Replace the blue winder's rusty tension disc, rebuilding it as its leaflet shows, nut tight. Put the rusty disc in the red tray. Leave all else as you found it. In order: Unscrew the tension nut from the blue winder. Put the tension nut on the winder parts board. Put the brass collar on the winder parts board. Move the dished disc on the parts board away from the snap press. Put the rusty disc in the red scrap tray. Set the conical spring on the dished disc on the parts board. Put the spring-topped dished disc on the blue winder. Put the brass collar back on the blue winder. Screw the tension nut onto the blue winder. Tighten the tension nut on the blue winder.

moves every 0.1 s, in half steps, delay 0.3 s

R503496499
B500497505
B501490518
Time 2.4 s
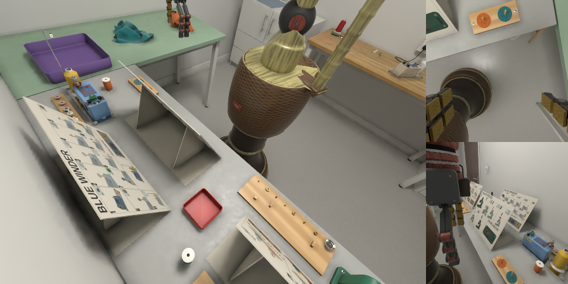C550 R474593485499600500449500586132e551455465

B503479535
B505470551
B507464562
B508460568
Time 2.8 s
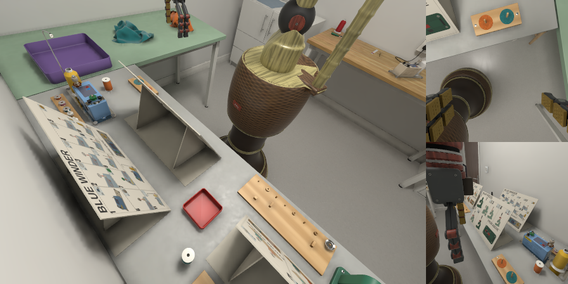C550 R472593483499600500446499584132e550455466

B508460569
B507463563
B505469553
B503478538
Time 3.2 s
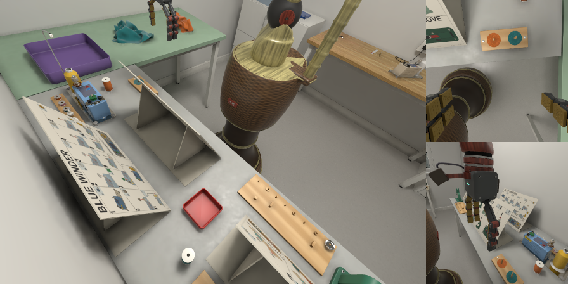C550 R458593472500600500432500573132e539455468

B502488520
hold
hold
hold
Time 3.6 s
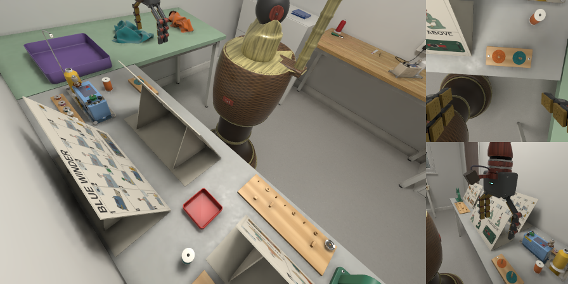C550 R450593462500600500422500563132e531455469

hold
hold
hold
hold
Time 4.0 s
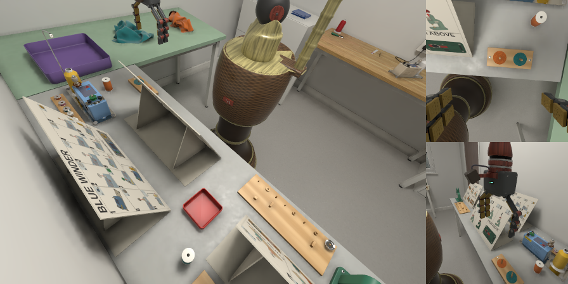C550 R450593461500600500422500563132e530455469

hold
R488492493500514500460
R468486483500528500460
R443480471500536500460
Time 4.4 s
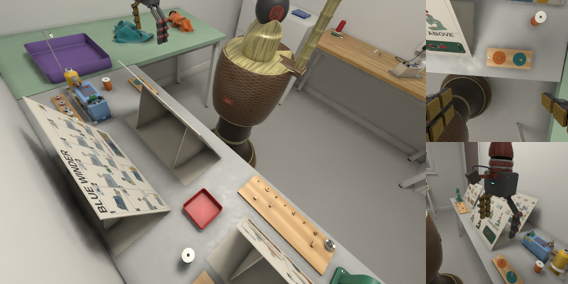C550 R450593461500600500422500563132e529455469

R429474464500538500500
R416470457500540500500
R411470454499540502460
R406468451499540502460
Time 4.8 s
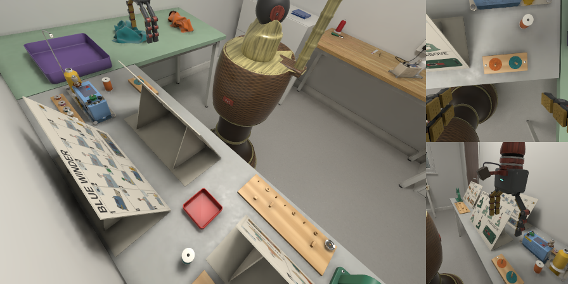C550 R441590457500600500436500577131e525457468

R404468450499540502460
R401470451501540503460
R402472449501538503460
R404472450499540502460
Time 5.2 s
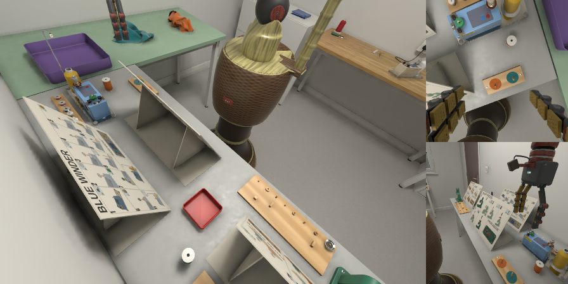C550 R422584448501600500462500592099e513462464

R406474451499540502460
R408478452499540502467
R411482454501540503500
R420490459501540503500
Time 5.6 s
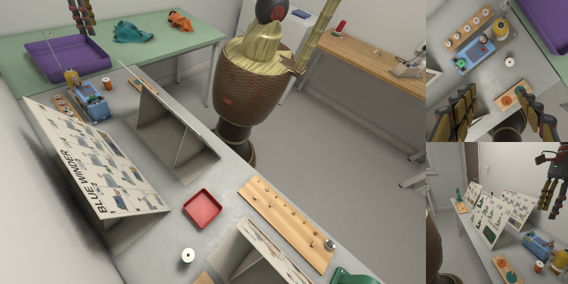C550 R401579438501600500490500599063e499471459

R430498465498536504500
R452506476498530504500
R474510486499524502500
R492508493501514503500
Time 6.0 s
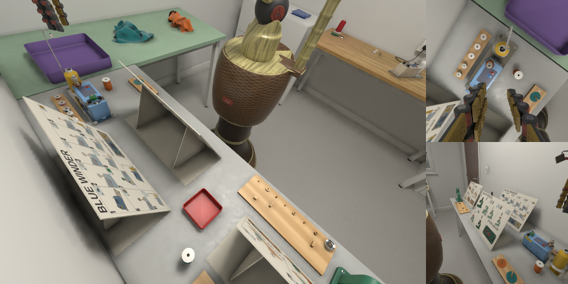C550 R382577429501600501519499598034e484485453

R501500498
hold
hold
hold
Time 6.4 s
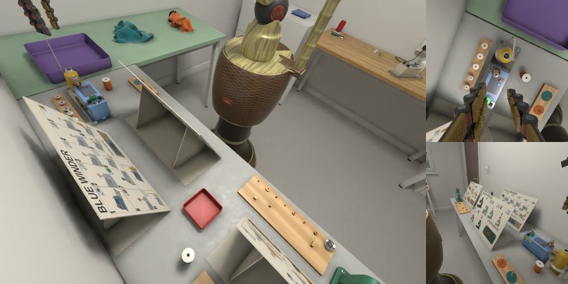C550 R376579426500600501533499595034e478494451

hold
R504494502
hold
hold
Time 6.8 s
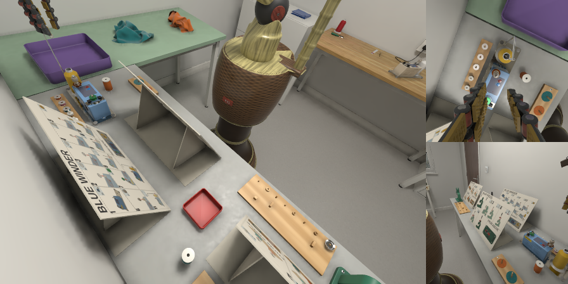C550 R376579426500600500532500595034e478494451

R506496501
hold
hold
R504512500500514500503
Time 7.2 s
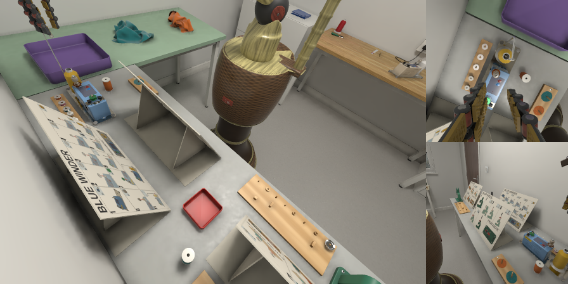C550 R377579426500600500532500595034e478493451

R504530500500528500503
R505552498500536500503
R505564498500538500503
R508572498500540500500
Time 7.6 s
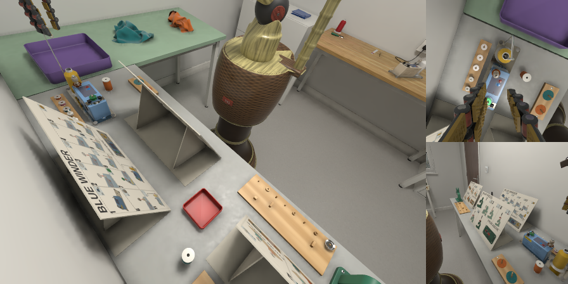C550 R377581426500600500538500592034e479493451

R505574498499540502500
R505576498499540502500
R507576499500540500500
R505570498500538500500
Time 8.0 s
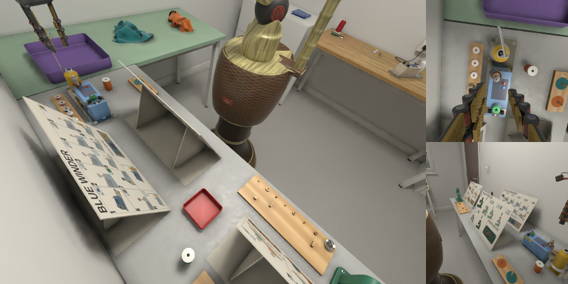C550 R377595425500600500562499578037e477498450

R505562498501536503500
R505548498501534503500
R505528498499528502500
R504512500499516502500
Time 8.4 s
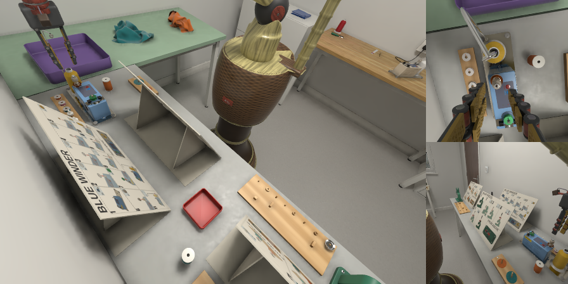C550 R377611425501600500582499558037e474504449

hold
R504496502500500500500
hold
hold
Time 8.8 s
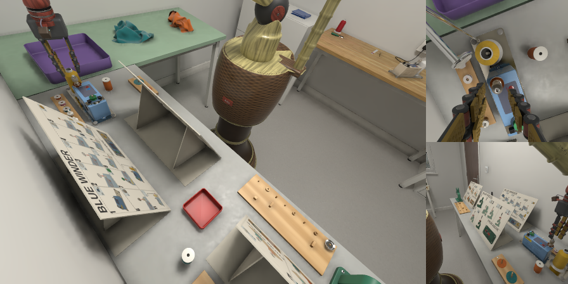C550 R378617425500600500590500544037e473507449

R502518501
R502540501
R504546502
R502530501
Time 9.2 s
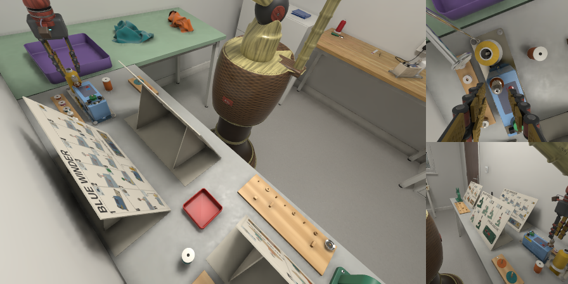C550 R378617425500600500590500544037e473507449

R504510500
hold
R504494500
R504496502500500500475
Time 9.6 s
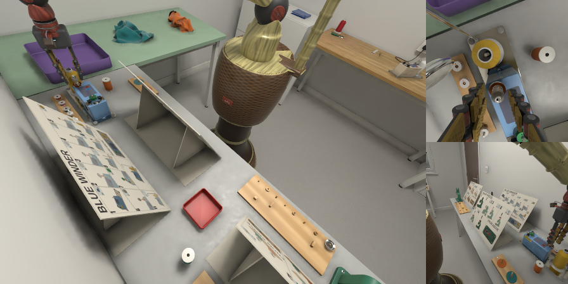C550 R377626425501600500590499544037e471512448

R502498501
hold
hold
hold
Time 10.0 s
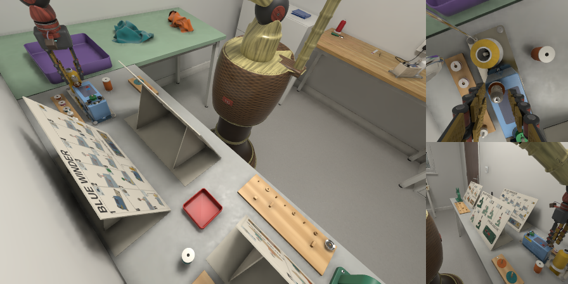C550 R378626425500600500590500544037e471512448

hold
hold
hold
R503494499499500502492
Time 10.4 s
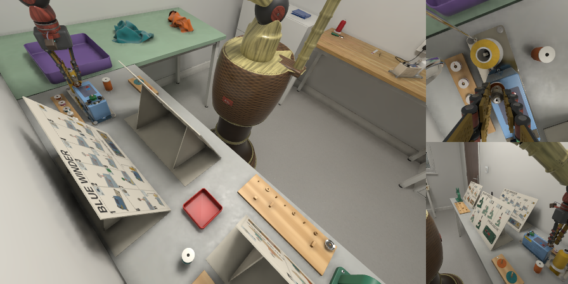C550 R378626425501600500590499544020e471512448

hold
hold
hold
hold
hold
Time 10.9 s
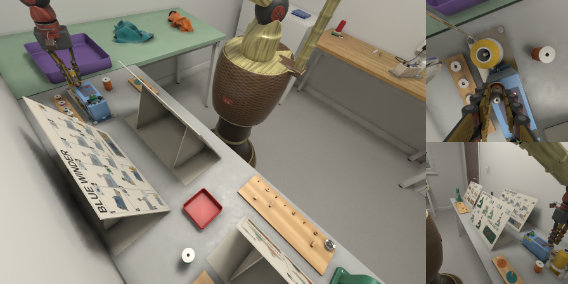C550 R378626425500600500590500544020e471512448

R503494499500454500500
R503494499500410500500
R503494499500388500500
R503494499498384499500
R503494499498384499500
R503494499498384499500
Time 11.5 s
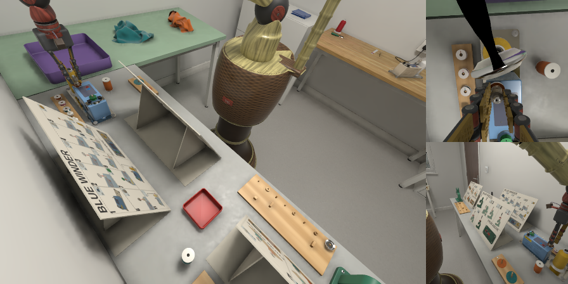C550 R378626425500600501566499575019e471512448

R503494499497384501500
R503494499497384501500
R503494499498384499500
R503494499498384499500
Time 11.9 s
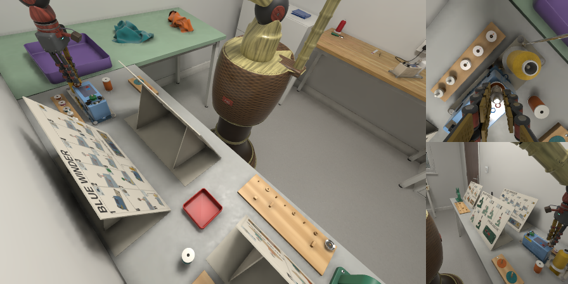C550 R378626425500600501489499599019e471512448

R503494499498386499500
R504494500497386501500
R504494500498384499500
R504494502500392500510
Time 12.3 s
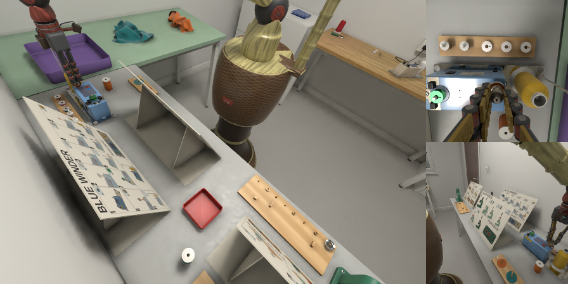C550 R378626425500600500420500560019e471512448

R504494502500430500507
hold
hold
R504496500
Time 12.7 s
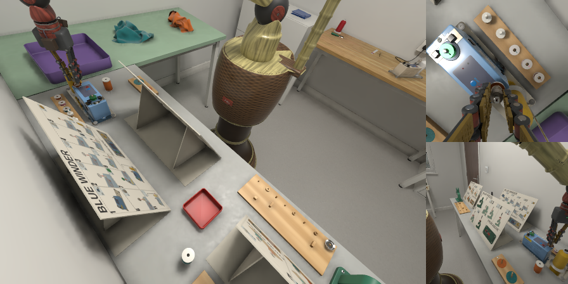C550 R378626425500600500401500487019e471512448

hold
R503498499500506500500
R502496501500542500500
R504496502500580500500
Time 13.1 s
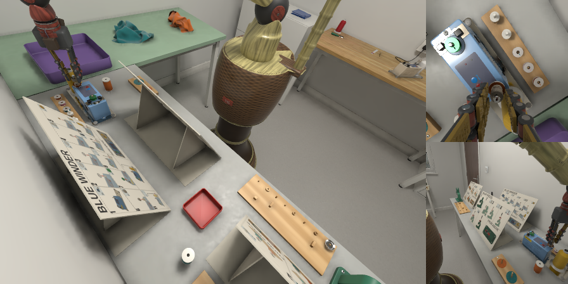C550 R378626425500600500402500482027e471512448

R504496502502602501500
R504496500502606501500
R504496500500606500500
R504496500500606500500
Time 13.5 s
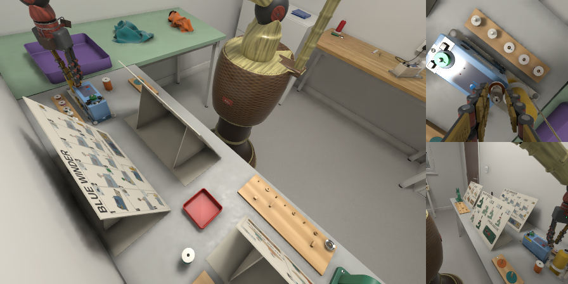C550 R378626425500600500402500519027e471512449

R504496502500606500500
R503496499502606501500
R502496501502606501500
R504496500502606501500
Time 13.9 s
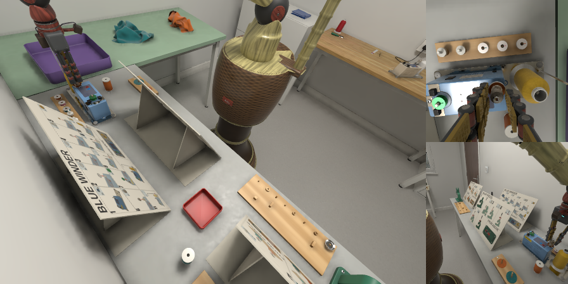C550 R378626425500600500442500582027e471512449

R504496502500606500500
R504496500500606500500
R504496502500606500500
R504496500502606501500
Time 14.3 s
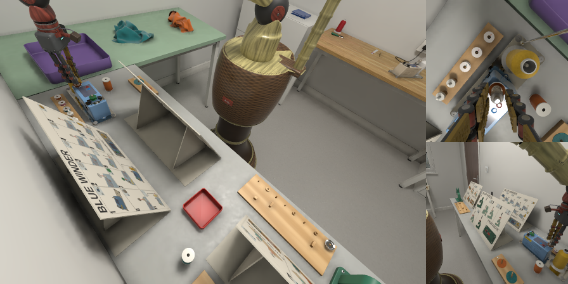C550 R378626425500600501515499599027e471512448

R503494499501606503500
R503494499501606503500
R504496502500606500500
R504496502500606500500
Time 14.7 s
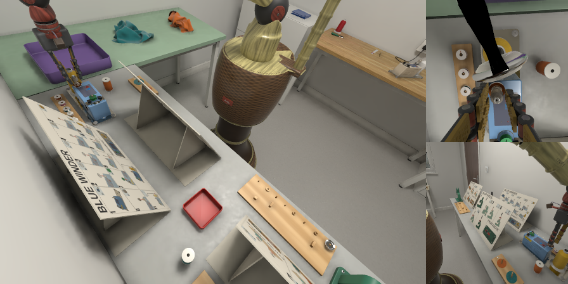C550 R378626425500600500579499562027e471512448

R502496501500604500500
R503496499500598500500
R504496500500564500500
hold
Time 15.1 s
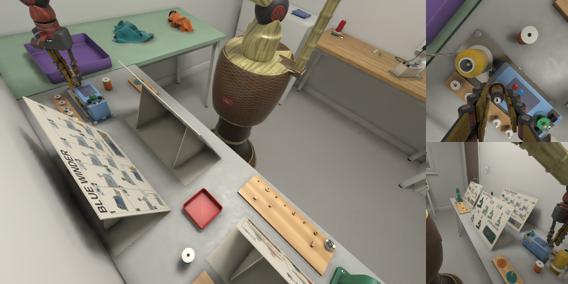C550 R377626425500600500600500490027e471512448

hold
R504496500502500501485
hold
hold
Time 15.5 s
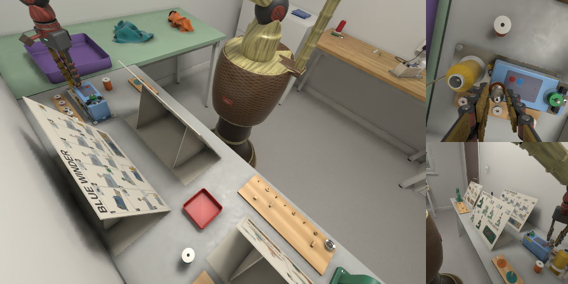C550 R378626425501600500589499454027e471512448

R502496501
hold
hold
hold
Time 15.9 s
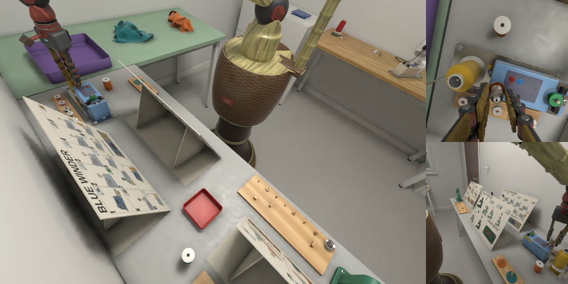C550 R378626425500600501589500454023e471512448

hold
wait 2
R502496501499458502500
R502496501497416501500
R502496501498394499500
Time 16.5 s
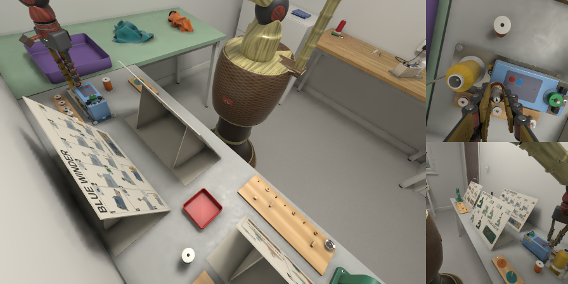C550 R378626425501600501589500454020e471512448

R502496501500394500500
R502496501500392500500
R502496501500392500500
R502496501498392499500
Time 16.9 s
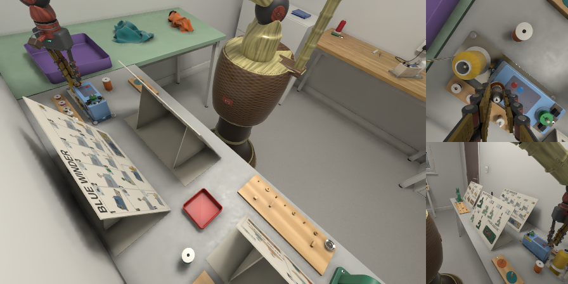C550 R378626425500600500600500500020e471512448

R502496501498394499500
R502496501498394499500
R502496501499392502500
R502496501499392502500
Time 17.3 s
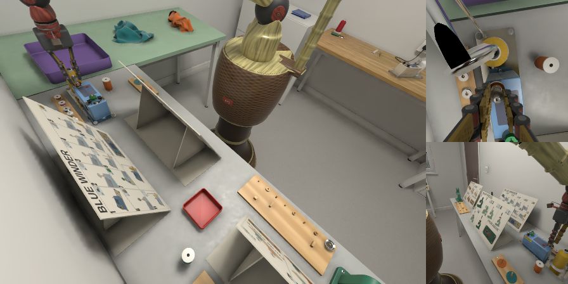C550 R378626425500600500573500569019e471512448

R502496501499392502500
R502496501500394500500
R503496499498394499500
R503496499498394499500
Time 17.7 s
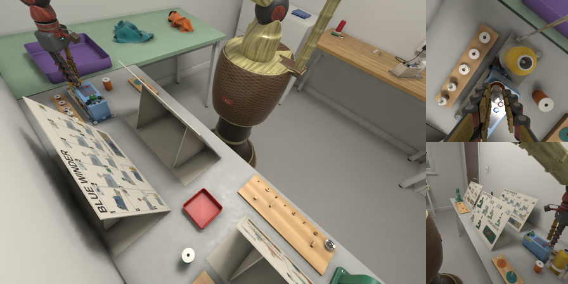C550 R378626425500600500505500600019e471512448

R503496499498392499500
R503496499499394502500
R503496499499394502500
R503496499498394499500
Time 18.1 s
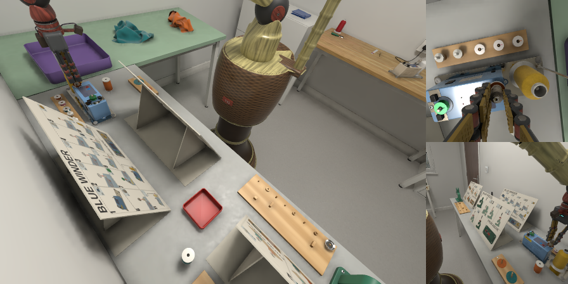C550 R378626425500600500435500576020e471512448

R503496499498400499510
R503496499500436500507
hold
hold
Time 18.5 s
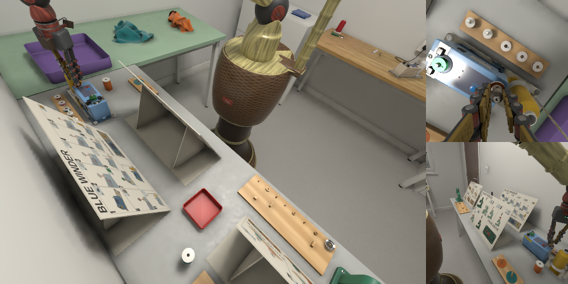C550 R378626425500600500401500510020e471512448

hold
hold
R504494502499506502500
R504494502499542502500
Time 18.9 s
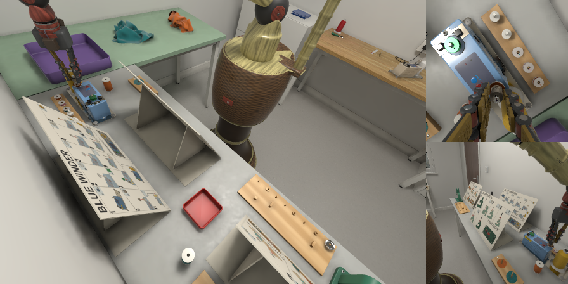C550 R378626425500600500402500482025e471512448

R504494502500580500500
R504496502500602500500
R504496500500606500500
R504496500500606500500
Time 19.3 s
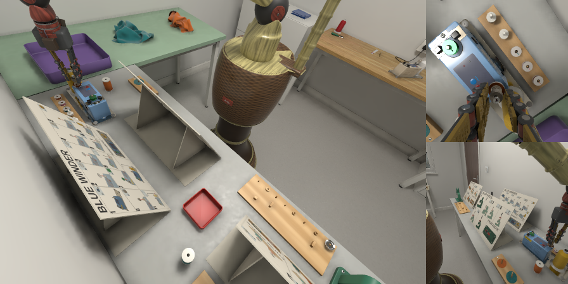C550 R377626425500600500400500493027e471512448

R504494500500606500500
R502496501502606501500
R504496502502606501500
R503496499500606500500
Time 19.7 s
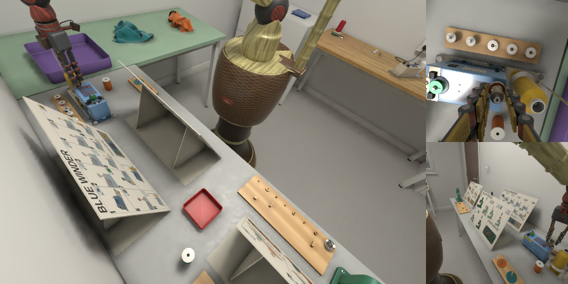C550 R378626425500600500422500562027e471512449

R504494500500606500500
R504496502500606500500
R504496502500606500500
R502496501500606500500
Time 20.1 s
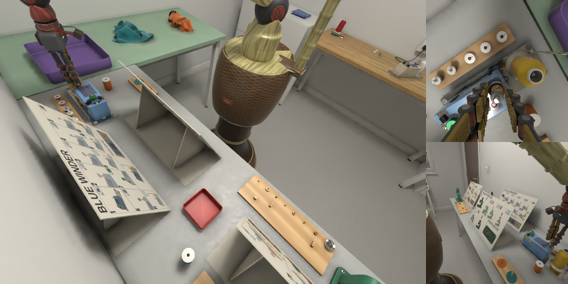C550 R378626425500600500486500599027e471512448

R503496499502606501500
R504496500502606501500
R504496500502604501500
R502494501500604500500
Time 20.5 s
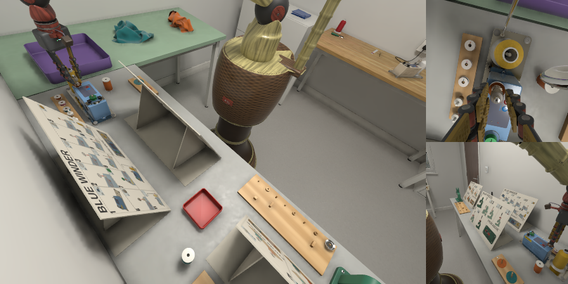C550 R378626425500600500558500581027e471512449

R502496501499606502500
R504496502501606503500
R504496500502600501500
R505494498500564500500
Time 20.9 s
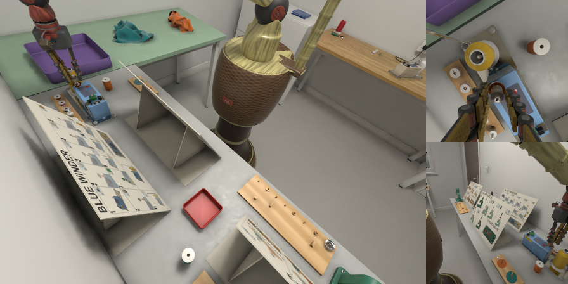C550 R378626425501600500598499519027e471512448

R503496499
R502496501500504500500
R504496502500500500485
hold
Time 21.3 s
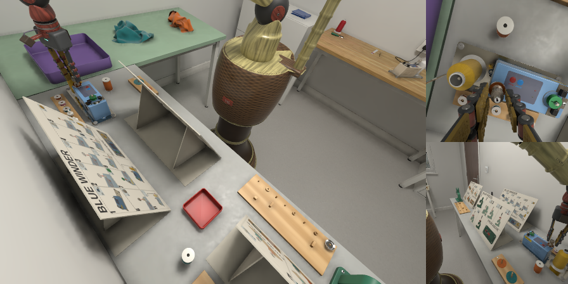C550 R378626425500600500590500456027e471512448

hold
hold
hold
hold
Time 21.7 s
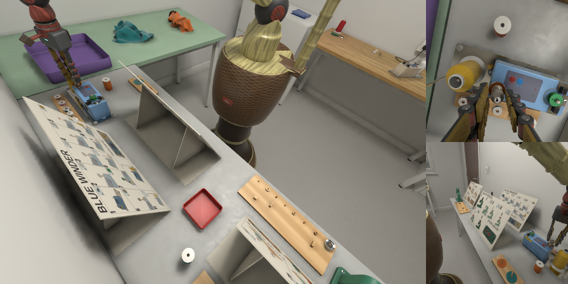C550 R378626425500600500589500454027e471512448

hold
hold
hold
hold
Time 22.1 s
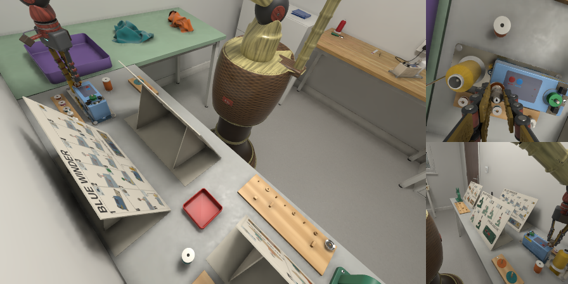C550 R378626425501600500589500454020e471512448

R502496501500458500500
R502496501499416502500
R502496501499396502500
R502496501500394500500
R502496501500392500500
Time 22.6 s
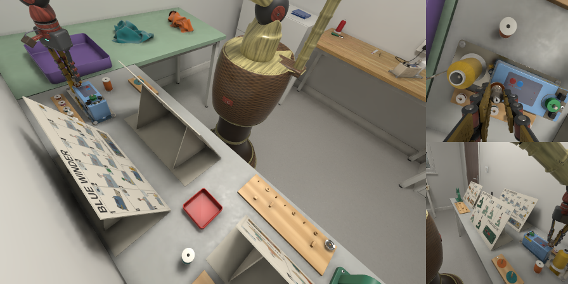C550 R378626425501600500596500472020e471512448

R502496501498392499500
R503496499498394499500
R503496499500394500500
R503496499499392502500
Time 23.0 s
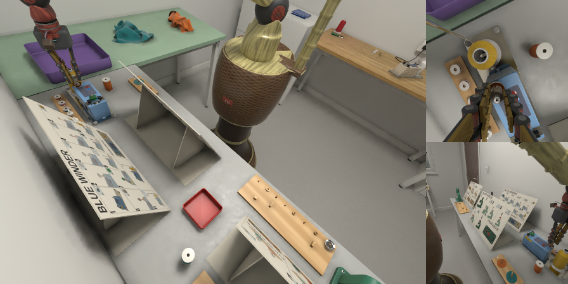C550 R378626425500600500589500546020e471512448

R503496499498392499500
R503494499498394499500
R503494499500394500500
R503494499499394502500
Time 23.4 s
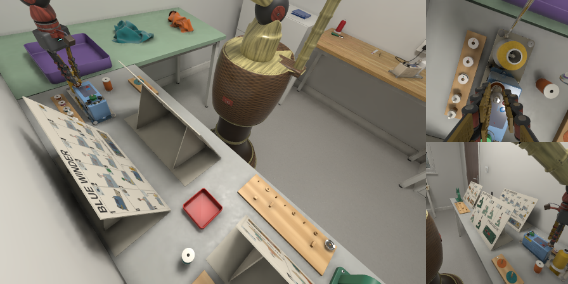C550 R378626425500600500533500594020e471512448

R503496499497394501500
R503494499498394499500
R503494499498394499500
R504494500500394500500
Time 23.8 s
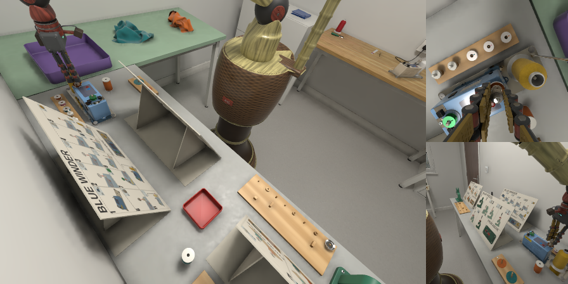C550 R378626425500600500459500591020e471512448

R504494500500394500500
R504494500498394499500
R504494502498402499510
R504494502498436499507
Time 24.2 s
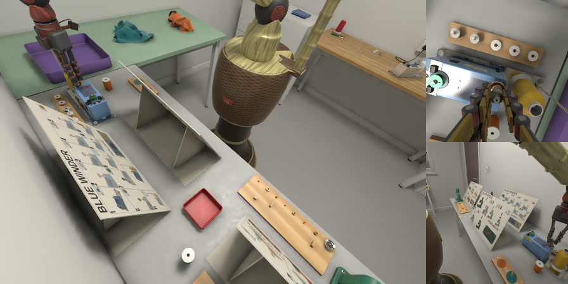C550 R378626425500600500407500537020e471512448

hold
hold
hold
hold
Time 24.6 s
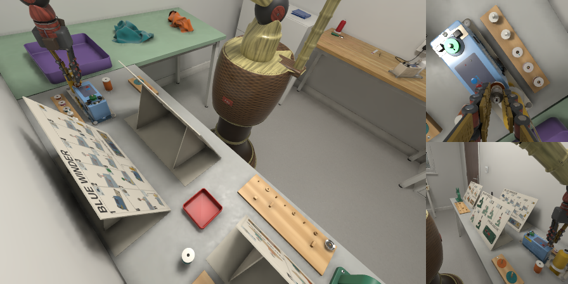C550 R378626425500600500402500482020e471512449

R503498499500508500500
R503498499502542501500
R503498499502580501500
R504496500500602500500
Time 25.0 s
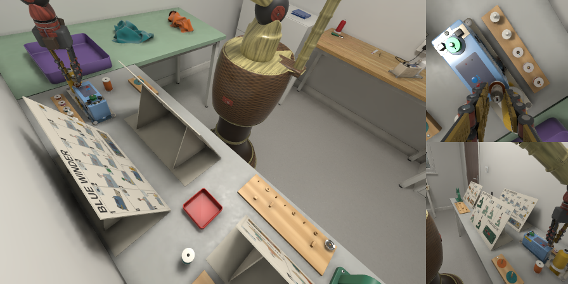C550 R378626425500600500402500482027e471512449

R504496502500606500500
R504494502502606501500
R504496502502606501500
R504496500500606500500
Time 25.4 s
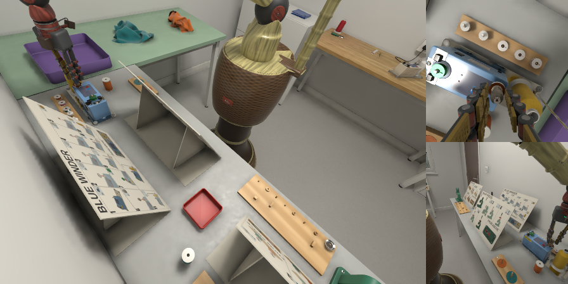C550 R378626425500600500408500538027e471512448

R504496500500606500500
R503494499502606501500
R503494499502606501500
R502496501500606500500
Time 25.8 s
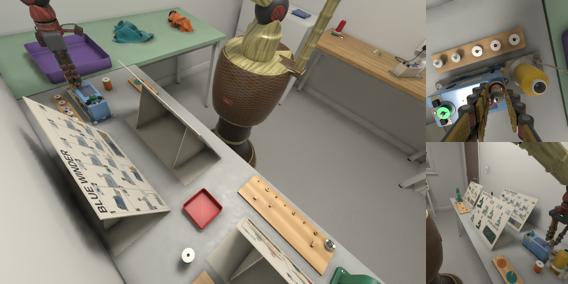C550 R378626425500600500459500591027e471512449

R504496502499606502500
R504496502502604501500
R504494500502604501500
R503496499500606500500
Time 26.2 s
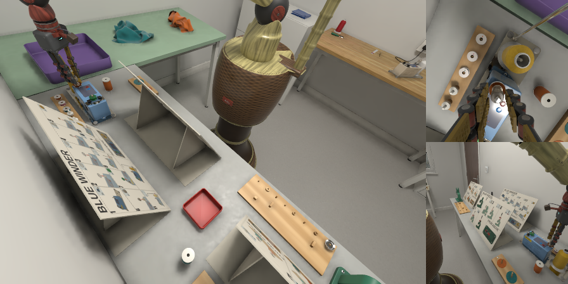C550 R377626425500600500533500594027e471512448

R503496499499606502500
R504496502500606500500
R504496502502606501500
R504496502502606501500
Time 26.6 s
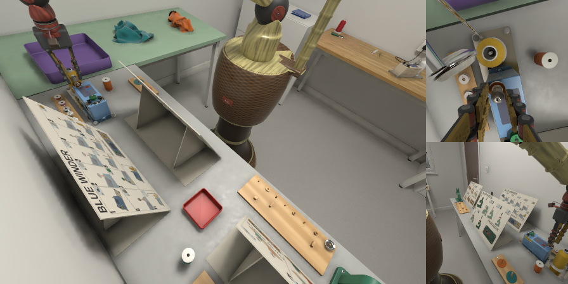C550 R378626425500600500589500546027e471512448

R503496499500598500500
R503494499500564500500
hold
R504496500
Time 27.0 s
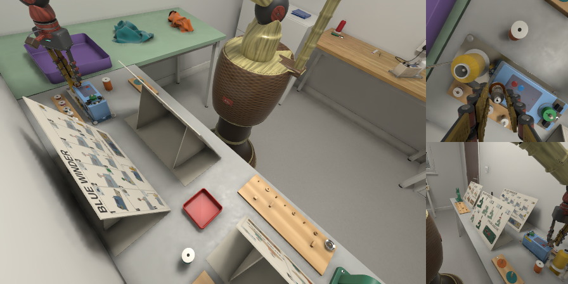C550 R378626425500600500596500472027e471512448

R504496500499500502485
hold
hold
R504496502
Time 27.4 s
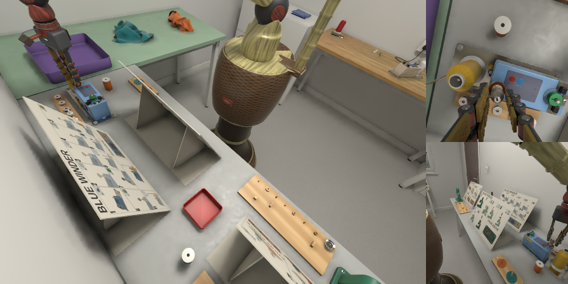C550 R378626425501600500589500455027e471512448

hold
hold
hold
hold
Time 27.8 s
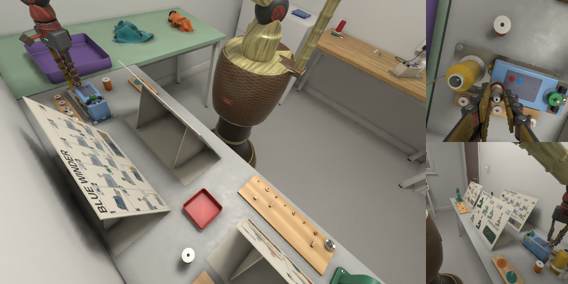C550 R378626425500600500589500454020e471512448

R502496501500458500500
R502496501500416500500
R502496501500394500500
R502496501500392500500
R502496501500392500500
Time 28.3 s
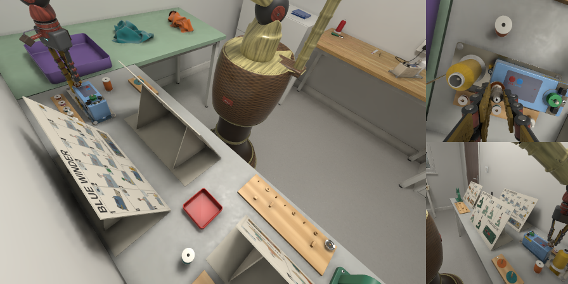C550 R378626425500600500593500463020e471512449

R502496501500394500500
R502496501500394500500
R502496501498392499500
R502496501498392499500
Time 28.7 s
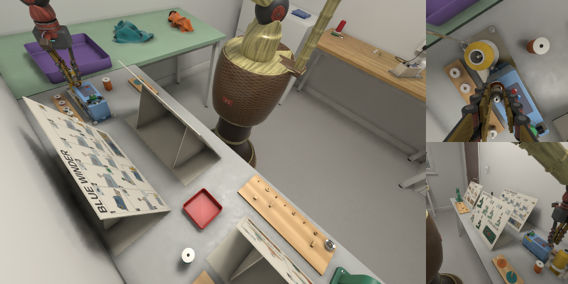C550 R378626425500600500593500537020e471512448

R502496501499392502500
R502496501499392502500
R502496501499392502500
R502496501500394500500
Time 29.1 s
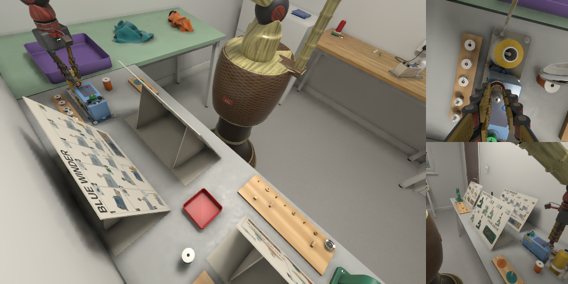C550 R378626425501600500542500591020e471512449

R502496501500394500500
R503496499500394500500
R503496499498394499500
R503496499498394499500
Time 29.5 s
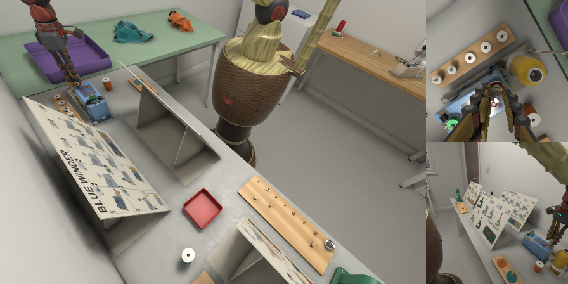C550 R378626425500600500468500595020e471512449

R503496499497394501500
R503496499499394502500
R503496499500402500510
R503496499500436500507
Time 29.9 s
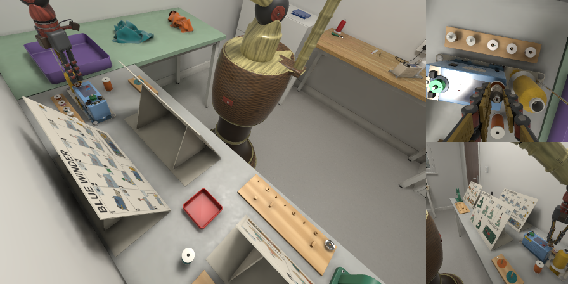C550 R378626425501600500411500546020e471512449

hold
hold
R504496502500500500500
hold
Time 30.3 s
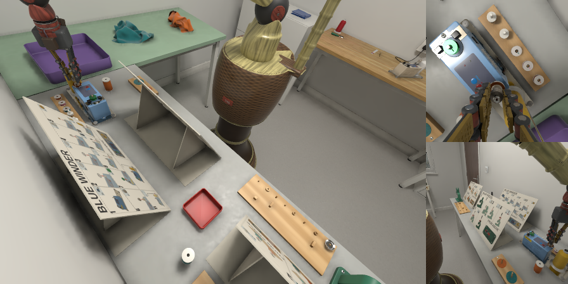C550 R378626425500600500401500484020e471512448

R504494502500508500500
R504494500500542500500
R503496499500580500500
R503496499502602501500
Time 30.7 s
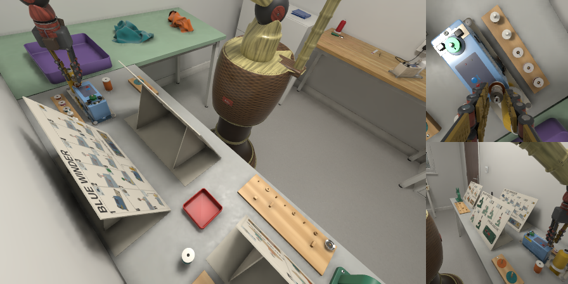C550 R378626425500600500402500482027e471512448

R504496502502606501500
R504496502502606501500
R504496502500606500500
R503496499499606502500
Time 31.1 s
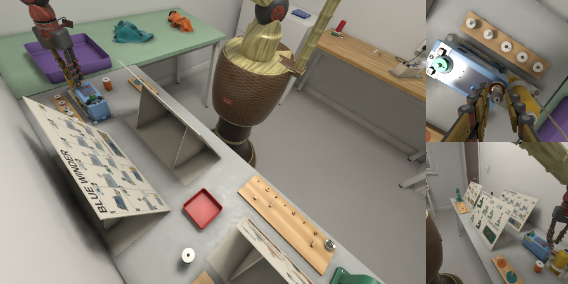C550 R378626425500600500404500529027e471512448

R503496499501606503500
R504496500502606501500
R504494500500606500500
R504496502500606500500
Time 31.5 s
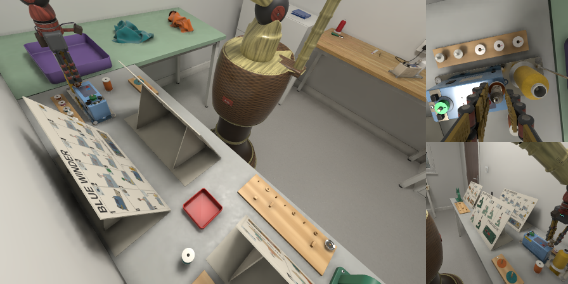C550 R377626425500600500450500587027e471512449

R504496502500606500500
R504496502500606500500
R502494501500606500500
R503494499500606500500
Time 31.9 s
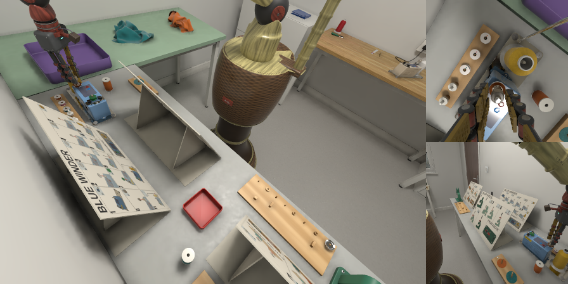C550 R378626425500600500524500597027e471512448

R504496500502606501500
R504496500502604501500
R504496500502604501500
R502496501499606502500
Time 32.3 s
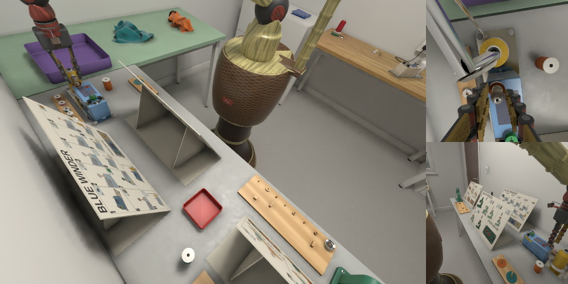C550 R378626425500600500584500554027e471512448

R502496501499600502500
R504496502500564500500
hold
R503496499500504500500
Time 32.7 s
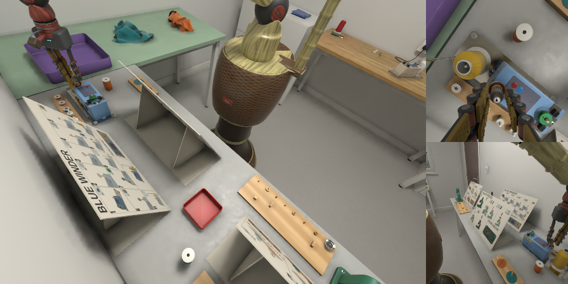C550 R378626425500600500598500481027e471512448

R503494499500500500485
hold
hold
hold
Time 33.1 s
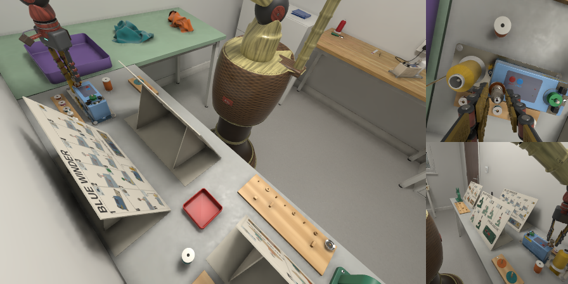C550 R378626425501600500589500454027e471512449

hold
hold
hold
R502496501499500502492
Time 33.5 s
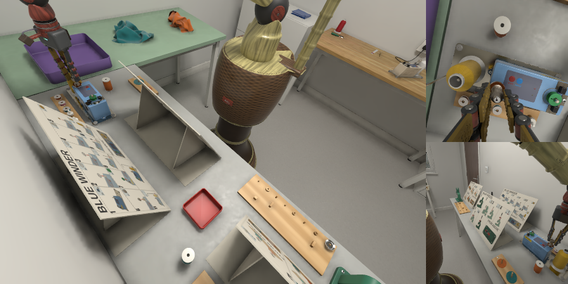C550 R378626425501600500589499454020e471512448

hold
hold
R502496501500458500500
R502496501500416500500
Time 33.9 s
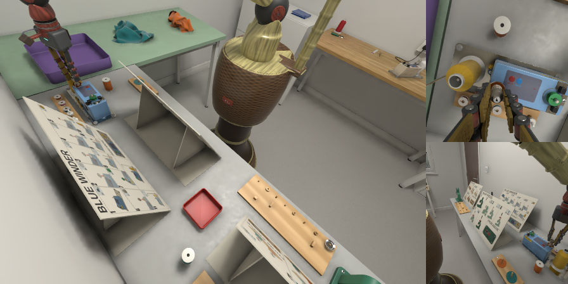C550 R378626425501600500589499455019e471512448

R502496501499396502500
R502496501499394502500
R502496501499392502500
R502496501500392500500
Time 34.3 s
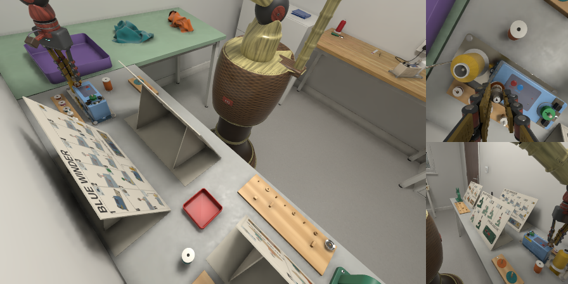C550 R378626425501600500600499490019e471512448

R502496501500392500500
R502496501500392500500
R502496501498392499500
R502496501498394499500
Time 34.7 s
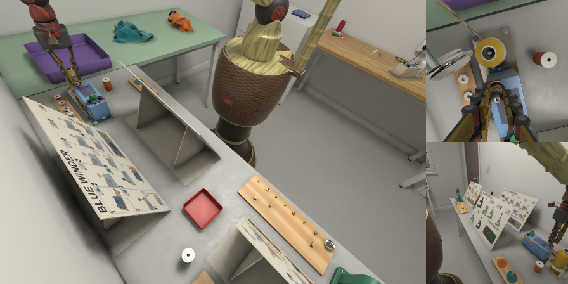C550 R378626425500600500579500561019e471512448

R502496501497394501500
R503496499499392502500
R503496499499392502500
R503496499500392500500
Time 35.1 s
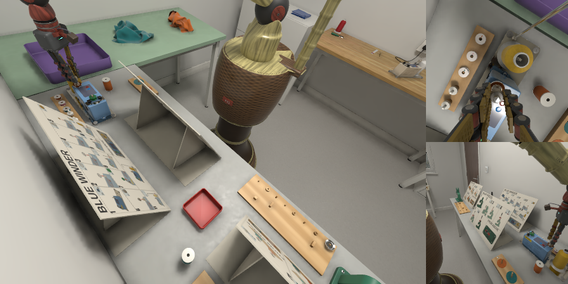C550 R378626425501600500515500599019e471512448

R503496499500394500500
R503496499498394499500
R503496499498394499500
R503496499498394499500
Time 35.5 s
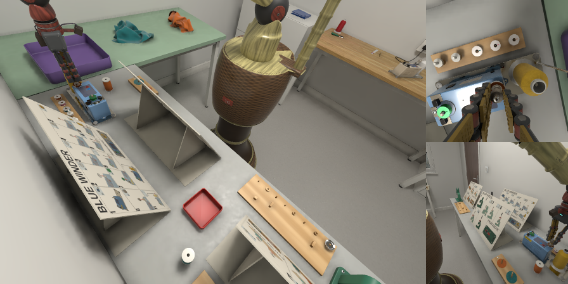C550 R378626425500600500442500582019e471512448

R503496499498394499500
R503496499498402499510
R504496500498436499508
hold
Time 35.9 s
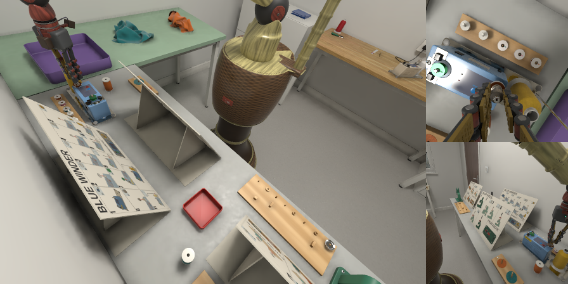C550 R378626425500600500402500519019e471512448

hold
hold
R502494501499500502500
R502496501499506502500
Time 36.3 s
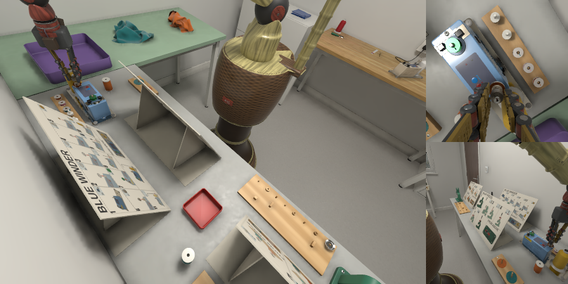C550 R378626425501600500402501482026e471512448

R504496502500542500500
R504496502500582500500
R502496501502602501500
R504496500502606501500
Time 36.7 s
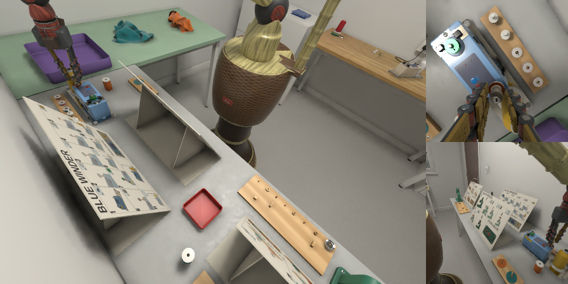C550 R378626425500600499401500486028e471512449

R504496500500606500500
R504494500500606500500
R504496502500606500500
R504496500500606500500
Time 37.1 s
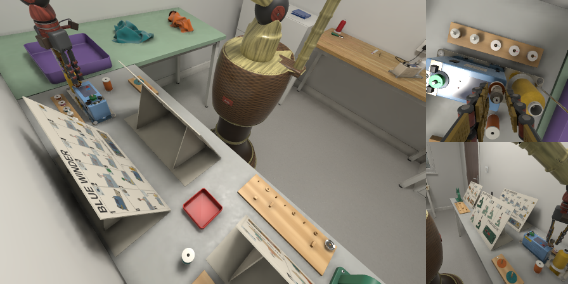C550 R378626425500600500416500555028e471512448

R504496500500606500500
R504496502502606501500
R502496501502606501500
R503496499500606500500
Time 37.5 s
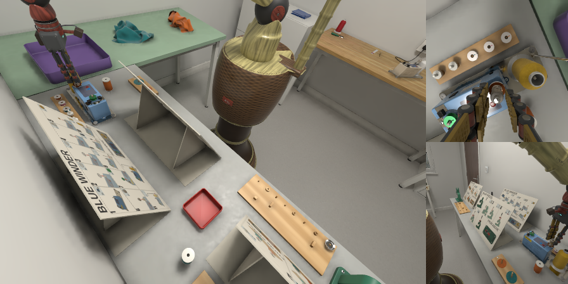C550 R378626425500600500477500597028e471512449

R504494500500606500500
R504496502500606500500
R502494501500604500500
R502496501500604500500
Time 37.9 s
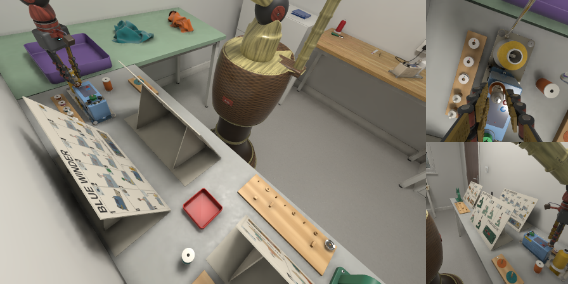C550 R378626425500600500550500586028e471512448

R503496499502606501500
R504496500502606501500
R504494500502606501500
R504494502499600502500
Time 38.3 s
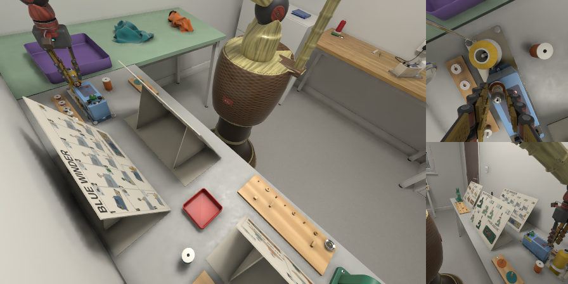C550 R377626425501600500596500528028e471512449

R502496501499564502500
R502496501500524500500
hold
R504496500500500500484
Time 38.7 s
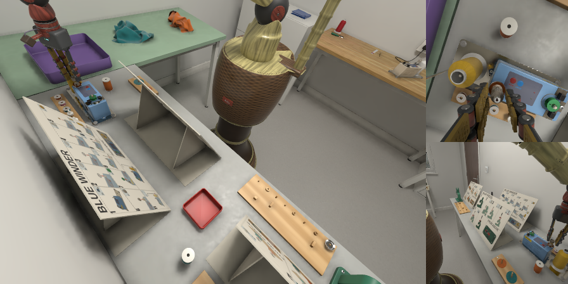C550 R378625425500600500591500458027e471512448

R504496500
hold
hold
hold
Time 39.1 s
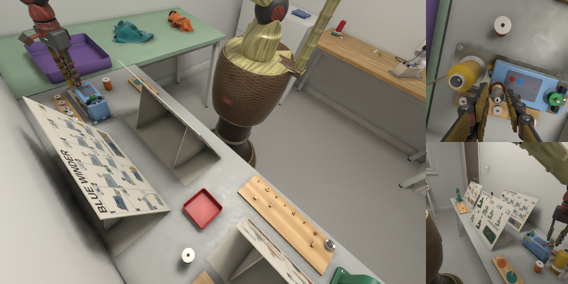C550 R378626425501600500589499454028e471512449

hold
hold
hold
hold
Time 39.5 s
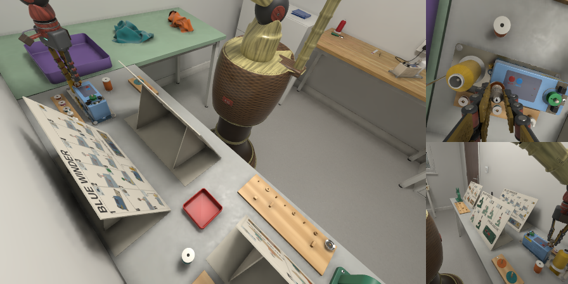C550 R378626425501600500589499454020e471512448

hold
R502496501499458502500
R502496501499416502500
R502496501500394500500
R502496501500392500500
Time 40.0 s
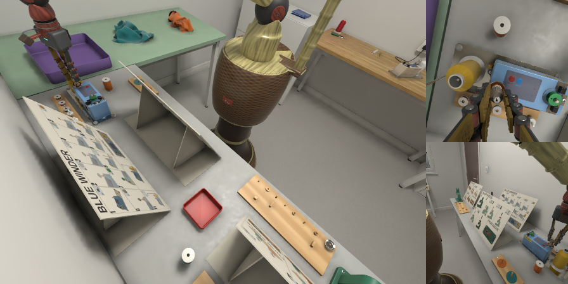C550 R378626425501600500590499456019e471512448

R502496501499392502500
R502496501499394502500
R502496501500394500500
R502496501500392500500
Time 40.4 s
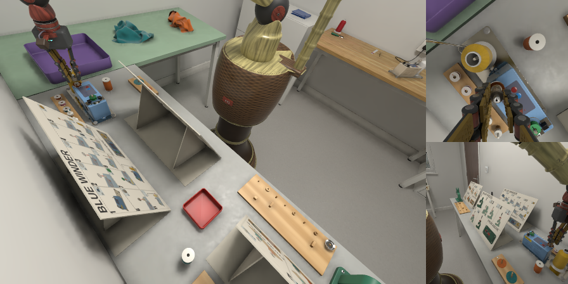C550 R378626425500600500596500528019e471512448

R502496501498392499500
R502496501498392499500
R502496501498392499500
R503496499499392502500
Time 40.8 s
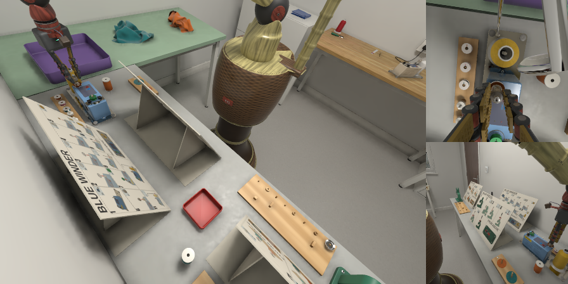C550 R378626425500600500551500586019e471512448

R503496499499394502500
R503496499499394502500
R503496499498394499500
R503496499498394499500
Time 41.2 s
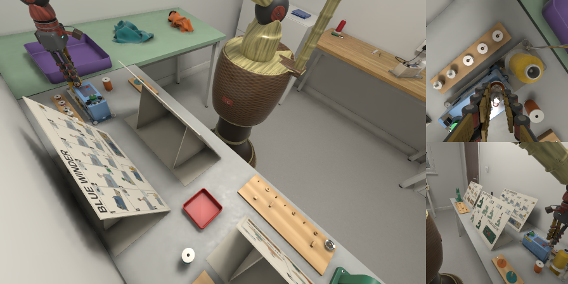C550 R378626425500600500477500597019e471512448

R503496499498394499500
R503496499499394502500
R503496499500394500500
R503494499498400499510
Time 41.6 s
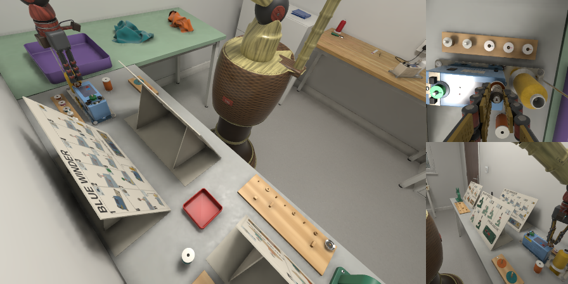C550 R378626425500600500416500555019e471512448

R504496500498436499508
hold
R504496500500496500500
hold
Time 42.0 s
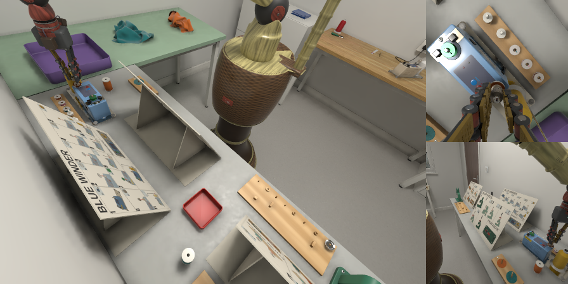C550 R378625425500600500401500486019e471512448

R502494501
R502494501499508502500
R504496502499544502500
R504496502500582500500
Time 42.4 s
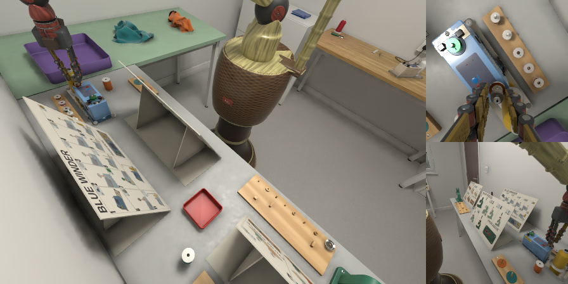C550 R378626425501600500402501481027e471512448

R504496502500602500500
R503496499502604501500
R504496500502604501500
R504496500500606500500
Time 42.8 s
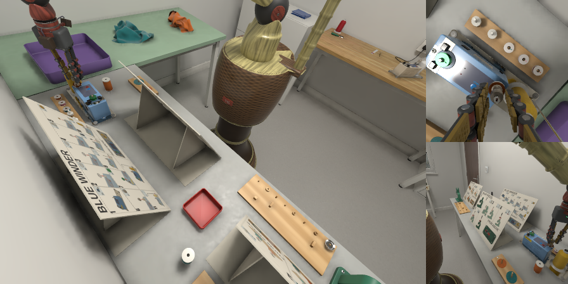C550 R378625425500600499402500520028e471512449

R504496502500606500500
R504496502500606500500
R504496500500606500500
R504494500500606500500
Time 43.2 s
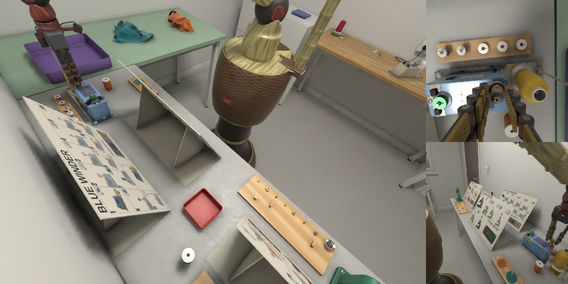C550 R378625425500600500442500582027e471512448

R502494501500606500500
R502496501502606501500
R504498502502606501500
R504496500500606500500
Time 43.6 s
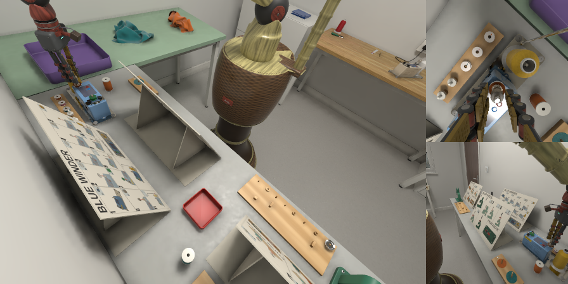C550 R378625425500600500514500599027e471512449

R503494499500606500500
R503494499500606500500
R503496499502606501500
R504496502502606501500
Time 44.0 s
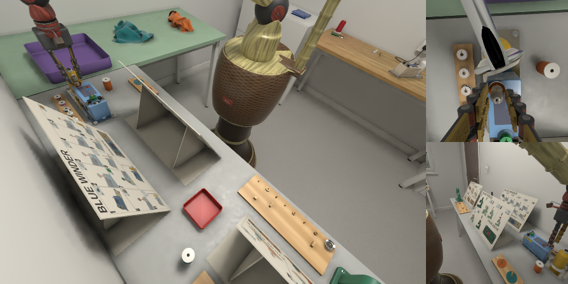C550 R378625425500600500579500562027e471512448

R504496502499606502500
R504496502499598502500
R504494500500564500500
hold
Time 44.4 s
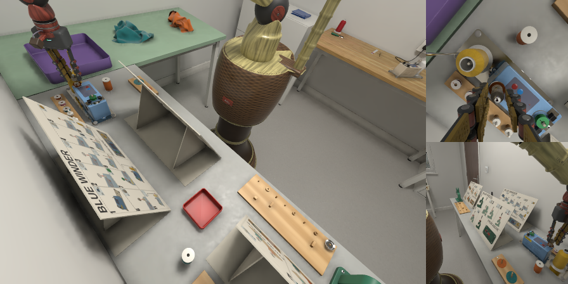C550 R378625425500600501600500490027e471512448

R503496499
R502496501500500500484
hold
hold
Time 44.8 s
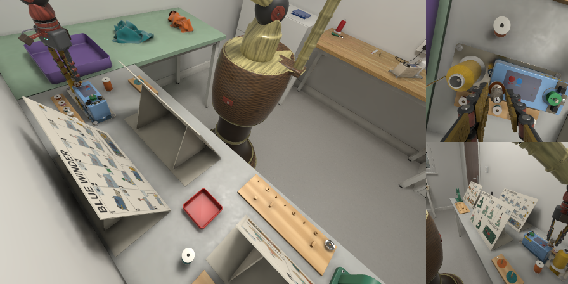C550 R378625425501600500589499454027e471512449

hold
hold
hold
hold
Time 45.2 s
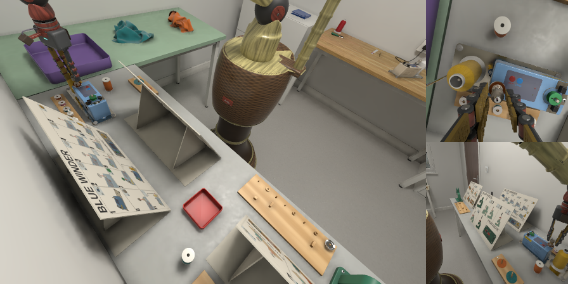C550 R378625425501600500589499454027e471512449

R502496501
hold
hold
R502496501499458502500
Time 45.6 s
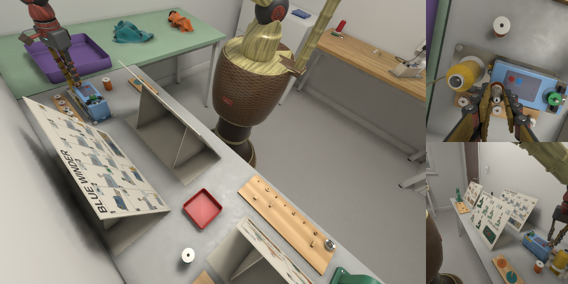C550 R378625425501600500589499454020e471512449

R502496501499414502500
R502496501499394502500
R502496501499394502500
R502496501499394502500
R502496501499392502500
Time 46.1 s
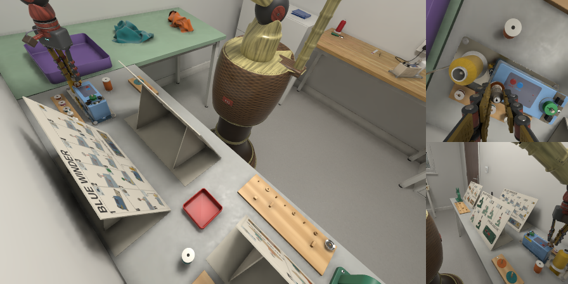C550 R378625425501600500598499481020e471512449

R502496501500392500500
R502496501500392500500
R502496501498392499500
R502496501498394499500
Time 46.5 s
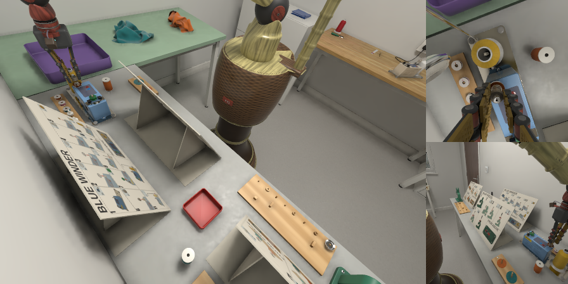C550 R378625425500600500585500553020e471512448

R503496499497394501500
R503496499499394502500
R503496499499394502500
R503496499500394500500
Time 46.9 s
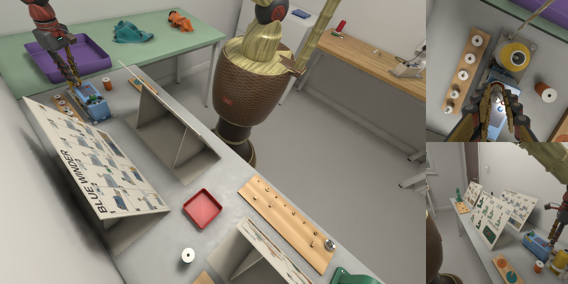C550 R378625425501600500524500597020e471512449

R503496499500394500500
R503496499498394499500
R503496499498394499500
R503496499498394499500
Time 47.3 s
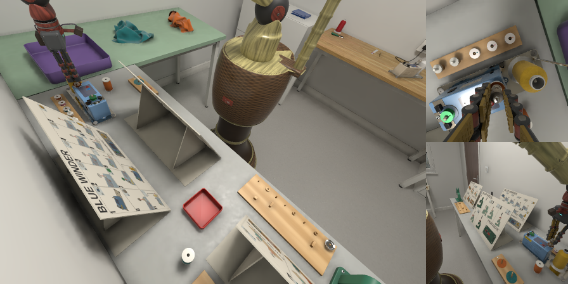C550 R378625425500600500451500587020e471512448

R504496500499394502500
R504494500499400502500
R504492500500436500500
R504490502
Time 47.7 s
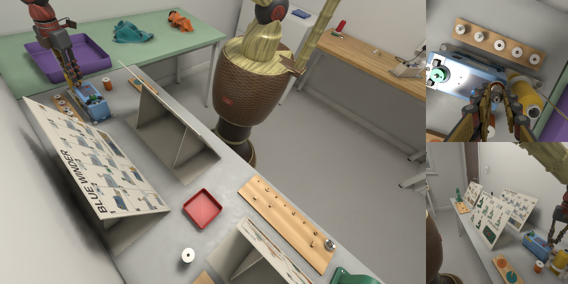C550 R378625425500600500404500529020e471512448

R504490502500496500500
hold
hold
hold
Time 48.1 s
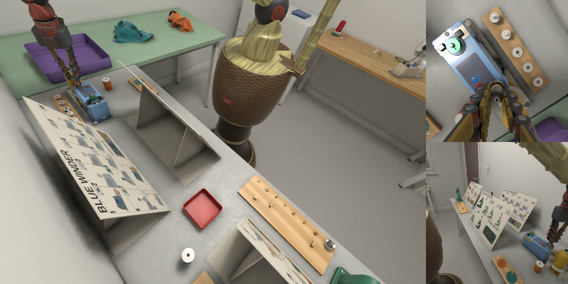C550 R378625425500600500402500482020e471511448

R504474500
R506446497
R520414488
R538400480
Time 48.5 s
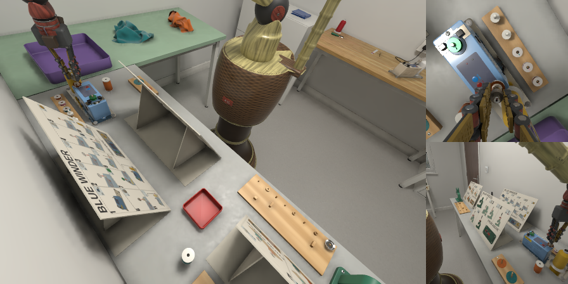C550 R378624425500600500402500482020e471511449

R556398469
R569410460
R578424451
R585434448
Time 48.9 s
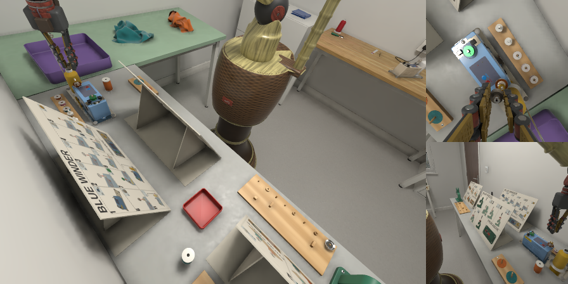C550 R382607422499600500402499482020e477501448

R591442445
R595448442
R598454441
R598460441
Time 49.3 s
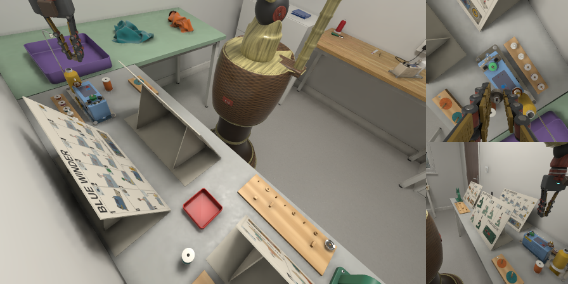C550 R398593412499600500402499482020e490485445

R600466441
R600468441
R601472439
R601476439
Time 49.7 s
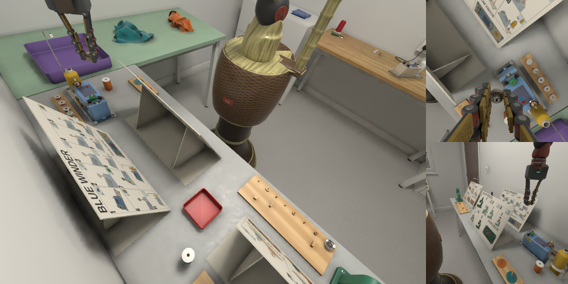C550 R417584399499600500402499482020e504473442

R601480439
R602482437
R602484437
R601486439
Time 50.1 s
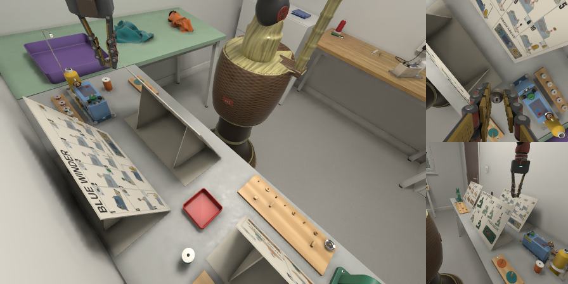C550 R437579387499600500402499482020e517466440

R601488439
R601490439
R601494439
R601496439
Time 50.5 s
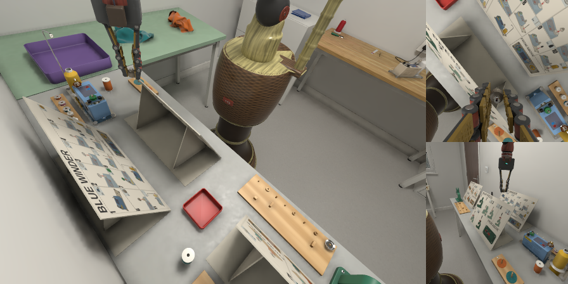C550 R458576373499600500402499482020e528461437

R601498439
R600498441
R600500441
R600502441
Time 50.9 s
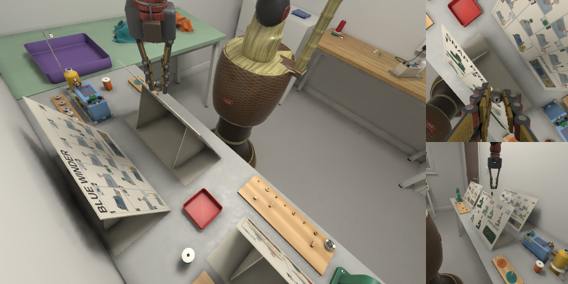C550 R478576360499600500402499482020e537459434

R599506440
R598508441
R598510441
R598510441
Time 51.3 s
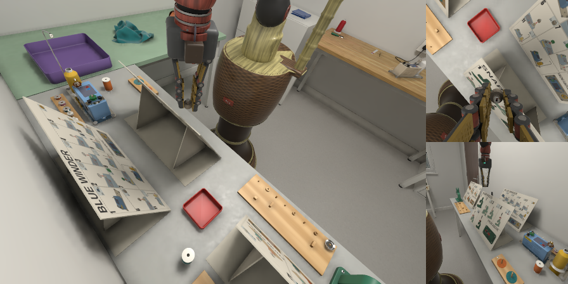C550 R499576347499600500402499482020e544459429

R598512441
R598516441
R598518441
R598520441
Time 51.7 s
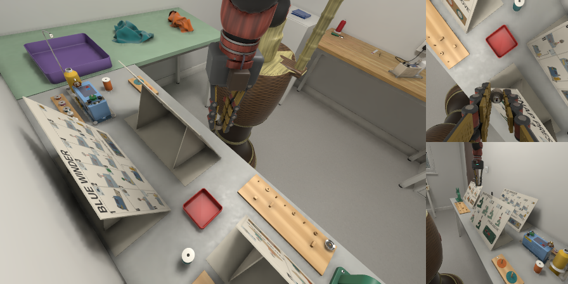C550 R519579334499600500402500482020e550461423

R596522440498500499500
R595526442
R594532444
R594534444
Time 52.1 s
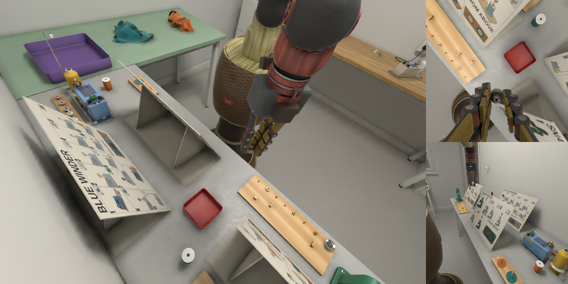C550 R540583320500600500402500482020e557465414

R593538446
R590542446
R588550447
R585556448
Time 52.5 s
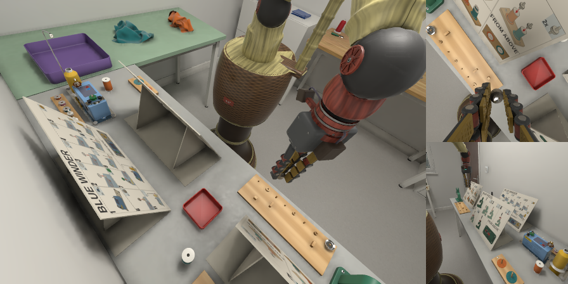C550 R559591308499600501402500482020e564472403

R581564451
R575570454
R567580461
R556586469
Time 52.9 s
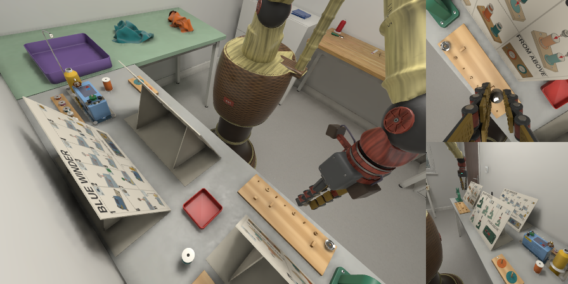C550 R577602296500600501402500482020e572483392

R536586479
R523576487
R510556494
R503536499
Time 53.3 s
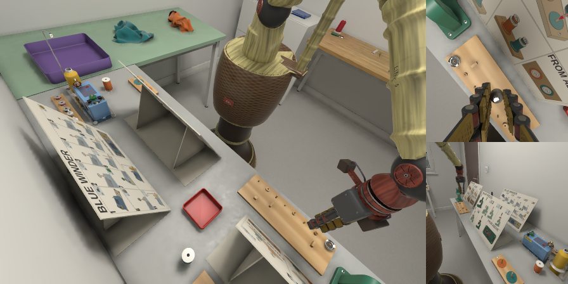C550 R591619288500600501402500482020e579497381

R499516502
R498504504
hold
hold
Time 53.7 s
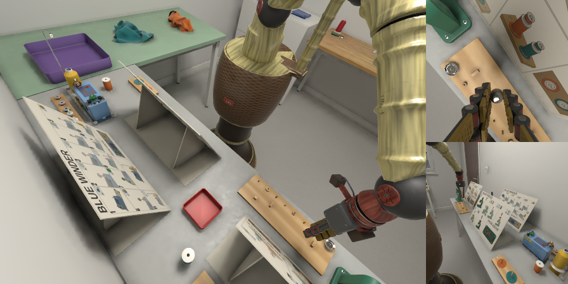C550 R593630286500600500402500482020e581506377

hold
hold
R497496505
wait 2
R498494504
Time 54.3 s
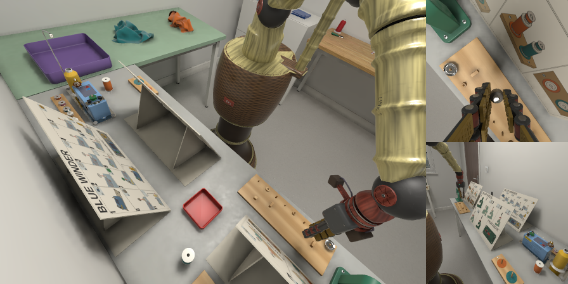C550 R593631286500600500402500482020e581506376

Re501510485
hold
hold
R500518513
R498542524
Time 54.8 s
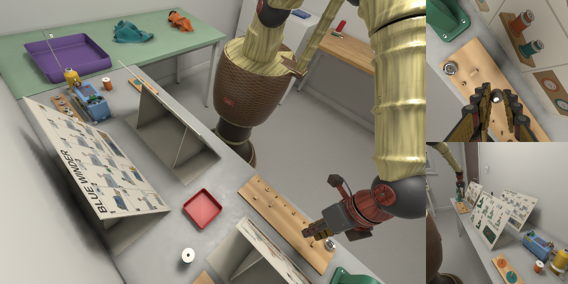C550 R592630286500600500402500482020e581506376

R497564530
R496568525
R498564517
R498552508
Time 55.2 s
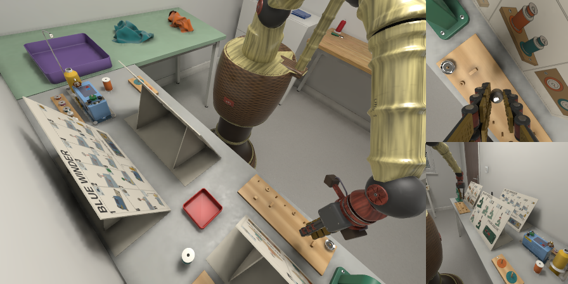C550 R592635288500600500402500482020e581507376

R499534502
R499522502500500500510
R500508504500500500509
hold
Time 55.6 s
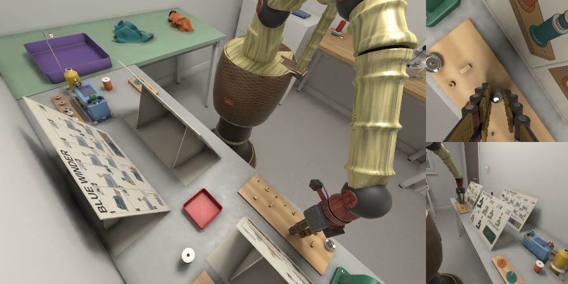C550 R592649291500600500402500482020e582513374

hold
hold
hold
hold
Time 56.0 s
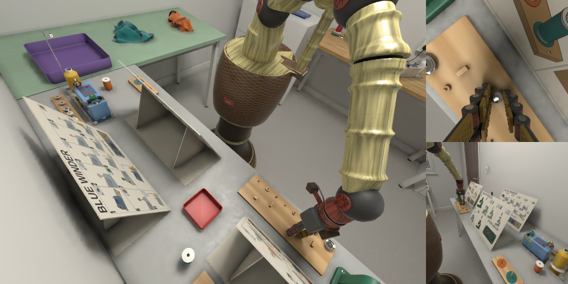C550 R592652291500600500402500482020e582516373

hold
R501474503
R499446502500500500509
R496416500
R488402505
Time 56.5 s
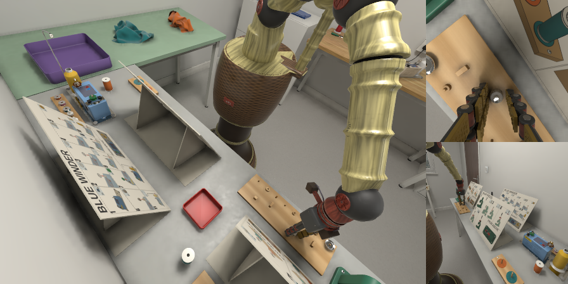C550 R592652292500600500402500482029e582516373

R477392508
R464390508
R447394510500502500500
R433402514
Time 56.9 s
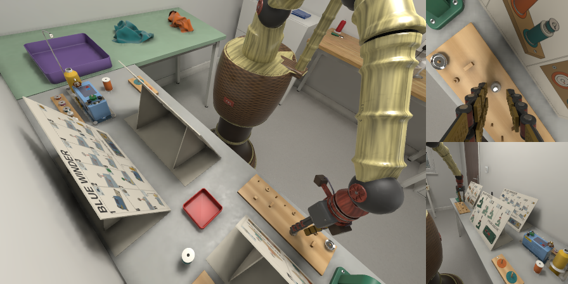C550 R591638292500600500402500482034e581506377

R419412520
R411422522
R404432523
R400442525
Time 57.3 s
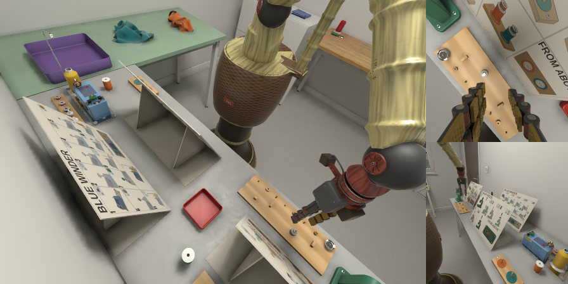C550 R581617294500600499402500483038e575492384

R396450528
R393456533502502501500
R392460535
R391466537
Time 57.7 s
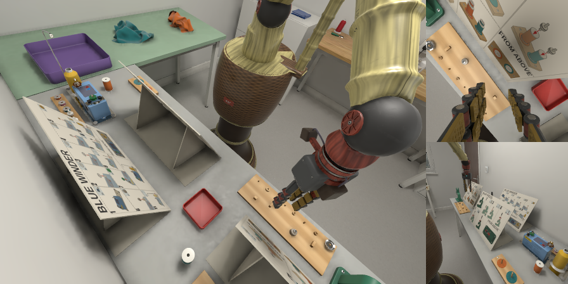C550 R562603298501600499402500483038e565483391

R390472539
R390476540
R391480541499502502500
R392484544
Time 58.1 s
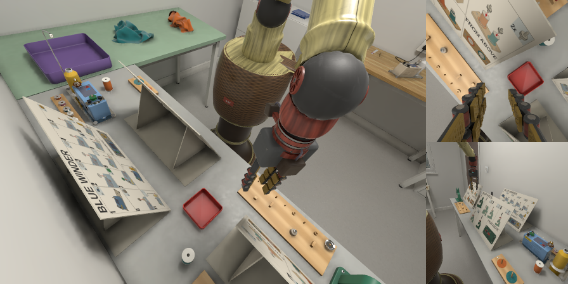C550 R539596305501600500401501483038e556477398

R393486547
R394488549
R395492552
R394494554
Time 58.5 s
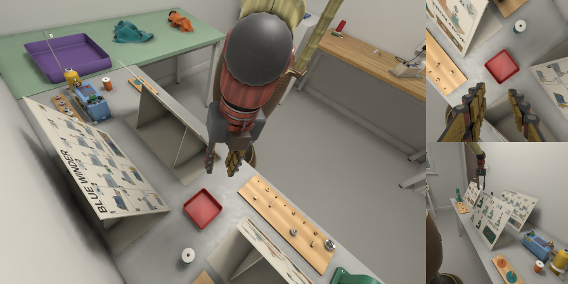C550 R517592313501600499401500484038e546474403

R395496555502502501500
R396498558
R398500559
R399502561
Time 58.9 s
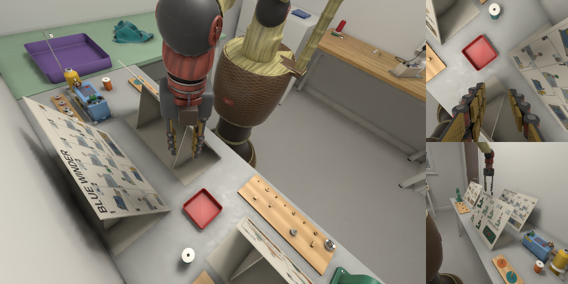C550 R495591324500600499401500484038e537473408

R400502562
R401504565
R402506568499502502500
R404508569
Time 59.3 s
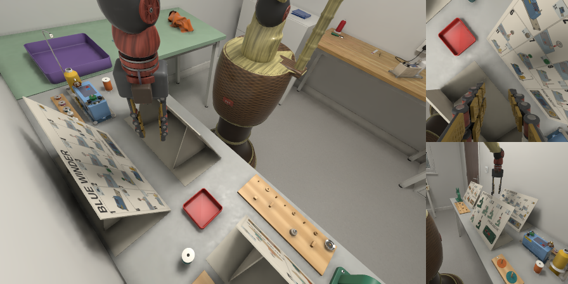C550 R473592336501600500401501485038e527474413

R406510569
R407512570
R408512573
R410512574
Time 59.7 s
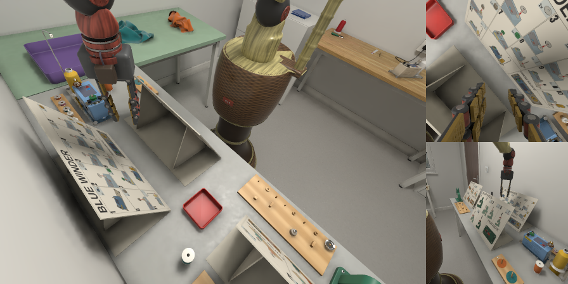C550 R453593349501600499401500486038e517476418

R413514576502502501500
R415516577
R415518577
R418520581
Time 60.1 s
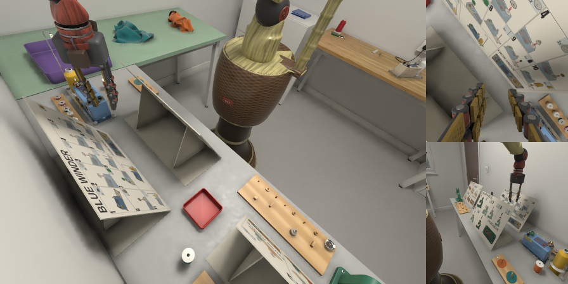C550 R434597364501600499401501486038e507480424

R420520582499502502500
R422520581
R424522582
R426524583
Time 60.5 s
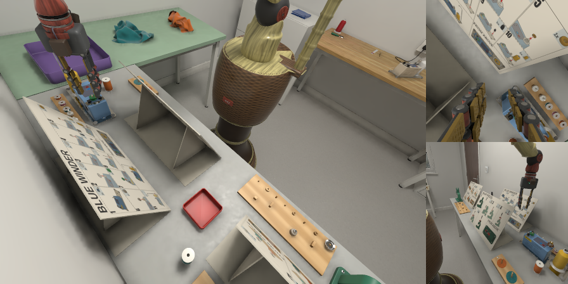C550 R416601380501600500401501487038e497485430

R428526584
R429528585
R431532586501502503500
R435532583
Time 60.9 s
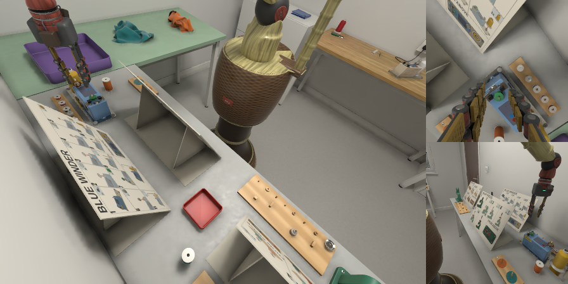C550 R399606398501600499401501487038e487493437

R445532573
R457532559
R472528539
R486520522
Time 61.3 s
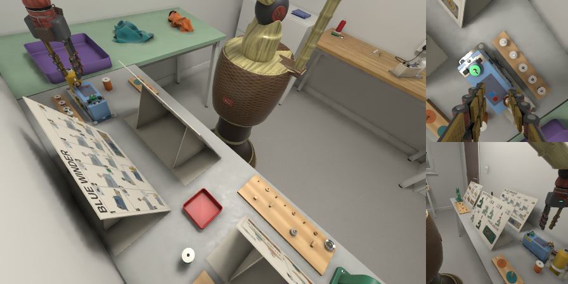C550 R384613416501600500401501488038e477502445

R497510510
hold
hold
hold
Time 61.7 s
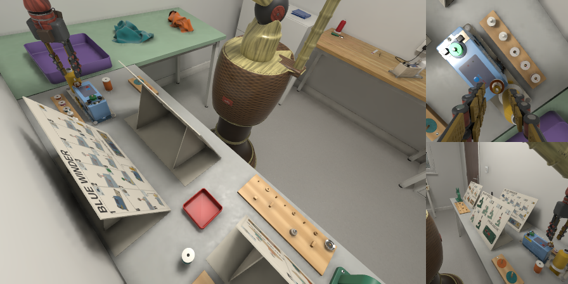C550 R377620425501600500401501488038e472509449

R503496499500502500500
hold
R504506500500500500485
R505524498
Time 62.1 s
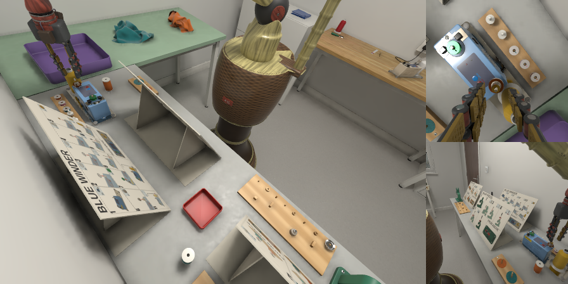C550 R377621425500600500401500488038e472510449

R507536499
R505532498
R503518499
hold
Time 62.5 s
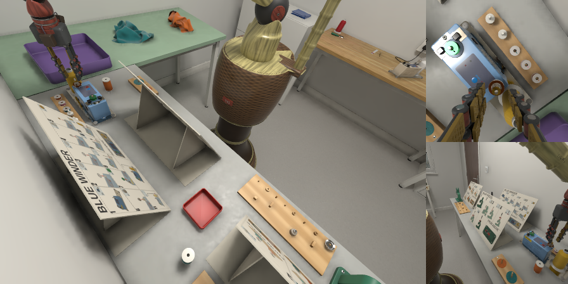C550 R377624425501600500401501489037e471511449

R504498502
R504494502500500500489
R504496502
hold
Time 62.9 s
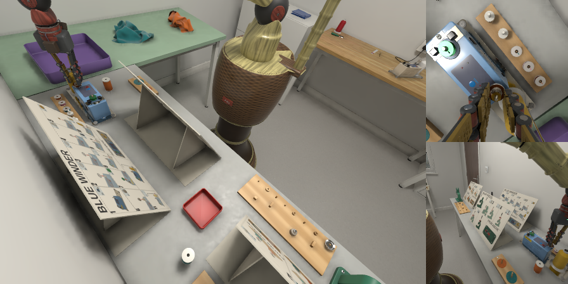C550 R377629425500600500401500489023e470514448

hold
hold
hold
hold
hold
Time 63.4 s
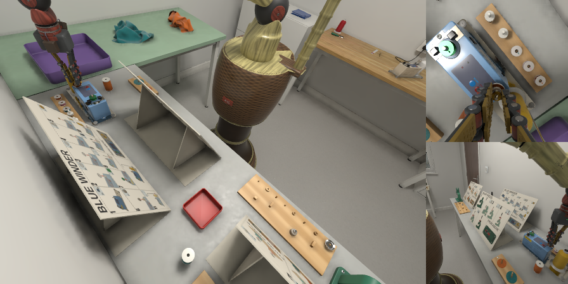C550 R377628425501600500401501489014e470514448

R507496499
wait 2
R505478498
R507460495
R517446473
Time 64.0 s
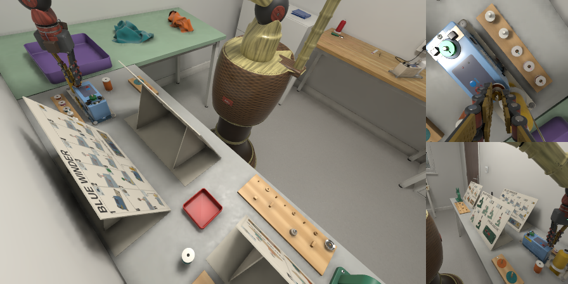C550 R378628425500600500401500489014e470514448

R530444444
R542452418
R549462406
R556470401500500500500
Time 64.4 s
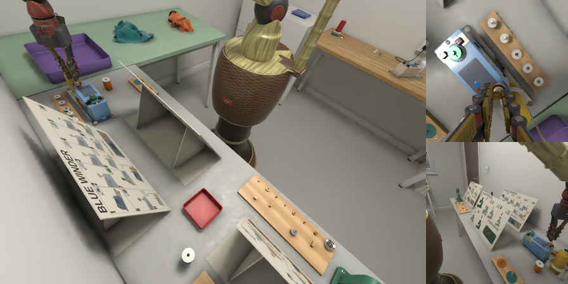C550 R380621421500600500401500489014e472510448

R558472402
R559476403
R563478404
R566480404
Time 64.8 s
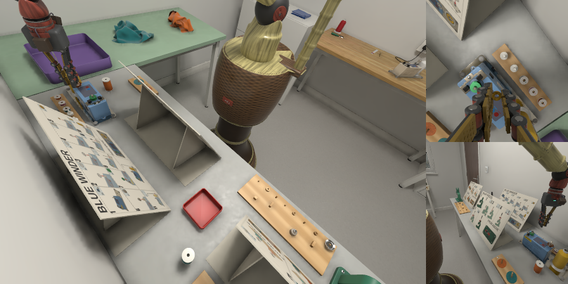C550 R389615401500600500401500489014e479503439

R567480405
R570484408
R572484409
R575484411
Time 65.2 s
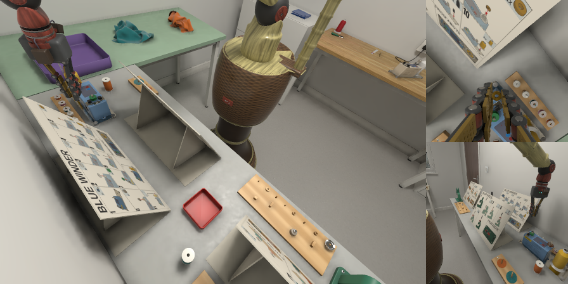C550 R401611381500600500401500489014e486499429

R579488413
R581488417
R582488419
R586488421
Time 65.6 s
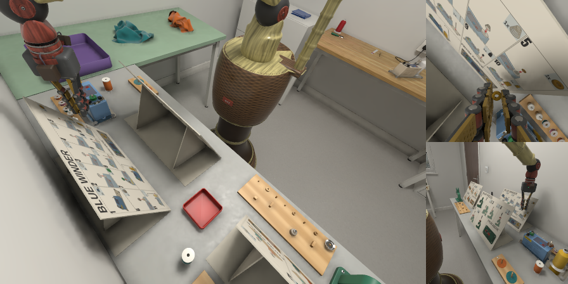C550 R416608362500600500401500489014e494496420

R588492425
R592492427
R594492431
R596492436
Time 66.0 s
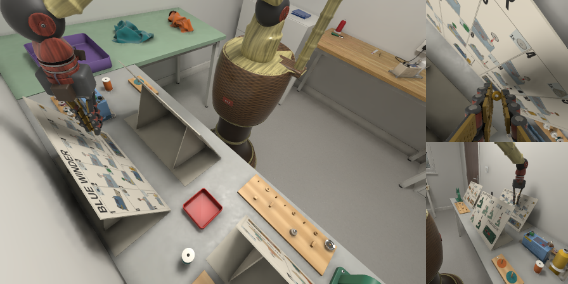C550 R433607344500600500401500489014e502494412

R597494439
R599496442
R602496446
R604498451
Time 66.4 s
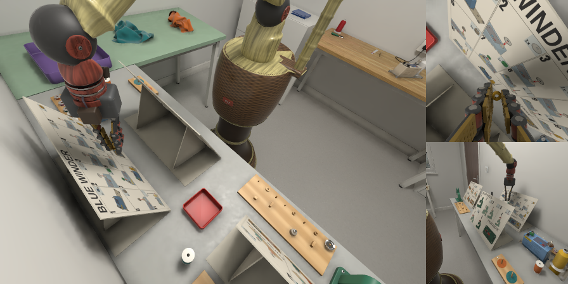C550 R452606330500600500401500489014e512492405

R606498455
R608502460
R609500463
R608502468
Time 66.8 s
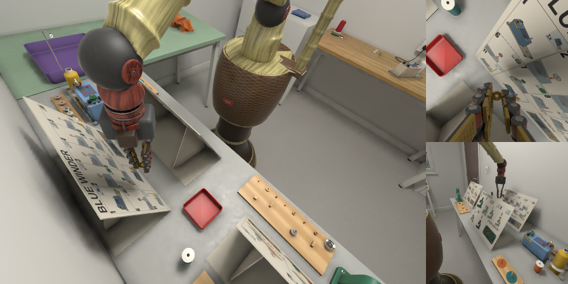C550 R473606318500600500401500489014e522490399

R610502473
R611504476500500500500
R613504479
R613508484
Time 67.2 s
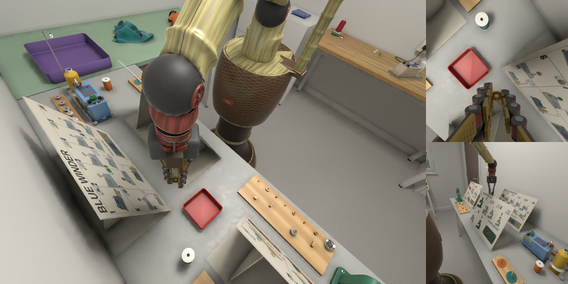C550 R496607309500600500401500489014e533488395

R611508487
R611510492
R614512496
R615514498
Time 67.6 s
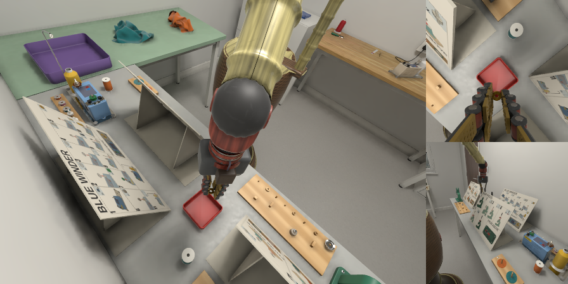C550 R519609304499600500401499489014e544487392

R614516500
R614518504
R613520506
R611522510
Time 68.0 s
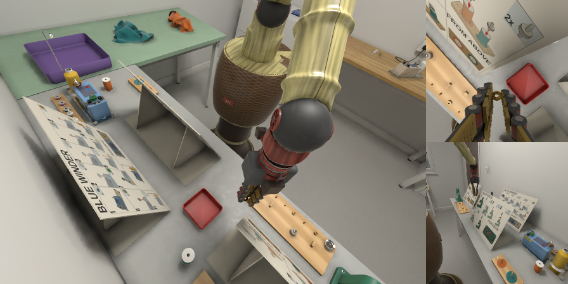C550 R543613302499600500401499489014e556486391

R609528513
R608534515
R607538517
R601546518
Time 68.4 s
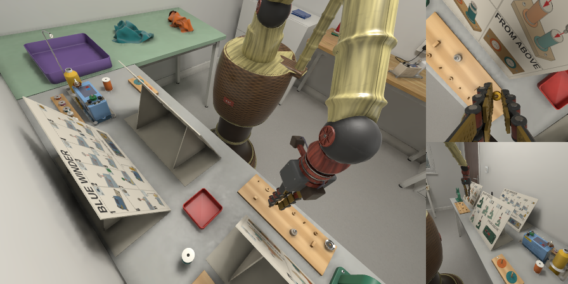C550 R567618303499600500401499489014e567487389

R592554520
R571560516
R548558512
R526548507
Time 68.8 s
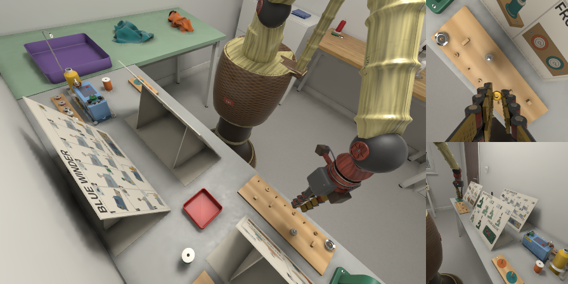C550 R589628305499600500401499489014e578491387

R511532506
R503514504
hold
hold
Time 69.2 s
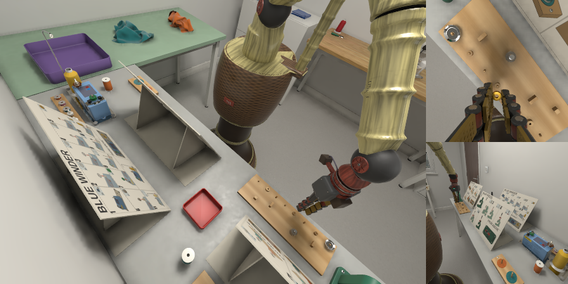C550 R598639307499600500401500489014e585498384

R499496502
hold
hold
R498496504
R495496504
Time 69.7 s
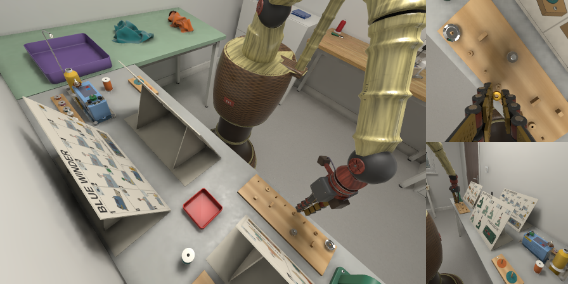C550 R598641307500600500401500489014e585499383

hold
hold
hold
R499516502
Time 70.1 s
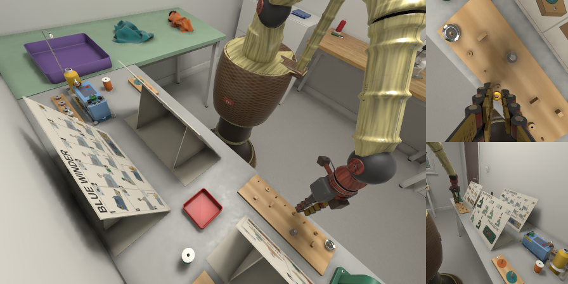C550 R598641307500600500401500489014e585499383

R498534504
R497542505
R499534502
R501524503
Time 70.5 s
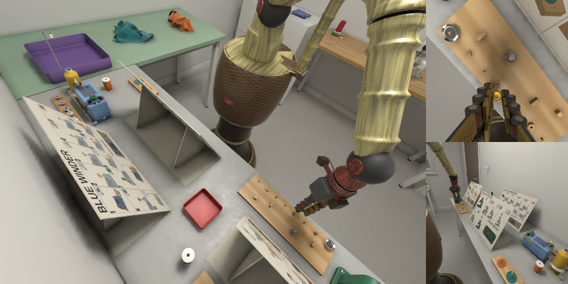C550 R597642307500600500401500489014e585500383

R501514503
R499504502
hold
hold
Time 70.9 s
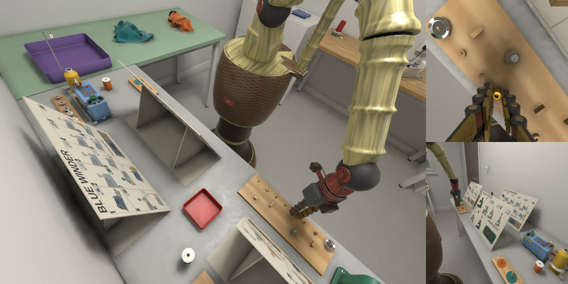C550 R597650307500600501401500489014e585505380

hold
R501496503500500500509
hold
hold
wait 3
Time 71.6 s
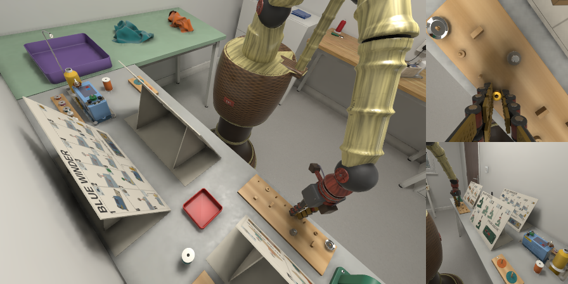C550 R597651307500600500401500489014e585506380

hold
hold
hold
hold
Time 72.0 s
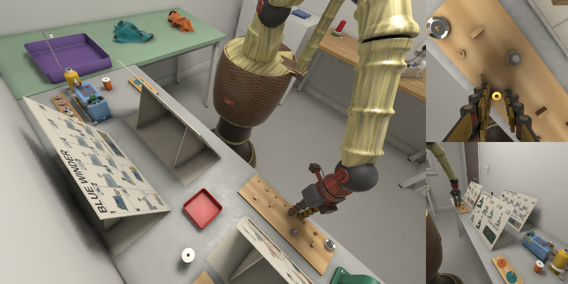C550 R597651307500600500401500489023e585506380

R499476502500500500515
R503452499
R519434481
R539432462
R558442443
R567456431
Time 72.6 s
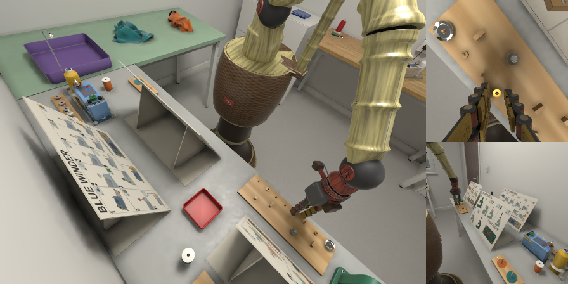C550 R598645307500600500401500489025e585503381

R570474429
R567490431
R554514447
R538530464
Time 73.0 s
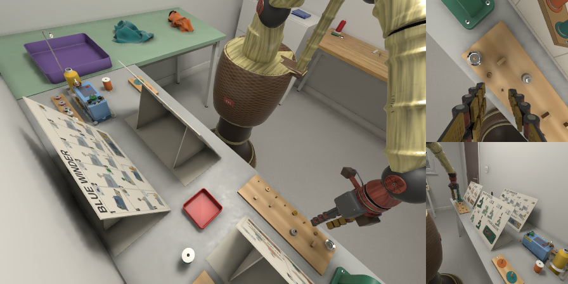C550 R610635294500600501401500489038e590505380

R520536484
R507526495
R501512503
hold
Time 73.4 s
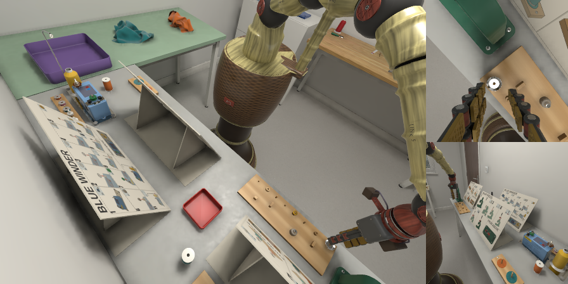C550 R620639283500600501401500489038e596518373

hold
hold
R501520503
R503538504
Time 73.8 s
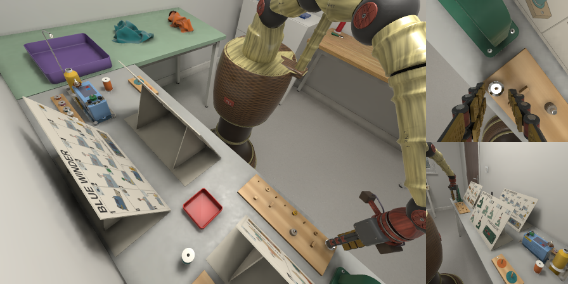C550 R620642283500600500401500489038e596521372

R502544505
R502528501
R498512504
hold
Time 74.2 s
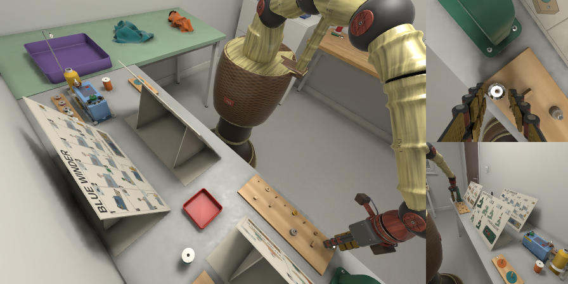C550 R621648283500600501401500489038e597525371

R498494504
R500496504500500500489
hold
hold
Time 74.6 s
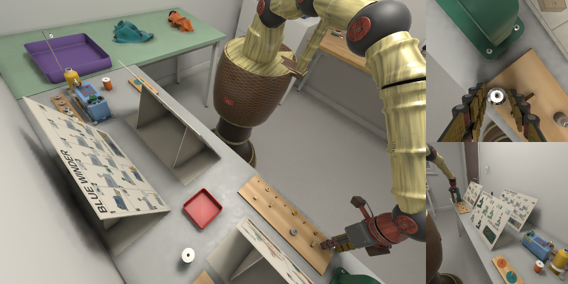C550 R621651282500600500401500489038e597527371

hold
hold
hold
hold
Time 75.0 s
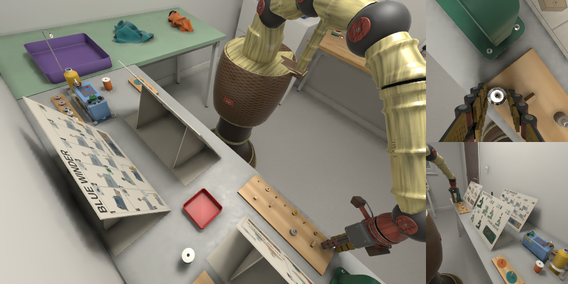C550 R621651282500600500401500489030e597527371

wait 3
R500494504
hold
hold
R500496504
hold
R500494504
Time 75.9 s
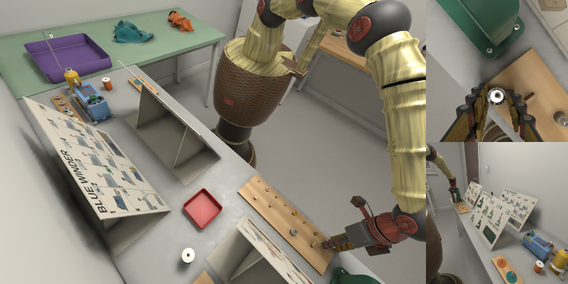C550 R621651283500600500401500489030e597527371

R499478506
R495456509
R479432523
R462424541
R447426556500500500500
R438436564
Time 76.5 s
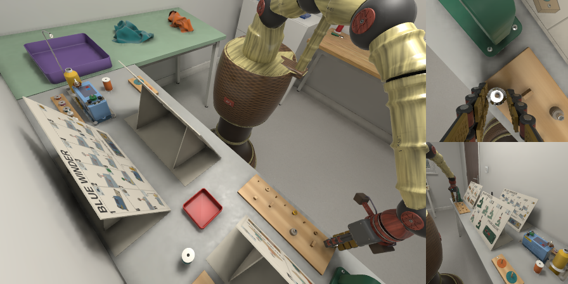C550 R620646284500600500401500489030e597524372

R431448569
R429456573
R425464575
R424472577
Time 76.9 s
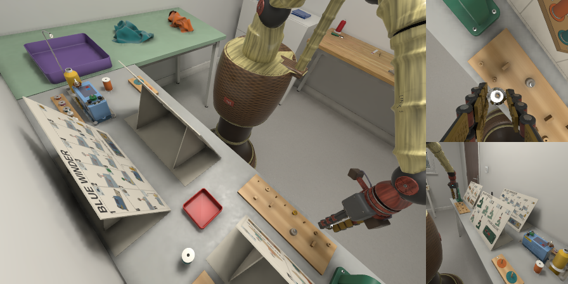C550 R609632295500600499401500489030e591504380

R423484579
R426498578
R430518576
R437534566
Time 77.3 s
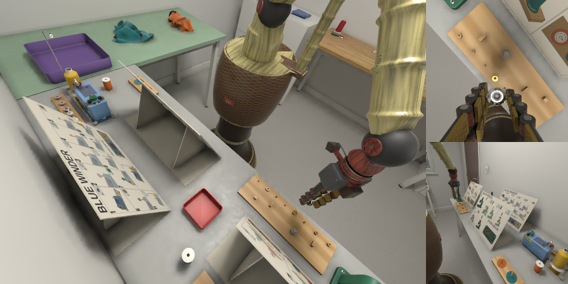C550 R594626310500600499401500489030e583489390

R453548550
R469554531
R487544516
R496530507
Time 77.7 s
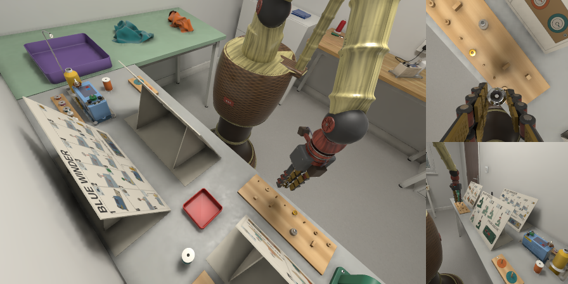C550 R581631325500600500401500489030e576484396

R498512504
hold
hold
hold
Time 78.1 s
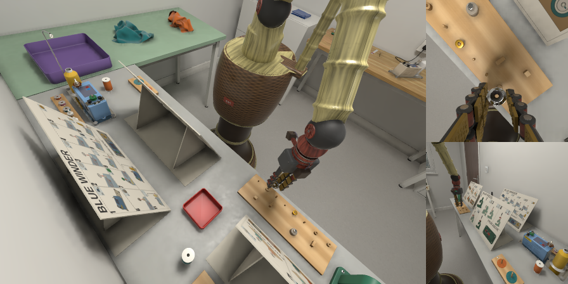C550 R578640327500600501401500489030e574488393

R496516507
R494534511
R494544511
R498536504
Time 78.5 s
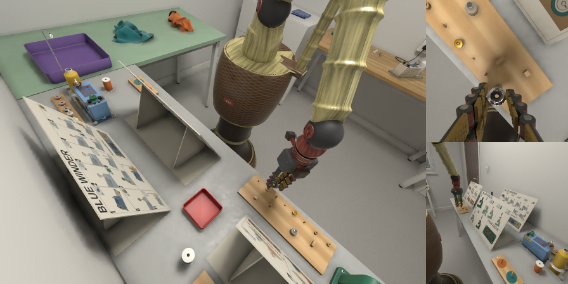C550 R578640327500600500401500489030e574488393

R499526502
R501516503
R500506504
hold
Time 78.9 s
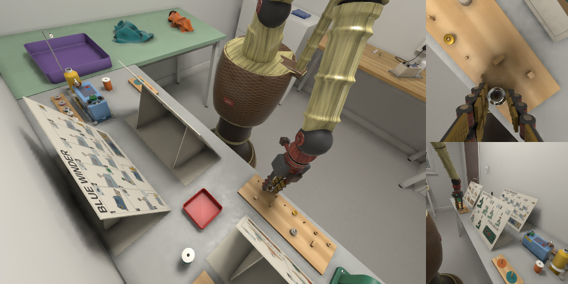C550 R577649328500600501401500489030e574493390

hold
R499496502
hold
hold
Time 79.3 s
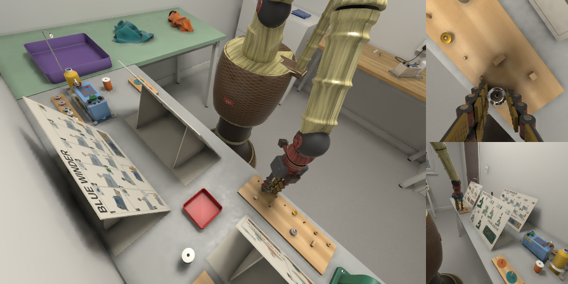C550 R577651329500600500401500489030e574495389

hold
R499498502
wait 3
R499498502500500500510
R499498502500500500508
hold
R501498503
hold
hold
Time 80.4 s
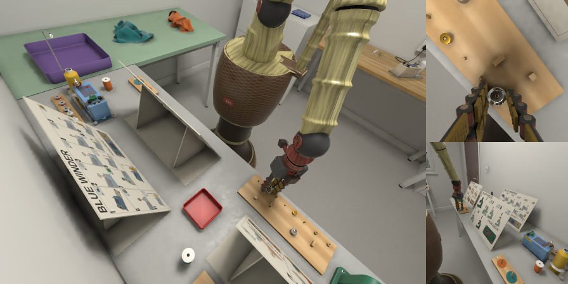C550 R577651328500600500401500489030e574495388

hold
hold
R498470504
R495444509
R485420528
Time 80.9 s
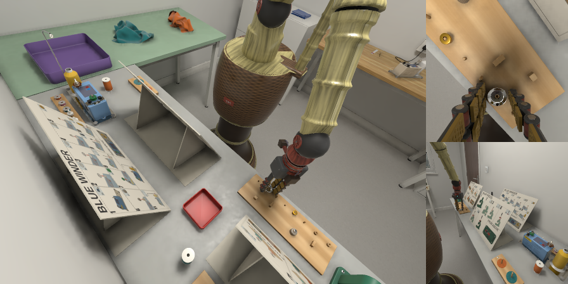C550 R577651328500600500401500489038e574495388

R474416556
R461422577
R452436588
R447448594
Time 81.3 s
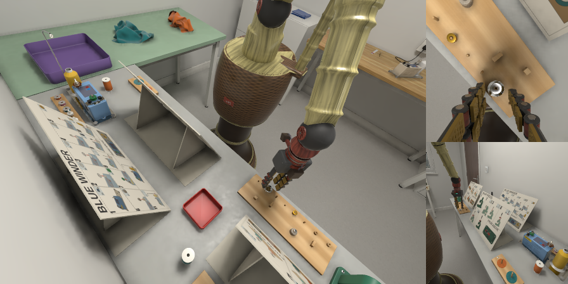C550 R576643331500600500401500489038e573488394

R444454595
R440458595
R437460596
R433464595
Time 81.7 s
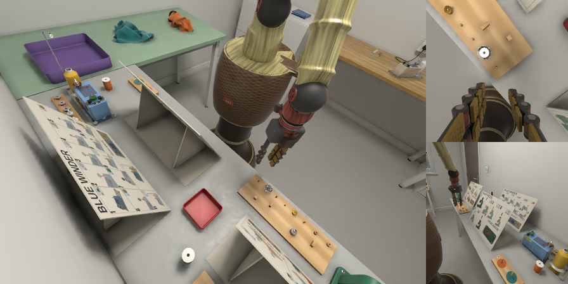C550 R567629348500600499401500489038e568474409

R429468594502500501500
R428470591
R425472589
R421472587
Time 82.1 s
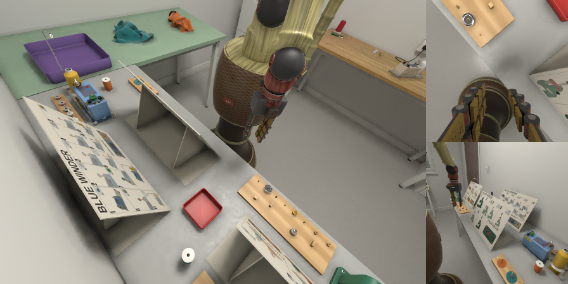C550 R554621367500600499401500489038e562464425

R418474585
R415476581
R413478578
R408480573
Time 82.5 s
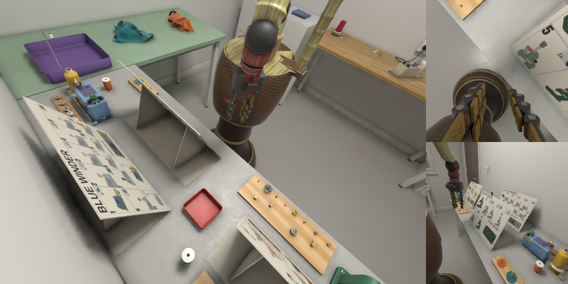C550 R539615385501600499401501489038e558458440

R405480571
R402482568
R398482563
R394484557
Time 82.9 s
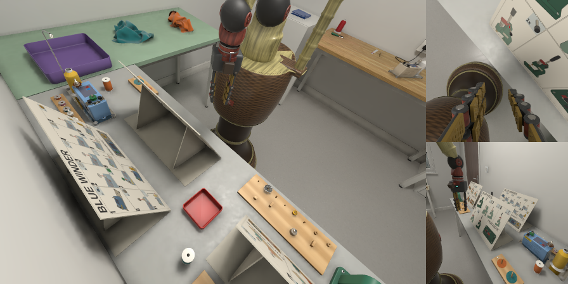C550 R521611401501600499401501489038e554455451

R394486554502500501500
R391488550
R388488547
R385490540
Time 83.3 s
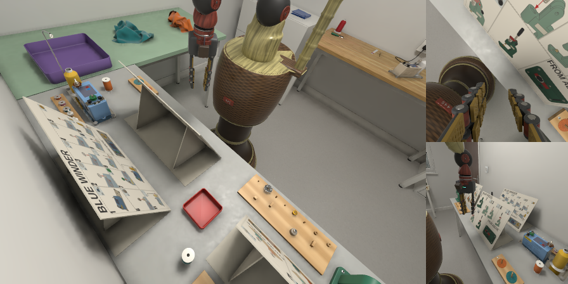C550 R501608414501600499401501489038e548455455

R385492536
R385494529
R385494524
R382496520
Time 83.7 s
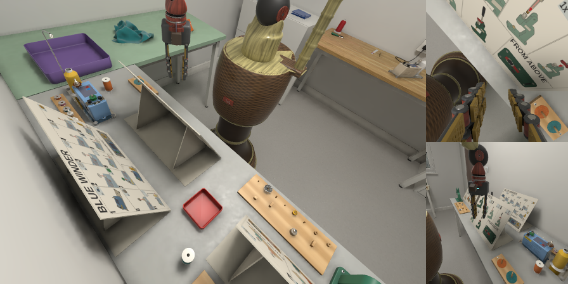C550 R479606423501600499401501489038e538457456

R382496516
R382498511
R383500507
R381502502
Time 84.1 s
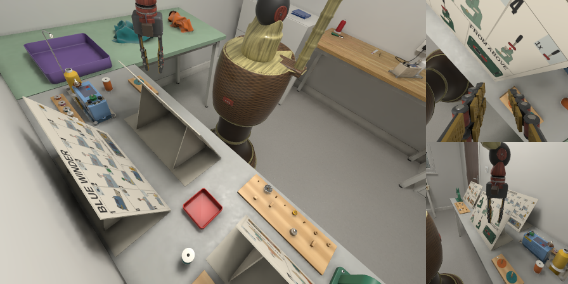C550 R455605429501600499401501489038e523462456

R383504498
R385508495
R384510492
R386512488
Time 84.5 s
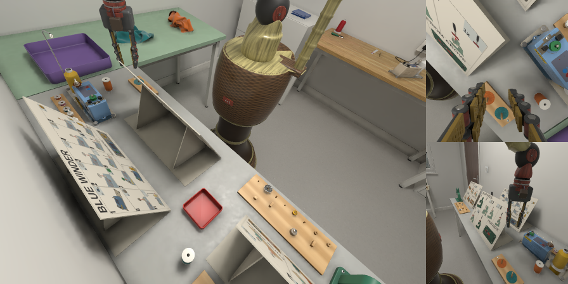C550 R430605431502600500401502489038e508470455

R386516484
R390522481
R394528481
R412534482
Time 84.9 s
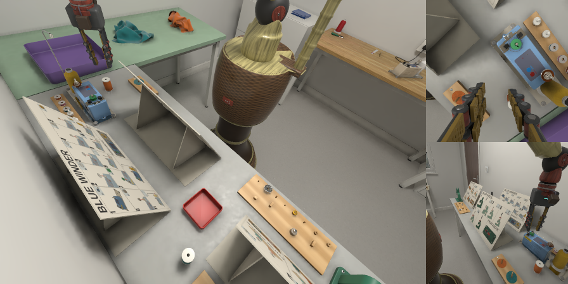C550 R406608430502600500401502489038e492483453

R431538485
R460536490
R481528494
R496514498
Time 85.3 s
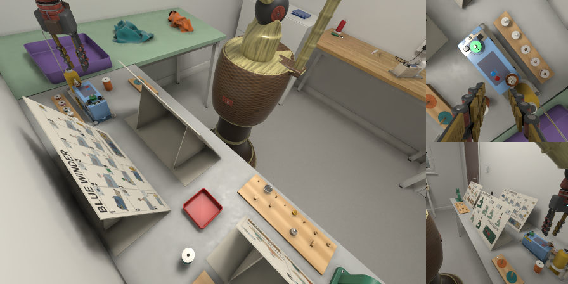C550 R384614426502600500401502489038e477501450

hold
hold
R502498501
hold
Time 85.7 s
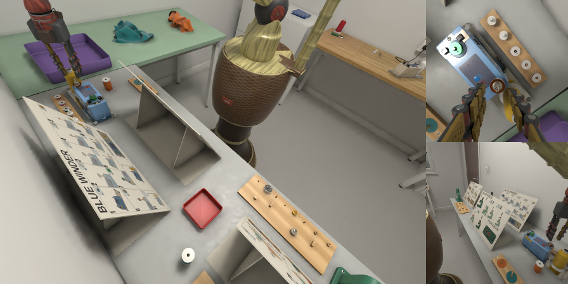C550 R378620425501600500401501489038e472509449

hold
R504496500
R507496499
hold
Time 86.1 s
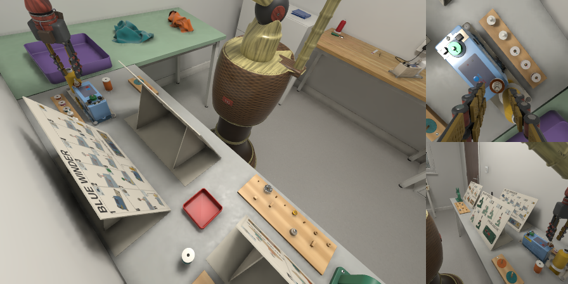C550 R378620425500600500401500489038e472510449

hold
hold
R502514501
R502530501
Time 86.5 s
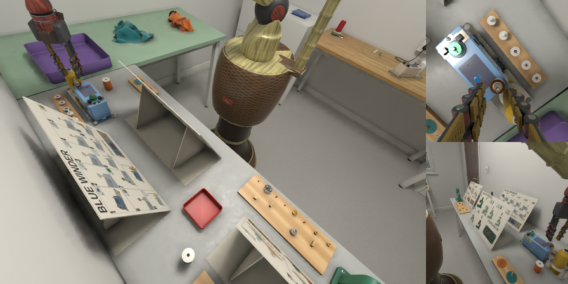C550 R378620425500600500401500489038e472509449

R502544501
R502540501
R502530501
R504520500
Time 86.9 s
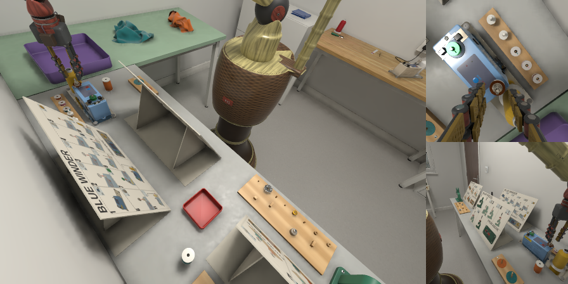C550 R378624425501600500401501489038e471511448

R504508500
hold
hold
R504494502499500502489
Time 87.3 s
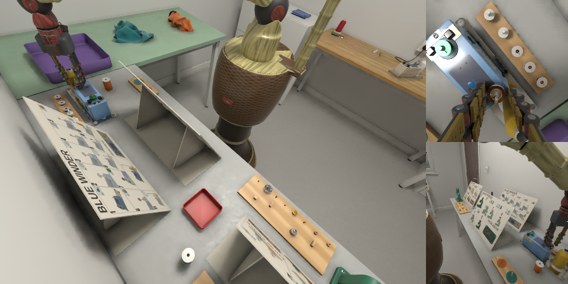C550 R377631425500600500401500489038e470516448

hold
hold
hold
hold
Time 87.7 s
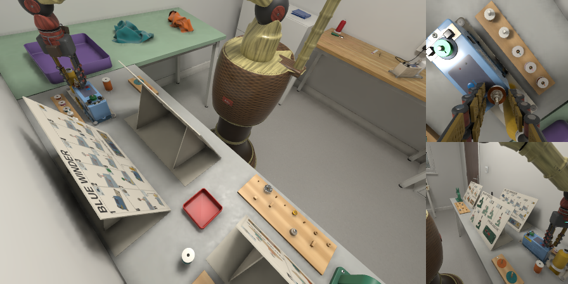C550 R378632425500600500401500489038e470516448

hold
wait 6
R506492501
R509490500
R507488499
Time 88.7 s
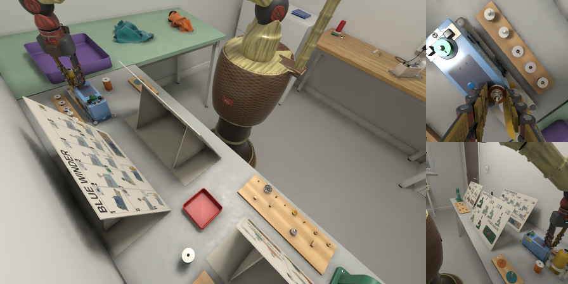C550 R378632425500600500401500489030e470515448

R506488501501500498500
R506484501
R506482501
R504482500
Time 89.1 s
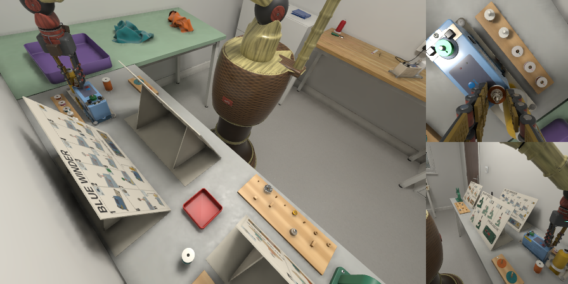C550 R378631425499600500401499489030e471514448

R503484499
R503488499
hold
hold
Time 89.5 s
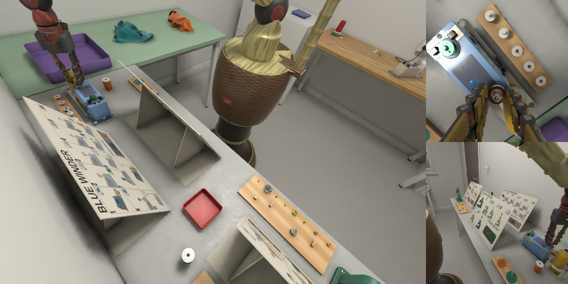C550 R378628425500600500401500489030e471513448

R500500500
R498504499
R500510500
R502510501
R506506501
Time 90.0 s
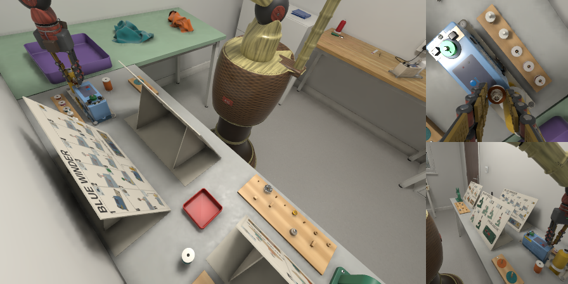C550 R378628425500600500401500489030e471513448

R511498501
R511490501
R508484502
R504480500
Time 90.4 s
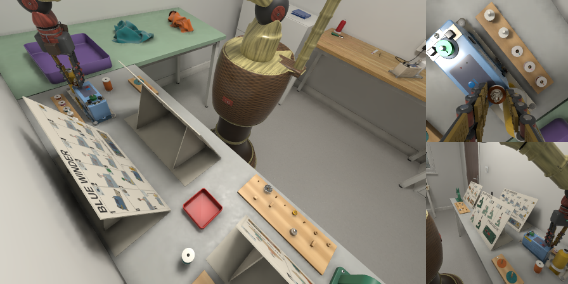C550 R378630425500600500401500489030e470515448

R503480499
hold
hold
hold
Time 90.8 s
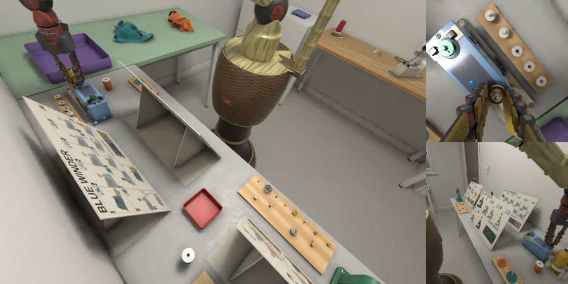C550 R378629425500600500401500489030e471513448

R502506501
R504512502
R504516502
R504512502499500502510
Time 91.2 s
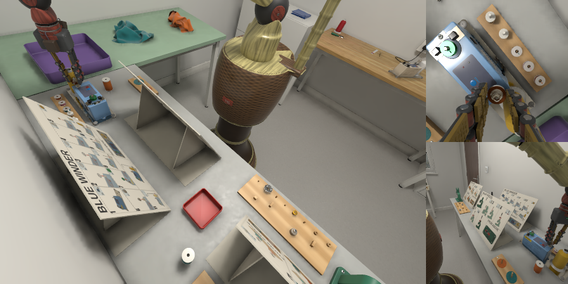C550 R378628425500600500401500489030e471513448

R504506500500500500508
hold
R503496499
hold
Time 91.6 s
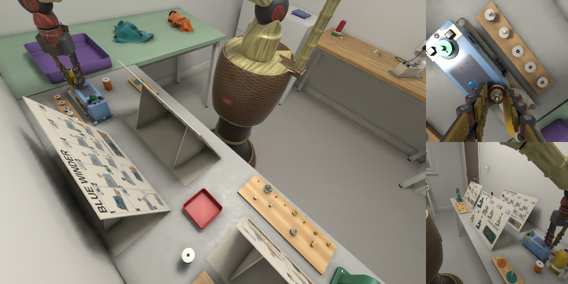C550 R378631425500600500401500489030e470515448

hold
hold
hold
R504498502499500502489
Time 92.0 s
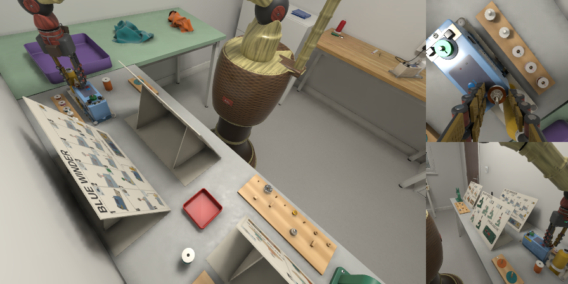C550 R378632425501600500401501489038e470516448

hold
hold
R503494499
hold
hold
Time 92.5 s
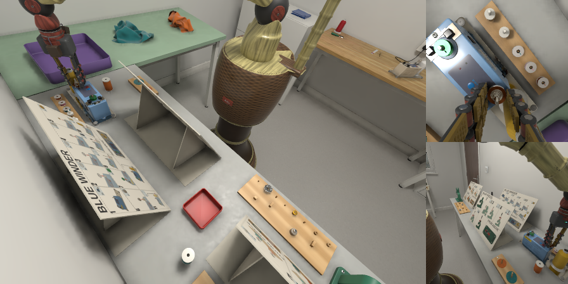C550 R378632425500600500401500489030e470515448

hold
R506494501
R506492501
R506488501
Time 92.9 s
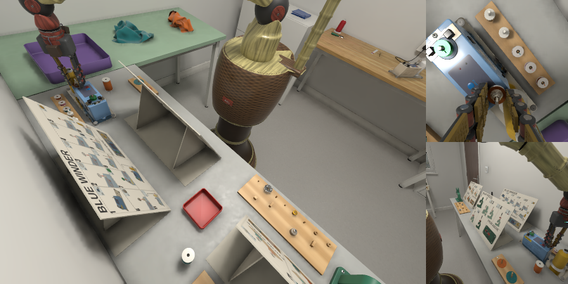C550 R378632425500600500401500489030e470515448

R506486501
R506484501
R506484501
R504482500
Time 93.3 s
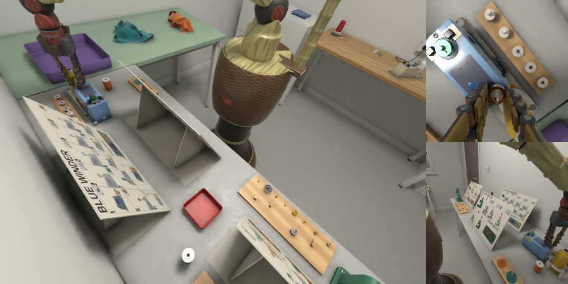C550 R378631425500600500401500489030e470514448

R503482499
hold
hold
hold
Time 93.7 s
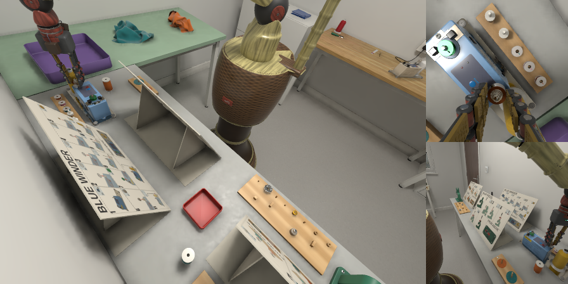C550 R378629425500600500401499489030e471513448

hold
hold
Re484504496
Re483502493
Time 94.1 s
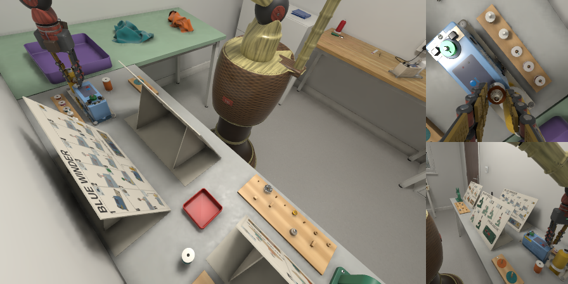C550 R378628425500600500401500489030e471513448

R504490502
R504478502
R506462501
R514448503
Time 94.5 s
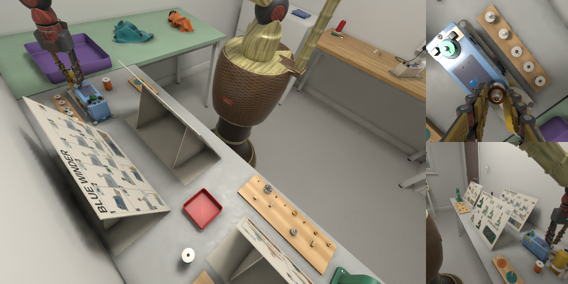C550 R378628425500600500401500489030e471513448

R532440508500502500500
R563440514
R590442519501502498500
R609452520501502498500
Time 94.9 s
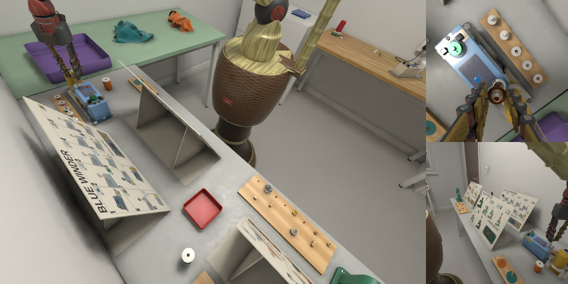C550 R379620425500600500401500489030e473508449

R614464521
R616474517501502498500
R615478514
R617482511501502498500
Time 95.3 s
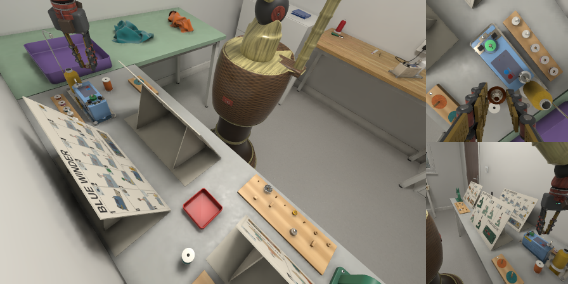C550 R398610429499600500400499490030e485490451

R619484507
R619486503499502497500
R618488500499502497500
R617490497
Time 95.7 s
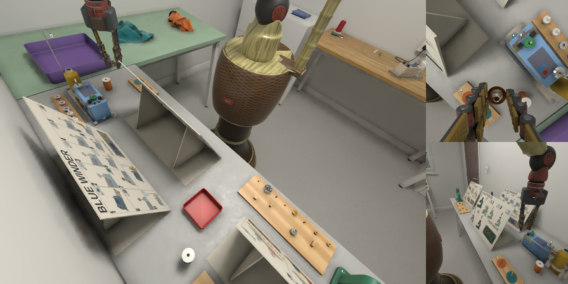C550 R421607431499600500400499492030e501474454

R619494494501502498500
R619494489
R619496485501502498500
R616496479
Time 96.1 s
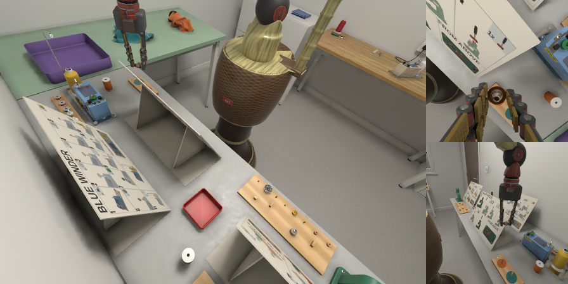C550 R445605431499600500400499493030e516464455

R615500476499502497500
R614500470499502497500
R613502468499502497500
R611504462
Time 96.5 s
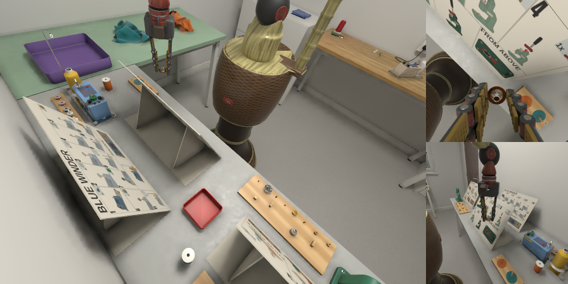C550 R469605427499600500400499494030e532458456

R610506457499502497500
R605506452
R603508449499502497500
R600510445
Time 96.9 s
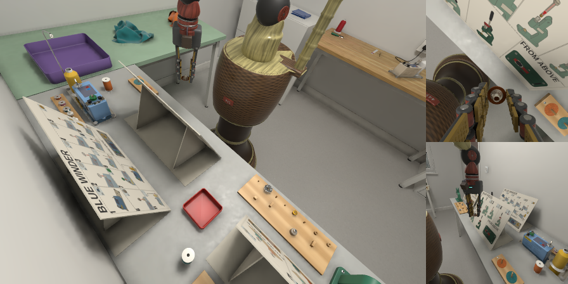C550 R492606419499600500400499496030e545455456

R599512440
R596512436497502496500
R592512431
R589514428
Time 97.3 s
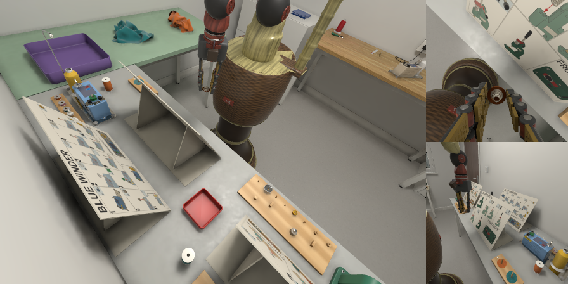C550 R514608408499600501400499497030e553454454

R587516424499502497500
R584518420
R580520418496502498500
R577522417493502496500
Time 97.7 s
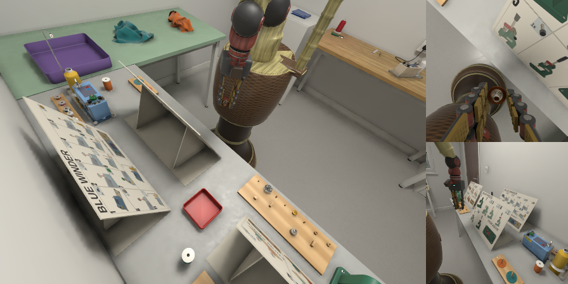C550 R532612393499600501400499498030e557455447

R574522413488502496500
R572524409477502497500
R568526407469502499500
R566528408465502497500
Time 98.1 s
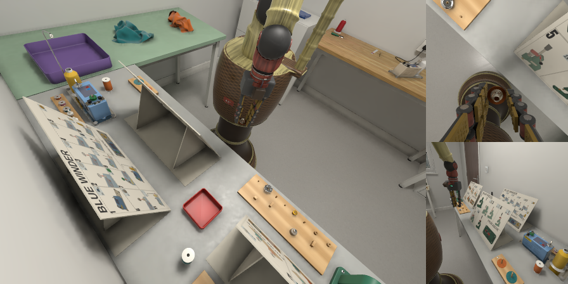C550 R549617376499600499400499500030e561459435

R561530408465500497500
R551530418469500499500
R543528428471500498500
R542530430471502498500
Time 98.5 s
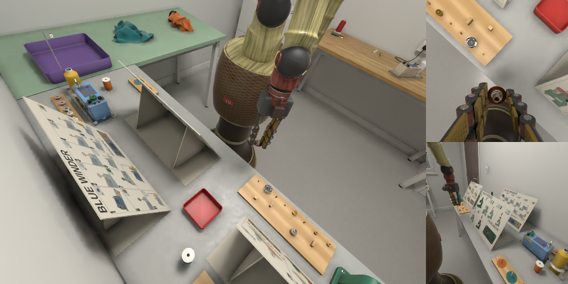C550 R563623357499598480400499502030e566464426

R545540424469502499500
R546550423470502502500
R536558433471502503500
R527552451475502500500
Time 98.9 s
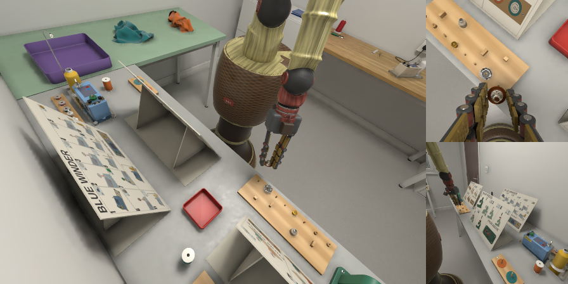C550 R571630341500592461400501502030e570472418

R514540478480500498500
R505524491487500500500
R501512498
hold
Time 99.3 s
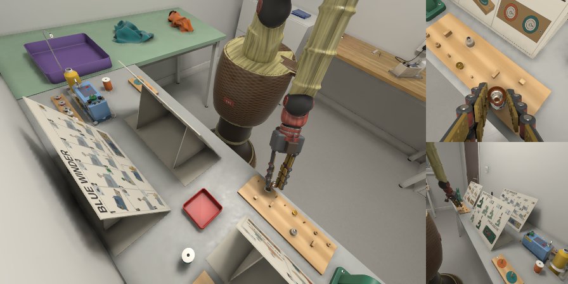C550 R578641329498584446400500504030e575484406

hold
hold
hold
Re503486440
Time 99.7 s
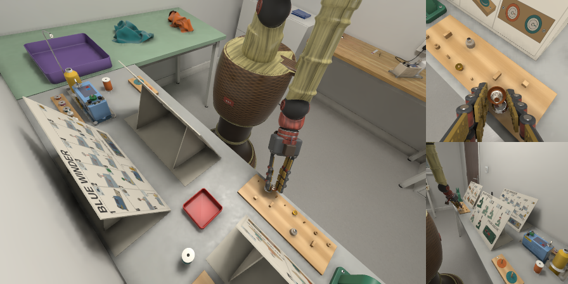C550 R578644328498582443400500504030e576489403

R496498503
Re501486439
R496496503
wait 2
R500500504497500501500
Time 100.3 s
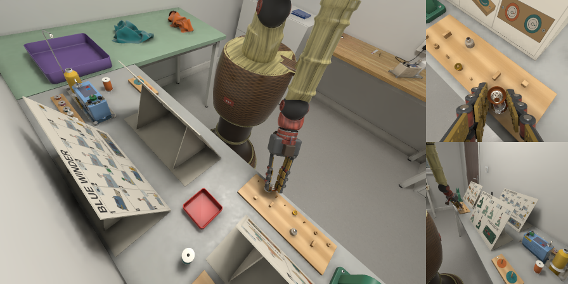C550 R578644328498582443400500504030e576489403

R499504506496500500500
R499508506496500500500
R500508504494500499500
R499512506488500501500
R499510506482500499500
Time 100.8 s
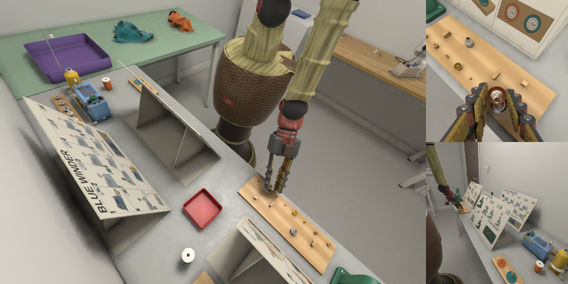C550 R577645328498581442400500504030e576490403

R501506507477500501500
R500500509472500501500
R501500512474500502500
R500498509475500500500
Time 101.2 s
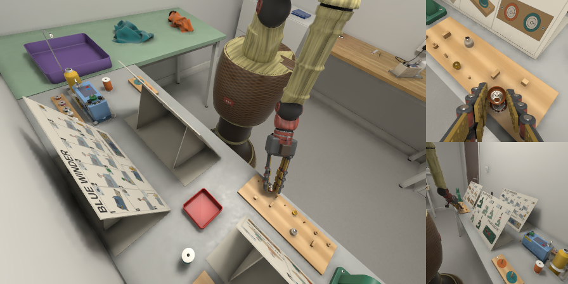C550 R577648329498577436400500504030e576494402

R499498506478500499500
R499498506479500500500
R500496504486500501500
hold
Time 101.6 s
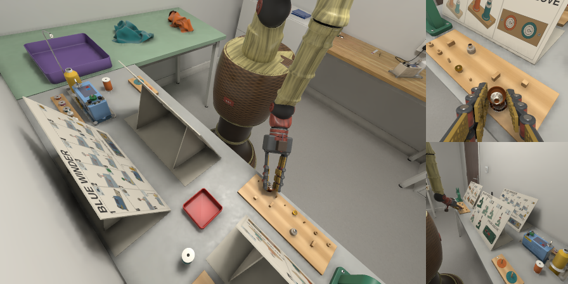C550 R578648330497564423400500504030e578501400

hold
hold
R499496497
R500496491
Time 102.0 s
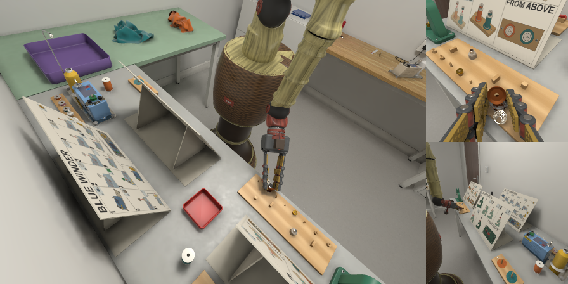C550 R578648331497556417400500504030e578506400

R499494488
R499494488
R499492488
R499492488503500499500
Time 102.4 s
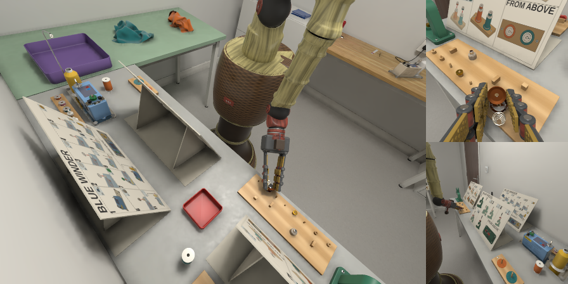C550 R577648330497556417400500504030e578506399

R499484486512500499500
R497472485521500500500
R497454489525500500500
R492444498528502499500
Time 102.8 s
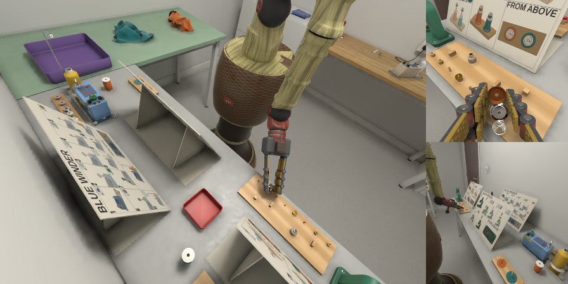C550 R577648327497556417400500504030e578505399

R475434496530506498500
R457430491533508497500
R440434486536510497500
R432446484536510497500
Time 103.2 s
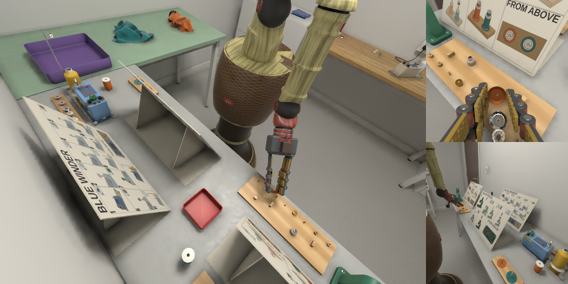C550 R576640324497569428400500504030e576492404

R447466485528508499500
R466482491517504498500
R475492496512504499500
R475488496509504500500
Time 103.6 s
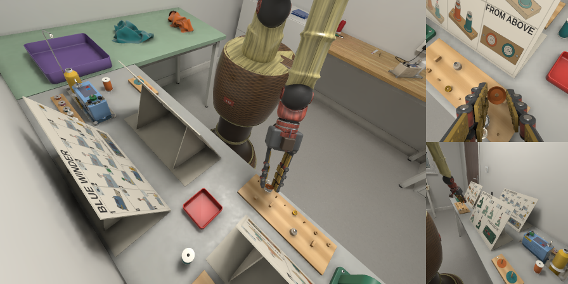C550 R565628322494584447401500511030e569478409

R478494499509504500500
R484498500505502498500
hold
R495496504500500500500
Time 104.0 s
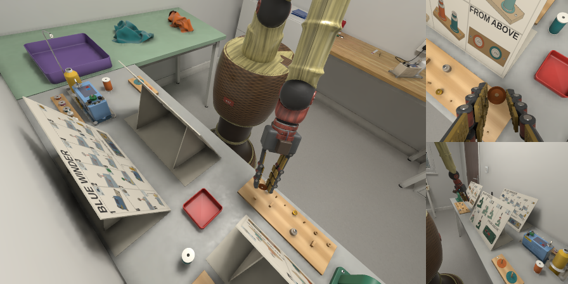C550 R559625319494590456401500514030e566472402

hold
hold
hold
hold
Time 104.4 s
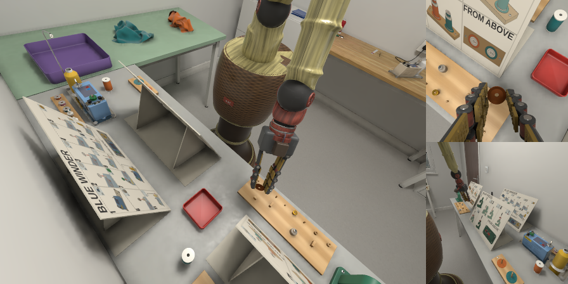C550 R557625319494591459401500514030e565470399

hold
R499498506
hold
R499500506
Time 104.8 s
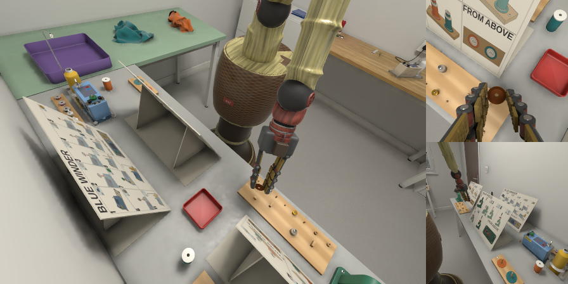C550 R557625319494591459401500514030e564470399

R499500506
R499498506500500500500
hold
R497500496502500496500
R493506480506500489500
R486508467509502484500
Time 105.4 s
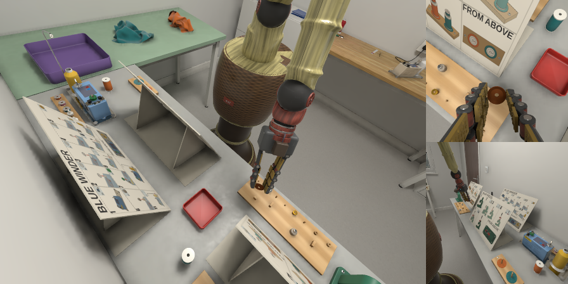C550 R557625319494591459401500514030e565470399

R477510467513502484500
R469508474515502485500
R458504482517504489500
R448504490518506492500
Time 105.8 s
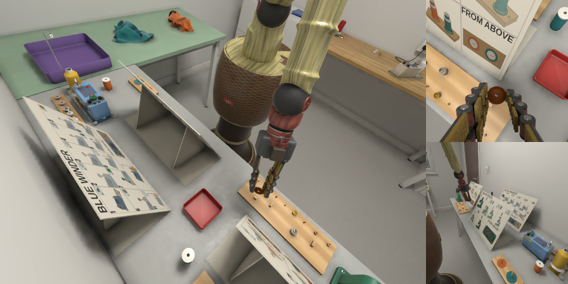C550 R556626315500592462401506515030e561472396

R437504495520506497500
R428506499521508500500
R417504507523512503500
R407502513524514506500
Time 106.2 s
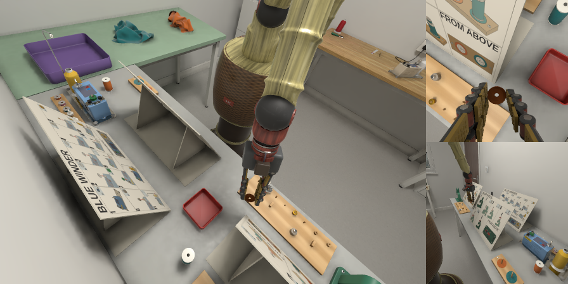C550 R547628310507596474403512519030e554478391

R397496517525514509500
R404500518523512512500
R438516505513508509500
R474534488
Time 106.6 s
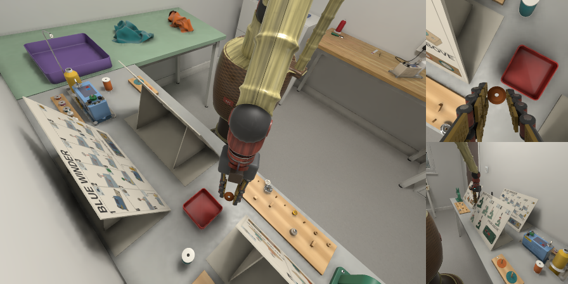C550 R531630311505599489404508528030e546484388

R491544479
R493542480
R491532486
R493520492
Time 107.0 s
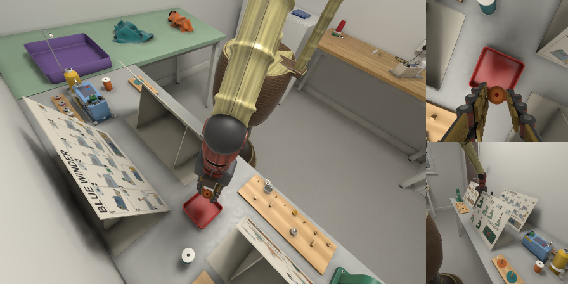C550 R517634312500600500406500534030e540491384

hold
hold
hold
hold
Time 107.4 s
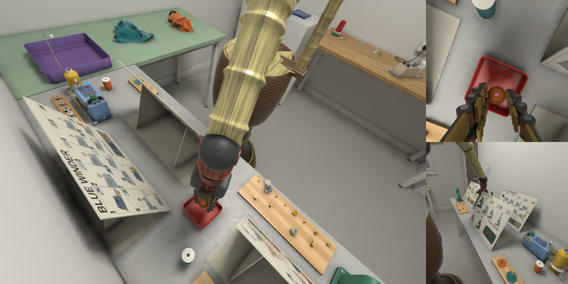C550 R515642308500600500406500534030e539498380

hold
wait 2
R502494501
hold
hold
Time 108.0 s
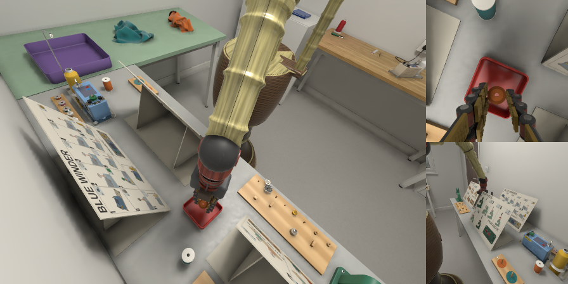C550 R515642308500600500406500534030e539498380

hold
R502516505
R503534506
R503544506
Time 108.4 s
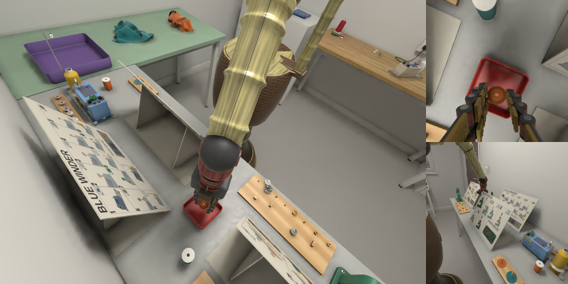C550 R515642308500600500406500534030e539498380

R501540503500500500500
R500530504
R500520504500500500508
hold
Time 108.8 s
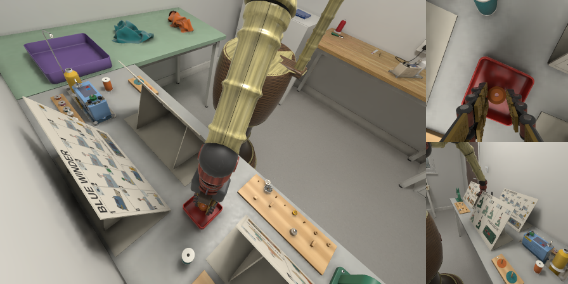C550 R516649308500600500406500534030e538502378

R499500502
hold
hold
hold
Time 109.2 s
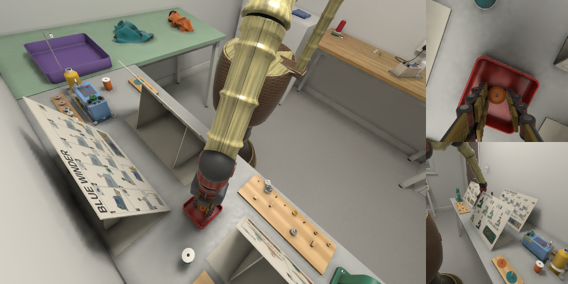C550 R516653309500600501406500534030e538505376

hold
hold
R501474503
R503450504500500500493
R506426506498496499500
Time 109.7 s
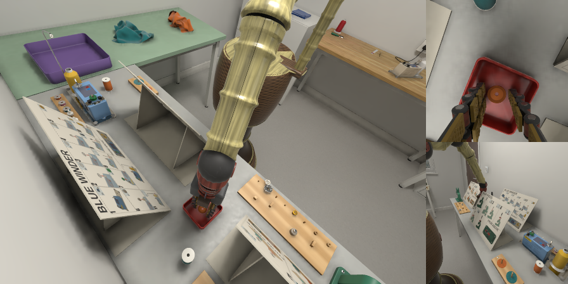C550 R516653308500600500406500534038e538506376

R517420511500490500500
R538416518500484500500
R560420528500478500500
R580434537500476500500
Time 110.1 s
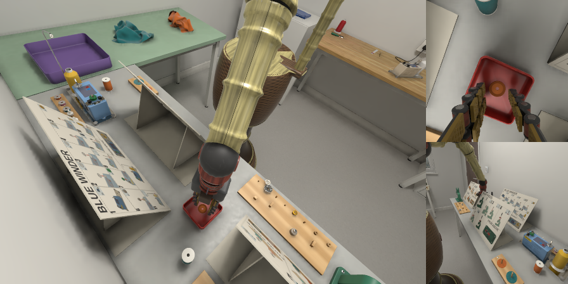C550 R516645309500600500406500533038e539499379

R589448541503474499500
R594464544503474499500
R596474545501474498500
R599486549501474498500
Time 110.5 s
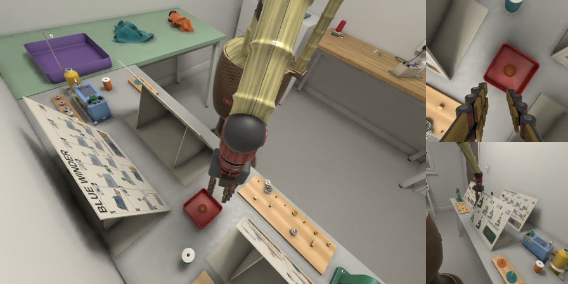C550 R528630313499600499402500519031e547485387

R600494547501474498500
R600506547503474499500
R596516545501474498500
R591532542501474498500
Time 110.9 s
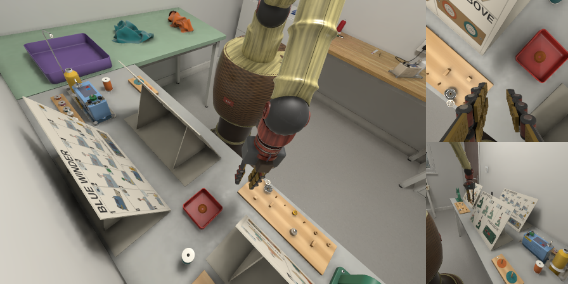C550 R548624322499600499400499500031e558476392

R579546538501476498500
R559556530501480498500
R537556520501484498500
R517546511498490499500
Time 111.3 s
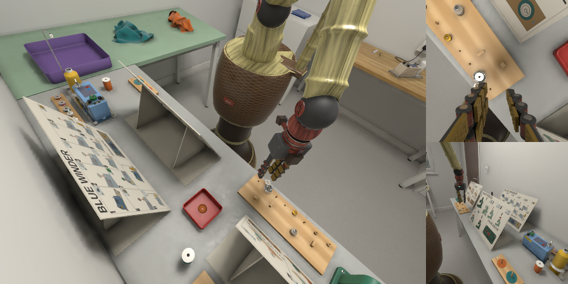C550 R568628330499600500402499482031e569474394

R506532506498494499500
R500514504
hold
hold
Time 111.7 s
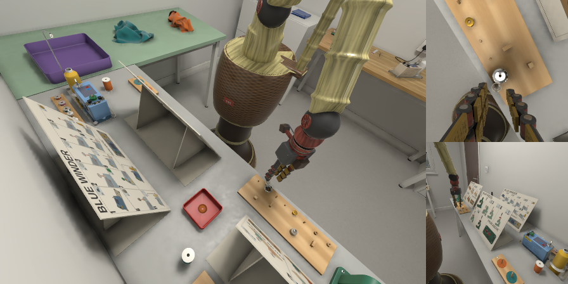C550 R577640334499600500405499470031e574480388

hold
R498510508
R496522512
R496528512
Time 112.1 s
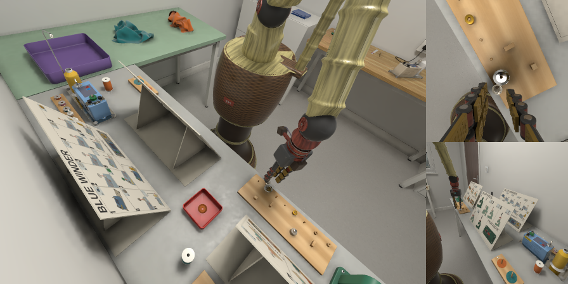C550 R577642335500600500405500469031e574482387

R497524505
R500520504
R501514503
R501506503
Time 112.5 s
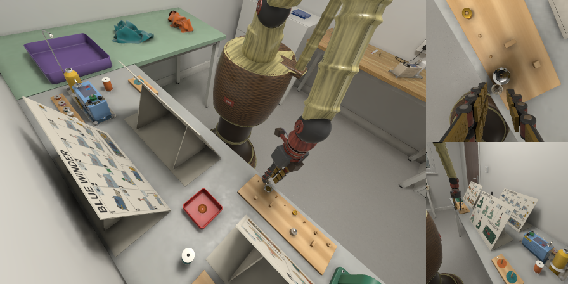C550 R577646336500600500405500469031e574484385

hold
hold
R499496502500500500484
R499496502
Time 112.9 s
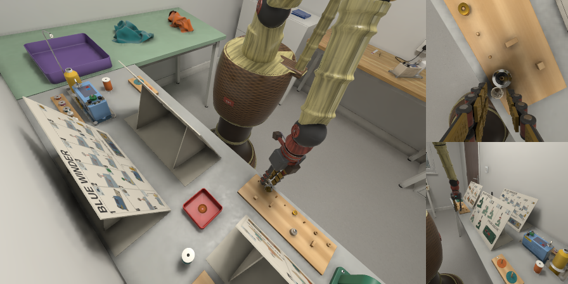C550 R577650336500600500405500469031e574487383

hold
hold
hold
hold
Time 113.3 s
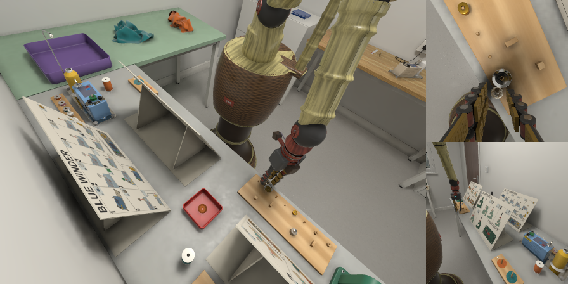C550 R577650336500600500405500469029e574487383

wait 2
R501480503
R501466503
R499460502
R498468504
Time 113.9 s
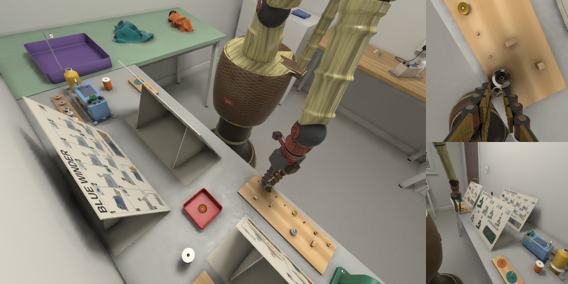C550 R577650336500600500405500469019e574487383

R499480502
hold
hold
R484496505511494506500
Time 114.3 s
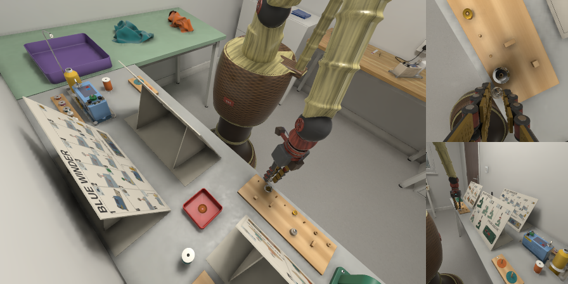C550 R577644336500600500405500469019e574482387

R467496510523490512500
R457498508530488516500
R456498510531486519500
R456498510532484520500
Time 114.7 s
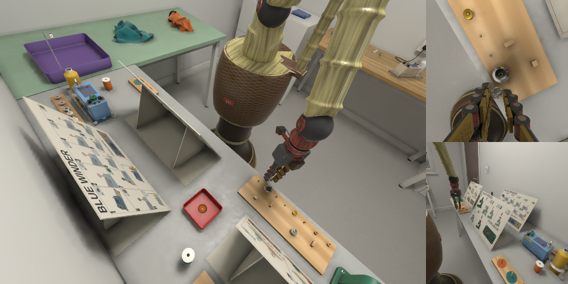C550 R576643336498600503405499468019e574482387

R456498510532484520500
R456502510531486519500
R456504510531486519500
R459508509531486519500
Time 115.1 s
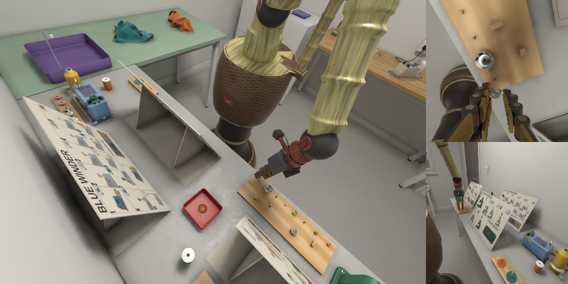C550 R567643338486596524409497458019e574489381

R459510509531484519500
R460514510531484519500
R460514510531486519500
R463516510531486519500
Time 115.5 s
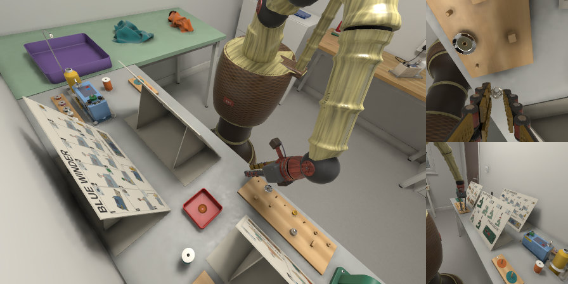C550 R558645340472586542414497449019e574501374

R466518509525486516500
R478520506515490510500
R491518504506496506512
R498510504
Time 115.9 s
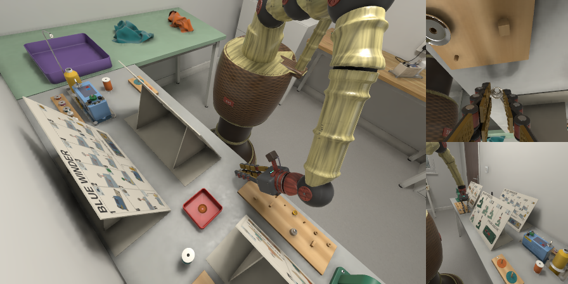C550 R550648341457571556420499440019e576516367

hold
hold
hold
R499496502
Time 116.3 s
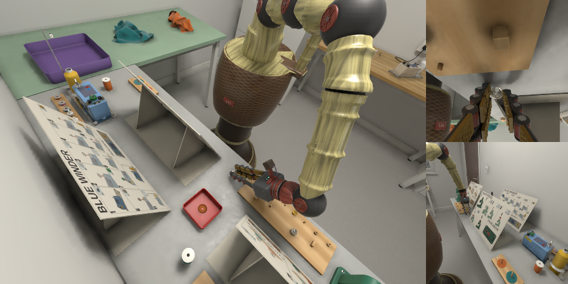C550 R547653342452564560422500437019e577524365

hold
hold
hold
hold
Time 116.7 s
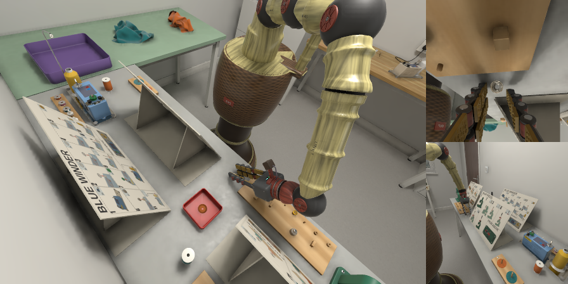C550 R547653342451564560422500437031e577524365

R498494504487500491500
R497492505476500480500
R497490505470500475500
R498494508472500476500
R500494504472500476500
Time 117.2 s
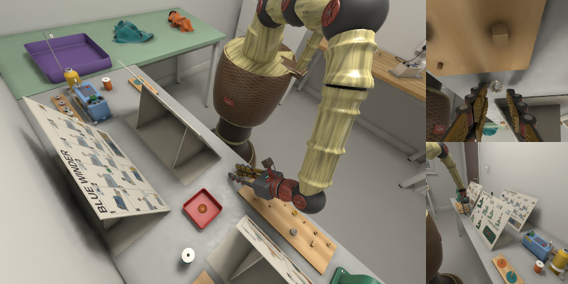C550 R547652341454569556423499437031e576522365

R500496504472500476500
R498494504470500475500
R498494504470500475500
R499496506472500476500
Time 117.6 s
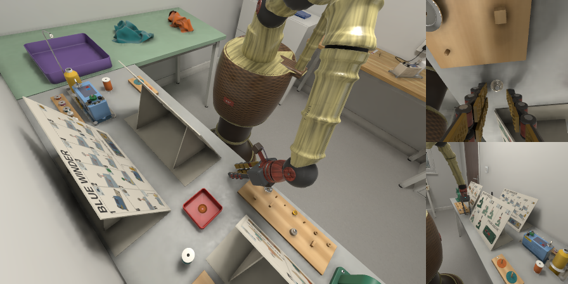C550 R547652342467586540423500437031e570506372

R499498506473498474500
R498498504473498474500
R497498505471500473500
R500498504470500475500
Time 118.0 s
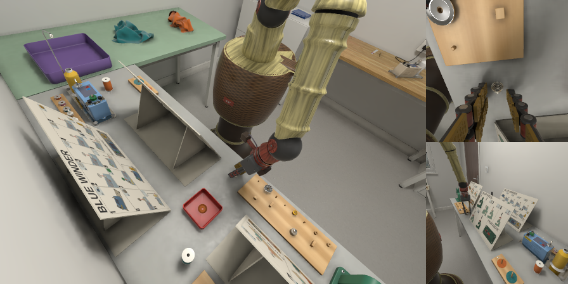C550 R547652343482596521423500436031e563494379

R500498504472500476500
R500496504477500479500
R498494504480500482500
R498492504482500483500
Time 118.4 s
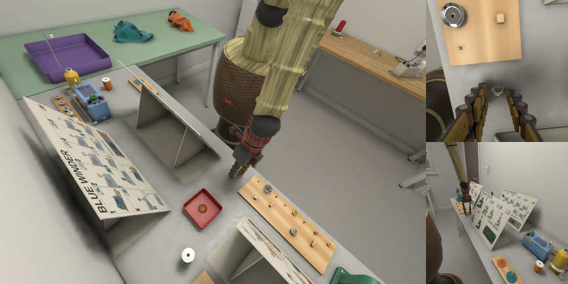C550 R546652343499600500423500436031e555487385

R498494504488500489500
R499494502494498494500
hold
hold
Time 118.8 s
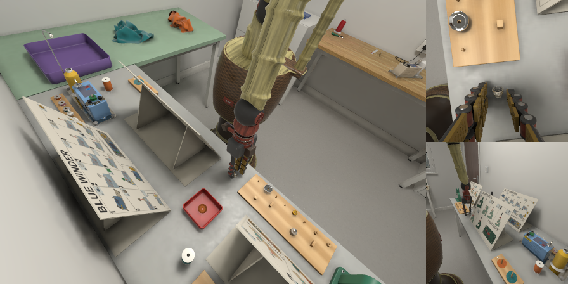C550 R546652344511599487423500436031e548485389

hold
R501498503
hold
R502498505
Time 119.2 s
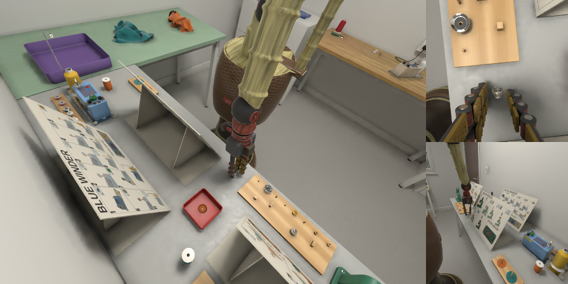C550 R546651343512598486424500435031e547485391

hold
R501498503
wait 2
R498504504
R496510503500500500484
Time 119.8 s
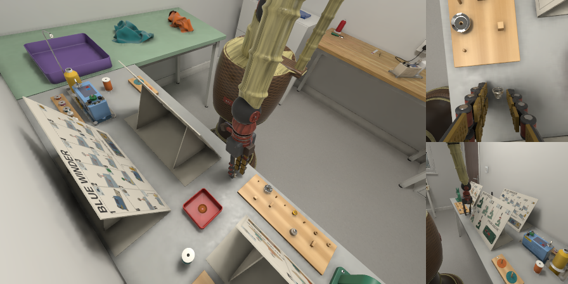C550 R546652343512598486424500435031e547485391

hold
R499500502
hold
hold
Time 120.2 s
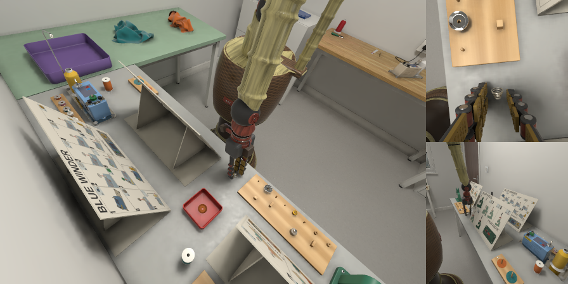C550 R545653343512598486424500435031e547487390

hold
hold
hold
R501498503498500499495
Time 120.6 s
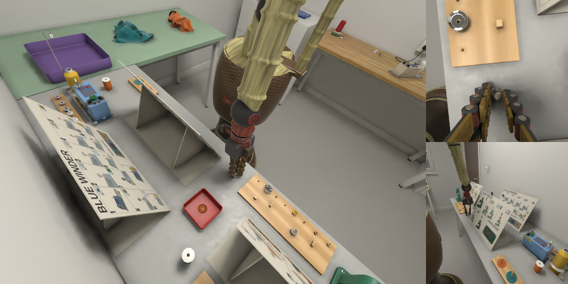C550 R545653343512598486424500435020e547487390

hold
hold
hold
hold
hold
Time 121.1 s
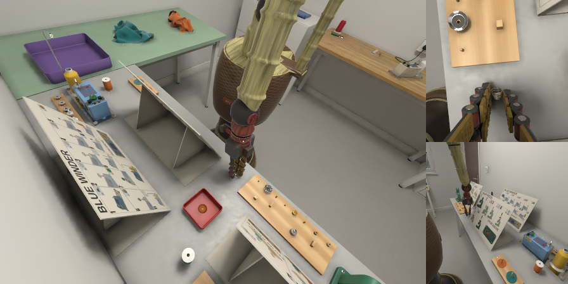C550 R545653343512598485424500435019e547487390

R500482504
R500466504
R499458502500500500500
R500466504
R499478502
hold
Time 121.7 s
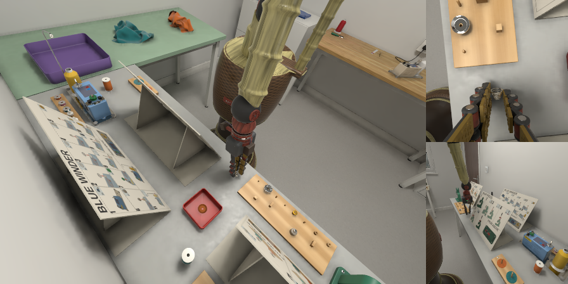C550 R545649343512598485424500435019e547485392

hold
hold
R504490500506494506500
R508482498514488512500
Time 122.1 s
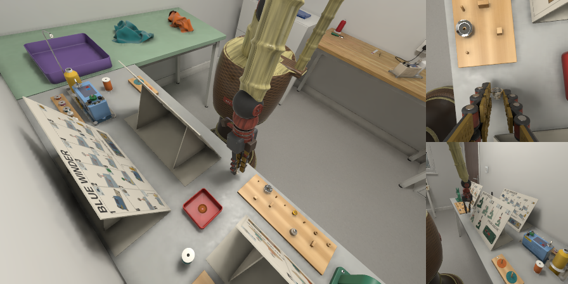C550 R545646343512598485424500435019e548481393

R512480495519484519500
R515482494520482522500
R516480491521480525500
R519480490522478528500
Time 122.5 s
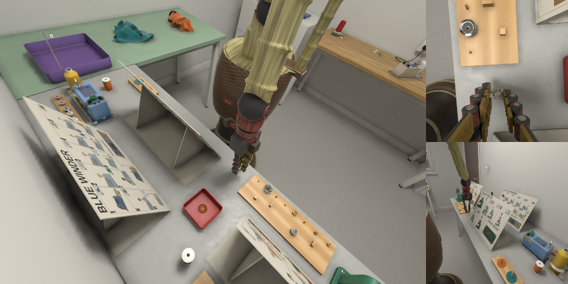C550 R547644343508599492428500431019e550480392

R522480489521478529500
R527484487520478531500
R527486487520478531500
R529488488518478530500
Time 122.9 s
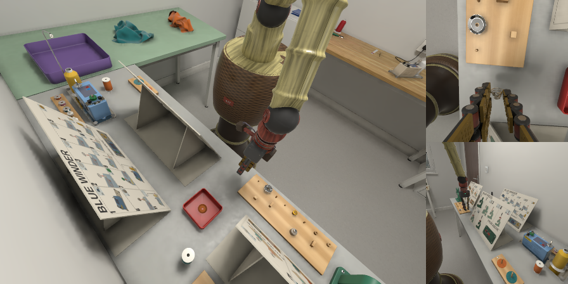C550 R551641340491599507438500421019e560481389

R529488488515480531500
R531490489514480533500
R531492489514478533500
R530494491512478532500
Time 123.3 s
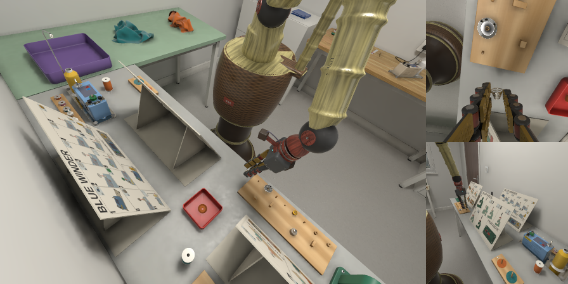C550 R556639337469593518451500413019e573485384

R530494491511478531500
R532496492510478533500
R532498492509478534500
R531500494507478533500
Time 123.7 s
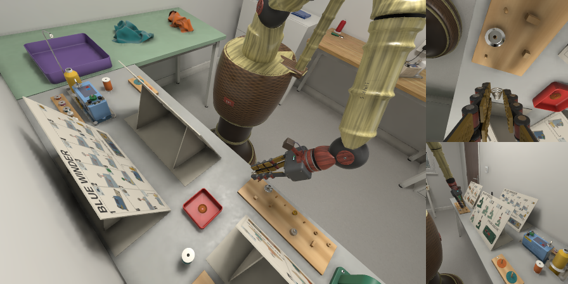C550 R563637335446582520465500406019e587493380

R529502493507478533500
R528502495504478534500
R528504495504478534500
R527504496502478535500
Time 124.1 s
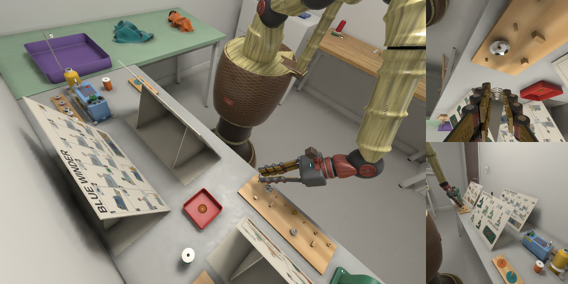C550 R569638332426565515480500402019e600503378

R527508496502480535500
R527510496500478534500
R524512497498478533500
R521512500497478535500
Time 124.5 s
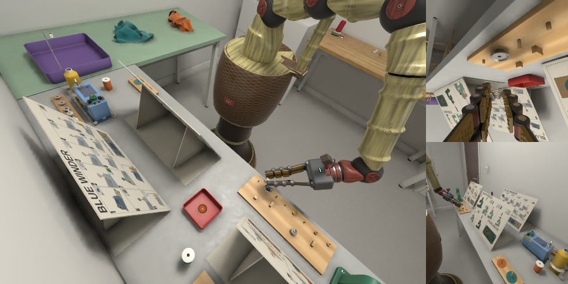C550 R575639331411545504495500400019e613515377

R518514501495478534500
R512518502496480532500
R508516502496482525500
R503510504497490514500
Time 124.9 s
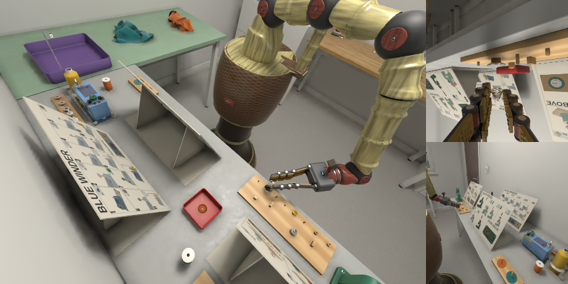C550 R580642330403522491510500400019e623530377

R501500503
hold
hold
hold
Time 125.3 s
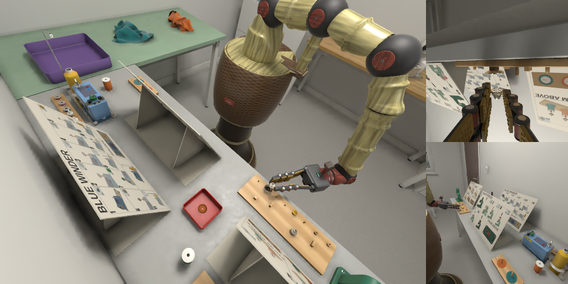C550 R582645329402507481519500402019e628543378

hold
R498496504
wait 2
R499496502
hold
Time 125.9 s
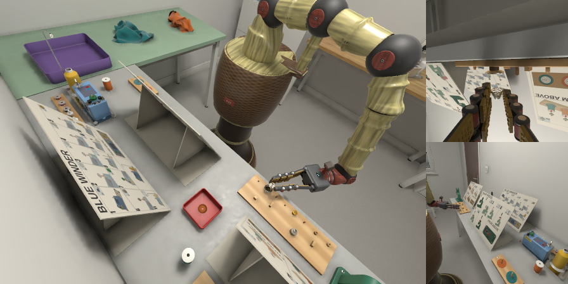C550 R582645329402507481519500402019e628543378

hold
R498500504
R499508506
R499512506
R500512504
R499506502
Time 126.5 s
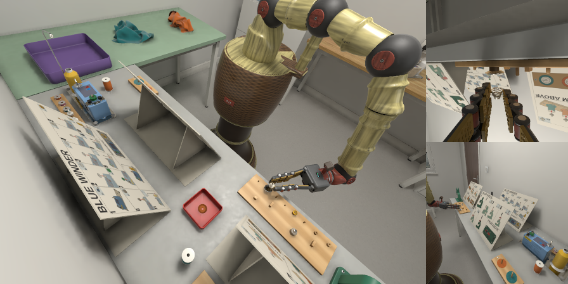C550 R581646329402507481519500402019e628543378

hold
hold
R501496503500500500511
hold
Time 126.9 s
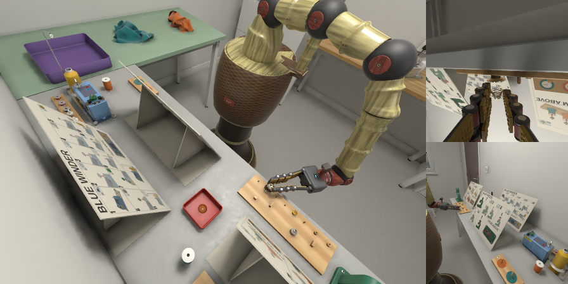C550 R581648330402507481519500402019e628546378

hold
hold
hold
hold
hold
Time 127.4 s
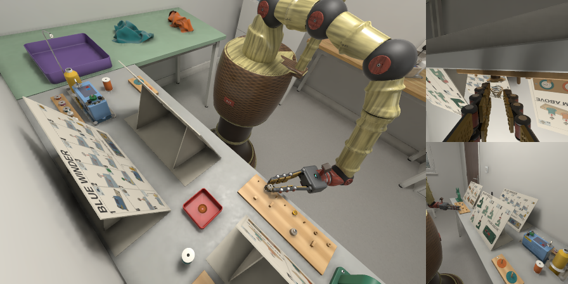C550 R582648330402507481519500402023e628546378

hold
R499478502500502496508
R499462502501506489500
R500458500503512481500
R500470500505518473500
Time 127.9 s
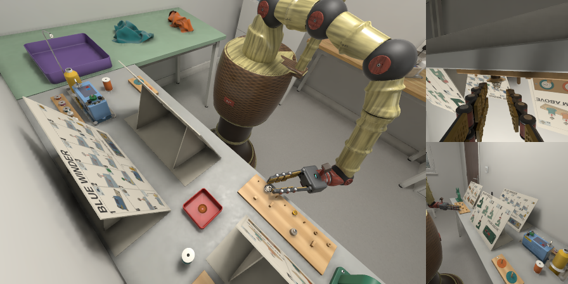C550 R582648330402507481519500402030e628546378

R499478497503522470500
R499484497502522467500
R498490499502522467500
R498490499500522466500
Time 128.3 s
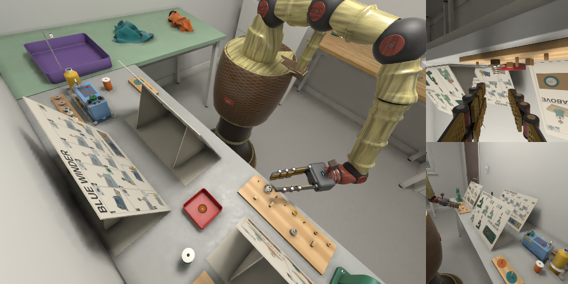C550 R582641329403522490510500401038e625534378

R496492500498522465500
R496492498497522464500
R496492500497524464500
R496494500496524466500
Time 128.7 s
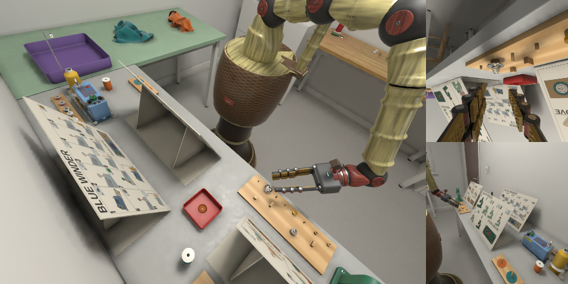C550 R581640329410544505495500400038e618522377

R495496502493522467500
R495496502491522466500
R495494502491522466500
R495496502491522466500
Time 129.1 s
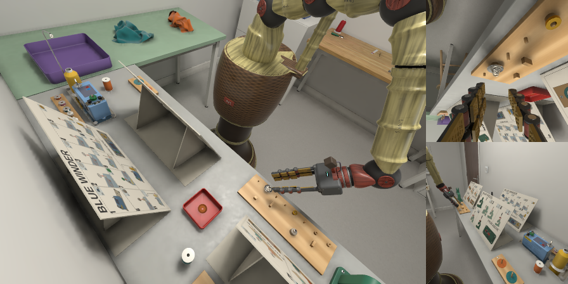C550 R580640328426565516478500402038e609512377

R494498503489522467500
R494498503486522467500
R495498504486522467500
R495498504485522469500
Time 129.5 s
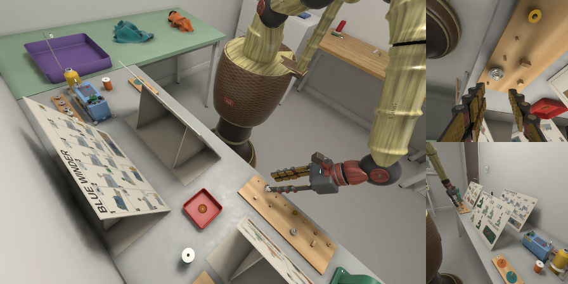C550 R579640327446582521464500407038e599503378

R494498503484522471500
R493500505482522470500
R494500506482522470500
R496502507479522471500
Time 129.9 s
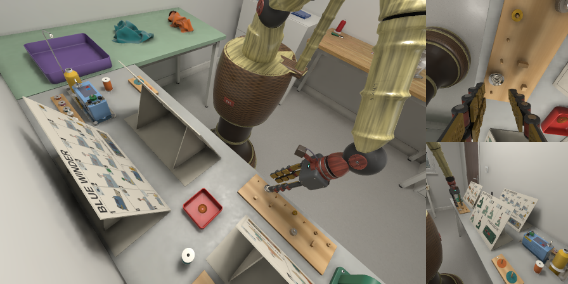C550 R578640328469593518449499414038e589494380

R496504507478522472500
R496504507479520475500
R497500505488512484500
hold
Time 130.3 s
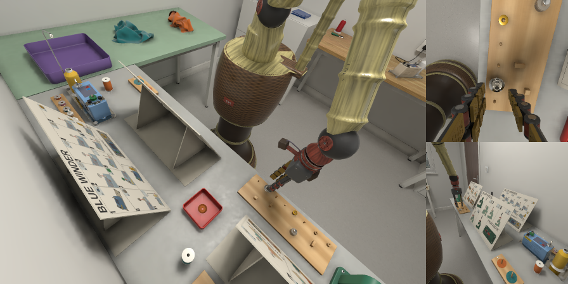C550 R577641328490599507436499423038e579487384

hold
R501498503500500500500
hold
R498498504
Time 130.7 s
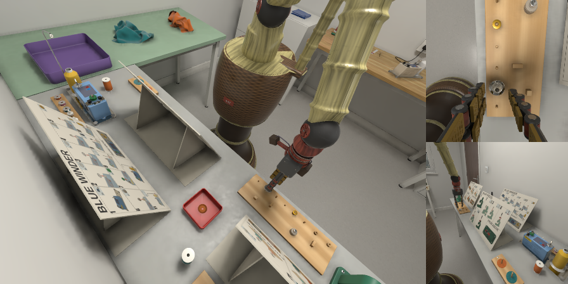C550 R577642329500600500431500428038e574484386

R498510504
R498526504
R498534504
R499530502
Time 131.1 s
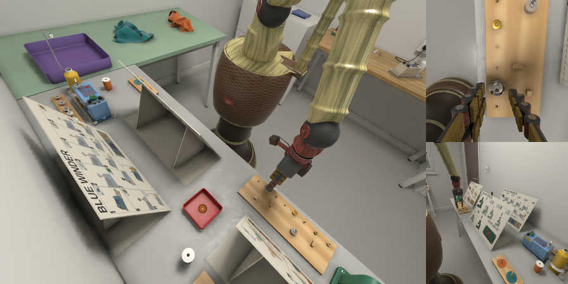C550 R577642329500600500431500428038e574484386

R500522504
R500514504
R501506503
hold
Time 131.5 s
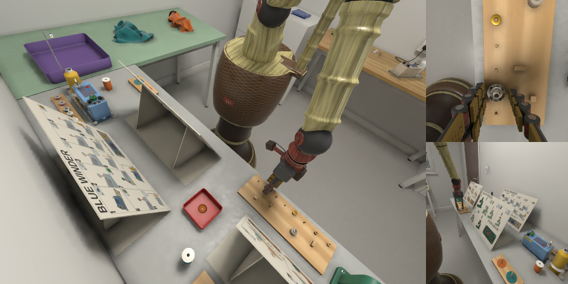C550 R577649329500600500431500428038e574489383

hold
R499496502500500500489
hold
hold
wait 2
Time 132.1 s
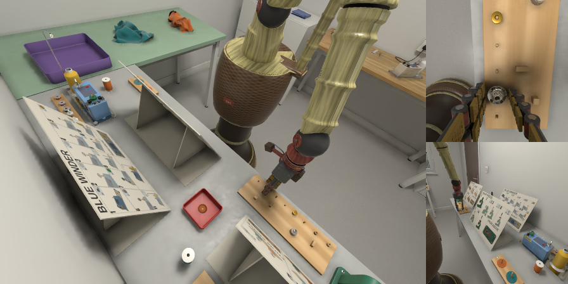C550 R577651329500600500431500428038e574490382

hold
hold
R499496502498500499497
hold
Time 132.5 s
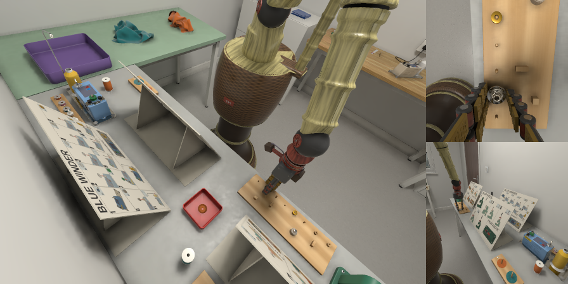C550 R577651329500600500431500428030e574491382

hold
hold
R500478504500502500500
R498456508
R488432526500506500500
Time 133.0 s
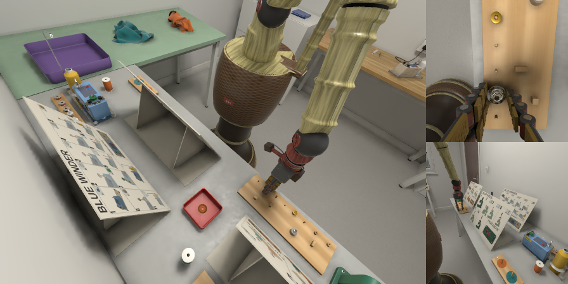C550 R576651329500600499431500428030e574490382

R476422548500510500500
R462424570500512500500
R453434586502512501500
R448444592502512501500
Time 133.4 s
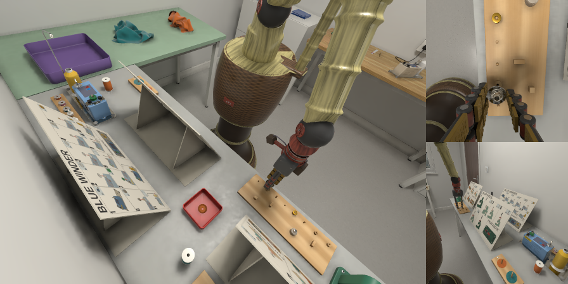C550 R575642332500600499428500430030e573484386

R443452592502512501500
R440458595503512499500
R437462596503510499500
R434464594502510501500
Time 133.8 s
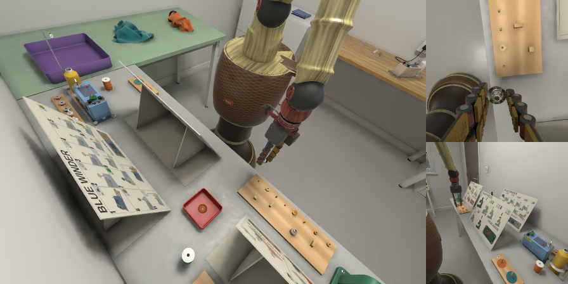C550 R566629349500600499423499436030e568470400

R431466594502510501500
R428468591502510501500
R425472589502510501500
R419474586502512501500
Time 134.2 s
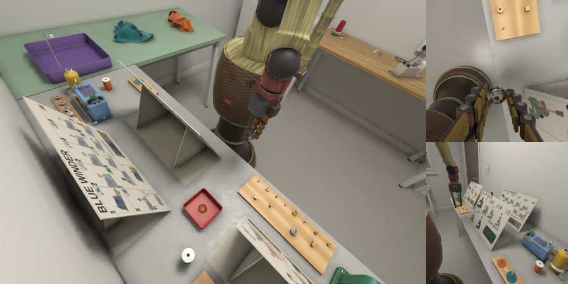C550 R553622368501600499418500443030e561460415

R417474582502512501500
R415476581503512504500
R413478578503510504500
R409480576504510502500
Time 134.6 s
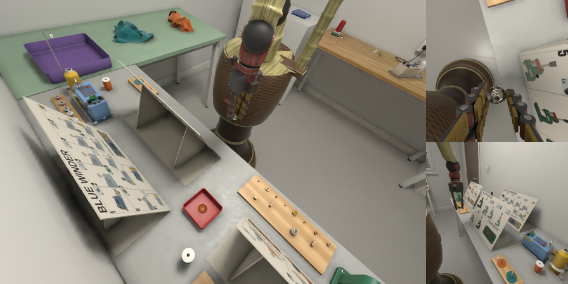C550 R537616386501600499414500449030e554454429

R405480571502510501500
R400482567501512503500
R399482561503512504500
R396484558504512502500
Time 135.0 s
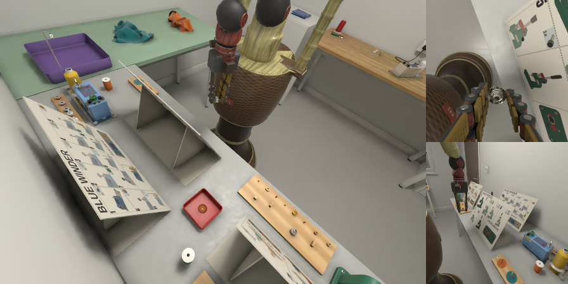C550 R519612402501600499410501456030e548451441

R394486554504510502500
R391488550503510504500
R388488544503512504500
R388488539501512503500
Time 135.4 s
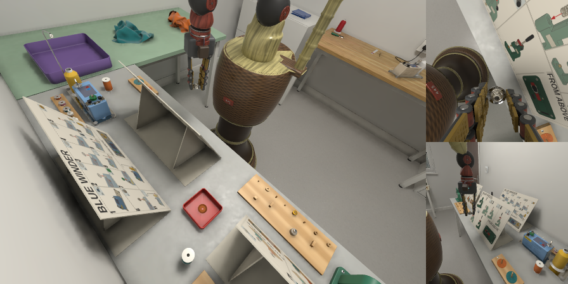C550 R498609414501600499407501463030e541450449

R385490536501510503500
R384492530502510501500
R382492525504512502500
R383494519503512504500
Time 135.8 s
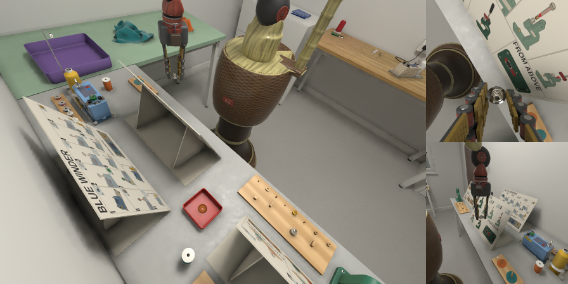C550 R476607423501600499404500471030e531452452

R383496514501512503500
R383498510501510503500
R381498506501510503500
R383500503501510503500
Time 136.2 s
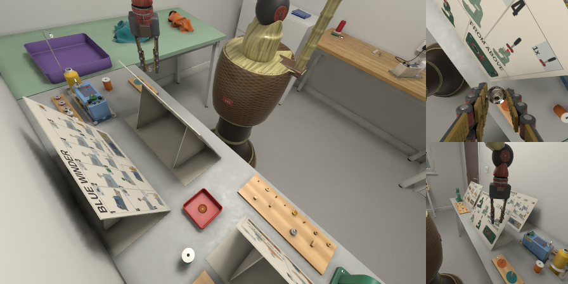C550 R452606428501600500402501479030e519457453

R385500499501512503500
R385502495501512503500
R385504490501512503500
R387510487501510503500
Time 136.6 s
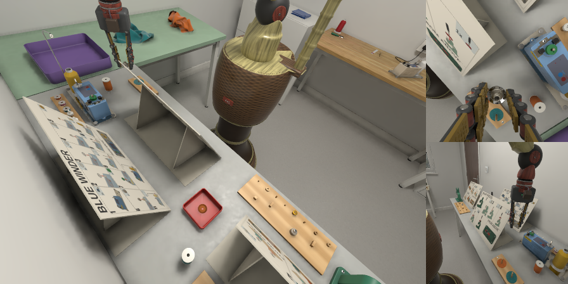C550 R427606430501600500401501486030e504466453

R386512484498510504500
R390516481498512504500
R393520479501514503500
R408526480501512503500
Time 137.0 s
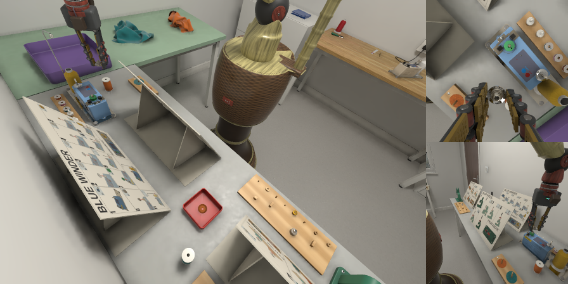C550 R403608428501600500400501494030e489479451

R428530482500510504500
R456530490498508504500
R481524494498508504500
R494514499
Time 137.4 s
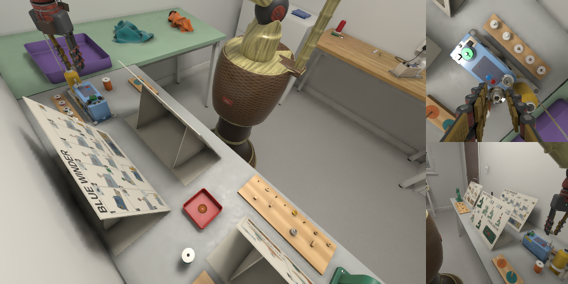C550 R382613424501600500400501503030e475498449

hold
hold
hold
hold
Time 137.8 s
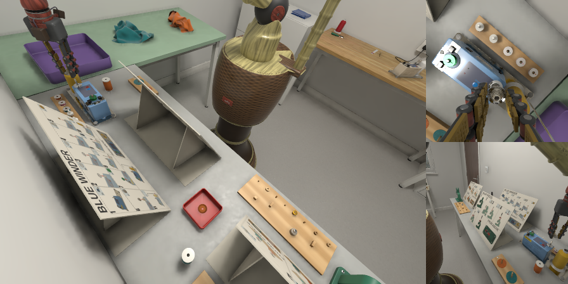C550 R377618423500600500400500507030e471506448

R504496500
R507496499
R508496498
hold
hold
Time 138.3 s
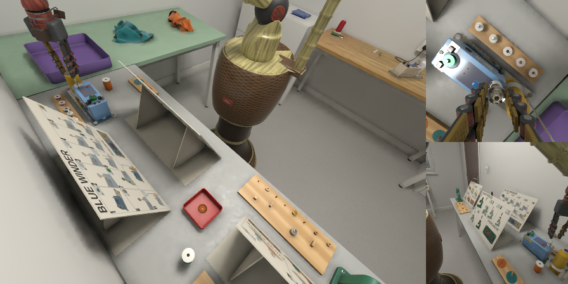C550 R377618423500600500400500507030e471506448

hold
R504508509
R505520516
R506526515
R505520507
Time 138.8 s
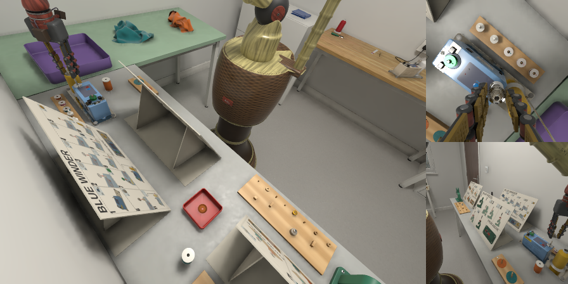C550 R377618423500600500400500507030e471506448

R504510502
hold
hold
hold
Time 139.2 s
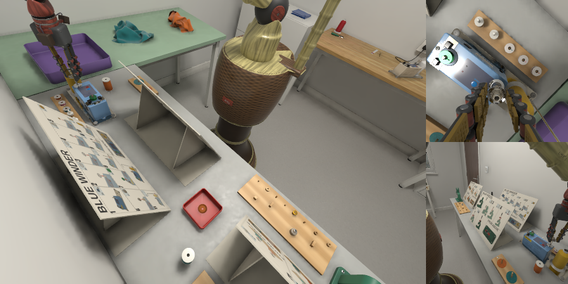C550 R378623425500600500400500507030e470507448

hold
R504504500
R504510500
R504510500
hold
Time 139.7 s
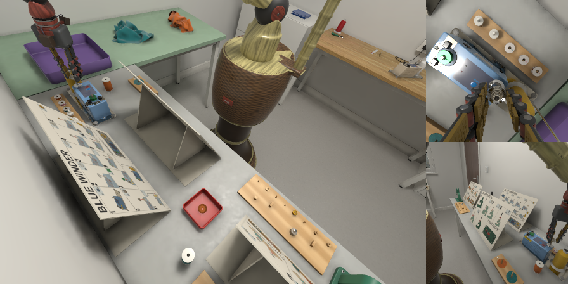C550 R378624425500600500400500507030e470508448

hold
hold
R504494502
hold
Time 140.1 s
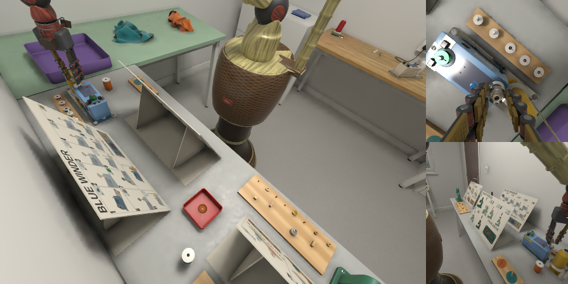C550 R378626425500600500400500507030e470509448

R504494502
R504494502
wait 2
R504512500
R504526500
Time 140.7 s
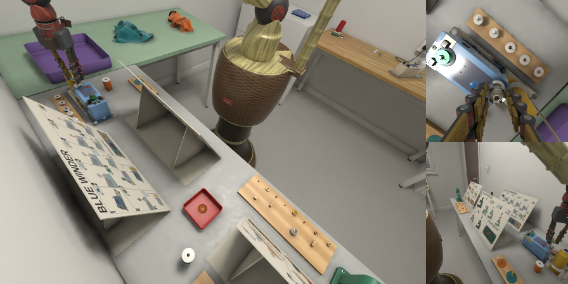C550 R378626425500600500400500507030e470508448

R504532500
R502522501500500500510
R504508502500500500508
R504498502
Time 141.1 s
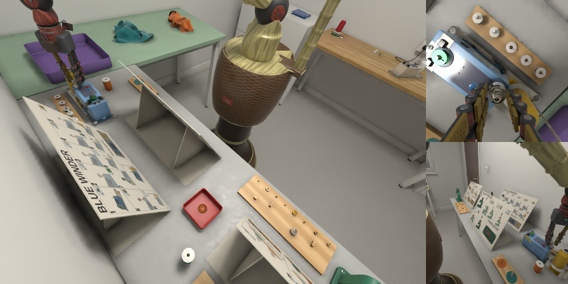C550 R378630425500600500400500507030e469510448

hold
hold
hold
hold
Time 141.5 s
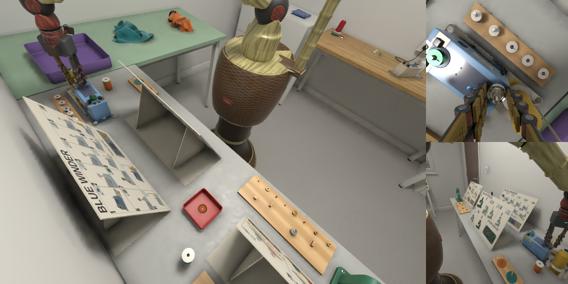C550 R378632425500600500400500507037e468512448

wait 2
R503472499
R504446500500500500497
R504420500
R511410501
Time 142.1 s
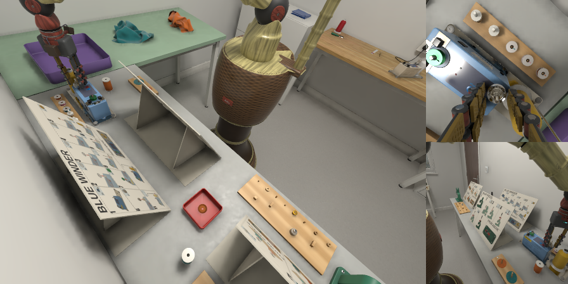C550 R378632425500600500400500507038e468512448

R519398499
R534390496
R554392493
R572400493
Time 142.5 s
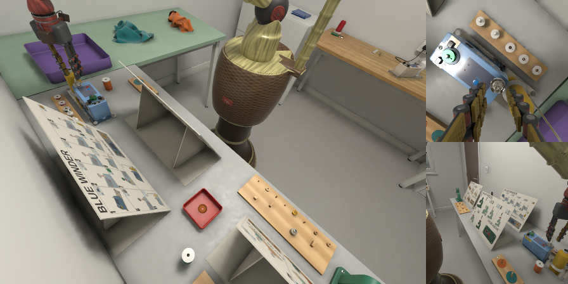C550 R378619425500600500400500507035e472504449

R589416491
R599430485
R607444483
R612454481
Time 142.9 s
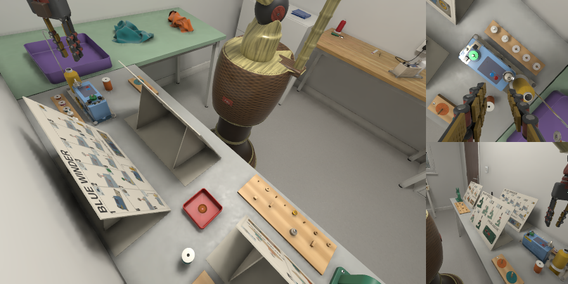C550 R388598424499600499400499507035e483487450

R616466479
R617474477
R619484473
R620488472
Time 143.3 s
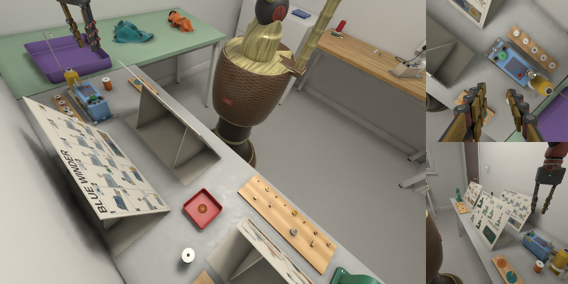C550 R409586421499600499400499507035e500469450

R619494469501500498500
R617498468
R617502465
R617506465
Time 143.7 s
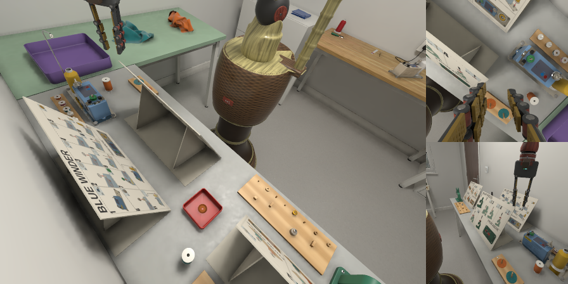C550 R433582415499600500400499507035e516459450

R614508462e548478492
R615512460e543482492
R612514456
R612518456
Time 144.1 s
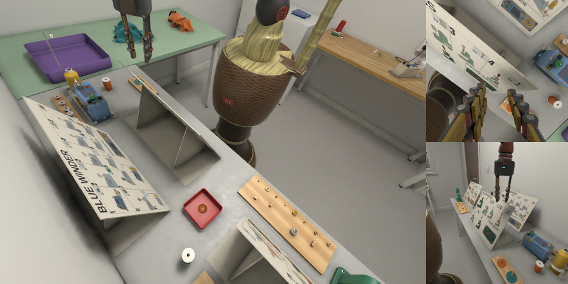C550 R456583407499600500400499507035e531452450

R609518454
R607520453
R606524451
R605524450
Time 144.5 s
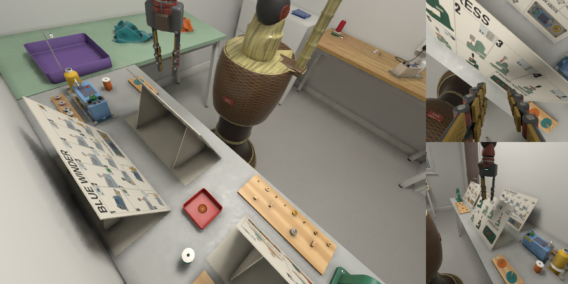C550 R479586398499600500400499507035e541449449

R603528449
R602528446
R600530445
R599530442
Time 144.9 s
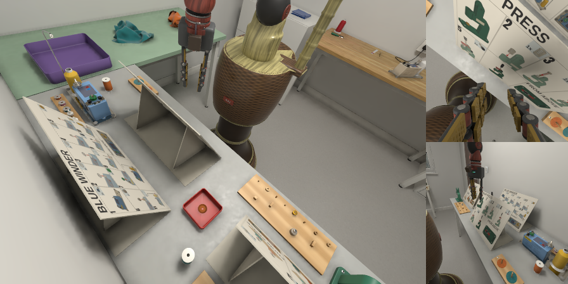C550 R501591387499600501400499507035e548449446

R596532440
R594534439
R593534437
R592534434
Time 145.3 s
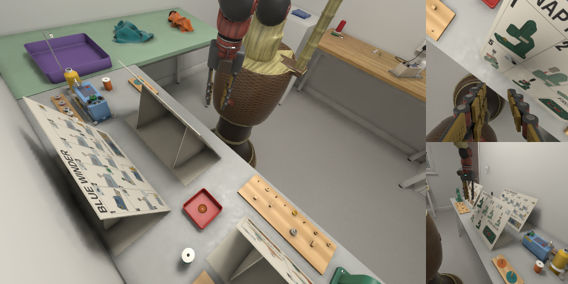C550 R521598375499600501400499507035e553450438

R591536433
R588538434
R587540431
R587540431
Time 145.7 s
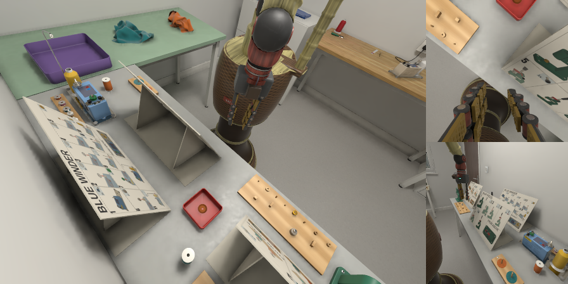C550 R540605362499600501400499507035e558455426

R585542430
R582542428498500499500
R581544426
R579546425
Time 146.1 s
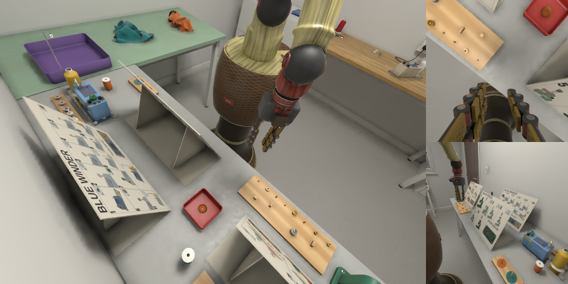C550 R558614347499600501400499507035e564462413

R578548426
R577550425
R573552424
R569552426
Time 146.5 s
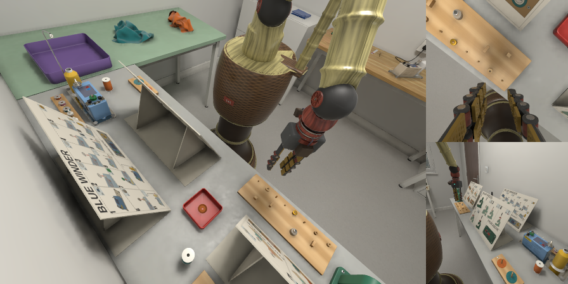C550 R575623331499600501400499507035e573473399

R559552437
R547548450
R531540467
R518528480
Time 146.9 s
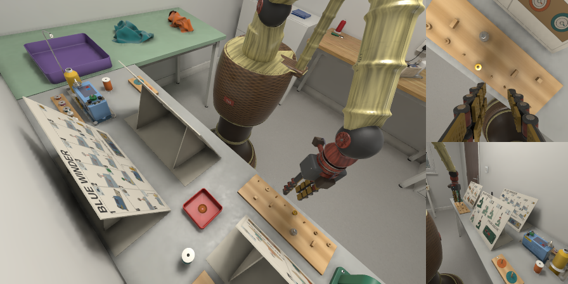C550 R590634315499600501400499507035e581487386

R507514492
hold
hold
hold
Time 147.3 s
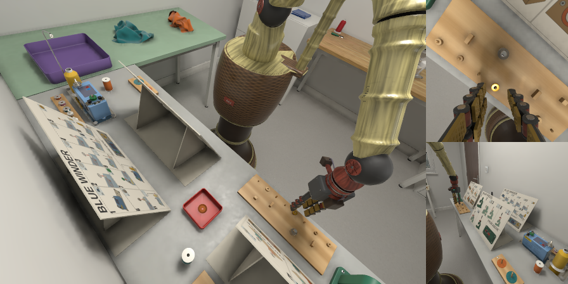C550 R597643307499600501400499507035e585497380

hold
hold
R498498504
R496498503
hold
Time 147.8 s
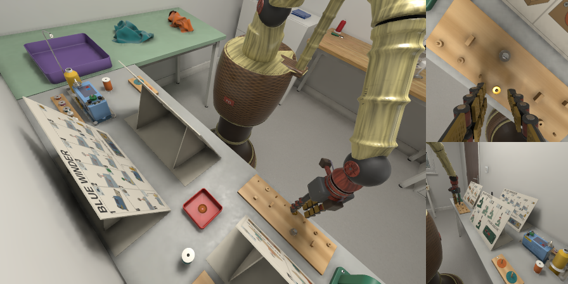C550 R597644307500600500400500507035e585498379

hold
hold
R502514505500500500488
R503532506
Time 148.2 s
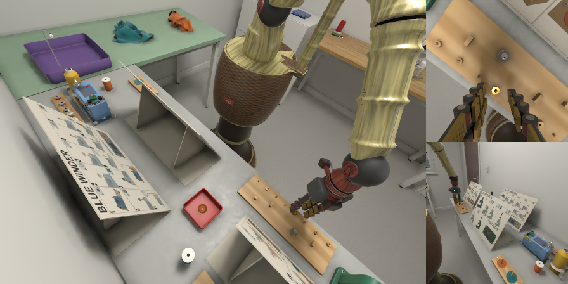C550 R597644307500600500400500507035e585498379

R503538506
R501526503
R500510504
hold
hold
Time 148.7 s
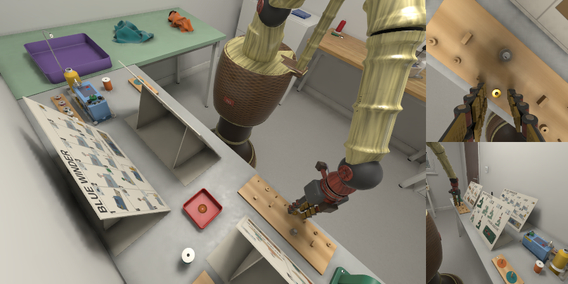C550 R597649307500600501400500507032e586502377

R499496502500500500489
R499498502
hold
hold
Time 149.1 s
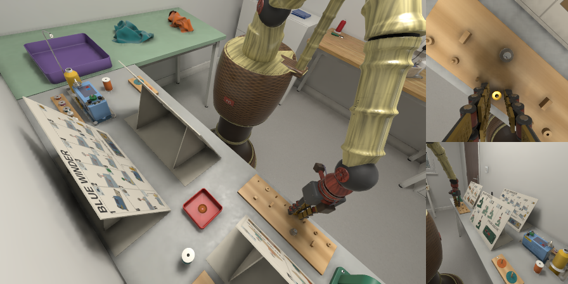C550 R597651308500600500400500507023e586503377

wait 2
R498478504
R495460509
R479438527
R458432552
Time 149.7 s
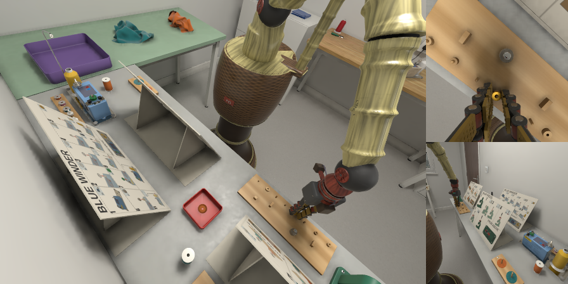C550 R597651307500600500400500507014e586503377

R440430565
R431434572
R431440574
R428444575
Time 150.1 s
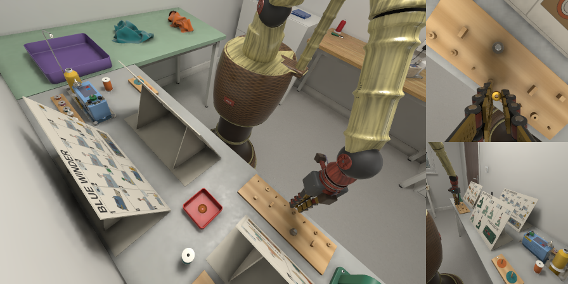C550 R593641313500600500400500507014e583493383

R425446575
R422448576
R421450575
R420450573
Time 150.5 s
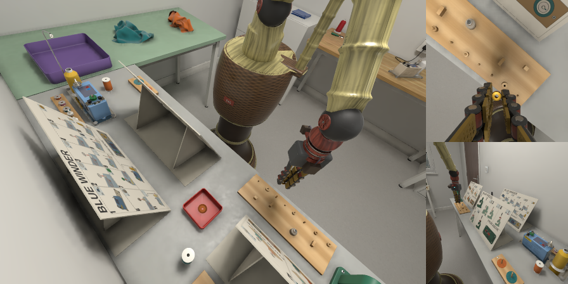C550 R579629327500600499400500507014e575478394

R418452572
R416454571
R415454570
R413456569
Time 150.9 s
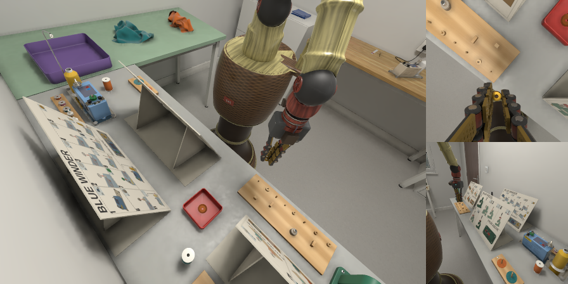C550 R563619343500600499400500507014e566467408

R413456569
R411458568
R408458566
R407460563
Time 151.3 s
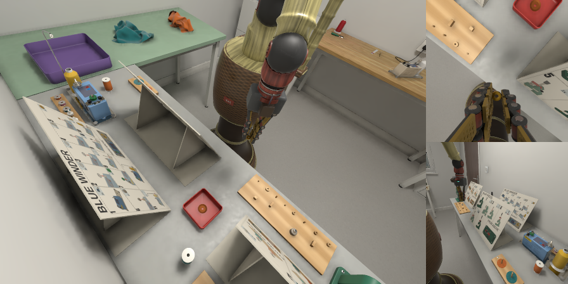C550 R546610357500600499400500507014e559459421

R406462561
R405464562
R402464559
R401464558
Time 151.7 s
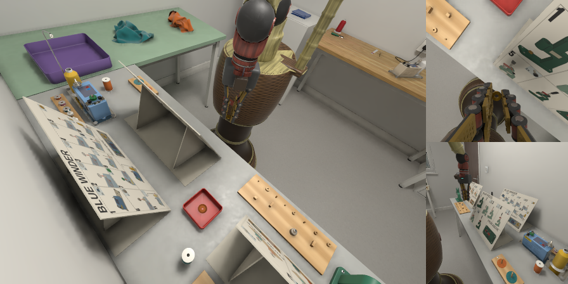C550 R528602370500600499400501507014e553453434

R398464554
R398466554
R396468553
R395472552502500501500
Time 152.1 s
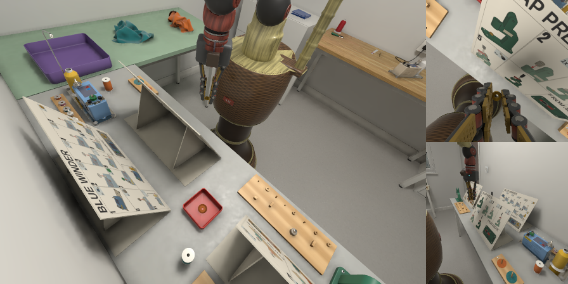C550 R508596383500600499400500507014e549451443

R392472548
R393474547
R392476544501500503500
R390478543
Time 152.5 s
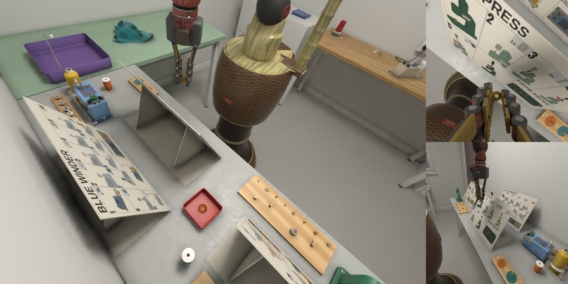C550 R488589393501600500400501507014e544450448

R389480542
R390484540
R389486538
R388488535
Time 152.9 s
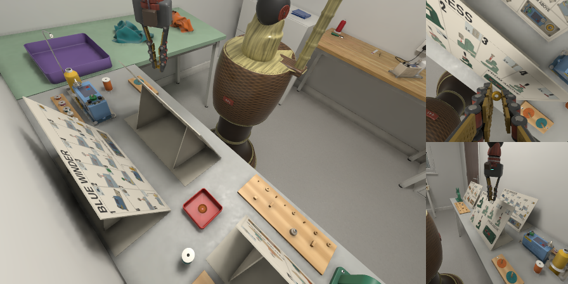C550 R466585403501600499400501507014e535452450

R386492534
R387498532
R387502528
R386506525
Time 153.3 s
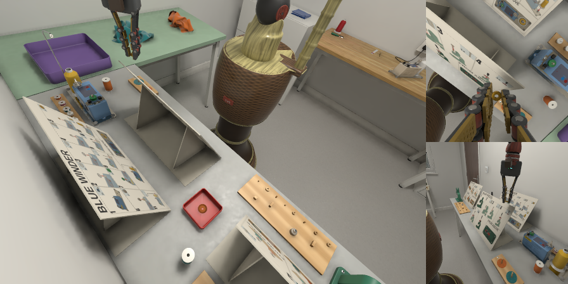C550 R443582411501600500400501507014e522456450

R389512524
R390518522
R392530519
R396540516
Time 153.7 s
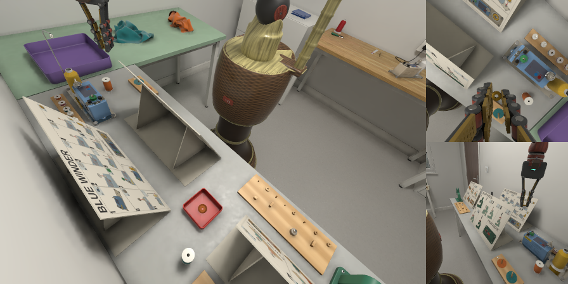C550 R419583417501600500400501507014e507465450

R404554514
R412566512
R426580510
R442588507
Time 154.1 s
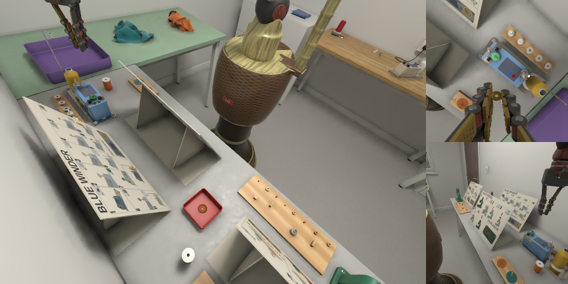C550 R397589421501600500400501507014e490479449

R464586503
R481576501
R493556501
R500536500
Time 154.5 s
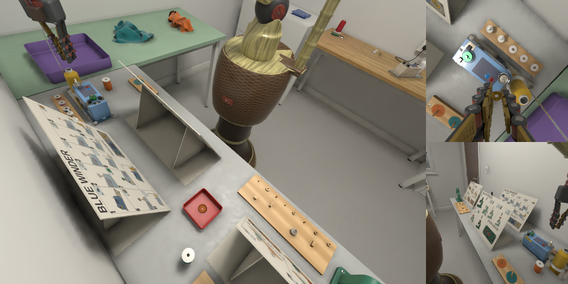C550 R380606424501600500400501507014e476498449

R502516501
hold
hold
R503496499
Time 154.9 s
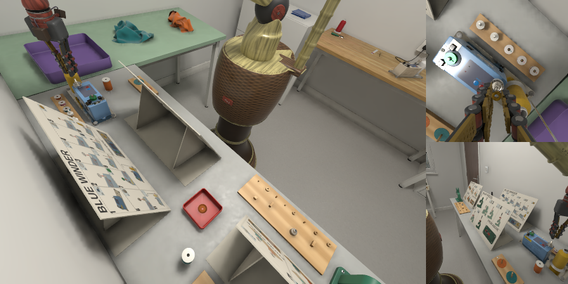C550 R377619424500600500400500507014e471507448

hold
hold
R504496500
R505494498
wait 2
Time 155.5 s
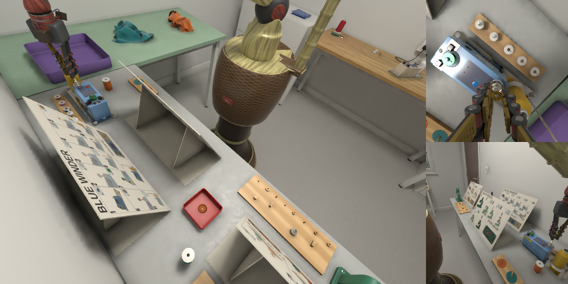C550 R377620424500600500400500507014e471507448

hold
R504508505
R504518509
R504522509
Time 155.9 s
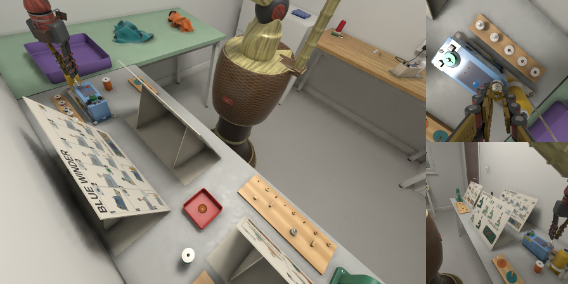C550 R378619424500600500400500507014e471507448

R503516504
hold
R504500500
hold
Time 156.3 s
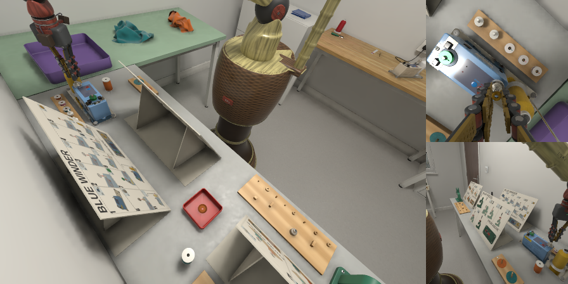C550 R378623425500600500400500507014e471508448

hold
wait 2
R502502501
R502508501
R502508501
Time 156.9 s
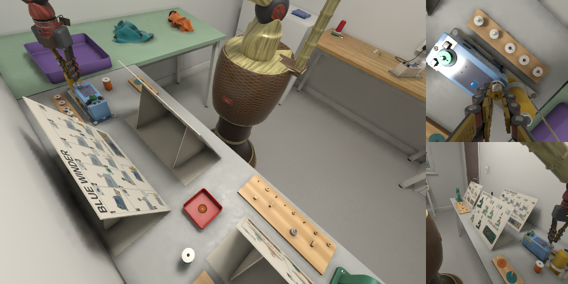C550 R378624425500600500400500507014e471509448

hold
hold
R504494500
R504496500
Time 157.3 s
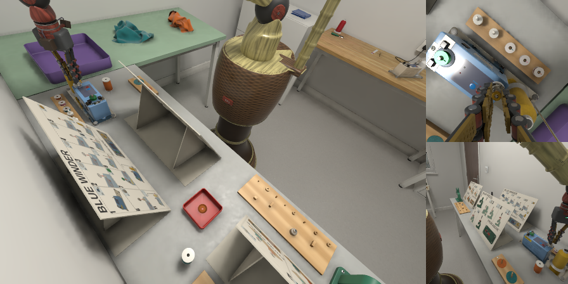C550 R378627425500600500400500507014e470510448

R504504500
R503512499500500500509
R502510501
hold
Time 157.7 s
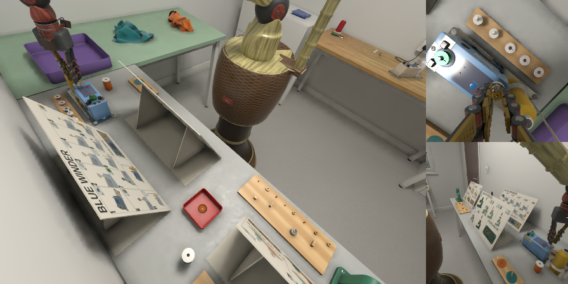C550 R378626425500600500400500507014e470510448

R504496502
hold
hold
hold
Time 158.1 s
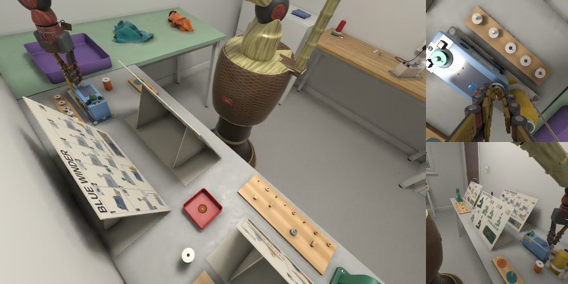C550 R377629425500600500400500507015e469512448

hold
R504472500
R506450497500498500513
R520436475
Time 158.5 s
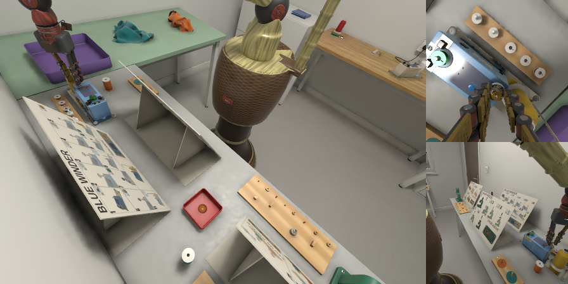C550 R378629425500600500400500507023e470512448

R543442450500496500500
R561448429500496500500
R569456419500496500500
R575462416
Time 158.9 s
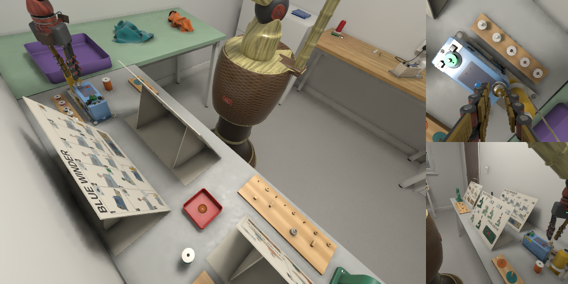C550 R380620422500600500400500506023e472506447

R575464416499496497500
R576466418
R578468419500496500500
R582468419
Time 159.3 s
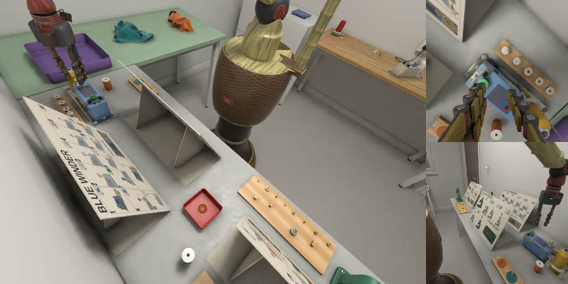C550 R394611405499600500400499504036e481495440

R584468420500498500500
R586472421499498497500
R585474423499496497500
R587474424
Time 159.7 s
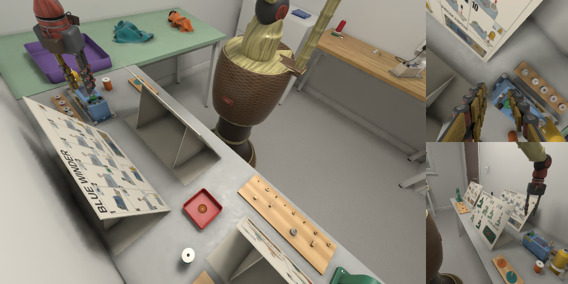C550 R409606387499600500400499501036e491487432

R588474425
R590474426498496499500
R591476429
R592478431501496498500
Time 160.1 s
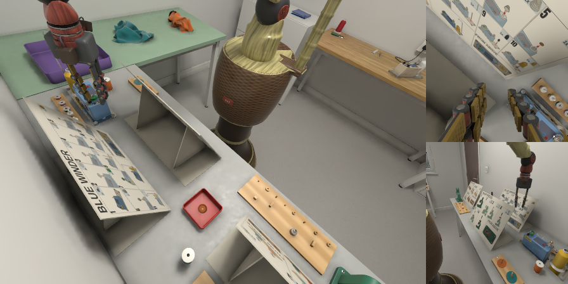C550 R426601371499600500400499500036e501481426

R593480432
R595482433
R596482436498498499500
R597482439498496499500
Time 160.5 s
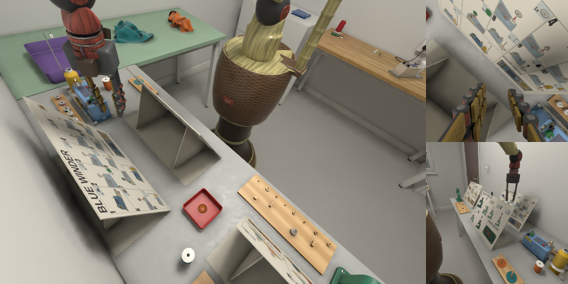C550 R445597355499600500400499497036e511476420

R599484440
R598486441499498497500
R598488444499496497500
R600490445
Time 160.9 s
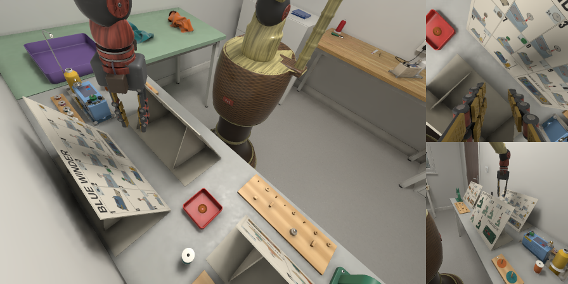C550 R465594341499600500400499495036e522473415

R603490449
R604492451500498500500
R604494451498496499500
R604496454498496499500
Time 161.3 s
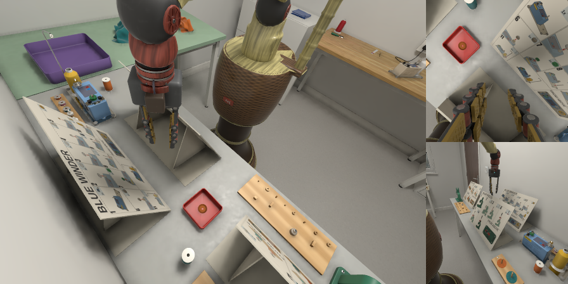C550 R486592328500600500400500493036e531472410

R603498456
R605502457499498497500
R606504460499496497500
R607508462
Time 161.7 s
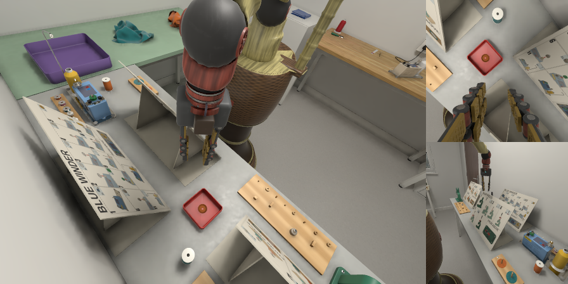C550 R507592318499600500400499491036e541472405

R609510463498496499500
R609516466
R608518468
R607524471500498500500
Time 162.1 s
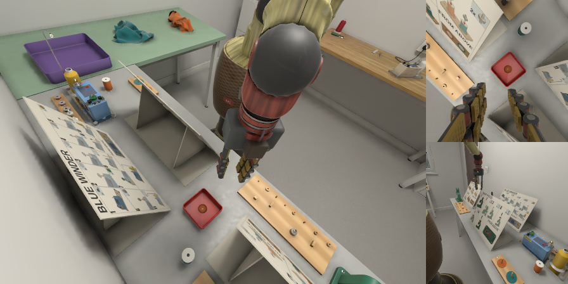C550 R529593308500600500401500489036e550474400

R606528473500496500500
R605534475499496497500
R603540478499496497500
R598550483498496499500
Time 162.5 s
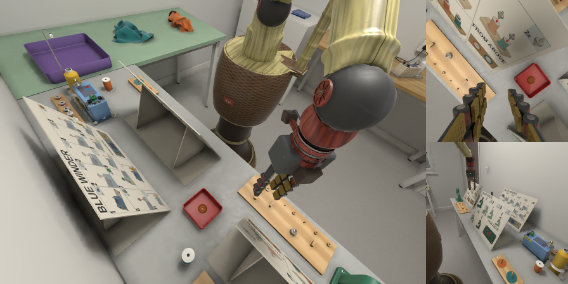C550 R552599301499600501401499487036e560478394

R594558482
R585570485498498499500
R577580487
R563592493499496497500
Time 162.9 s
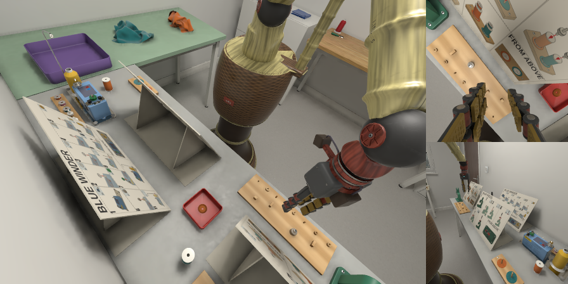C550 R573608295499600501401499485036e570484387

R549596494
R530590498
R518576501
R506554501
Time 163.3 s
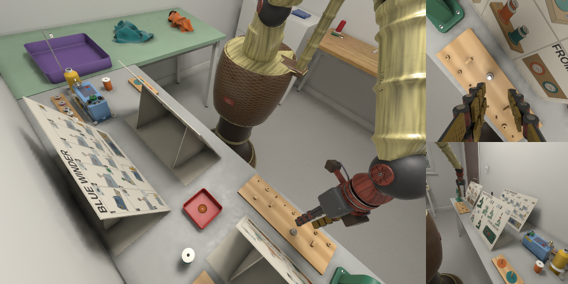C550 R589626292499600501401500483036e579496380

R501536503498498499500
R499516502
Re501504485
hold
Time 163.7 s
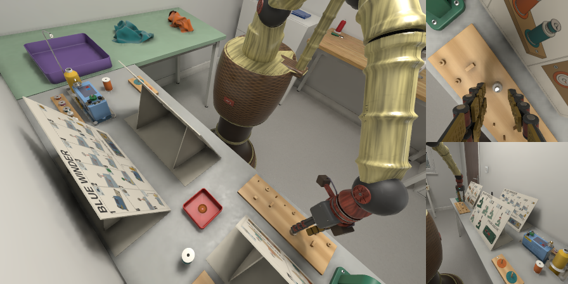C550 R592641291500600501402500483036e582507375

Re502502488
R500498504
hold
R500500504500500500492
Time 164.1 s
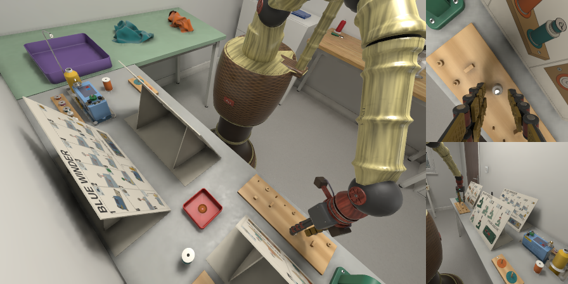C550 R592643291500600500402500482036e582508374

R498516504
R497536505
R497540505
R498530504
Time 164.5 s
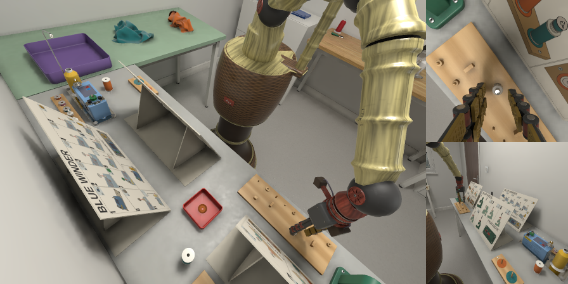C550 R592644291500600500402500482036e582508374

R499512502497500501500
R500500504
hold
R501494503500500500484
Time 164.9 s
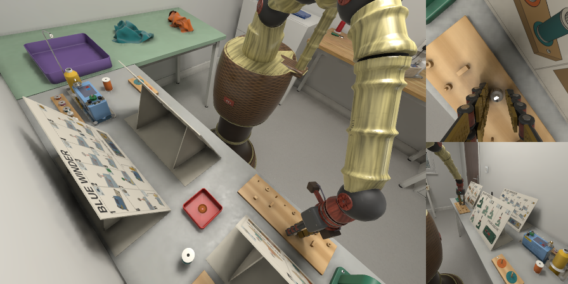C550 R592652292500600501402500482028e582513372

R499496502
hold
hold
hold
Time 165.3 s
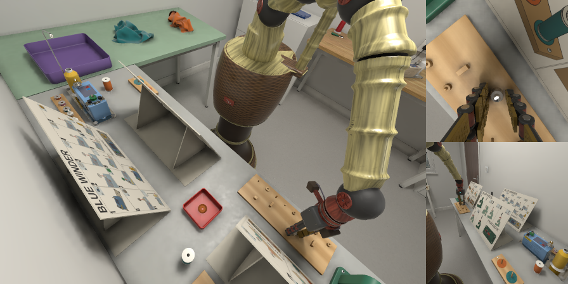C550 R592652292500600500402500482028e582513372

hold
hold
R501496503498500499491
hold
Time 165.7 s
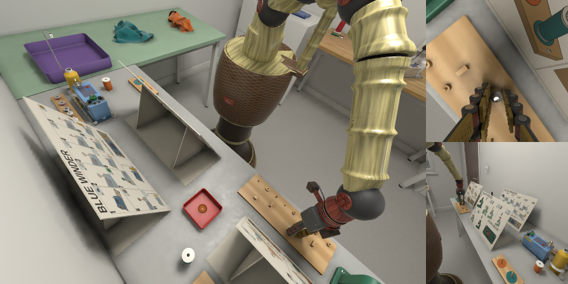C550 R592652292500600500402500482020e582513372

R498496504500500500500
R498496504
hold
hold
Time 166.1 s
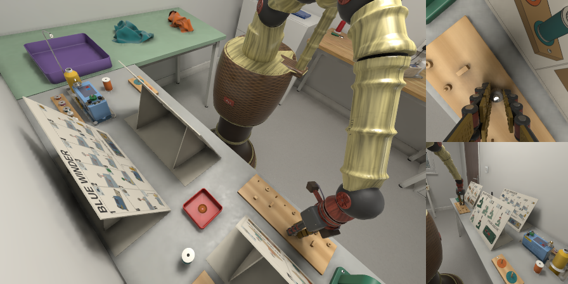C550 R592652292500600500402500482020e582513372

hold
hold
R497494505
hold
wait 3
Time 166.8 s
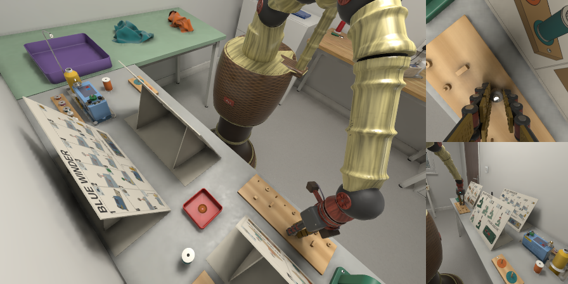C550 R592652292500600500402500482020e582513372

R501476503
R498452504
R492420502
R483404507
R471390507
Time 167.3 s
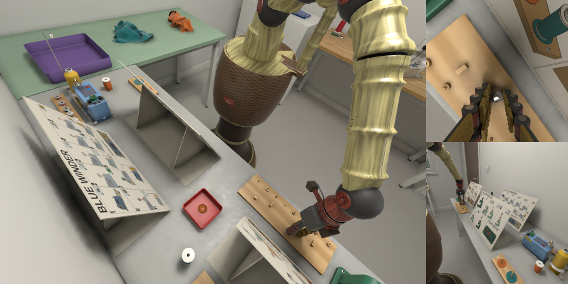C550 R592651292500600500402500482020e582512372

R458392511
R443398513
R431406515502502501500
R420416518
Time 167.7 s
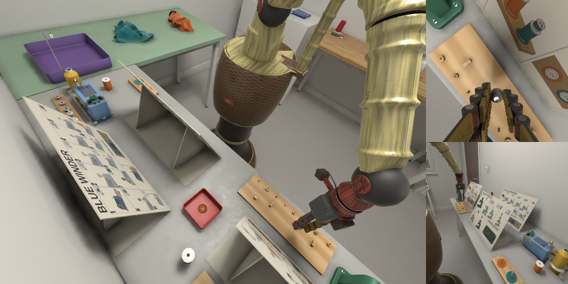C550 R588633293500600499402500482020e579500378

R412424520
R405434524
R402440526
R398448529500502500500
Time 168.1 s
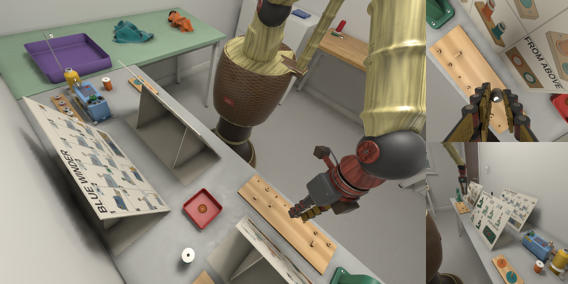C550 R575613295500600499402500483020e572487385

R395454530
R393462533
R394466536
R393470538
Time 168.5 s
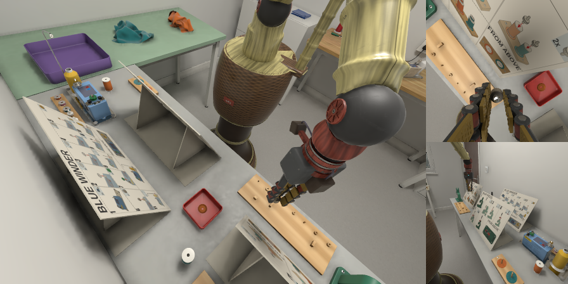C550 R555601300500600499401500483020e562479392

R392474540502502501500
R393478542
R393480542
R396486546
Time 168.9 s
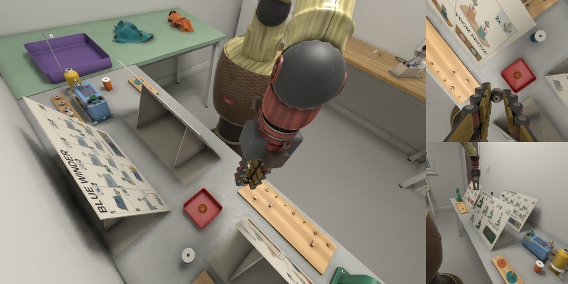C550 R533595307500600499401500483020e553474399

R395488548
R395490550
R395490552
R398494554499502502500
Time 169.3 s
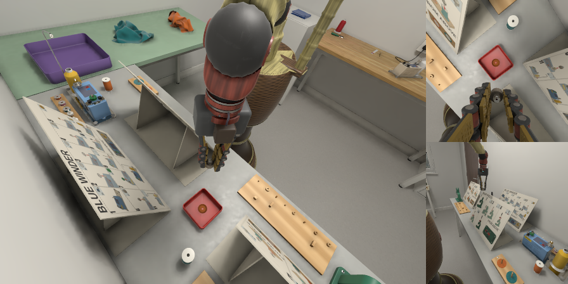C550 R511592316501600500401501484020e543472404

R397496556
R401500558
R400502559
R401502560
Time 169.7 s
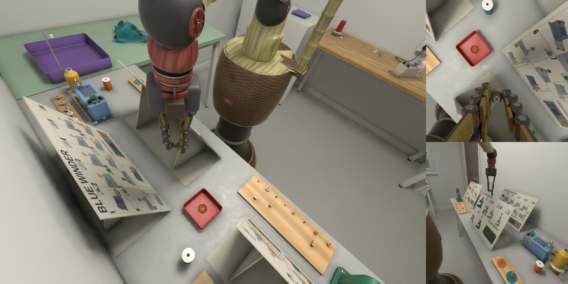C550 R489590327501600500401500485020e534471409

R402502563502502501500
R403504566
R405508567
R407510568
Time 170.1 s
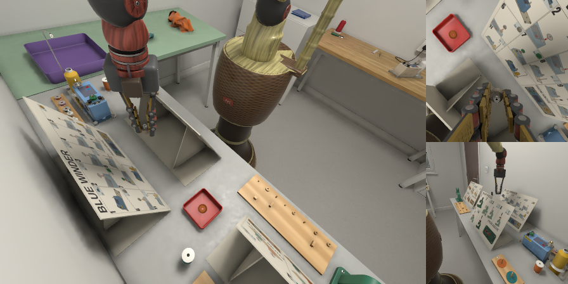C550 R468591339500600499401500485020e524473414

R410510570
R411510572
R411510572499502502500
R413512573
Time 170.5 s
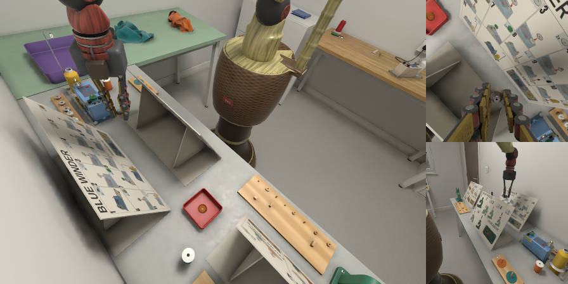C550 R448593352501600500401501486020e515475419

R415516577
R417516578
R420516577
R420518577
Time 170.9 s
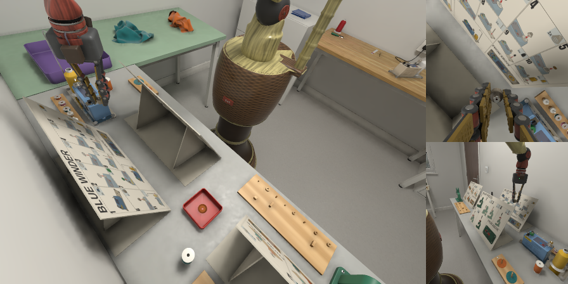C550 R430596367501600499401501487020e505479424

R421520578
R424520582501502503500
R426522583
R428524584
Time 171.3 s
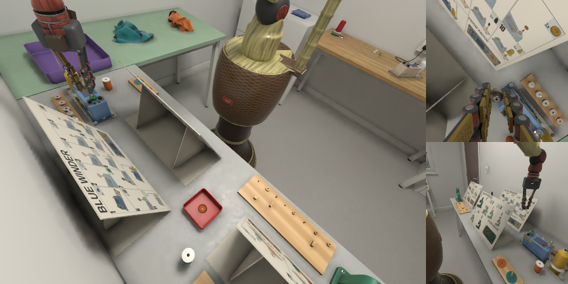C550 R412601383501600499401501487020e495485431

R430526583
R433526582
R437528579500502500500
R446530571
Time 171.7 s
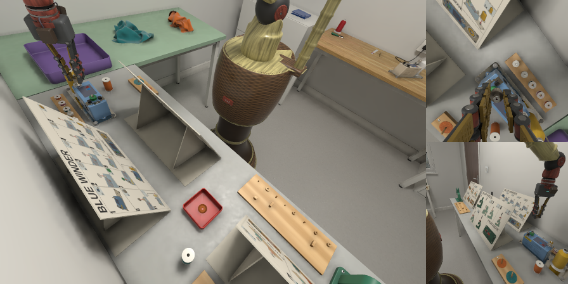C550 R396606401500600500401500488020e485492438

R456530560501502503500
R472522539
R485516524
R495508509
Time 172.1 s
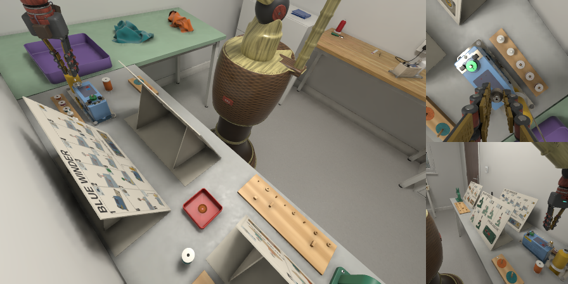C550 R383613417501600499401501488020e475502445

hold
hold
hold
hold
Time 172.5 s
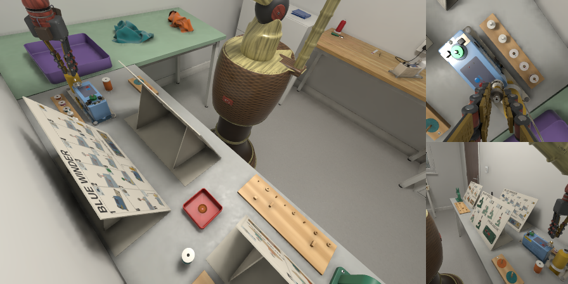C550 R378617423500600500401500489020e472506448

hold
R505496498
R508496498
Re488504493
hold
Re486510497
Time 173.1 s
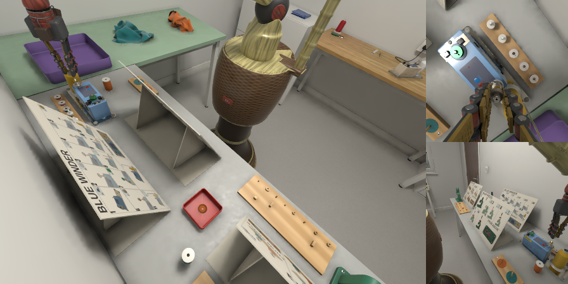C550 R378617423500600500401500489020e472506448

hold
R502500505
R501512512
R499520515
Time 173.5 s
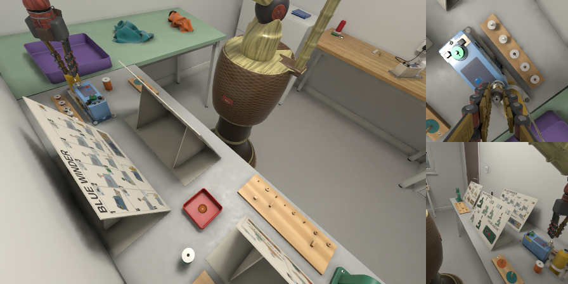C550 R378617423500600500401500489020e472505448

R501520512
R502514505
hold
hold
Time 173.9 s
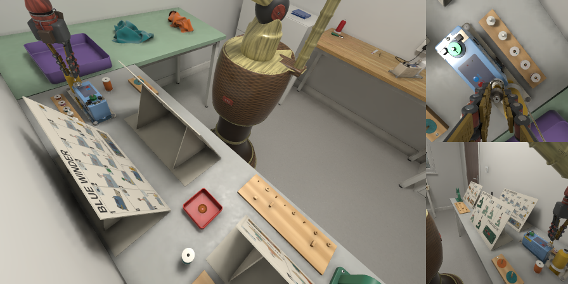C550 R378621425500600500401500489020e471507448

hold
hold
R504502500
R504506500
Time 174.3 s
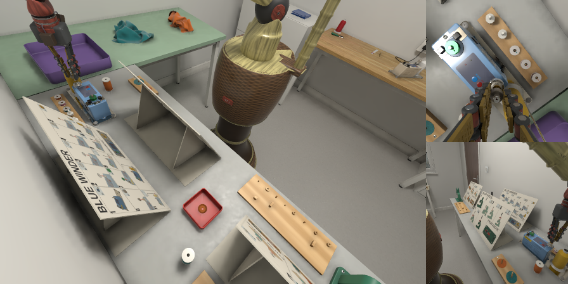C550 R378622425500600500401500489020e471508449

R505508498
R503506499
R504504500
hold
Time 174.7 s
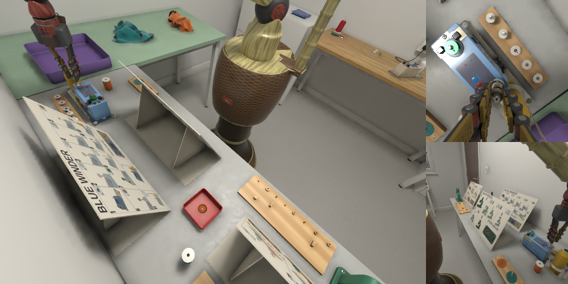C550 R378624425500600500401500489020e471508449

hold
R504496502500544500500
R504496502500586500500
R504496502500606500500
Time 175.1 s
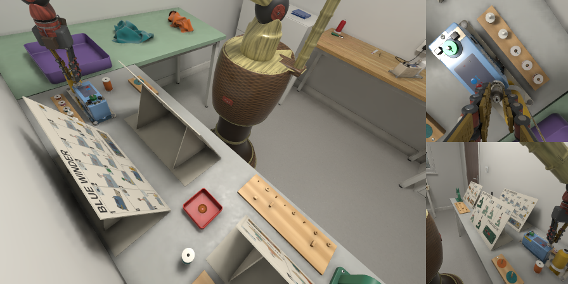C550 R378625425500600500401500489020e471509448

R504496502500608500500
R504496502500608500500
R502496501500608500500
R502496501500608500500
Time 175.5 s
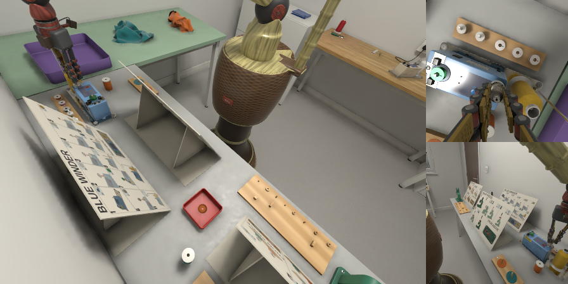C550 R378625425500600500411500545020e471509448

R502496501502608501500
R502496501502608501500
R502496501502608501500
R502496501502608501500
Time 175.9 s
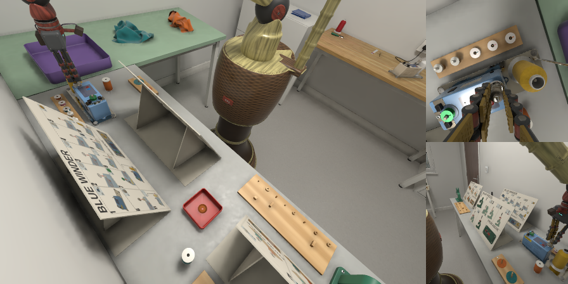C550 R378625425500600500468500595020e471509448

R501496503502608501500
R501496503502608501500
R501496503502608501500
R501496503502608501500
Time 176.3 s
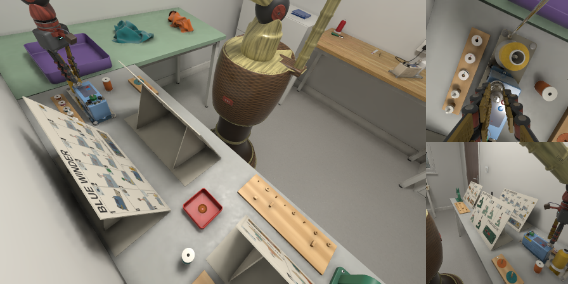C550 R378625425500600500543500590020e471510448

R501496503502608501500
R503496504502608501500
R503496504502608501500
R503496504502608501500
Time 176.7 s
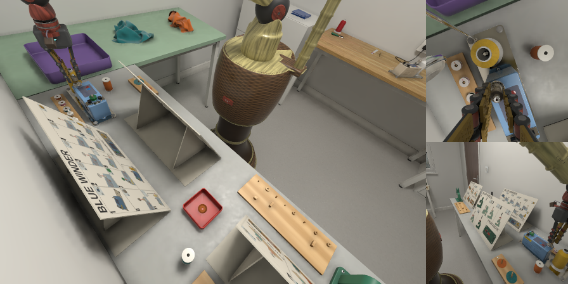C550 R378625425500600500594500534020e470510448

R503496504502608501500
R503496504502608501500
R503496504503600499510
R503496504503564499507
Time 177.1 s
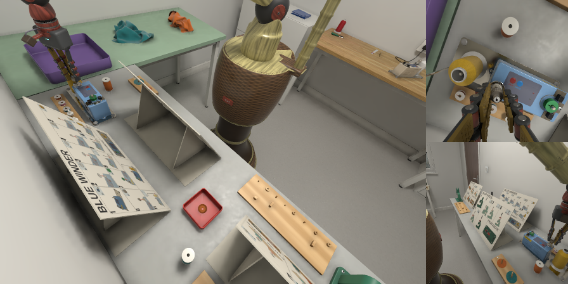C550 R378625425500600499591500459020e470510448

R503496504502526501500
hold
hold
hold
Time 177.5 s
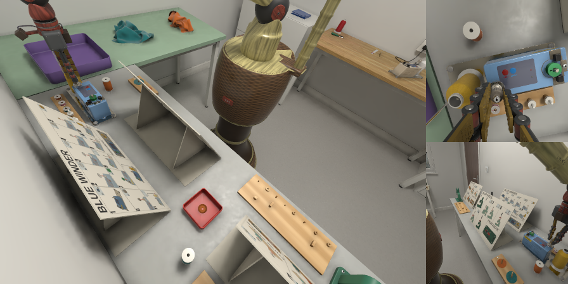C550 R378625425500600499554499416020e470510448

R504496500500492500500
R505494498500456500500
R504494500500416500500
R504496500500394500500
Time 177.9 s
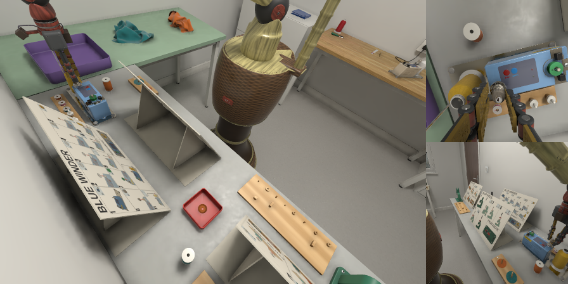C550 R378625425500600500554500416027e470510449

R504496502500390500500
R502496501500390500500
R502494501498390499500
R504496500498390499500
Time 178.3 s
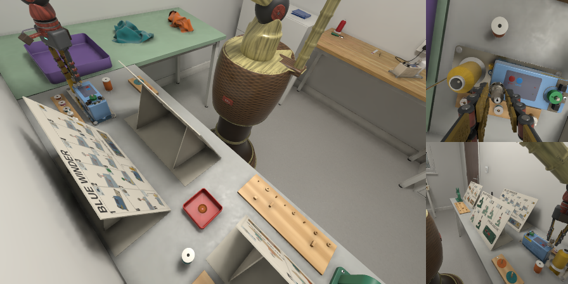C550 R378625425500600500591500460027e471510448

R504496500500390500500
R504496500500390500500
R502494501500390500500
R502496501498390499500
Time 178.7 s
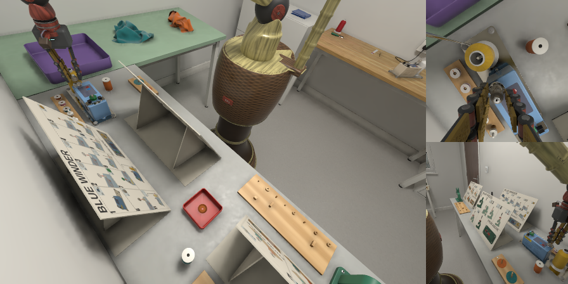C550 R378625425500600500593500536027e470510448

R502496501498390499500
R504496502500390500500
R504494500499390502500
R504496500498390499500
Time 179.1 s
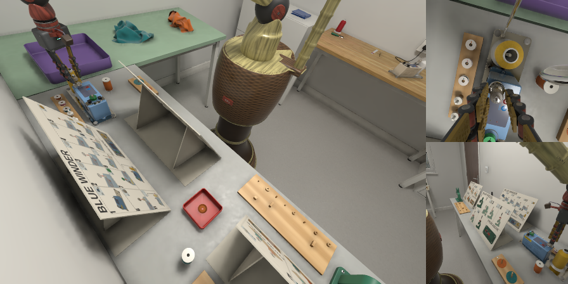C550 R378625425500600500540500592027e471510448

R502496501498390499500
R502498501500390500500
R503496499499390502500
R504494500500390500500
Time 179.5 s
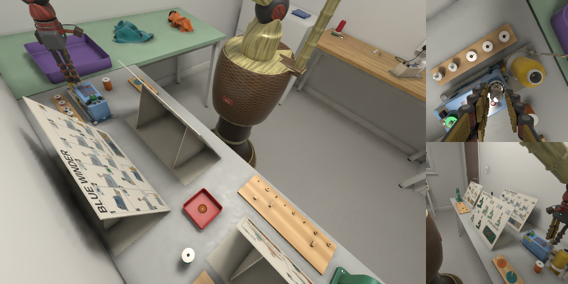C550 R378625425500600500463500593027e471510448

R504494500500398500500
R504496500500434500500
R504496500500474500500
R504496502
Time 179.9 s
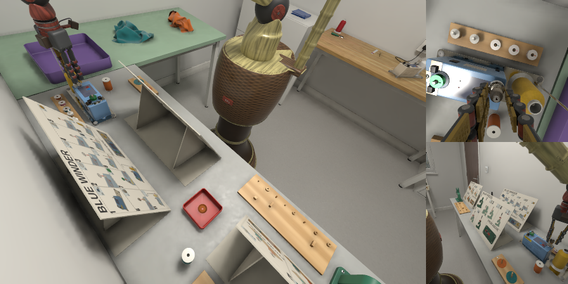C550 R378625425500600500408500539027e471510448

R502496501499500502485
Re486504497
Re486506497
hold
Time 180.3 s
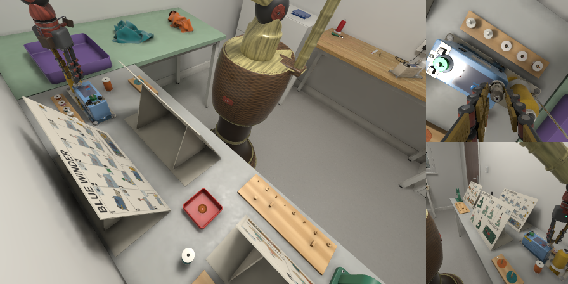C550 R378625425500600500402500520027e471510448

hold
R504496502500500500500
hold
hold
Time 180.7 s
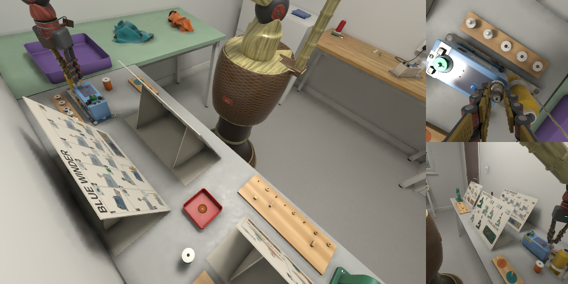C550 R378625425500600500402500520020e471510448

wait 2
R502496501500544500500
R502496501500588500500
R502496501502608501500
R502496501502610501500
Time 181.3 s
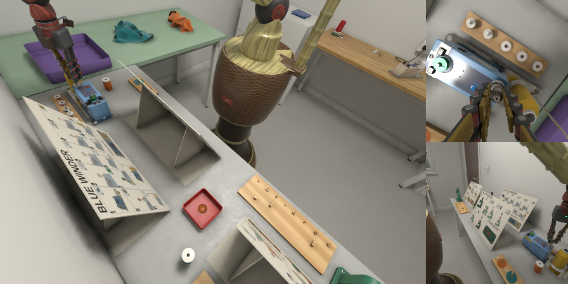C550 R378625425500600500402500520020e471510448

R502496501500612500500
R502496501500612500500
R502496501502610501500
R502496501502610501500
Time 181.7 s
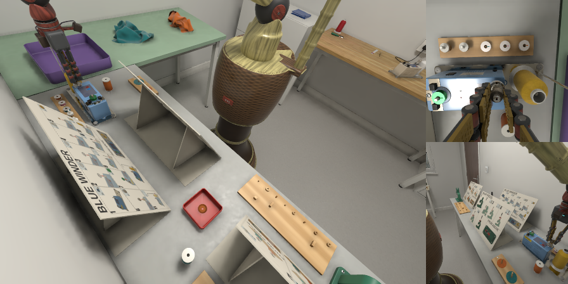C550 R378625425500600500437500577020e470510448

R501496503502610501500
R501496503502612501500
R501496503502612501500
R501496503504612502500
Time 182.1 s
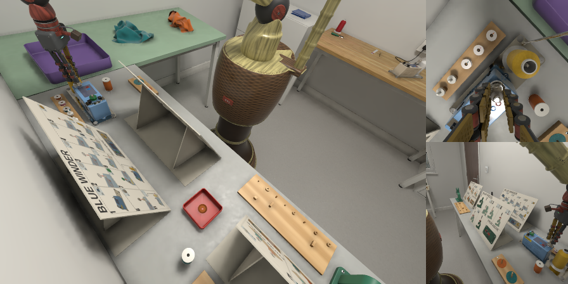C550 R378625425501600500510500599020e470510448

R501496503504610502500
R503496504502610501500
R503496504502610501500
R503496504502612501500
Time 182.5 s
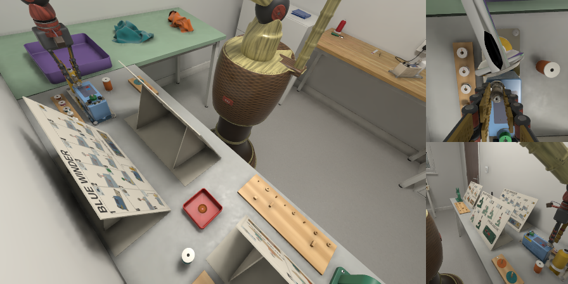C550 R378625425501600500578500562020e470510448

R503496504502612501500
R503496504502610501500
R503496504502610501500
R503496504502604501510
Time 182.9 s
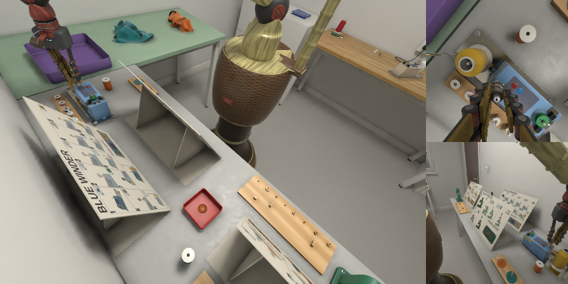C550 R378625425500600500599500489020e470510448

R504496505502568501507
Re487506495
Re487508495
hold
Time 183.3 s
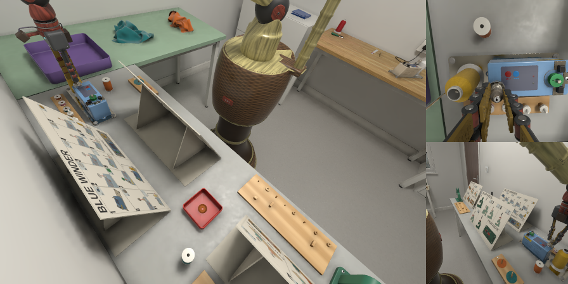C550 R378625425500600499563499423020e471510449

R503496499500500500500
R504496497500494500500
R503496499500456500500
R504496502500416500500
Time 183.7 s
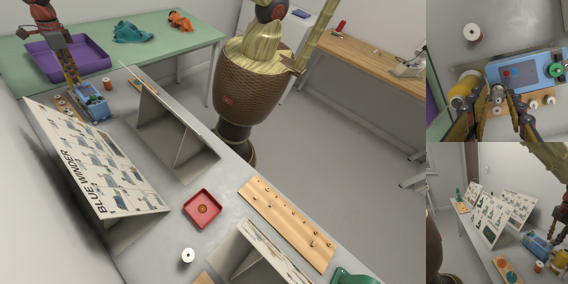C550 R378625426500600500554500416029e470509449

R504496502500394500500
R504496500500390500500
R503494499500390500500
R503494499498390499500
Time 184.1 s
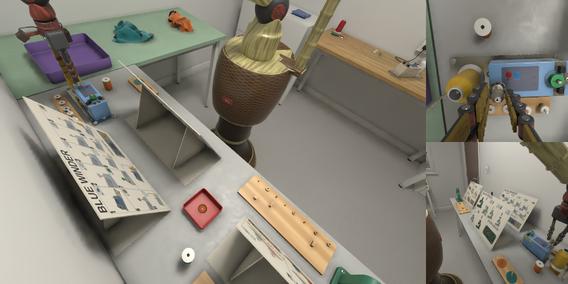C550 R378625425500600500576500435027e470510448

R504496502498390499500
R504496502500390500500
R504496502500390500500
R503494499500390500500
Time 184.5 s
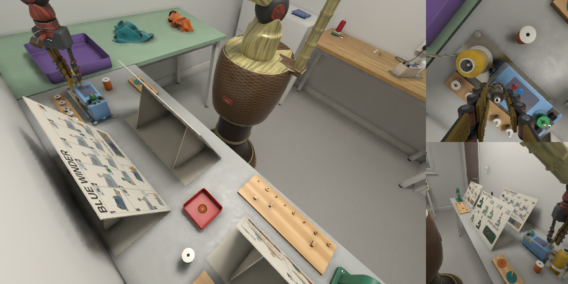C550 R378625425500600500600500508027e470510448

R504496502498390499500
R504496500498390499500
R504496502500390500500
R503496499499390502500
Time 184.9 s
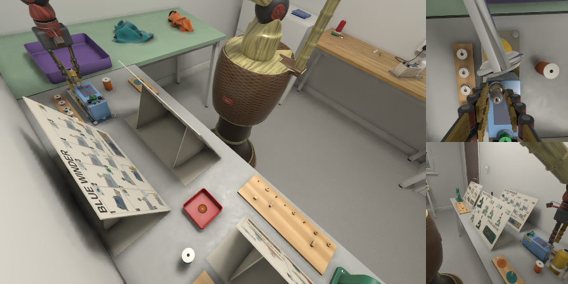C550 R378625425500600501564499576027e470510448

R503496499500390500500
R502496501500390500500
R502496501498390499500
R504496502498392499500
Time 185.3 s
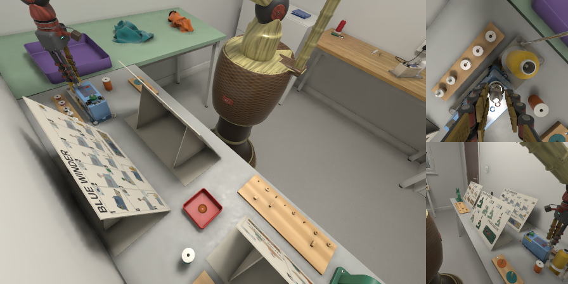C550 R378625425500600500491500600027e471510448

R504496500500390500500
R504496500499398502500
R504494500500434500500
R504494502500474500500
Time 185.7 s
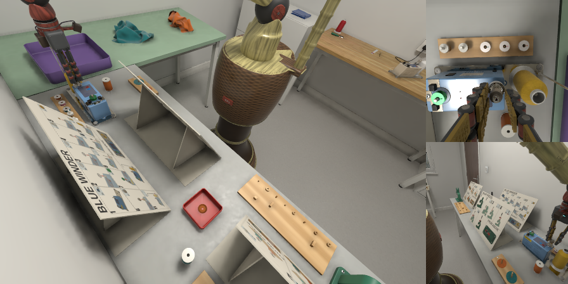C550 R378625425500600500423500564027e470510448

hold
R504498500500500500485
hold
R503496499
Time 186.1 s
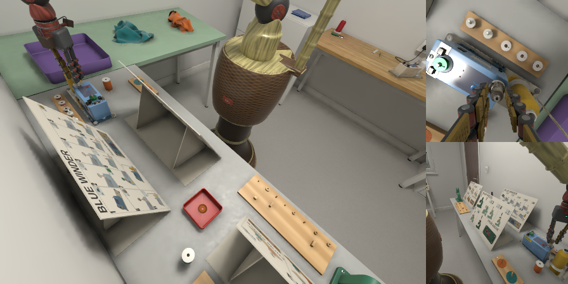C550 R378625425500600500402500520027e471510448

R502494501
hold
hold
hold
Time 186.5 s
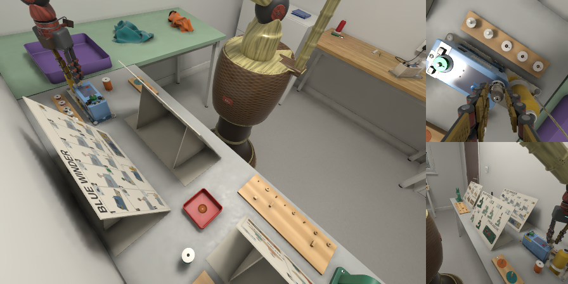C550 R378625425500600500402500520027e470510448

hold
R504496500499500502491
Re489506494
hold
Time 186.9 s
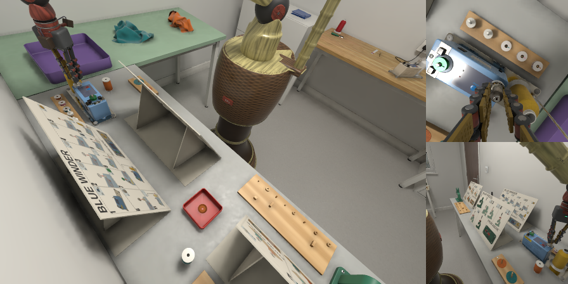C550 R378625425500600500402500520020e470510448

hold
hold
R504496502500544500500
R504496502500588500500
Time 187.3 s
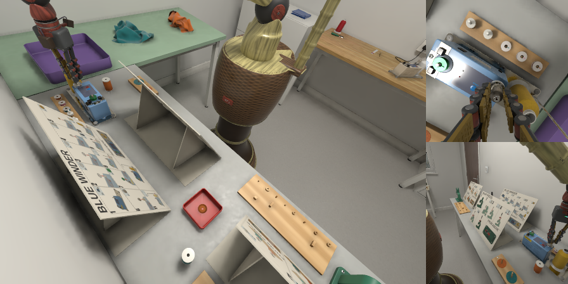C550 R378625425500600500402500520020e470509448

R504496502502610501500
R502496501502610501500
R502496501500610500500
R502496501500610500500
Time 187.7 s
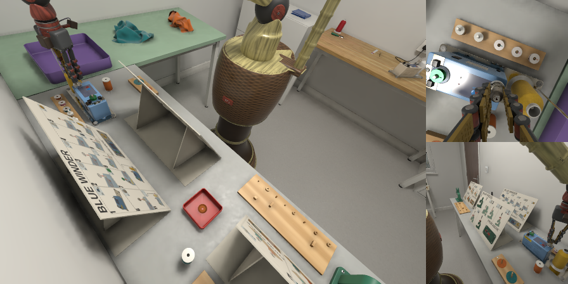C550 R378625425500600500412500548020e470509448

R502496501502610501500
R502496501502610501500
R502496501502610501500
R501496503502610501500
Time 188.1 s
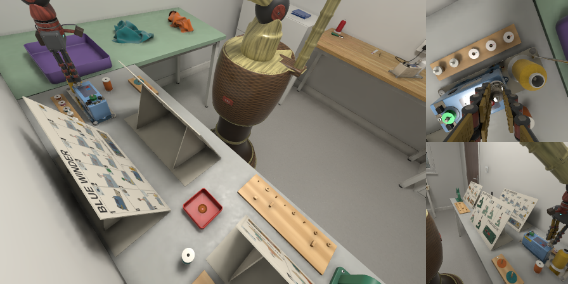C550 R378625425500600500472500596020e470510448

R501496503502610501500
R501496503502610501500
R501496503502610501500
R501496503502610501500
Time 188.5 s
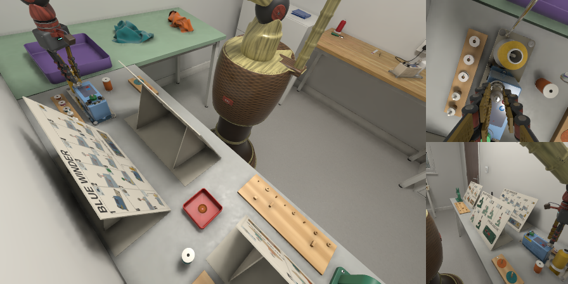C550 R378625425501600500548500587020e470510448

R503496504502610501500
R503496504502610501500
R503496504502610501500
R503496504502610501500
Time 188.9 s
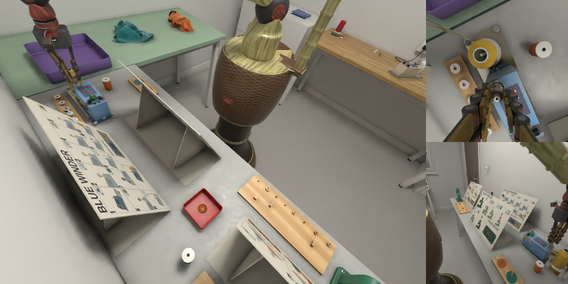C550 R378625425501600500596500527020e470510448

R503496504503610499500
R503496504503602499510
R504496505502566501507
R504496505502526501500
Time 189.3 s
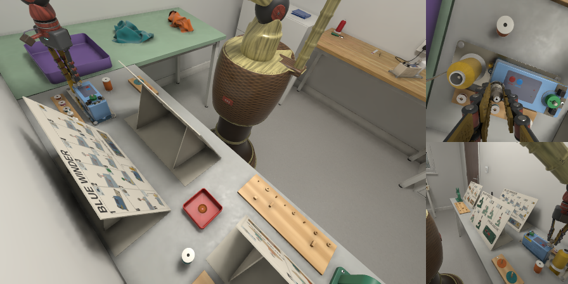C550 R378625425500600499587499451020e470510449

hold
hold
hold
R503496499500492500500
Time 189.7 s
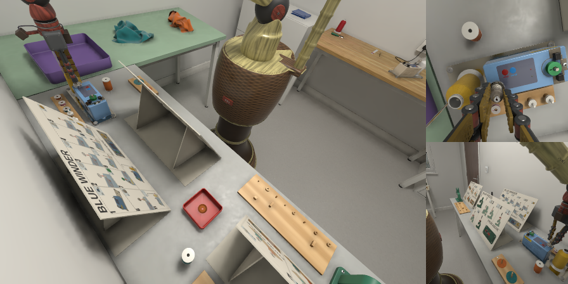C550 R378625425500600499553499415022e470510449

R503496499500456500500
R503496499500416500500
R504496500500394500500
R504496500500390500500
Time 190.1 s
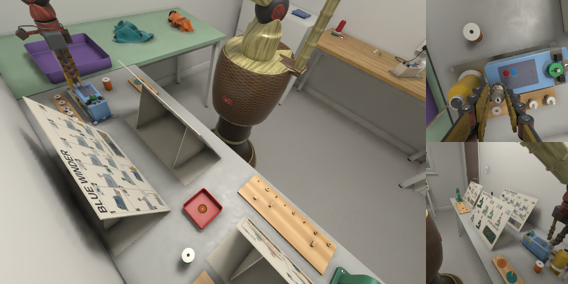C550 R378625425500600500555500417027e470510448

R504494502497390501500
R504494502498390499500
R504496502500390500500
R503496499500390500500
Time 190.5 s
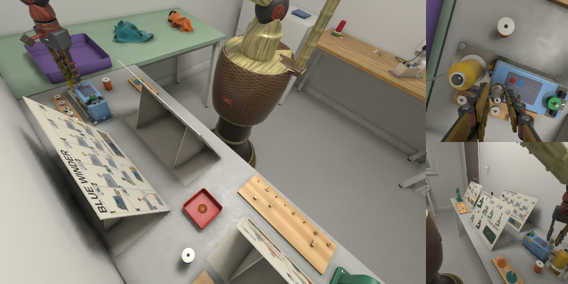C550 R378626425500600501595500469027e470510448

R503496499500390500500
R504496502498390499500
R504496502498390499500
R504496502500390500500
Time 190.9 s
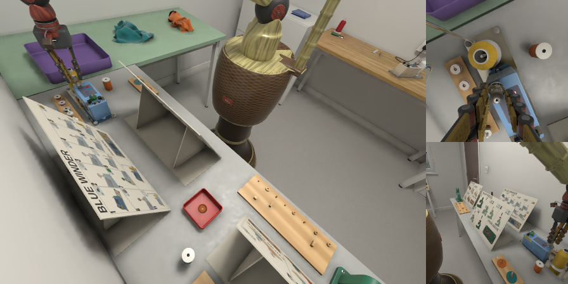C550 R378625425500600500589500546027e470510448

R503496499500390500500
R503496499500390500500
R502496501498392499500
R504496502498390499500
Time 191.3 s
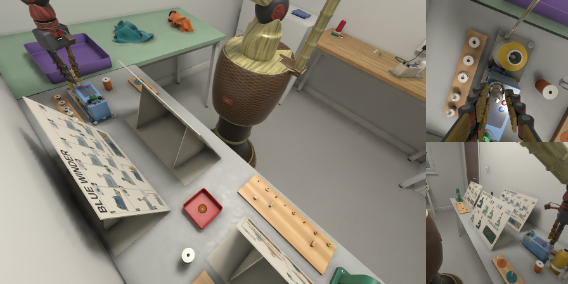C550 R378625425500600500530500595027e470510448

R504496502497390501500
R504494500499390502500
R504494500500390500500
R503494499500398500500
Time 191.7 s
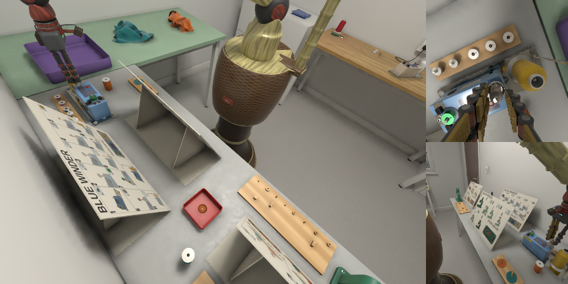C550 R378626425500600500454500589027e470510448

R503496499500434500500
hold
hold
R504496502499500502485
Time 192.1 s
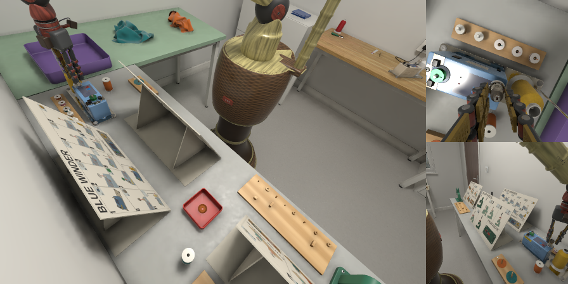C550 R378625425500600500405500531027e470510448

Re488506498
R502496501500500500500
hold
hold
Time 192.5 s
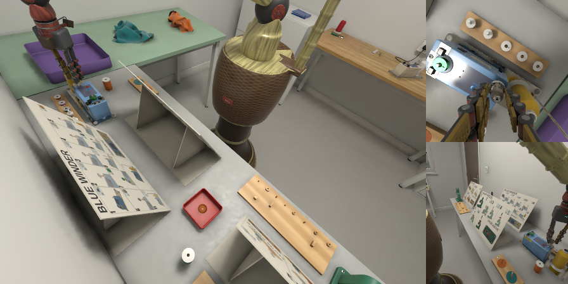C550 R378625425500600500402500520027e471510448

hold
hold
hold
hold
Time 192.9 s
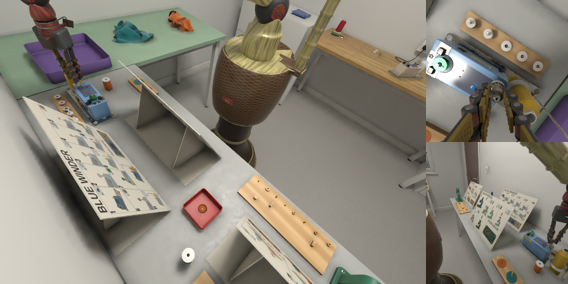C550 R378625425500600500402500520020e470510448

hold
R504496502500544500500
R504496502500588500500
R504496502502608501500
R502496501502610501500
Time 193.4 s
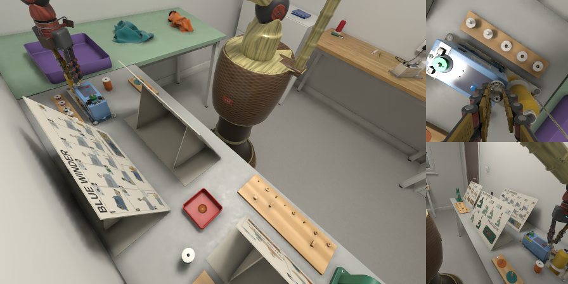C550 R378625425500600500402500522020e470510448

R502496501502610501500
R502496501501610503500
R502496501501610503500
R502496501502610501500
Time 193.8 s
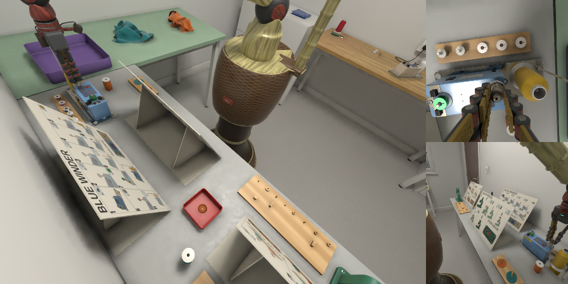C550 R378626425501600500445500584020e470510448

R502496501502610501500
R501496503502610501500
R501496503502610501500
R501496503502610501500
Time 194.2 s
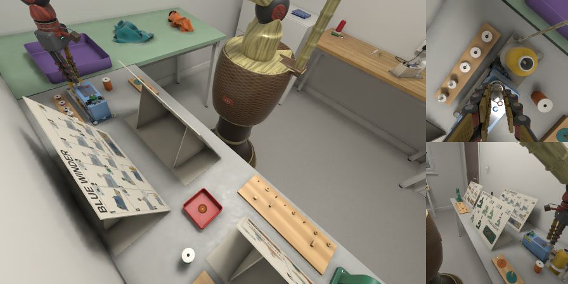C550 R378626425501600500521500598020e470510448

R501496503502610501500
R503496504502610501500
R503496504502610501500
R503496504502610501500
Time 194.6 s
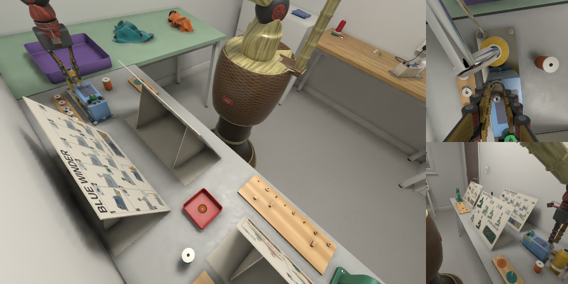C550 R378626425501600500584500554020e470510448

R503496504502610501500
R503496504502610501500
R503496504503610499500
R504496505503604499510
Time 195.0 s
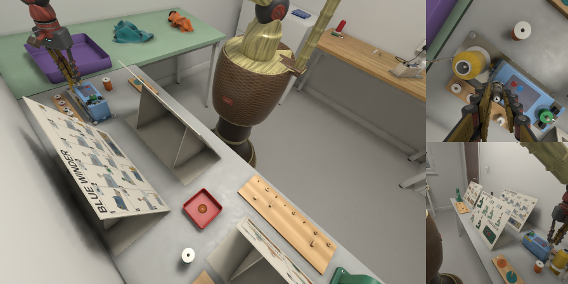C550 R378626425500600499598500479020e470510448

R504496505502566501507
R504496505502526501500
hold
hold
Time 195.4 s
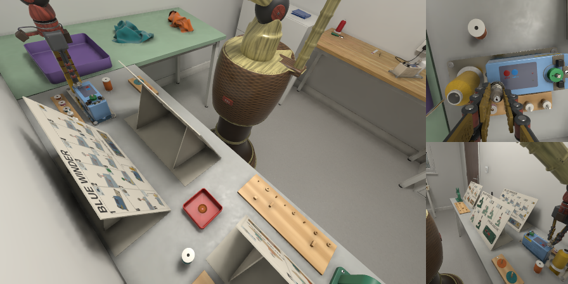C550 R378626425500600499557499418020e470510448

hold
R504496497500492500500
R503496499500456500500
R504496500500416500500
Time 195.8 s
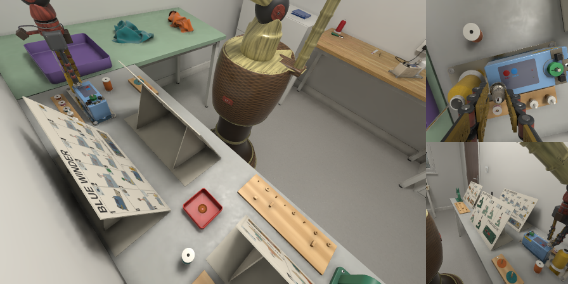C550 R378626426500600500553500415027e470510449

R504496502500394500500
R504496500500390500500
R504496502498390499500
R504496500498390499500
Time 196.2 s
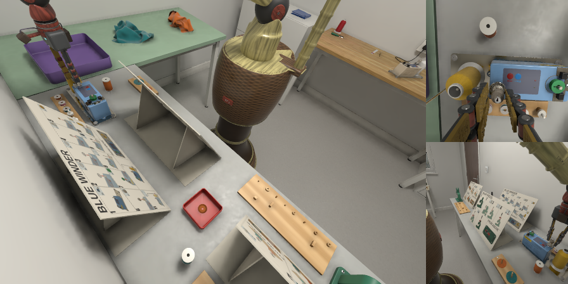C550 R378626425500600500582500443027e470510448

R502494501498390499500
R503494499500390500500
R504496502500390500500
R504496500500390500500
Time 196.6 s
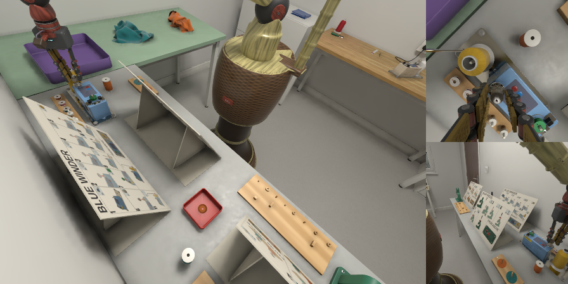C550 R378626425500600500598500518027e470510448

R504496502498390499500
R502496501497390501500
R504496502497390501500
R504494500500390500500
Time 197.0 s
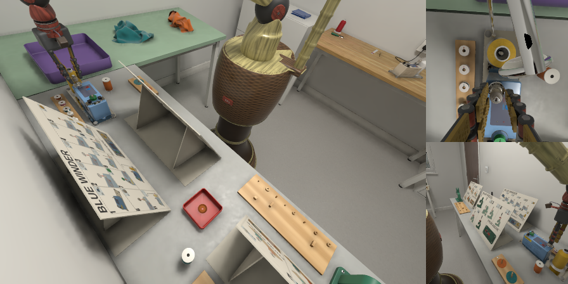C550 R378626425500600501557499582027e470510448

R503494499500390500500
R503496499500390500500
R502496501500390500500
R502496501500390500500
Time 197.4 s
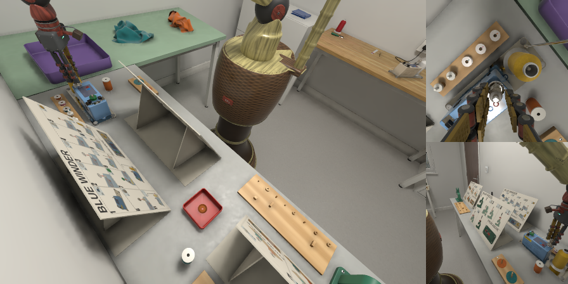C550 R378626425500600500481500598027e471510448

R503496499499390502500
R504496500497398501500
R504494500500434500500
R504494502500474500500
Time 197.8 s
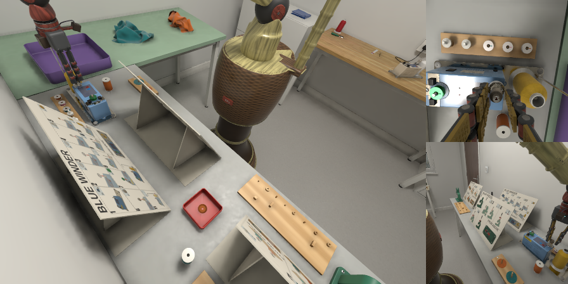C550 R378626425500600500417500556027e470510448

hold
R502496501500500500485
hold
hold
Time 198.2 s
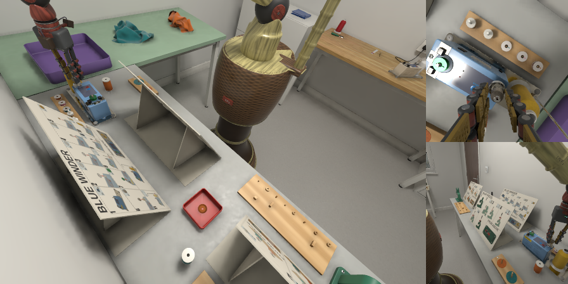C550 R378626425500600500402500520027e471510448

Re491502495
hold
hold
hold
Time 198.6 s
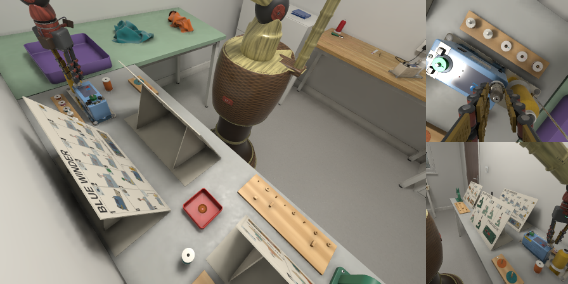C550 R378626425500600500402500520023e470510448

R504496502500500500492
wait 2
R504496502500544500500
R504496502500588500500
R504496502502610501500
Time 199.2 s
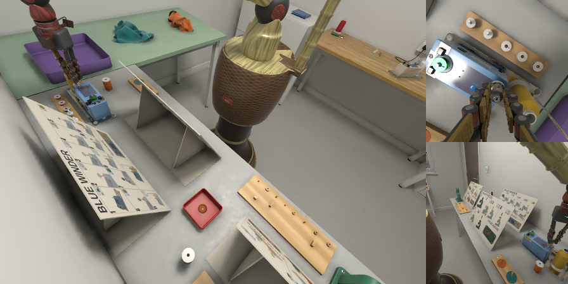C550 R378626425500600500402500520020e470510448

R504496502502610501500
R502496501502610501500
R502496501502610501500
R502496501502610501500
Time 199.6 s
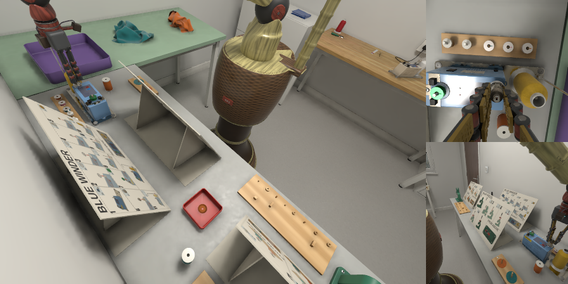C550 R378626425500600500430500571020e470510448

R502496501502610501500
R502496501502610501500
R502496501502610501500
R501496503502610501500
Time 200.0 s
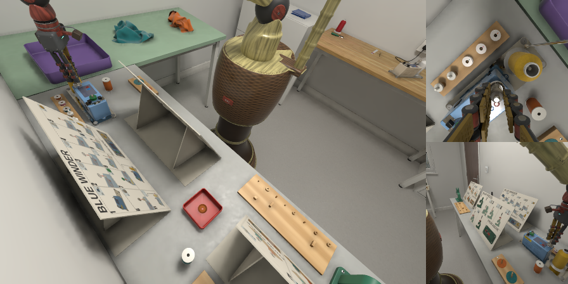C550 R378626425501600500501500600020e470510448

R501496503502610501500
R501496503502610501500
R503496504502610501500
R503496504502610501500
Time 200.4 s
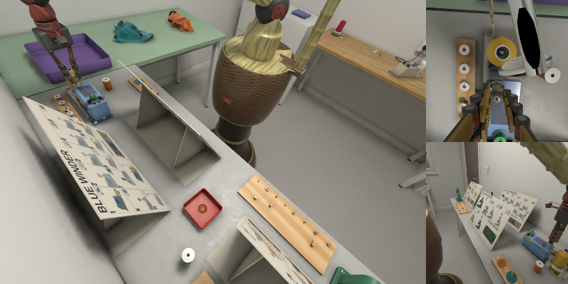C550 R378626425501600500572500570019e470510448

R503496504502610501500
R503496504504610502500
R503496504503610499500
R503496504503610499500
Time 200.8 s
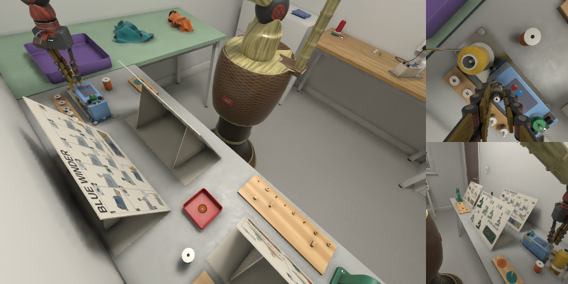C550 R378626425501600499600499498019e470510449

R503496504502602501510
R503496504502566501507
R503496504502526501500
hold
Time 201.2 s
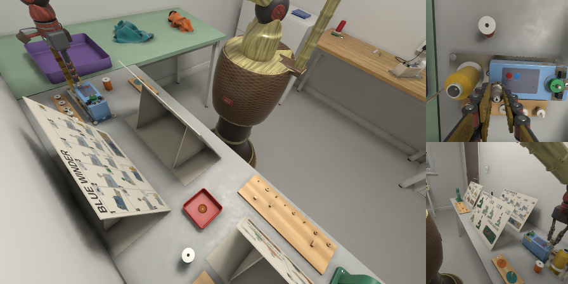C550 R378626425501600499569499428019e470510449

hold
hold
R505496498500492500500
R504496500500456500500
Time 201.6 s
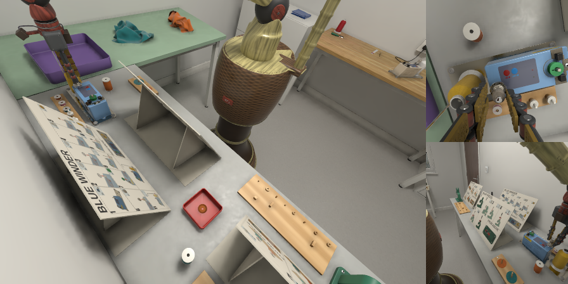C550 R378626426500600500553500415030e470510449

R504496502500416500500
R502496501500394500500
R504496500500390500500
R504496500498390499500
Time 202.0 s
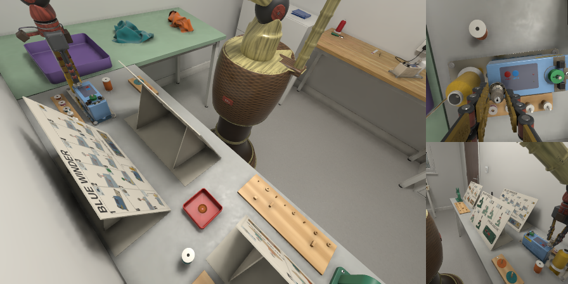C550 R378626425500600500570500428027e470510448

R504496502498390499500
R502496501498390499500
R504496500500390500500
R504494500499390502500
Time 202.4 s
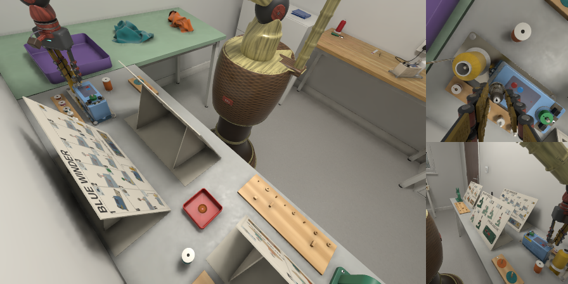C550 R378626425500600500600500498027e470510448

R504494500499390502500
R502496501500390500500
R502496501500390500500
R502496501498390499500
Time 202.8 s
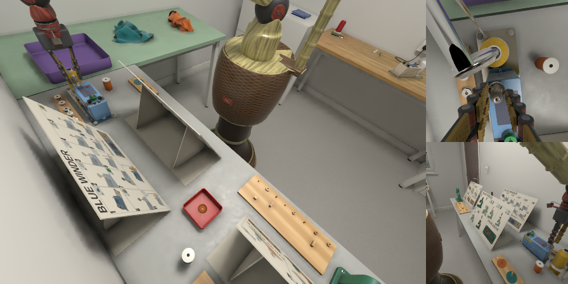C550 R378626425500600500572500570027e470510448

R504496502498390499500
R504496502500390500500
R504496500500390500500
R503496499500390500500
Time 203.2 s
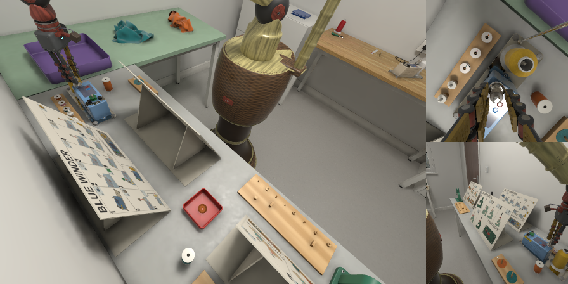C550 R378626425500600500501500600027e470510448

R503496499500392500500
R504496500500392500500
R504496500500398500500
R504494502499432502500
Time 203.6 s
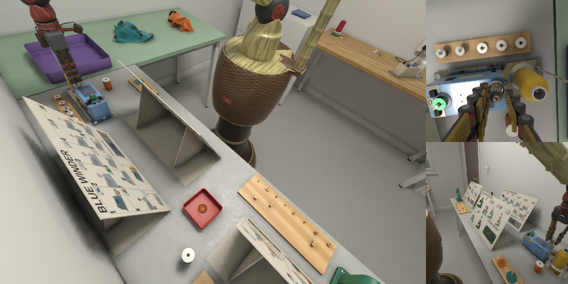C550 R378626425500600500430500571027e470510448

R502494501
R502494501500496500500
R503496499500500500485
Re487508495
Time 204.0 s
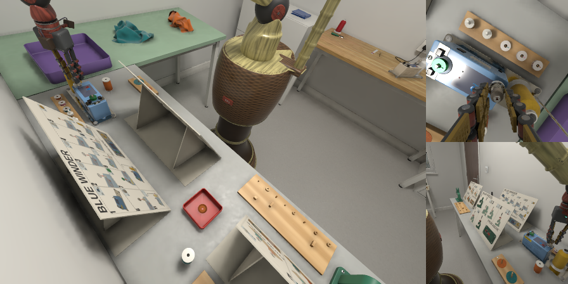C550 R378626425500600500402500520027e471510448

hold
hold
hold
R504496502
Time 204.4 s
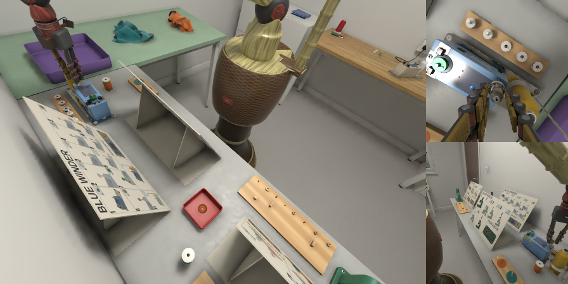C550 R378626425500600500402500520026e470510448

hold
hold
hold
R504496502500544500500
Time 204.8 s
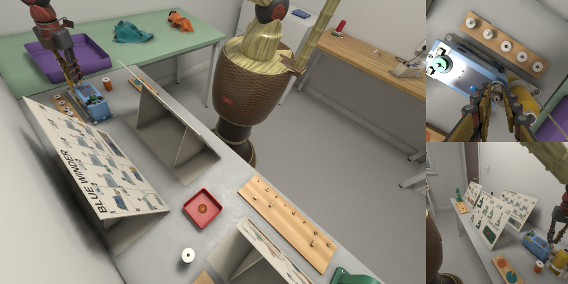C550 R378626425500600500402500520020e470509448

R504496502500588500500
R504496502500610500500
R504496502500610500500
R504496502500610500500
R504496502502610501500
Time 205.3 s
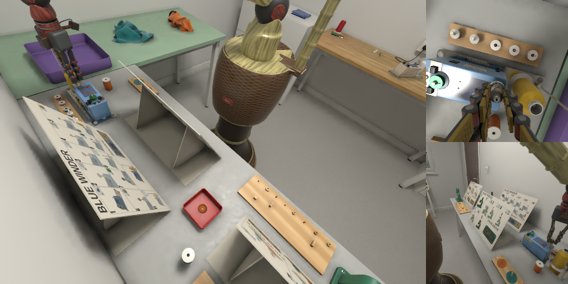C550 R378626425500600500417500556020e470509448

R504496502502610501500
R502496501502610501500
R502496501500610500500
R502496501500610500500
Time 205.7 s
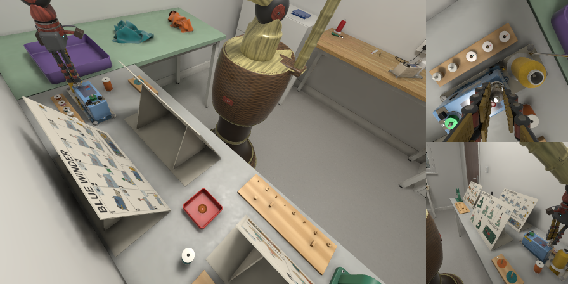C550 R378626425500600500482500598020e470509448

R502496501502610501500
R502496501502610501500
R501496503502610501500
R503496504502610501500
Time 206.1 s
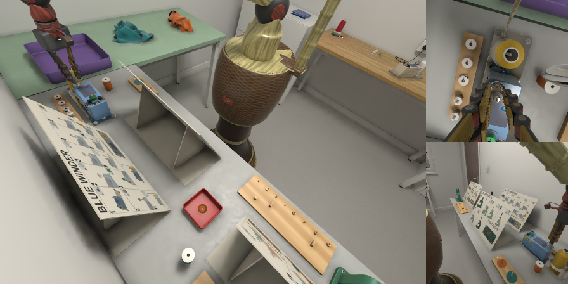C550 R378626425500600500557500582020e470510448

R503496504502610501500
R503496504502610501500
R503496504500610500500
R503496504502610501500
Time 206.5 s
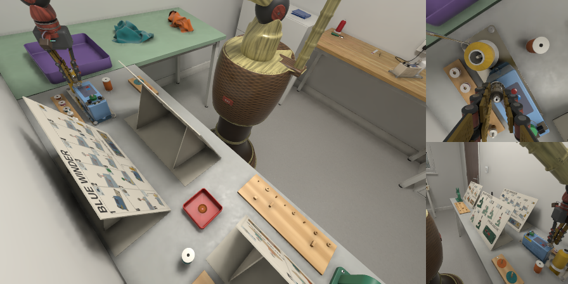C550 R378626425500600500598500518020e470510448

R503496504503610499500
R503496504503602499510
R503496504502566501507
R503496504502526501500
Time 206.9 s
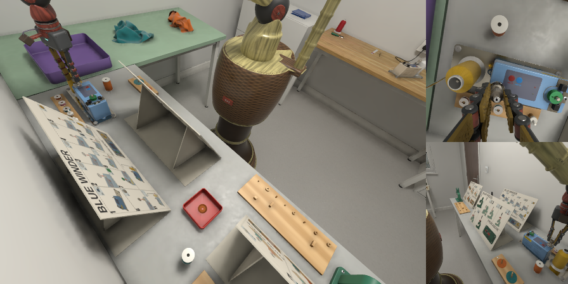C550 R378626425500600500582500443020e470510448

hold
R503496499500492500500
R504496497500456500500
R505496498500416500500
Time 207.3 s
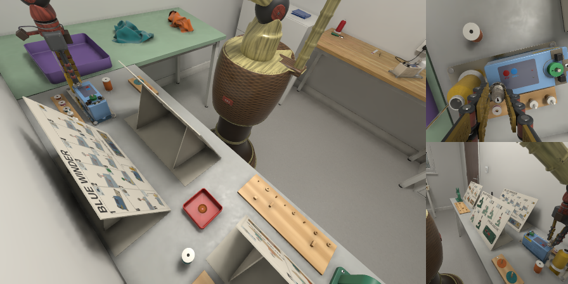C550 R378626426500600500554500416029e470510449

R504496500500394500500
R504494502498390499500
R504494502498390499500
R504496502498390499500
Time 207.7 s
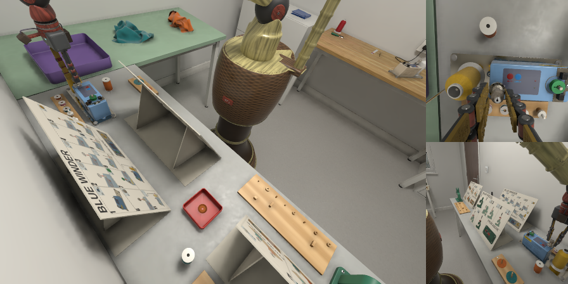C550 R378626425500600500582500443027e470510448

R503496499499390502500
R503496499499390502500
R504496500500390500500
R504496502500390500500
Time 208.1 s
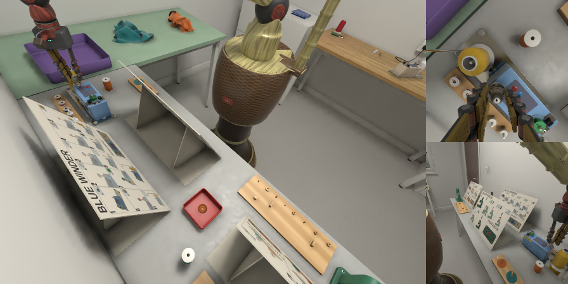C550 R378626425501600500598499518027e470510448

R502496501498390499500
R502496501498390499500
R504496502500390500500
R504496500500390500500
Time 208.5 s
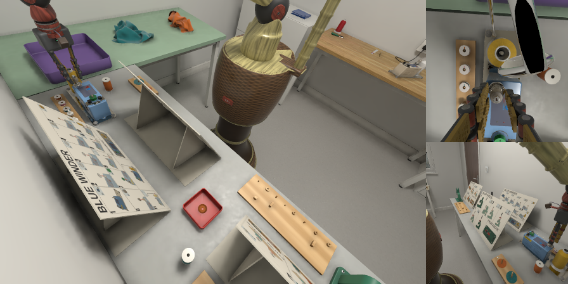C550 R378626425500600500556500583027e470510448

R504494500500390500500
R503496499500390500500
R502496501499390502500
R504496502498390499500
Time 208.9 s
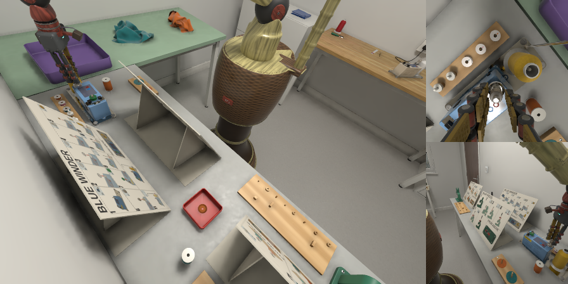C550 R378626425500600500481500598027e470510448

R504494502498392499500
R503494499500398500500
R503496499499434502500
R503496499499474502500
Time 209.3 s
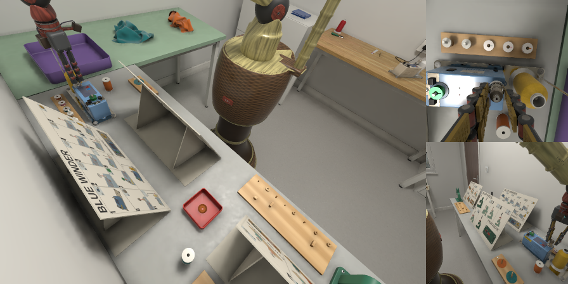C550 R378626425500600500417500556027e470510448

R504496502500496500500
R504494502500500500485
hold
hold
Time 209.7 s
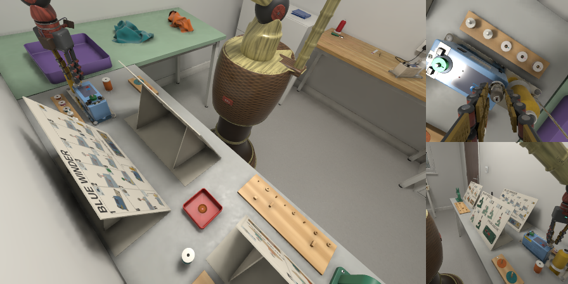C550 R378626425500600500402500520027e470510448

R503496499
hold
hold
hold
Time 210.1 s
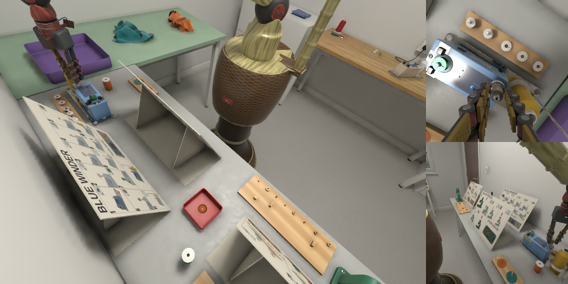C550 R378626425500600500402500520022e470510449

hold
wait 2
R503496499500544500500
R503496499502588501500
R503496499502610501500
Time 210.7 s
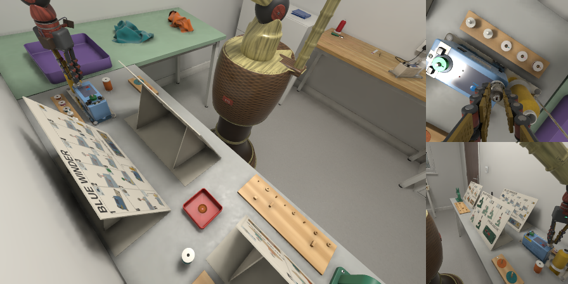C550 R378626425500600500402500520020e470510448

R502496501500610500500
R502496501499610502500
R502496501499610502500
R502496501502610501500
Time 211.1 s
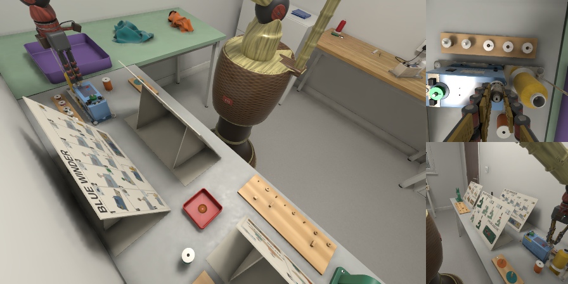C550 R378626425500600501430500571020e470511448

R502496501502610501500
R502496501502612501500
R502496501501612503500
R501496503501610503500
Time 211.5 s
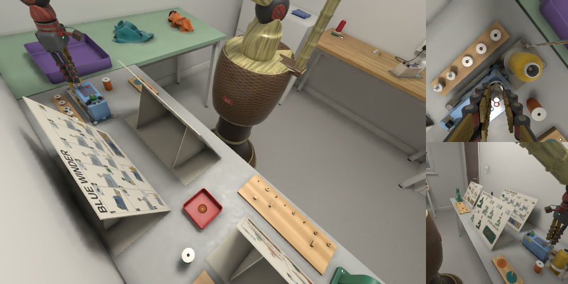C550 R378626425501600500501500600020e470511448

R501496503502610501500
R501496503500612500500
R501496503502612501500
R503496504501612503500
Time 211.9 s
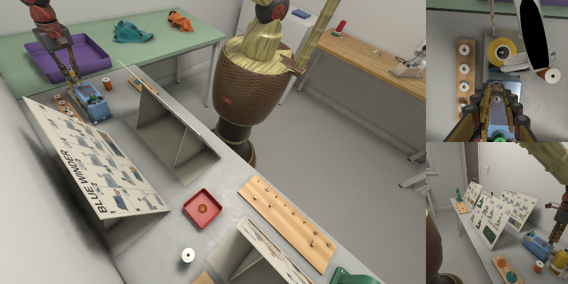C550 R378626425500600500571500570020e470511448

R503496504502604501500
R503496504502568501500
R502496505502528501500
hold
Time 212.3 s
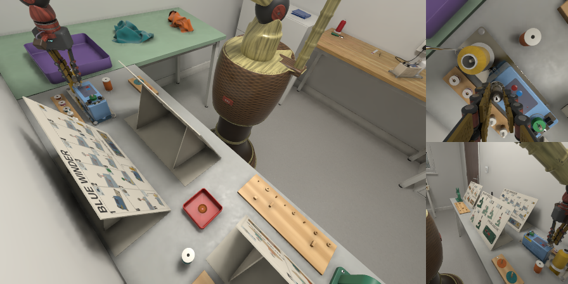C550 R378626425500600500600500499020e470511448

hold
R503496506500544500500
R504496505500580500500
R504496505502564501500
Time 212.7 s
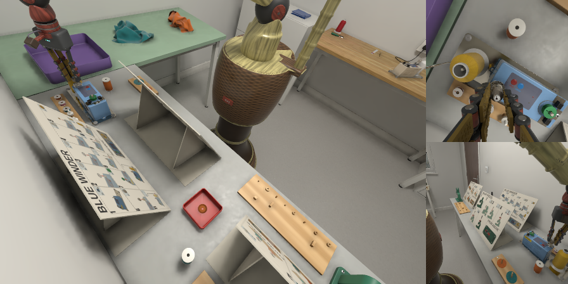C550 R378626425500600500598500478020e470511448

R504496502502526501500
hold
hold
R504496502500544500500
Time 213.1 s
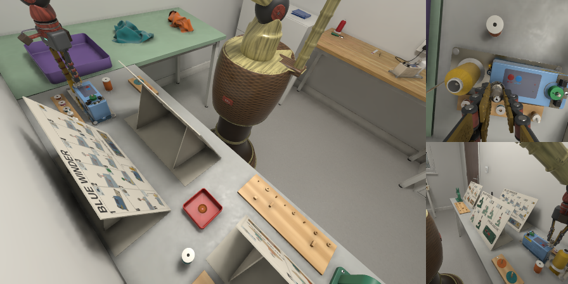C550 R378626425500600500582500443020e470511448

R504496502502580501500
R502496501502564501500
R502496501500526500500
R504496502500506500500
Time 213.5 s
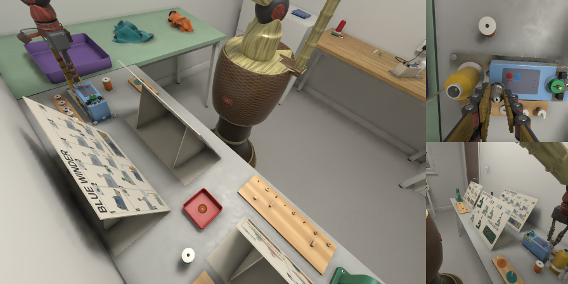C550 R378626425500600499569499428020e471511449

hold
hold
R504496502500500500514
hold
hold
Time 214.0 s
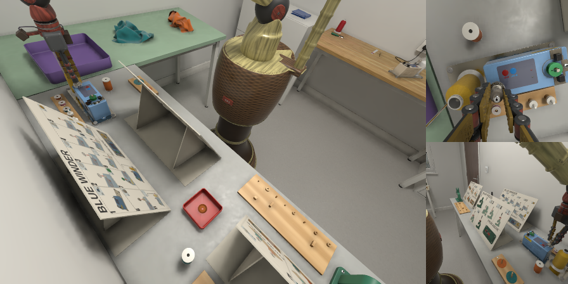C550 R378626425500600500554500416019e470511448

hold
hold
hold
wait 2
R503492499
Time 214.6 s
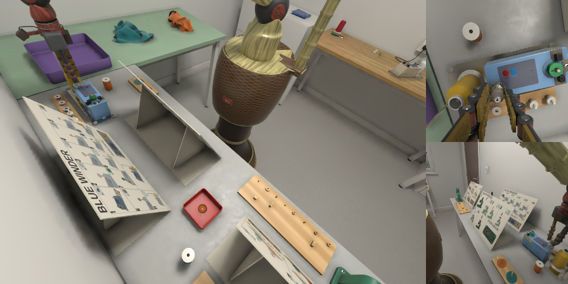C550 R378626425500600500554499416029e470511449

R504474500
R506452501
R508430502
R512418504
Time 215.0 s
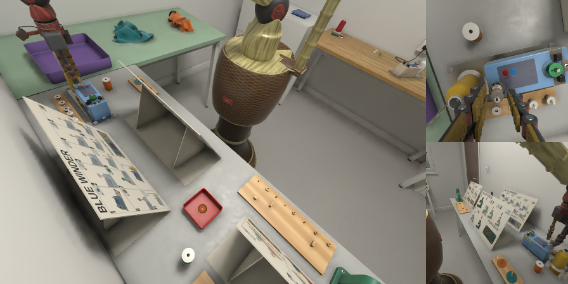C550 R378626425500600500554500416034e470511449

R514412503
R519414506
R520416504
R522416505
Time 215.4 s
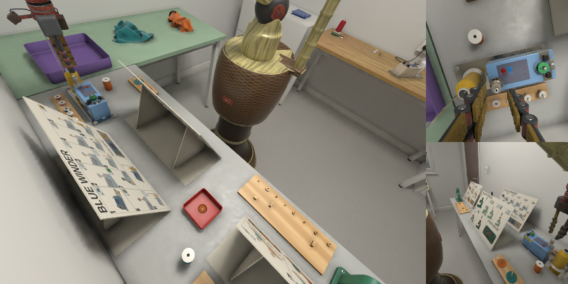C550 R379612426500600500554500416034e474503449

R520422504
R518434505
R514452503
R510466503
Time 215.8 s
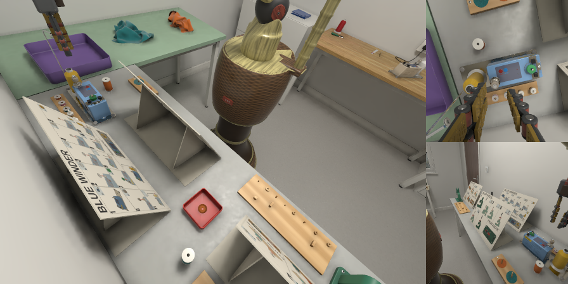C550 R383595426500600500554500416034e480492451

R506480501
hold
hold
hold
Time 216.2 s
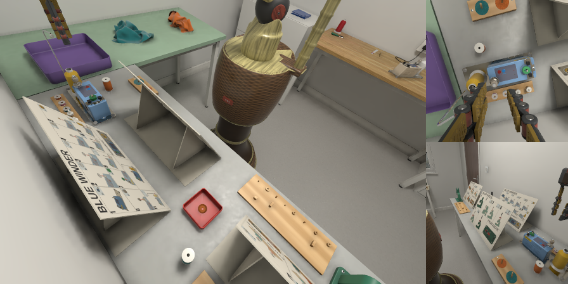C550 R385586427500600500554500416034e483487452

hold
hold
hold
hold
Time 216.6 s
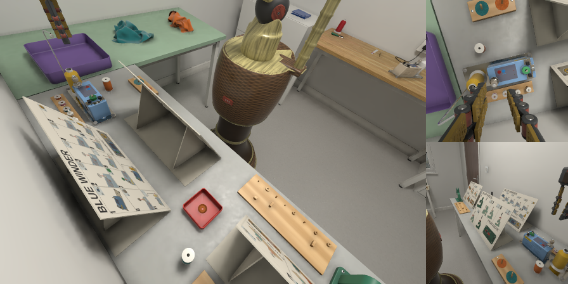C550 R385586427500600500554500416034e483487452

hold
hold
hold
hold
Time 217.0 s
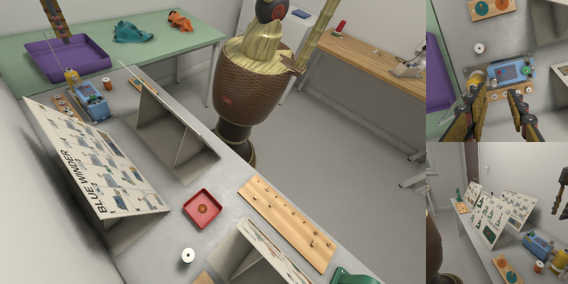C550 R385586427500600500554500416034e483487452

done
